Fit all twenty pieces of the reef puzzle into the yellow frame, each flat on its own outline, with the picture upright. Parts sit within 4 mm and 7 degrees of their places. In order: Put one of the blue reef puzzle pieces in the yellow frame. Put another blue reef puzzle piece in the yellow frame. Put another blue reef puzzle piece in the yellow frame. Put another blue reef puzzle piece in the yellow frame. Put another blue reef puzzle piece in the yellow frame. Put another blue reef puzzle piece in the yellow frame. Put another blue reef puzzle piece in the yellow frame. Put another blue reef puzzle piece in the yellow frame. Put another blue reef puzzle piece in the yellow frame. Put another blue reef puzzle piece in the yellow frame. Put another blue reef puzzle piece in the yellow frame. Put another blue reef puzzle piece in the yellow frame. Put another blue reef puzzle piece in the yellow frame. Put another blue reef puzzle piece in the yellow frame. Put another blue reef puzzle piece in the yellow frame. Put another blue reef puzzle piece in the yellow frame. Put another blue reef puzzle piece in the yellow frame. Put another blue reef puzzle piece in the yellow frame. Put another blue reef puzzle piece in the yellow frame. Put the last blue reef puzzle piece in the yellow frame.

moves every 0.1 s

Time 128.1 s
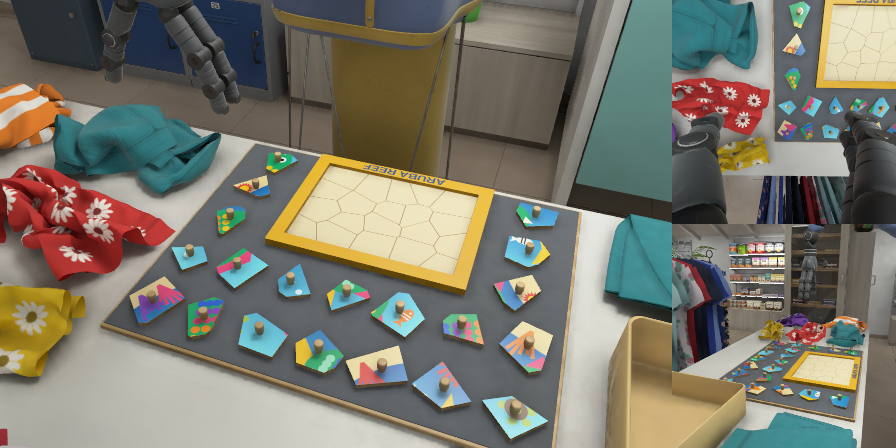C541 R444600437500600500592500460152t500408677i515590678m485590678e376482517

R501499501
B499503500
B497510499
B494520498
R505498500 B492530497
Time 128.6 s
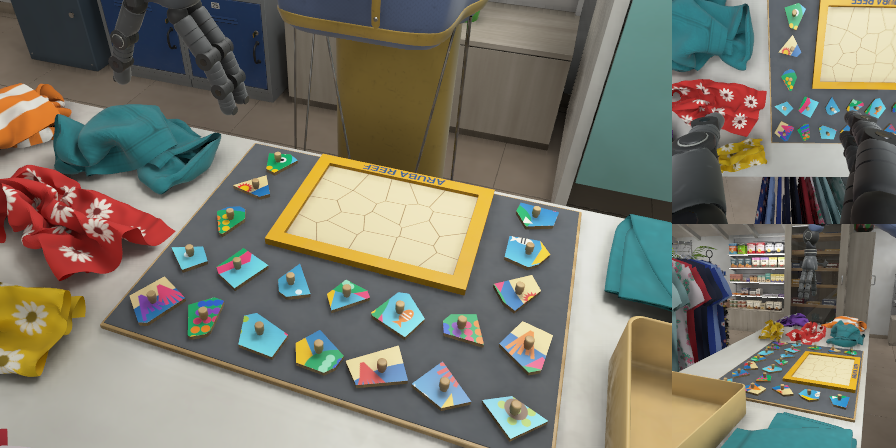C541 R448600437500600500592500460152t500408677i515590678m485590678e380482517

B489539496
B486547496
B484555495
B483560495
B482565494
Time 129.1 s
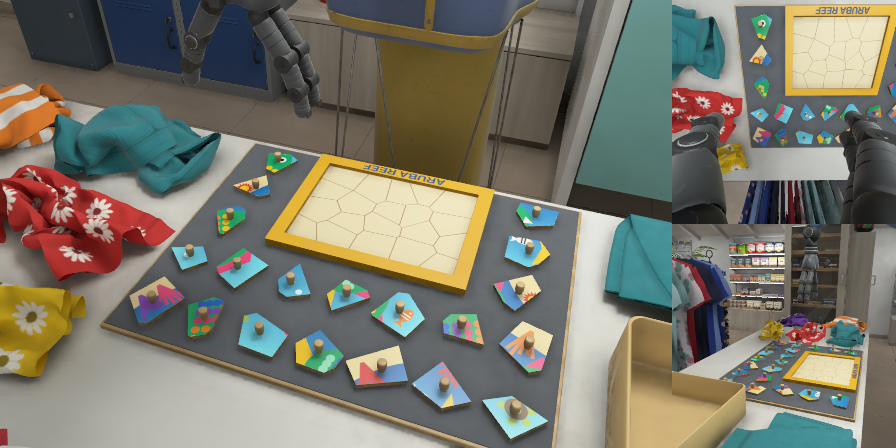C541 R474600434500600500591500458152t500408677i515590678m485590678e405482516

B481567494
B480569494
B480569494
B481566494
B483561494
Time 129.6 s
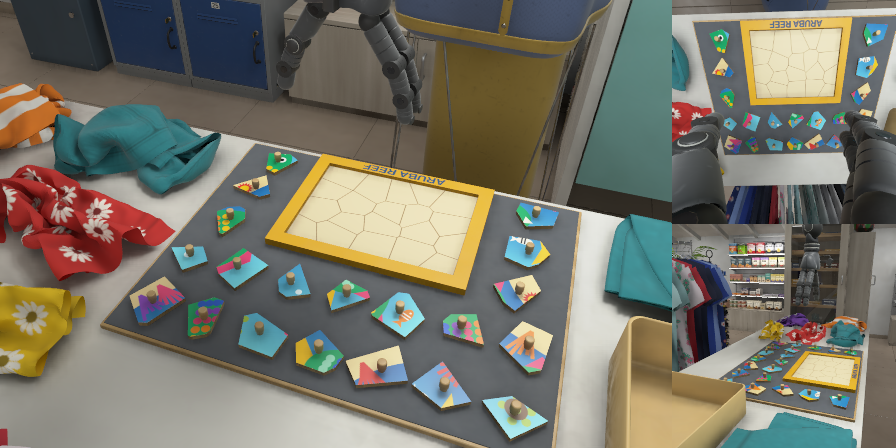C541 R507599430500600500590500456152t500408677i515590678m485590678e440482514

B484556495
B486550496
B488542497
B491532497
B494523498
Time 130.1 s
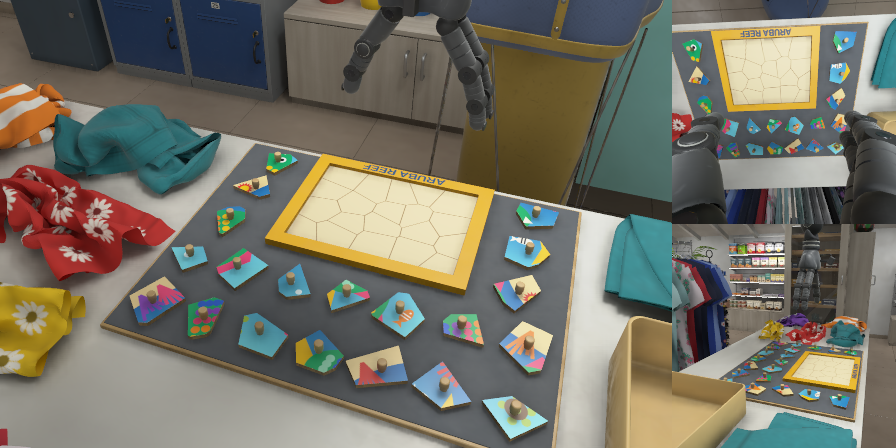C541 R528600427500600500589500455152t500408677i515590678m485590678e463482512

B496513499
hold
hold
hold
hold
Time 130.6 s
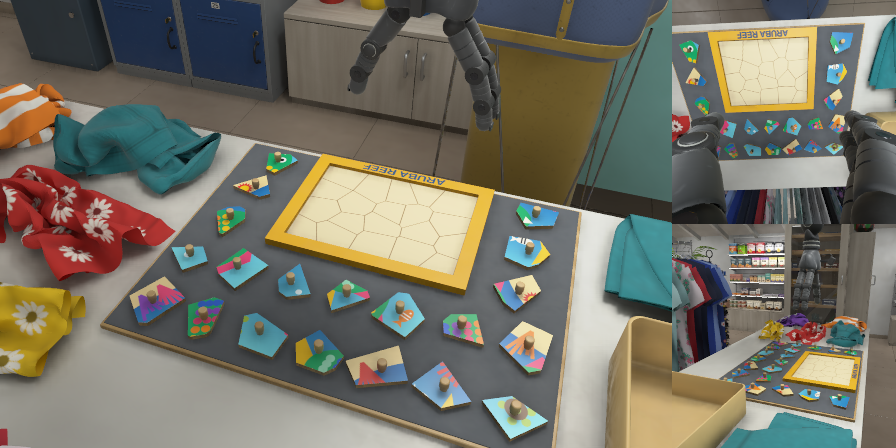C541 R529600427500600500589500455152t500408677i515590678m485590678e466482512

hold
hold
hold
hold
R501499499t500504500i500496500m500496500
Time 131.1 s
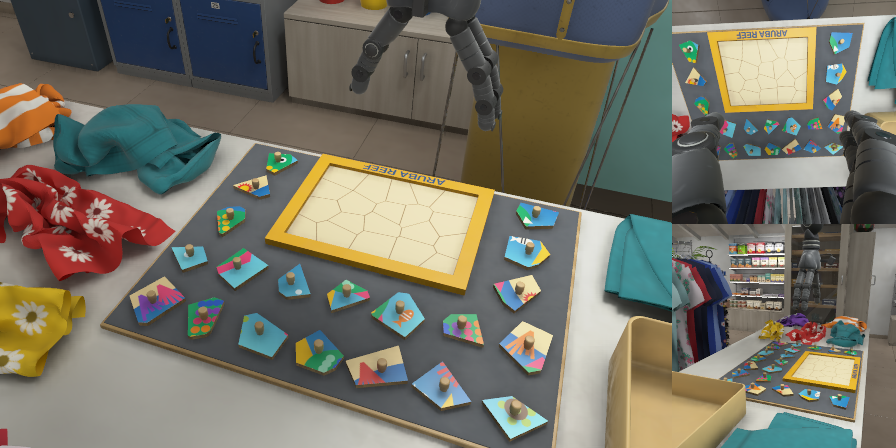C541 R529600427500600500589500455152t500408677i515590678m485590678e466482512

R501500496500499500500t500512500i500488500m500488500
R499502491500498500500
R498504486500497500500t500510499i500490499m500490499
R496507481500496500500t500508499i500490499m500490499
R495510477500496500500t500507500i500489500m500489500
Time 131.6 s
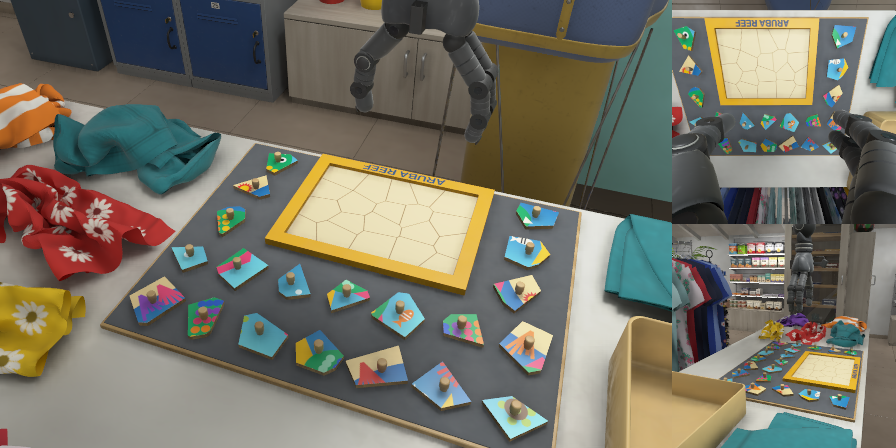C541 R528602420500600500591500459125t500424676i515572678m485572678e468484508

R495513475499495501500t500506500i500488500m500488500e508509483
R495514475499495501500t500506500i500487500m500487500e509509482
R495514475499495500500t500507500i500488500m500488500e509510483
R494515475500495500500t500508500i500488500m500488500e508513482
R494517475499495500500t500508500i500488500m500488500e508514481
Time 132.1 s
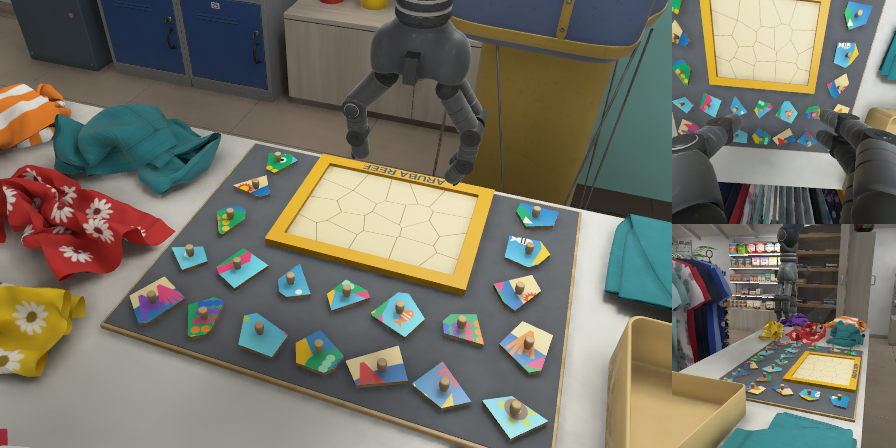C541 R524611407500600501595500468097t500435677i515554678m485554678e473488499

R494517475499495501500t500509500i500488500m500488500
R495517475499495501500t500509500i500488500m500488500
R495518476499495500500t500510500i500488500m500488500
R495518475499495500500t500510500i500488500m500488500
R494519475499495500500t500511500i500488500m500488500
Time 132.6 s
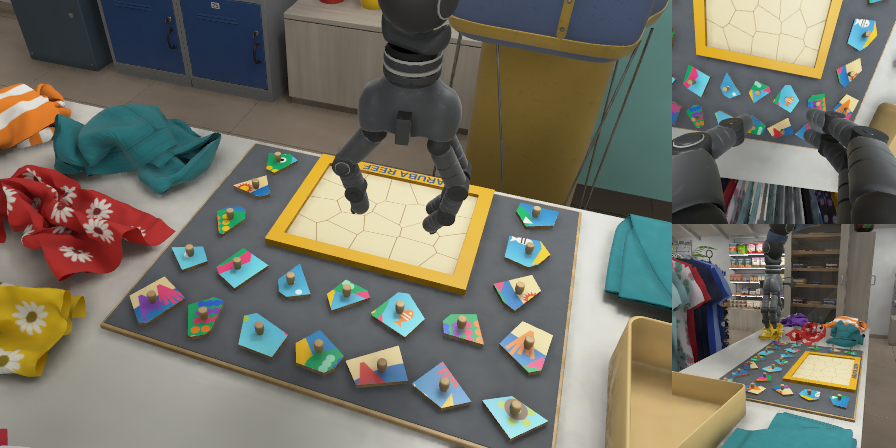C541 R521621393500600501597500477065t500449677i515537678m485537678e478495489

R494520475499495501500t500512500i500488500m500488500
R494520475499495501500t500512500i500488500m500488500e514517480
R495521475499495500500t500512500i500488500m500488500e515518480
R495521475499495500500t500512500i500495500m500495500
R494521475499495501500t500512500i500495500m500495500
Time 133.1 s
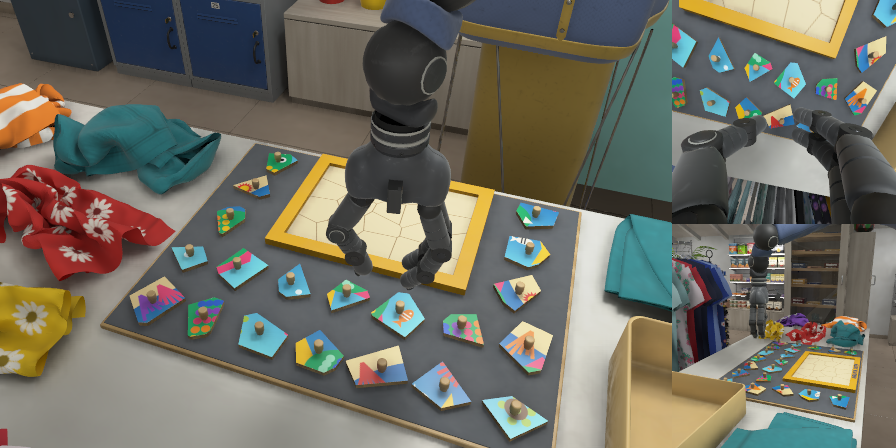C541 R517631381501600501599500485034t500465677i515522678m485522678e485504480

R494521476499495501500t500512500i500497500m500497500e511528480
R496518478499496500500t500502500i500498500m500498500e506532482
R497516483499497500500t500507498i500492498m500492498e506527485
R497511488499498501500t500502500i500499500m500499500e508518488
R499507492499498501500t500508498i500496499m500496499
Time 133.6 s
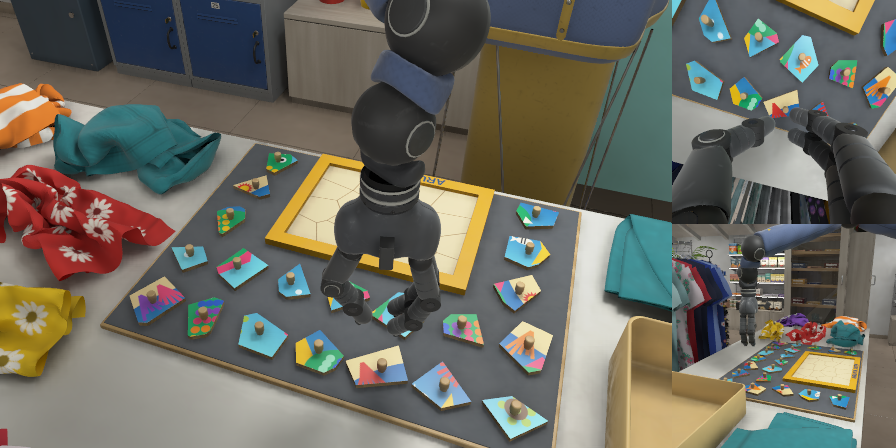C541 R514641370500600500600500492017t500477676i515517677m485517677e490515472

R501503496t500501501i500503501m500503501
R501501498500499500500t500502500i500499500m500499500
Rt500500501i500503501m500503501
hold
Ri500502500m500502500
R501498500
hold
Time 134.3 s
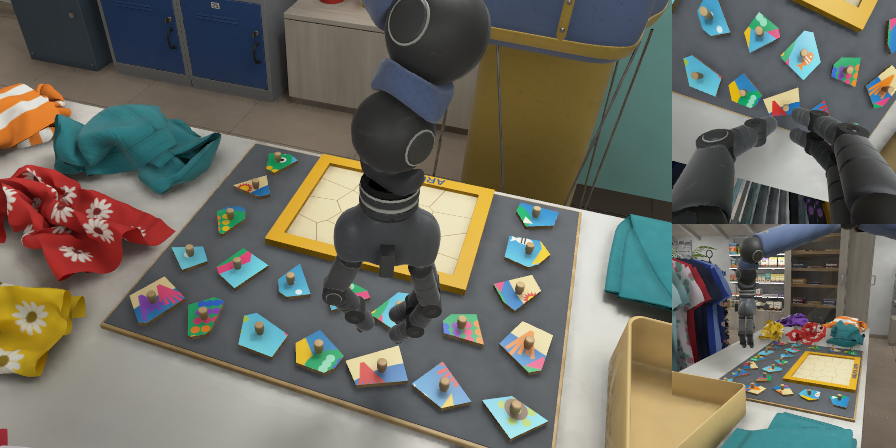C541 R514642369500600500600500493017t500479677i515519678m485519678e491516471

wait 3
R502498501
R503497501
hold
R502498501
R501499501
hold
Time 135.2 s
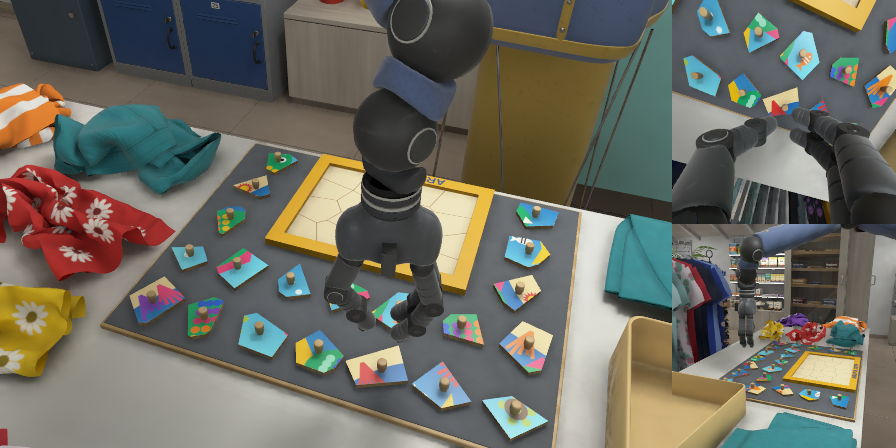C541 R515642369500600500600500493017t500479677i515519678m485519678e491516471

R501510500
R502532500
R502541500
R502526498
R502505497499500501500
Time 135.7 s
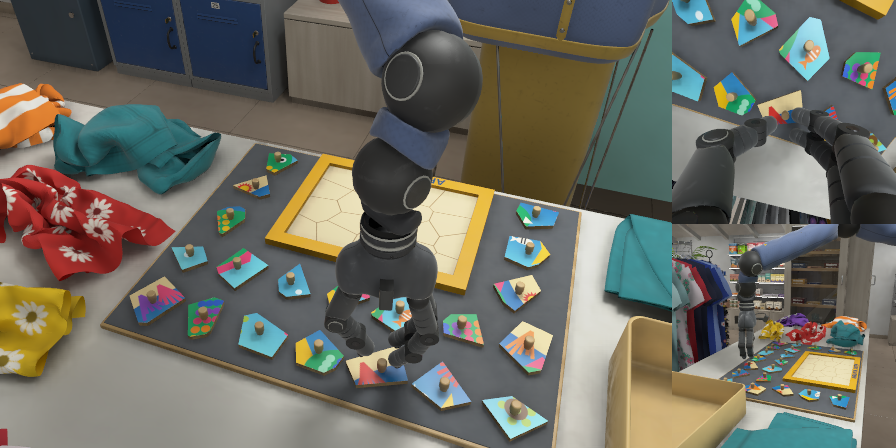C541 R515655368500600501600500493017t500479677i515519678m485519678e491525468

R503497497
R503499498
R502502498
R501503499
R501502500
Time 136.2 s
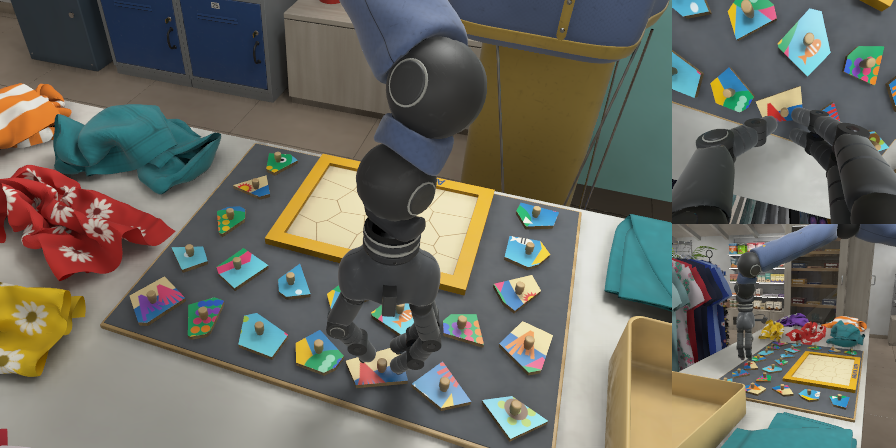C541 R515655367499600500600501493017t500479677i515519678m485519678e492526467

R501501501
R502500501
hold
hold
hold
R501506500
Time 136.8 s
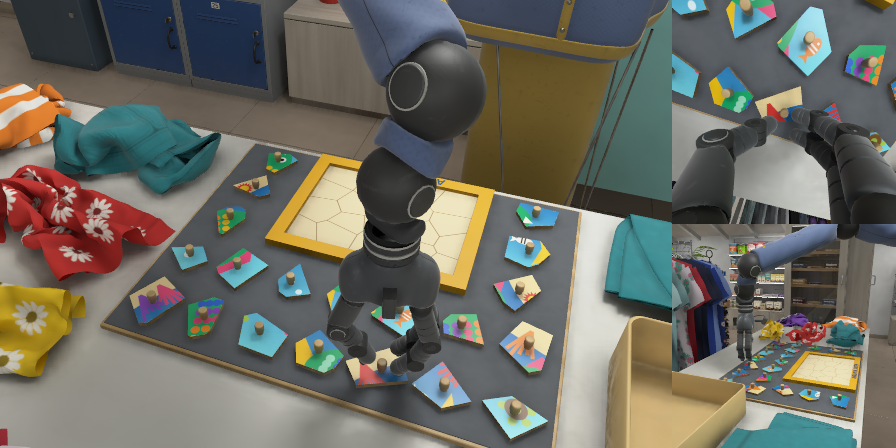C541 R515656367499600500600501493017t500479677i515519678m485519678e492526467

R501512500e498522496
R502514500
R501510500t500504500i500496500m500496500
R502504501t500505500
R501500501t500505500i500496500m500496500
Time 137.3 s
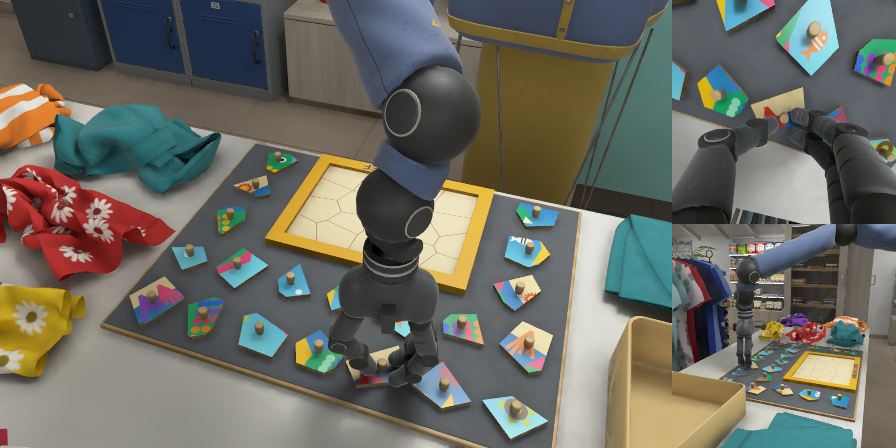C541 R515662367499600500600501493012t500482677i515517678m485517678e491532466

Rt500505500i500496500m500496500
Rt500505500i500496500m500496500
Rt500505500i500495500m500496500
Rt500499500i500501500m500495500
Rm500495500
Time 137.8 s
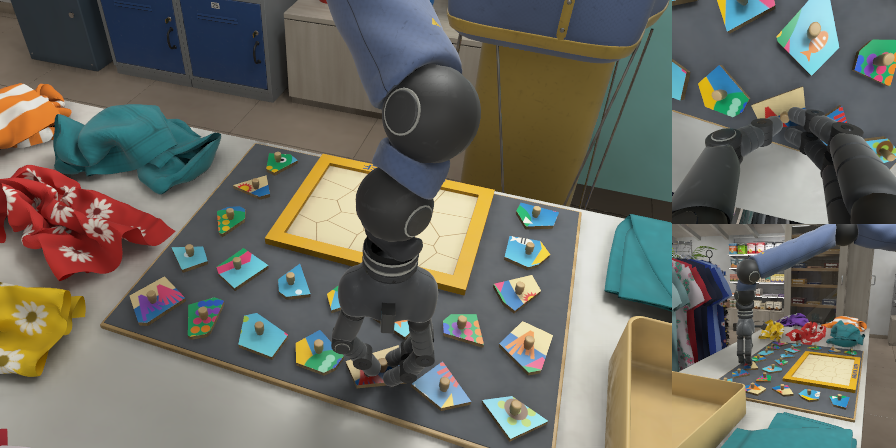C541 R515662367499600500600501493004t500486677i515514679m485511678e491532466

Rm500495500
Rt500506498i500496499m500500499
R502498501t500507498i500494499m500500499
R501492501
R501486502i500494498
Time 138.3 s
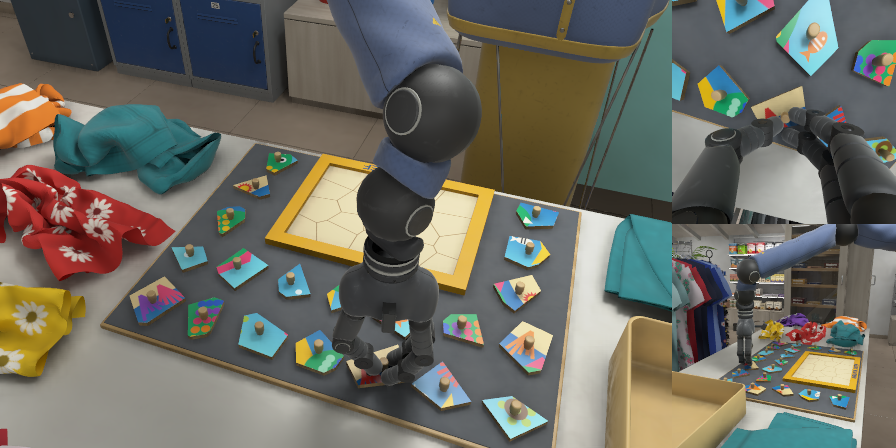C541 R515661367499600500600501493001t500488676i515515679m485508677e491532467

R501480506500501500500
R500479513500503500500t500503499
R498480525500506500500
R497485539500508500500
R495491553500511499500e458492532
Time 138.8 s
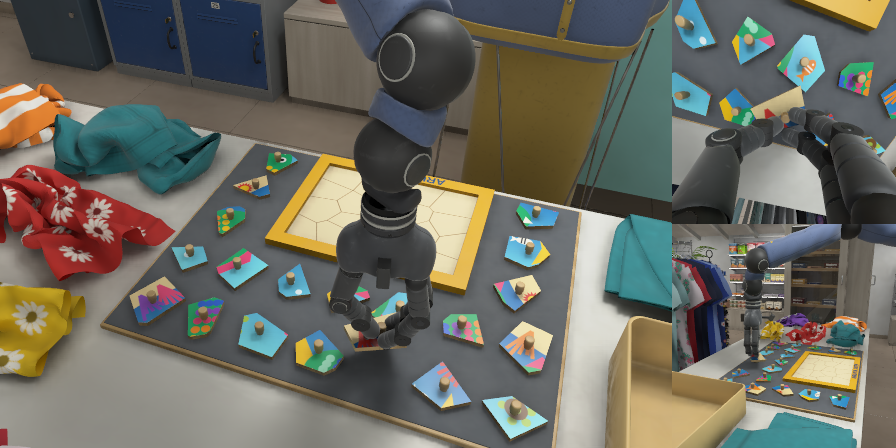C541 R514652377499600499599501486001t500488677i515515679m485508677e481525474

R495496562500513499500e455494537
R494498566500513499500e455496540
R495499567501513499500e457501540
R495499566501514499500e459503541
R495499567501514499500e461503543
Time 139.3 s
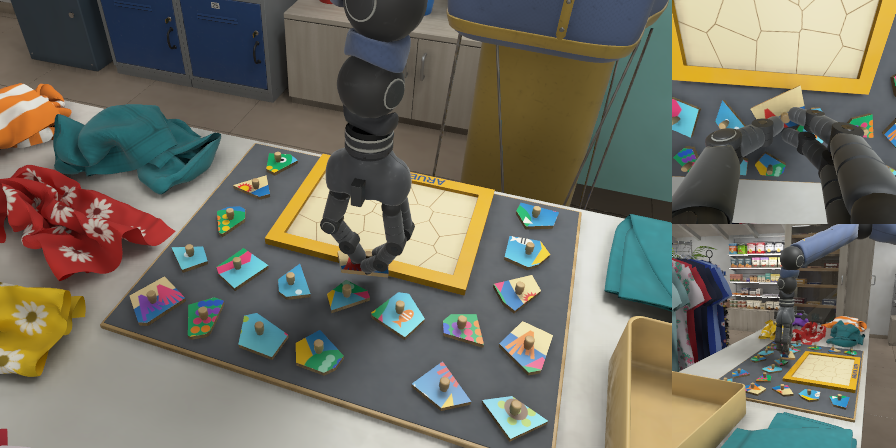C541 R511651406500600498594499466001t500488677i515515679m485508677e457522496

R495500567501514499500e464503544
R494499567501514498500e466503546
R494499567502514498500
R494499567502514499500
R495500567502514499500e472506548
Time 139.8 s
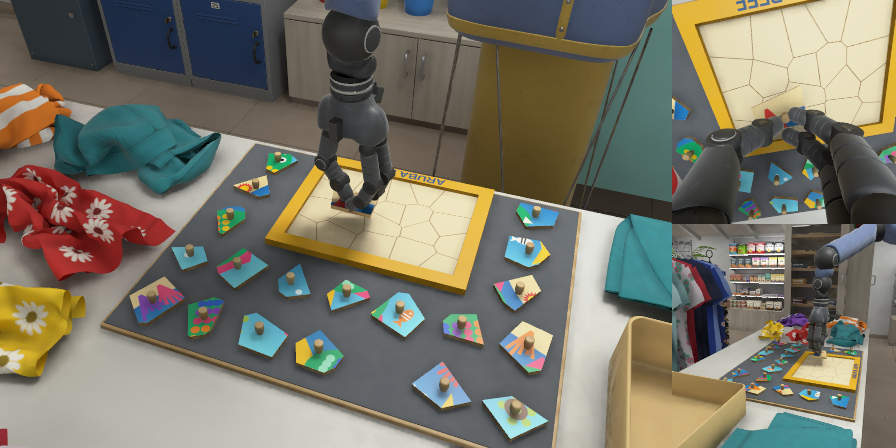C541 R507651441502600498582497443001t500488677i515515679m485508677e439523520

R495500565501514499500e475507548
R496501557501512499500e479506544
R497503547501509499500
R498507530502506499500
R500510517502504500500
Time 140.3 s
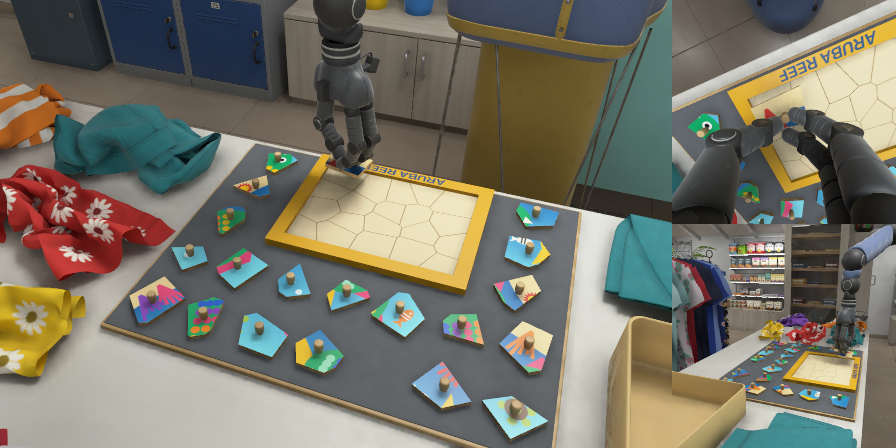C541 R504653471503600497568496427001t500488677i515515679m485508677e429526540

R501510506
R501507502
R501503501
R501501501
hold
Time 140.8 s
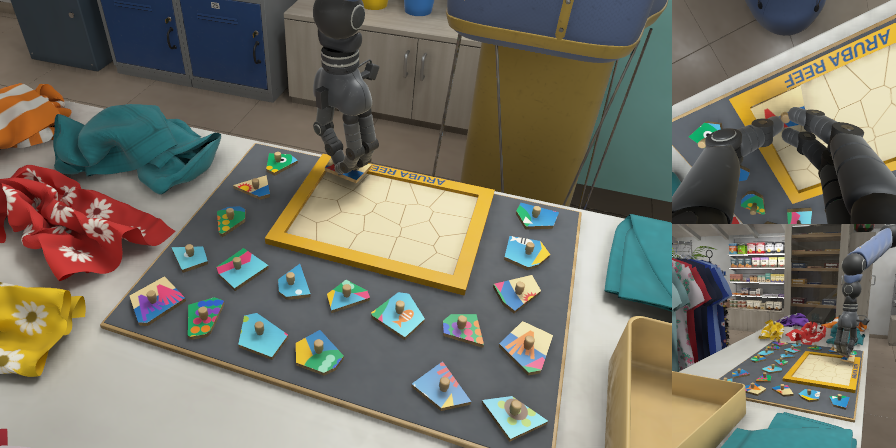C541 R504657472503600499567497426001t500488677i515515679m485508677e429528540

hold
hold
R499501500500501498500
R497504500500501497500
R497505500
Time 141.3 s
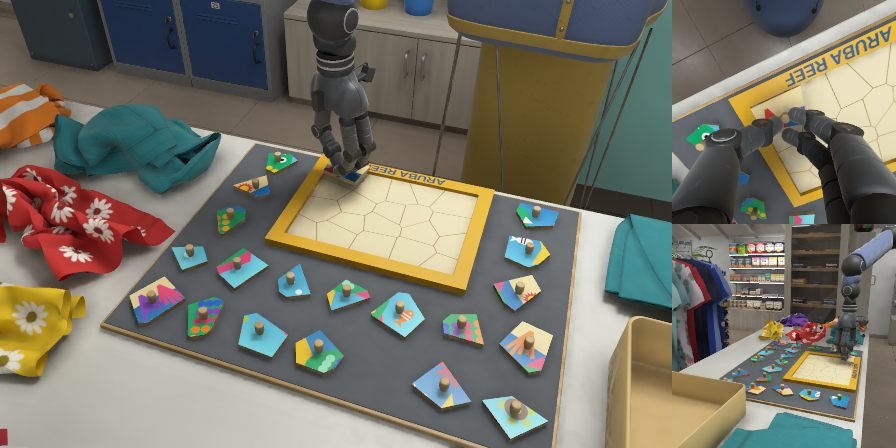C541 R503658472505600499566496425001t500488677i515515679m485508677e428530542

R500503500
R501502501
R501502502
R502503502501500501500
R502503500502500502500t500502499i500495498
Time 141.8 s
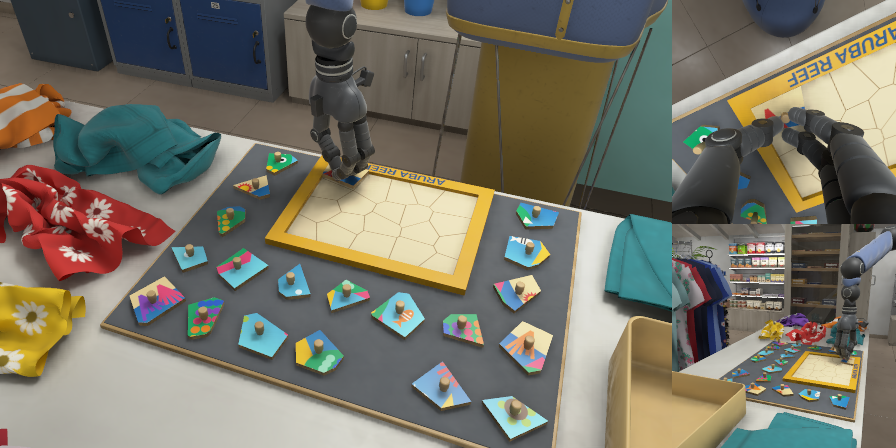C541 R503660473505600499566496425001t500488677i515515679m485508677e428531542

Rt500501500i500498500
Rt500499500i500501500m500501500
Rt500498500i500503500m500503500
Rt500497500i500504500m500504500
Rt500496500i500505500m500505500
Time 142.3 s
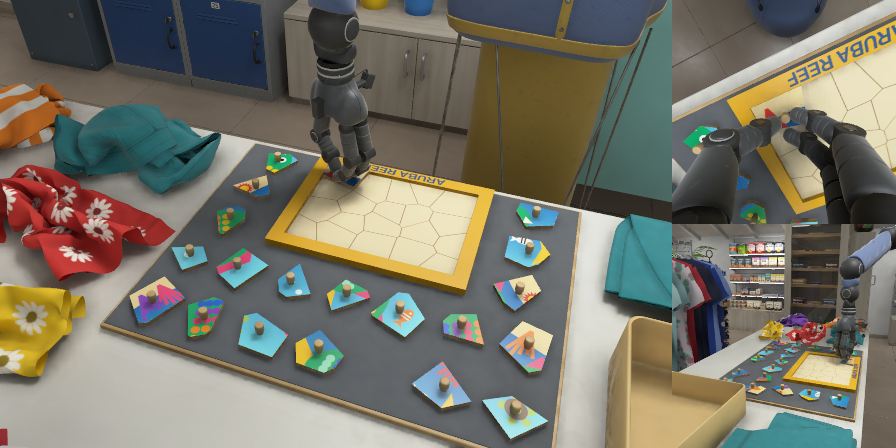C541 R503661472504600501566498425007t500485677i515518679m485511677e428531540

Rt500494500i500504500m500508501
Ri500501500
Rm500505501
Ri500499499
hold
R501498501m500501500
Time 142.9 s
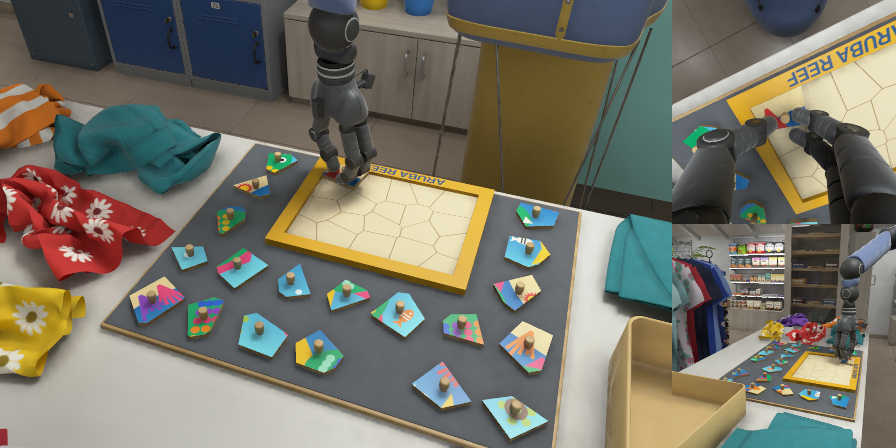C541 R503661472504600501566498425016t500480677i515519678m485518678e429531540

R502495501
R502489500
R502484499e501491503
R502485495e502490500
R504489489500499500500
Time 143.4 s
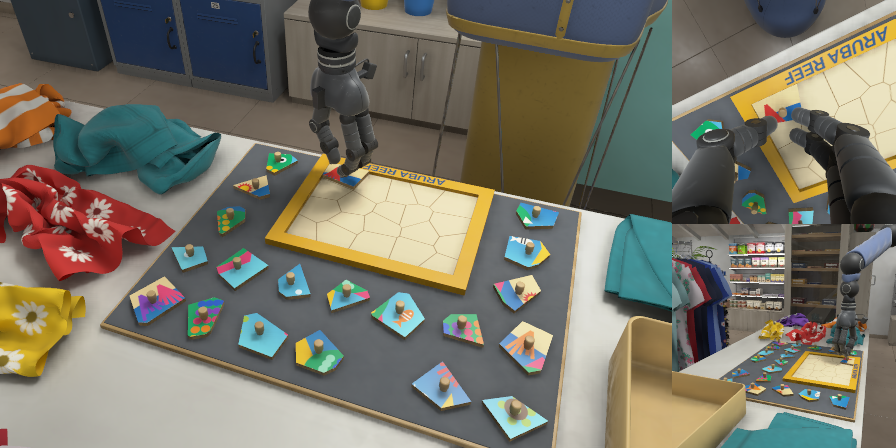C541 R503656472504600500566498425017t500480677i515519678m485519678e429527540

R507493477500497500500
R511495464500495501500
R514497451500494501500e520496457
R517498442500493501500e525498450
R518498438499493501500e527498451
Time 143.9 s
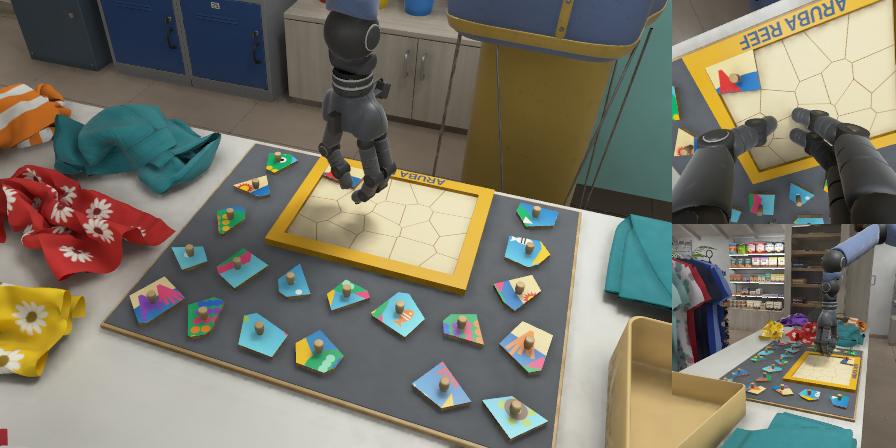C541 R508654451503600501573499431017t500480677i515519678m485519678e438525522

R518499439499493501500e529500452
R518498439499493501500e530501454
R518498438498493501500e532503455
R518499438498493501500e535502456
R518500438499493501500e537503457
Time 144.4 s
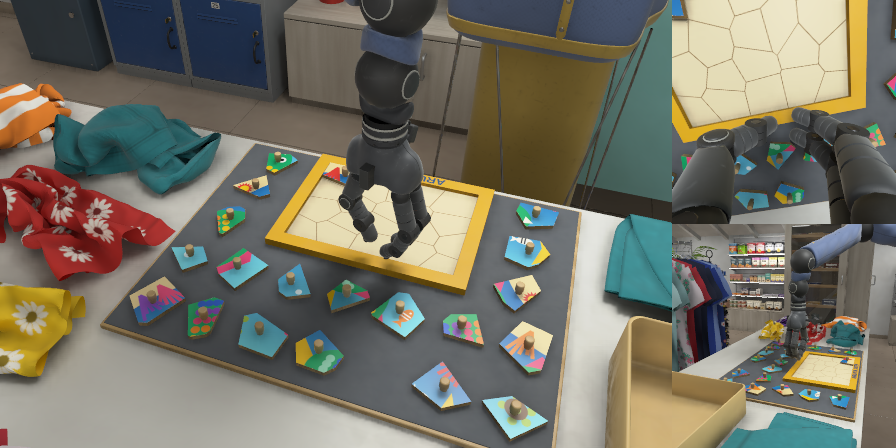C541 R518654416501600501582500442017t500480677i515519678m485519678e456524497

R518499438499492501500e539505458
R517499438498492501500e541507459
R517498437498493501500e544507460
R518498438498493501500e548508460
R518499438498493501500e551511461
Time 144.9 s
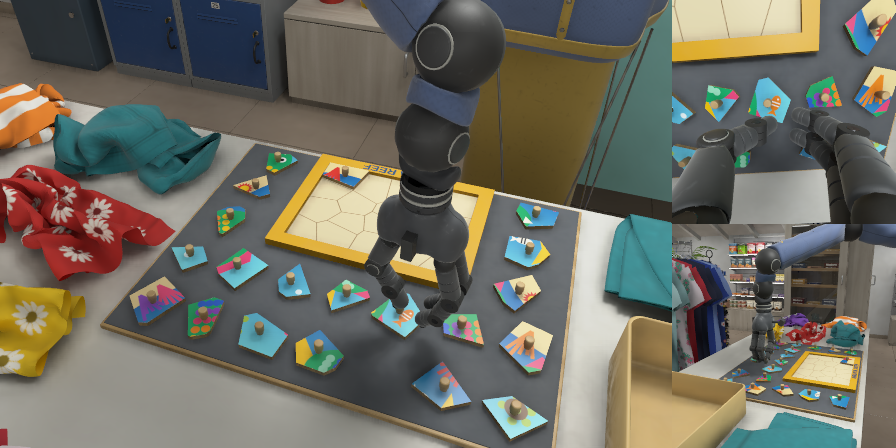C541 R528654383500600501589500454017t500480677i515519678m485519678e479526475

R517499439498493501500e555512462
R514500447499494501500
R512500457499495501500
R508502472498496501500
R504503485
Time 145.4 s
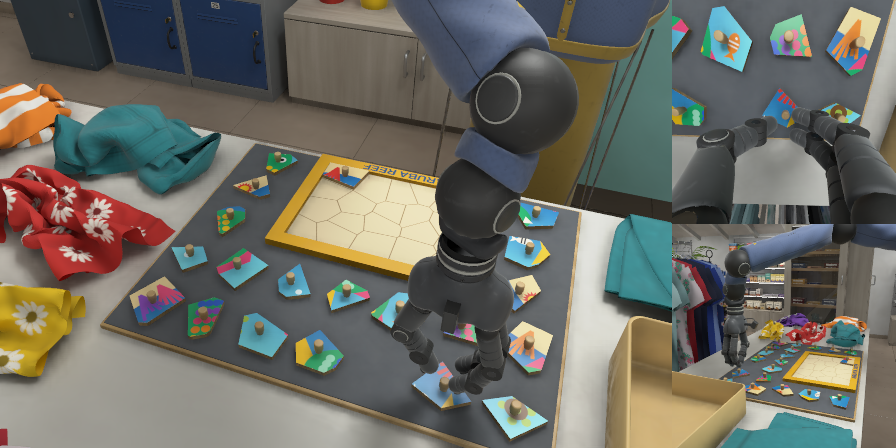C541 R534655361500600501593501462017t500480677i515519678m485519678e503532461

R501502495
R501501499
hold
R501500501
hold
hold
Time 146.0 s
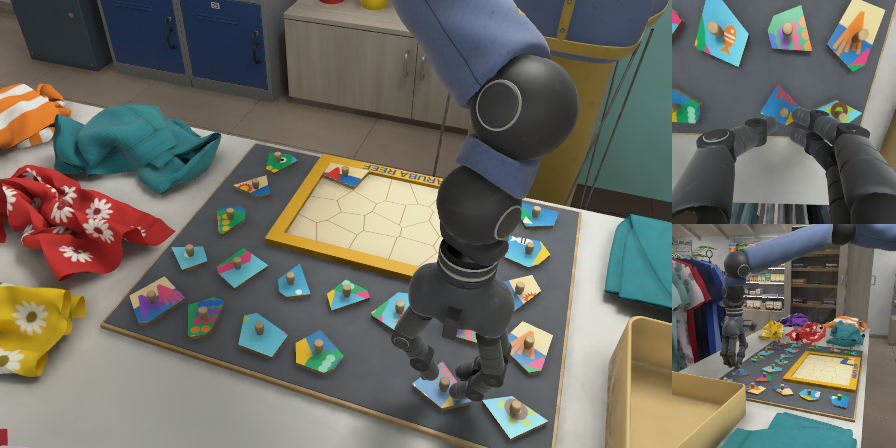C541 R534656360500600500593500462017t500480677i515519678m485519678e504533460

hold
R501505501
R501511501
R501513501
R501510501t500505500i500496500m500496500
R501506501m500495500
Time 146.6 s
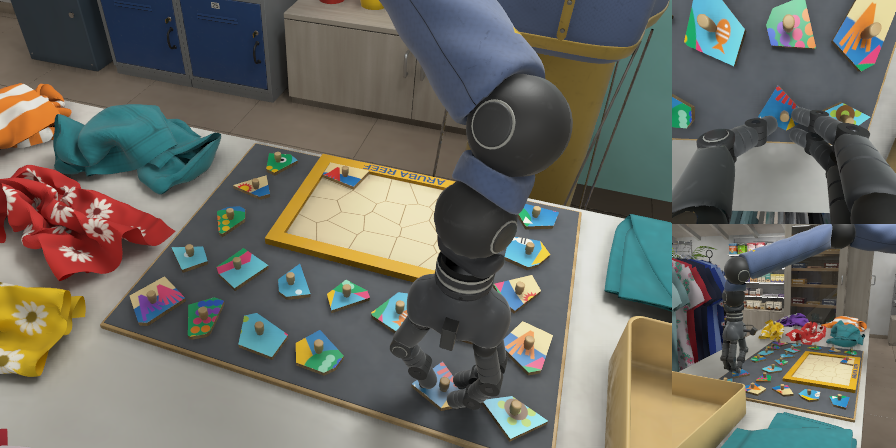C541 R534661360499600500593500462015t500480677i515519678m485518678e504536459

Rt500505500i500495500m500495500
Rt500505500i500495500m500495500
Rt500505500i500495500m500495500
Rt500501500i500501500m500495500
Ri500501500m500495500
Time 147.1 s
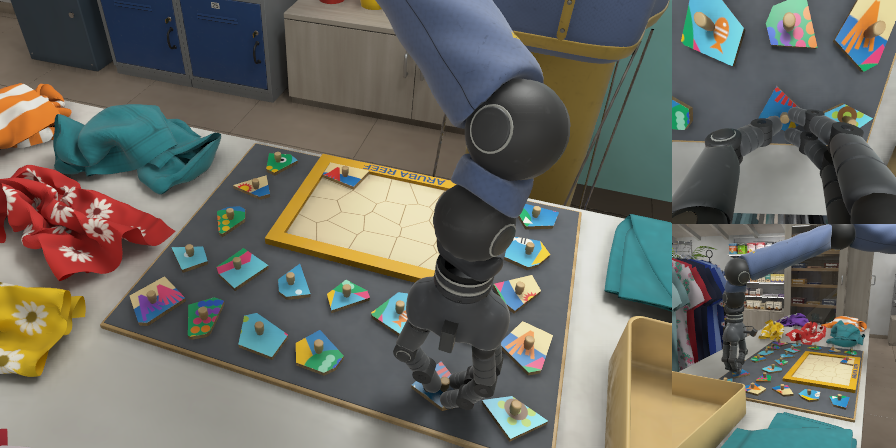C541 R534662360499600500593500462004t500486677i515514679m485511678e504537459

Rt500504499i500497499m500499500
R502498500t500506498i500494499m500499499
R501492501i500494498
R501486502t500505498i500494498m500499499
R499480505500499501500
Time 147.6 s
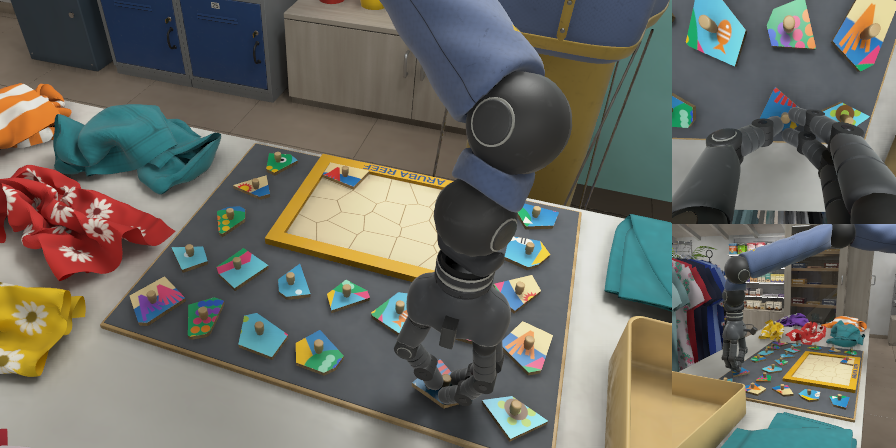C541 R534660360499600500593500462001t500488677i515515679m485508677e503535460

R498479511501498500500e496484505
R494481522501497500500e484483511
R490485533500496500500e470485518
R486493546501494499500e459486526
R482496554501493499500
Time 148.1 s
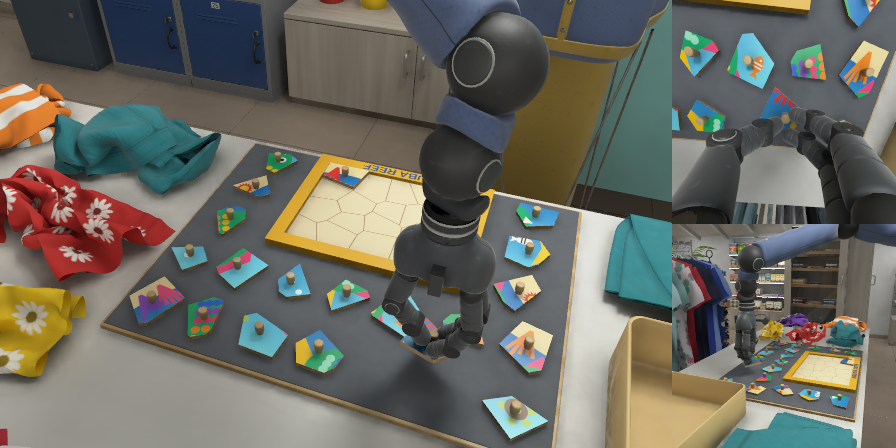C541 R529652373499600500595501469001t500488677i515515679m485508677e490525469

R482499558501493499500
R483499557501493499500
R483499557502493499500
R482499558502492499500e463492535
R482499558501492499500e464491537
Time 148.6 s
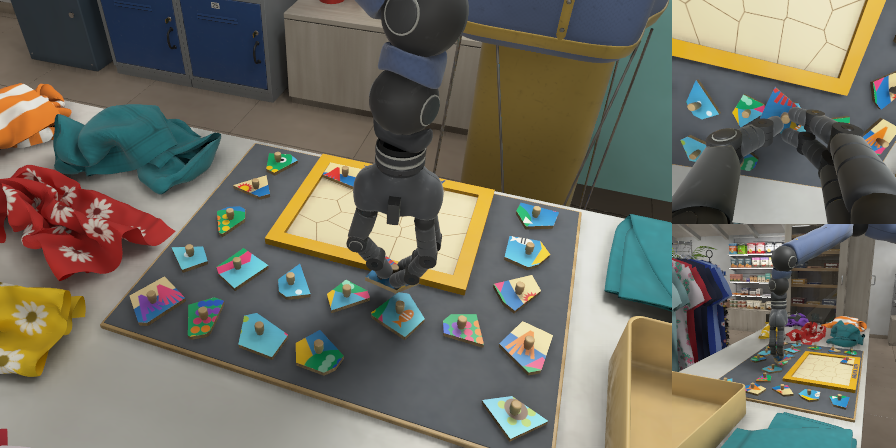C541 R519652403501600500598499481001t500488677i515515679m485508677e467519487

R482499558501492499500e465494538
R482499558502493499500e466496539
R482499557502493499500e468497540
R482499557502493499500e469497542
R482499558501492499500e471498543
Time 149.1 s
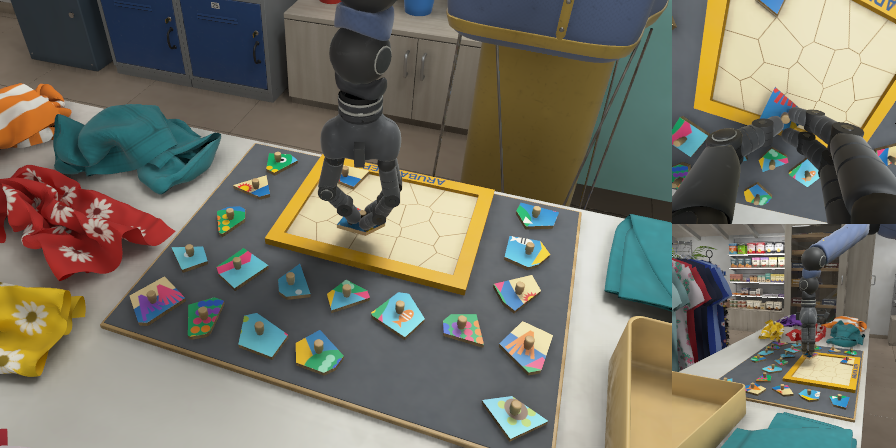C541 R509652433502600501600498494001t500488677i515515679m485508677e449515509

R482498557501492499500e472498545
R483499556501493499500e474500545
R485501549501494499500
R488504540501495499500e480513534
R492507525502497500500e483521522
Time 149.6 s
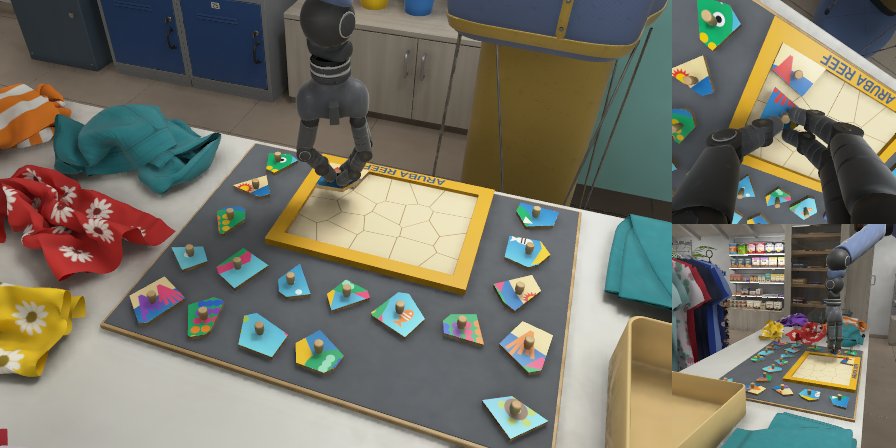C541 R501652457504600501600496506001t500488677i515515679m485508677e436516531

R496509514501498500500e489521512
R500509505e494516504
R501508502
hold
R501501500
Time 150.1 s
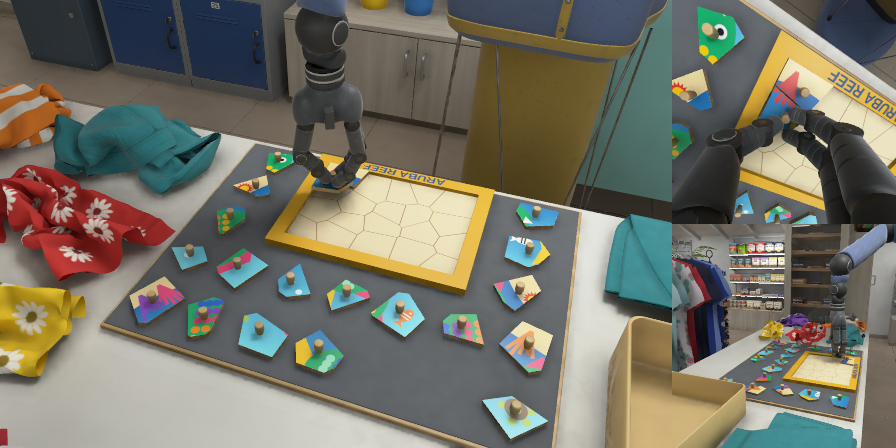C541 R499657463504600503600496508001t500488677i515515679m485508677e433523534

hold
hold
hold
R501500500500502501500
R500503501500503501500
R500504501
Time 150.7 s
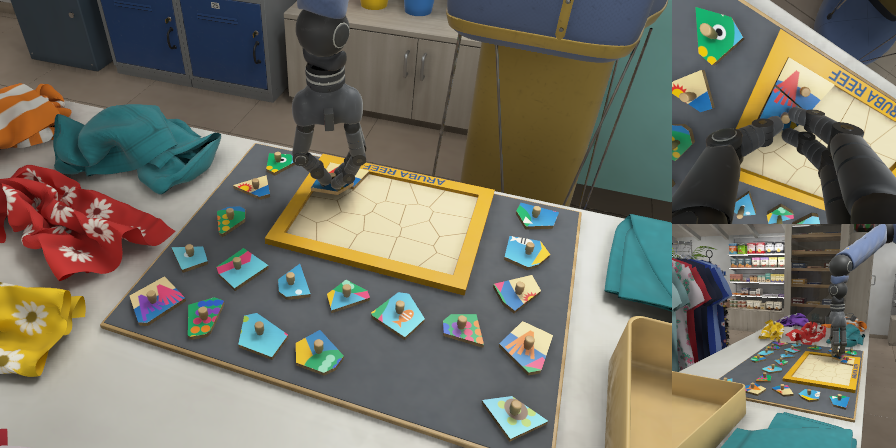C541 R499658462503600503600496507001t500488677i515515679m485508677e433523533

R501503501
R501502501
R501503503
R501503502500500502500
R502503501500500503500t500503499i500495498
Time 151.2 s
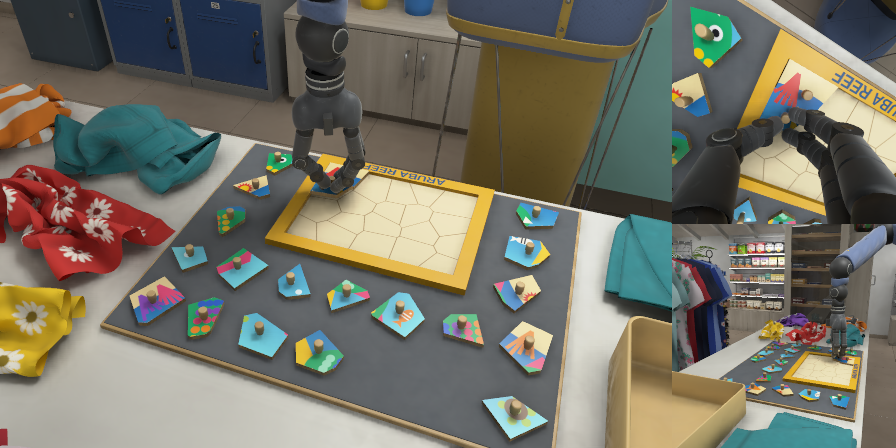C541 R498660463502600502600497506001t500488677i515515679m485508677e433524533

Rt500501500i500498500
Rt500499500i500501500m500501500
Rt500498500i500503500m500503500
Rt500497500i500504500m500504500
Rt500496500i500505500m500505500
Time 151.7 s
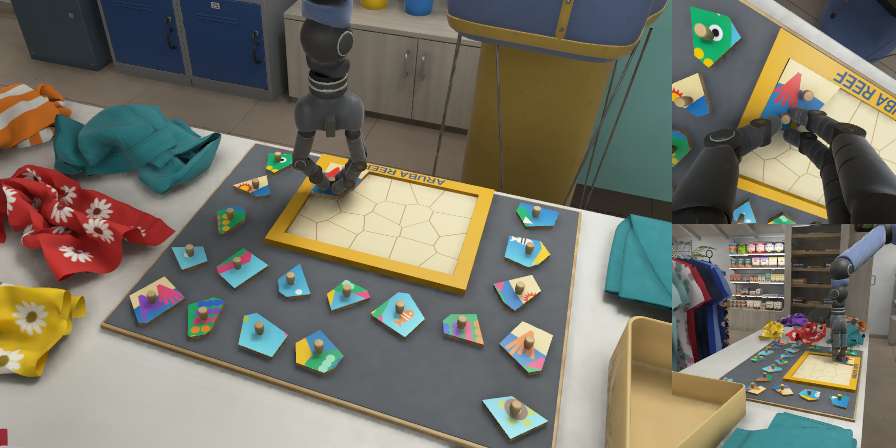C541 R498661463501600503600499506007t500485677i515518679m485511677e433524531

Rt500493500m500508501
Rt500495500i500501500m500507501
Ri500499499
Rm500503500
hold
R501498501m500501500
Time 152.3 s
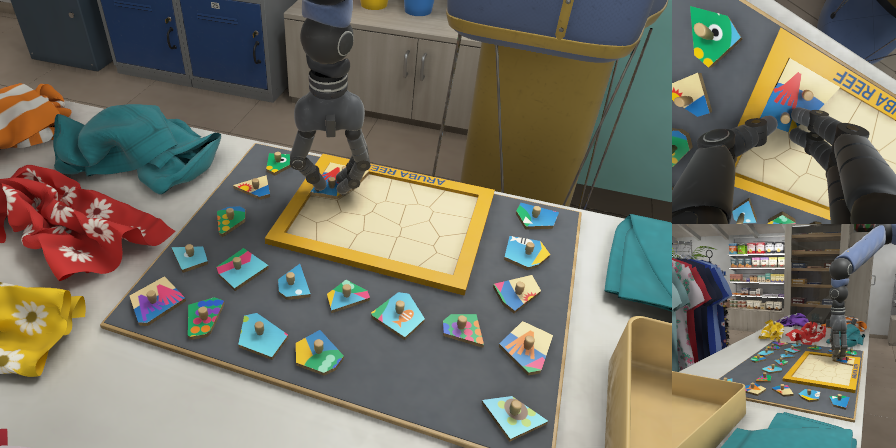C541 R498661463501600503600499506017t500480677i515519678m485519678e433524531

R501495501
R501489501
R501484500
R498485498
R493489494500498500500
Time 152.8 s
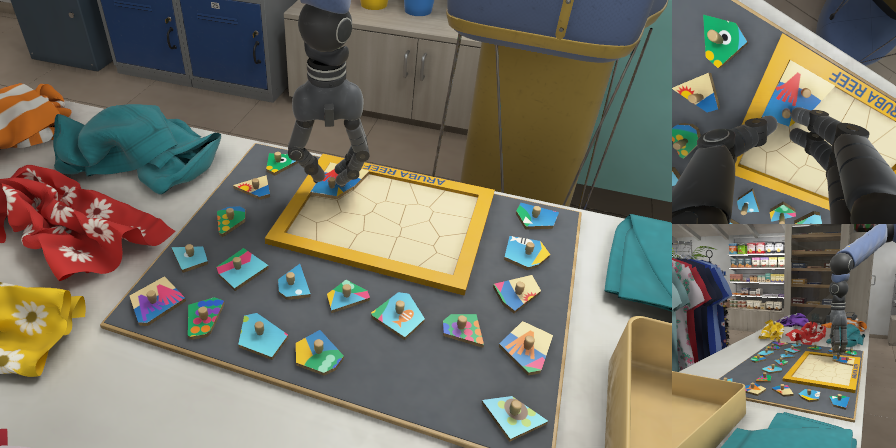C541 R497656463501600502600499506017t500480677i515519678m485519678e433522533

R483493487499495501500e500497503
R474495480499493501500e500496503
R465497473499491500500e500497502
R459498469500490500500
R455498466499489501500
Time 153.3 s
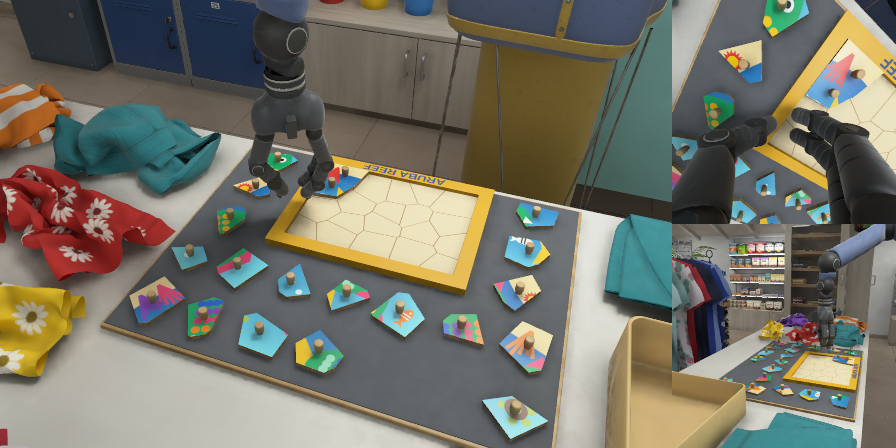C541 R480654450501600502598499521017t500480677i515519678m485519678e434520534

R455499466499488501500
R455499466499488501500e500510493
R455498466499488501500e500515491
R455499467499488501500
R456499467498489501500
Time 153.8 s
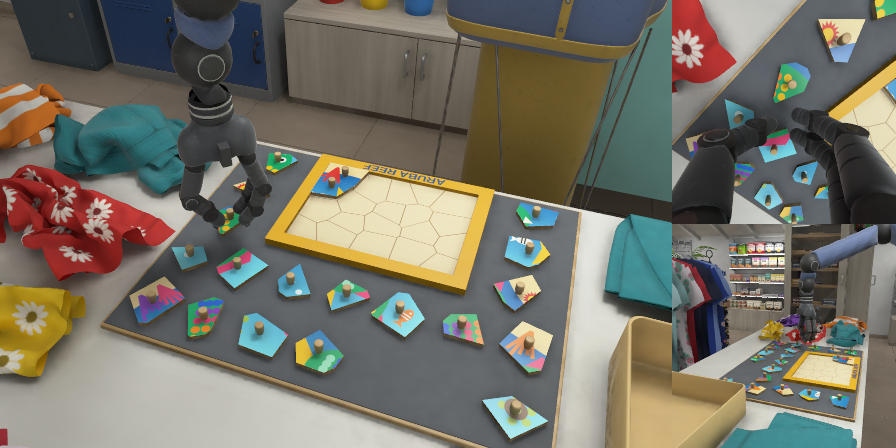C541 R456654432501600502591499542017t500480677i515519678m485519678e434524529

R461499471498490502500
R469499476499492502500
R481500485499494502500
R490502492499497501500e500510495
R497502498e497514499
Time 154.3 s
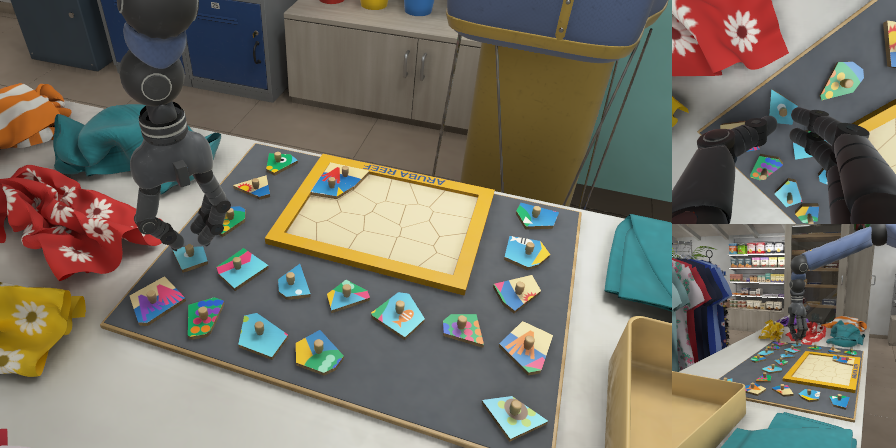C541 R444655423500600500586500551017t500480677i515519678m485519678e437526523

R500502500e497514499
Re499509498
R502500500
hold
hold
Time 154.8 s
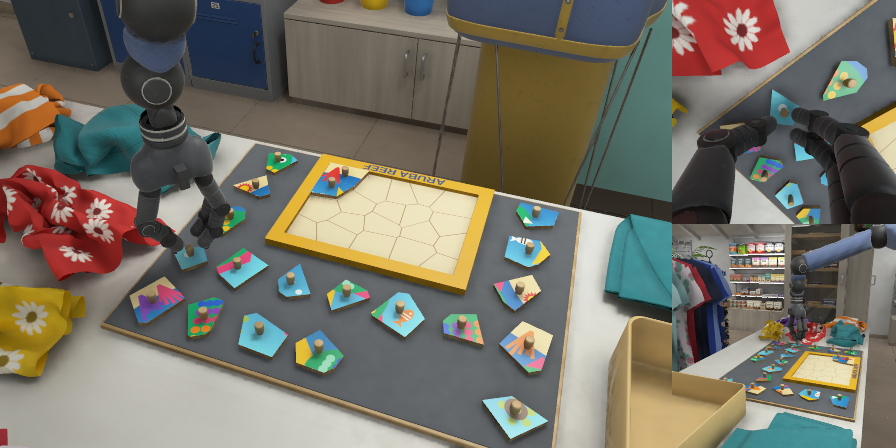C541 R444656422499600500586501551017t500480677i515519678m485519678e436529524

R501498501
hold
R501499501
R501504500
R501510500
R501512500
R501509500t500506499i500496500m500496500
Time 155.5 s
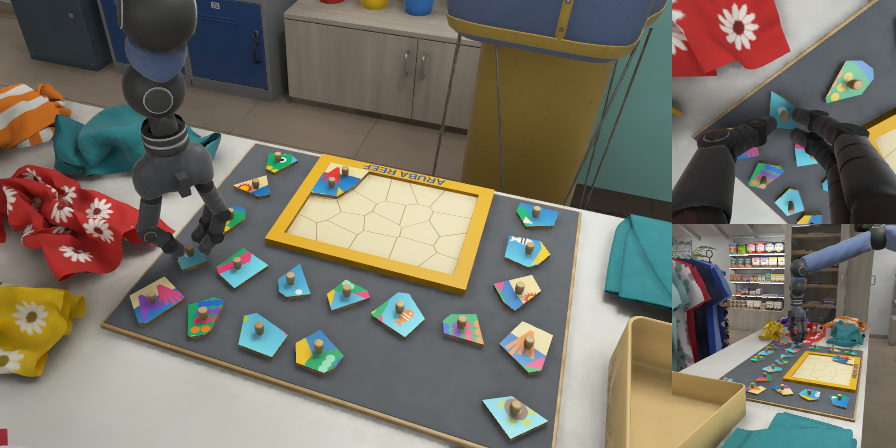C541 R444660422499600500586500551017t500480677i515519678m485519678e436531523

R502504500i500495500
Rt500506499m500495500
Rt500505500i500495500m500495500
Rt500504500i500495500m500495500
Rt500499500i500500499m500495500
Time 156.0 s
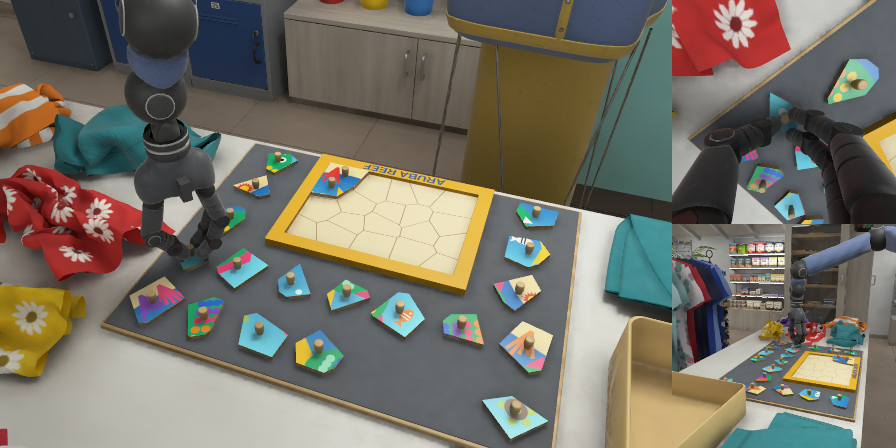C541 R444662422499600500586501551004t500486677i515514679m485512678e436532523

Ri500500499m500495500
Rt500502499i500498499m500500499
Rt500506498i500495499m500499499
hold
R501497501i500495499
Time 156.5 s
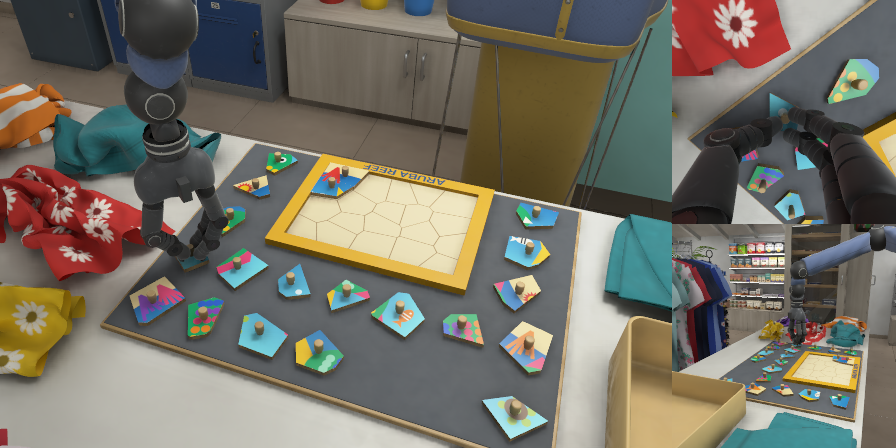C541 R444662422499600500586501551002t500487676i515514678m485509677e436532523

R501492501
R502486500
R506481500500499501500t500503499i500494498
R512478500500497501500
R525480499500495500500
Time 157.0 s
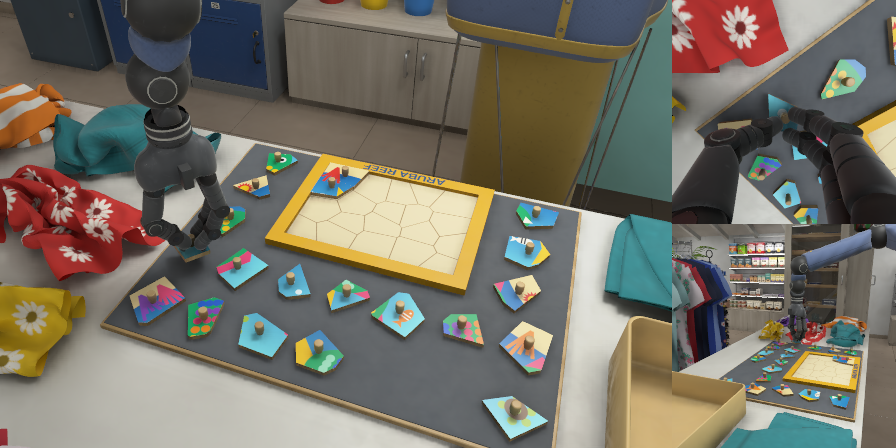C541 R446655422499600500585501553002t500487676i515514679m485509677e436529524

R537486499501494500500e507492490
R549492497502491500500e511493483
R558496496501489500500e514495477
R562499497501489500500e514498477
R563498497501489499500e515498476
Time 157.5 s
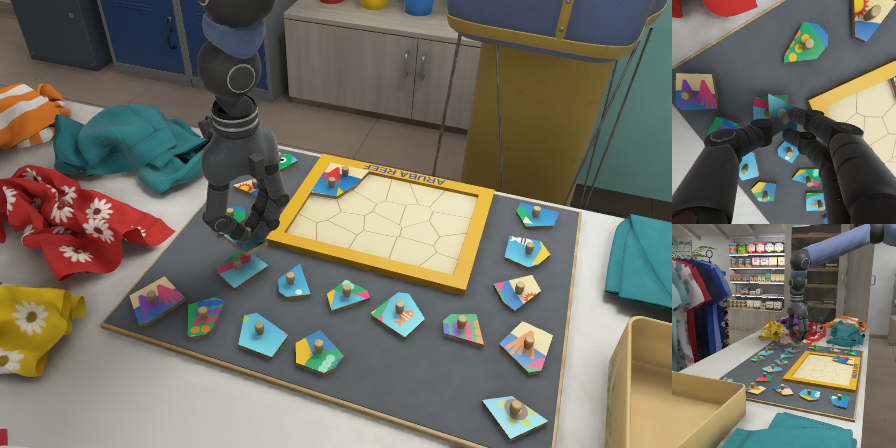C541 R471652421498600501575501566002t500487676i515514679m485509677e442524516

R563498497502489499500e517498474
R563499497502489499500e519499472
R563499497501488499500e520500472
R563499497501488499500e522500471
R562498497501489499500
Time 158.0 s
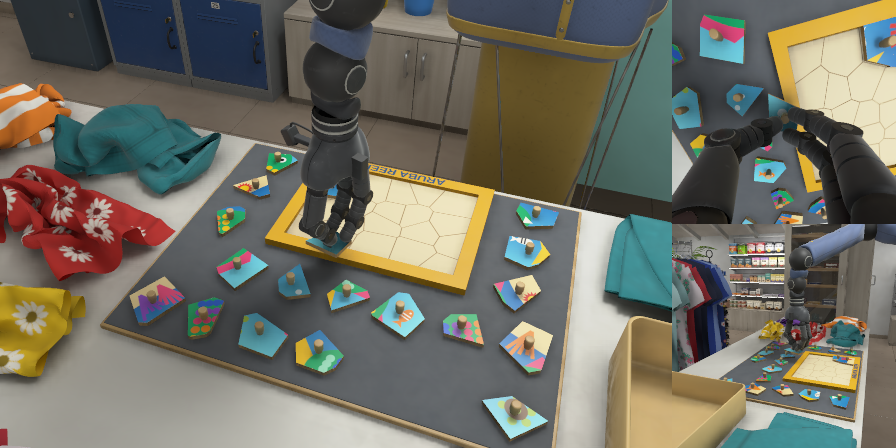C541 R503652419499600503560499580002t500487676i515514679m485509677e452522502

R562499497501489499500
R563498496501489499500
R561499497501489499500e530500469
R553501498501490499500
R543503498501492499500
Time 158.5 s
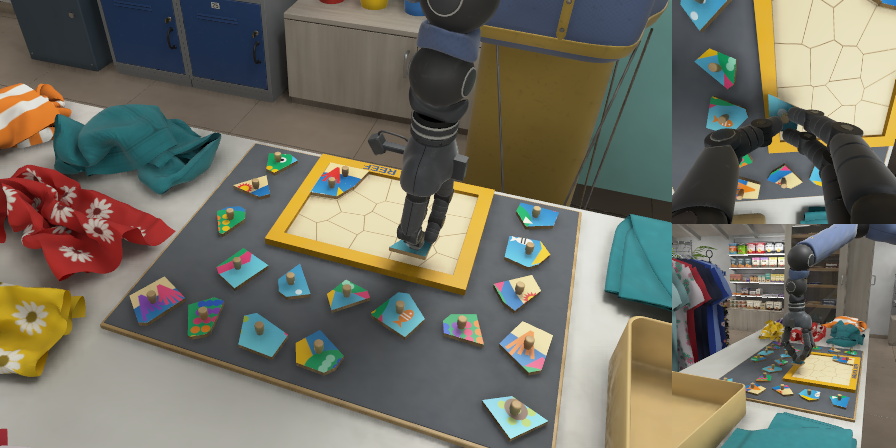C541 R534652418499600504543497590002t500487676i515514679m485509677e467521486

R529507499500495499500
R516509500500497500500
R506509501500499500500
R502507500
R501504500
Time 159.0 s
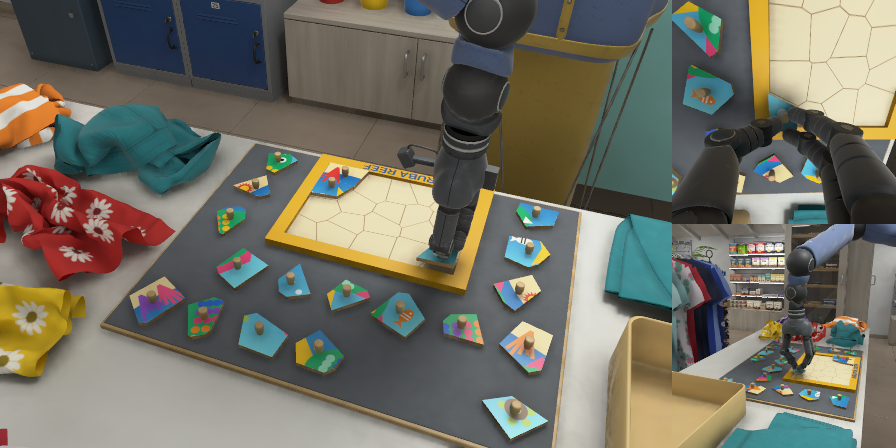C541 R542656417499600505539496592002t500487676i515514679m485509677e472525481

R501501500
hold
hold
R501502501501501500500
R502504501501503501500
R502504501
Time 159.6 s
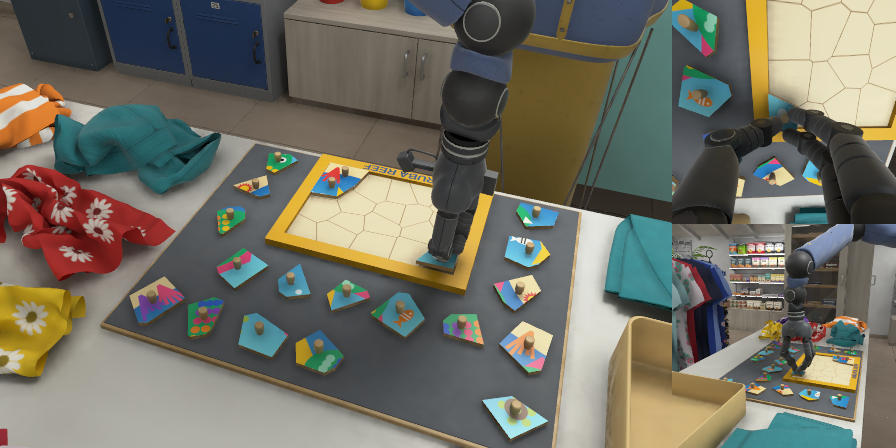C541 R542658417499600506541495591002t500487676i515514679m485509677e472526480

R502503500
R502502500
R502502499
R502503499499500501500
R502503500498500502500t500502499i500495498
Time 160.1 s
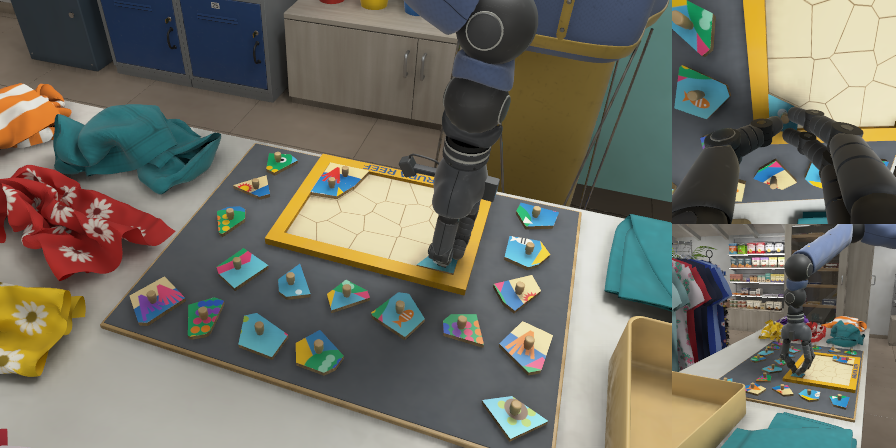C541 R542660417498600506541495591002t500487676i515514679m485509677e473528479

R502501501t500501500i500498500
Rt500499500i500501500m500501500
Rt500498500i500503500m500503500
Rt500496500i500504500m500504500
Rt500496500i500505500m500505500
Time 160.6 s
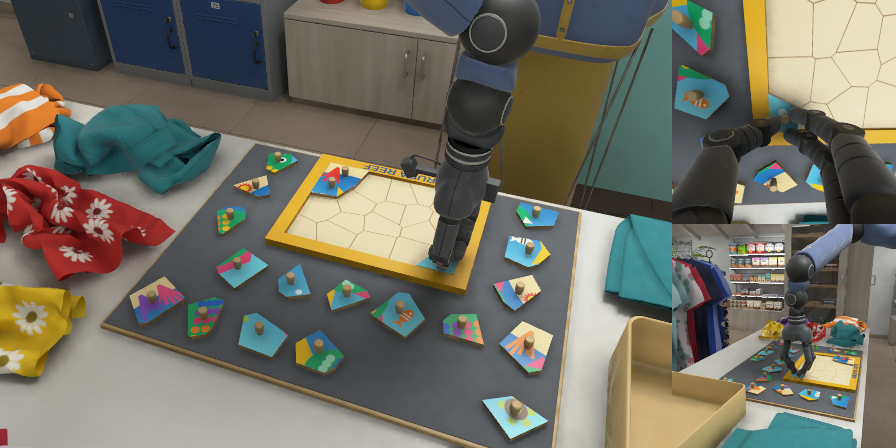C541 R543661417497600504541498591006t500485676i515516679m485511677e473528479

Rt500495500m500507501
Ri500502499m500506501
Ri500500499
Rt500499500
hold
R501498501m500501500
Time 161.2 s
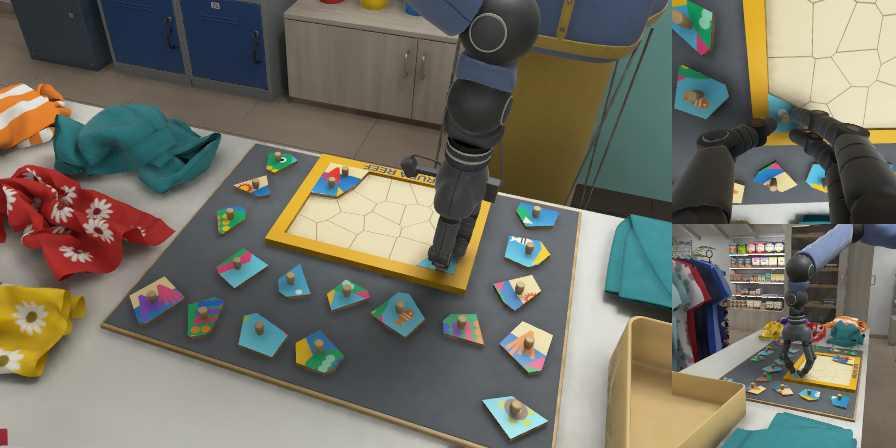C541 R543661417497600504541498591016t500480676i515519678m485518678e473528479

R501495501
R501489500
R502484499e501490502
R503486496499499500500
R504491491500498500500
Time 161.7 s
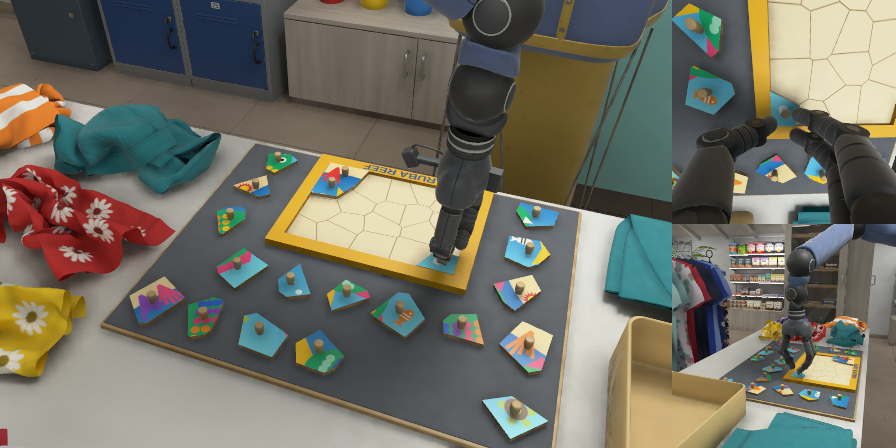C541 R543656416497600503541498591017t500480676i515519678m485519678e474524480

R505494480500496500500
R508495469500494499500
R510497457499492499500
R512499450499491499500
R513499447498490500500e537504475
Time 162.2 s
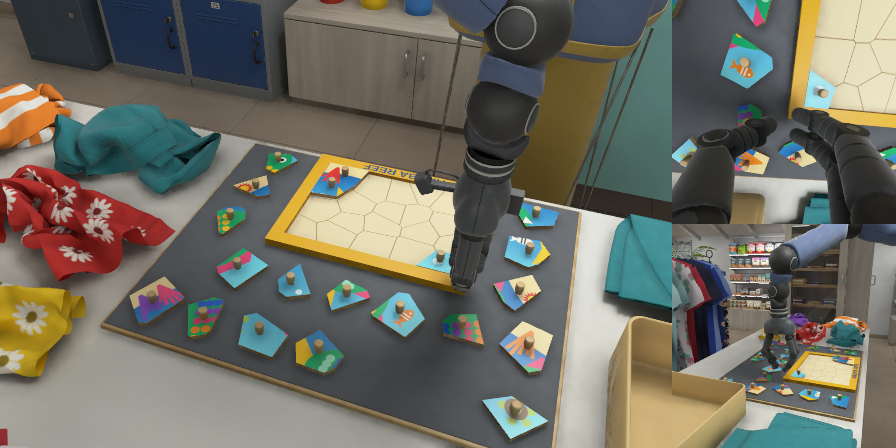C541 R547654398498600503530497595017t500480676i515519678m485519678e484525472

R513499447498490500500e540504475
R513498446498490500500e543506475
R513499446498489499500e544511475
R513499445498489499500e547512476
R512500447498490500500
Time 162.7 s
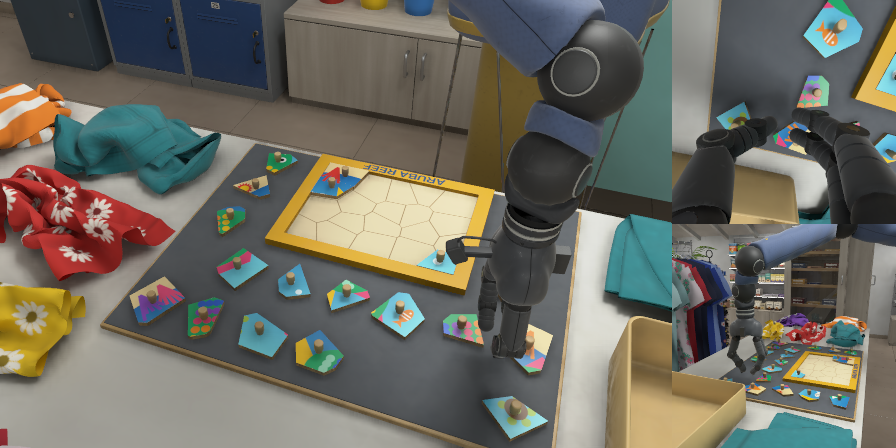C541 R553654370499600502512498599017t500480676i515519678m485519678e507527460

R511500454498492500500
R509501463498493500500
R506502476498495500500
R503503487498497501500
R501502495
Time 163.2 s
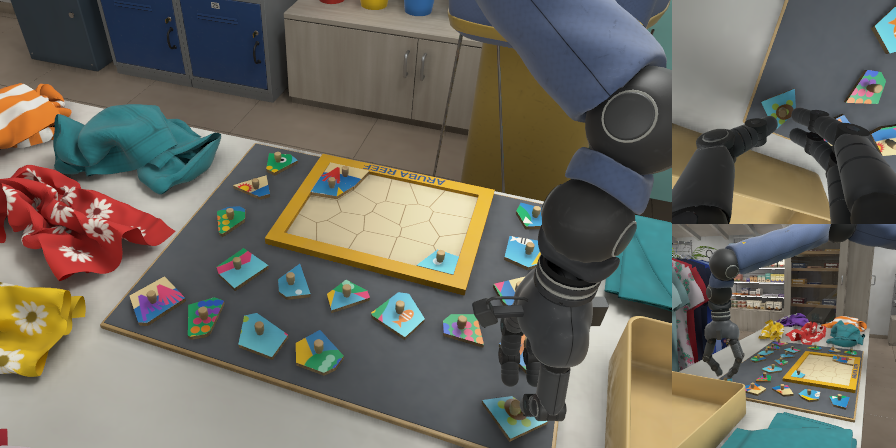C541 R557655354500600501501499600017t500480676i515519678m485519678e524533453

R501501499
R501501501
hold
hold
hold
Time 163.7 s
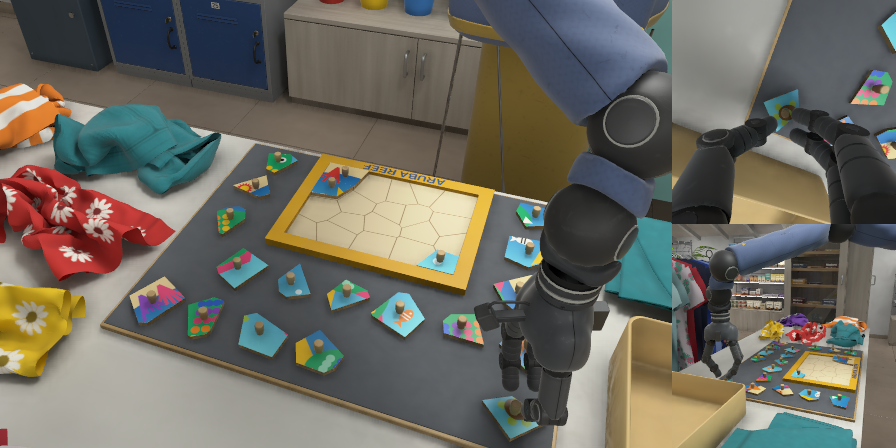C541 R557656353499600500500500600017t500480676i515519678m485519678e525533453

R501505502
R501510503
R501513502
R501510501t500504500i500496500m500496500
R501506501t500505500i500495500m500495500
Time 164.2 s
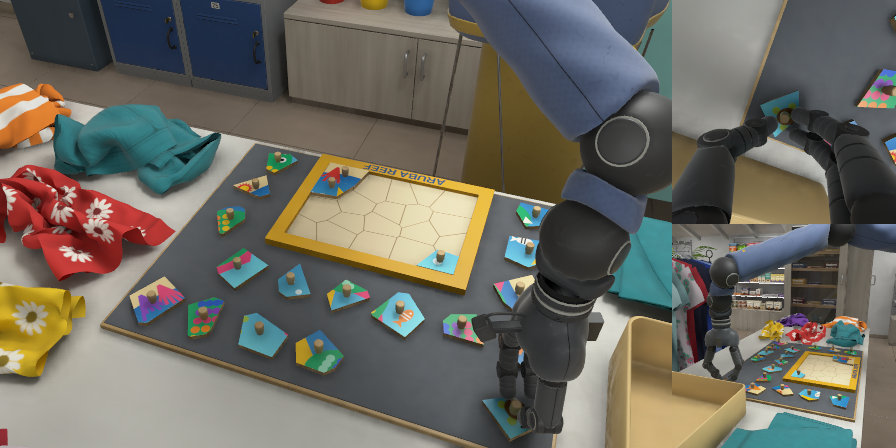C541 R557661353499600500500500600015t500480676i515519678m485518678e524536452

hold
Rt500505500i500495500m500495500
Rt500505500i500495500m500495500
Rt500500501i500499500m500495500
Rt500499500m500495500
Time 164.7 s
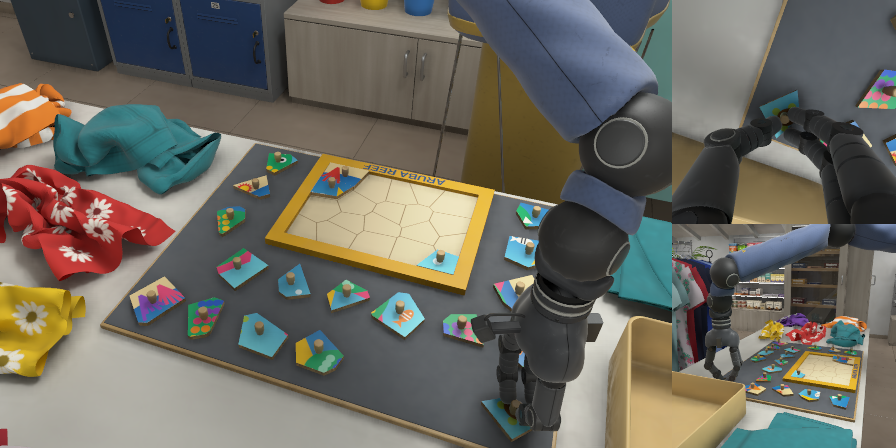C541 R557662353499600500500500600004t500486677i515514679m485511678e524537452

Rt500503499i500497499m500499500
Rt500506498i500495499m500499499
Rt500506498
R501498501i500495498m500499499
R501493501i500494498
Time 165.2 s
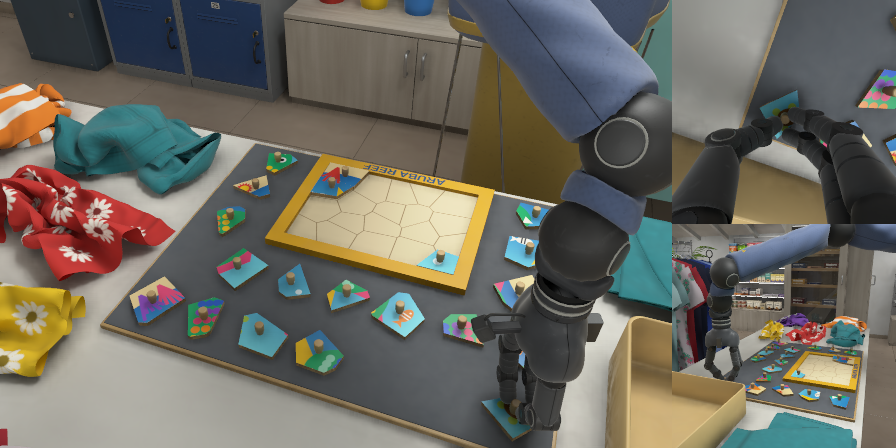C541 R557662353499600500500500600001t500487677i515514679m485508677e524537452

R500486502
R498480505500501499500
R494479510500503499500
R486481519500506500500
R479485528501508500500
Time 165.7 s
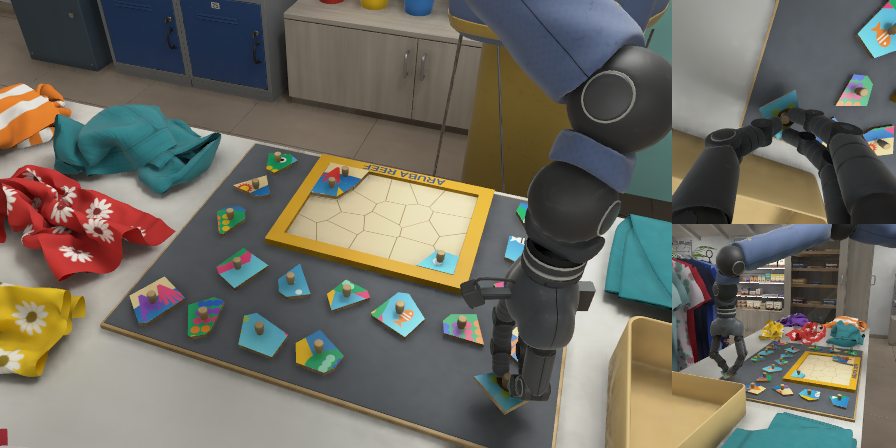C541 R553653359499600499506501600001t500487677i515514679m485508677e517530456

R471492538501511500500
R466496544501513499500e447492524
R463498548501514499500
R463498548502514500500
R464500548502514500500
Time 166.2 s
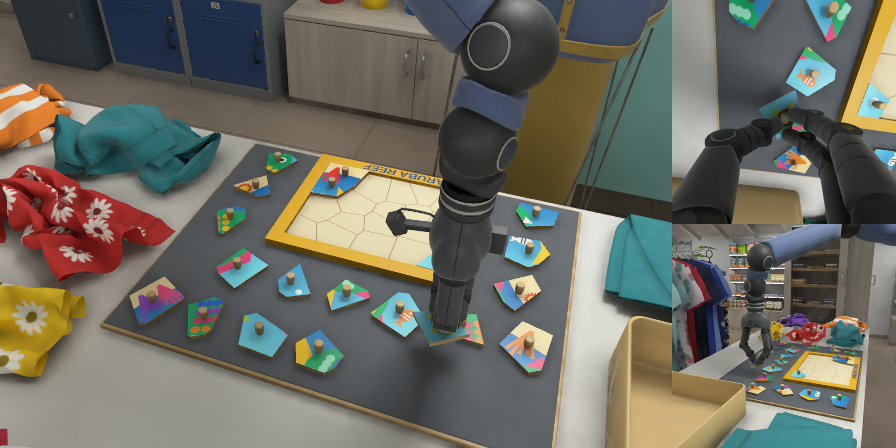C541 R536651379500600500527500596001t500487677i515514679m485508677e489525469

R465499547502514500500
R464499548502514500500
R464499548502514500500e458500534
R464499547502514500500e460500536
R464498547502514500500e462501537
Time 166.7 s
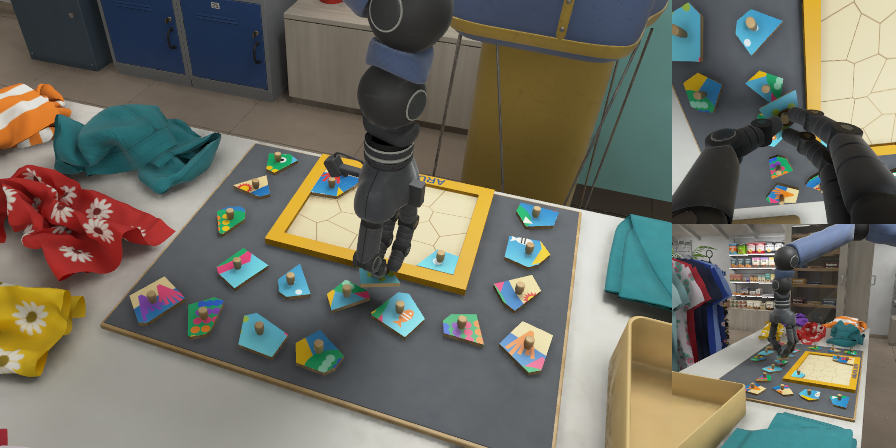C541 R517652403500600501550499586001t500487677i515514679m485508677e464524488

R464499547502514500500e463503539
R464499547502514500500e465502540
R464499547502514500500
R465499546502514500500
R470501541502512500500
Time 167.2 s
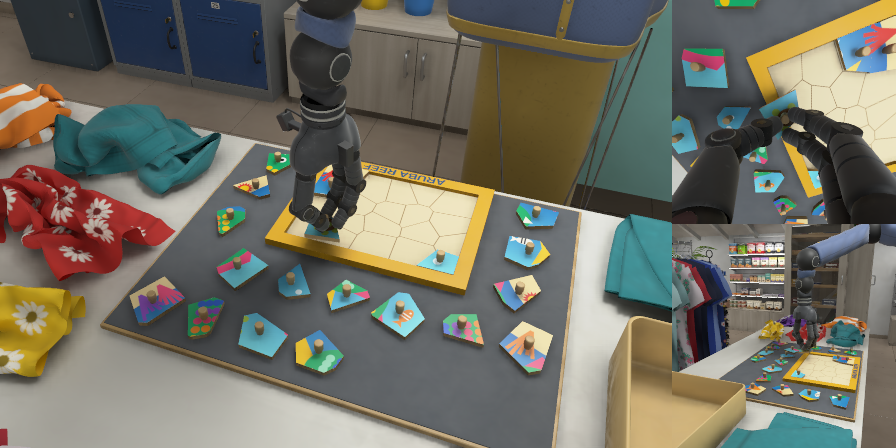C541 R495652430501600503572497569001t500487677i515514679m485508677e444525511

R476503533502510501500
R485506521502506501500
R493509511501503500500e495505507
R498509504
R500507501
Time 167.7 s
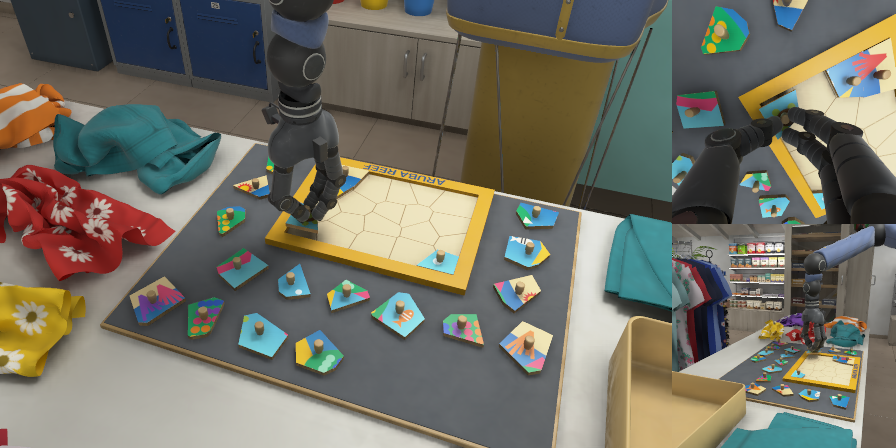C541 R489656438502600505578496563001t500487677i515514679m485508677e438527520

R501504501
R501501501
hold
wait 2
R501501500501501501500
R501503500501502501500
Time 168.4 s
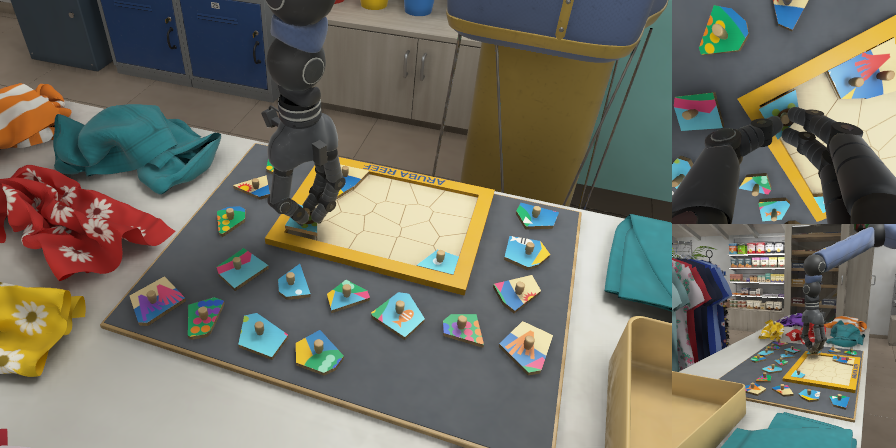C541 R489657438501600505578496563001t500487677i515514679m485508677e438528519

R501503500
R501502501
R500502501
R500502500
R501502500499500502500
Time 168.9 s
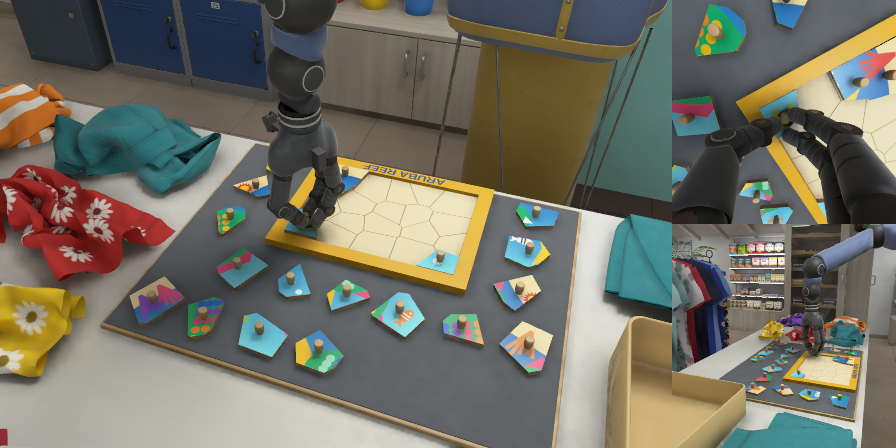C541 R489660438501600506579496562001t500487677i515514679m485508677e439529519

R502503501498500503500t500503499i500495498
Rt500501500i500498500
Rt500499500i500501500m500501500
Rt500498500i500503500m500503500
Rt500497500i500504500m500504500
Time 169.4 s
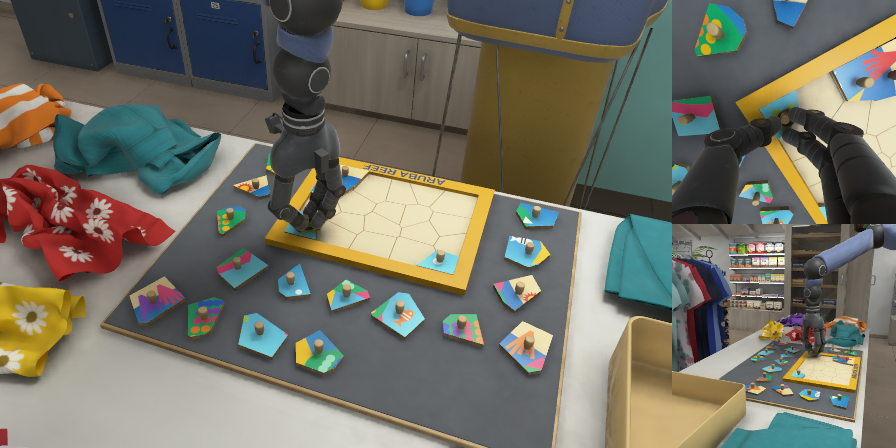C541 R489661438498600504579499562004t500486677i515515679m485509677e439530519

Rt500496500i500505500m500505500
Rt500494500m500508501
Ri500502499
Ri500500499m500505501
hold
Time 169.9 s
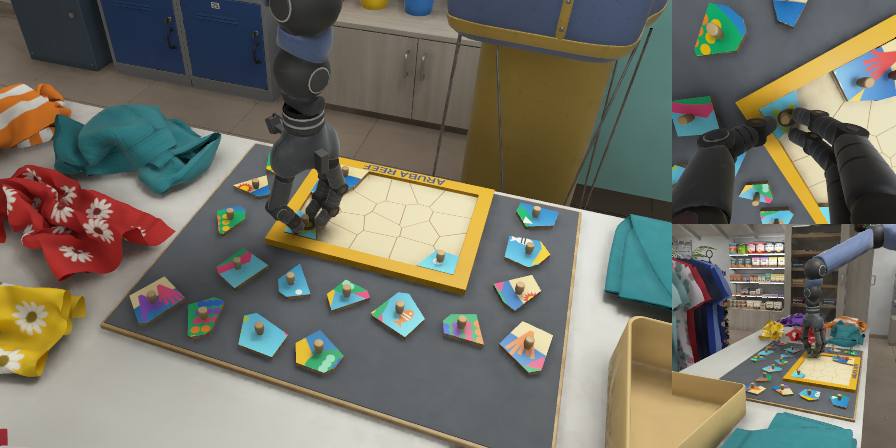C541 R489661438498600504579499562017t500479677i515519678m485518678e439530519

hold
R501497500m500501500
R501495500
R501489500
R501484500
R498485498500499500500
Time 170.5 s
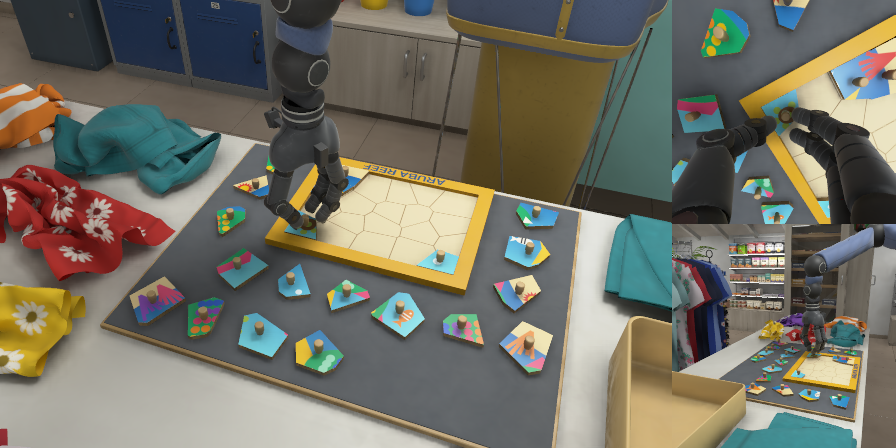C541 R489657438498600504579499562017t500479677i515519678m485519678e439528519

R493490495500497500500
R484494488500495500500
R475495481500493500500e502498497
R466496475499490500500e504498494
R459497470499488500500e504499493
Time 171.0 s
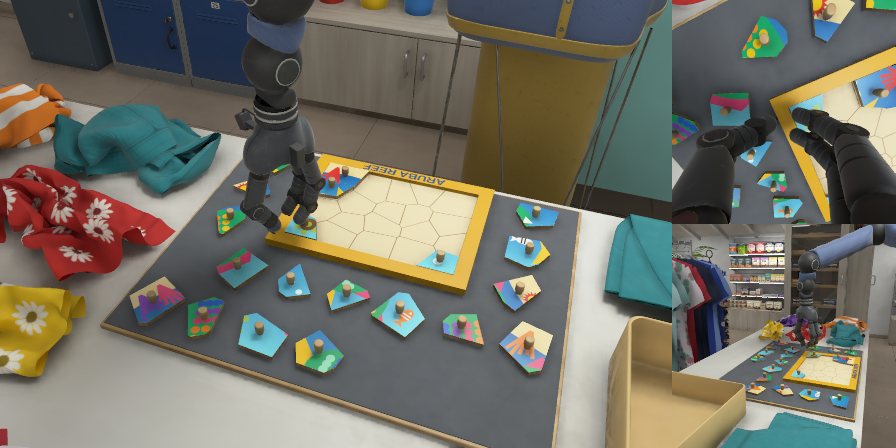C541 R478654430499600504572498570017t500479677i515519678m485519678e439526519

R456498468499488500500e505502491
R455499468498488500500e507503487
R455499468498487500500e508503486
R456498468498487500500e510504482
R456498468498487501500e512506479
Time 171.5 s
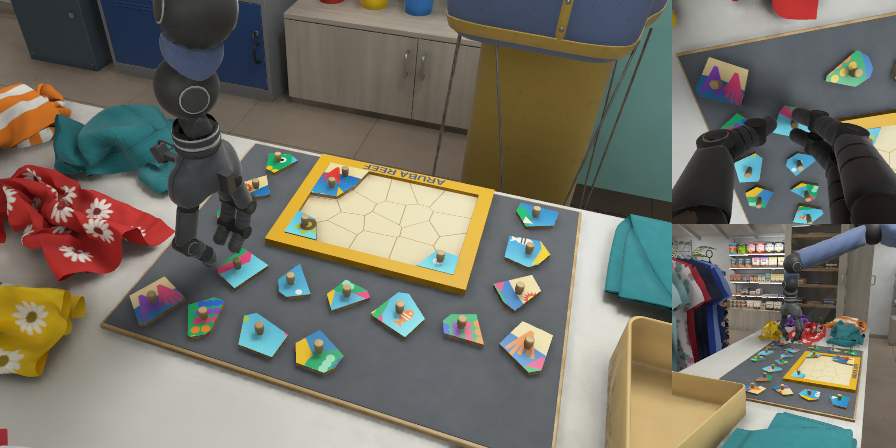C541 R454654413500600502554498584017t500479677i515519678m485519678e444526512

R457498469498487501500e513507478
R462499472498489501500e512512479
R469500478498491501500e508520482
R481502486499494501500e505520487
R490502492499497501500
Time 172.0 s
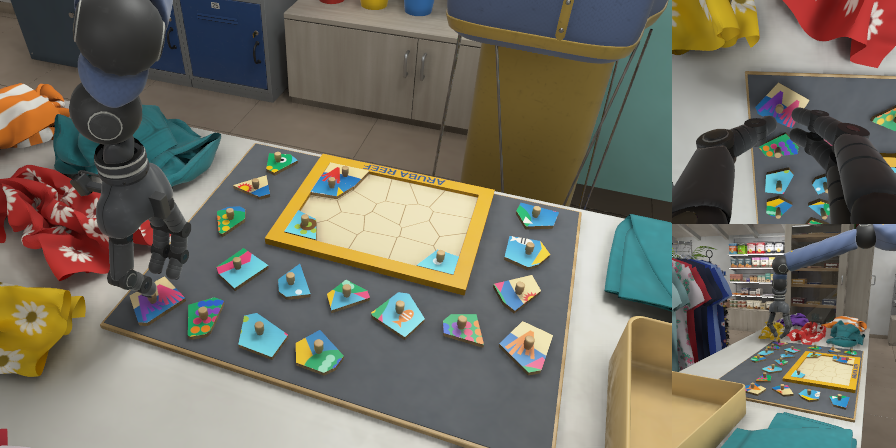C541 R436655400500600500538500593017t500479677i515519678m485519678e448531503

R498502498
R501501500
hold
hold
hold
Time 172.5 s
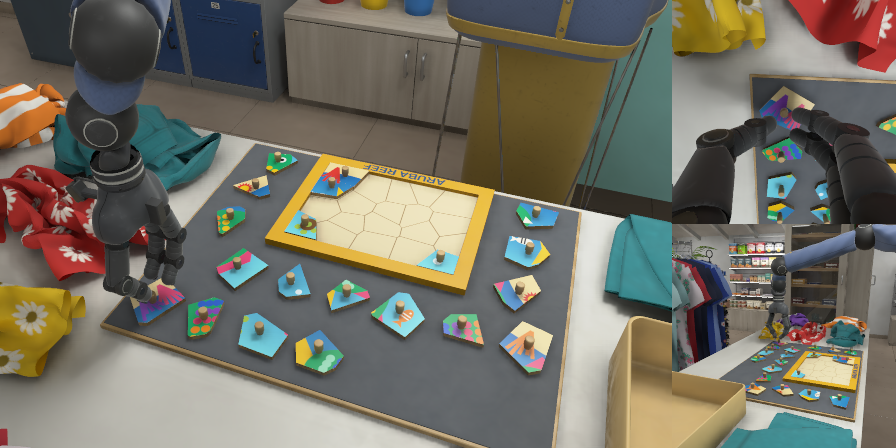C541 R435656399499600500537500593017t500479677i515519678m485519678e449532503

R501506500
R502513500
R502515500
R501510500t500505500i500496500m500496500
R501504501t500506500i500495500m500495500
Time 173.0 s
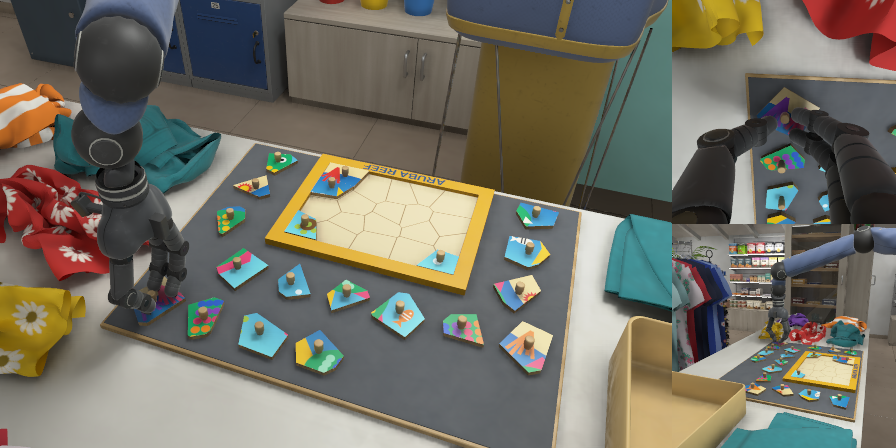C541 R435662399499600500537500593014t500481677i515518678m485517678e449536502

Rt500506500i500495500
Rt500506500i500495500m500495500
Rt500506500i500495500m500495500
R501498500t500501499i500499499m500495500
Ri500500499m500495500
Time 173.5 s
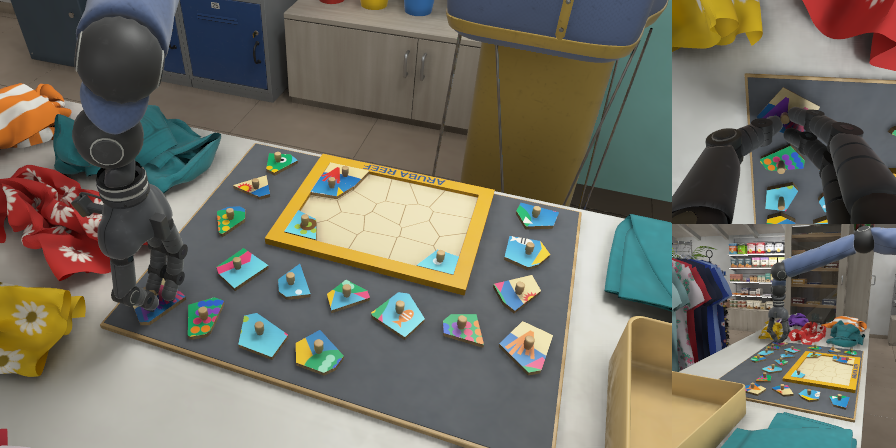C541 R435662399499600500537500593004t500486678i515515679m485511678e449536502

Rt500504498i500496498m500499499
Rt500507498i500494499m500499499
hold
R501497501
R501492501i500494498
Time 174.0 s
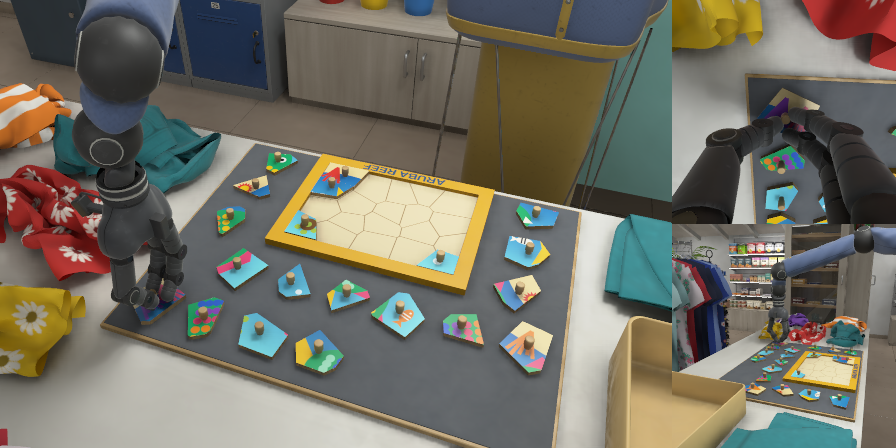C541 R435662399499600500537500593001t500488677i515515679m485508677e449536502

R502486501
R506480502500501500500
R512478505500503500500
R524481511500507500500
R534486516500510500500
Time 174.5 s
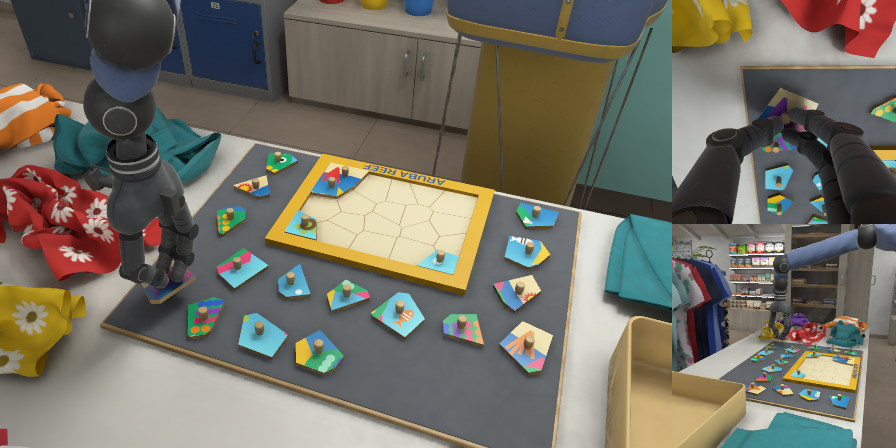C541 R442653402499600499543501590001t500488677i515515679m485508677e447531506

R546491521501513499500e492497513
R554496525501516499500e492500512
R559499526501517499500e492503511
R559499526501517499500e493505509
R559499527502517498500e495508505
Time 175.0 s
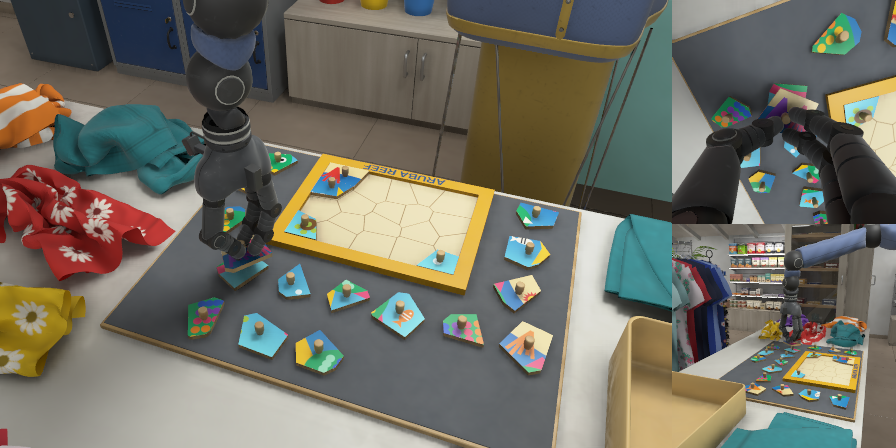C541 R466652413499600500565501576001t500488677i515515679m485508677e442529513

R559499527502517498500e497508502
R559499527502517498500e500500500
R560499527502518498500e506491494
R560499527502518499500e507494491
R559499527502517499500e505502491
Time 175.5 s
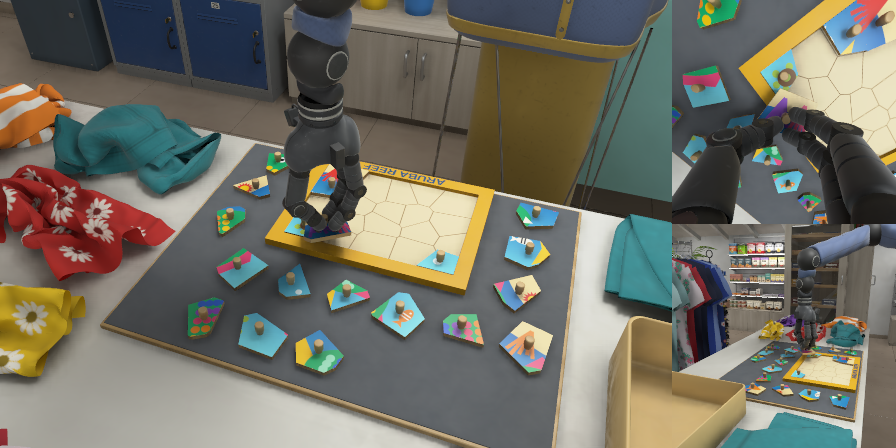C541 R499652429501600501587499550001t500488677i515515679m485508677e443527513

R559500526501517499500e505506490
R558500526502517498500e507505488
R559499527502517498500
R559499527502517499500
R559499527502517499500e518494478
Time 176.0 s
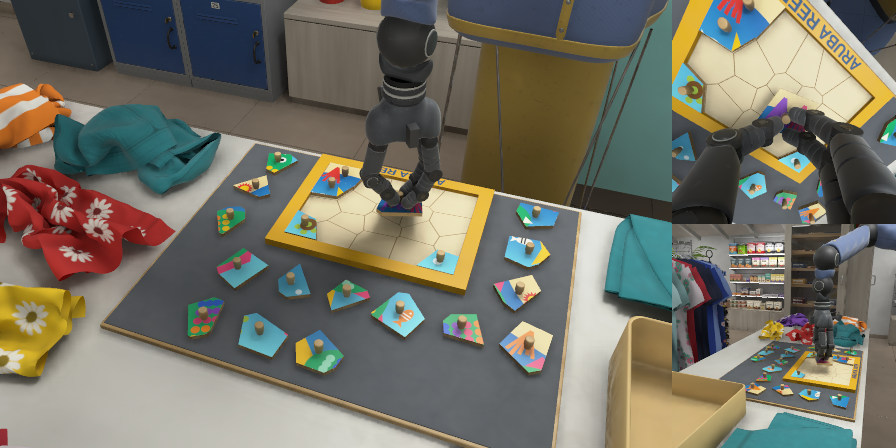C541 R529652443503600502598497521001t500488677i515515679m485508677e447529506

R557500526502517499500e522487476
R550500522502515499500e518494479
R541504519502512499500e513506482
R527507512501508499500
R515510507
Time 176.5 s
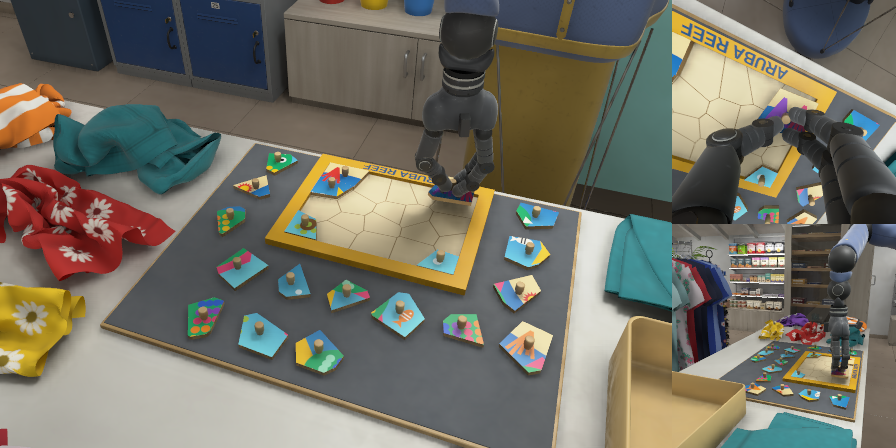C541 R550654452504600503600496499001t500488677i515515679m485508677e457527494

R506509502500502499500
R503507501
R502504500500500500500t500504499i500493497
hold
hold
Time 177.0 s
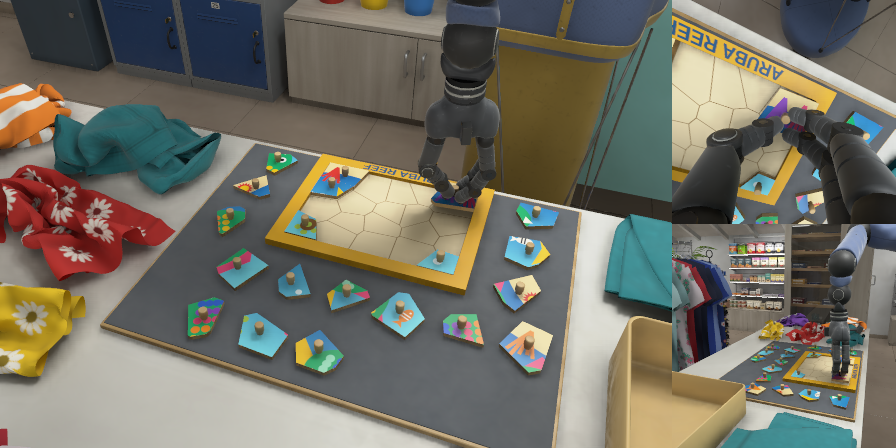C541 R551657452505600503600495499001t500488677i515515679m485508677e457530493

R501499501
hold
hold
R500501501500502501500
R500503501500503501500
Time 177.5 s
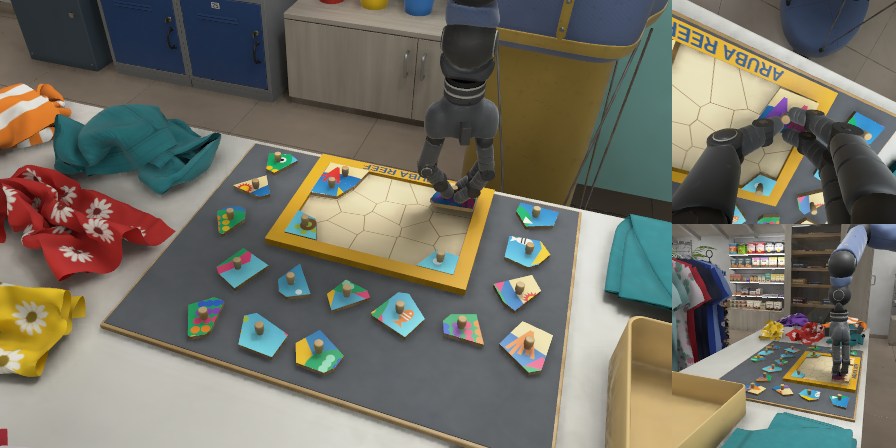C541 R550658452504600503600496498001t500488677i515515679m485508677e457531493

R501504501500502501500
R501504501
R502503501
R503502501
R504502500500500502500
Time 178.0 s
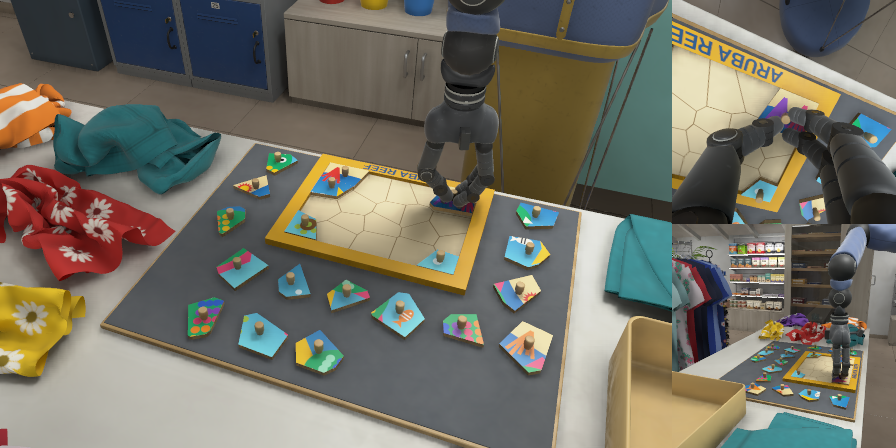C541 R551660453503600503600497496001t500488677i515515679m485508677e458532492

R503502500500500503500t500503499i500495498
R503501500500500503500t500501500i500498500
Rt500499500i500501500m500501500
Rt500498500i500502500m500503500
Rt500497500i500504500m500504500
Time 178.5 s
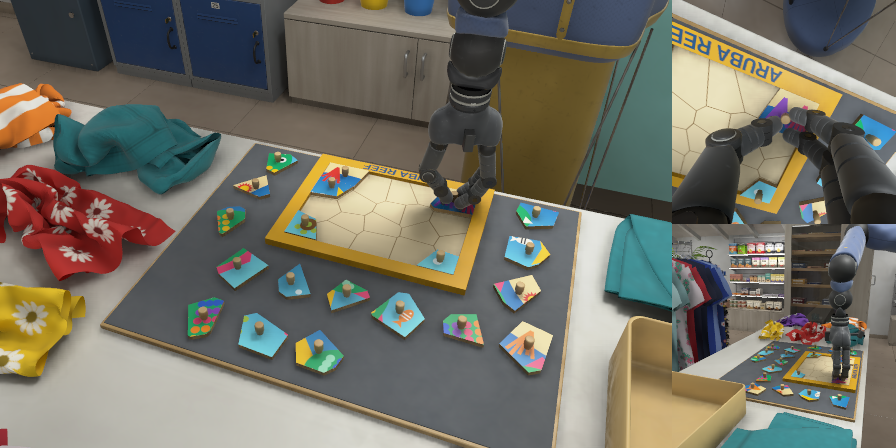C541 R551661453500600503600500496004t500486677i515516679m485510677e461532489

Rt500496500i500505500m500505500
Rt500491499i500506499m500507500
Rt500491499i500501499m500507501
Rt500494499
Rt500499500
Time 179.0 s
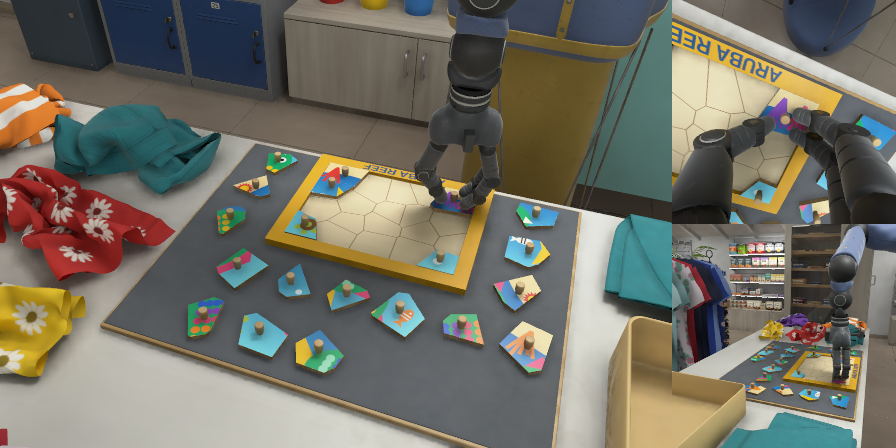C541 R551661453500600503600500496019t500477676i515520678m485518678e461532489

Rt500502500
R501498501
R501495501
R501489500
R502484500
R504485497
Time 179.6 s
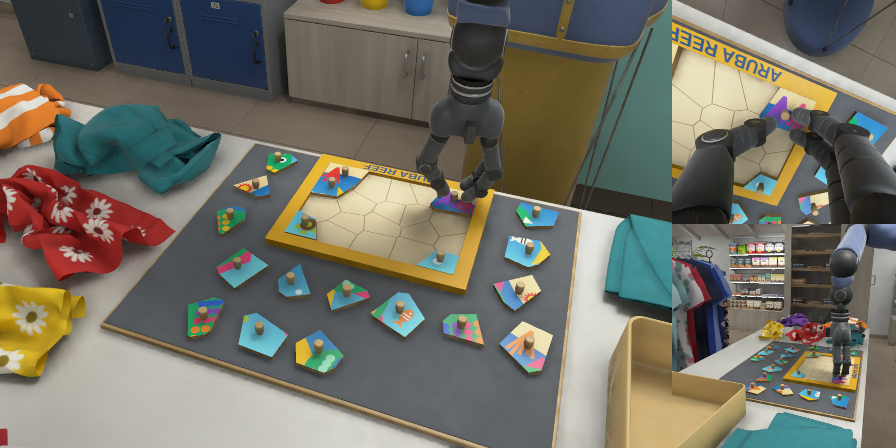C541 R551657453500600503600500496017t500479676i515519678m485519678e460530490

R507490493500499500500
R514494485499498500500e513496489
R521496477499498500500e521495482
R528497468499497500500
R532498462499496501500
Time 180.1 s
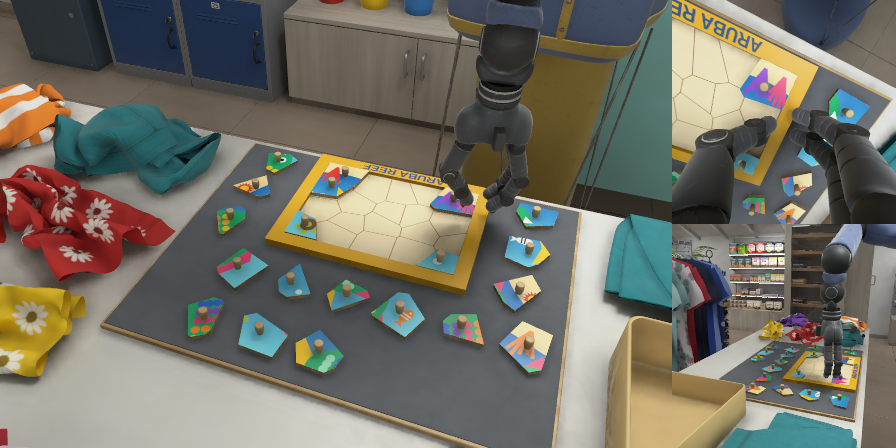C541 R561654441500600502600500500017t500479676i515519678m485519678e469527483

R534498460498495501500
R534499461498495500500
R530500466498496500500e531502478
R524501472498497500500
R516501482
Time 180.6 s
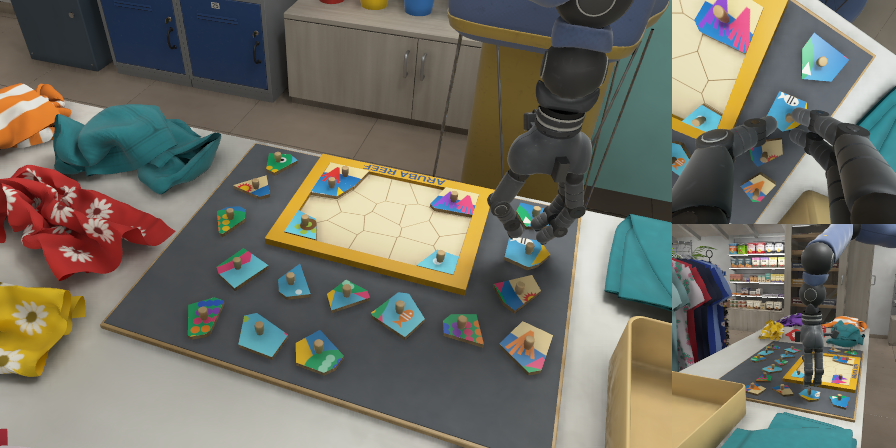C541 R575655424499600501600501507017t500479676i515519678m485519678e487528470

R509503491499499500500
R504503497
R502502500
R501501501
hold
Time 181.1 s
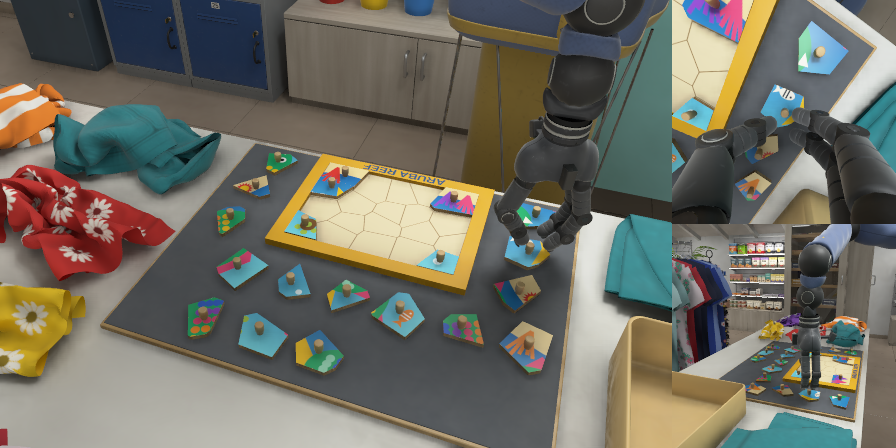C541 R577656422499600500600501508017t500479676i515519678m485519678e489529468

hold
hold
R502506500
R502512500
R501514500
R501510500t500504500i500496500m500496500
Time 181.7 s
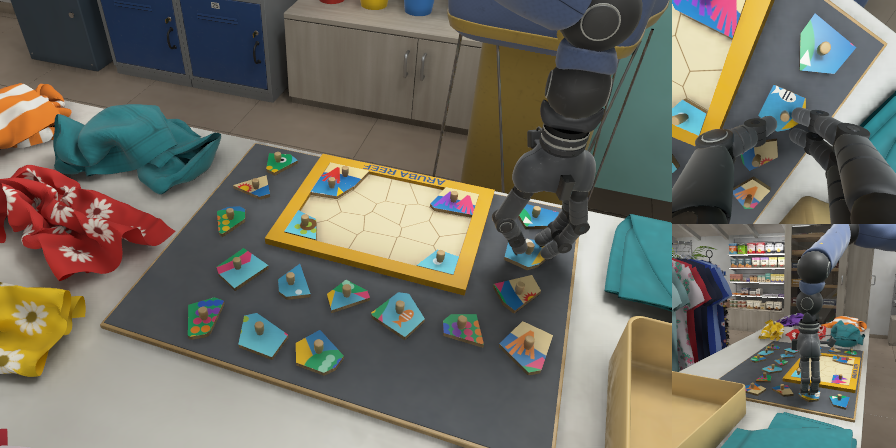C541 R577661422499600500600501508017t500479676i515519678m485519678e489532467

Ri500495500m500495500
R502501501t500504500i500495500m500495500
Rt500504500i500495500m500495500
Rt500504500i500495500m500495500
Rt500504500i500495500m500495500
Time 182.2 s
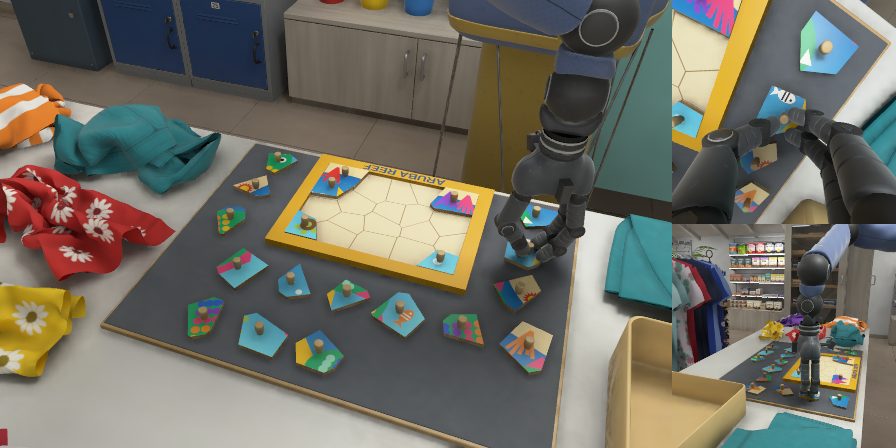C541 R577662422499600500600501508005t500485677i515513679m485511678e489533467

Rt500499500i500500499m500495500
Rt500502499i500497499m500499499
R501498501t500504498i500496498m500499499
R501493501
R500486501
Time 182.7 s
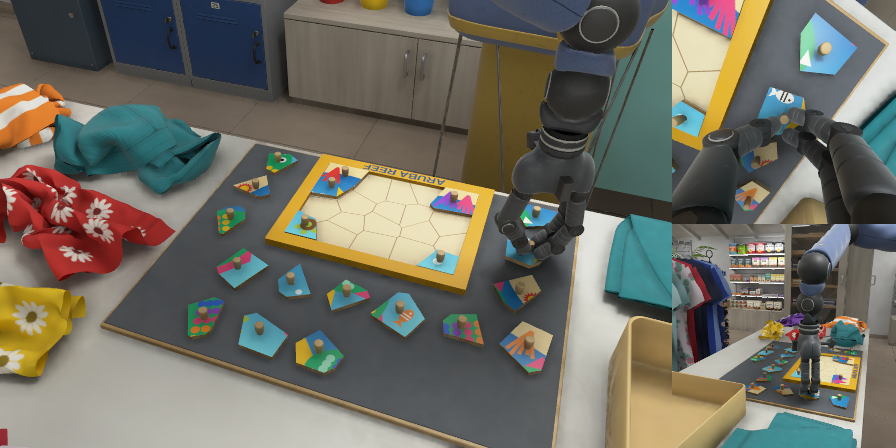C541 R577660422499600500600501508002t500486676i515513678m485508677e489533467

R497481502i500495499e497485505
R490479504e491485509
R479480507500501500500e479488516
R467486512e470493522
R454492516501502499500e460495530
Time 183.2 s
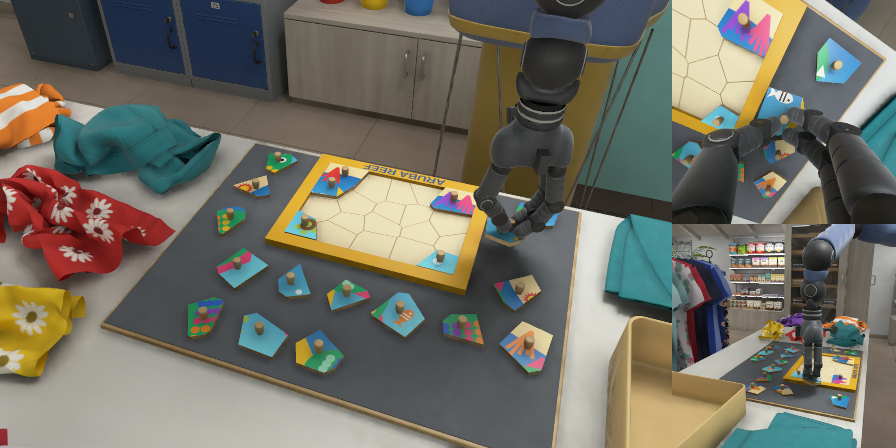C541 R566652425500600499600500507002t500486676i515513679m485508677e481526474

R446496519502502499500
R442498520501503499500
R443499521501503499500e456501541
R443499521e459500542
R443499520501502500500e462500543
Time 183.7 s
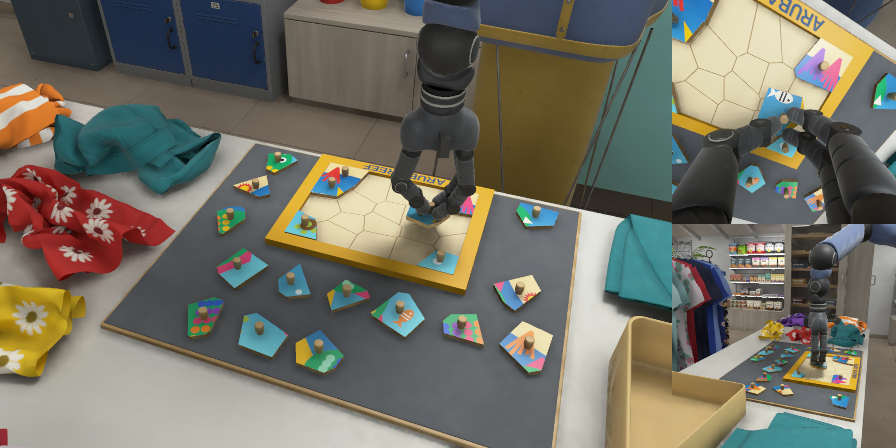C541 R535652436502600501600498502002t500486676i515513679m485508677e457525495

R443499519501503500500e463502545
R443499520501503500500e465503546
R443498520501502500500e468502546
R444499520501502500500e472502545
R451501517501502500500e477504539
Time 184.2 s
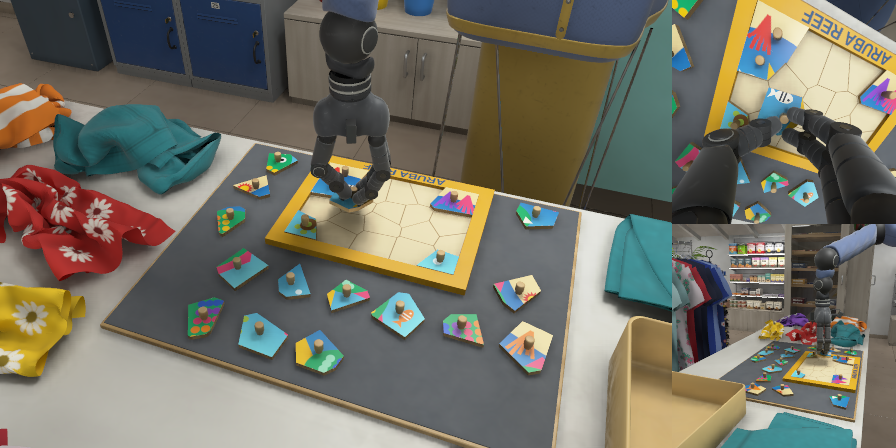C541 R505652446504600502600496498002t500486676i515513679m485508677e440525519

R460503514501502500500e483504531
R475506509e490507517
R487509505e494508508
R496509501
R500507500
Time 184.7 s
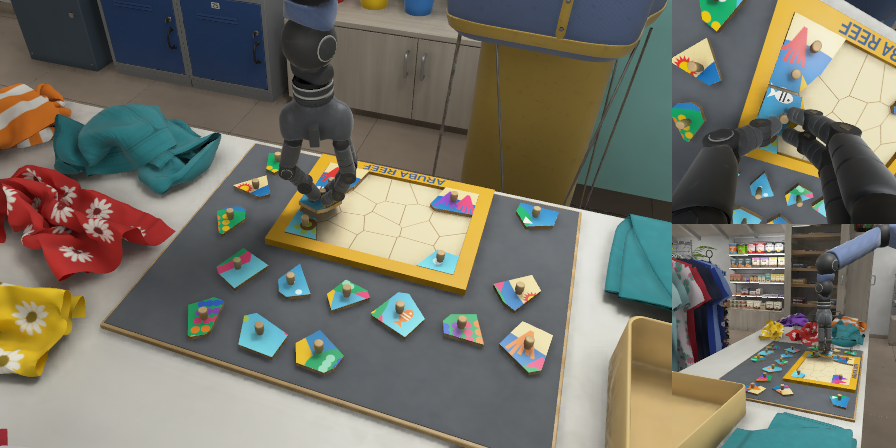C541 R495656449504600503600496496002t500486676i515513679m485508677e434528528

hold
R502501501
hold
hold
hold
R502501500501500498500
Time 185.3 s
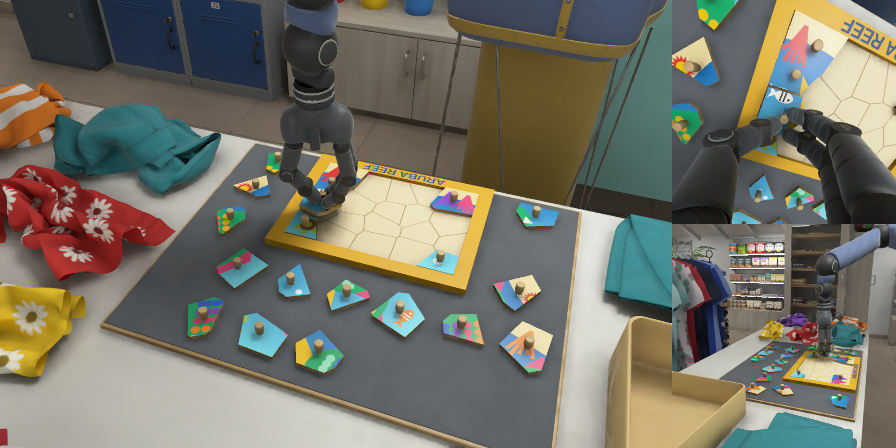C541 R495657449504600503600497496002t500486676i515513679m485508677e434529527

R502503501502500497500
R502504501
R501503500i500495497
R499502501
R497501502
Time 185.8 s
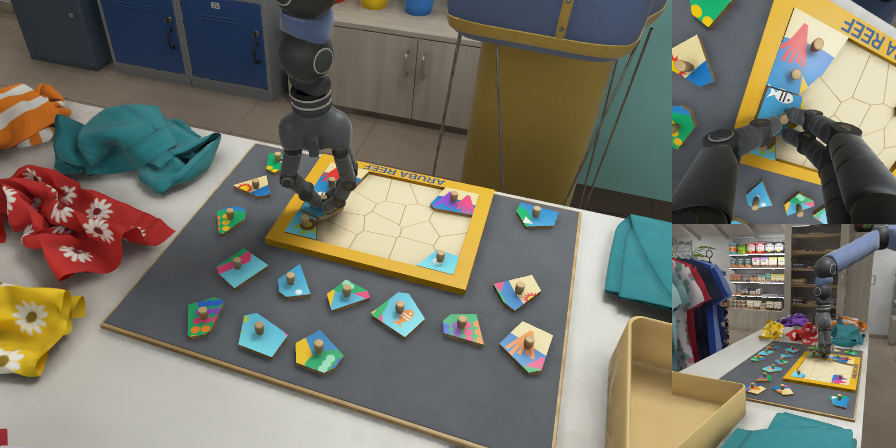C541 R495659449506600505600494496002t500486676i515513678m485508677e434531527

R498502502500499502500
R501503501500499503500t500502500i500496499
Rt500501500i500499500
Rt500499500i500501500m500501500
Rt500498500i500502500m500503500
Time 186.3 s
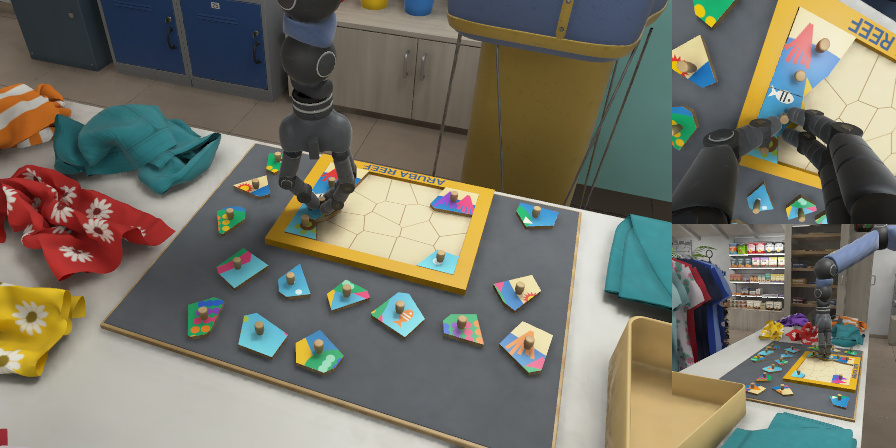C541 R494661449504600505600496497003t500485677i515514678m485508677e434531526

Rt500496500i500503500m500504500
Rt500495500i500504500m500505500
Rt500495500i500504500m500508501
Rt500496500
hold
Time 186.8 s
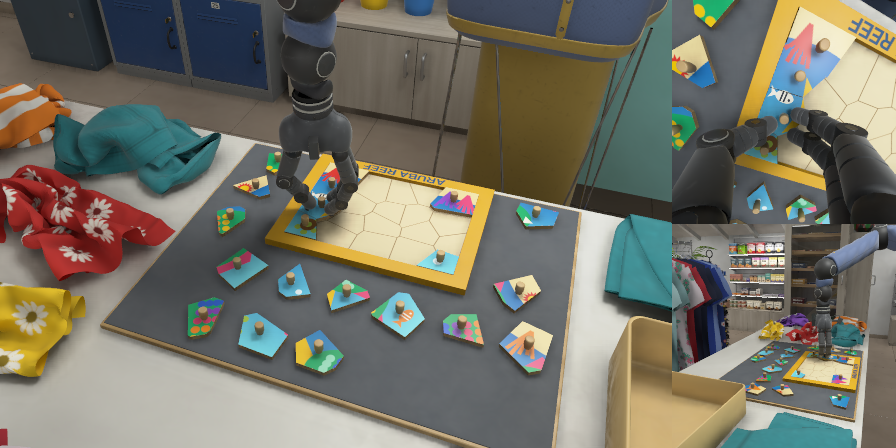C541 R494661450504600505600496497016t500479676i515518678m485516678e434531526

hold
Rm500501500
R501498500m500501500
R501495500
R501489500t500501500
R501483500500500501500
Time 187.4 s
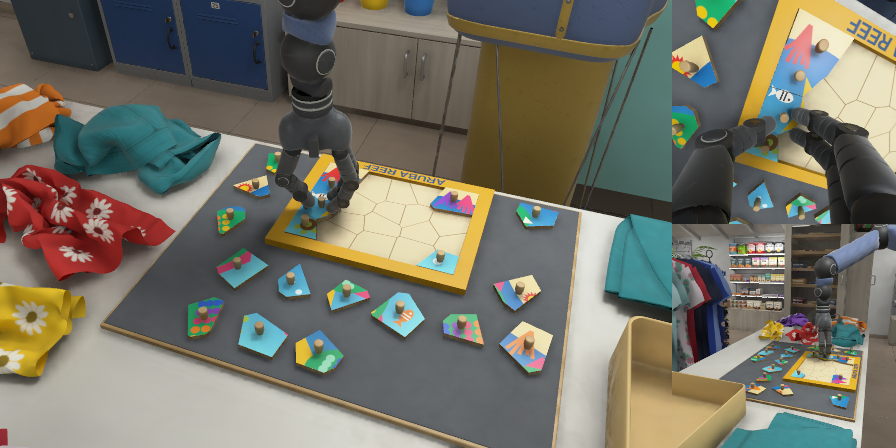C541 R494660449504600505600496497018t500478676i515519678m485519678e434530527

R500485496
R499490490500499501500
R495494479500498500500e507496488
R491495468500497500500e511496481
R487496456499496501500e514498475
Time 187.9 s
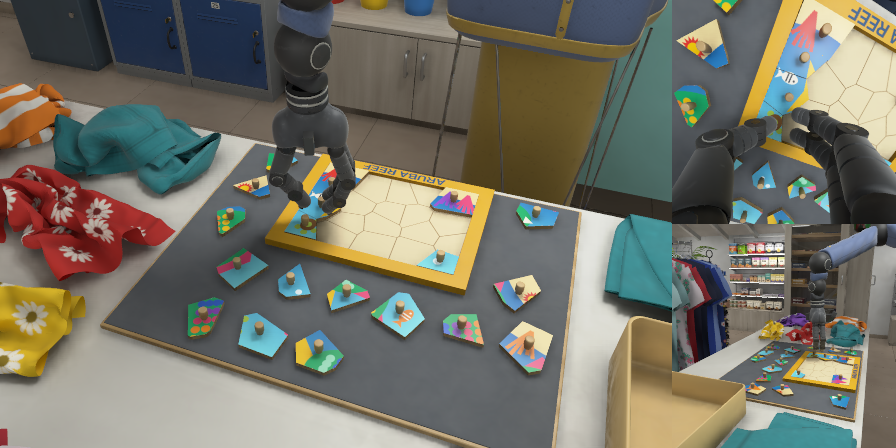C541 R492655441503600505600497500017t500479676i515519678m485519678e437527522

R485498448498495501500e517501470
R484498445498495501500e519502468
R484499444498495502500e521504466
R484499444497495502500e523505465
R484499444497495502500e525506464
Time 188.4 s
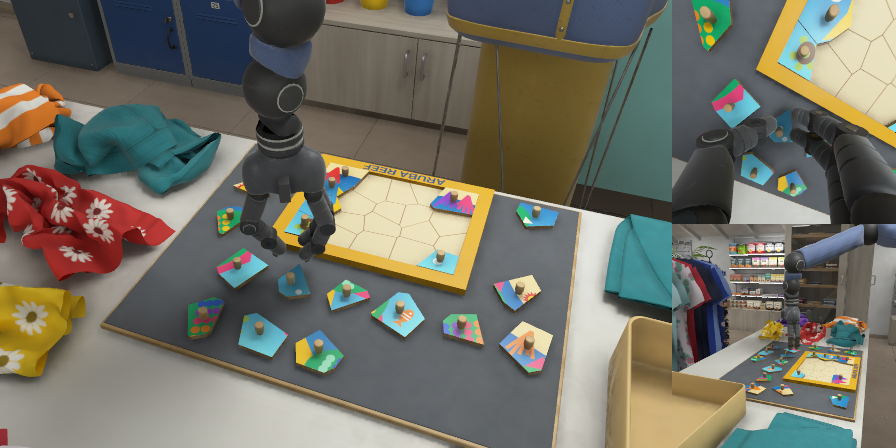C541 R483654413502600503600498509017t500479676i515519678m485519678e448527505

R484498444497495502500e527506464
R485498445498495502500
R486499452498495502500
R489501461498496502500
R493501475
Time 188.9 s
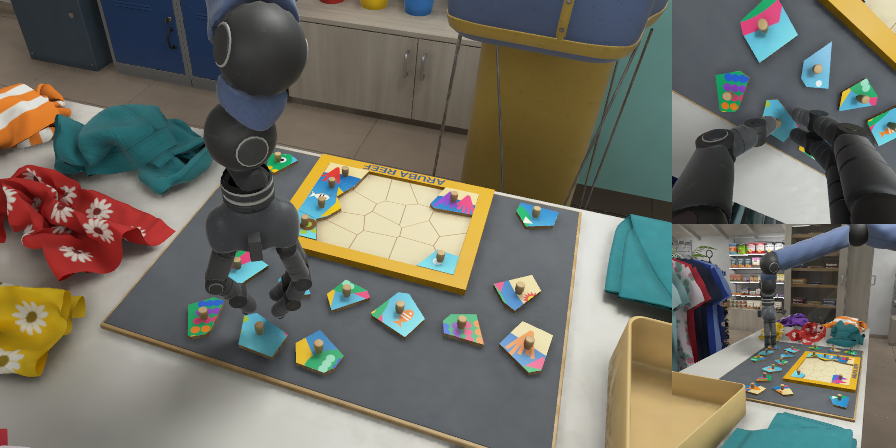C541 R475655386500600501599500517017t500479676i515519678m485519678e463530488

R497502487498499501500
R499502496
R500502500
hold
hold
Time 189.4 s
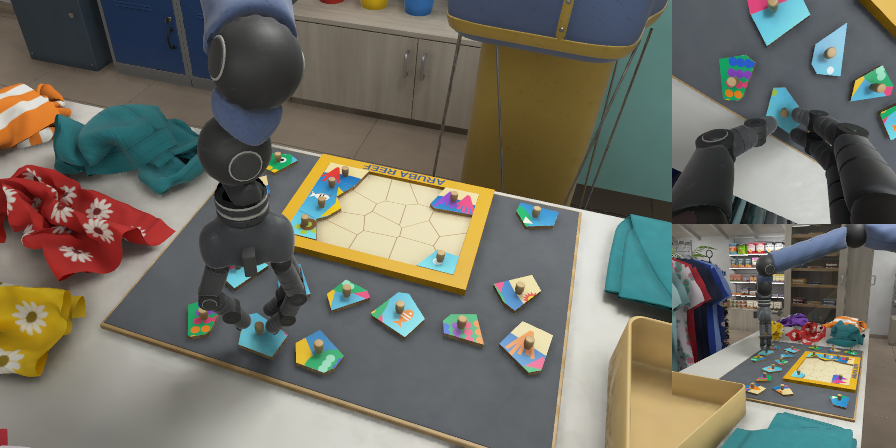C541 R474656383499600500598501518017t500479676i515519678m485519678e464532486

hold
R501506500
R501512500
R502514501
R501509500t500504500i500495500m500495500
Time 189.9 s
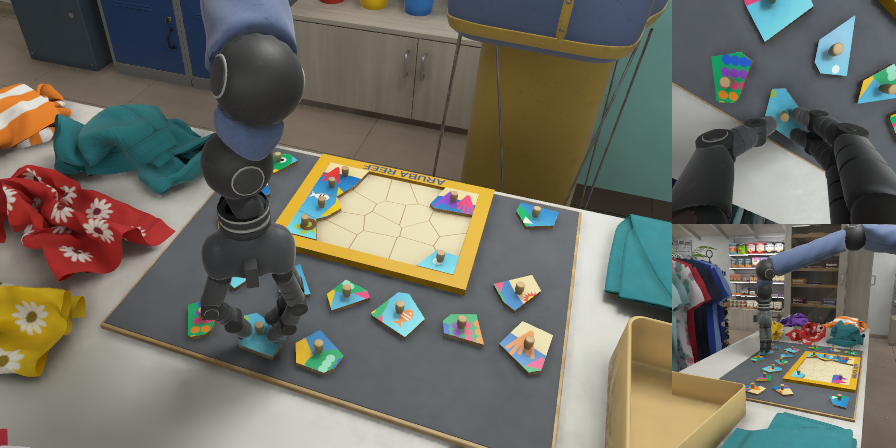C541 R474661383499600500598501518017t500479676i515519678m485519678e464534485

R501504501i500494500
Rt500505500m500494500
Rt500504500i500494499m500494499
Rt500504501i500494500m500494500
Rt500499500i500499500m500495500
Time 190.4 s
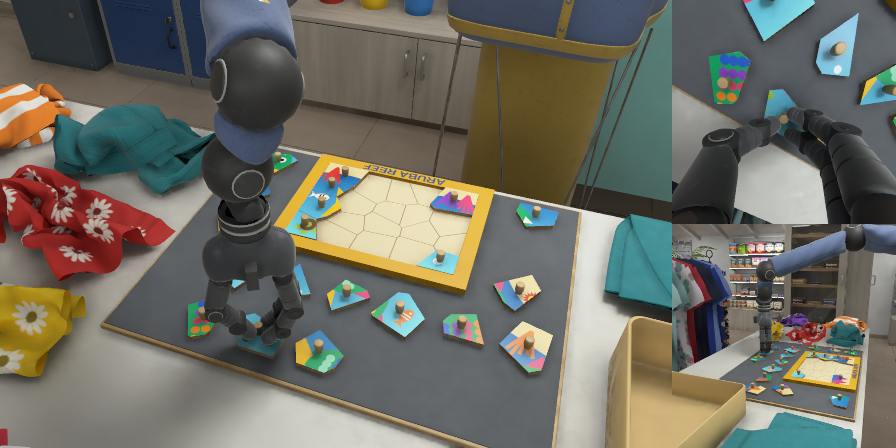C541 R474662383499600500598501518004t500485677i515513679m485510678e464535485

Rt500501499i500498499m500499500
Rt500504498i500496498m500499499
R502498500t500506498
R502492500
R502486501e504492498
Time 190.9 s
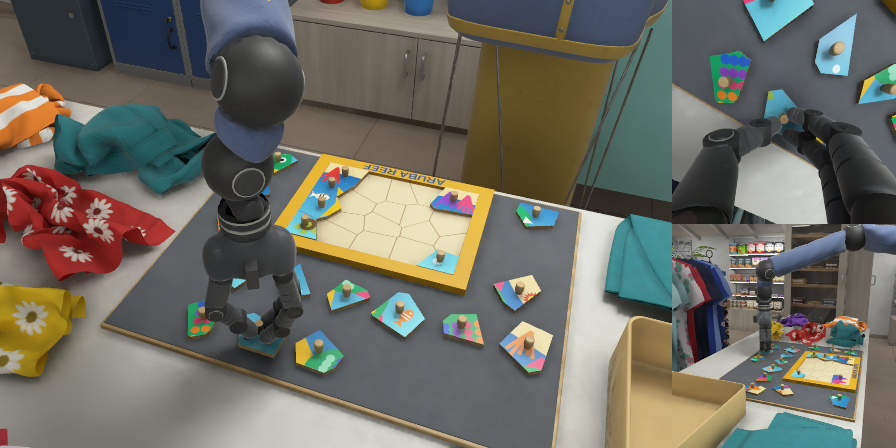C541 R474661383499600500598501518002t500486676i515513679m485508677e464535485

R503480505t500503499i500495498e500490502
R506478511e496489506
R511481521501500500500e490490513
R517486531501501499500e486490517
R522491541
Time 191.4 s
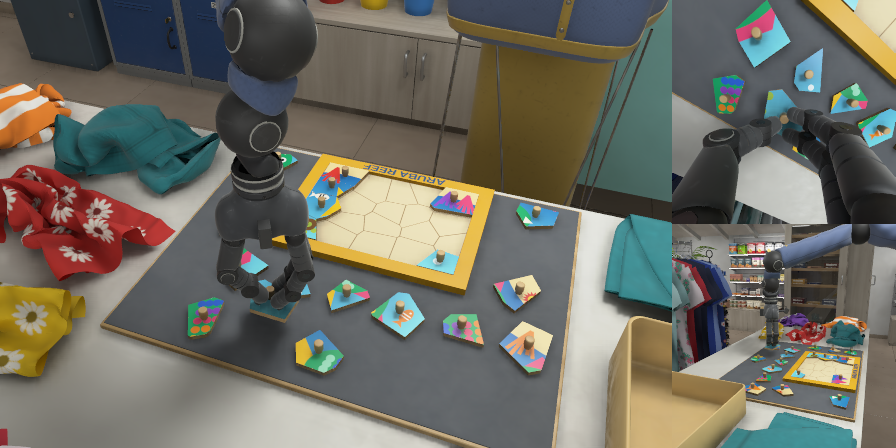C541 R479652393499600500599501517002t500486676i515513679m485508677e460527492

R526495548502501498500
R527498553502501498500
R528499553502502498500e479498527
R528499553502502498500
R528499552503501498500
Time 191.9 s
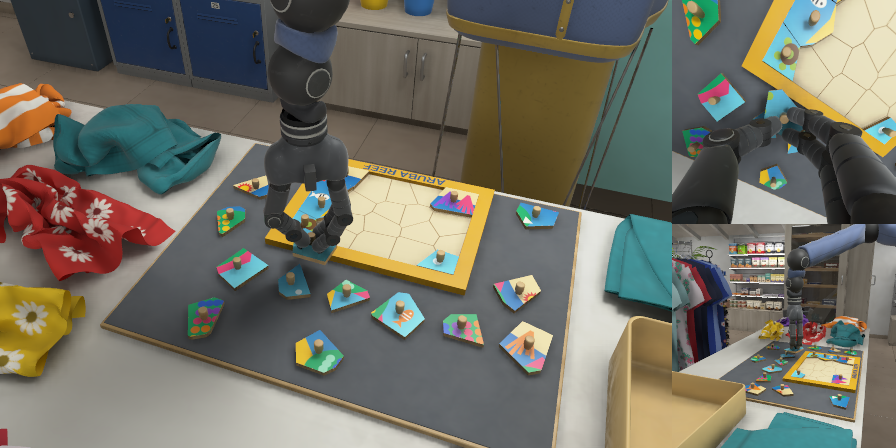C541 R491652417501600501599498515002t500486676i515513679m485508677e447524507

R524501546503501498500
R520504536e490504514
R514507524
R508509513
R504509506
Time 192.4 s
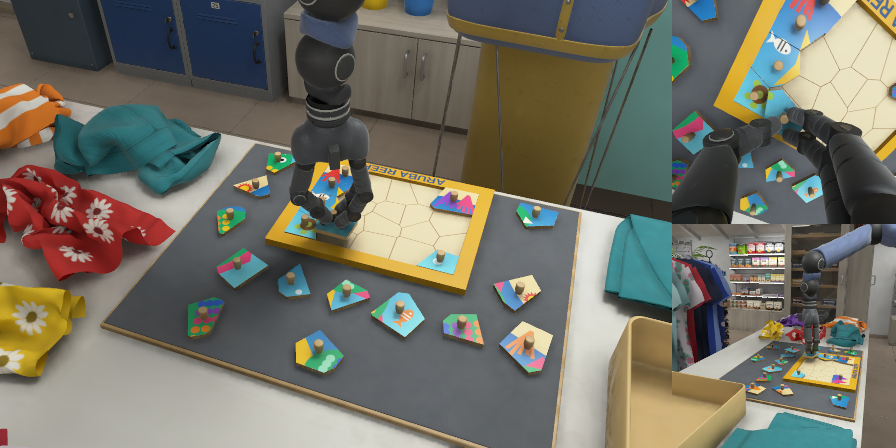C541 R500655434503600504599497514002t500486676i515513679m485508677e443526514

R502508502501501499500
R501504500
R501501500
hold
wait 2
R502501501499498501500
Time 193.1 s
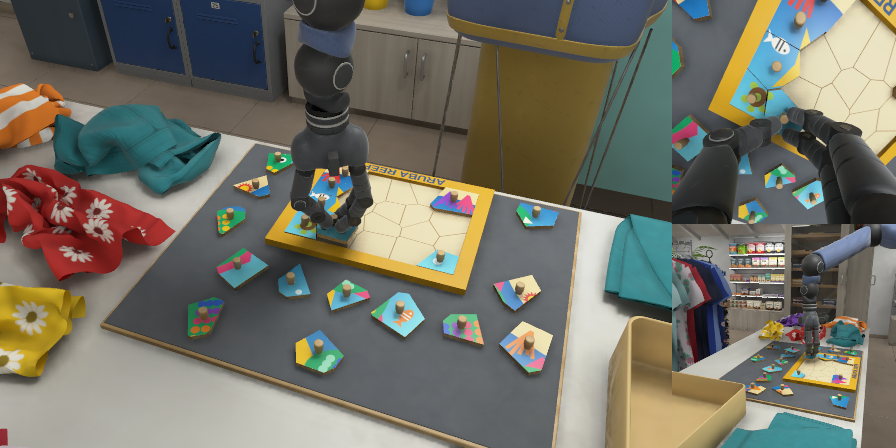C541 R500657434504600504599496513002t500486676i515513679m485508677e442528513

R503503501499497501500
R503503501499497501500
R501502500
R499502501
R498503501
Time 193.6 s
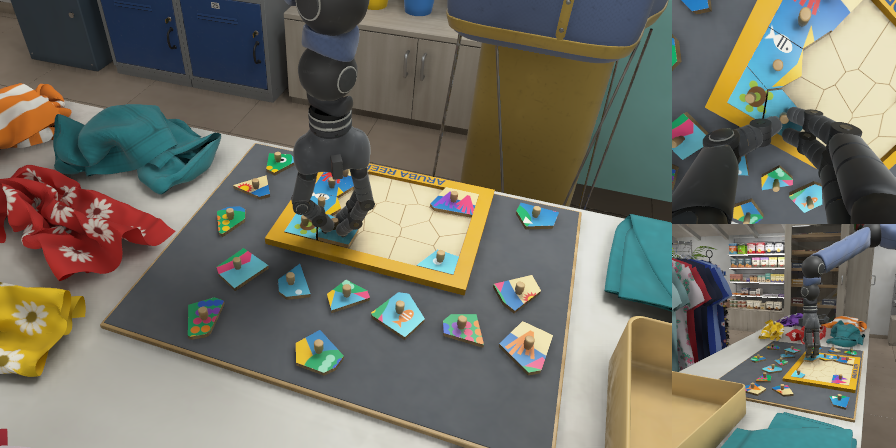C541 R500659434503600503599497517002t500486676i515513679m485508677e442529513

R499503500499500502500
R501502500499500503500t500502499i500496498
R503501500t500501500i500498500
Rt500499500i500501500m500501500
Rt500498500i500503500m500503500
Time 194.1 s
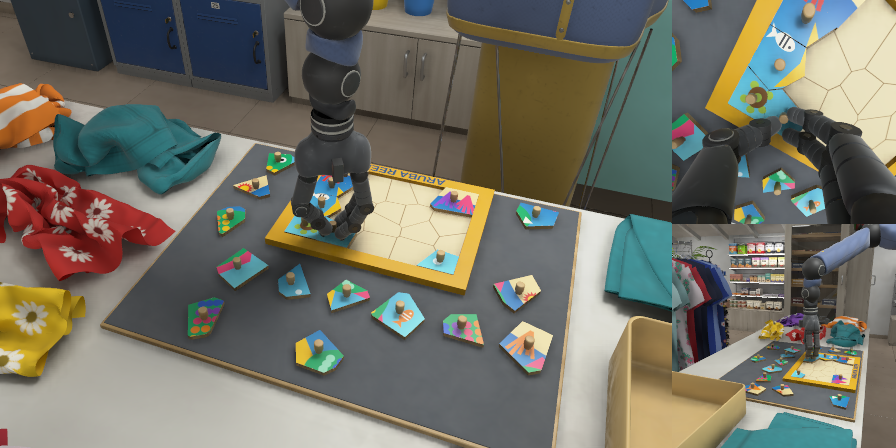C541 R500661434500600502599499517004t500485677i515513679m485509677e443529512

R501499501t500497500i500504500m500504500
Rt500496500i500505500m500505500
Rt500496500i500505500m500507501
Ri500503500m500507501
hold
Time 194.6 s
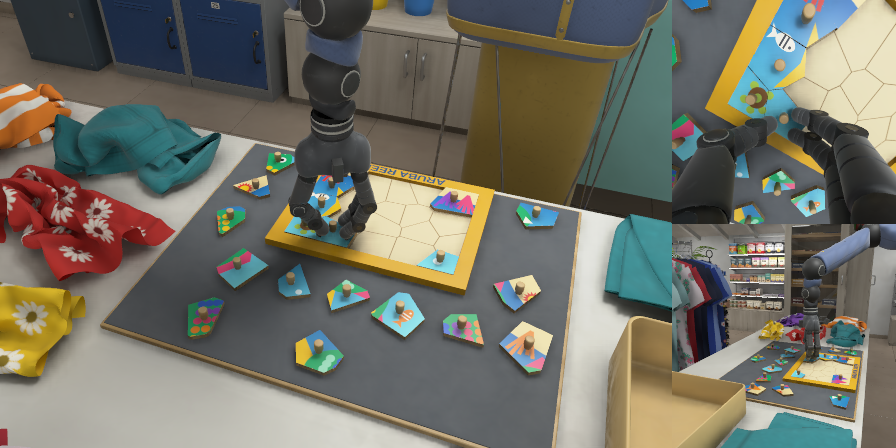C541 R500661434500600502599499517016t500480677i515519679m485517678e443529512

Ri500500499
hold
R501497501
R501495501
R501489500
R501484499
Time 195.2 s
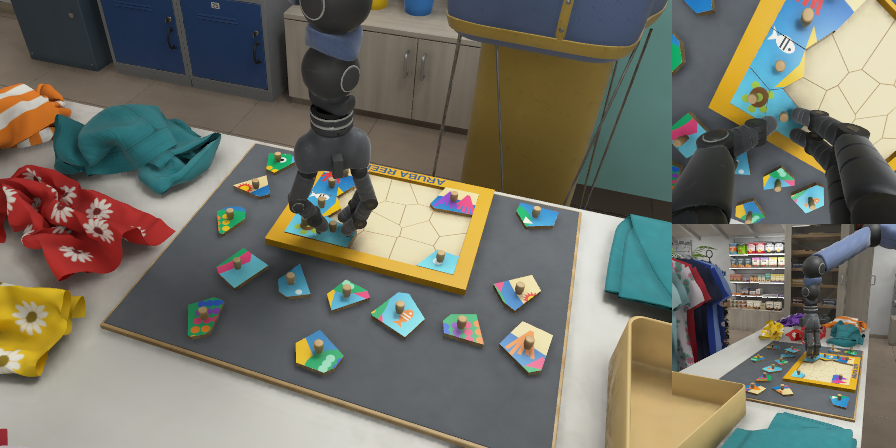C541 R500659434500600502599499517017t500480677i515519678m485519678e443528513

R502485495500498501500
R504490489500494501500e507493491
R506494477500488500500e513495482
R508495465499482500500e519494475
R510497454499476500500
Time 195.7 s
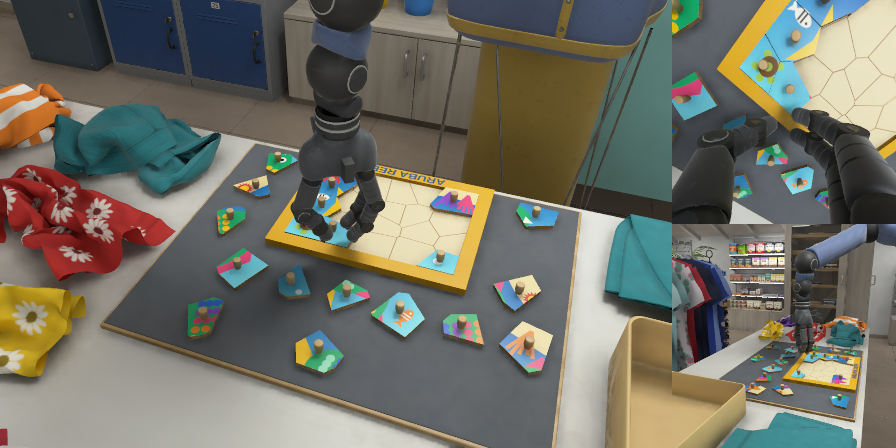C541 R502655422500600502593500536017t500480677i515519678m485519678e448524506

R511498446498472500500
R511499449498473500500
R509500459498478501500
R506501473498486501500
R503502486499492500500
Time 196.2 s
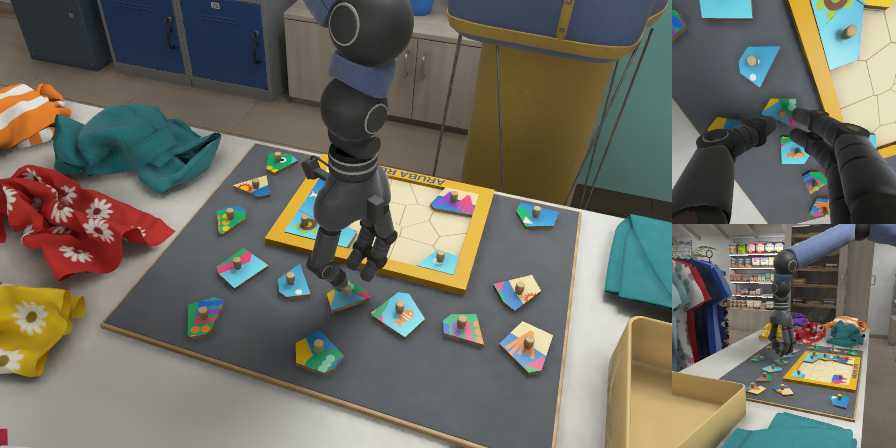C541 R506655401499600500573500568017t500480677i515519678m485519678e462523491

R502503496e504503495
R501502499e503501497
Re501502498
R501499500
hold
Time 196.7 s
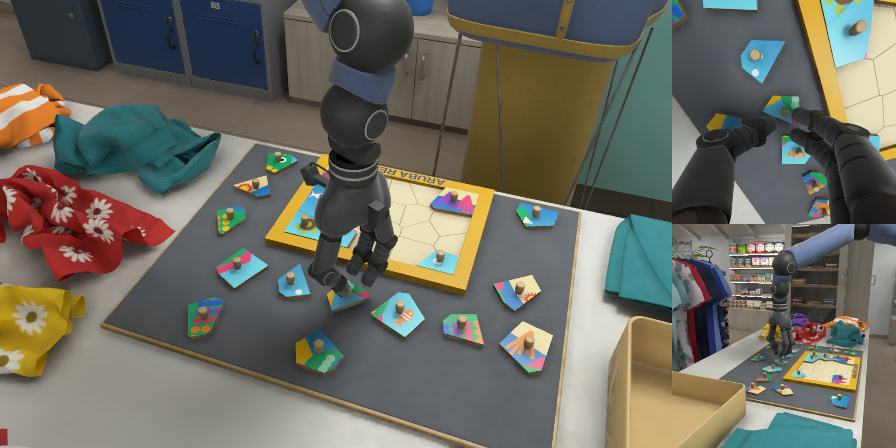C541 R506656400499600500572500570017t500480677i515519678m485519678e463523489

hold
hold
R501505501
R501511501
R501513501
R501509500t500504500i500497500m500495500
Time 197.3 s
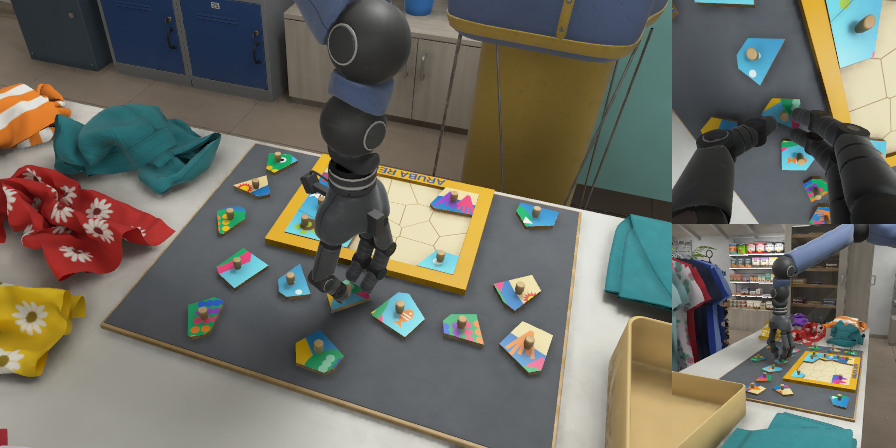C541 R506660400499600500572500569017t500480677i515519678m485519678e463526489

R502505500t500505500i500496500
Rt500505500m500494500
Rt500505500i500496500m500494500
Rt500505500i500496500m500494500
Rt500505500i500496500m500494500
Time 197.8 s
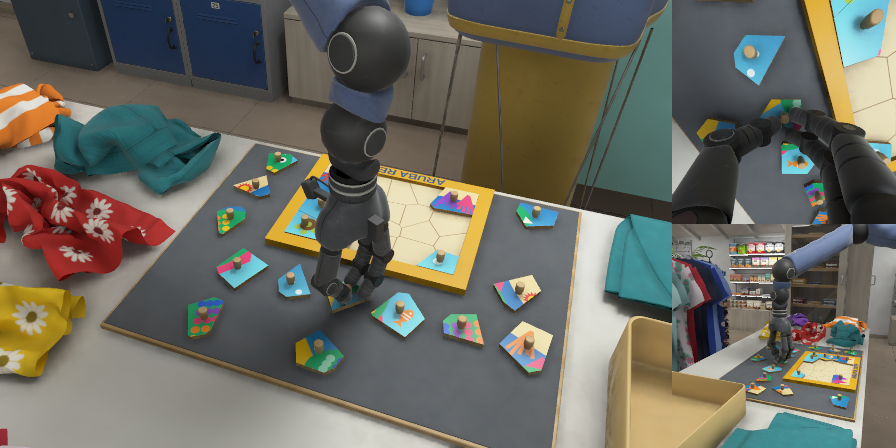C541 R506662400499600500572501569004t500486677i515515678m485511678e463527488

Rt500502499i500499499m500499499
R501499501t500503498i500497499m500499499
R501498501
R501492501t500505498i500495498m500497499
R501486501
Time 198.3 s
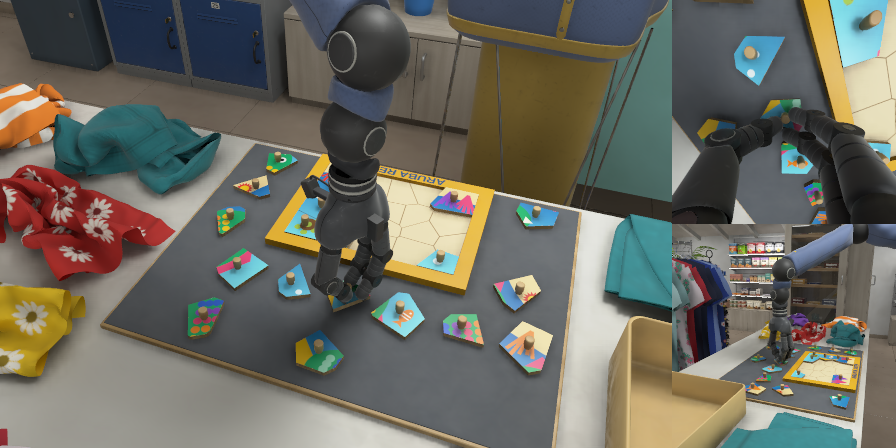C541 R506661400499600500572500569002t500488676i515515678m485508677e463527489

R501481504500503500500t500504499i500494498
R501479508500507500500m500499500
R501480516500513500500
R501486525500519499500e485496518
R501492534501526499500
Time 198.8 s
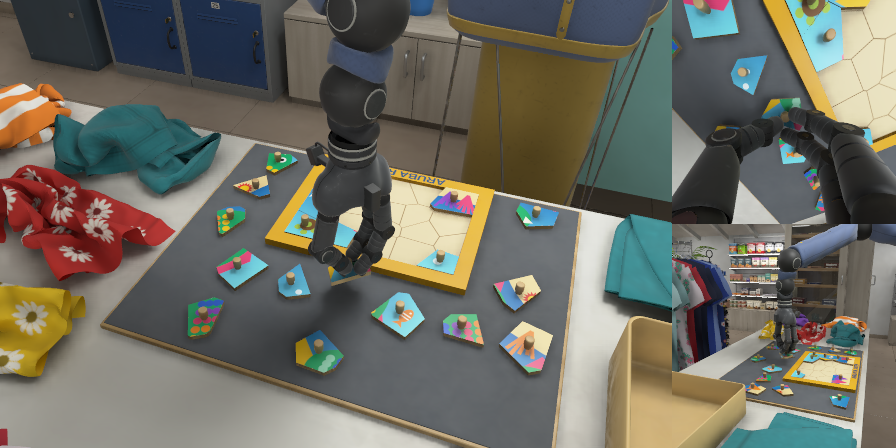C541 R506652407500600499583500556000t500488676i515515678m485506677e458522495

R501496540502531499500
R501498543502534498500
R501499543502534498500
R501500544502534498500e476511530
R501499542502534499500e478510529
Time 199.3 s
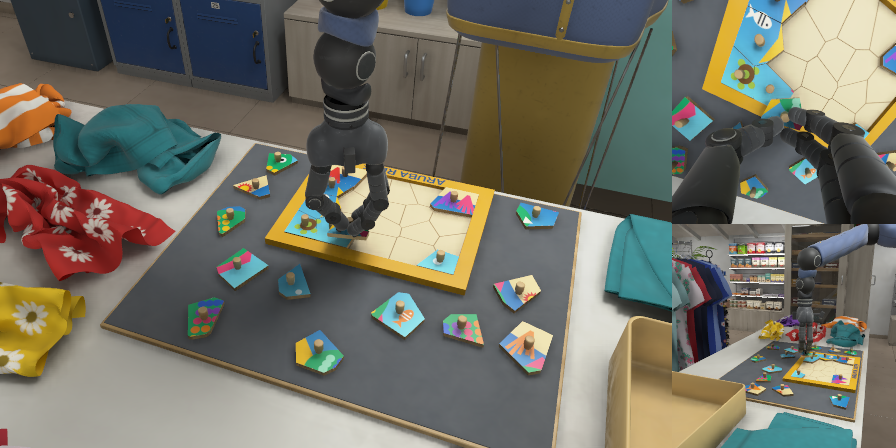C541 R505652428503600500600497500000t500488676i515515678m485506677e445527510

R501500537502530499500e481510526
R501503530502524499500e486511520
R501507519502515499500e491510512
R502510510502508499500
R502509504
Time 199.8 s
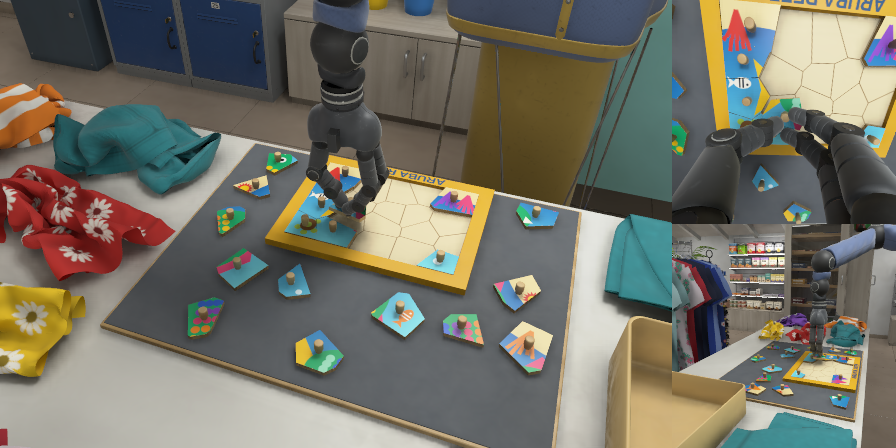C541 R505655442505600501593496464000t500488676i515515678m485506677e438531519

R501508502500501500500
R501503501
R501501501500500500500
R501499500
hold
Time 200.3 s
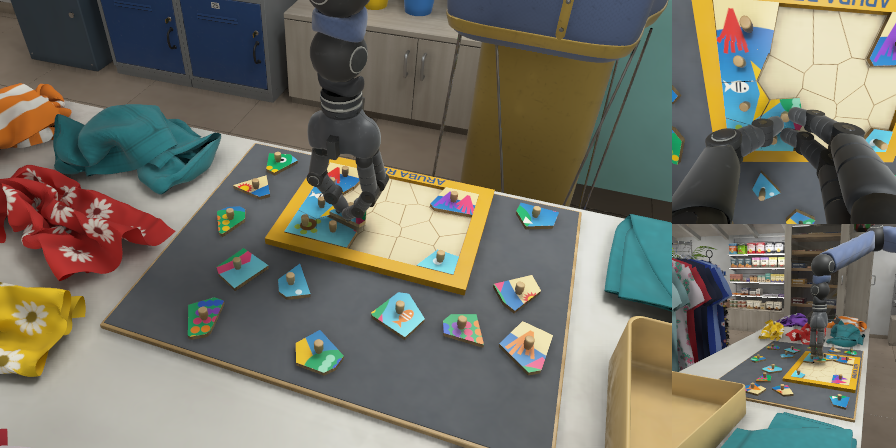C541 R505657442505600502593496463000t500488676i515515678m485506677e438533519

hold
hold
R501499499502500502500
R501500498503499503500
R502502498
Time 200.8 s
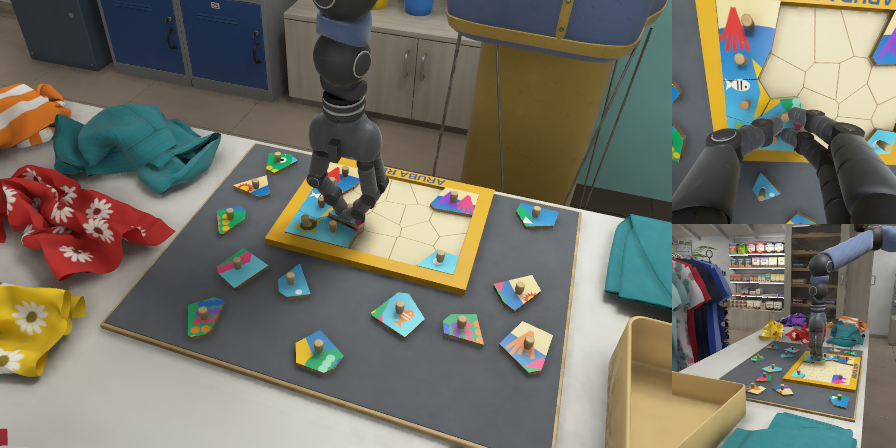C541 R505658441503600504593499464000t500488676i515515678m485506677e439532516

R502503500501500501500
R499503501
R498502500
R499503500500500501500
R500503500t500502500i500495499
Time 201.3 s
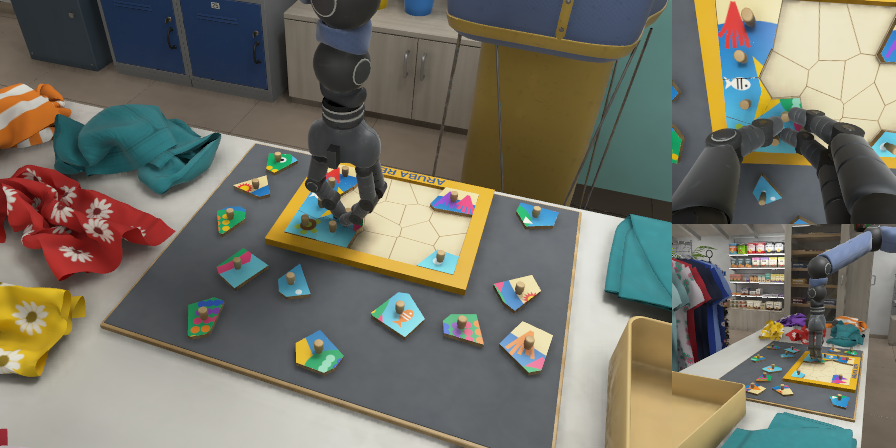C541 R504660441502600505593500463000t500488676i515515678m485506677e440533515

R501502500t500501500i500498500
Rt500499500i500501500m500501500
Rt500498500i500502500m500503500
Rt500496499i500504499m500504500
Rt500495499i500504499m500505500
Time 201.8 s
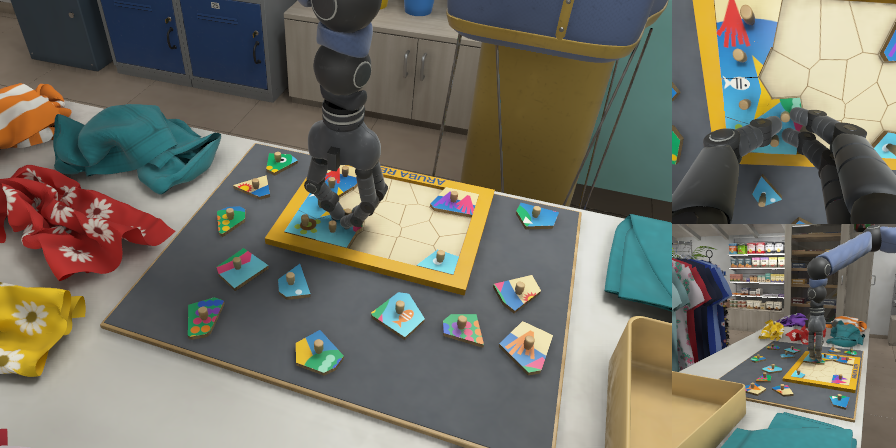C541 R504661441501600505593500463005t500485676i515517678m485509677e440534515

Rt500494500i500506500m500510501
Ri500502500m500509501
Ri500499501
Ri500498500
Rt500499500
R501497500m500501500
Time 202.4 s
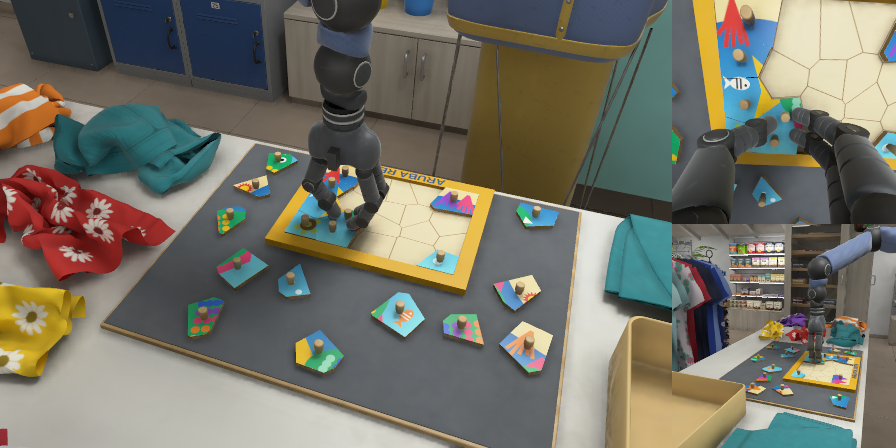C541 R504661441501600505593500463016t500480677i515519678m485518678e440534515

R501495500
R502489501
R501484501500499500500
R497485498500497500500e501490502
R491490494500494500500
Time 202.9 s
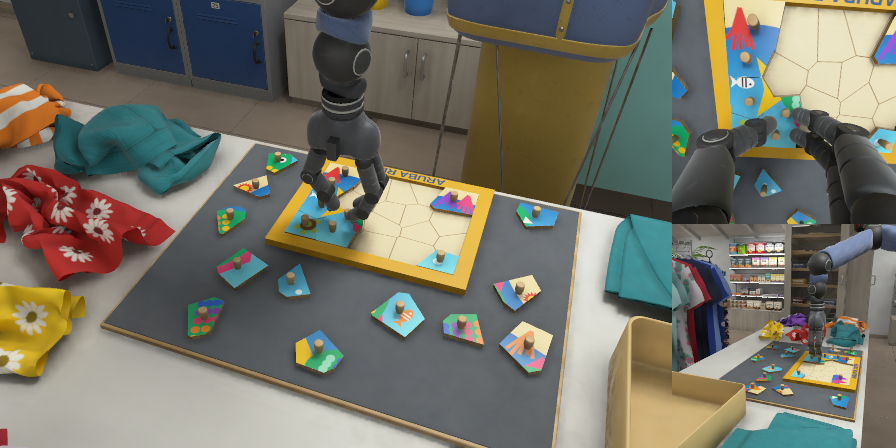C541 R504656441501600505594500465017t500480677i515519678m485519678e440531516

R481494487500488500500
R470497481499481500500
R459497474498474500500
R451498469497470500500e501494501
R448498466497468501500e504494496
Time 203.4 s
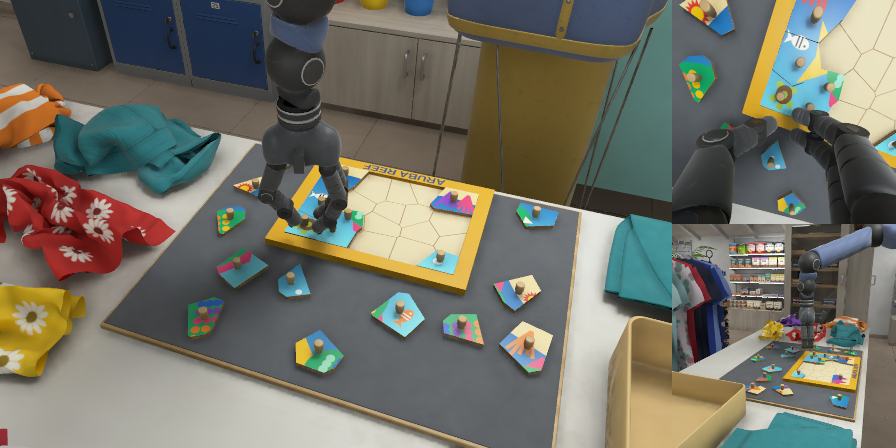C541 R489654431501600504600499496017t500480677i515519678m485519678e440528517

R449498467497468501500e505495494
R455499472498472501500e505497493
R464500477498477501500e506498491
R477501484498484502500
R488502492498491501500
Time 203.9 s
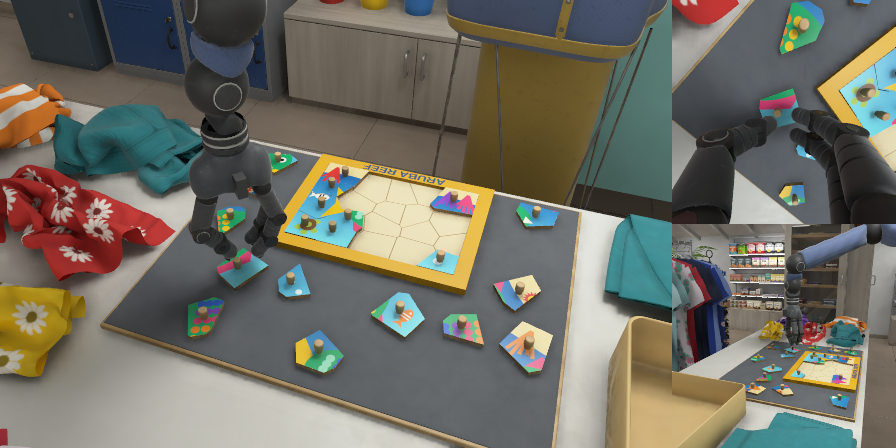C541 R465655416500600501589500545017t500480677i515519678m485519678e443525513

R497501497
R500501500
hold
R501500501
hold
hold
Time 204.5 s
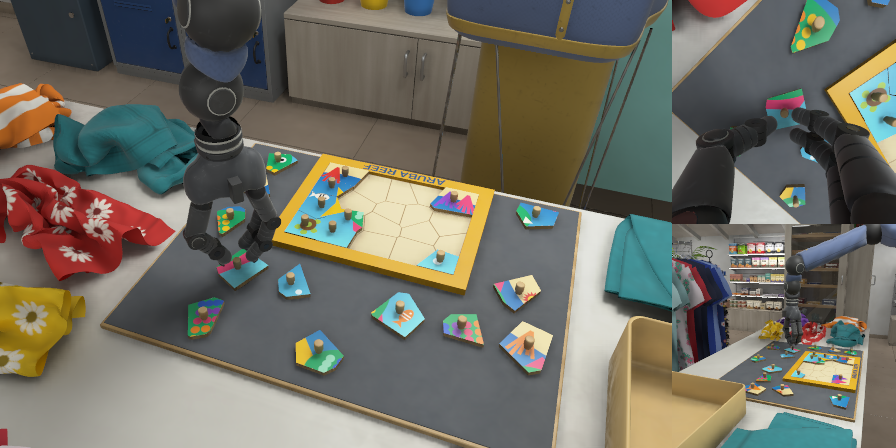C541 R463656415499600500588501548017t500480677i515519678m485519678e443526513

R502499500
hold
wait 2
R501504500
R501510500
R502513501
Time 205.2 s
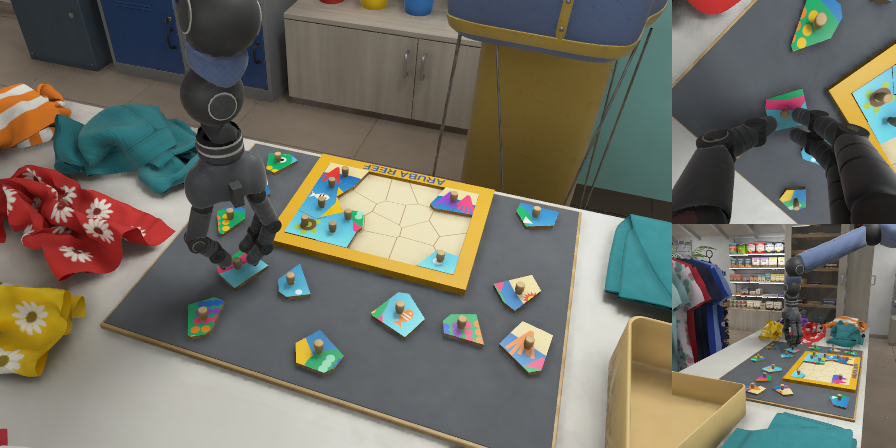C541 R463658415499600500588501547017t500480677i515519678m485519678e443527513

R502510501500500501500t500504500i500496500m500496500
R501505501t500505500i500495500m500495500
R501500500t500505500i500495500m500495500
Rt500505500i500495500m500495500
Rt500505500i500495500m500495500
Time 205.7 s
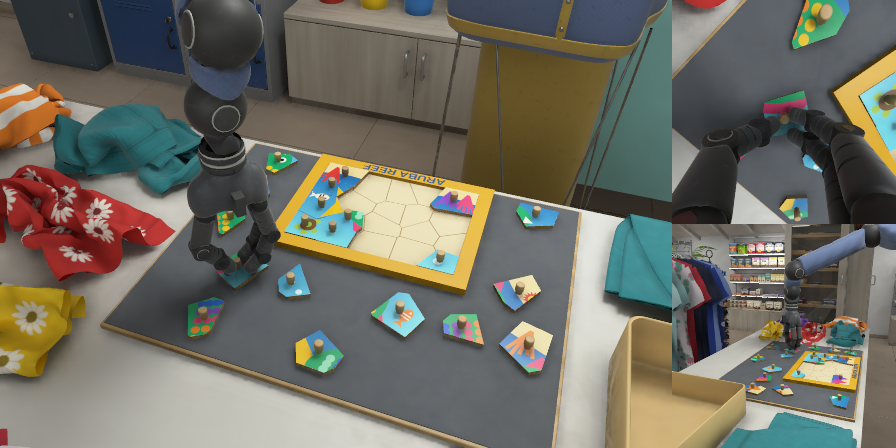C541 R463662415499600500588501547007t500485677i515514678m485514678e443529512

Rt500501500i500499500m500495500
Rt500499500m500495500
Rt500503499i500496499m500499500
R502497501t500506498i500495498m500499499
R502492501
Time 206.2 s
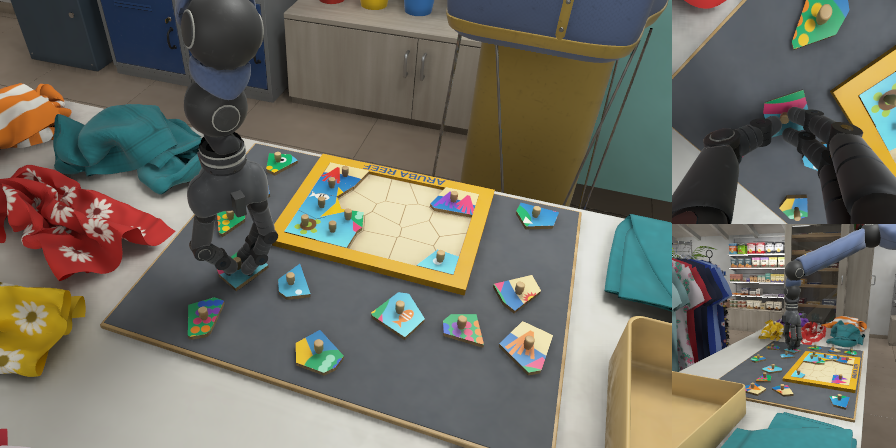C541 R463662415499600500588501547002t500486677i515514679m485509678e443529512

R502486500i500495498m500499499
R505481501500503500500i500494498
R510479503500507500500
R520481506500514499500
R531485509500521499500e499499502
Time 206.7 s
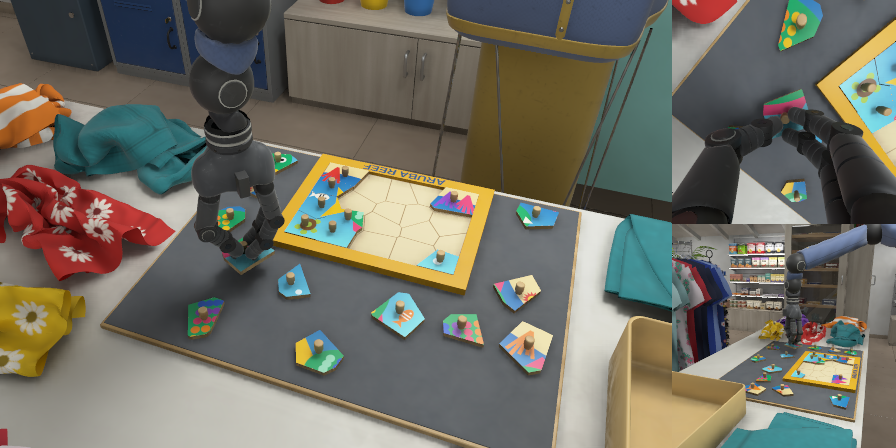C541 R466654416499600500591501541001t500487677i515514679m485508677e442526514

R541492512501529498500e499504500
R549496513501535498500e500510496
R553499514501537498500e499514496
R553499515501538498500e500513495
R553499515501538497500
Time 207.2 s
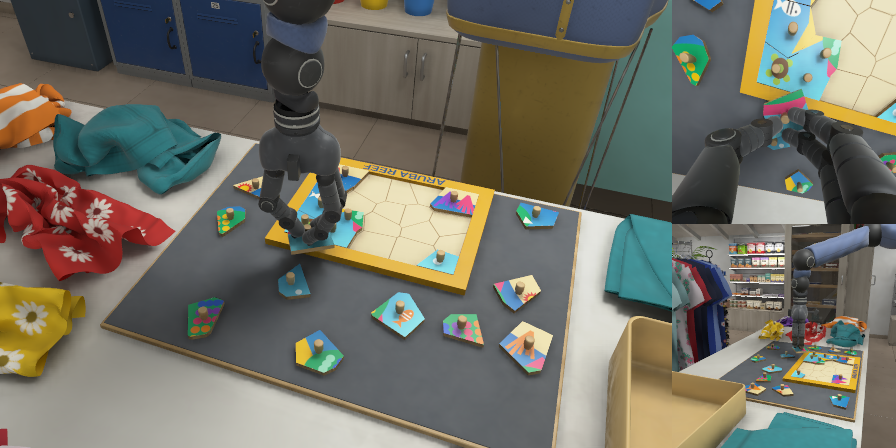C541 R491652423502600500598498479001t500487677i515514679m485508677e442529513

R552499514501537497500
R546501513502532498500
R536503510502526498500e504512490
R525507507501518498500e502510494
R514509504500510499500
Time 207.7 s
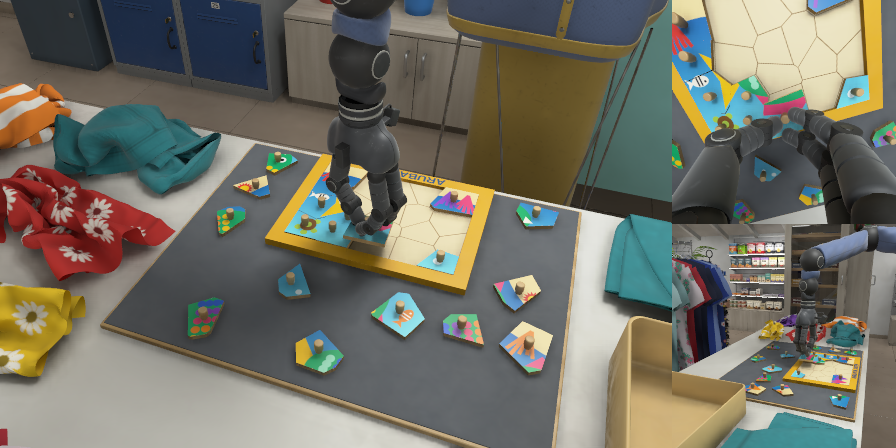C541 R511653428504600500576497435001t500487677i515514679m485508677e444534509

R506509503
R502507501
R501504500
R501501500
hold
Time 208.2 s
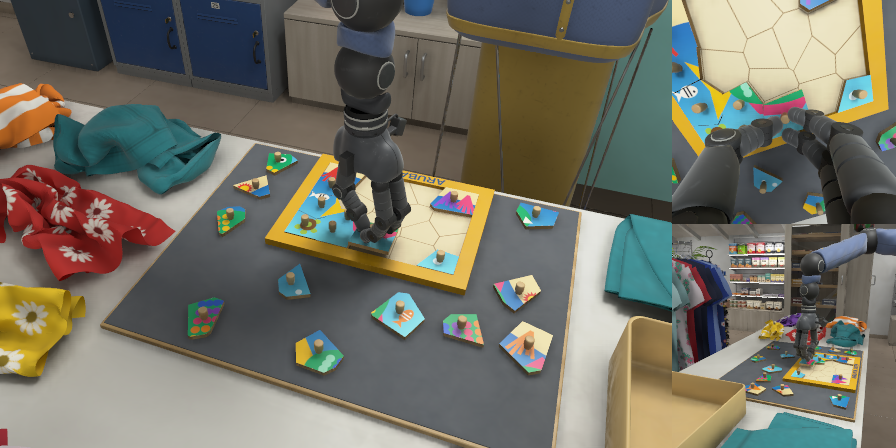C541 R513657429505600499572496431001t500487677i515514679m485508677e444537508

hold
R502500501500499500500
R502502501
R502504501500499501500
R501503500
R501502499
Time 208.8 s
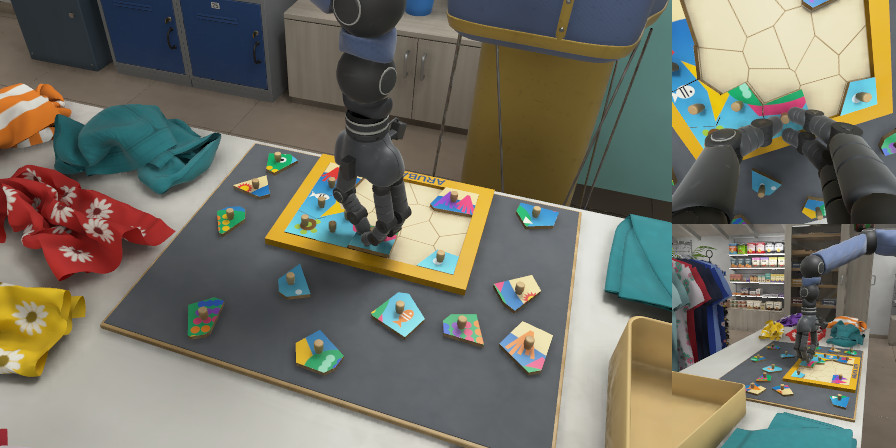C541 R514659429504600499573497432001t500487677i515514679m485508677e444538507

R501502499
R501503499501500501500
R502503499502500502500t500503499i500495498
R502501499502500502500t500501500i500498500
Rt500499500i500501500m500501500
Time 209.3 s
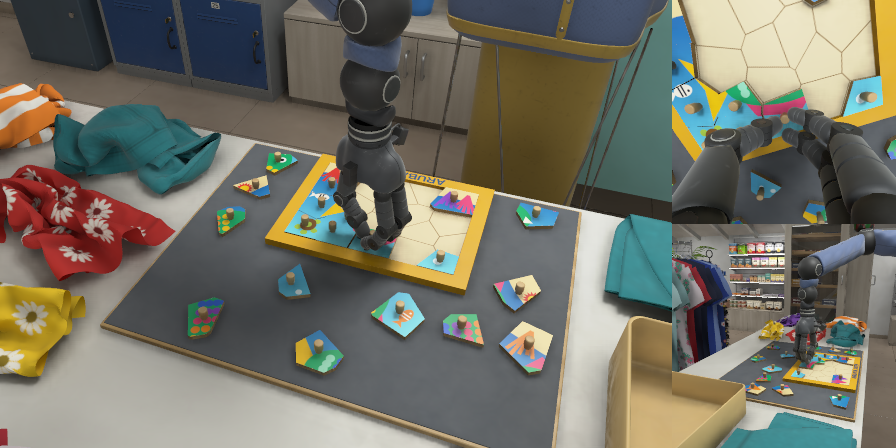C541 R514661428502600502573499432002t500487677i515514679m485508677e446538505

Rt500498500i500503500m500503500
Rt500497500i500504500m500504500
Rt500496500i500505500m500505500
Rt500494500m500508501
Rt500496500
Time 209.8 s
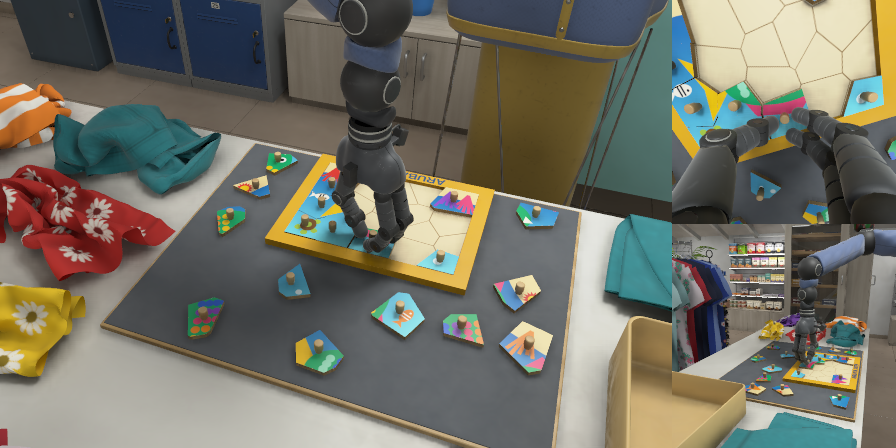C541 R514661428502600502573500432014t500481677i515519679m485515678e446538504

Ri500500499m500505501
hold
hold
R501497501m500501500
R501495501
R501489500e503484500
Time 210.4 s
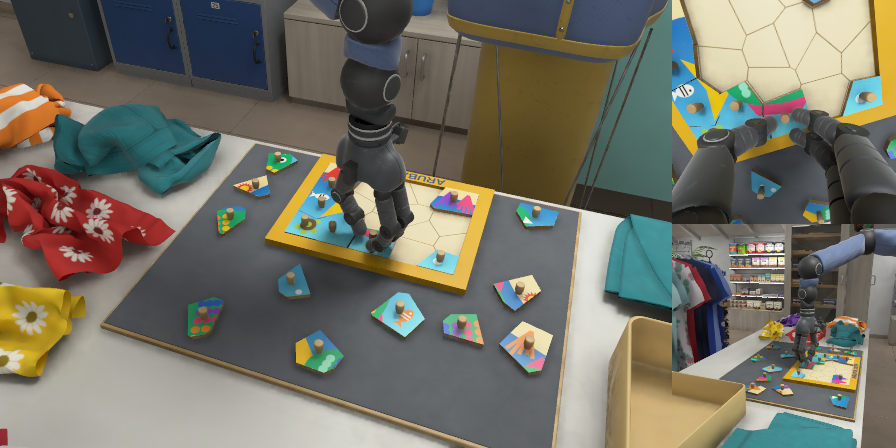C541 R514660429502600502573500432016t500480677i515519678m485519678e446538505

R502484499500499500500e506473499
R502484496500497500500e507478497
R504490492500495500500
R505494482500490500500
R508496473499484501500
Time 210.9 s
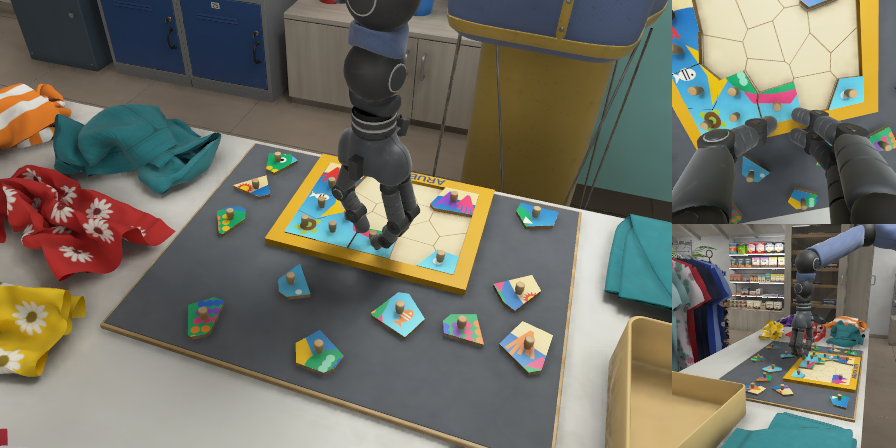C541 R515655425502600502578499438017t500480677i515519678m485519678e450529502

R511497463499478501500
R513498456499474501500
R514499453499472501500e534494466
R514499454498472501500e535495467
R512499459498476501500e528503473
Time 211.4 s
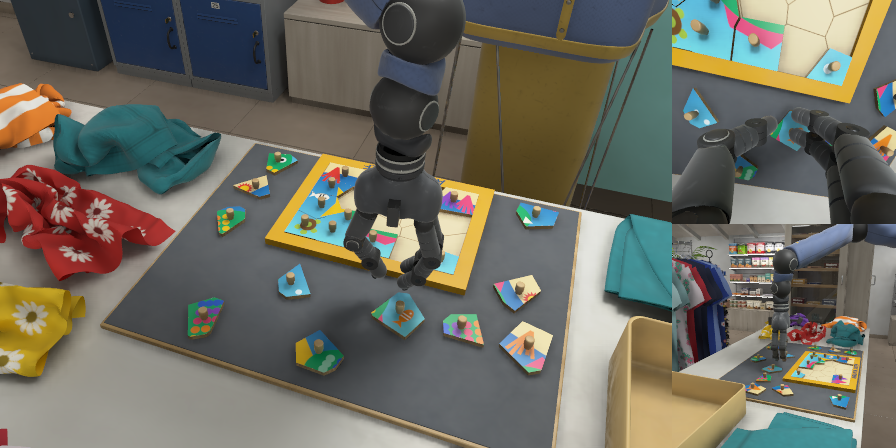C541 R521654400500600501599500483017t500480677i515519678m485519678e466526486

R509500468498481501500e521508479
R506502480499487501500
R504502489499493501500
R502502496499497501500
R501501499
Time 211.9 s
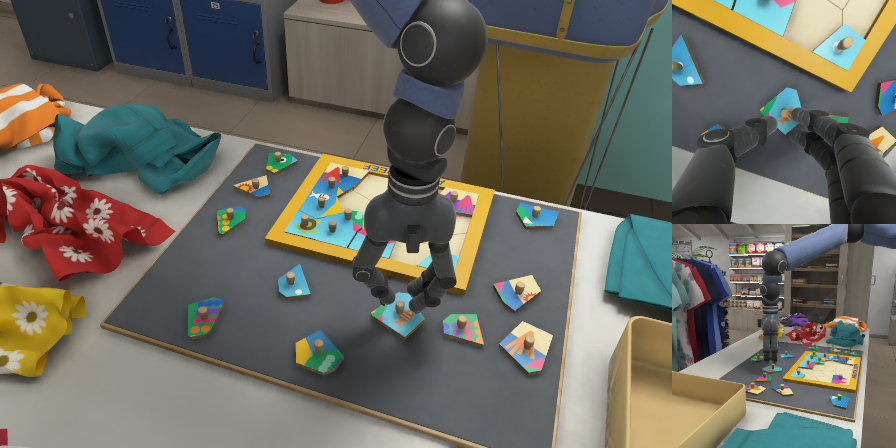C541 R523656392499600500600501500017t500480677i515519678m485519678e473527479

R501501501
hold
hold
hold
R501505500
R501511500
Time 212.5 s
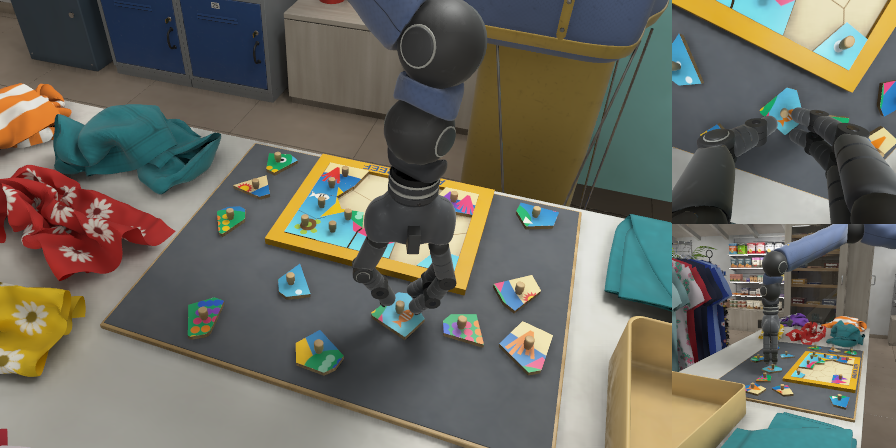C541 R523656392499600500600501500017t500480677i515519678m485519678e473528479

R501513500
R502510500t500505500i500496500m500496500
R502505501t500506500i500495500m500495500
R502501501t500506500m500495500
Rt500506500i500495500m500495500
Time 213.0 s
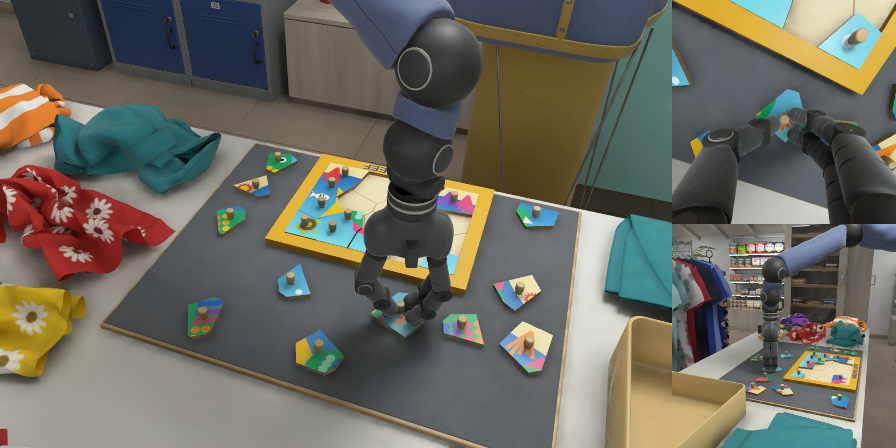C541 R523662392499600500600501500008t500485677i515515678m485515678e473532478

Rt500506500i500495500m500495500
Rt500501499i500500499m500495500
Ri500500499m500495500
Rt500505497i500496498m500499499
R501498500t500507498i500494499m500499499
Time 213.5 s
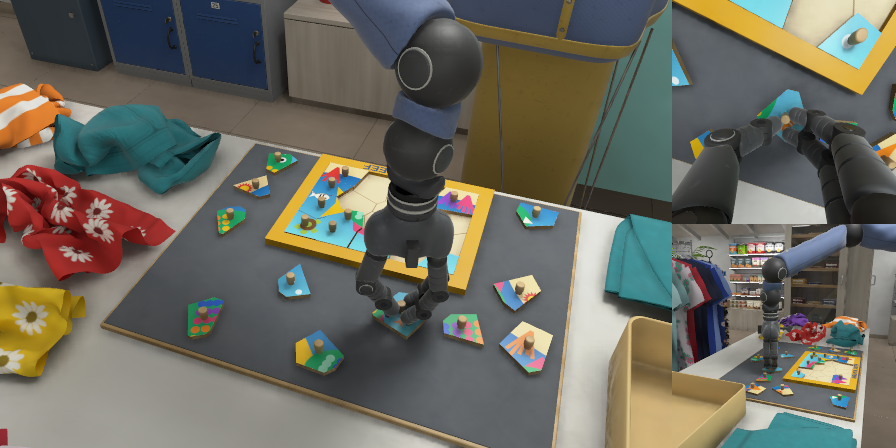C541 R523662392499600500600501500003t500486677i515515678m485509678e474532478

R501492500
R501486501
R502481504500503500500t500504499
R502479507500507499500
R503481513500514499500
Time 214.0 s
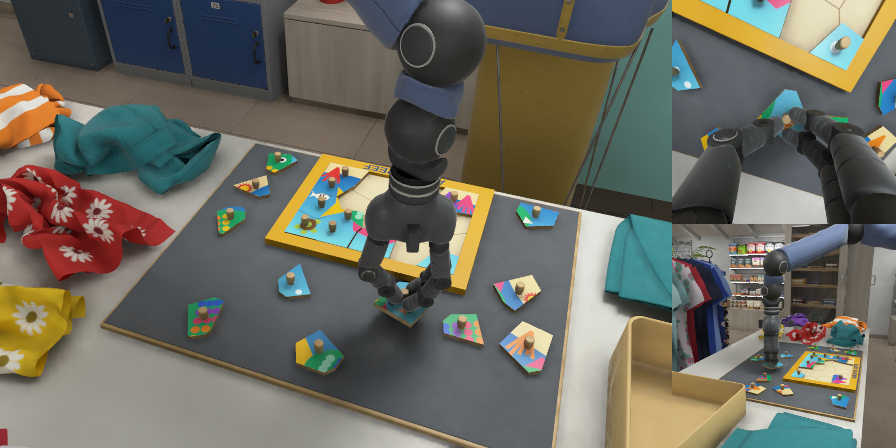C541 R524655393500600500600500496001t500489677i515516679m485508677e472528480

R504486520500522499500e486500512
R507492528500530499500e482504515
R508496533500535499500e478509518
R508498535500537498500e476515519
R508499535500538498500e478511519
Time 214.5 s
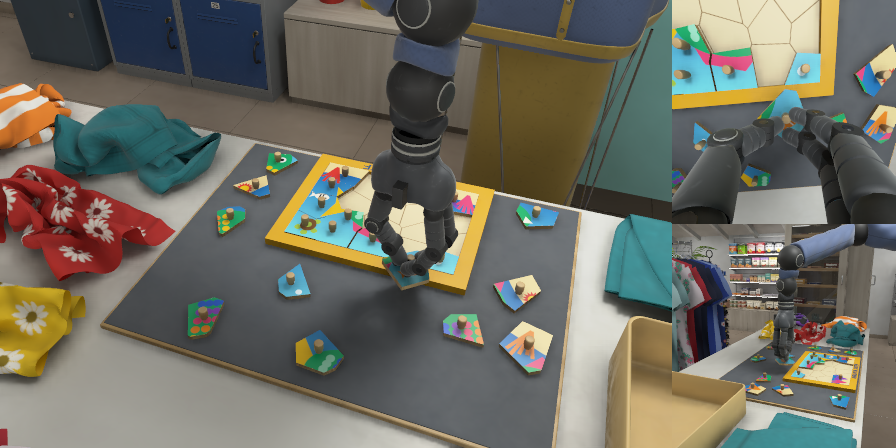C541 R526652407501600498584498445001t500489677i515516679m485508677e461530489

R508499535501538498500e484498517
R508500535501537498500e485497517
R508501530501532497500e485504516
R506504525501526498500
R504507516501517499500
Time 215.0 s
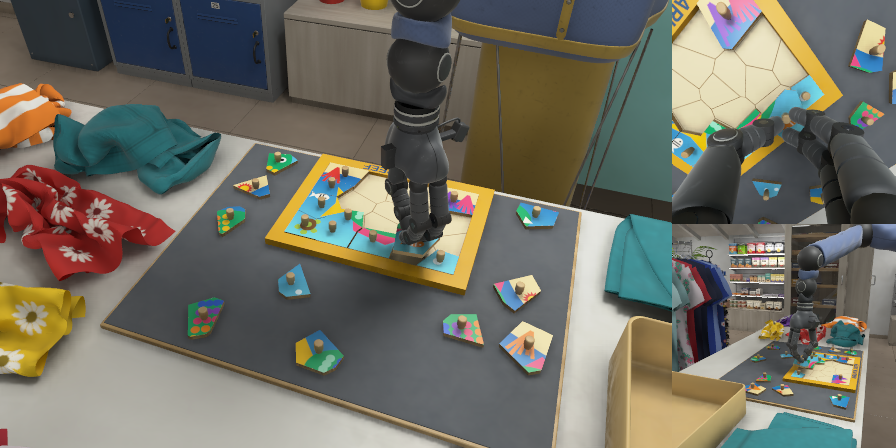C541 R529653423504600497538496408001t500489677i515515679m485508677e453531497

R503509509501509499500
R502508504501504499500
R501506501
R501503500
R501501501t500503499i500493497
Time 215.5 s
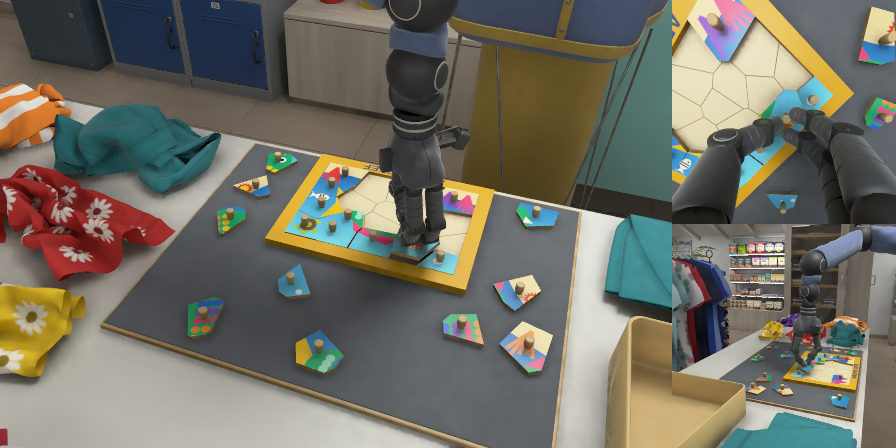C541 R530657426504600497530496405001t500489677i515515679m485508677e452535498

R501500501
hold
hold
hold
R502501501499501501500
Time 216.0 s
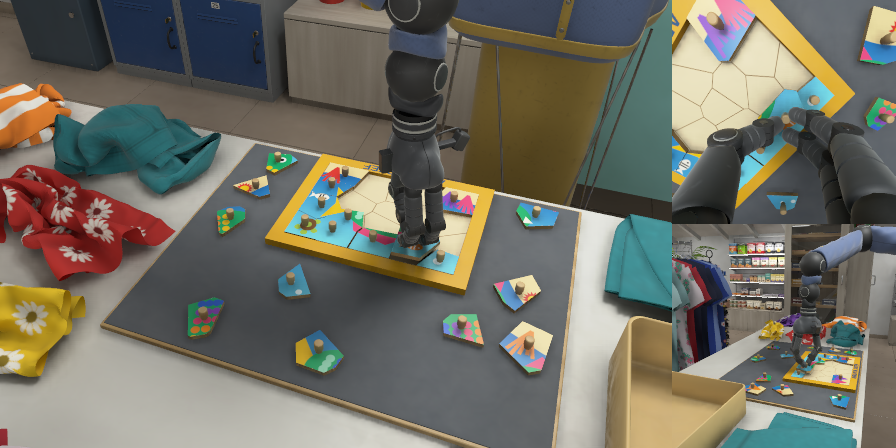C541 R530657426504600497530496405001t500488677i515515679m485508677e452535498

R502502501499502502500
R502503502500502502500
R501503501
R499503499
R498502497
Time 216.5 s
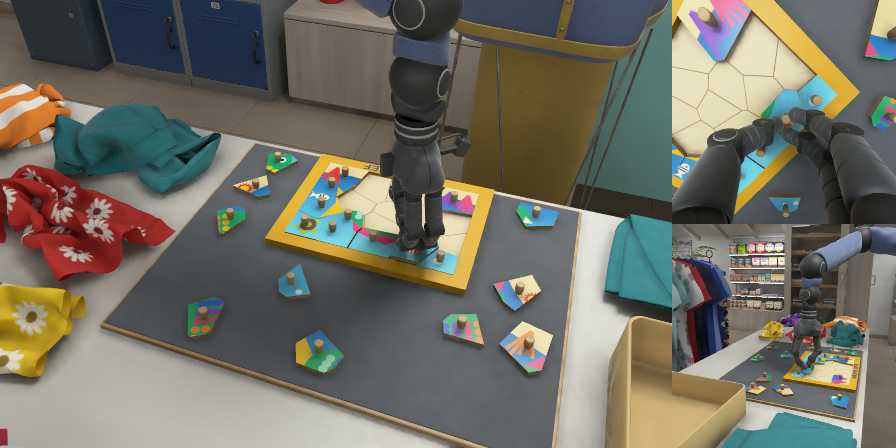C541 R529660426502600497528496404001t500488677i515515679m485508677e453536497

R499502497501500500500
R501502498503500501500
R502501499
hold
hold
Rt500502499i500497499
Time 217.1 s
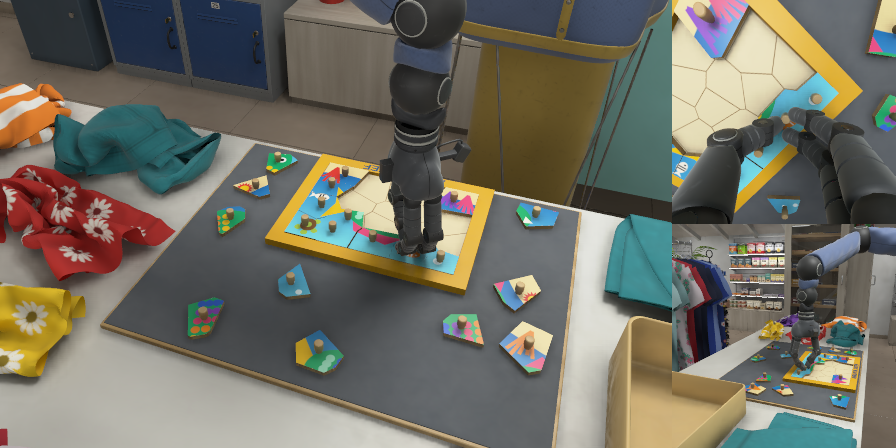C541 R529661425502600500528499404001t500488677i515515678m485508677e454537495

Rt500501500i500499500
Rt500498500i500502500m500502500
Rt500497500i500503500m500503500
Rt500496500i500504500m500505500
Rt500492499i500507499m500508500
Rt500494499i500503499m500508500
Ri500500499m500506501
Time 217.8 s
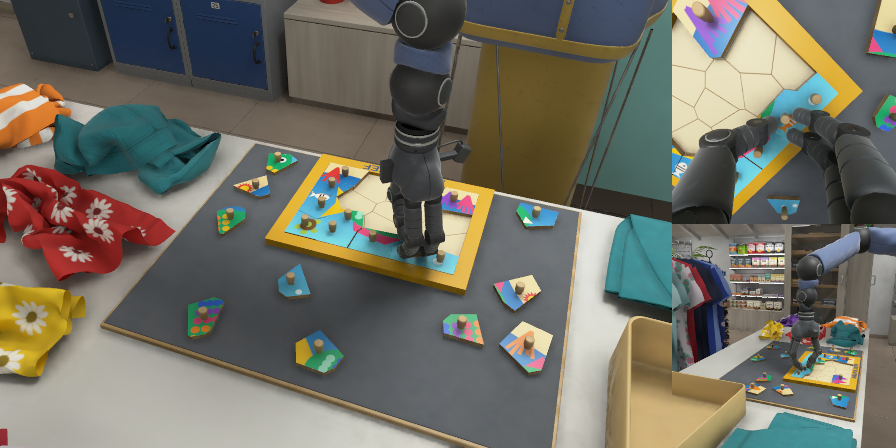C541 R529661425502600500528499404016t500480677i515521678m485516677e455537495

Rt500499500i500498500
hold
hold
R501497500
R501492500
R501486501
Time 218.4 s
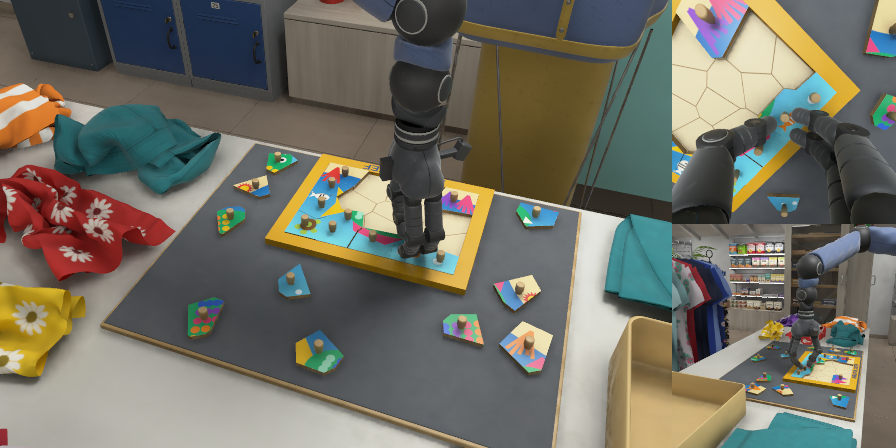C541 R529659425502600500528499404017t500479677i515519678m485519678e454536495

R500484499500499500500e500490502
R497488495500498500500
R491492486500496500500
R484495476500493501500
R476496465500489501500e508496492
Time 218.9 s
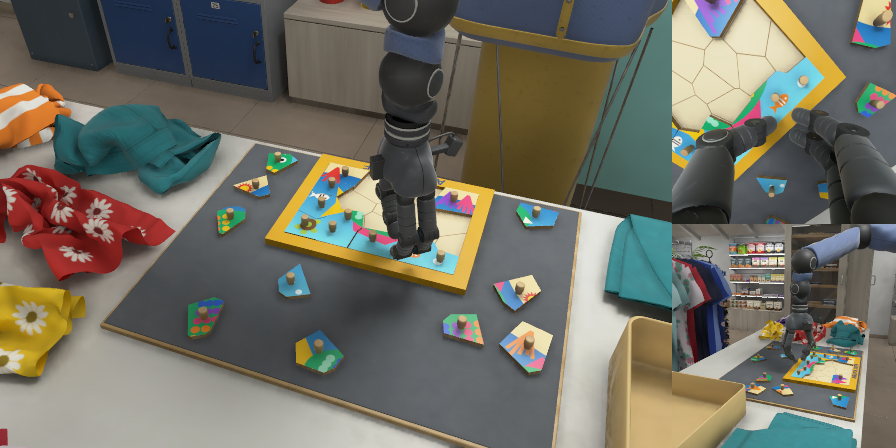C541 R524655417501600500535499406017t500479677i515519678m485519678e455532495

R469498457500486501500e512496488
R465498451499485501500e514497486
R465499450499485501500e518499482
R464499450499485502500e521501479
R464499450499484502500e524502477
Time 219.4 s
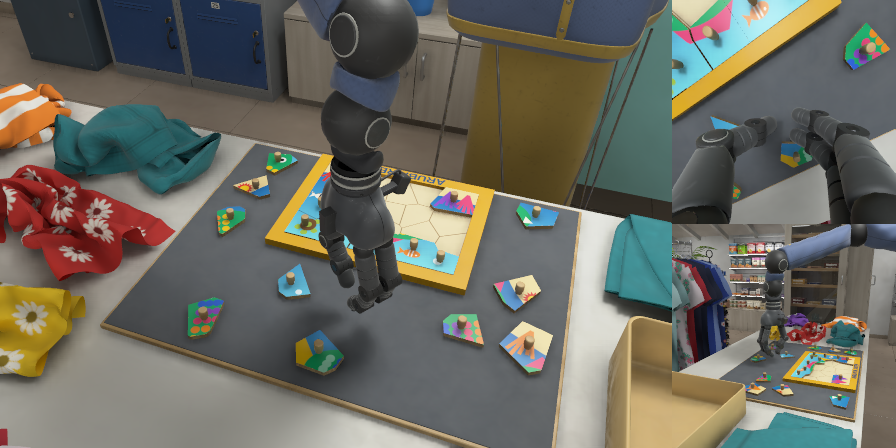C541 R507654394501600501557500418017t500479677i515519678m485519678e464530487

R466499454499485502500e525505476
R471500461499488501500e524505478
R480501471499491501500e520507482
R489502483499494501500e513507488
R495503493
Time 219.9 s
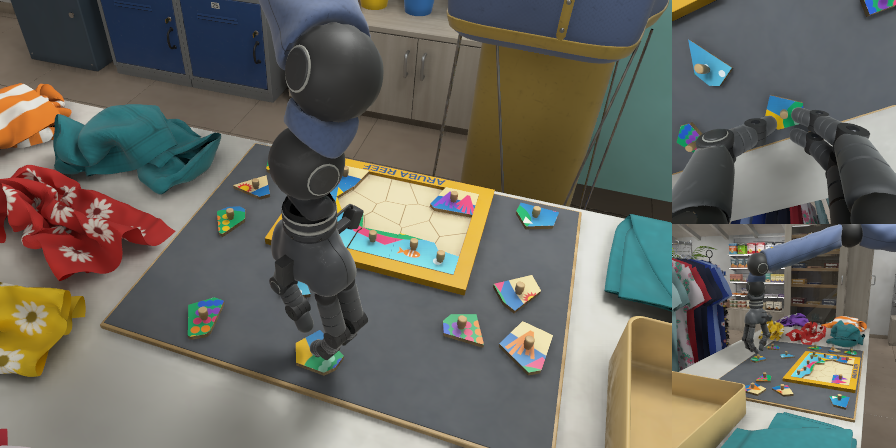C541 R494655376500600501572500431017t500479677i515519678m485519678e474532478

R499502498
R501502500
hold
R501499501
R501499501
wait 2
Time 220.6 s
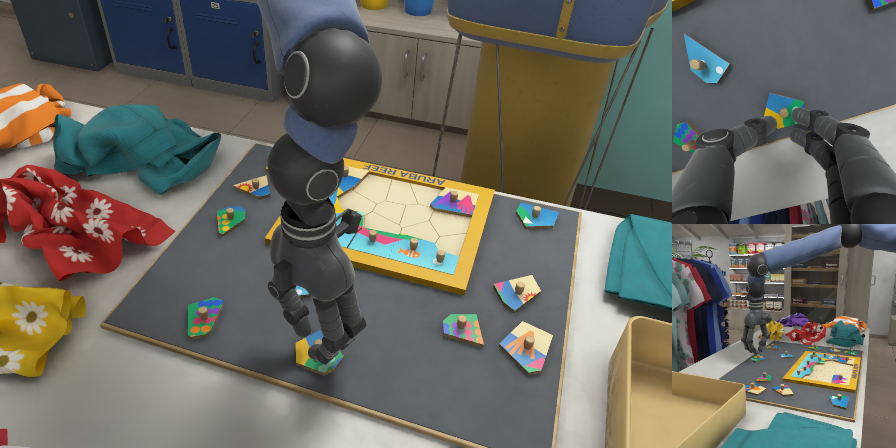C541 R493656375500600500572500431017t500479677i515519678m485519678e474532477

R501504501
R501510501
R501513501500500501500
R501510501t500505500i500497500m500496500
R502505501i500496500m500495500
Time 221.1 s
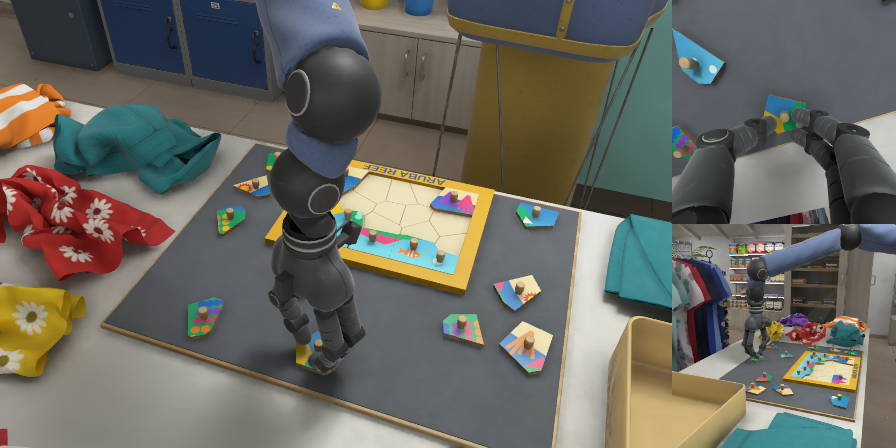C541 R493661375499600500572501431016t500480677i515519678m485518678e475535476

Rt500506500i500496500m500495500
Rt500506500i500496500m500495500
Rt500505500i500496500m500495500
Rt500501500i500500501m500495500
Rm500494500
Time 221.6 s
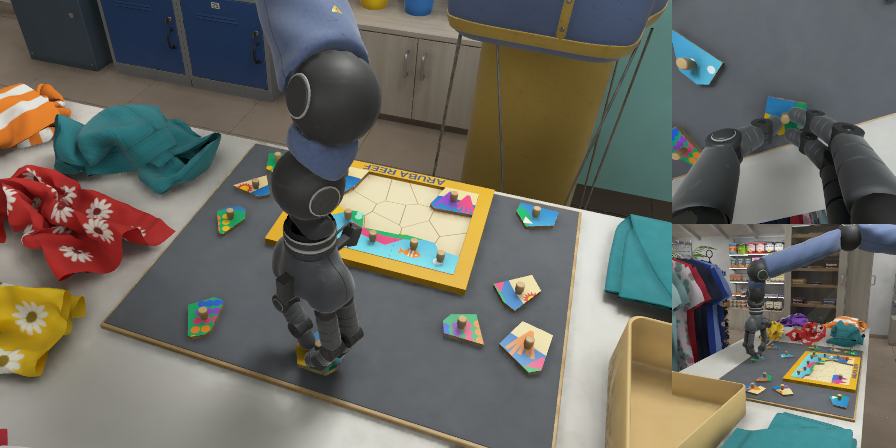C541 R493662375499600500572501431004t500486677i515515679m485511678e475536476

Rt500504498i500497499m500499499
R501498501t500506498i500496498m500499499
R501493501t500506498i500495498m500500499
R501486501i500495498
R502480505i500494498
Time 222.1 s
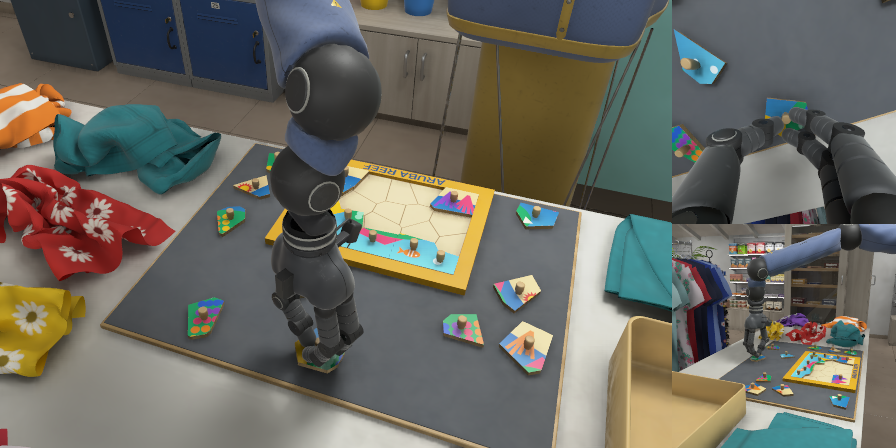C541 R493659375499600500572501431001t500489676i515515679m485508677e474534477

R504479512
R506481523500499499500e486486515
R508485533
R509491545500499499500
R512496553
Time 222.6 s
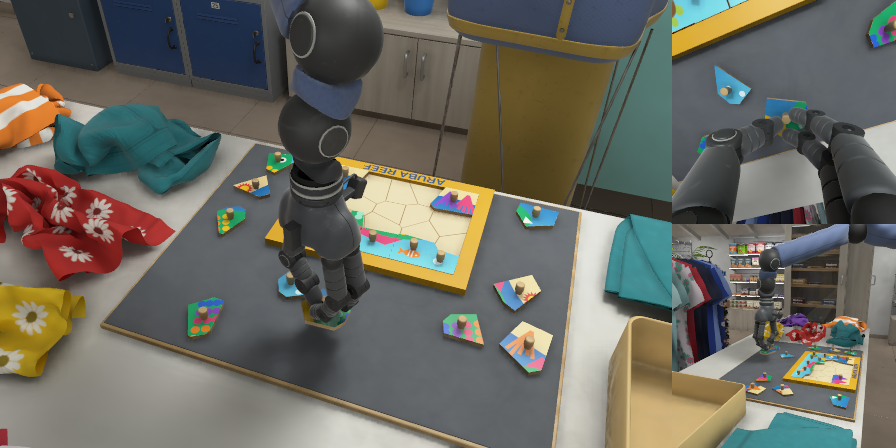C541 R496652389499600499573500432001t500489676i515515679m485508677e464527487

R512499558501499498500e469497533
R513499558501498498500e471498533
R513498558e473498533
R514499558501499498500e475499533
R513499557501499498500
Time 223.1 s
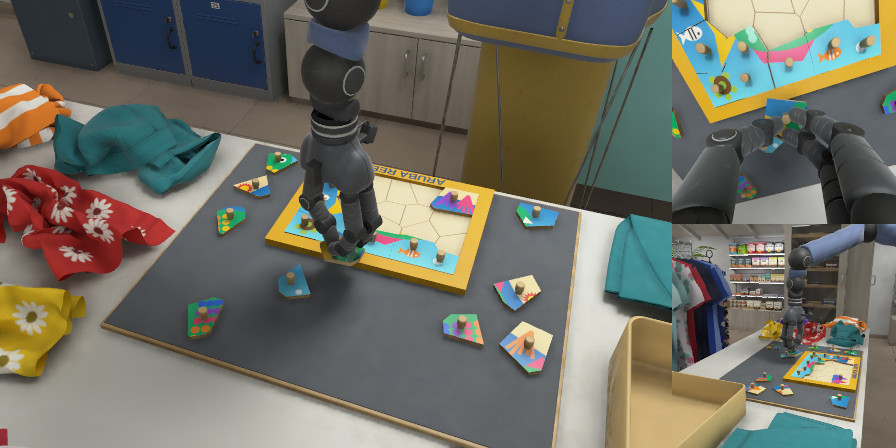C541 R502652418501600499575498433001t500489676i515515679m485508677e449524506

R513500558501498498500
R513499557e479502532
R513499557501499498500e482501531
R511501549
R509504540501499499500
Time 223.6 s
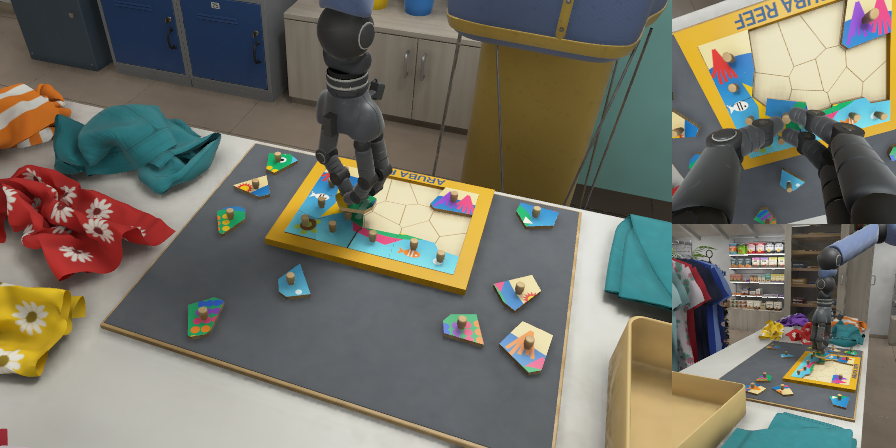C541 R507652445504600499576496435001t500489676i515515679m485508677e438524523

R507507526
R505509514
R502510506
R501508502501500499500
R501504500
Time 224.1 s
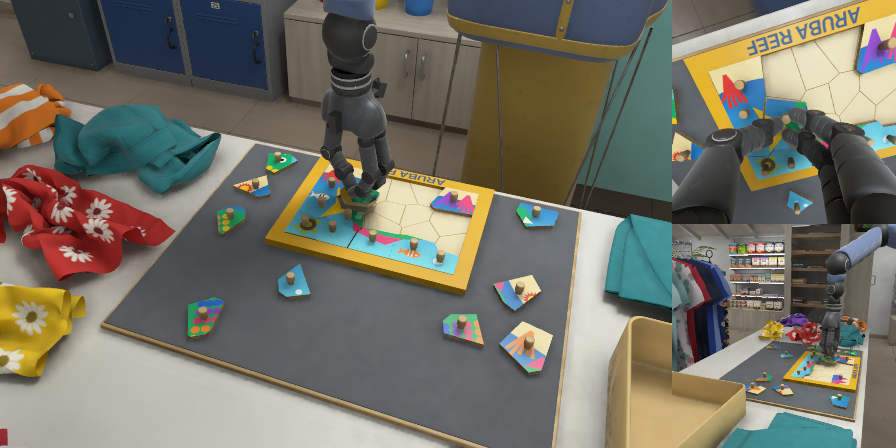C541 R509657455505600500576496436001t500489676i515515679m485508677e435528526

hold
hold
Rt500503500
hold
hold
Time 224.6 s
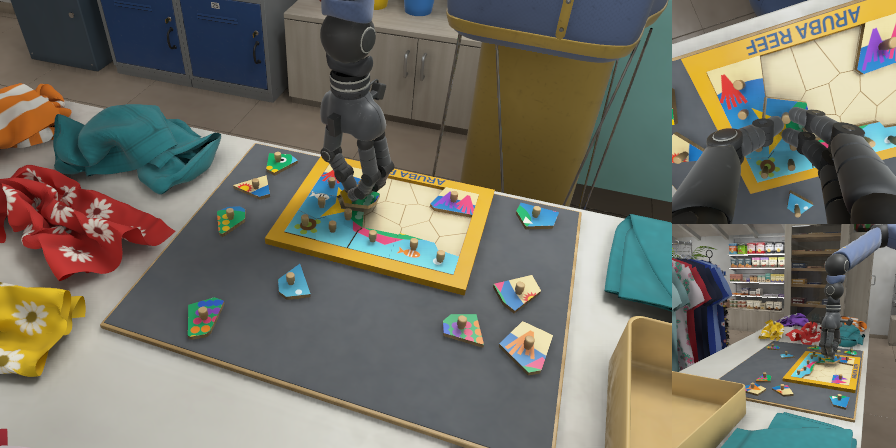C541 R509657455505600500576496435001t500488677i515515679m485508677e435528525

R501501501500501501500
R501503502500502502500
R501504502
R501503501
R499502501
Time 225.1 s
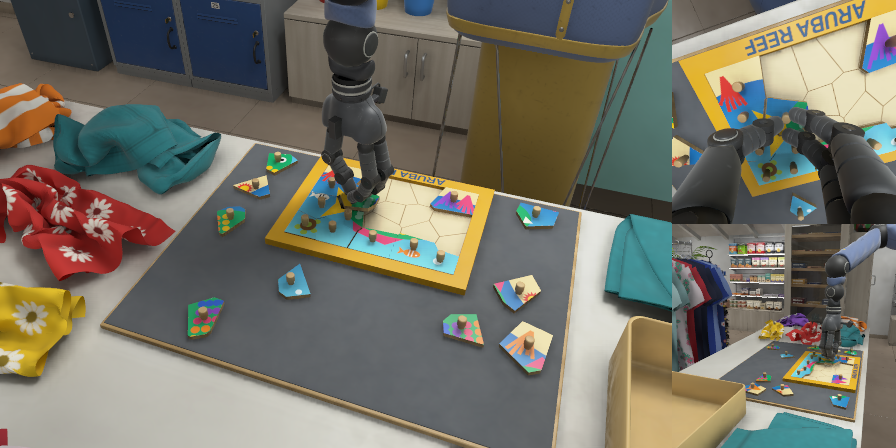C541 R509659455503600500575497434001t500488677i515515679m485508677e436529524

R497502501e499501502
R498502501501500501500
R501502500502500502500t500502499i500495498
R502502500502500502500t500501500i500498500
Rt500499500i500501500m500501500
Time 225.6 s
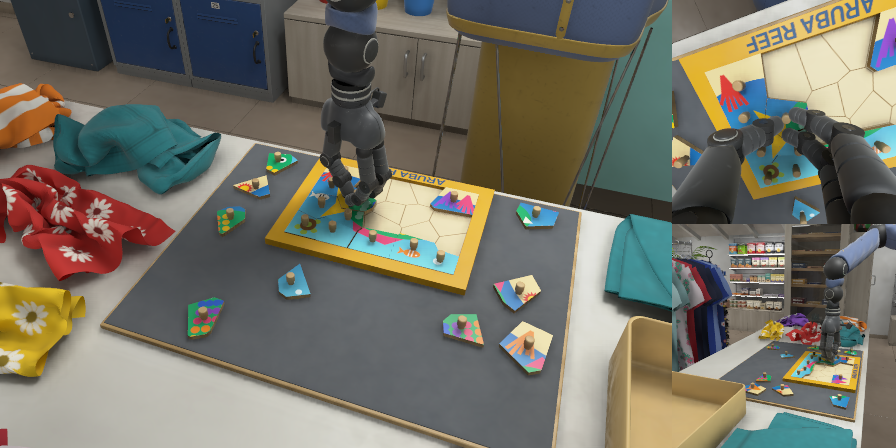C541 R508661455502600502575500434001t500488677i515515679m485508677e437529522

Rt500498500i500502500m500503500
Rt500496500i500504500m500504500
Rt500495500i500504500m500505500
Rt500492499i500507499m500508500
Ri500503499
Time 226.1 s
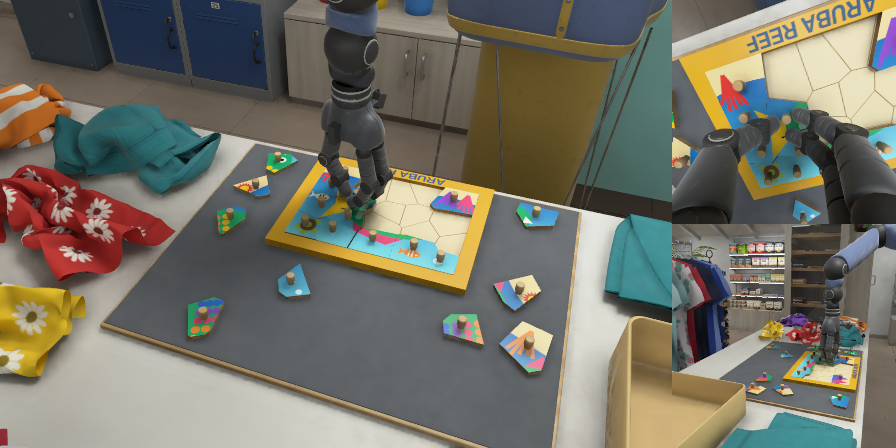C541 R508661455502600502575500434012t500482677i515520679m485513677e437529522

Ri500499500m500505501
Rt500499500i500497500m500503501
Rt500501500
R501497501
R501495501
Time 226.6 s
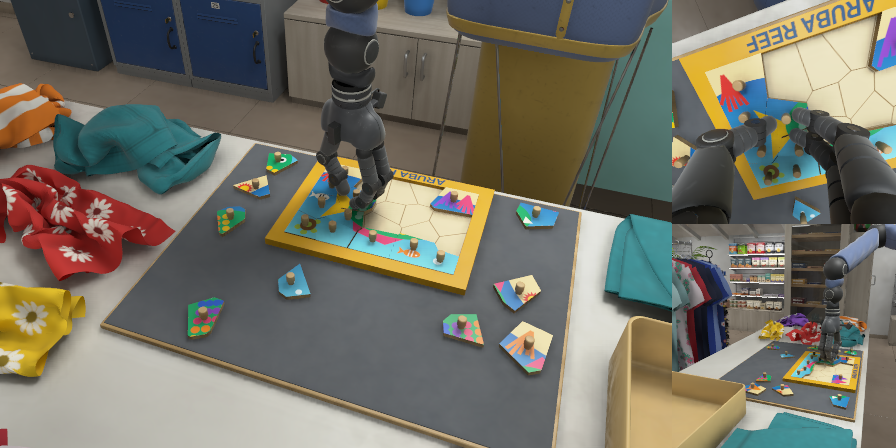C541 R508661455502600502575500434018t500479677i515520678m485519678e437529522

R502489500
R501484500
R499485497500498500500
R497490492500496500500
R492494481500492501500
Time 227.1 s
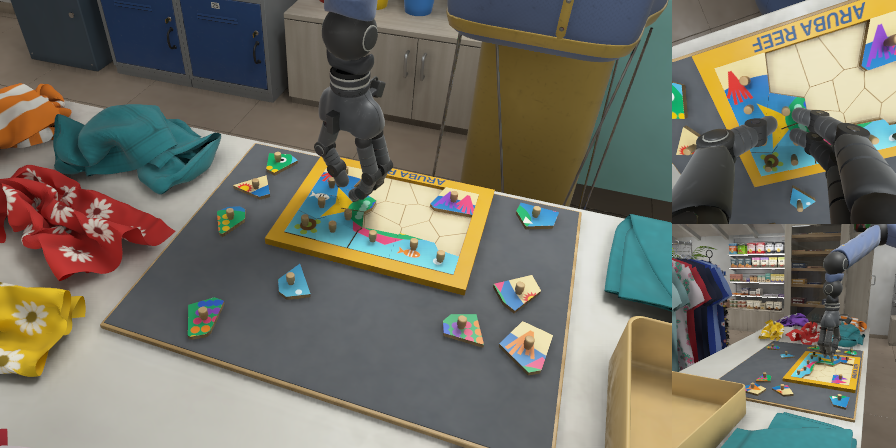C541 R507656454502600502576500436017t500480677i515520678m485519678e437526523

R487495470499488501500e507494490
R482497460499484500500e510495485
R477498454499481501500e511497482
R476499451499479501500e513500478
R476499450499479501500e515498477
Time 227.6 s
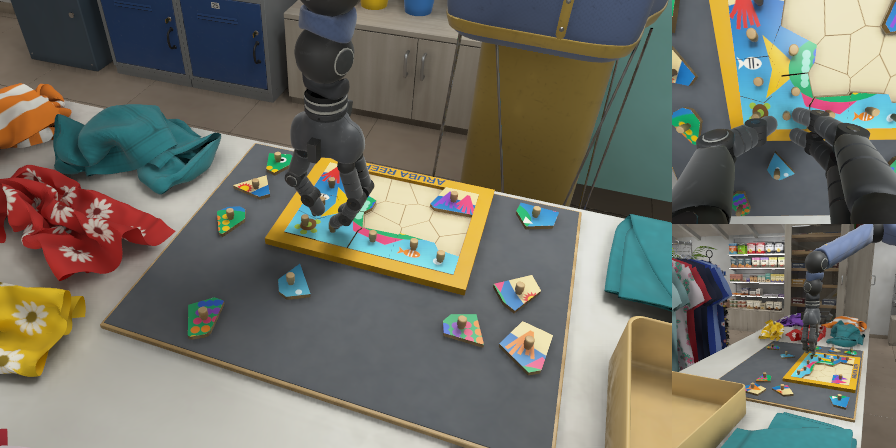C541 R496654433500600502592500461017t500480677i515520678m485519678e443523514

R476498450499479501500e516499476
R477498452498480501500e518498475
R480499458498482501500
R483500466498485501500
R490502478499490501500
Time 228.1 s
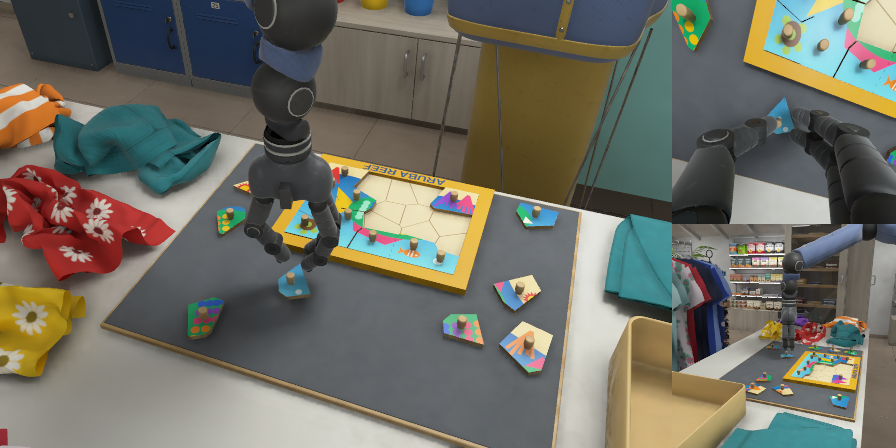C541 R485655410500600501600500494017t500480677i515520678m485519678e451522503

R494503488499495501500
R499502496
R500501500
R501500501
hold
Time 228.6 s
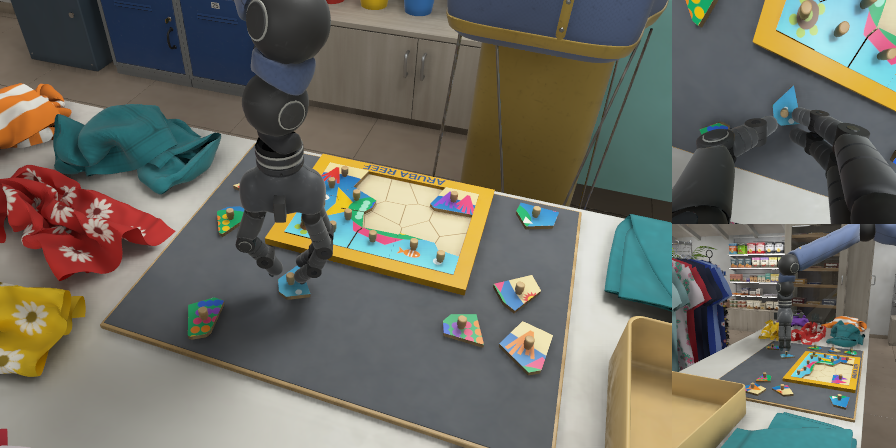C541 R483656406499600500600501499017t500480677i515520678m485519678e453523501

R502499500
hold
hold
hold
R501505501
R501511500
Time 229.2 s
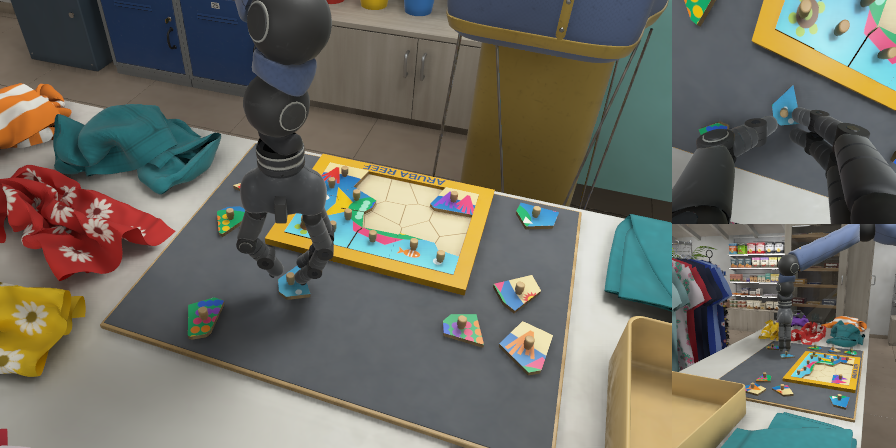C541 R483657406499600500600501499017t500480677i515520678m485519678e453524500

R501513500
R501510500t500504500i500496500m500496500
Rt500505500i500495500m500495500
Rt500505500i500495500m500495500
Rt500505500i500495500m500495500
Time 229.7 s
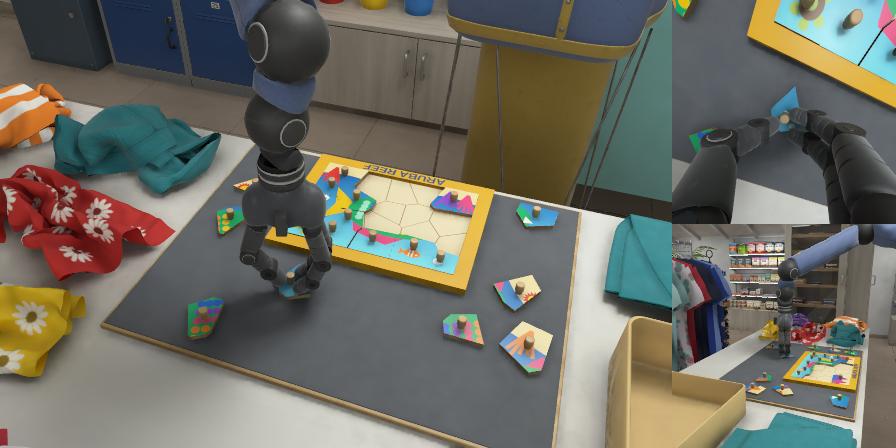C541 R483662406499600500600501499010t500483677i515516678m485515678e453527499

Rt500505500i500495500m500495500
R501499500t500501500i500499500m500495500
Rt500499500m500495500
Rt500503498i500496498m500499499
R502498501t500506498i500495498m500499499
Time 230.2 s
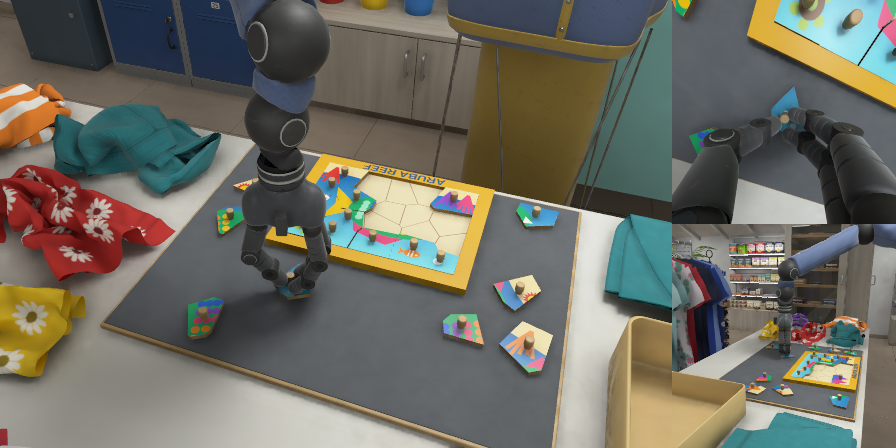C541 R483662406499600500600501499004t500485677i515514679m485509678e453527499

R502492501
R502486501
R506481502500501500500t500503499e502490501
R513480505500504500500
R525481509500508500500
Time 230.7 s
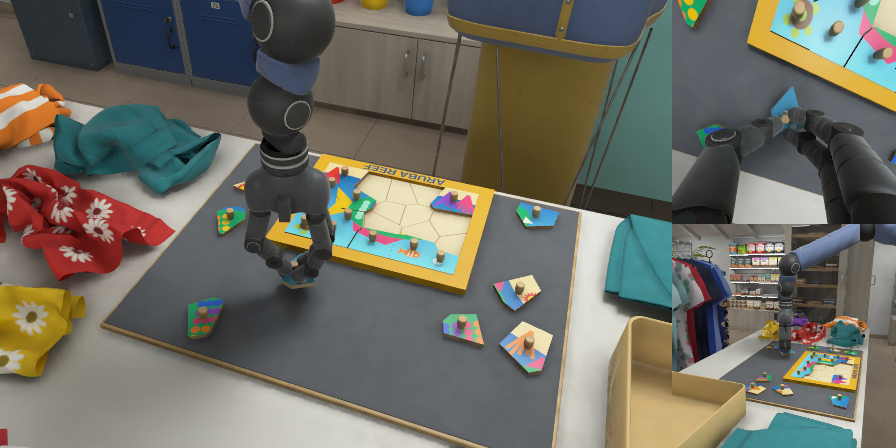C541 R485656407499600500600501497001t500488676i515514679m485508677e453523501

R537486514500513499500
R551492518500517499500
R559497522501520499500e503506494
R564498524501521498500e506507490
R564498523501522498500e506509489
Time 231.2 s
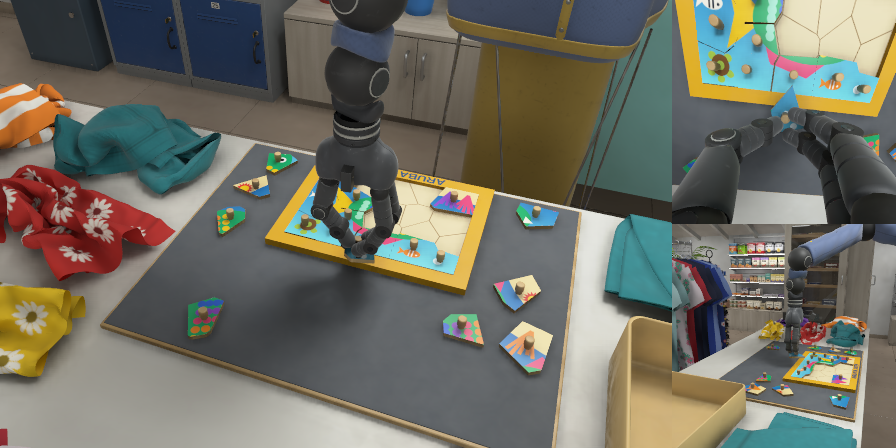C541 R508652415500600500595499470001t500488676i515514679m485508677e454523500

R564499523501522498500e508512486
R562500523501521498500e509513485
R554501521501519498500e509511486
R544503517501516498500e509510487
R531507511501510498500e506511490
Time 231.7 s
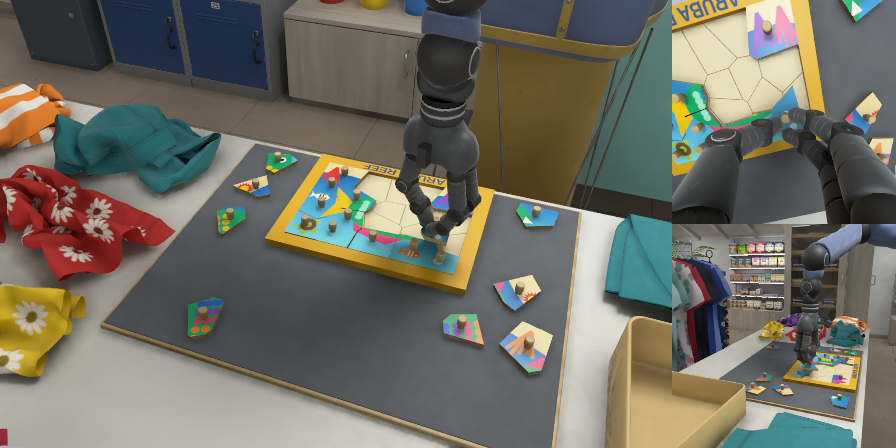C541 R540653428503600499576497435001t500488676i515514679m485508677e459527492

R517509506501505499500
R507509503500502499500
R502508501
R501505500
hold
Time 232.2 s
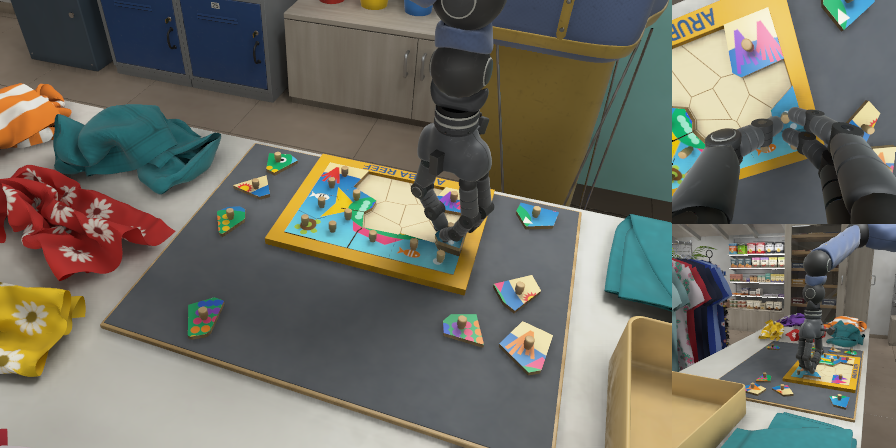C541 R544657429504600499573496432001t500488676i515514679m485508677e460531490

hold
hold
R501500501501499500500
R500502501501498500500
R501503500
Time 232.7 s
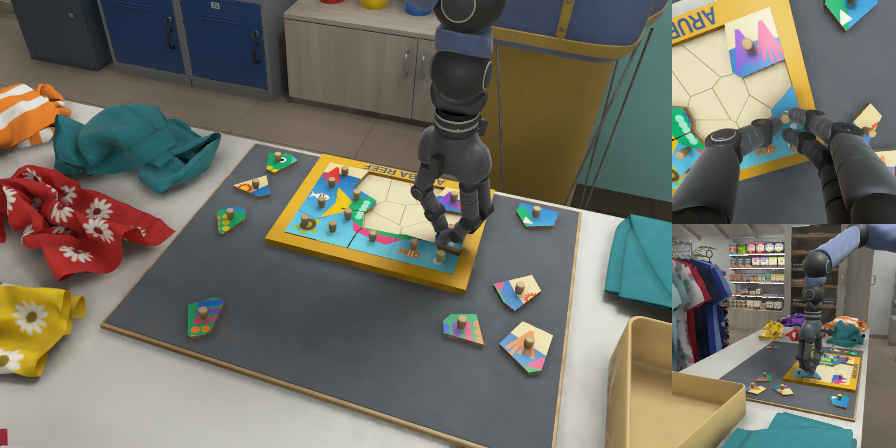C541 R544658429505600500574497433001t500488676i515514679m485508677e460532489

R501503500
R501503498
R501503496
R502503497501500502500
R502503498502500503500t500502499
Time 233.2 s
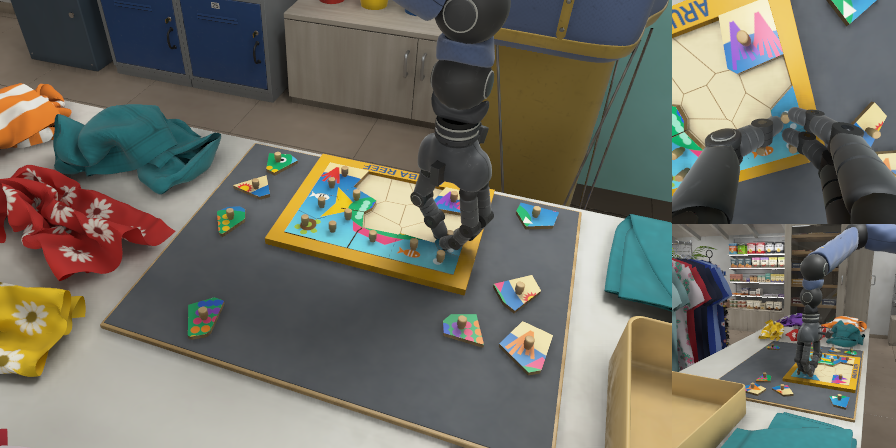C541 R544660428504600501574498433001t500488676i515514679m485508677e462533488

Rt500501500i500498500
Rt500499500i500501500m500501500
Rt500498500i500503500m500503500
Rt500497500i500504500m500504500
Rt500496500i500505500m500505500
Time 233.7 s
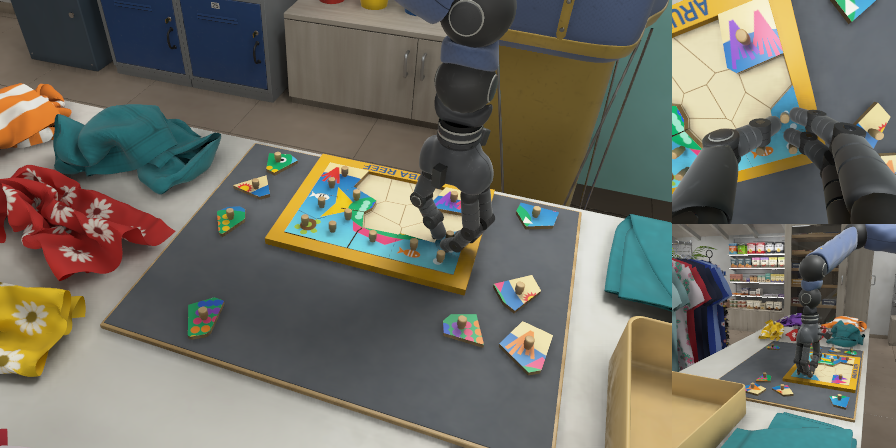C541 R544661428502600502574500433006t500485677i515516678m485511677e463533486

Rt500495500m500508501
Ri500502500
hold
Ri500499500
Rm500501500
R501498501
R501495501
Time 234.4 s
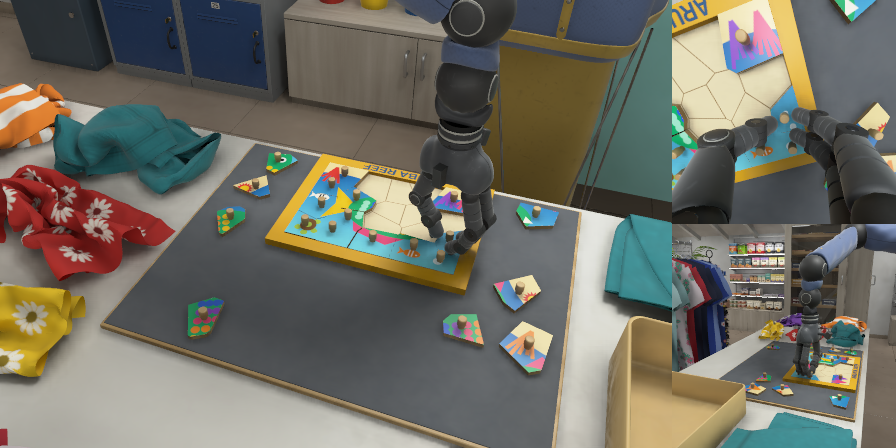C541 R544661428502600502574500433016t500480677i515519679m485518678e463533486

R501489500
R502484499
R503485496e504490499
R505490491500499500500
R509494481500498501500
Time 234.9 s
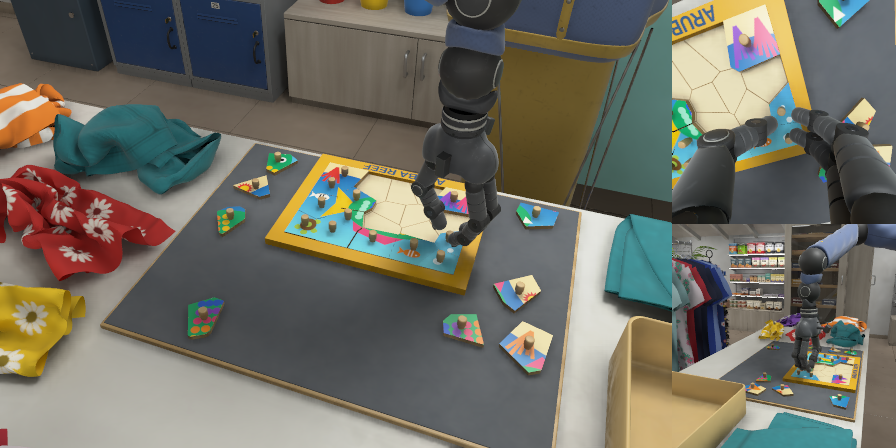C541 R545655426502600502575500434016t500480677i515519679m485519678e465529486

R513496470500497501500
R517497458500495501500
R520499451499495501500
R521499448498494501500e539501471
R522499448498494501500e541501472
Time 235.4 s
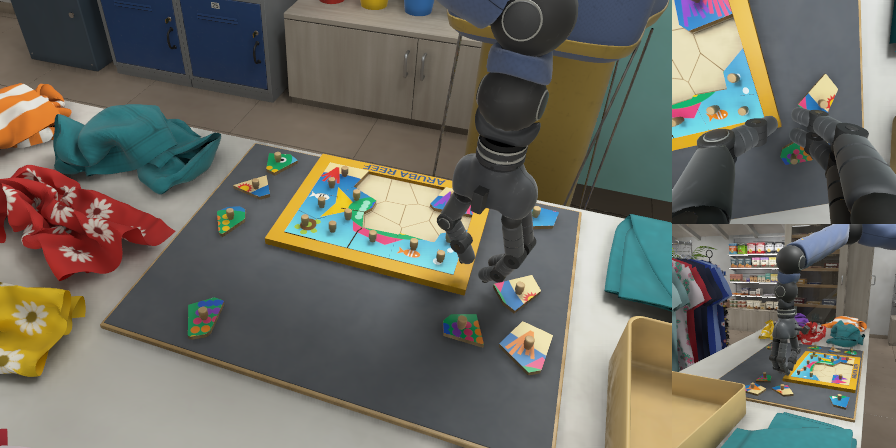C541 R553654404501600502580501440016t500480677i515519679m485519678e481529473

R521498448498494501500e543504472
R521499449498495501500e544506473
R518500455498496501500e541505477
R515501463498496501500
R510502476
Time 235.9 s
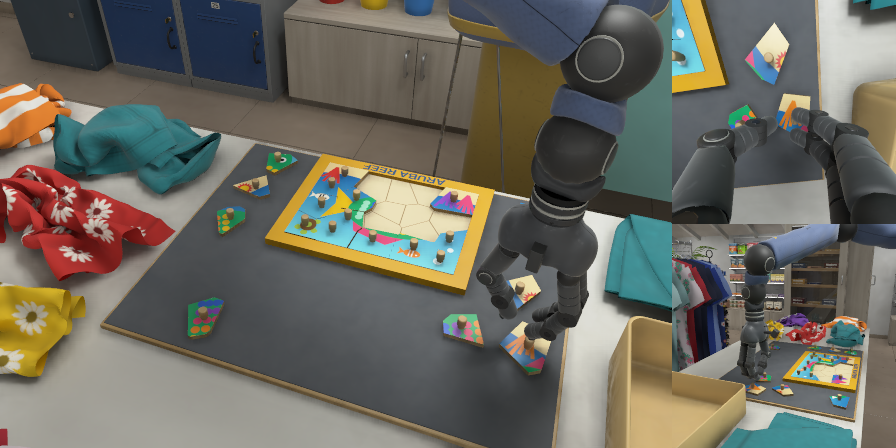C541 R563655380499600501585501447016t500480677i515519679m485519678e502530461

R506502488
R503502496499499500500
R502501499
R501501500
hold
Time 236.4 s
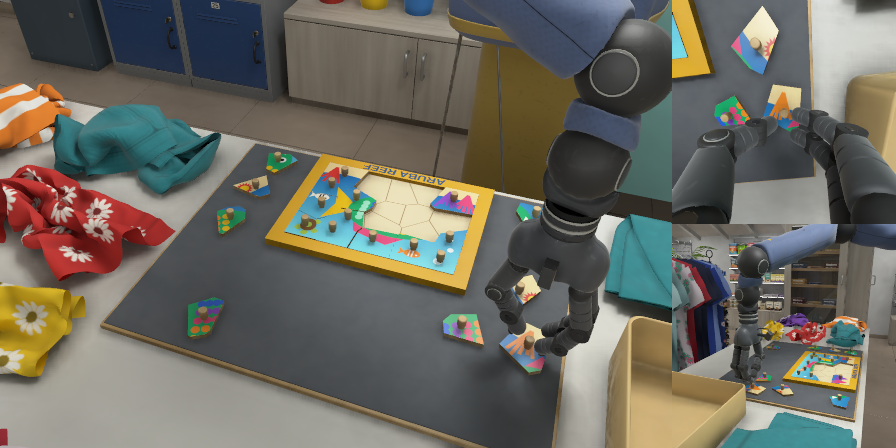C541 R564656376499600500586501449016t500480677i515519679m485519678e505532460

hold
hold
R501505501
R501511501
R501513501
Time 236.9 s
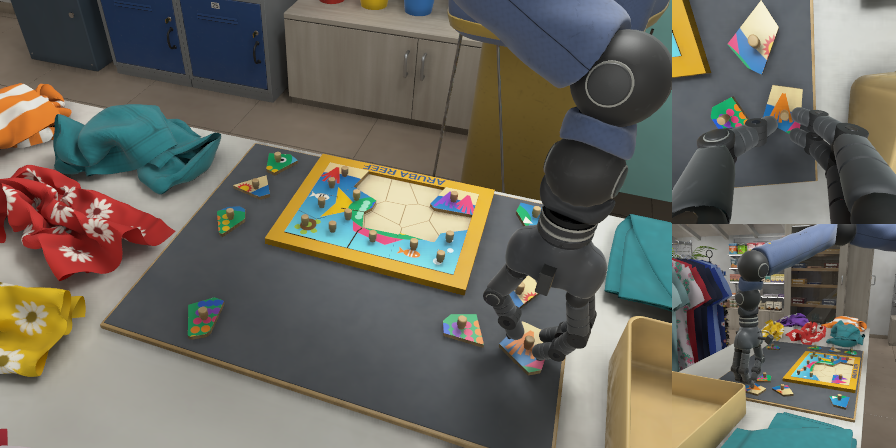C541 R564659376499600500586501449016t500480677i515519679m485519678e505533459

R501510500499501500500t500505500i500495500m500495500
R501506500i500494500
Rt500505500i500494500m500495500
Rt500506500i500493500m500494500
R501498501t500501500i500498499m500495500
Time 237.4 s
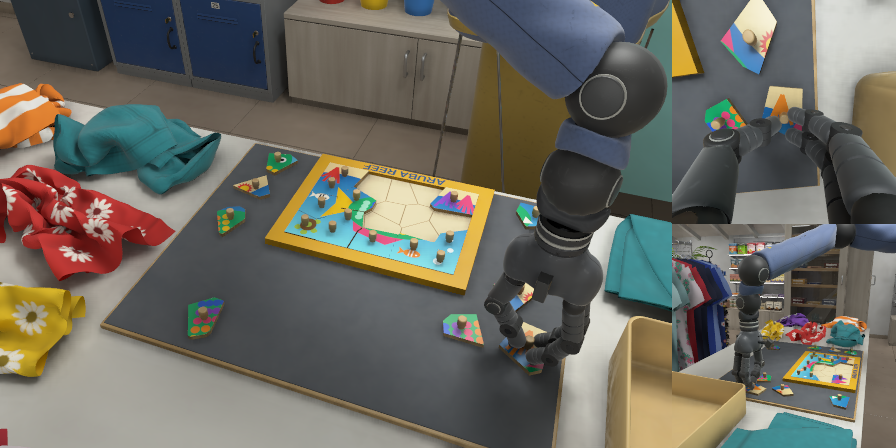C541 R564662376500600499585500448005t500486677i515513679m485512678e505536459

Rm500494500
Rt500503498i500495498m500499499
Rt500507497i500493498m500498498
R501498501
R501493501t500506498
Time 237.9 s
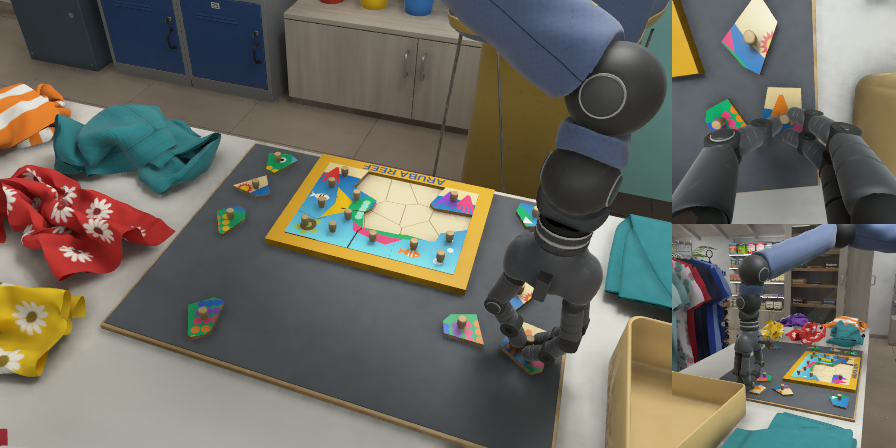C541 R564662376500600499585500448001t500487676i515513679m485508677e504536459

R501486501t500505499
R499480505t500504499
R496479511501499500500
R490482521e481486512
R484486532500498500500e470486518
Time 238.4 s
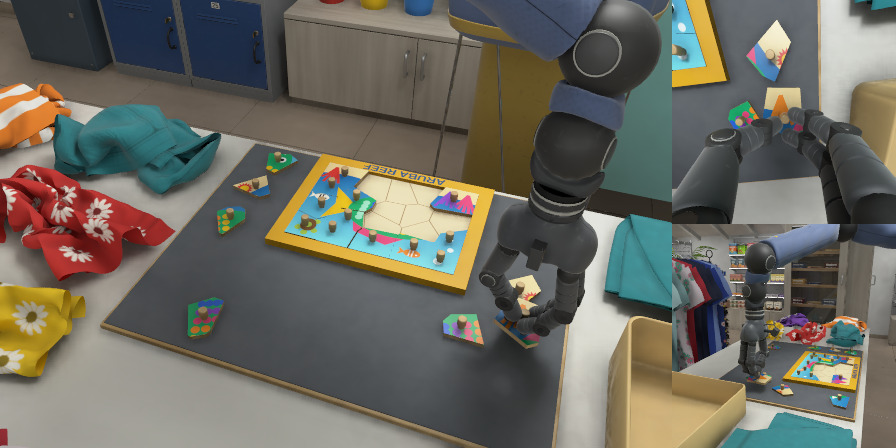C541 R562654381500600500586500449001t500487677i515514679m485508676e500530463

R478492544500498499500e460489524
R474497552501498499500e456495527
R472498555501498499500e453497531
R472499555501497499500e454498533
R472499555502497499500e457498534
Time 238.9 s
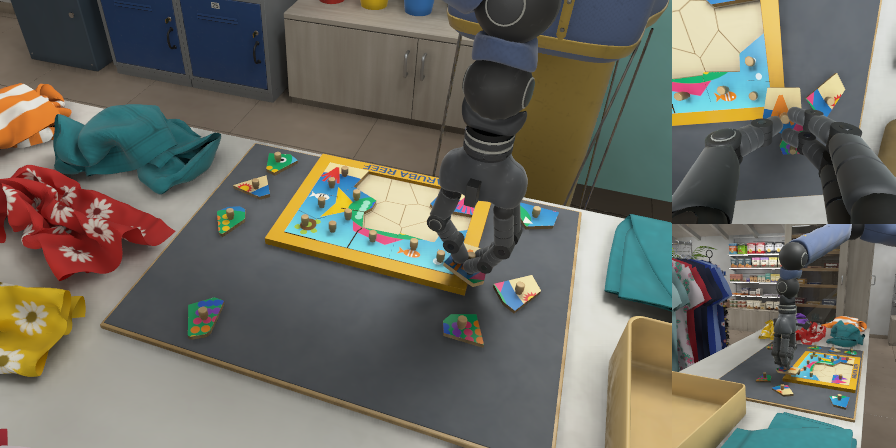C541 R547652409501600499588498453001t500487677i515514679m485508676e476525478

R472500556502497499500e458499536
R472499556502497499500e459500538
R472499556e461499540
R472499556501498499500e462499543
R472499555501497499500
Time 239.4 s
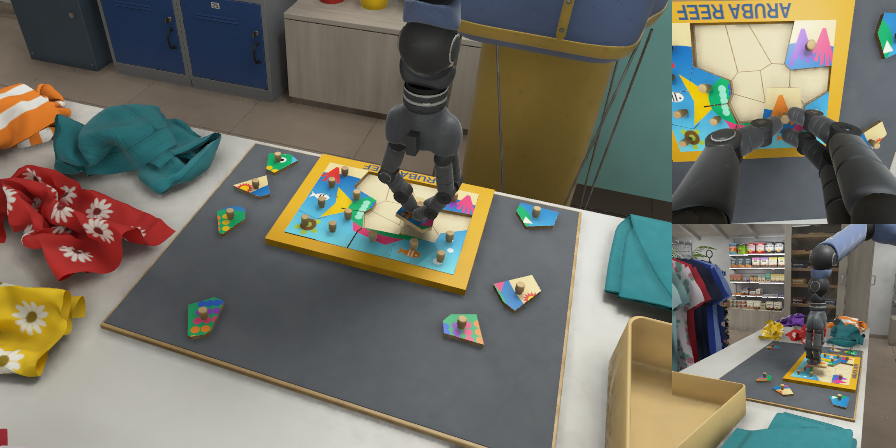C541 R531652438503600500590497457001t500487677i515514679m485508676e454523499

R472499556502497499500
R473500555502497500500e466503547
R477501547501498500500e473502542
R482503538501498500500e478504535
R489507525e486506522
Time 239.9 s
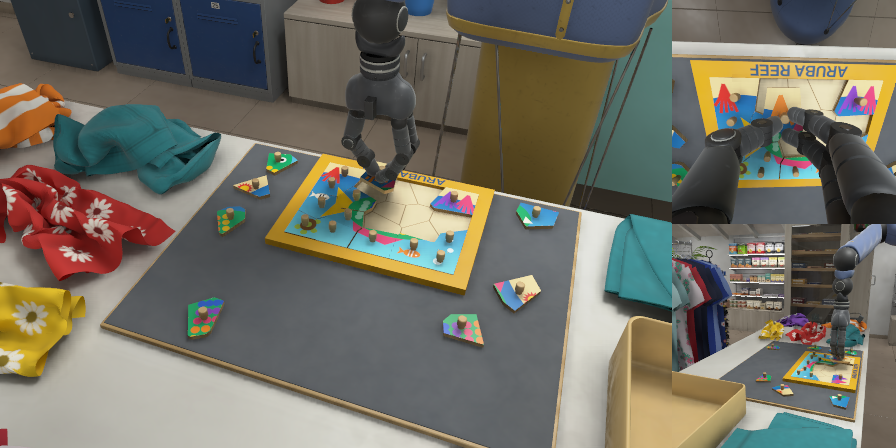C541 R518653462504600501592497461001t500487677i515514679m485508676e439524521

R494509514
R499509505501500500500
R501506501
R501503500
R501501500
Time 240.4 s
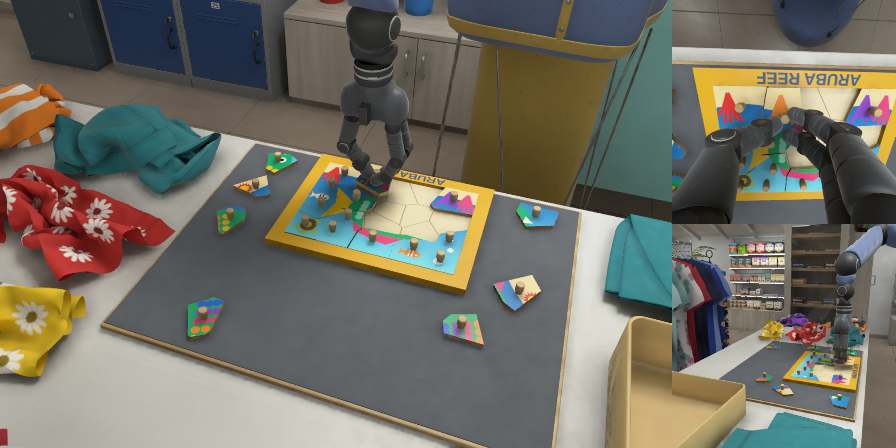C541 R517657464504600502592497461001t500487677i515514679m485508676e437527523

hold
hold
R501499500
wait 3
R501501500500501499500
R501503500500502498500
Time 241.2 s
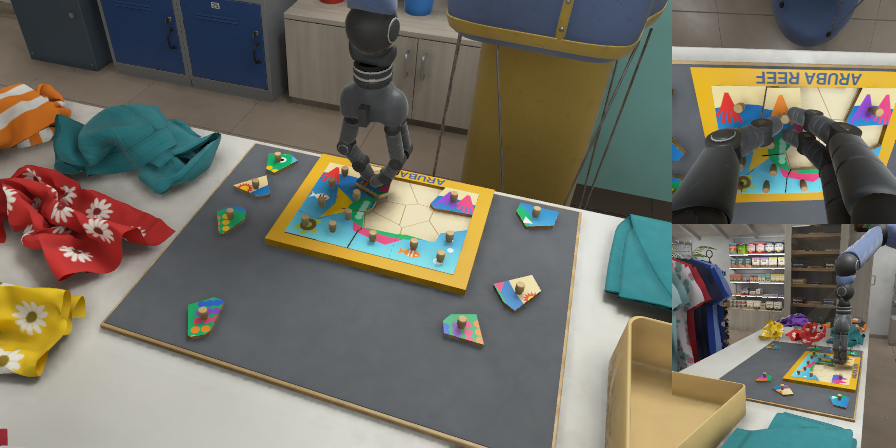C541 R517658464505600502592496460001t500487677i515514679m485508676e437527523

R501503500
R501503501
R500503502
R498503503
R499502502500499501500
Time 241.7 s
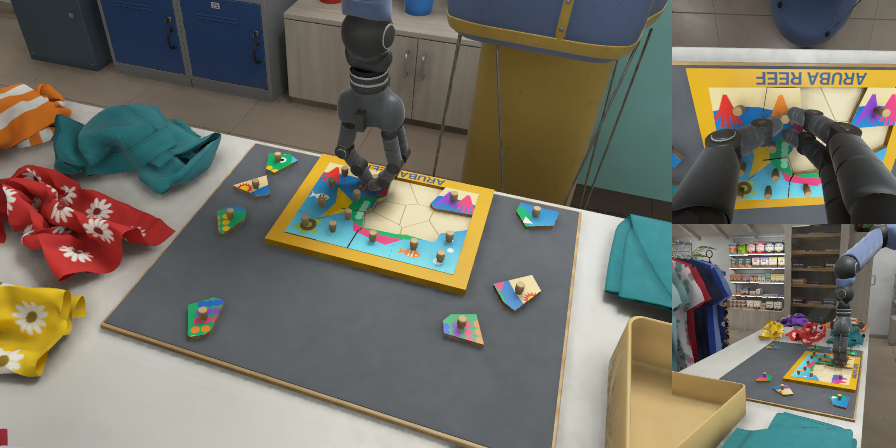C541 R516660464506600502591495459001t500487677i515514679m485508676e435529525

R501503501501499502500
R502501500501500502500
R502500500
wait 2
Rt500503499i500495498
Rt500501499i500498499
Rt500499500i500501500m500501500
Rt500498500i500502500m500503500
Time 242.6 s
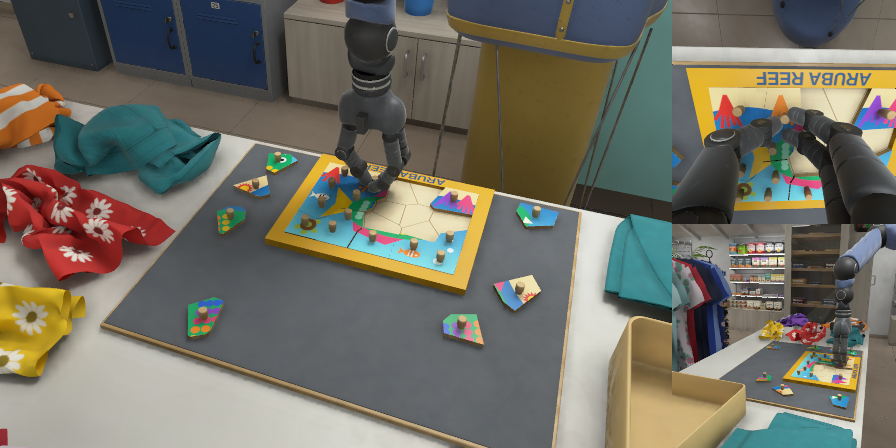C541 R517661464504600502591497460002t500486677i515514679m485508676e437529522

Rt500497500i500503500m500504500
Rt500496500i500504500m500505500
Rt500493500i500505500m500507501
Ri500503499m500507501
Rt500495500
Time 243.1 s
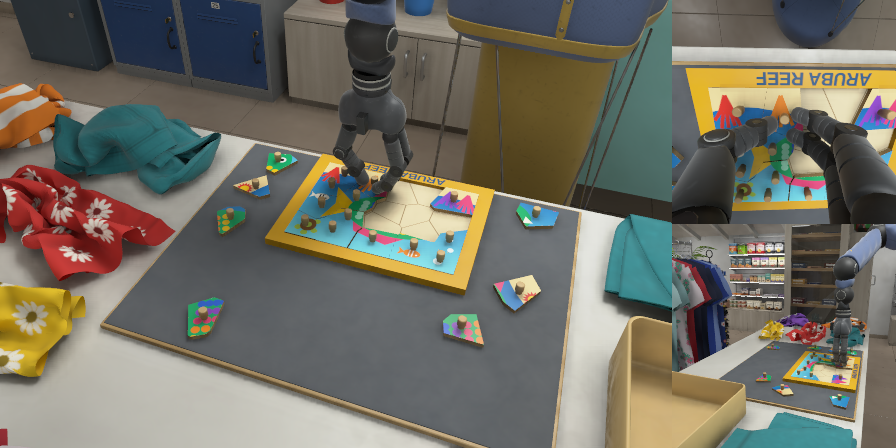C541 R517661464504600502591497460015t500480677i515519679m485515677e437530522

Rm500503501
hold
R501497500t500501500
R501495500t500502500m500501500
R501489501
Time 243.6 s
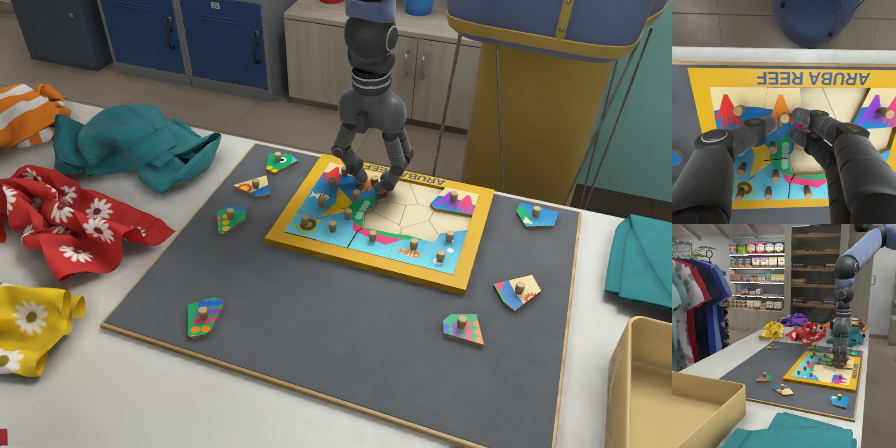C541 R517660464504600502591497460018t500478677i515519678m485518678e436529523

R501484501
R497485500500499501500e499489506
R492490500500498501500
R481493500500497501500
R470496502499495501500
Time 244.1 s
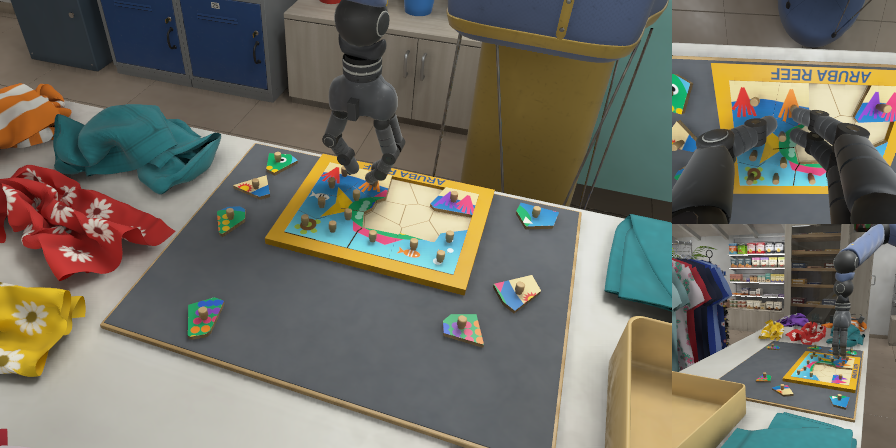C541 R511654464503600502593498463017t500479677i515519678m485519678e435525527

R458497502499493501500
R451498502499492501500e485501536
R448498501499492501500e488499534
R449498501499492502500
R449499501499492502500
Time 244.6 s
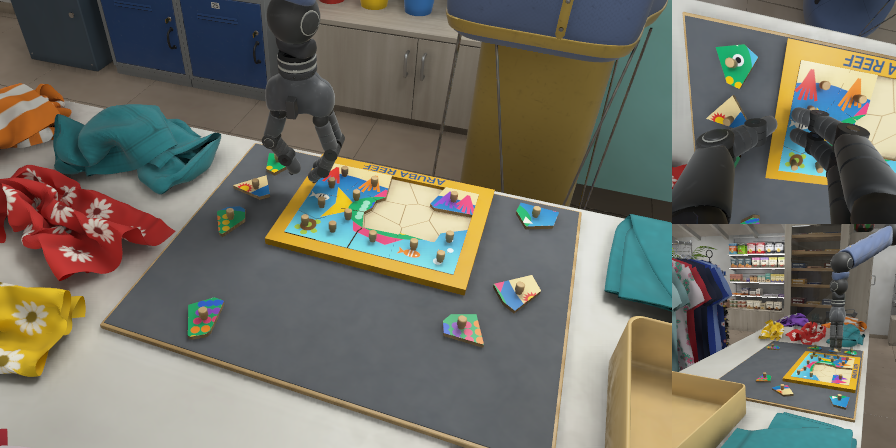C541 R484654465502600501597499477017t500479677i515519678m485519678e428525544

R449499501499492502500
R455499502499493502500e494501523
R464500501499494502500
R478501500500496502500
R488502500500498502500
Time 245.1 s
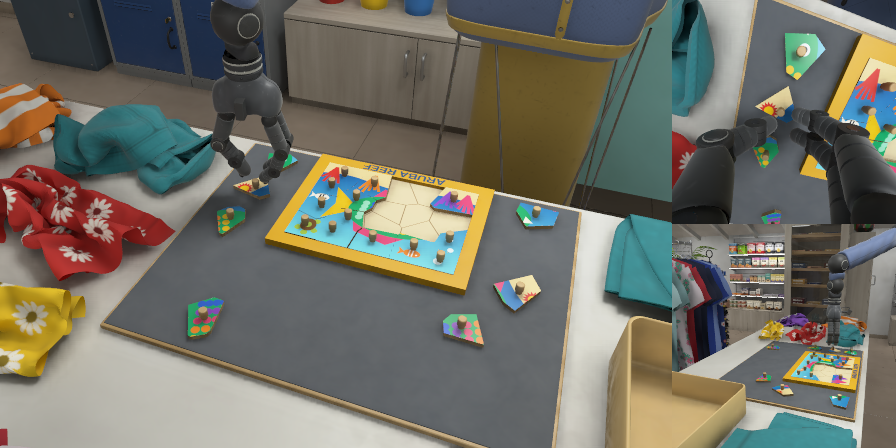C541 R465655465500600500599500487017t500479677i515519678m485519678e425526555

R497502500
R500501501
R501500501
hold
hold
R502499500
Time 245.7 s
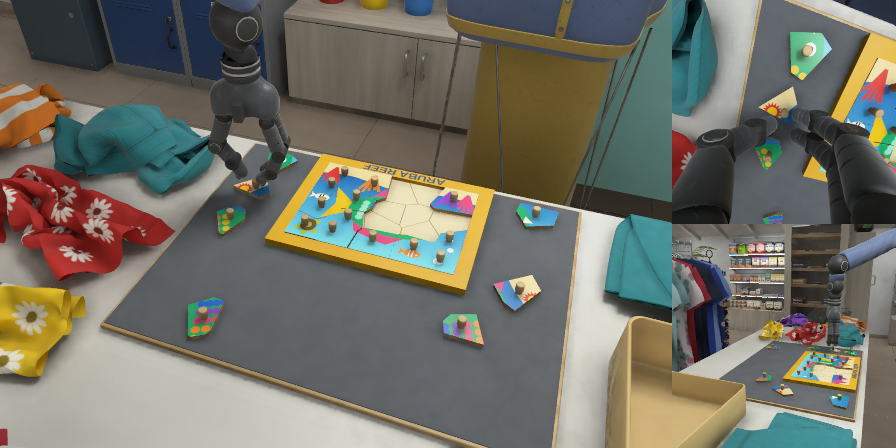C541 R464656465499600500599501487017t500479677i515519678m485519678e425526555

hold
hold
R501505500
R501511500
R501513500
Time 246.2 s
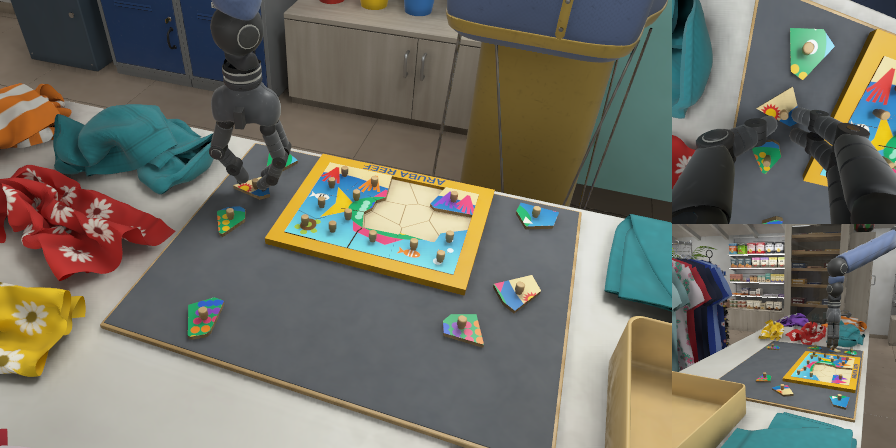C541 R464660465499600500599501487017t500479677i515519678m485519678e425528554

R501509500t500504500i500496500m500496500
R502504501t500505500i500495500
Rt500505500i500495500m500496500
Rt500505500i500495500m500495500
Rt500505500i500495500
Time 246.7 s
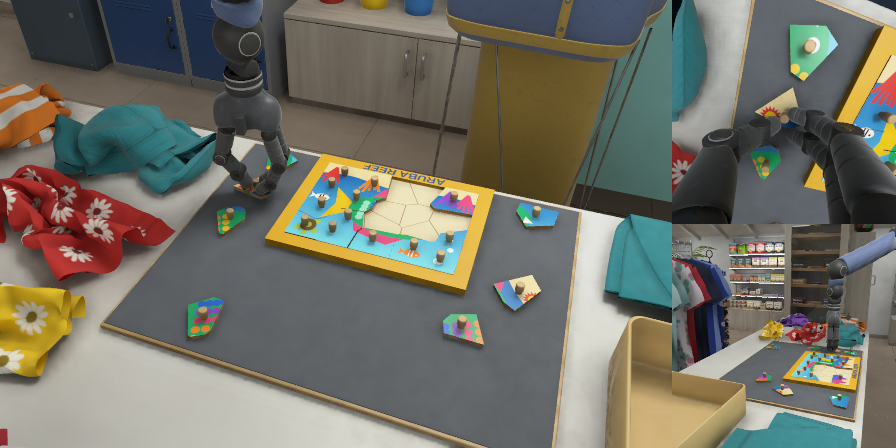C541 R464662465499600500599501487006t500485677i515514678m485514678e424530554

Rt500502500i500498500m500495500
Rt500500499i500500499m500495500
Rt500499499m500495500
Rt500503499i500497499m500500499
Rt500506499i500494499m500499499
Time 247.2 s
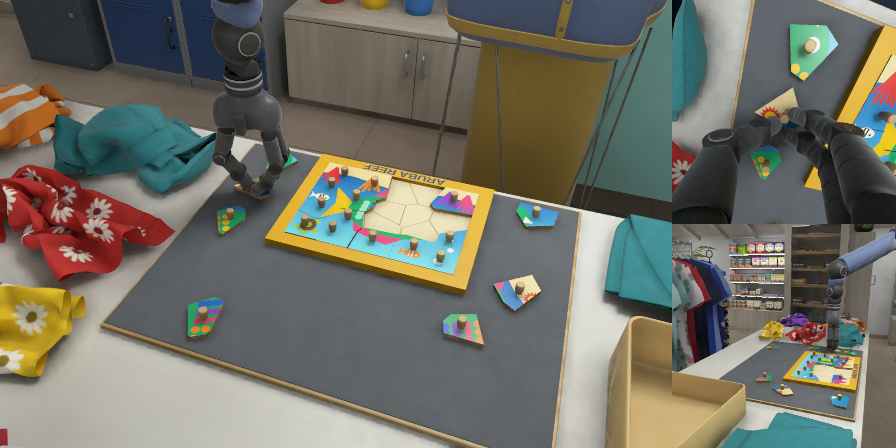C541 R464662465499600500599501487003t500486677i515514678m485509677e424530554

R501498500i500495499m500500499
R501492500
R502486500i500495498
R506481500500501500500i500494498e501490503
R513479500500504499500
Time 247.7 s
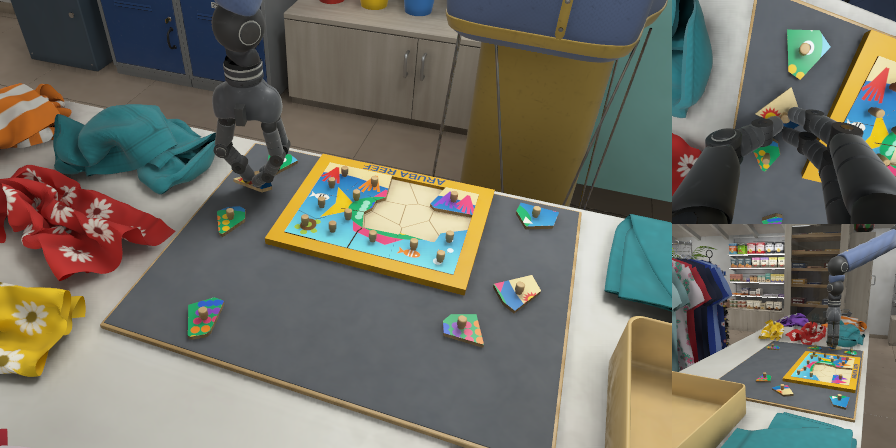C541 R466656465499600500599501486001t500487677i515514679m485508677e425527554

R525481499500508499500
R537487498500513499500
R549492496500518499500e506498478
R558496496500521499500e509498470
R563499496500523499500e511502464
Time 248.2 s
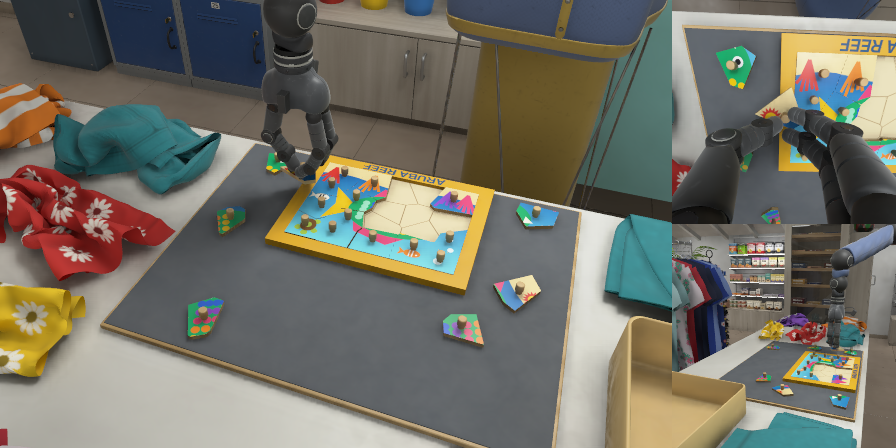C541 R488652463500600499591499458001t500487677i515514679m485508677e428524545

R564499496500523498500e512505463
R563498496500523498500e514503462
R562499496500523498500e516503461
R562499496500523498500e519503459
R561499496500523497500e520506460
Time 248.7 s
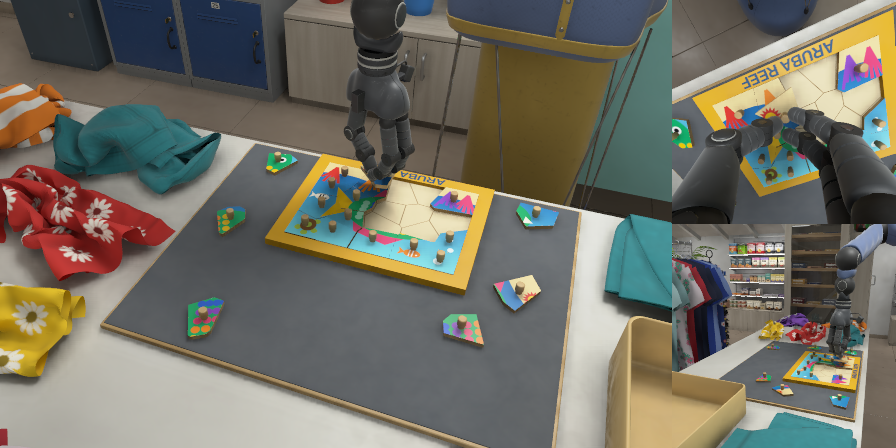C541 R517652461502600498569498428001t500487677i515514679m485508677e438524523

R554501497501520498500e519506463
R544503498501516498500e516508470
R529506499500510498500
R516509500500506499500
R506510500
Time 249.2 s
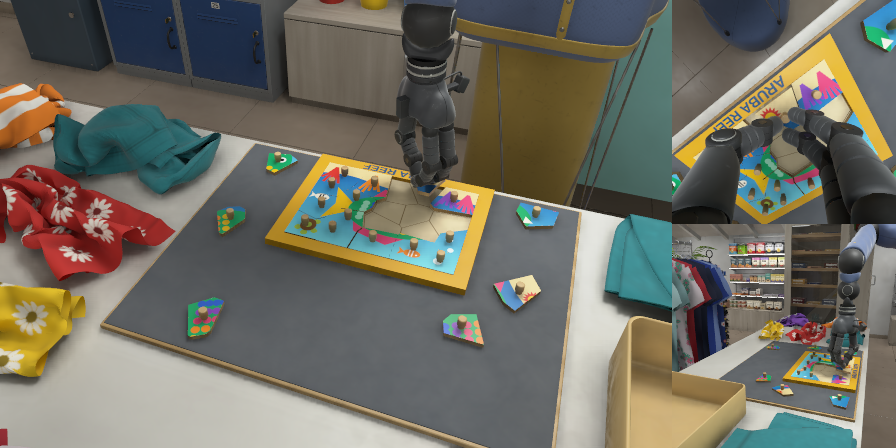C541 R537655460504600499548497412001t500487677i515514679m485508677e446528508

R502507500
R501504500
hold
hold
hold
R502501501
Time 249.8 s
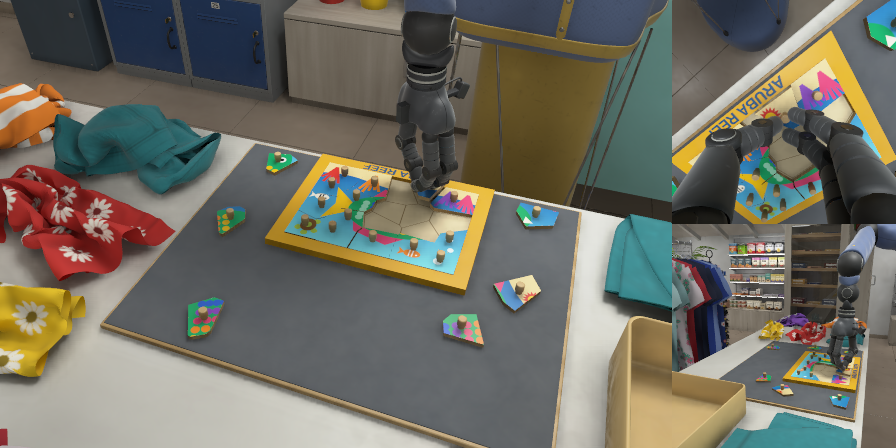C541 R537657460504600498548497413001t500487677i515514679m485508677e446530507

R502502500501499501500
R502503500
R502503500
R502503501
R503502501
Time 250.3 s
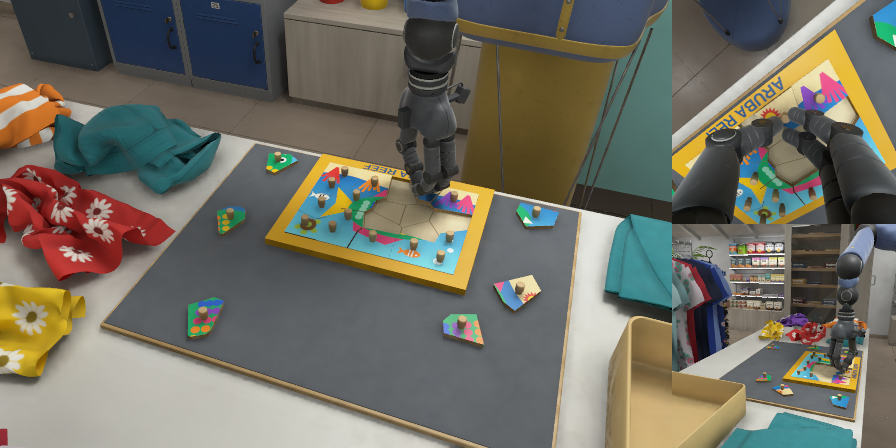C541 R538660460503600500549498413001t500487677i515514679m485508677e447531505

R503502501501500501500
R503503500502500502500t500502499i500496498
Rt500501500i500498500
Rt500499500i500501500m500501500
Rt500498500i500503500m500503500
Rt500497500i500504500m500504500
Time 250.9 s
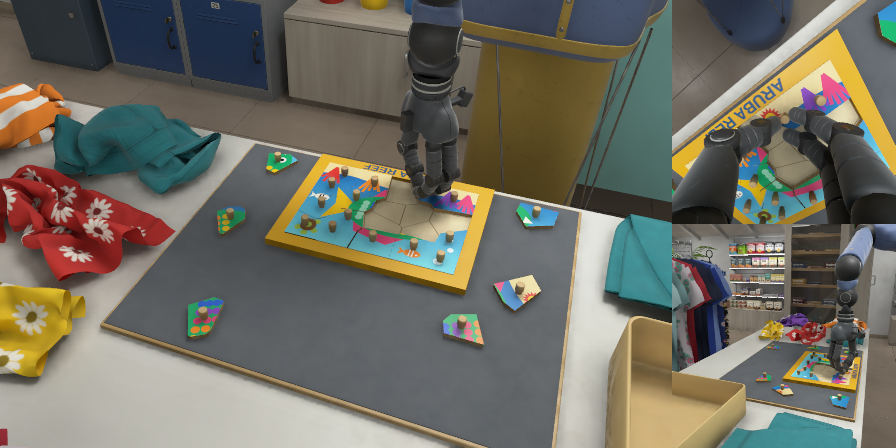C541 R538661460502600501549500413005t500485677i515515679m485510677e449531503

Rt500496500i500505500m500505500
Rt500494500m500507501
Rt500496499m500506501
Ri500500499m500505501
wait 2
R501498500
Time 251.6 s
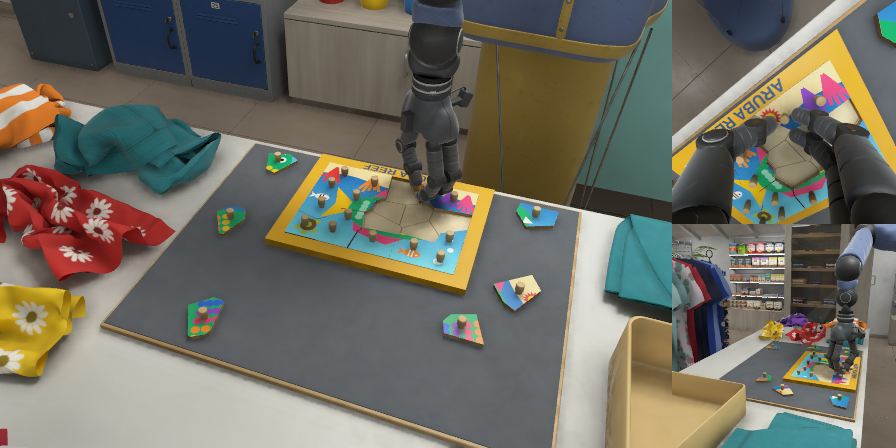C541 R538661460502600501549500413016t500480676i515519678m485518678e449531503

R501495500
R501489501
R502484501e499489505
R506486499500497500500e503489500
R513491496500493500500
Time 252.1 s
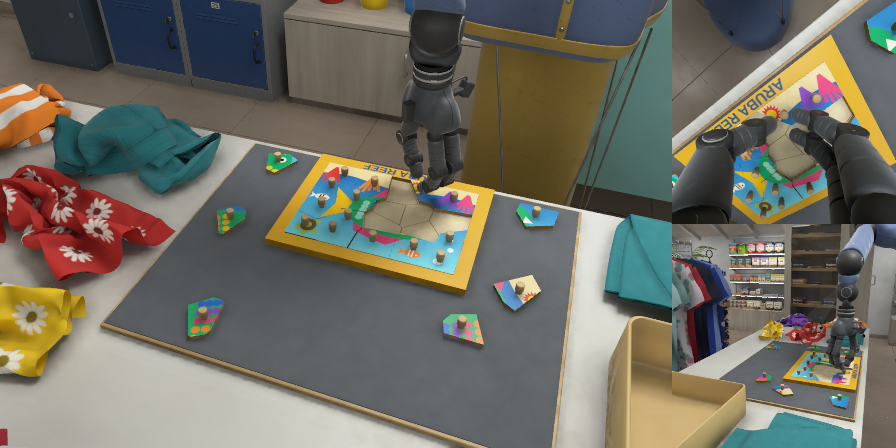C541 R539656460502600501550500414016t500480676i515519678m485518678e450527503

R525495492500486500500
R536496488499480501500
R549498483499473501500e537494460
R558498480499468501500e547495454
R562498480499465501500e552497454
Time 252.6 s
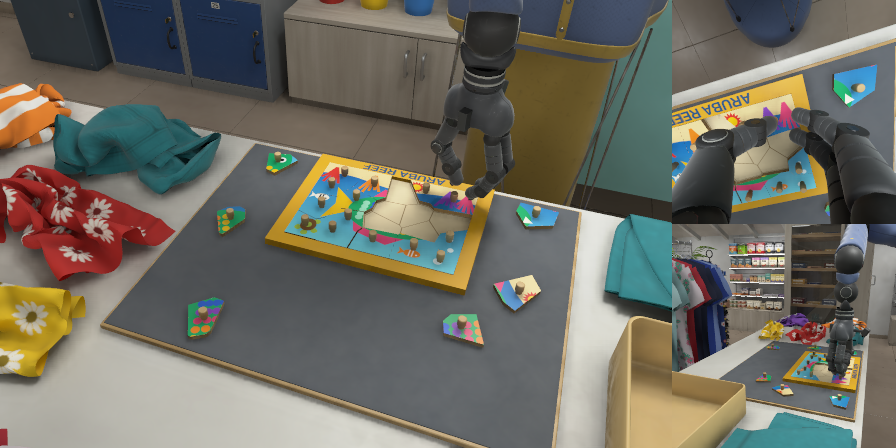C541 R559655453500600501580500440017t500480676i515519678m485518678e467524486

R561499480499465500500e552497459
R552500483499469500500e547498467
R542500486499475500500e538499475
R528502491499484500500e525502484
R516503495499492500500
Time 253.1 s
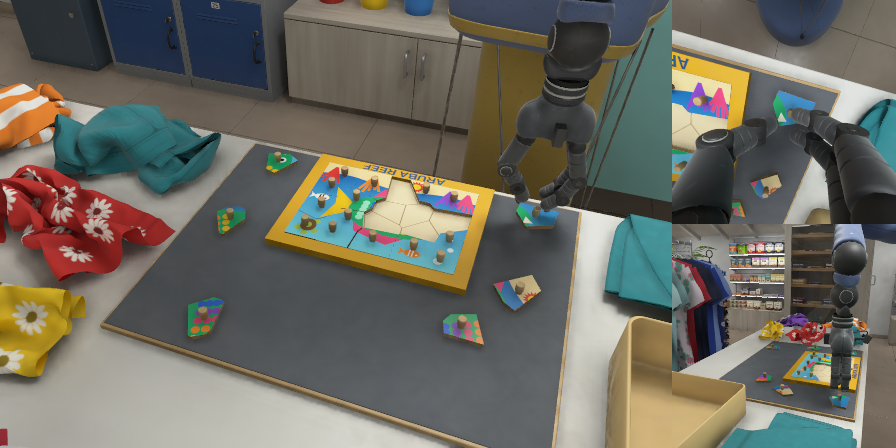C541 R583655445499600500599501486017t500480676i515519678m485518678e490523469

R507503498500497499500
R503501500500499499500
R501501501
hold
hold
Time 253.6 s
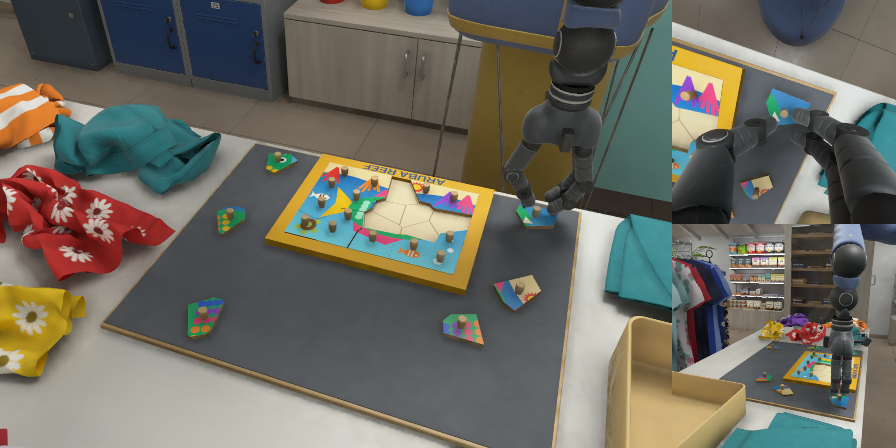C541 R585657444500600500599500488017t500480676i515519678m485518678e491524468

hold
R501505500
R501511500
R501514501
R501511501t500504500i500496500m500496500
R501505500m500495500
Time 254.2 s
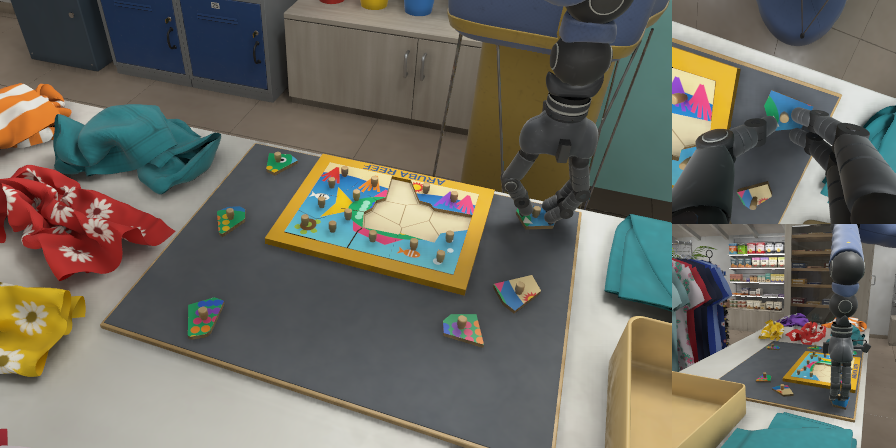C541 R585661444500600500599500488016t500480676i515519678m485518678e491528467

R501501500t500504500i500496500
Rt500504500i500495500m500495500
Rt500504500m500495500
Rt500504500i500495500m500495500
Rt500499500i500501500m500495500
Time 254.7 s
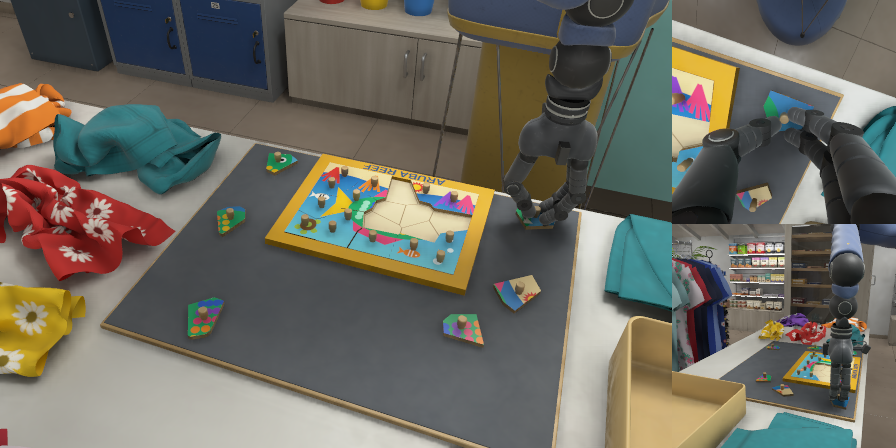C541 R585662444500600500599500488004t500485677i515514679m485510678e491528467

Rt500502499i500498499m500499499
R501498501t500504498i500496498m500499499
R501493501
R501486500
R497481500e497486506
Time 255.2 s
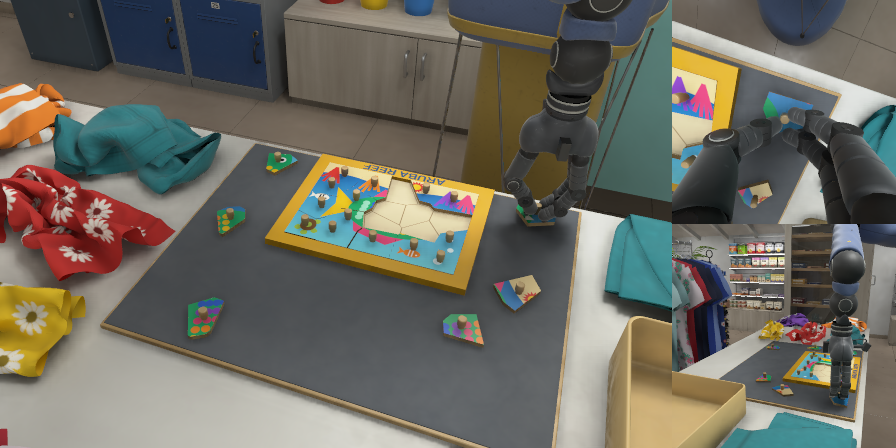C541 R585660444500600500599500488002t500486676i515514678m485508677e491527468

R492479499e491483510
R482481498
R472486497501500499500i500495498
R461492495501499499500
R454497495501499499500e461499528
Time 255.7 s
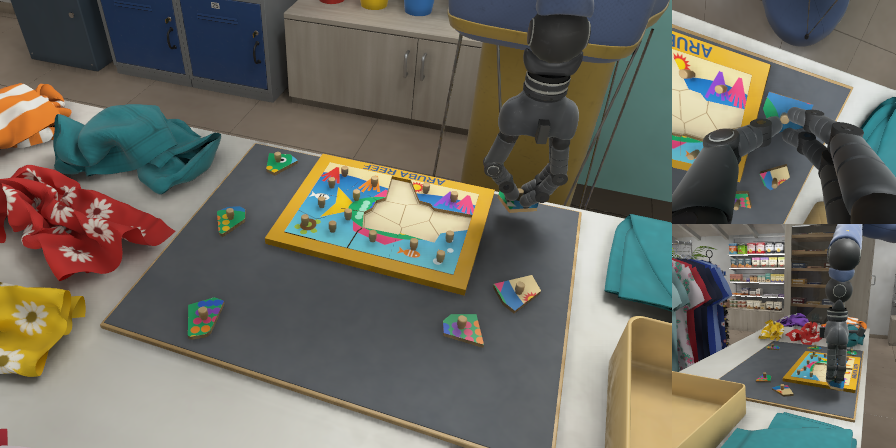C541 R573652442501600500599499489002t500486676i515514678m485508677e480520476

R451499495501499499500e462499530
R452499495501499499500e464500530
R458501495501499499500e469504526
R466503496e477504520
R479507498501500500500e486506511
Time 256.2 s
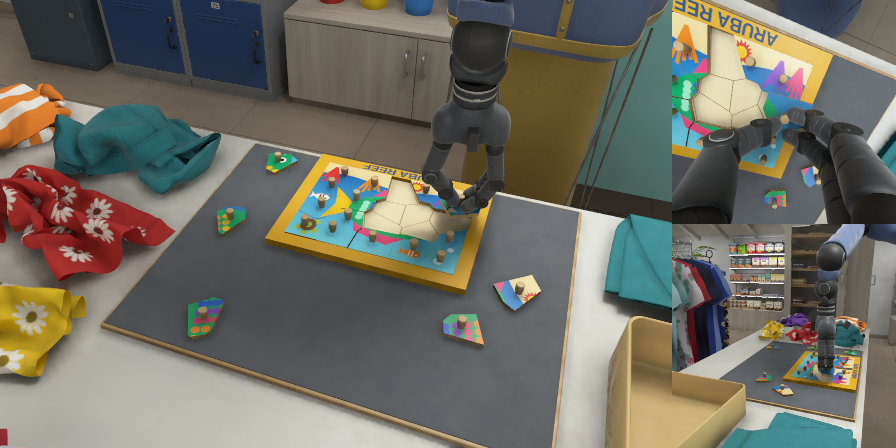C541 R549653440503600502599497490002t500486676i515513678m485508677e464521490

R490508499e493507504
R497509500e497508500
R500508500e498507499
hold
R501501501
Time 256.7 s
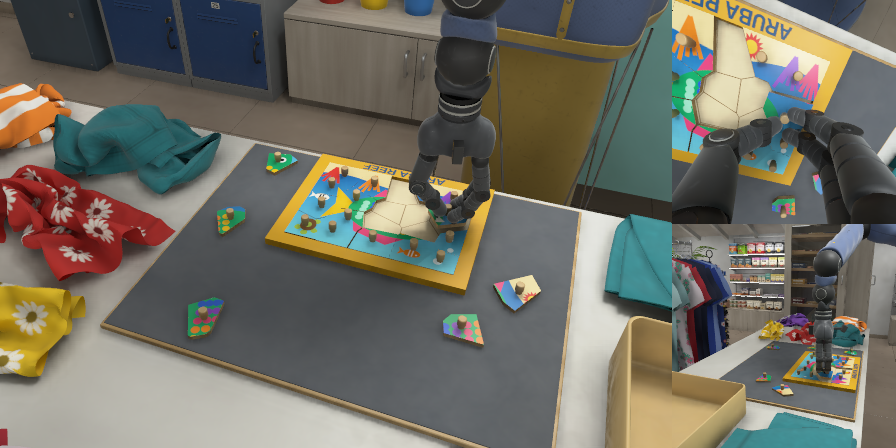C541 R546657439503600503599497490002t500486676i515513678m485508677e462523490

hold
hold
hold
R502501500499498500500
R503503500498497500500
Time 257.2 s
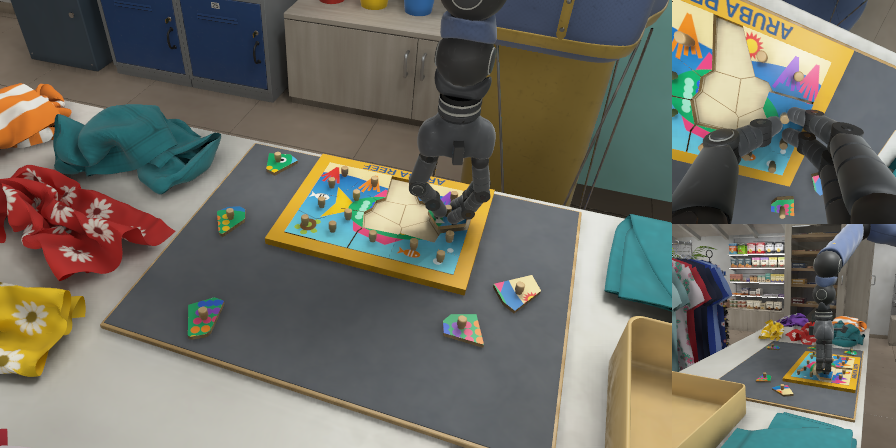C541 R546658439503600502600497491002t500486676i515513678m485508677e462524490

R502504501
R502503501
R503503500
R505502499500500501500
R504502499500500502500
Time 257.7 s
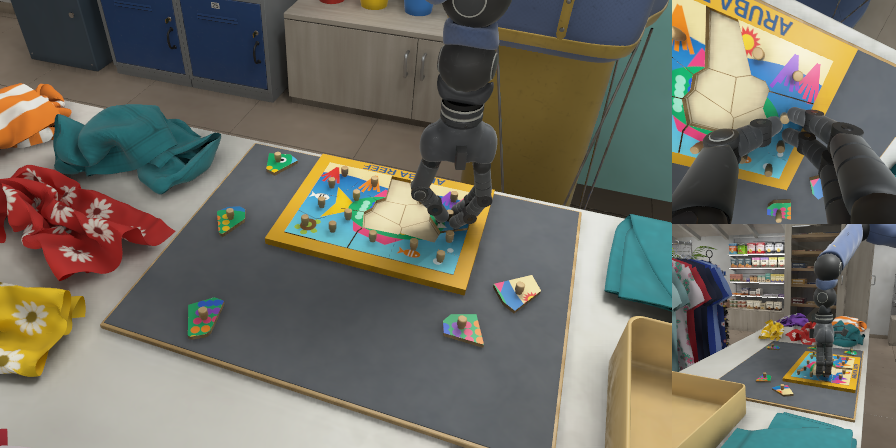C541 R547660439503600501600497493002t500486676i515513678m485508677e463525489

R503503500500500503500t500502500i500496499
Rt500501500i500499500
R502500501t500499500i500501500m500501500
Rt500498499i500503500m500503500
Rt500497500i500504500m500504500
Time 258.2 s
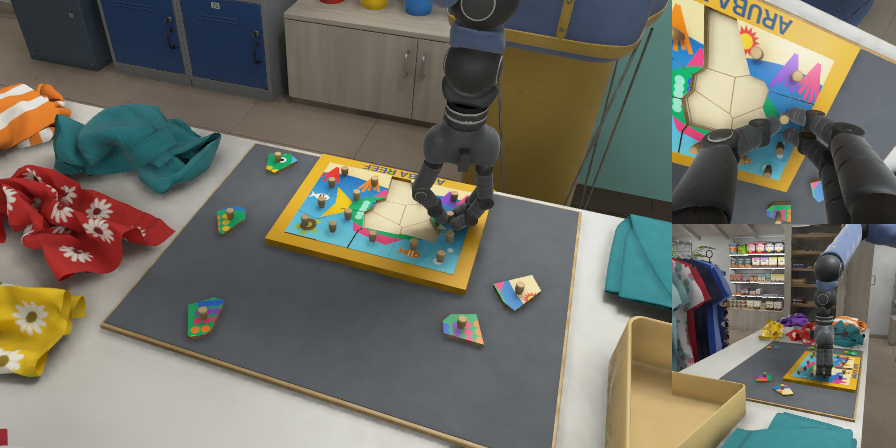C541 R547661439500600501600500493005t500484676i515515678m485510677e465525487

Rt500496500i500505500m500505500
Rt500496500m500508500
Rt500497500i500502500m500507501
hold
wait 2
R501497500
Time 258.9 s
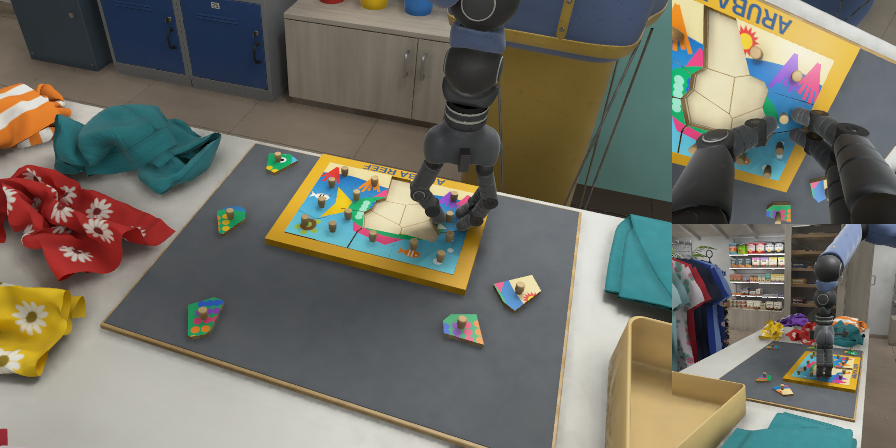C541 R547661439500600501600500493016t500480676i515519678m485518678e465525487

R501495500
R502489500
R502484500500499501500
R504485496500498501500
R507490491500497500500
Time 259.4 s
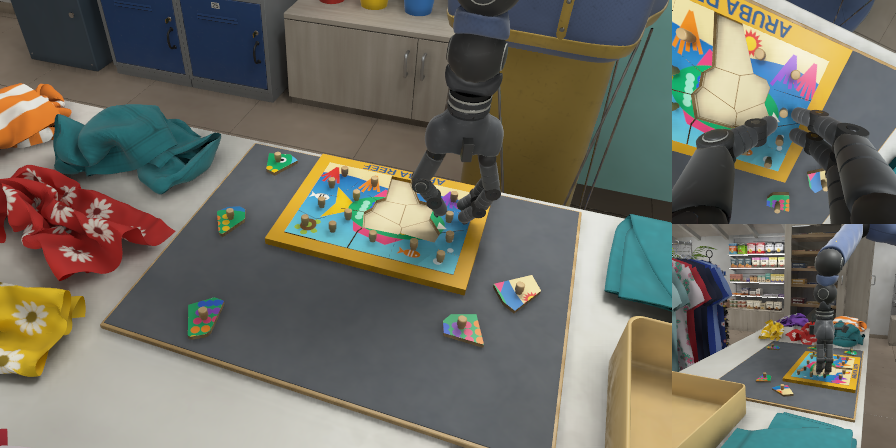C541 R548656439500600501600500494016t500480676i515519678m485518678e465522488

R511495482500495500500e514496489
R516496472500492500500
R523497461500488500500
R527498453499486500500
R528499450498485501500e539501471
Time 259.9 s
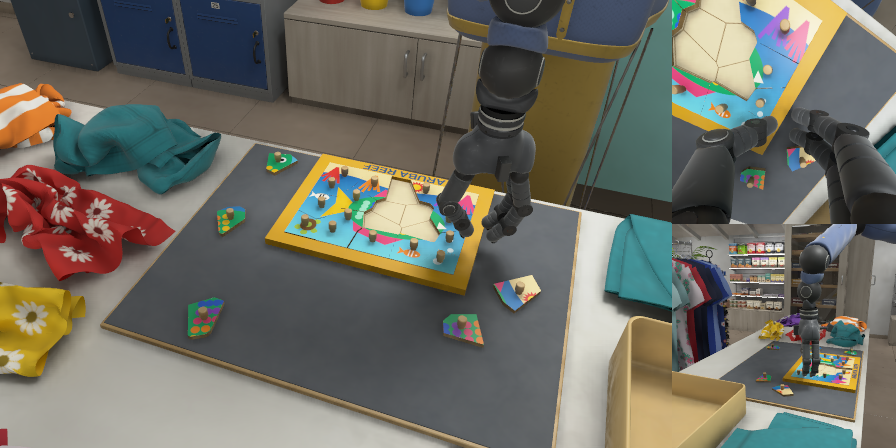C541 R557654422500600501599500511016t500480676i515519678m485518678e478521478

R528499451498485501500e540499473
R525499458499487500500e536501477
R520501466499489500500e529503482
R513502478498493500500
R507503488498496500500
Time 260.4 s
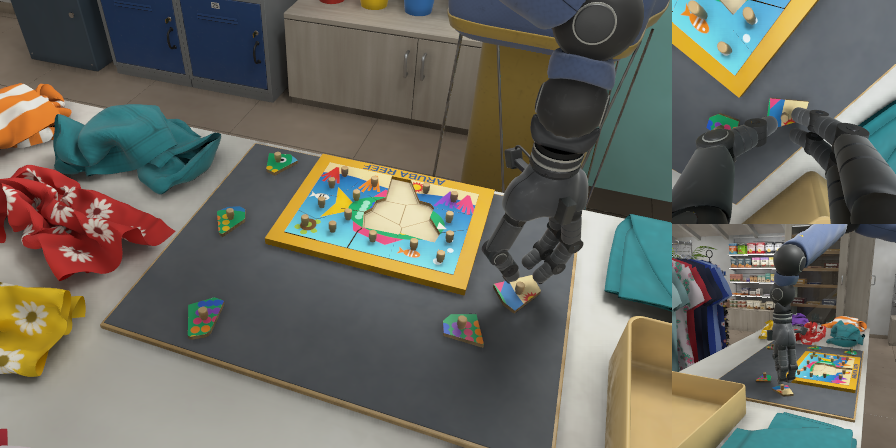C541 R568655402499600500595501532016t500480676i515519678m485518678e495521467

R503502496
R502501499
R502501501
hold
hold
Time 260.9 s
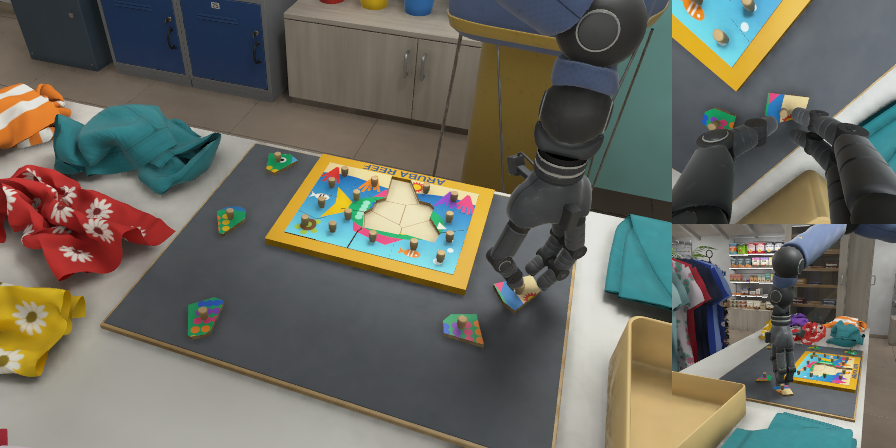C541 R569656401499600499594501533016t500480676i515519678m485518678e496522466

hold
R501505500
R501512500
R501514500
R501510500t500503500i500495500m500496500
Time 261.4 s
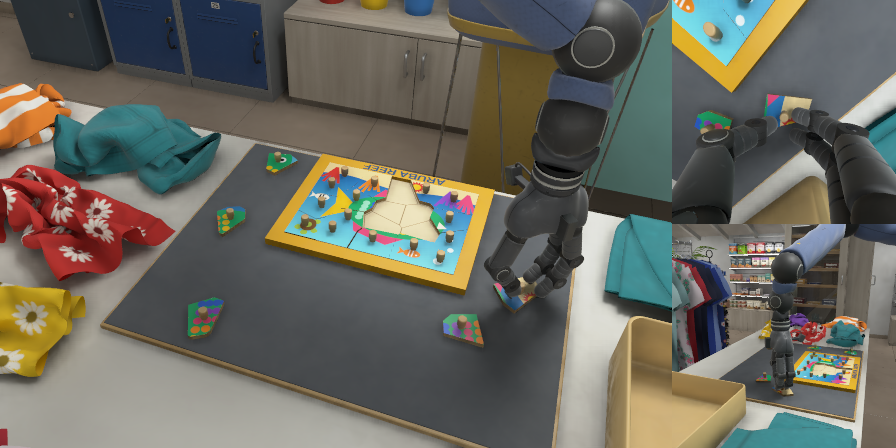C541 R569661401500600499594501533016t500480676i515519678m485518678e496525465

R501505500t500504500m500495500
R501501501t500504500i500495500m500495500
Rt500504500i500494500m500495500
Rt500504500i500494500m500495500
Rt500499500i500499500m500495500
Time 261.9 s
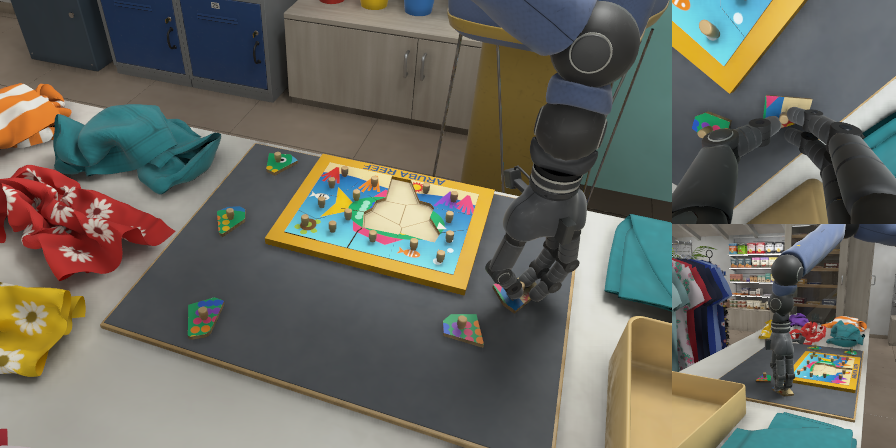C541 R569662401499600499594501533005t500485677i515513679m485511678e496526465

Rt500499500i500500499m500495500
Rt500503499i500496498m500499499
R501498500t500506498i500495498m500499498
R501493500m500500499
R501486501t500504499
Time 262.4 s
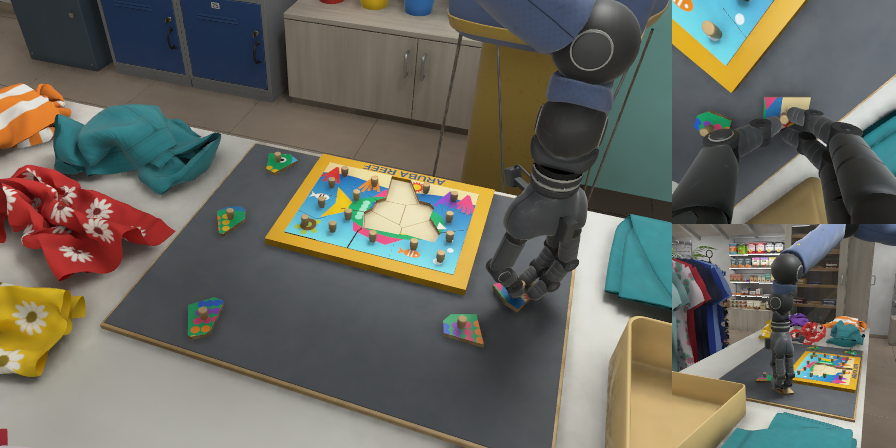C541 R569661401499600499594501533002t500486676i515513678m485508677e496525465

R499481505501498500500t500503499i500495498
R496479510501495500500e495484507
R490481520501491501500e488481512
R483485530501487501500e480482517
R477492540501483500500e472486522
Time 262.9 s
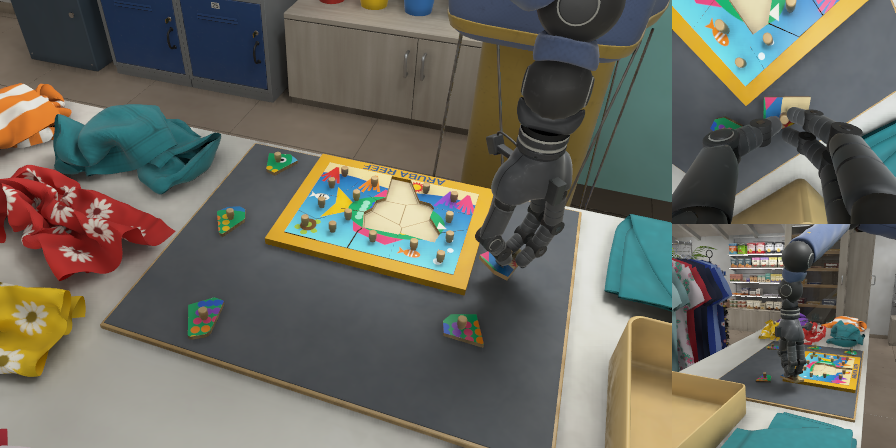C541 R563652410499600500588501547002t500486676i515513678m485508677e491517471

R472496547501479500500e468487526
R471499551502477500500e467487528
R472499552502477500500e469488528
R472499551502477500500e469490529
R471499551502477500500e470491531
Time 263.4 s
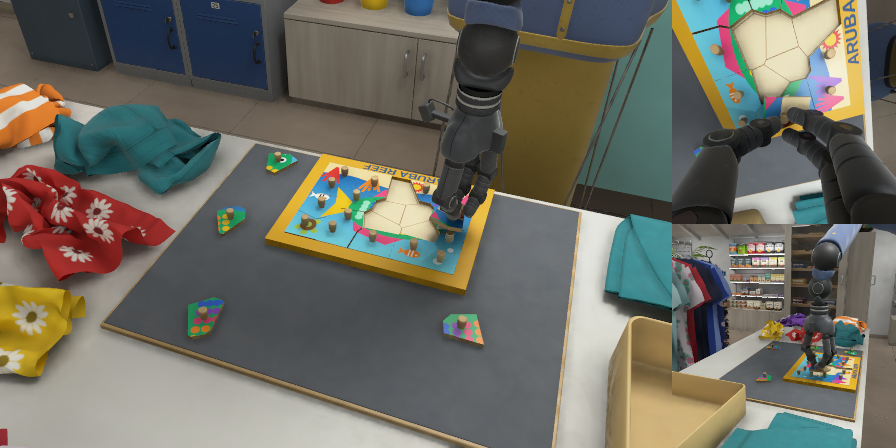C541 R547652437499600501562500579002t500486676i515513678m485508677e474509486

R470499551503477500500e470492532
R472499550503478500500e471493532
R476501544502481500500e475496528
R481504536502484500500e480499522
R487506524502489500500
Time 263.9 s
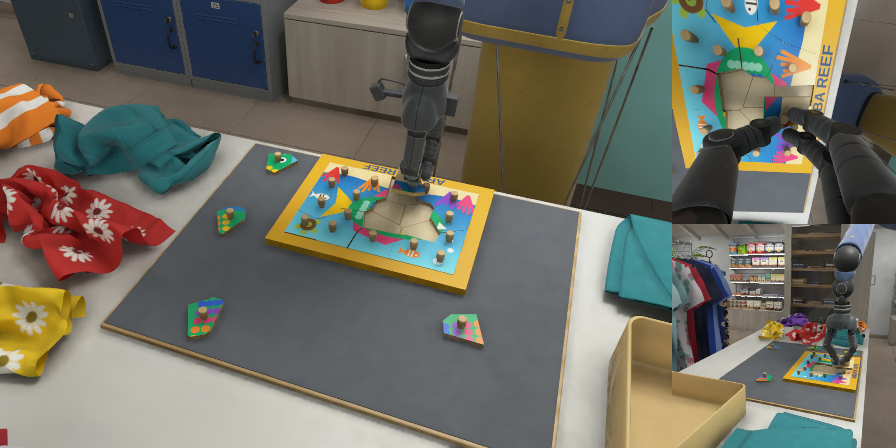C541 R534653459498600504531497595002t500486676i515513678m485508677e460505501

R494509513501494501500
R498510505
R501508501
hold
R501500500
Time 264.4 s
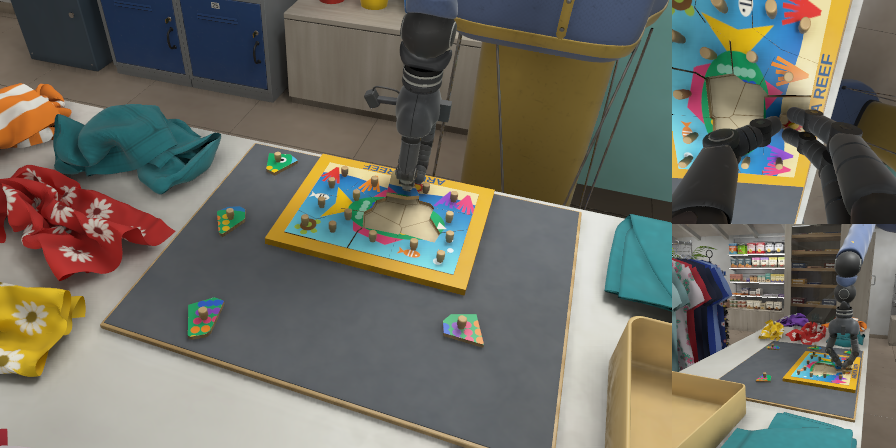C541 R532657461497600504528497596002t500486676i515513678m485508677e458508501

hold
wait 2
R502501501500501499500
R502503501500502499500
R501504501
R501503501
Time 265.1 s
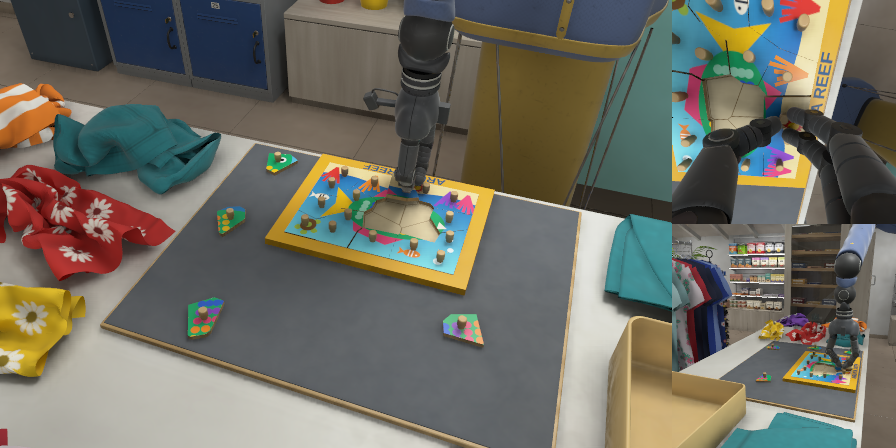C541 R532659461498600504530497595002t500486676i515513678m485508677e458510501

R501502502
R501502504
R501503504498500500500
R502503503497500501500t500502499i500496499
Rt500501500i500499500
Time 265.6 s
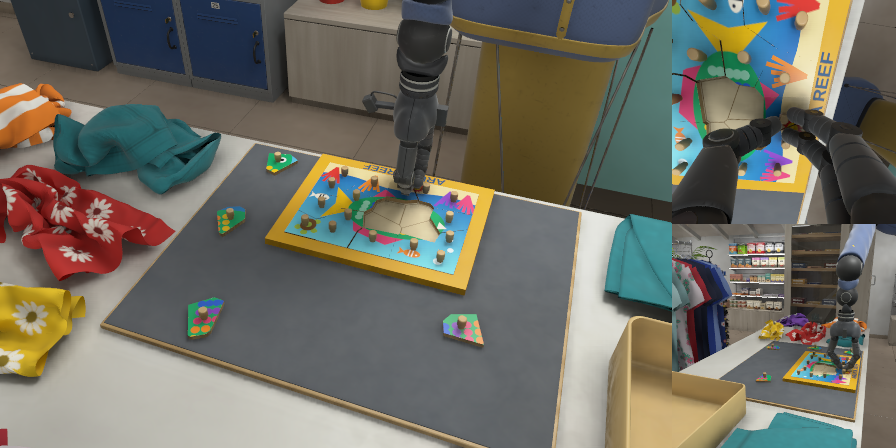C541 R532661462498600502530499595002t500486676i515513678m485508677e457511501

R502500501t500499500i500501500m500501500
Rt500498500i500503500m500503500
Rt500497500i500504500m500504500
Rt500496500i500505500m500505500
Rt500495500i500505500m500508501
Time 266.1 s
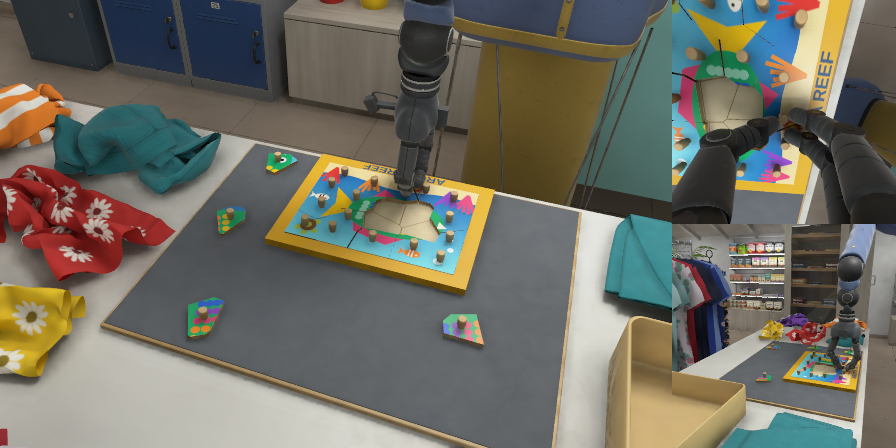C541 R532661462498600502530499595008t500483677i515516679m485511677e457511501

Rt500498500i500503500
Rt500499500m500505501
hold
hold
R501497500m500501500
R501495500
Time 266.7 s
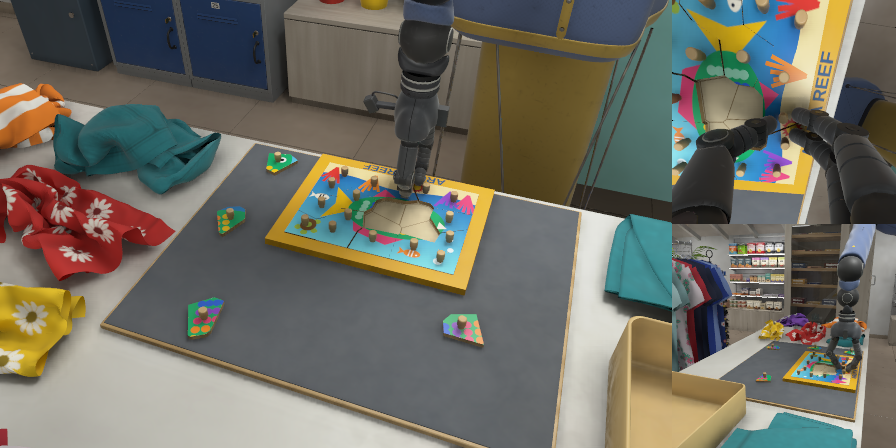C541 R532661462498600502530499595017t500479677i515519679m485518678e457511501

R501489501
R501484501e497489509
R497485502500501500500e496490511
R491490505500502500500e491495515
R479494510500504500500e478505526
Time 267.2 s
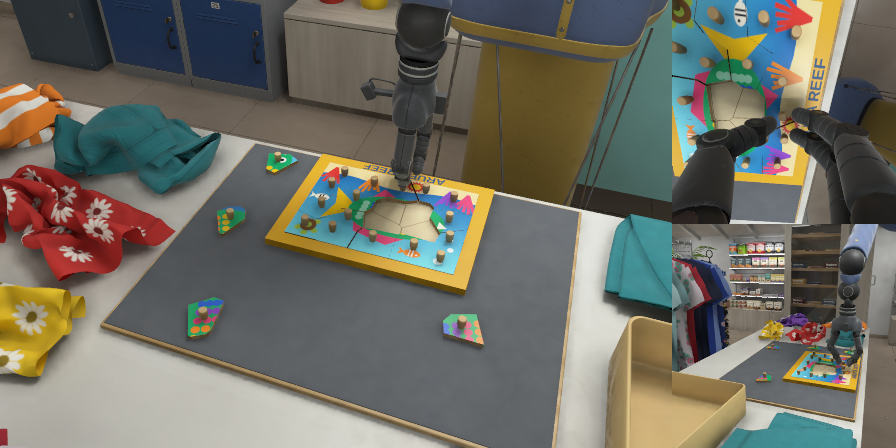C541 R530655463498600501531499595017t500479677i515519679m485519678e455507506

R467496515499507500500e463519541
R454497521499509500500e457521554
R446498524499510500500e460514561
R443498525500511500500e465509564
R444499525500511500500e469511565
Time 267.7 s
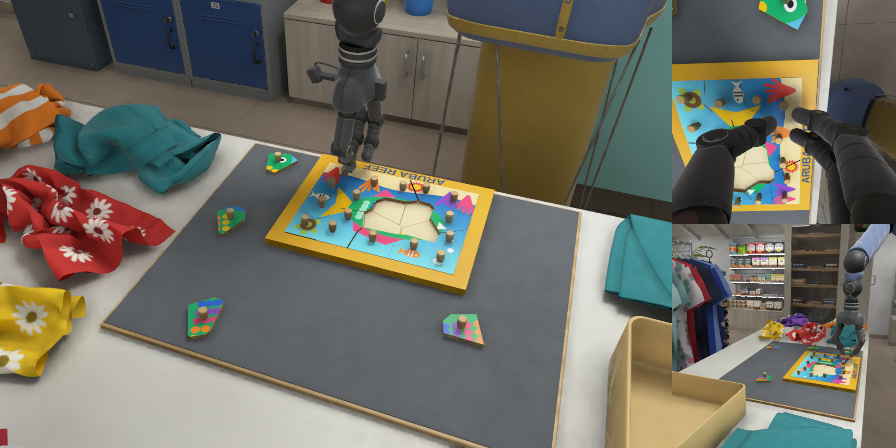C541 R506654473499600500546500589017t500479677i515519679m485519678e436513533

R443499525500511500500e473511567
R444499524499511500500
R451499521500510501500e477526561
R461500518500508501500e481534551
R474502511500505501500e487529535
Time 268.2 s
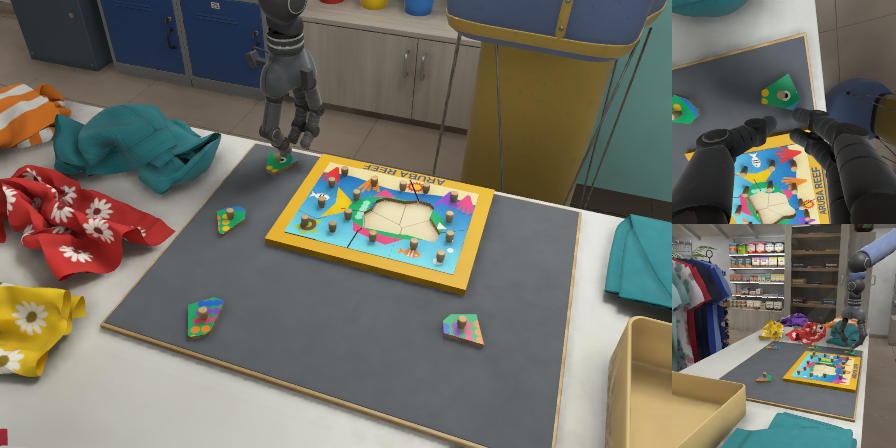C541 R479654485500600500561500579017t500479677i515519679m485519678e423524565

R486503506500503501500e493520519
R496502502e497511506
R501501500
hold
R502500501
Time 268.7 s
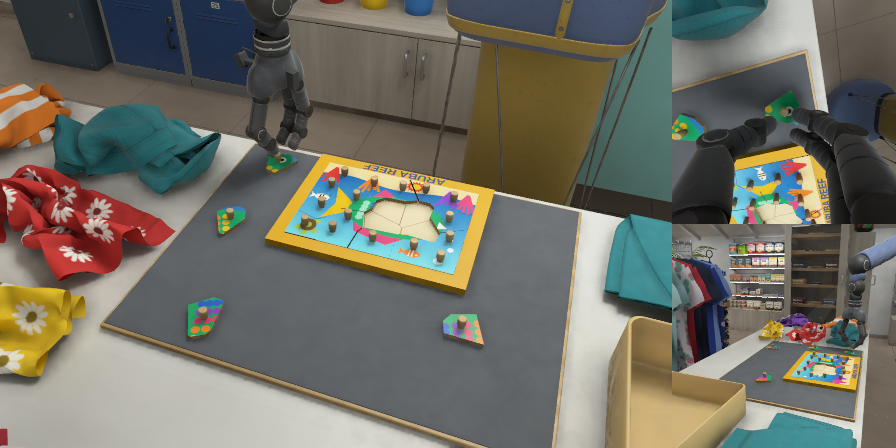C541 R475656486500600500563501577017t500479677i515519679m485519678e421529570

hold
hold
hold
R501505500
R501511500
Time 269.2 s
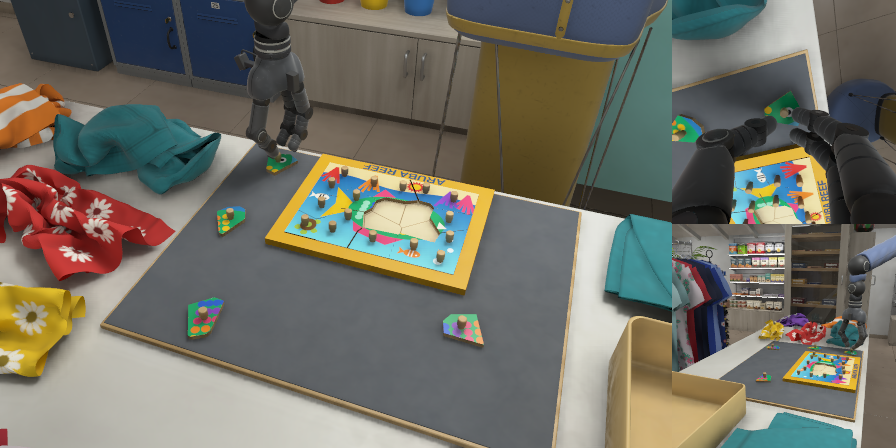C541 R475658486499600500563501577017t500479677i515519679m485519678e421529570

R501513501
R500510500t500504500i500495500m500496500
R501505501t500505500i500494500m500495500
Rt500505500i500494499
R502498500t500505500i500494499m500495500
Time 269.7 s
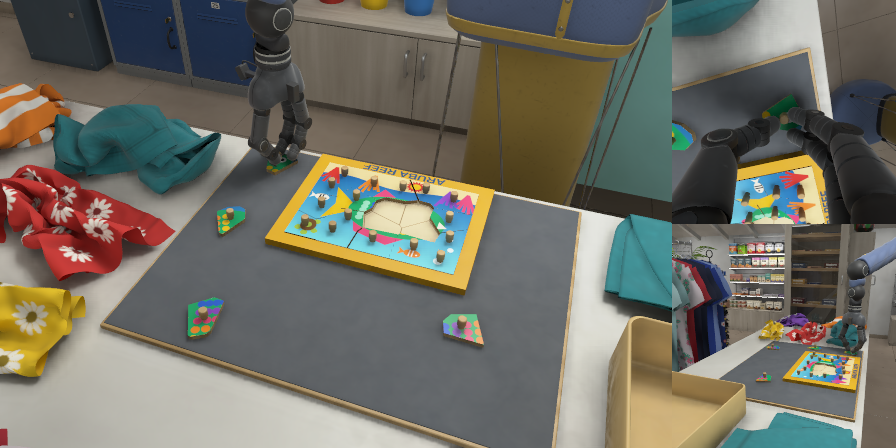C541 R475662487499600500563501577008t500484677i515514678m485514678e421532569

Rt500505500i500494500m500495500
Rt500500499i500499500m500495500
Rt500499499m500495500
Rt500504498i500496498m500499499
R501498501t500507498i500495498m500499499
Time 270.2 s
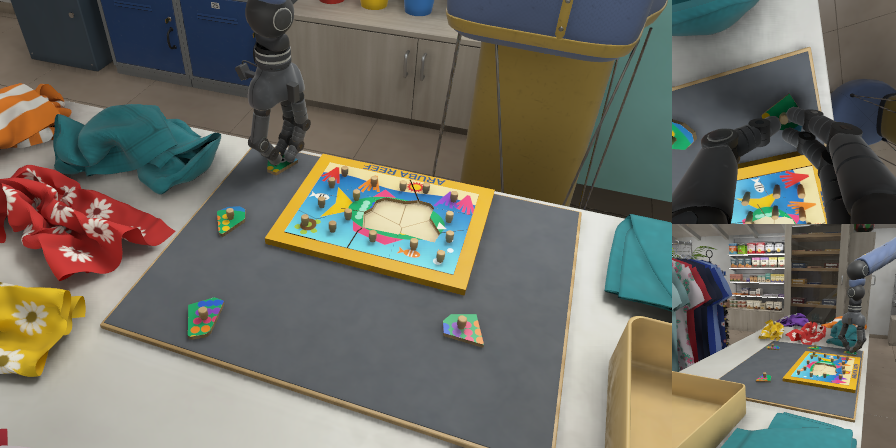C541 R475662486499600500563501577003t500485676i515513679m485508678e421532568

R501492501
R502486500t500505499
R506481496500502500500i500494498
R510479492501506500500
R520481484501512500500e506487477
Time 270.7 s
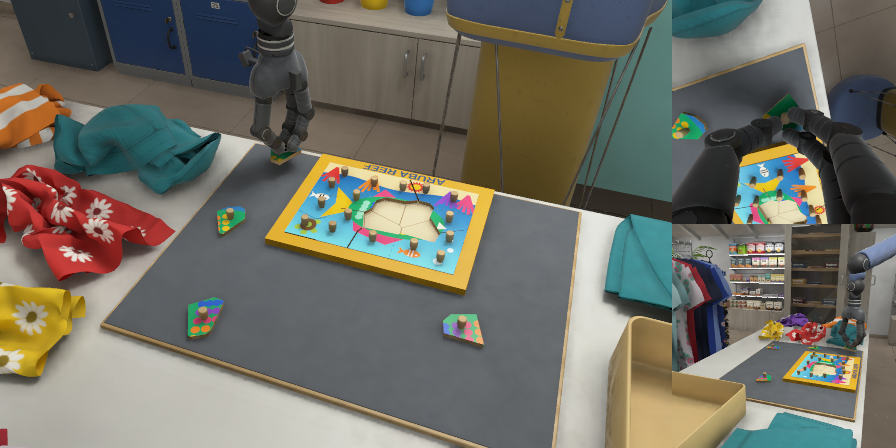C541 R477654484500600500568500574002t500487677i515514679m485508677e422529568

R530486475500518500500e509487464
R540492466500524499500e513491450
R547496460501529499500e516496440
R550498458501531499500e519500437
R551499458501531499500e521501440
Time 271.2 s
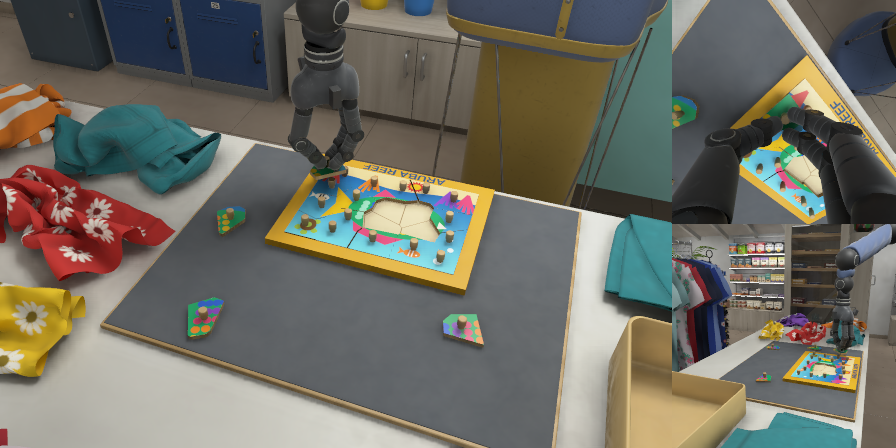C541 R499652465501600501594499535001t500487677i515514679m485508677e430524540

R551499458500531498500e524503443
R551499457500532498500
R551498457500532499500
R550499459501530499500e529509449
R544501464501527499500e527507457
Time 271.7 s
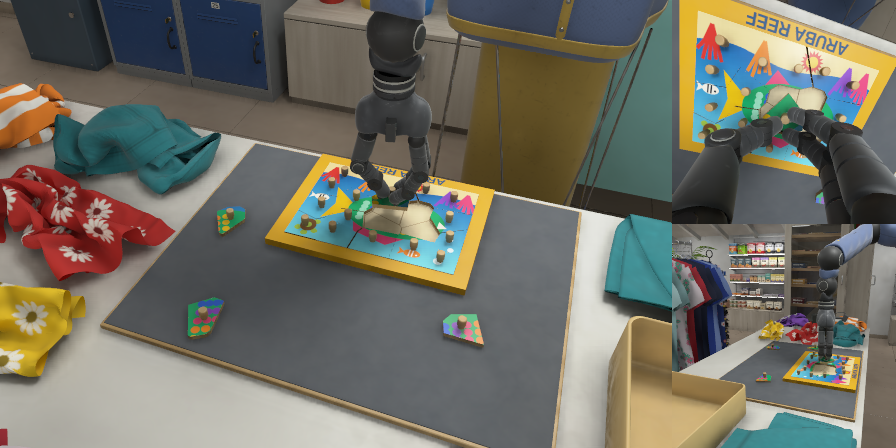C541 R525652443503600502598497480001t500487677i515514679m485508677e445526510

R536503470500522499500
R523506481500514499500
R513509490499508499500
R505509497
R502507500499501500500
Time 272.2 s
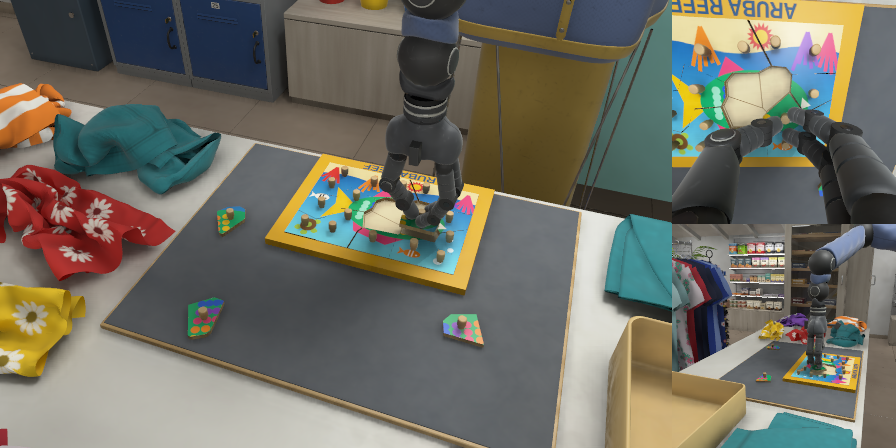C541 R534656436504600501592496462001t500487677i515514679m485508677e453530498

R501504500
hold
hold
R501499501
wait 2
R501500501501502500500
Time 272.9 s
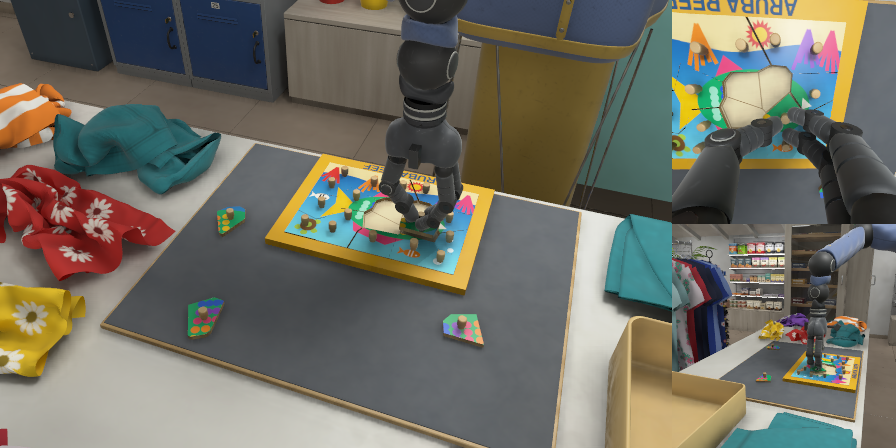C541 R534657436504600501592496461001t500487677i515514679m485508677e453531498

R501502501501503499500
R501504501501502499500
R501503501
R503502499
R504502497
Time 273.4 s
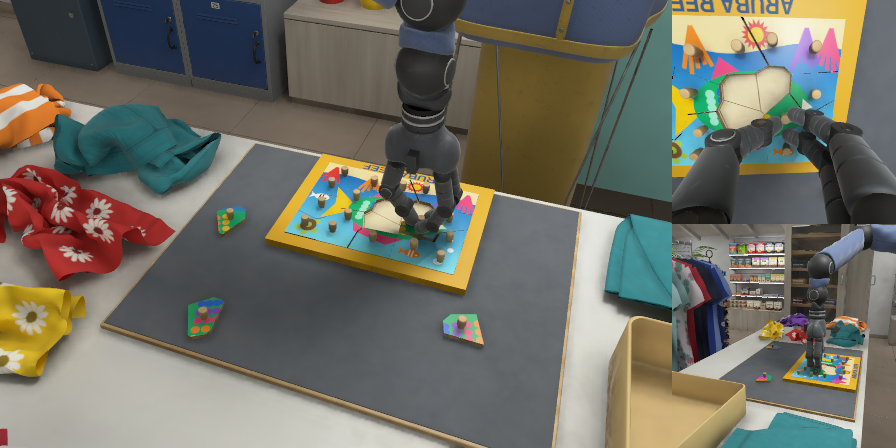C541 R534659436505600502591496459001t500487677i515514679m485508677e452533498

R503503498501500502500
R502503499501500503500t500502499i500495498
Rt500501500i500498500
R502500500500500501500t500499500i500501500m500501500
Rt500498500i500503500m500503500
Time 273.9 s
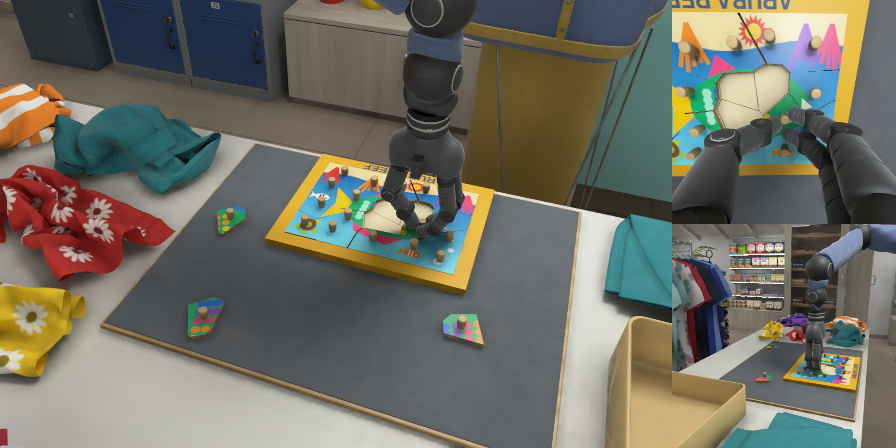C541 R535661435503600503591499459003t500486677i515514679m485509677e455533495

Rt500497500i500504500m500504500
Rt500496500i500505500m500505500
Rt500495500m500507501
Rm500507501
Ri500501499
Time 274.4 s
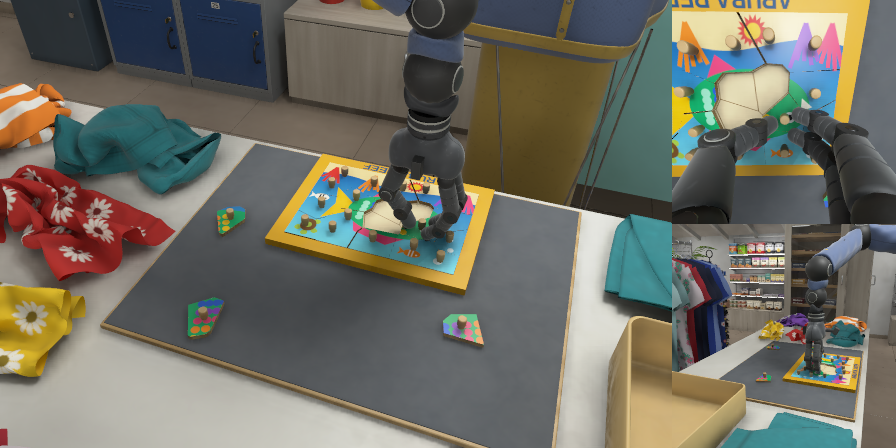C541 R535661435503600503591499459016t500480677i515520679m485517678e455534495

Ri500500499
hold
R501497501
R501495501
R501489500
R502484499
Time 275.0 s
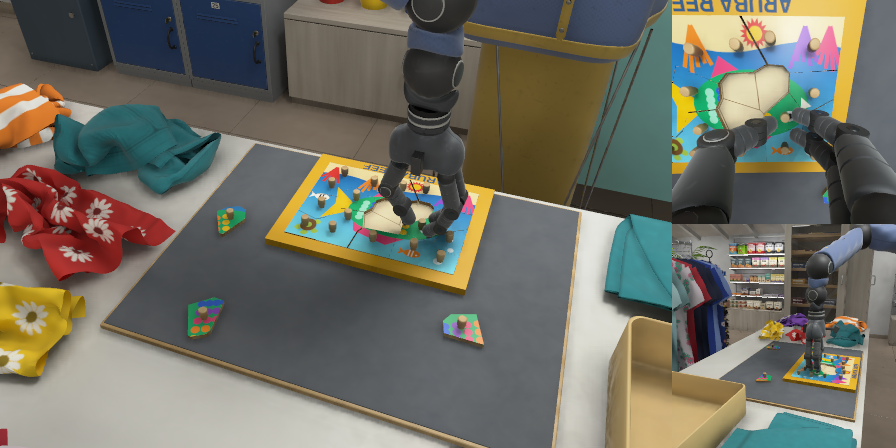C541 R534658435503600503591499459017t500480677i515519678m485519678e455532495

R503485495e503490499
R504490489
R505494476500500501500
R507496462
R510497448499500501500
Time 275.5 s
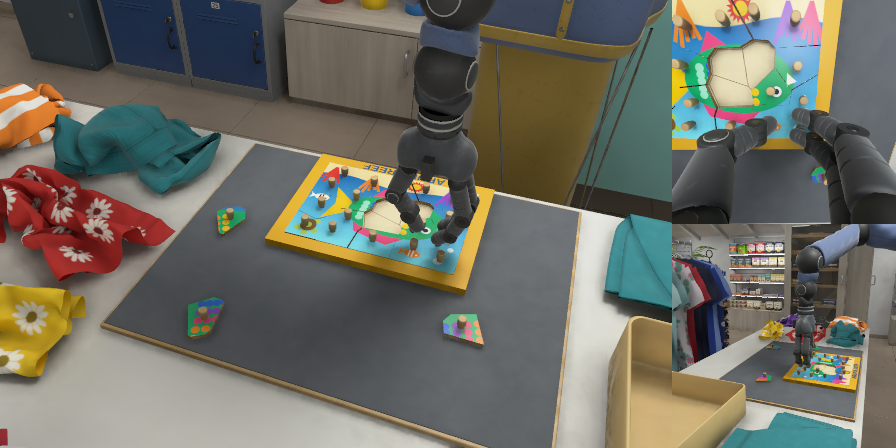C541 R537654423502600503591500459017t500480677i515519678m485519678e460529490

R512498439498500502500e534503467
R512499436e540500465
R512499437498499502500
R511500444
R509501455497500501500
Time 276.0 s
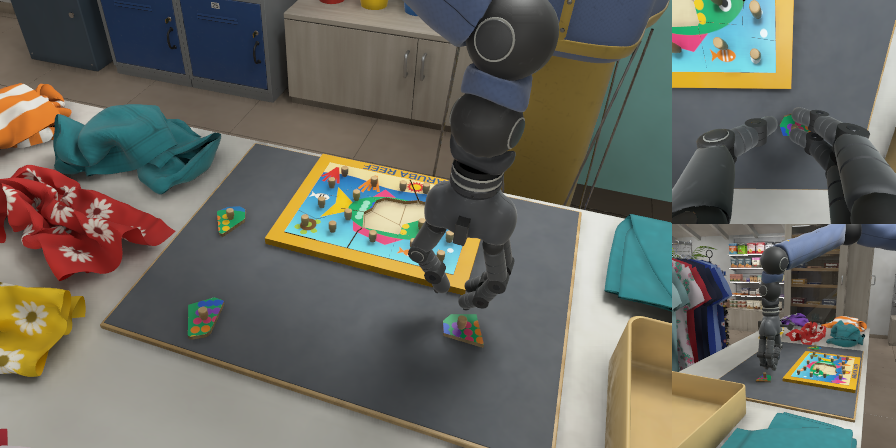C541 R542655391500600502591501460017t500480677i515519678m485519678e480530473

R505502470
R503502484
R502502494
R502501499
hold
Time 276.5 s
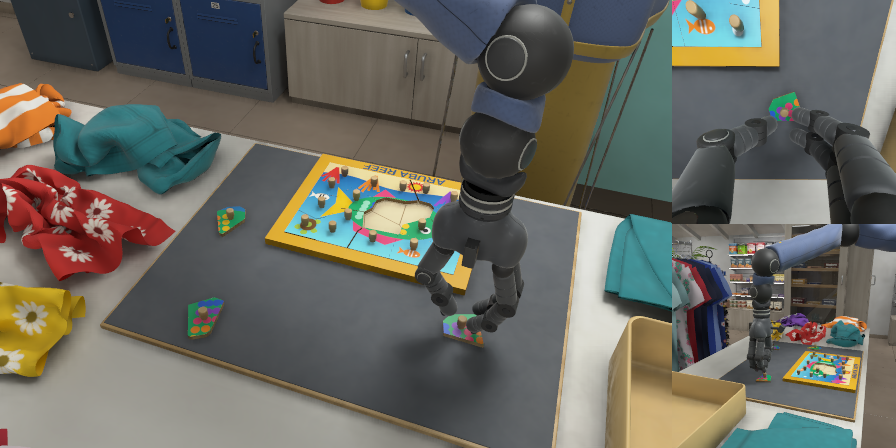C541 R543656385500600500591500459017t500480677i515519678m485519678e486532469

R501500501
R501500500
hold
hold
hold
R501505501
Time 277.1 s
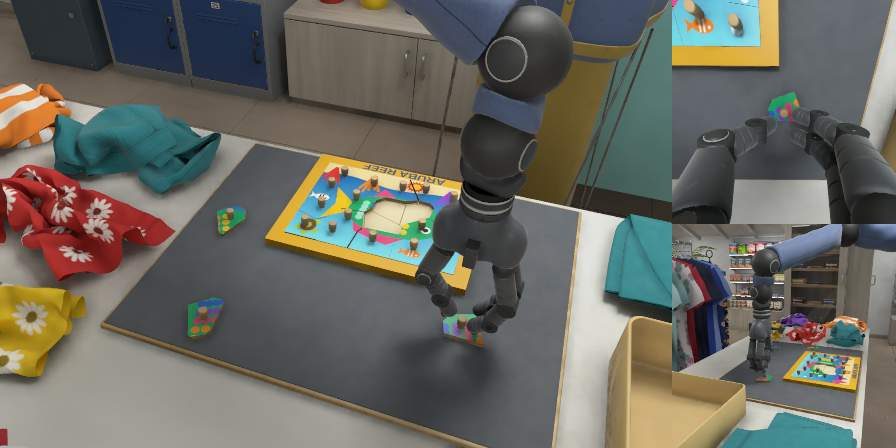C541 R543656385499600500591500459017t500480677i515519678m485519678e486533469

R501511501
R501513501
R501510501t500505500i500496500m500495500
R501505501t500506500i500495500
Ri500495500m500495500
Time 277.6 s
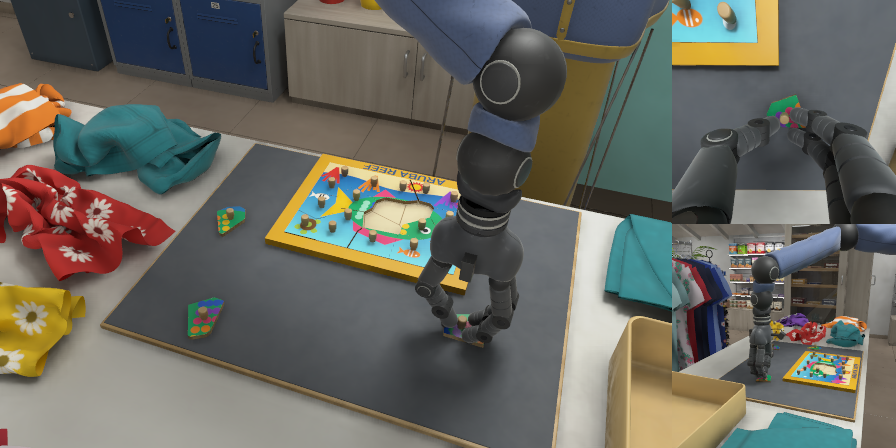C541 R543662385499600500591500459009t500484677i515516678m485515678e486536469

Rt500506500i500495500m500494500
Rt500506500i500495500m500495500
R501499500t500501500i500499500m500494500
Rt500503499i500498499m500499500
Rt500505498i500495498m500498499
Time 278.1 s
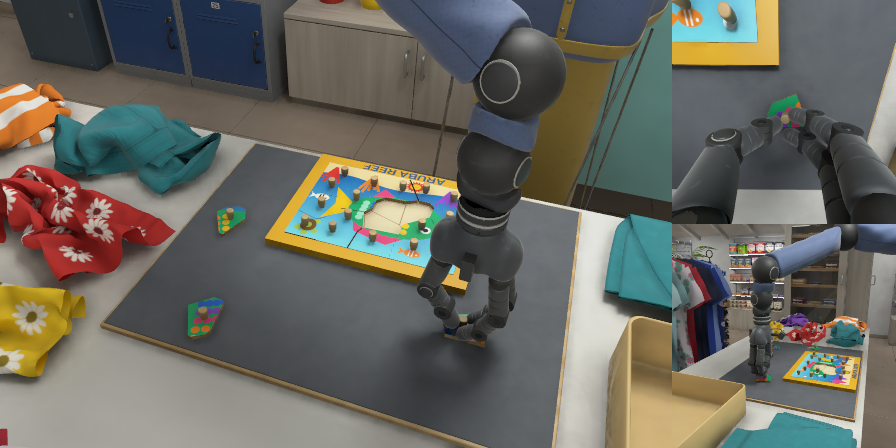C541 R543662385499600500591500459003t500487677i515515679m485509678e486536469

R501498500t500506497
R501493501i500494498m500498499e503495499
R501486501t500505498
R500480505i500494498
R498479511500502500500
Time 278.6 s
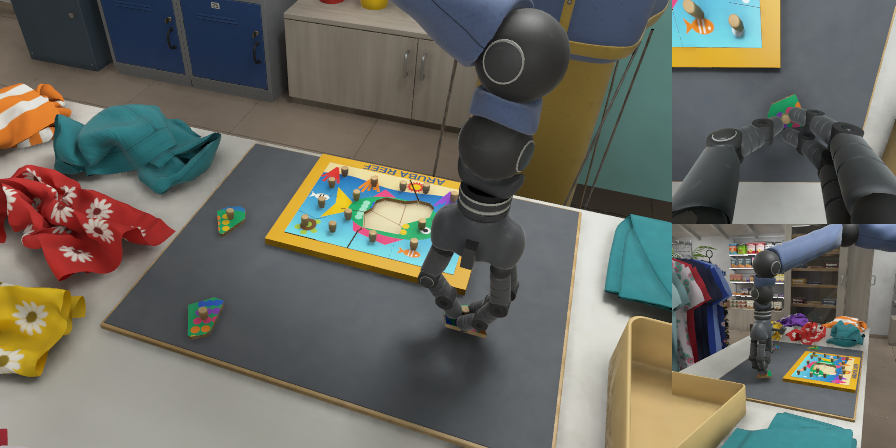C541 R543657386499600500591500460000t500488677i515515679m485508677e485533470

R494482521500504500500
R491486532500506499500
R487491543500508499500
R484496552501509499500e461500531
R483499556501510499500e460502534
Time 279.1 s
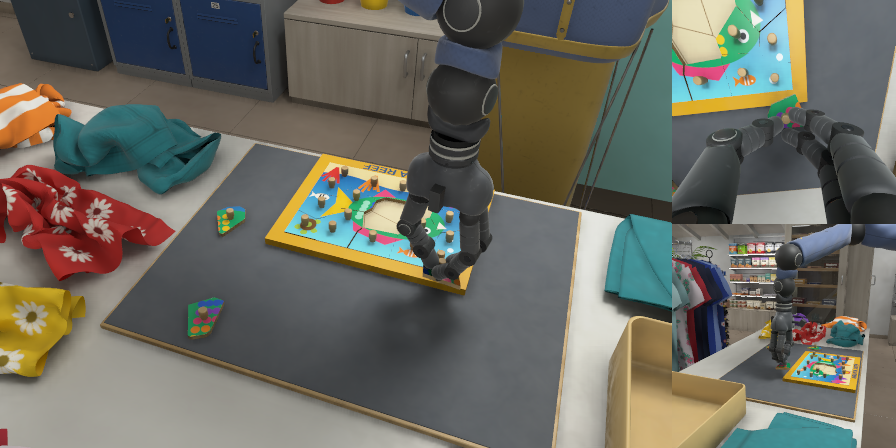C541 R536652406501600499585499448000t500488677i515515679m485507677e470529482

R483499555501510498500e461502536
R484500555501510498500
R483499555501510499500
R483499556501510499500
R484499554501510498500e469503541
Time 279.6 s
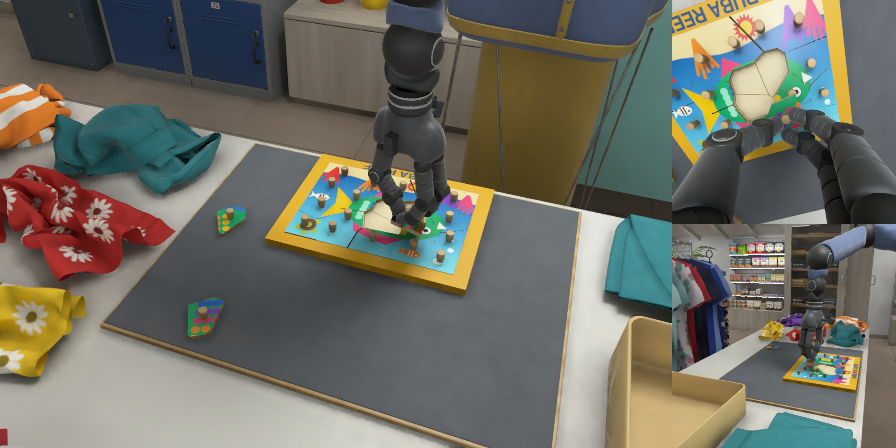C541 R526652435503600498574497433000t500488677i515515679m485507677e450531502

R486502548502508498500e473504537
R489504538502507499500
R493506524501505500500
R497509514
R500509506
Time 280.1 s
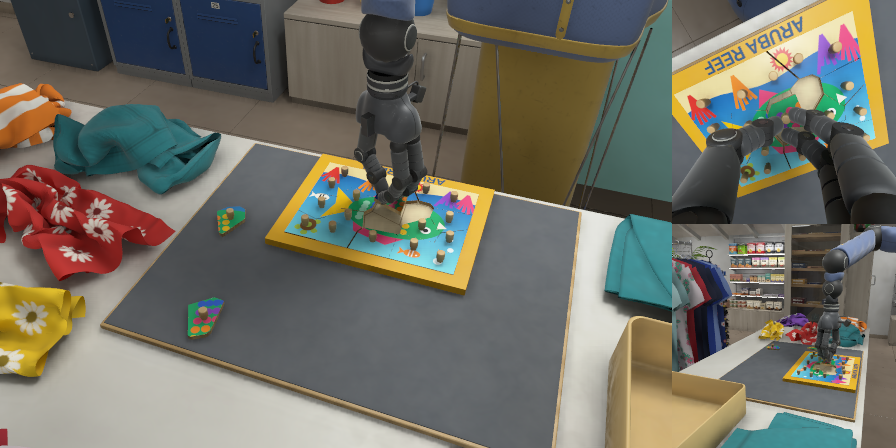C541 R522655449504600499568496427000t500488677i515515679m485507677e440533515

R500508502501500500500
R501504500
R501501500
hold
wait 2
R501501501499498499500
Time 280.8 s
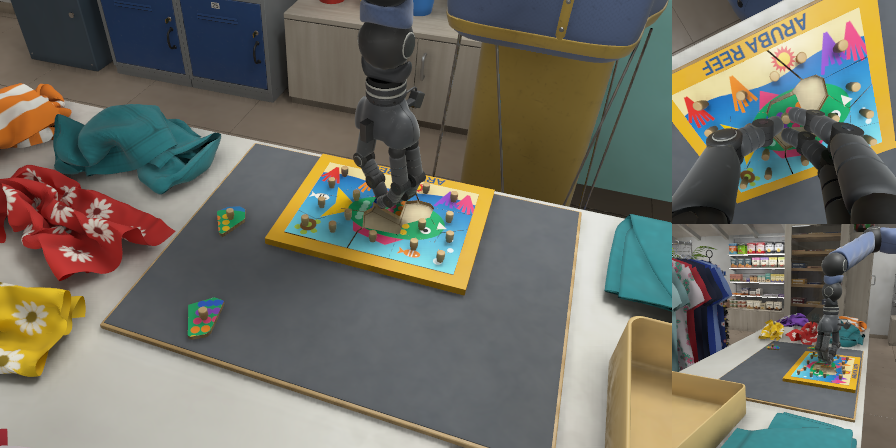C541 R521657450504600500568497427000t500488677i515515679m485507677e440535514

R501502502499497499500
R500503502500497499500
R501503501
R501503501
R501502502
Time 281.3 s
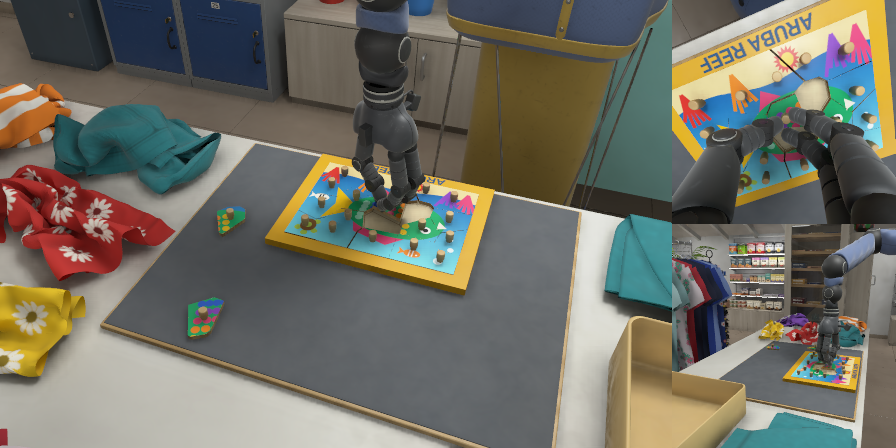C541 R521659450506600499571495429000t500488677i515515679m485507677e439537515

R501503502501500501500
R502503501502500502500t500503499i500495498
R502502499t500501500i500498500
Rt500499500i500501500m500501500
Rt500498500i500503500m500503500
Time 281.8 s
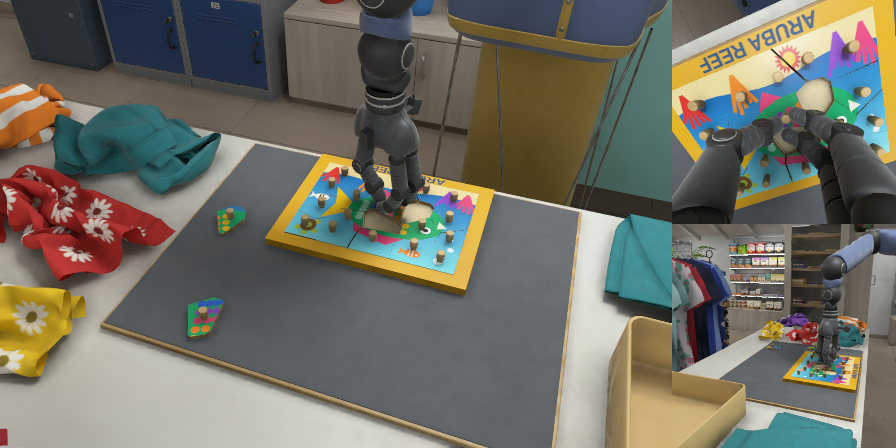C541 R521661450504600501571498429002t500487677i515516679m485508677e440537513

Rt500497500i500504500m500504500
Rt500496500i500504500m500505500
Rt500493500i500505500m500509501
Ri500501499
hold
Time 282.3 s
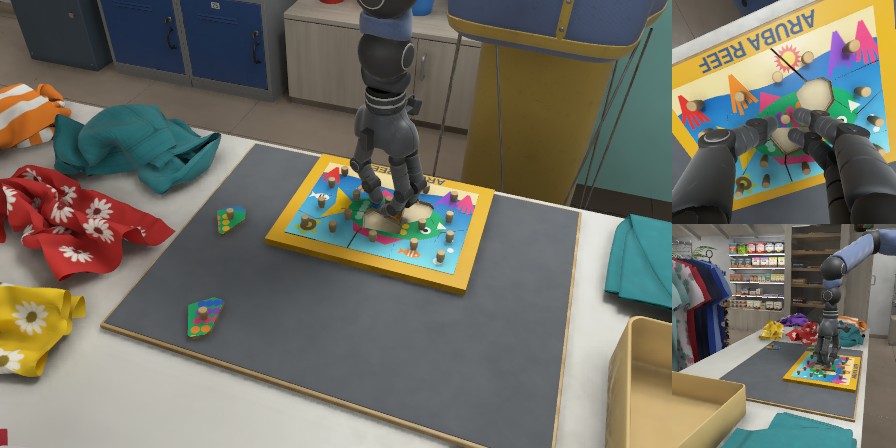C541 R521661450504600501571498429016t500480677i515520679m485517678e440537513

hold
Ri500499500m500501500
R501497501
R501495501
R501489501
R501484500e501490502
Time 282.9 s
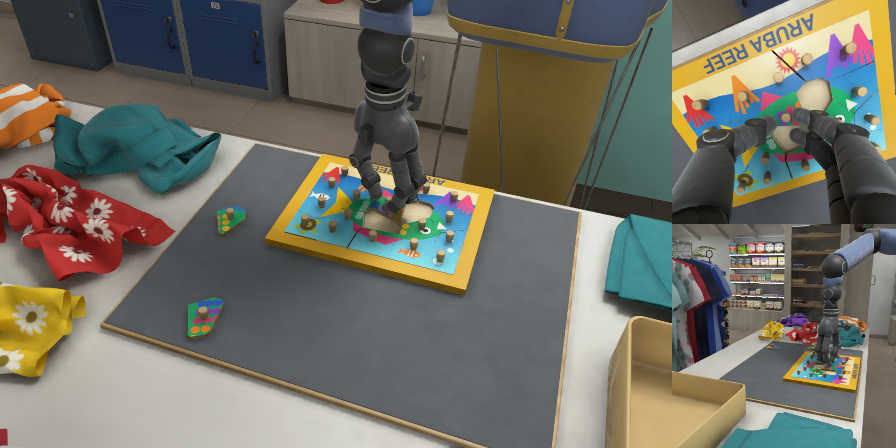C541 R521658450504600501571498429017t500479677i515519678m485519678e440536514

R497485497500500501500
R492490492
R483494484
R472495475500499501500
R462497467500498501500e499497503
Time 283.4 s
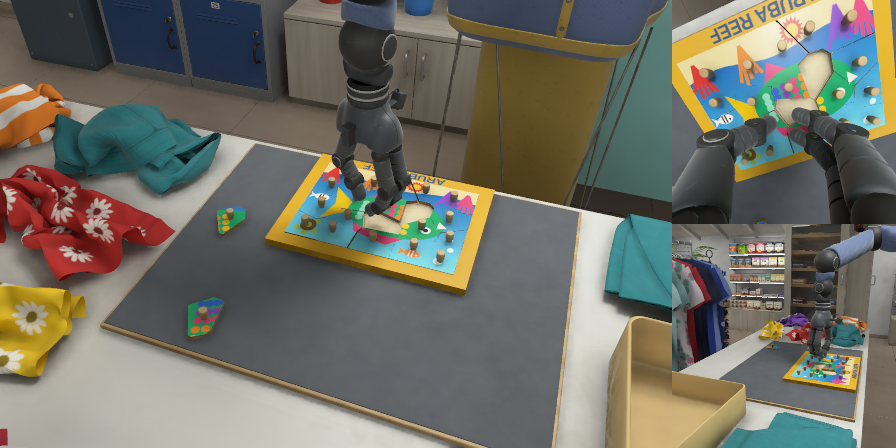C541 R514654444503600501571499430017t500479677i515519678m485519678e440533515

R455499461500497501500e501499499
R452498457499497501500e502500497
R451498457499498502500e504500493
R451498458499498502500e506500490
R452498457499497502500e508501487
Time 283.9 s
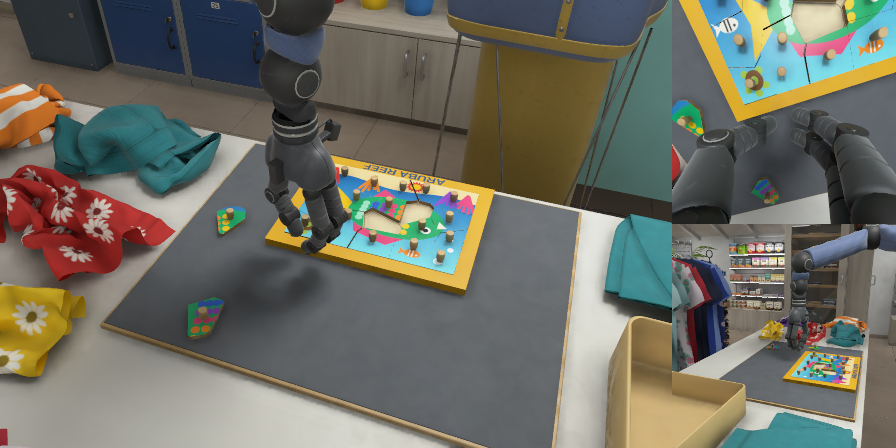C541 R486654420502600502575499433017t500479677i515519678m485519678e442531512

R451498457498497502500e511502483
R452499458498498503500e513504480
R452498457499498502500e516505476
R453498458499498502500e519505473
R458499463499498502500
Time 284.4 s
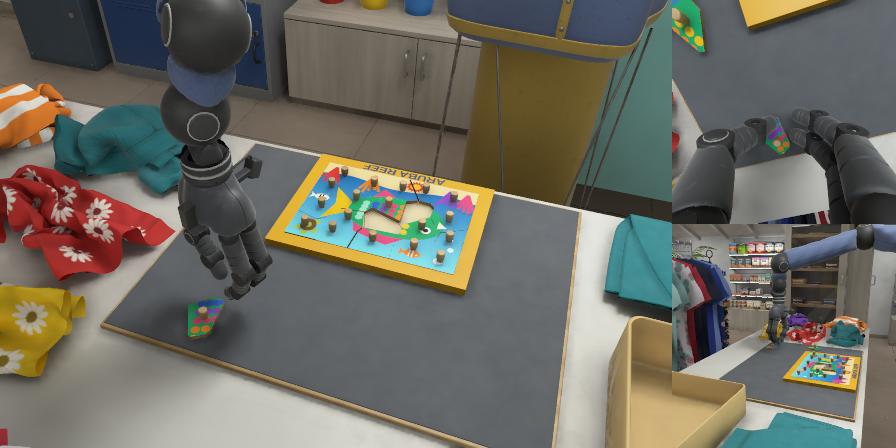C541 R463654400501600501577500436017t500479677i515519678m485519678e450532502

R467500470498498503500
R479502480
R489502489
R497502496
R501501499
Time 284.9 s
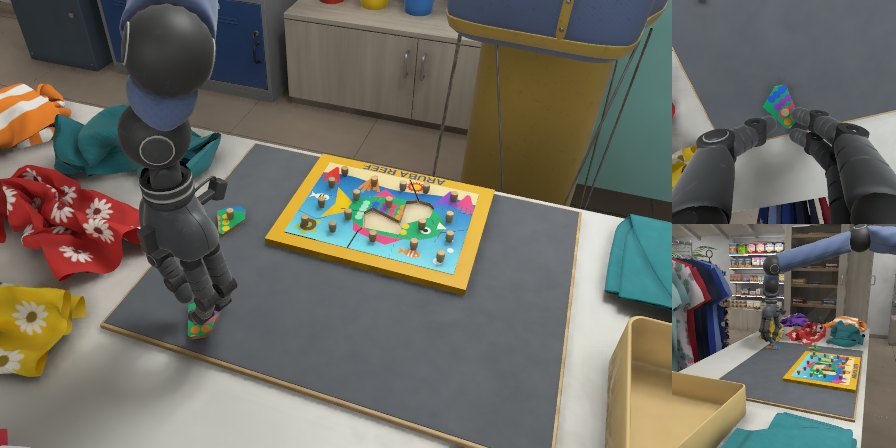C541 R452656390499600500578501438017t500479677i515519678m485519678e455535495

hold
R502500501
hold
hold
hold
R501504501
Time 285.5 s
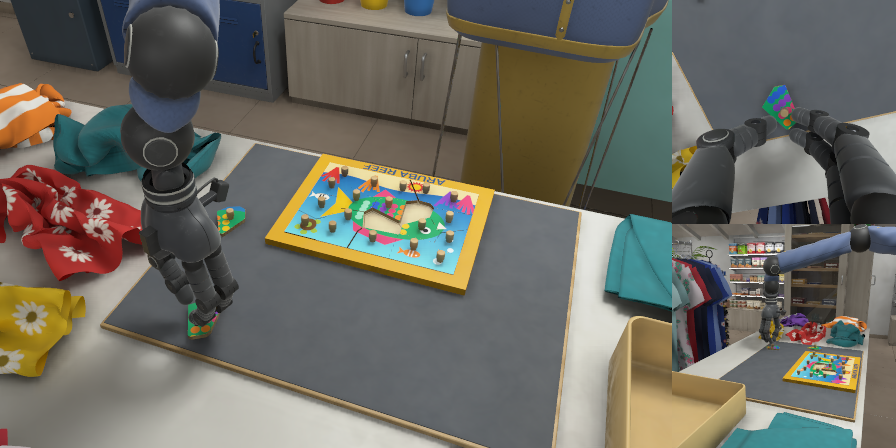C541 R452656390499600500578501438017t500479677i515519678m485519678e454535495

R501510501501500500500
R501513501
R502510500t500505500i500495500m500495500
R501504500t500506500
R501500501t500506500i500494500m500495500
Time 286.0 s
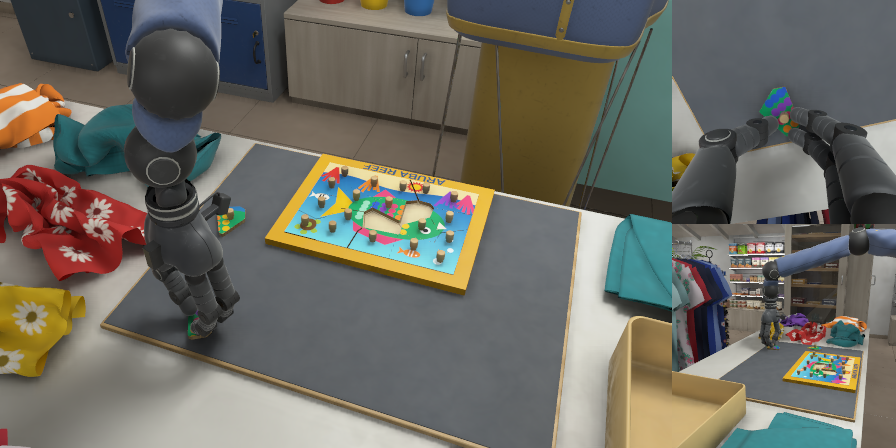C541 R452662390499600501578501438011t500483677i515516678m485516678e455539494

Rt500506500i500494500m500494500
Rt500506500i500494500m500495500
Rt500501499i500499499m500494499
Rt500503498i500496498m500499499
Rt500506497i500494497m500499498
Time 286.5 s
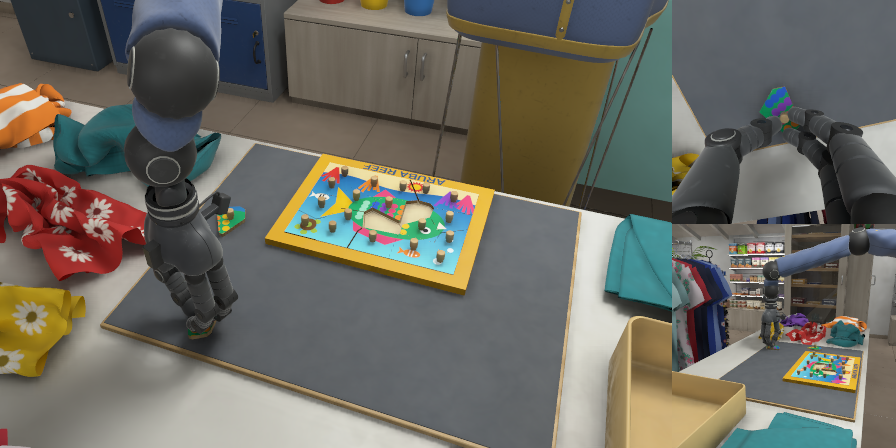C541 R452662390499600501578501438003t500486677i515514679m485509678e455539494

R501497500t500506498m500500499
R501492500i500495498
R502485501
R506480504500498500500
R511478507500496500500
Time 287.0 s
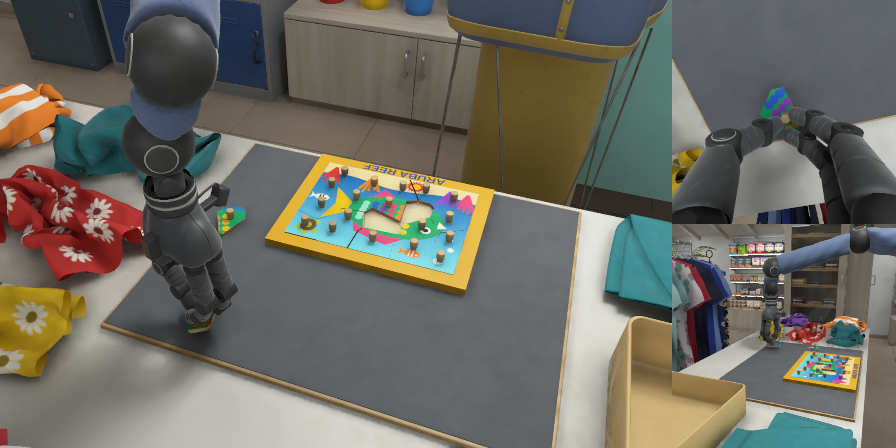C541 R453657391499600500579501438001t500488677i515514679m485509677e454536495

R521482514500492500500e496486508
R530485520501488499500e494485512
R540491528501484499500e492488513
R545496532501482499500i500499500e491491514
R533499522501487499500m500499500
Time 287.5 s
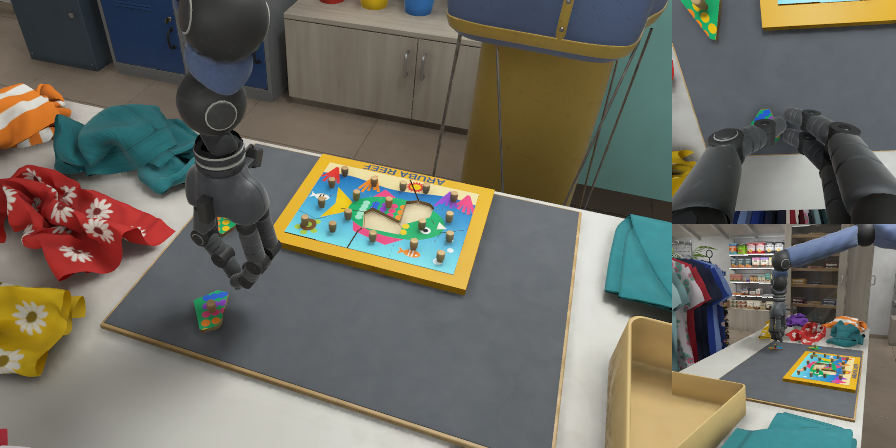C541 R468652402499600500591501458000t500492675i515509677m485509677e450528503

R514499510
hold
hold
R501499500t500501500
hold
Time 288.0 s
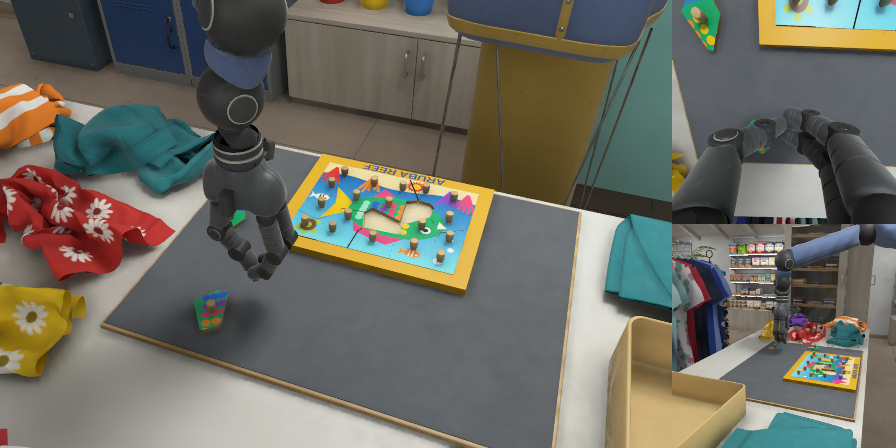C541 R471652404500600501592501462000t500492675i515509677m485508677e449527503

R499501499t500499500i500501500m500501500
R494506497500501500500t500493501i500505501m500506501
R485506491499504501500t500489501i500509501m500510501
R476503485499506501500t500489501i500509501m500510501
R470500481499507500500
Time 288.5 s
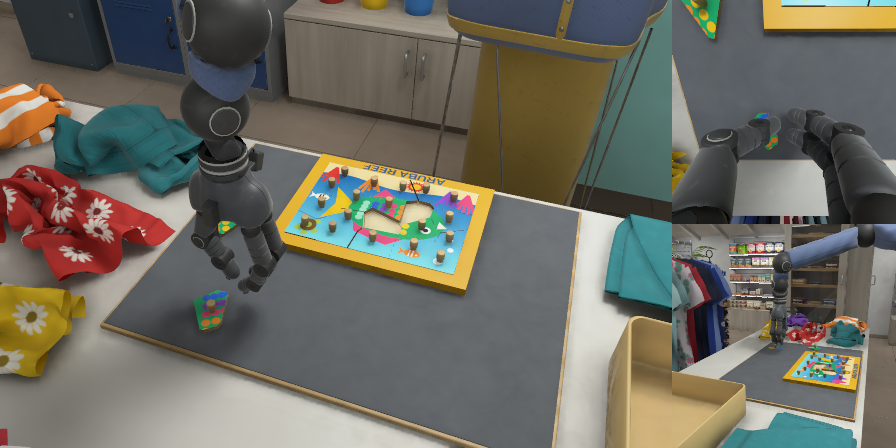C541 R467654401499600501591501459007t500484676i515514678m485514677e450530501

R470500481499507500500
R476500485499505501500
R487502491499503501500i500501500
R495502496
R499501499
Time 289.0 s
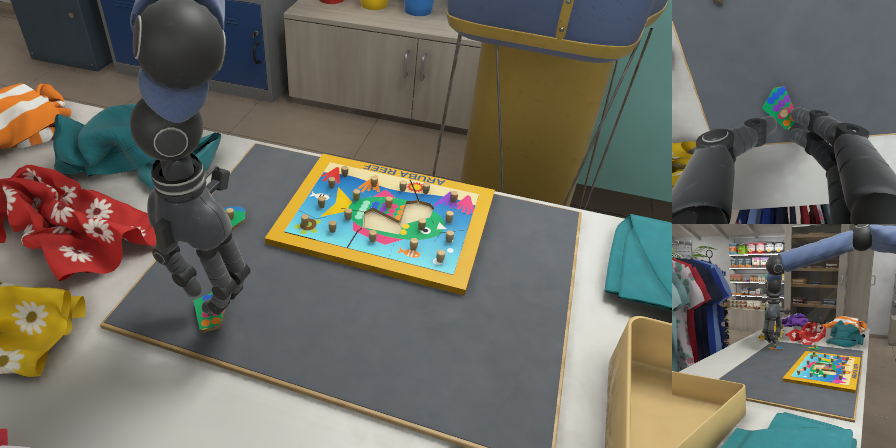C541 R455656393500600500587500451017t500479677i515519678m485519678e452534498

R501500501500500501500
R501500501
hold
hold
hold
R502504501e503505495
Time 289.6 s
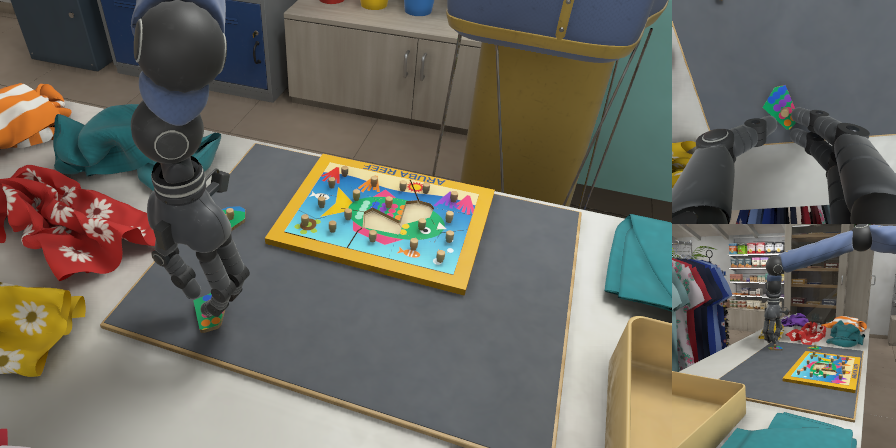C541 R455656393499600500587501451017t500479677i515519678m485519678e453534497

R502510501e503507495
R502513500
R501510500t500504500i500496500m500496500
Rt500505500i500495500m500495500
R502500501t500505500i500495500
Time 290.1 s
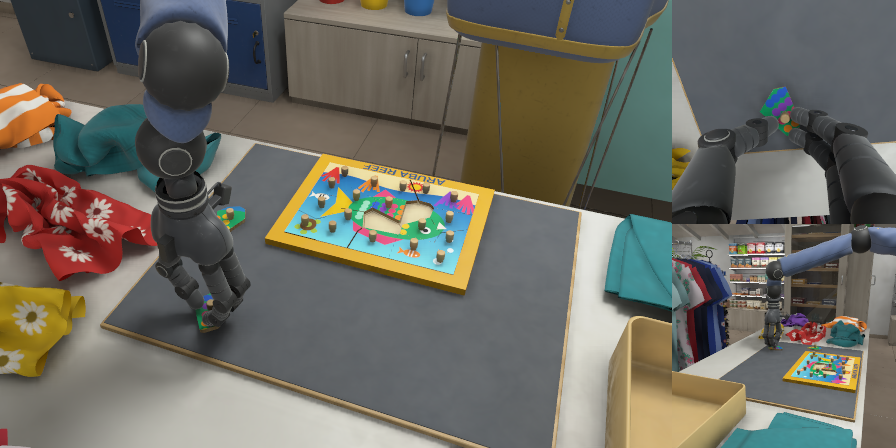C541 R454662393499600500587501451012t500482677i515517678m485517678e453536496

Rt500505500i500495500m500495500
Rt500505500i500495500m500495500
Rt500500499i500499500m500495500
Rt500499500m500495500
Rt500502499i500498499m500500499
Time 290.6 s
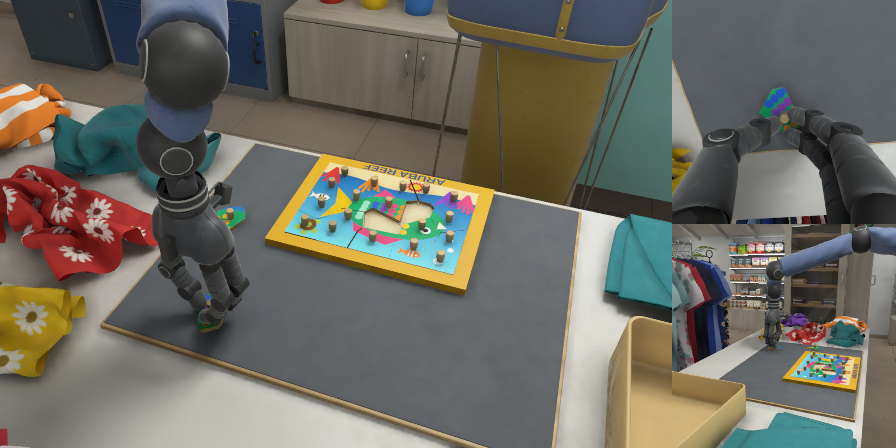C541 R455662393499600500587501451005t500485677i515514679m485510678e453536496

Rt500506499i500495499m500499499
Rt500506498
R501497501
R501492500i500495498
R502486501
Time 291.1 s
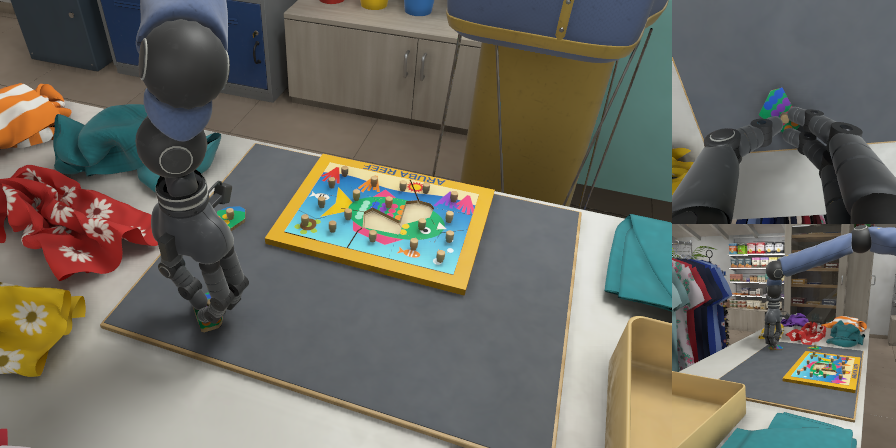C541 R455661393499600500587501451002t500487676i515514679m485509677e453536497

R505481503500499500500t500503499
R510479507500497500500
R519481513501493500500
R529486520501490500500
R539492526501487499500e494489511
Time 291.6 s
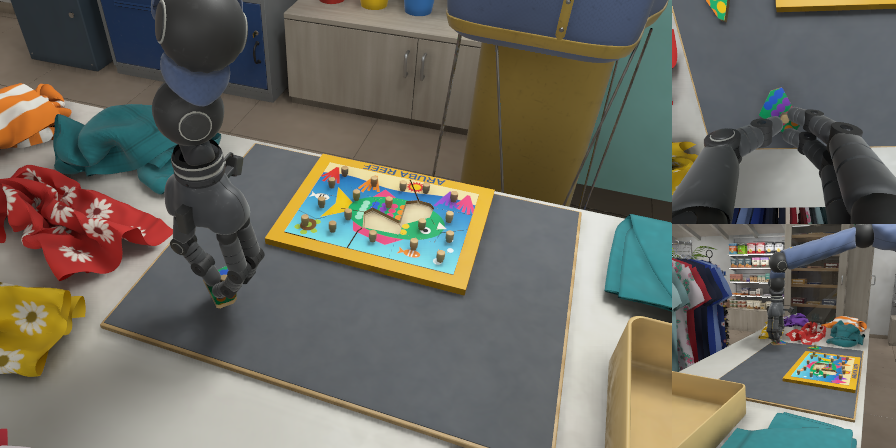C541 R462652398499600500591501459002t500487676i515514679m485509677e451530501

R545495531501484499500e494489511
R548498533501483499500e495493509
R550499533501483499500e496496507
R549499533502483498500e497496506
R549499533502482498500e498494505
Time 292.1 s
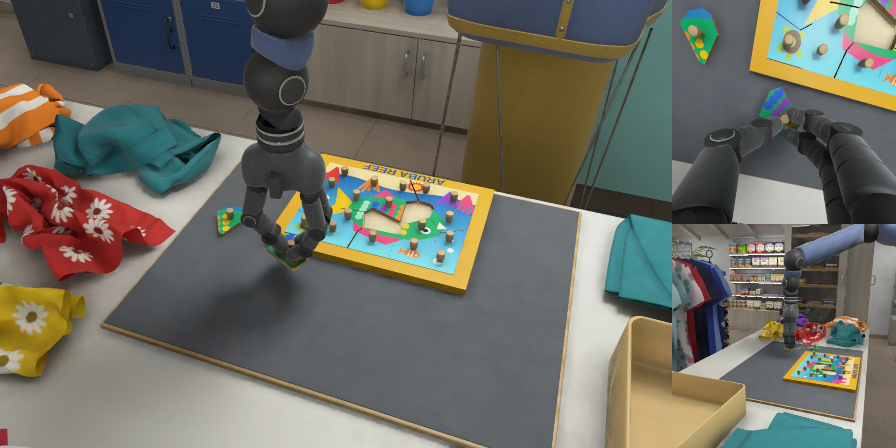C541 R486652415500600502599500487002t500487676i515514679m485509677e448524507

R549499533501483498500e499496503
R549498533501483498500e500497501
R549498534501483498500e502497499
R548499532501483498500
R543502528501485498500
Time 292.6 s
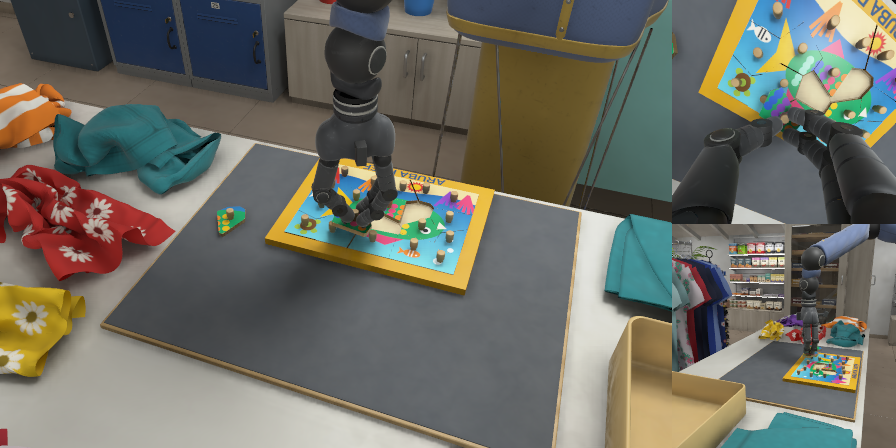C541 R510652432501600503598498518002t500487676i515514679m485509677e448520508

R534504523501488498500
R523507516501492499500
R513509508501496499500
R506508503
R502506501
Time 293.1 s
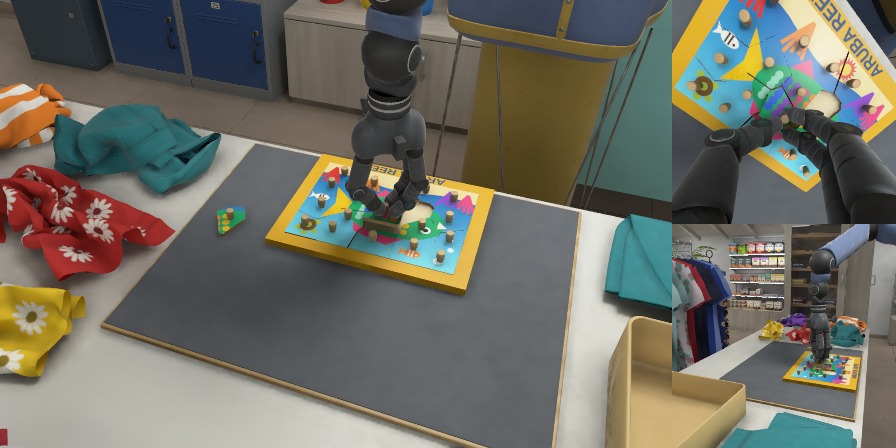C541 R521656439503600504595496530002t500487676i515514679m485509677e449523505

R501503501
Ri500494497
R502500500
hold
hold
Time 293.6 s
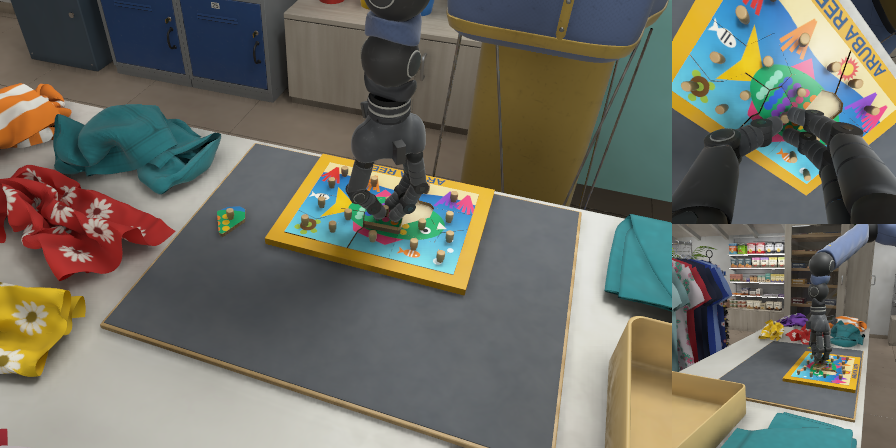C541 R521657439503600504595496530002t500487676i515513678m485509677e449524505

hold
R501501501500499501500e502498498
R501503501499499502500
R502504500
R501503500
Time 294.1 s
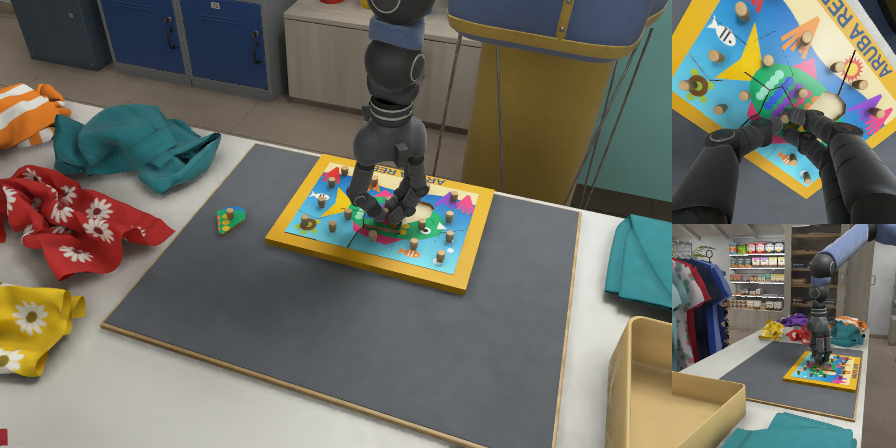C541 R521659439501600503595498531002t500487676i515513678m485509677e450524503

R501503500
R501502500
R502503501499500502500
R503503501499500503500
hold
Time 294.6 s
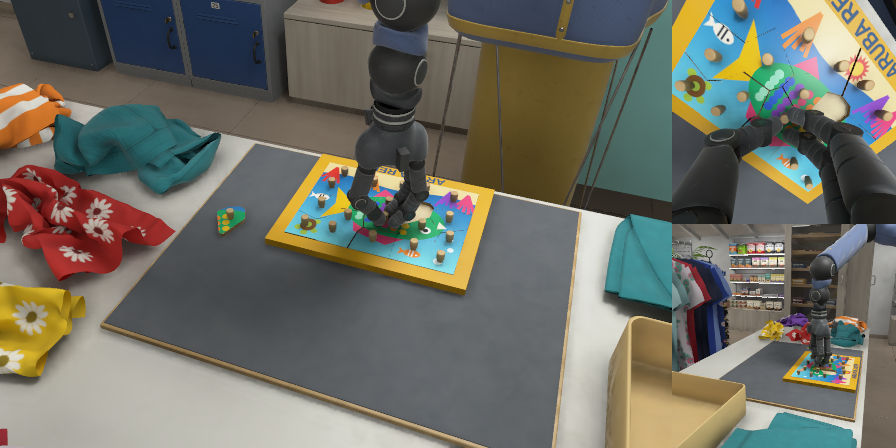C541 R521661439499600502595500531002t500487676i515513678m485509677e451525502

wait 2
Rt500502500i500497500
Rt500499500i500499500
Rt500498500i500501500m500502500
Rt500497499i500503499m500503500
Rt500496499i500504499m500505500
Rt500495500i500506500m500507500
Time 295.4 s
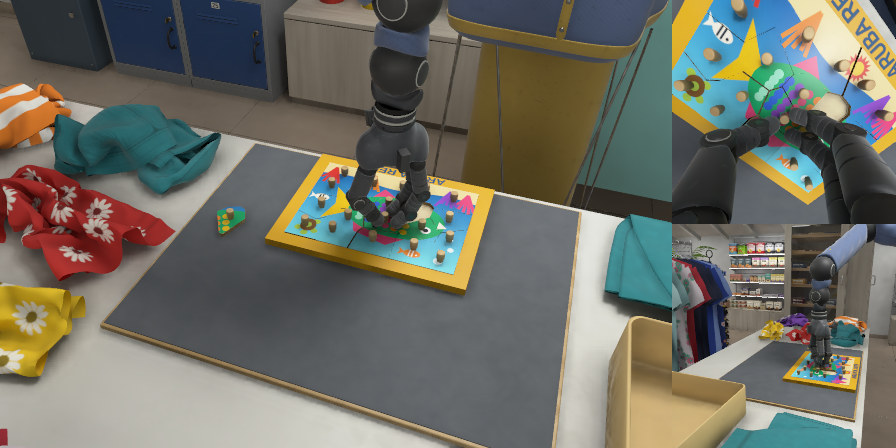C541 R521661439499600502595501531009t500483676i515517678m485512677e452525502

Ri500503501m500507501
hold
hold
R501497500
R501492500m500501500
R501485501
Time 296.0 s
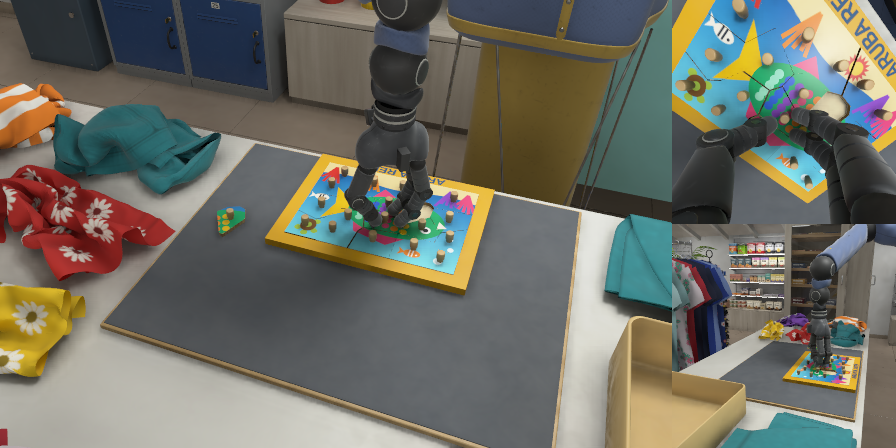C541 R521660439499600502595500531016t500480676i515519679m485518678e451524502

R498484501
R493488501500499501500
R483492502500497500500
R470495503500495500500e486495521
R456496505499494500500
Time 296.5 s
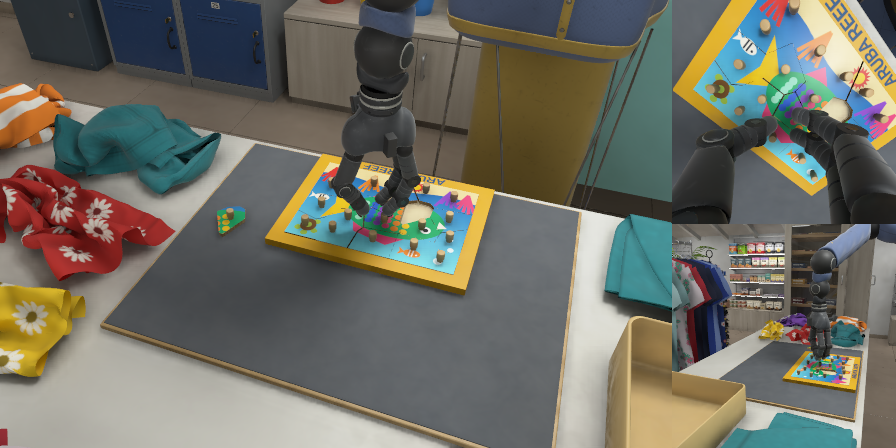C541 R514655440499600502594501535017t500480676i515519679m485519678e448520508

R444497506499492500500
R437498507499491500500e476502539
R436499506500491500500e479501537
R436499505499491500500e482501535
R436499505499490500500e483502534
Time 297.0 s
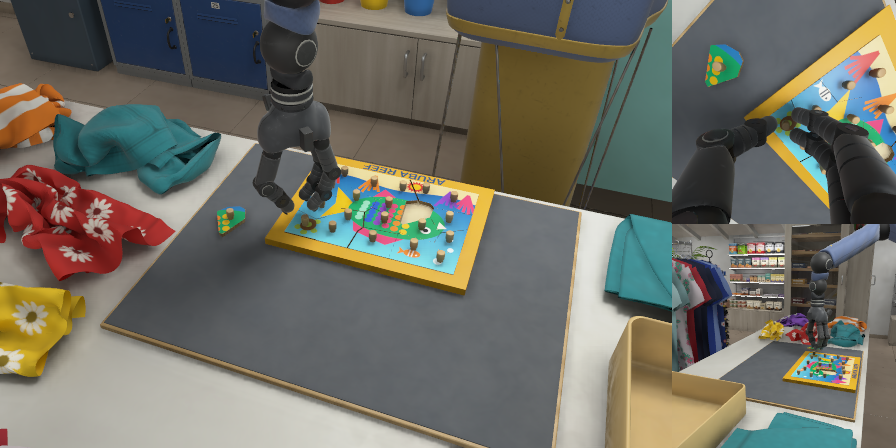C541 R482655442500600501587500549017t500480676i515519679m485519678e436520527

R441498506499491501500e483509532
R449500506499493501500e484519527
R463501504499495501500e488519519
R478502502500497501500e494510509
R492501500500498501500
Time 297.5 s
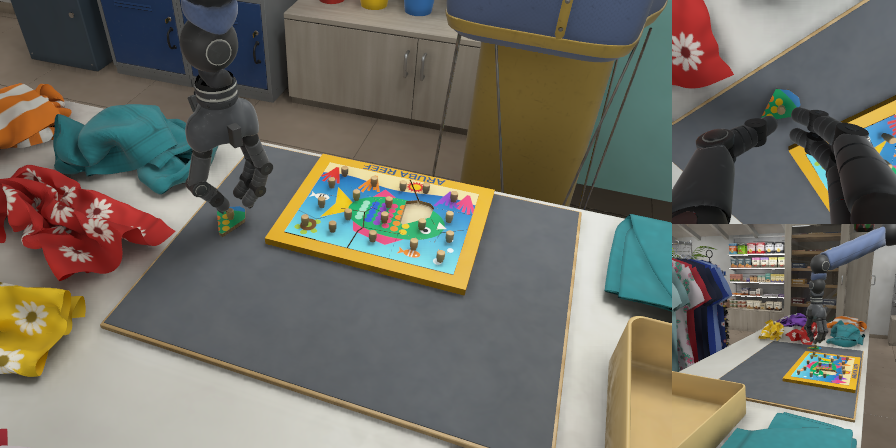C541 R458655445500600500581500559017t500480676i515519679m485519678e430525540

R499501500
R502501500
hold
hold
hold
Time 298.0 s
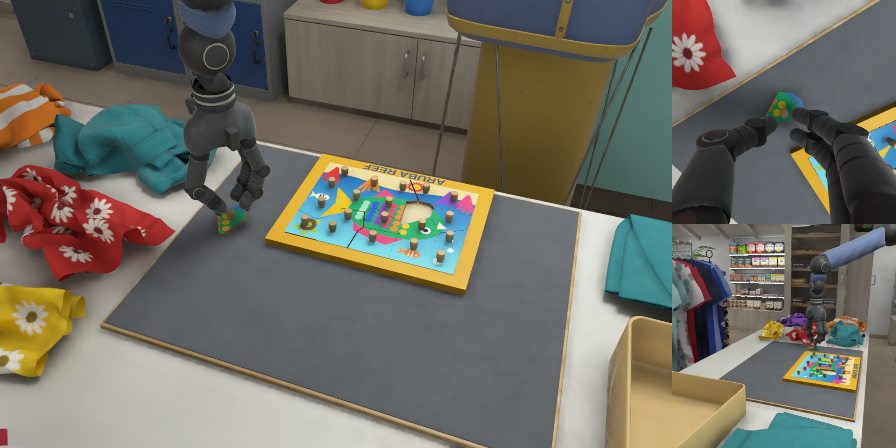C541 R457656445499600500580501560017t500480676i515519679m485519678e430526540

R502505500
R502511500
R501513501
R501509500t500504500i500495499m500496500
R501504501i500494499m500495500
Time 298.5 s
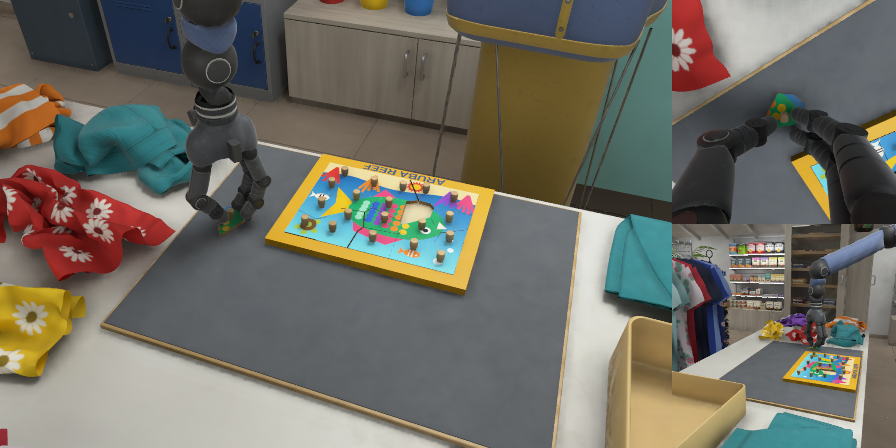C541 R457662444499600500580501560013t500481676i515517678m485517678e429528538

Rt500505500
Rt500505500i500495500m500495500
Rt500505500i500496500m500495500
Rt500499500i500501500m500495500
Rm500495500
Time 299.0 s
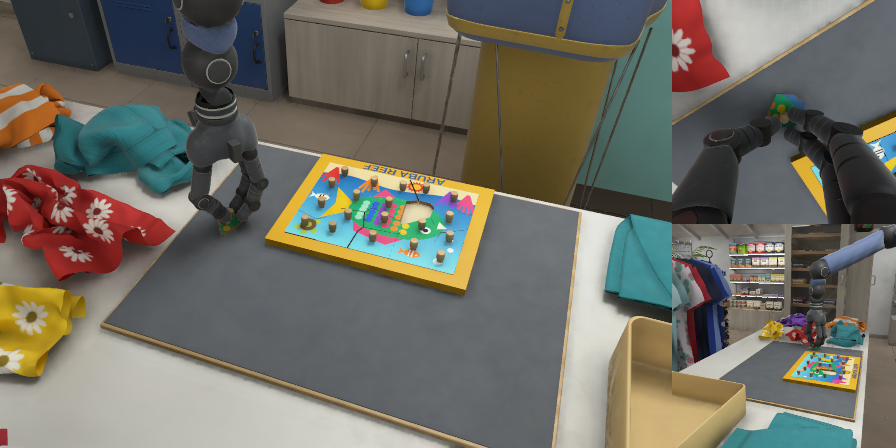C541 R457662445499600500580501560005t500485677i515514678m485510678e429529539

Rt500503499i500497499m500499500
Rt500506498i500495499m500499499
hold
hold
R501493500
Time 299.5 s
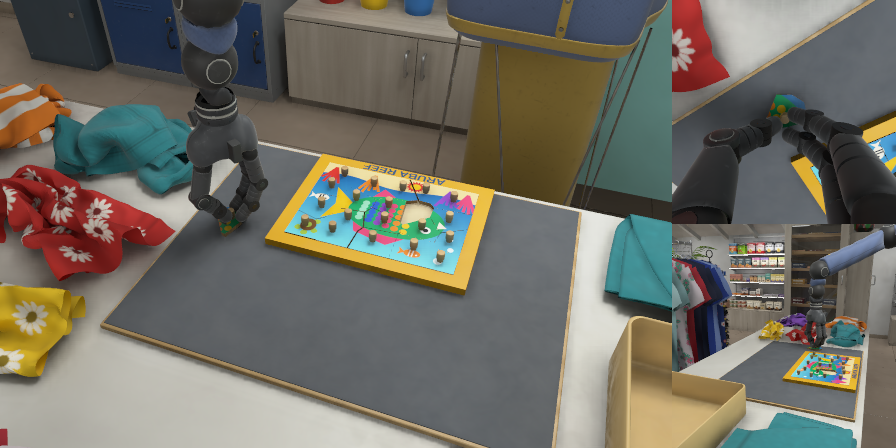C541 R457662445499600500580501560002t500486676i515514678m485508677e429529539

R502486500i500495498
R507480500500501500500
R514479501500503500500e503490499
R526481500500506500500
R538486500501508500500
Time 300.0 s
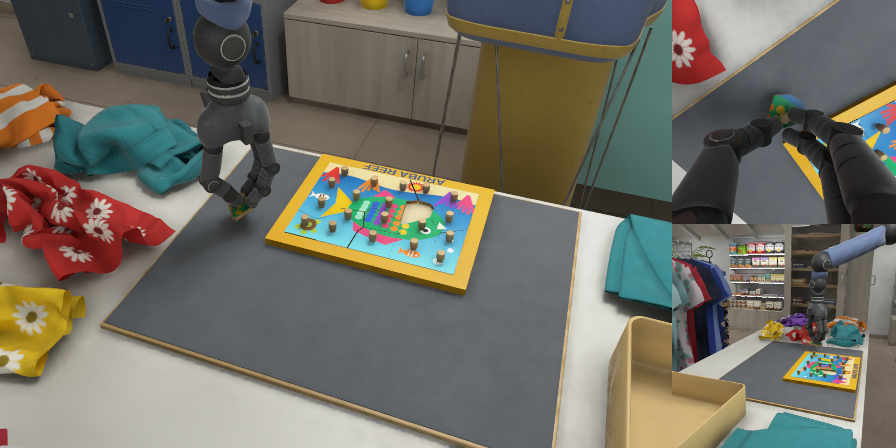C541 R465653445499600500584501555002t500487676i515514678m485508677e430524539

R552492500501511500500
R562496501501513499500e510501475
R566499501501514499500e512502471
R567499501501515499500e514504468
R567499501501515498500e515505468
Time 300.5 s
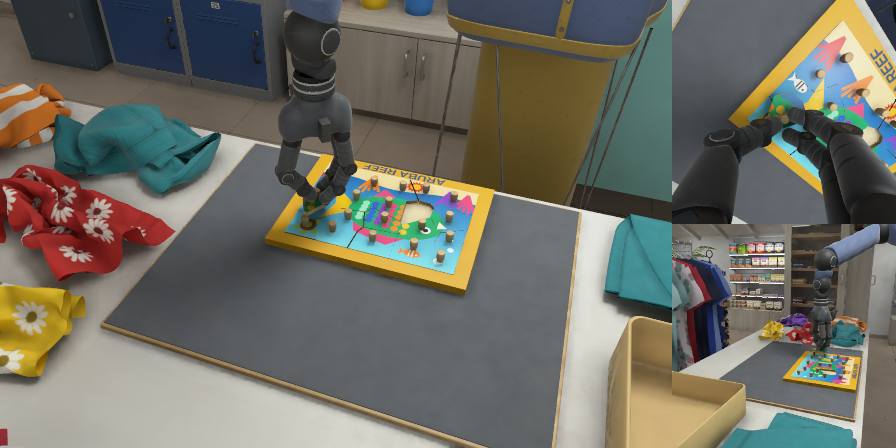C541 R497652445500600501595500533002t500487676i515514678m485508677e436524525

R566498500501514498500e517503467
R566499501502514498500
R565499501502514499500
R558501501501513499500
R547503501501510499500e517507473
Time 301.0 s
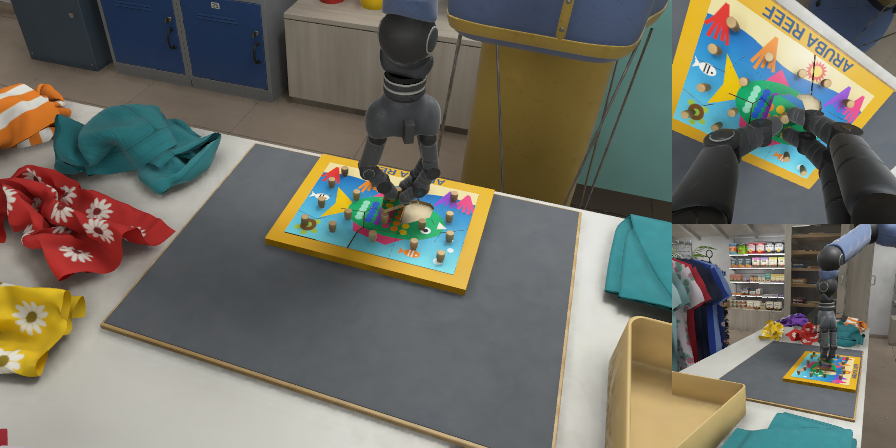C541 R528653445502600503600498509002t500487676i515514678m485508677e448526506

R530507501500506499500
R516508501500503499500
R506509501500502499500
R503506500
R502504500
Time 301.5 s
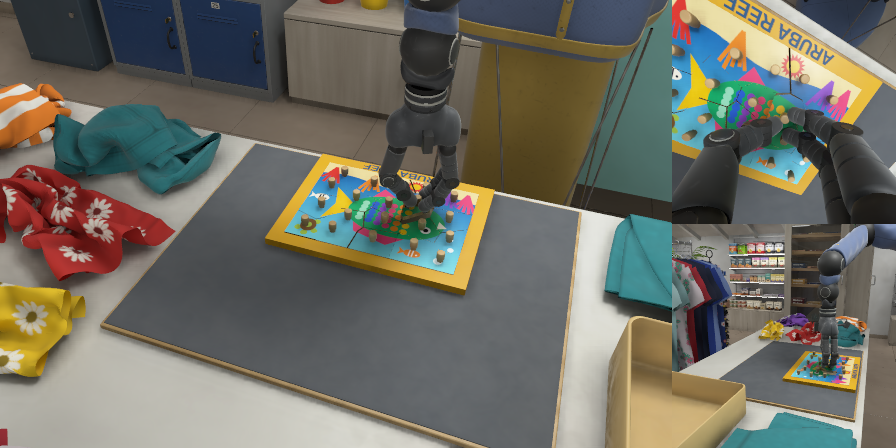C541 R534657445503600503600497504002t500487676i515514678m485508677e451529501

hold
R501500501
hold
hold
R501499500
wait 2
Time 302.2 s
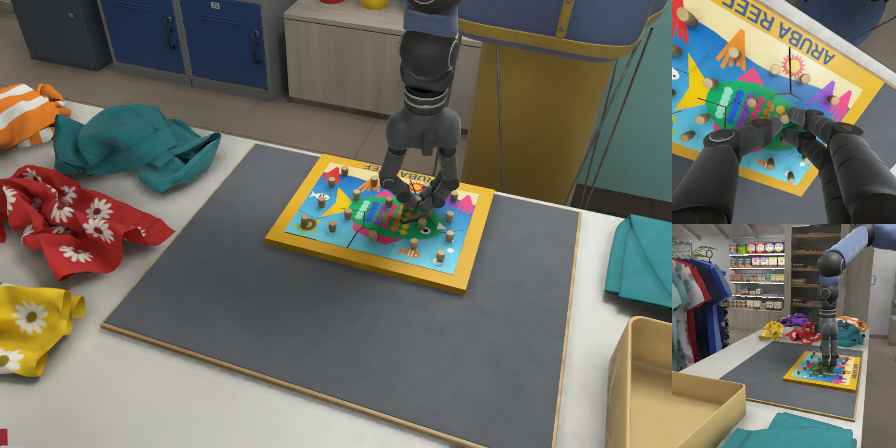C541 R534658445503600503600497504002t500487676i515514678m485508677e451530500

R501500500500503499500
R501502500500505499500t500503500i500494498
R501503500500504499500
R501503500
R501503500
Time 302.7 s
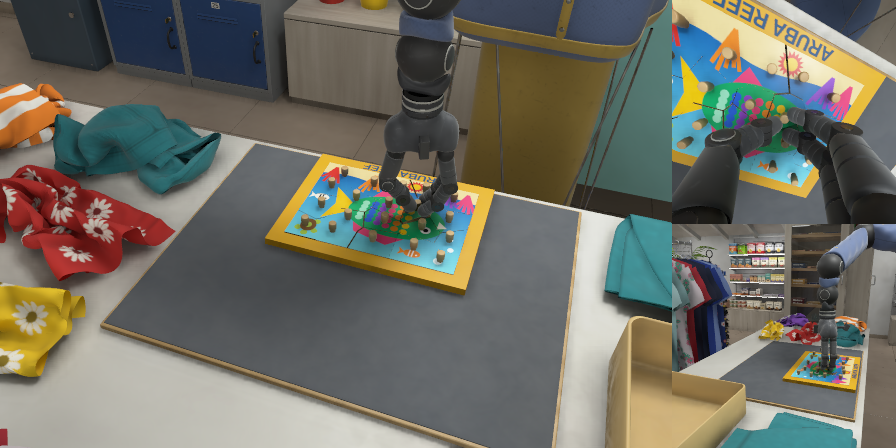C541 R534659445505600503600495499002t500486677i515513678m485508677e450532501

R501503501
R502503501500500502500
R503503500500500503500
R503502500
hold
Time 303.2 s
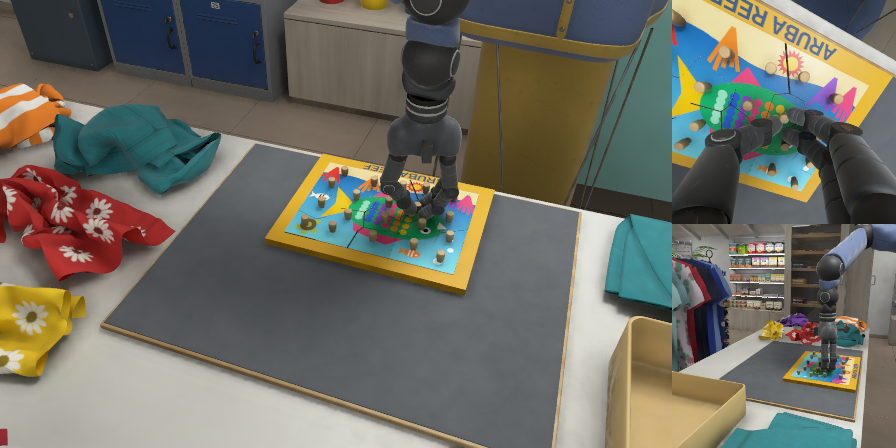C541 R535661445502600503600498499002t500486677i515513678m485508677e452532499

hold
Rt500502499i500497499
Rt500499500i500499500
Rt500498500i500501500m500502500
Rt500497500i500503500m500503500
Rt500496500i500504500m500505500
Rt500493500i500507500m500508501
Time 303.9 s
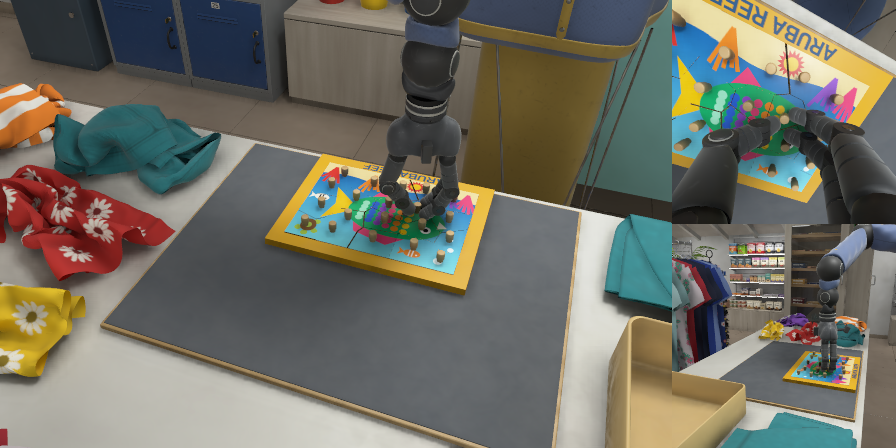C541 R535661445502600503600498499006t500484677i515515679m485510677e452532499

Ri500504500m500507501
Rt500495500m500505501
Rt500497499m500503500
Rt500499499i500499500
Rt500501500
R501497500t500502500
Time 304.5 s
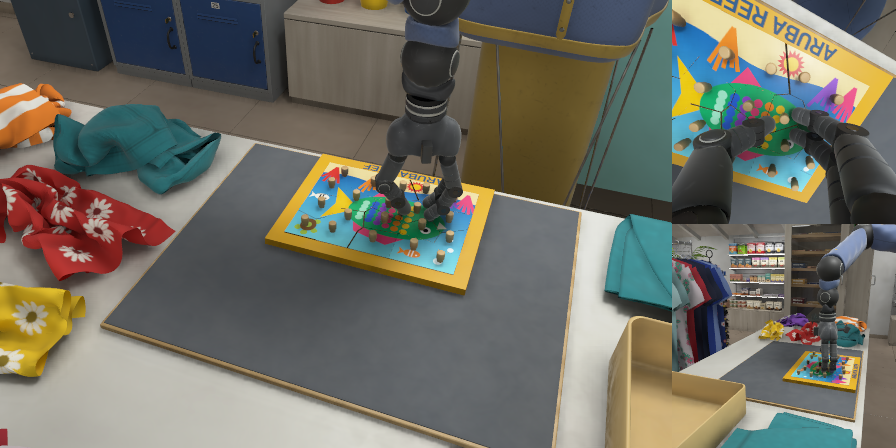C541 R535661445502600503600498499019t500477676i515519679m485519678e451532499

R501492500t500502500
R502485501
R502476502500500501500t500494500i500507499m500507500e501484504
R502467503t500494500e500478507
R503456505499500501500t500493500i500508500m500508500e500471511
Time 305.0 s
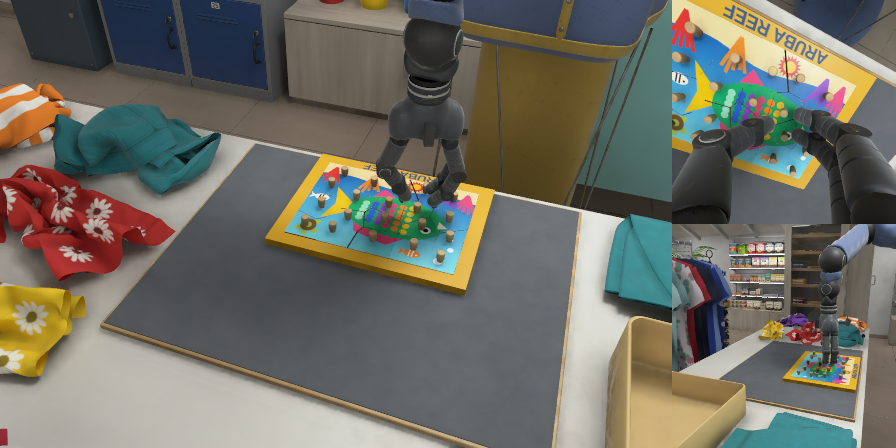C541 R535652446502600503600498499026t500475677i515523678m485523678e452526501

R505447509498500501500t500493500i500508500m500507500e499467516
R508442515t500493500i500507500m500507500e500464518
R510443520499500501500t500492500i500508500m500509500e500465519
R510450520i500506500e503461519
R509462518m500504500e507459518
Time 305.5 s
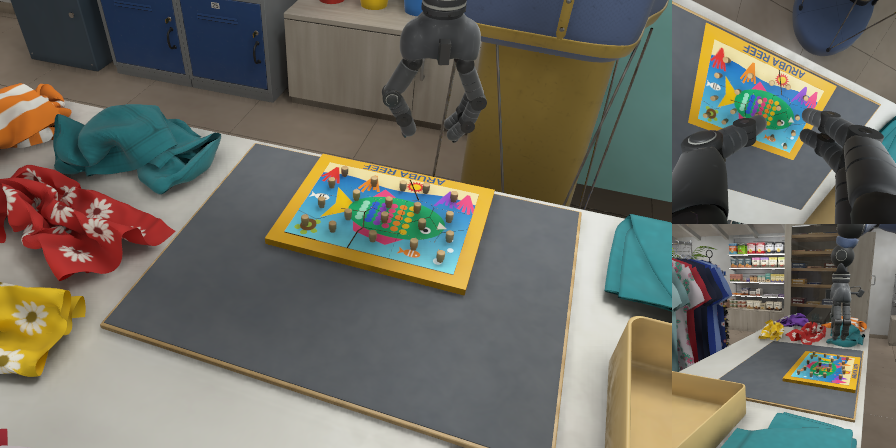C541 R538627452500600499600500499045t500465677i515533678m485533678e452506510

R507475514e507470513
R505486509
R503493504
hold
hold
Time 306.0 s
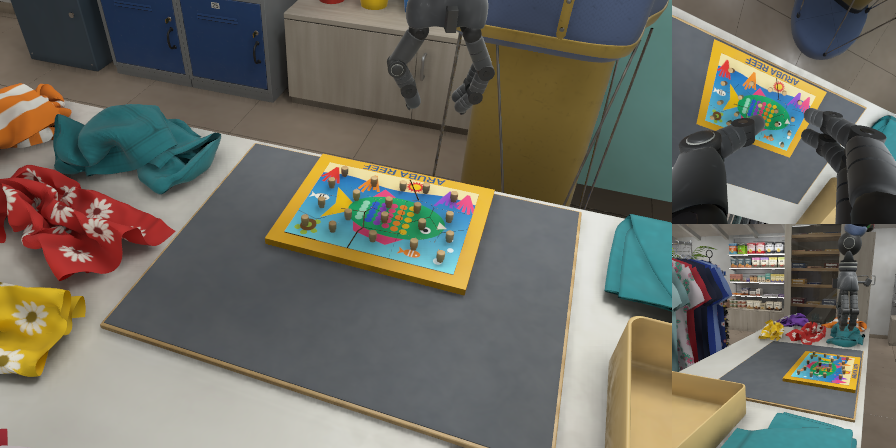C541 R540617457500600500600500499050t500463677i515535678m485535678e454497514

hold
hold
hold
hold
hold
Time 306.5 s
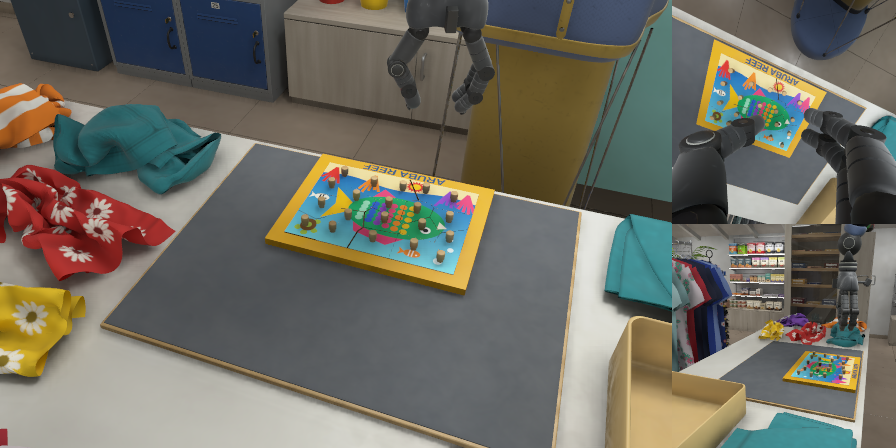C541 R540617458500600500600500499050t500463677i515535678m485535678e454497514

hold
hold
hold
hold
hold
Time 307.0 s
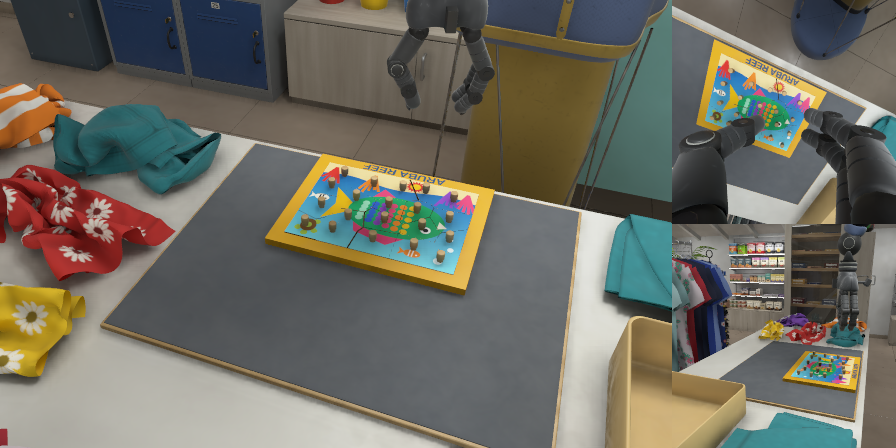C541 R540617457500600500600500499050t500463677i515535678m485535678e454497514

done
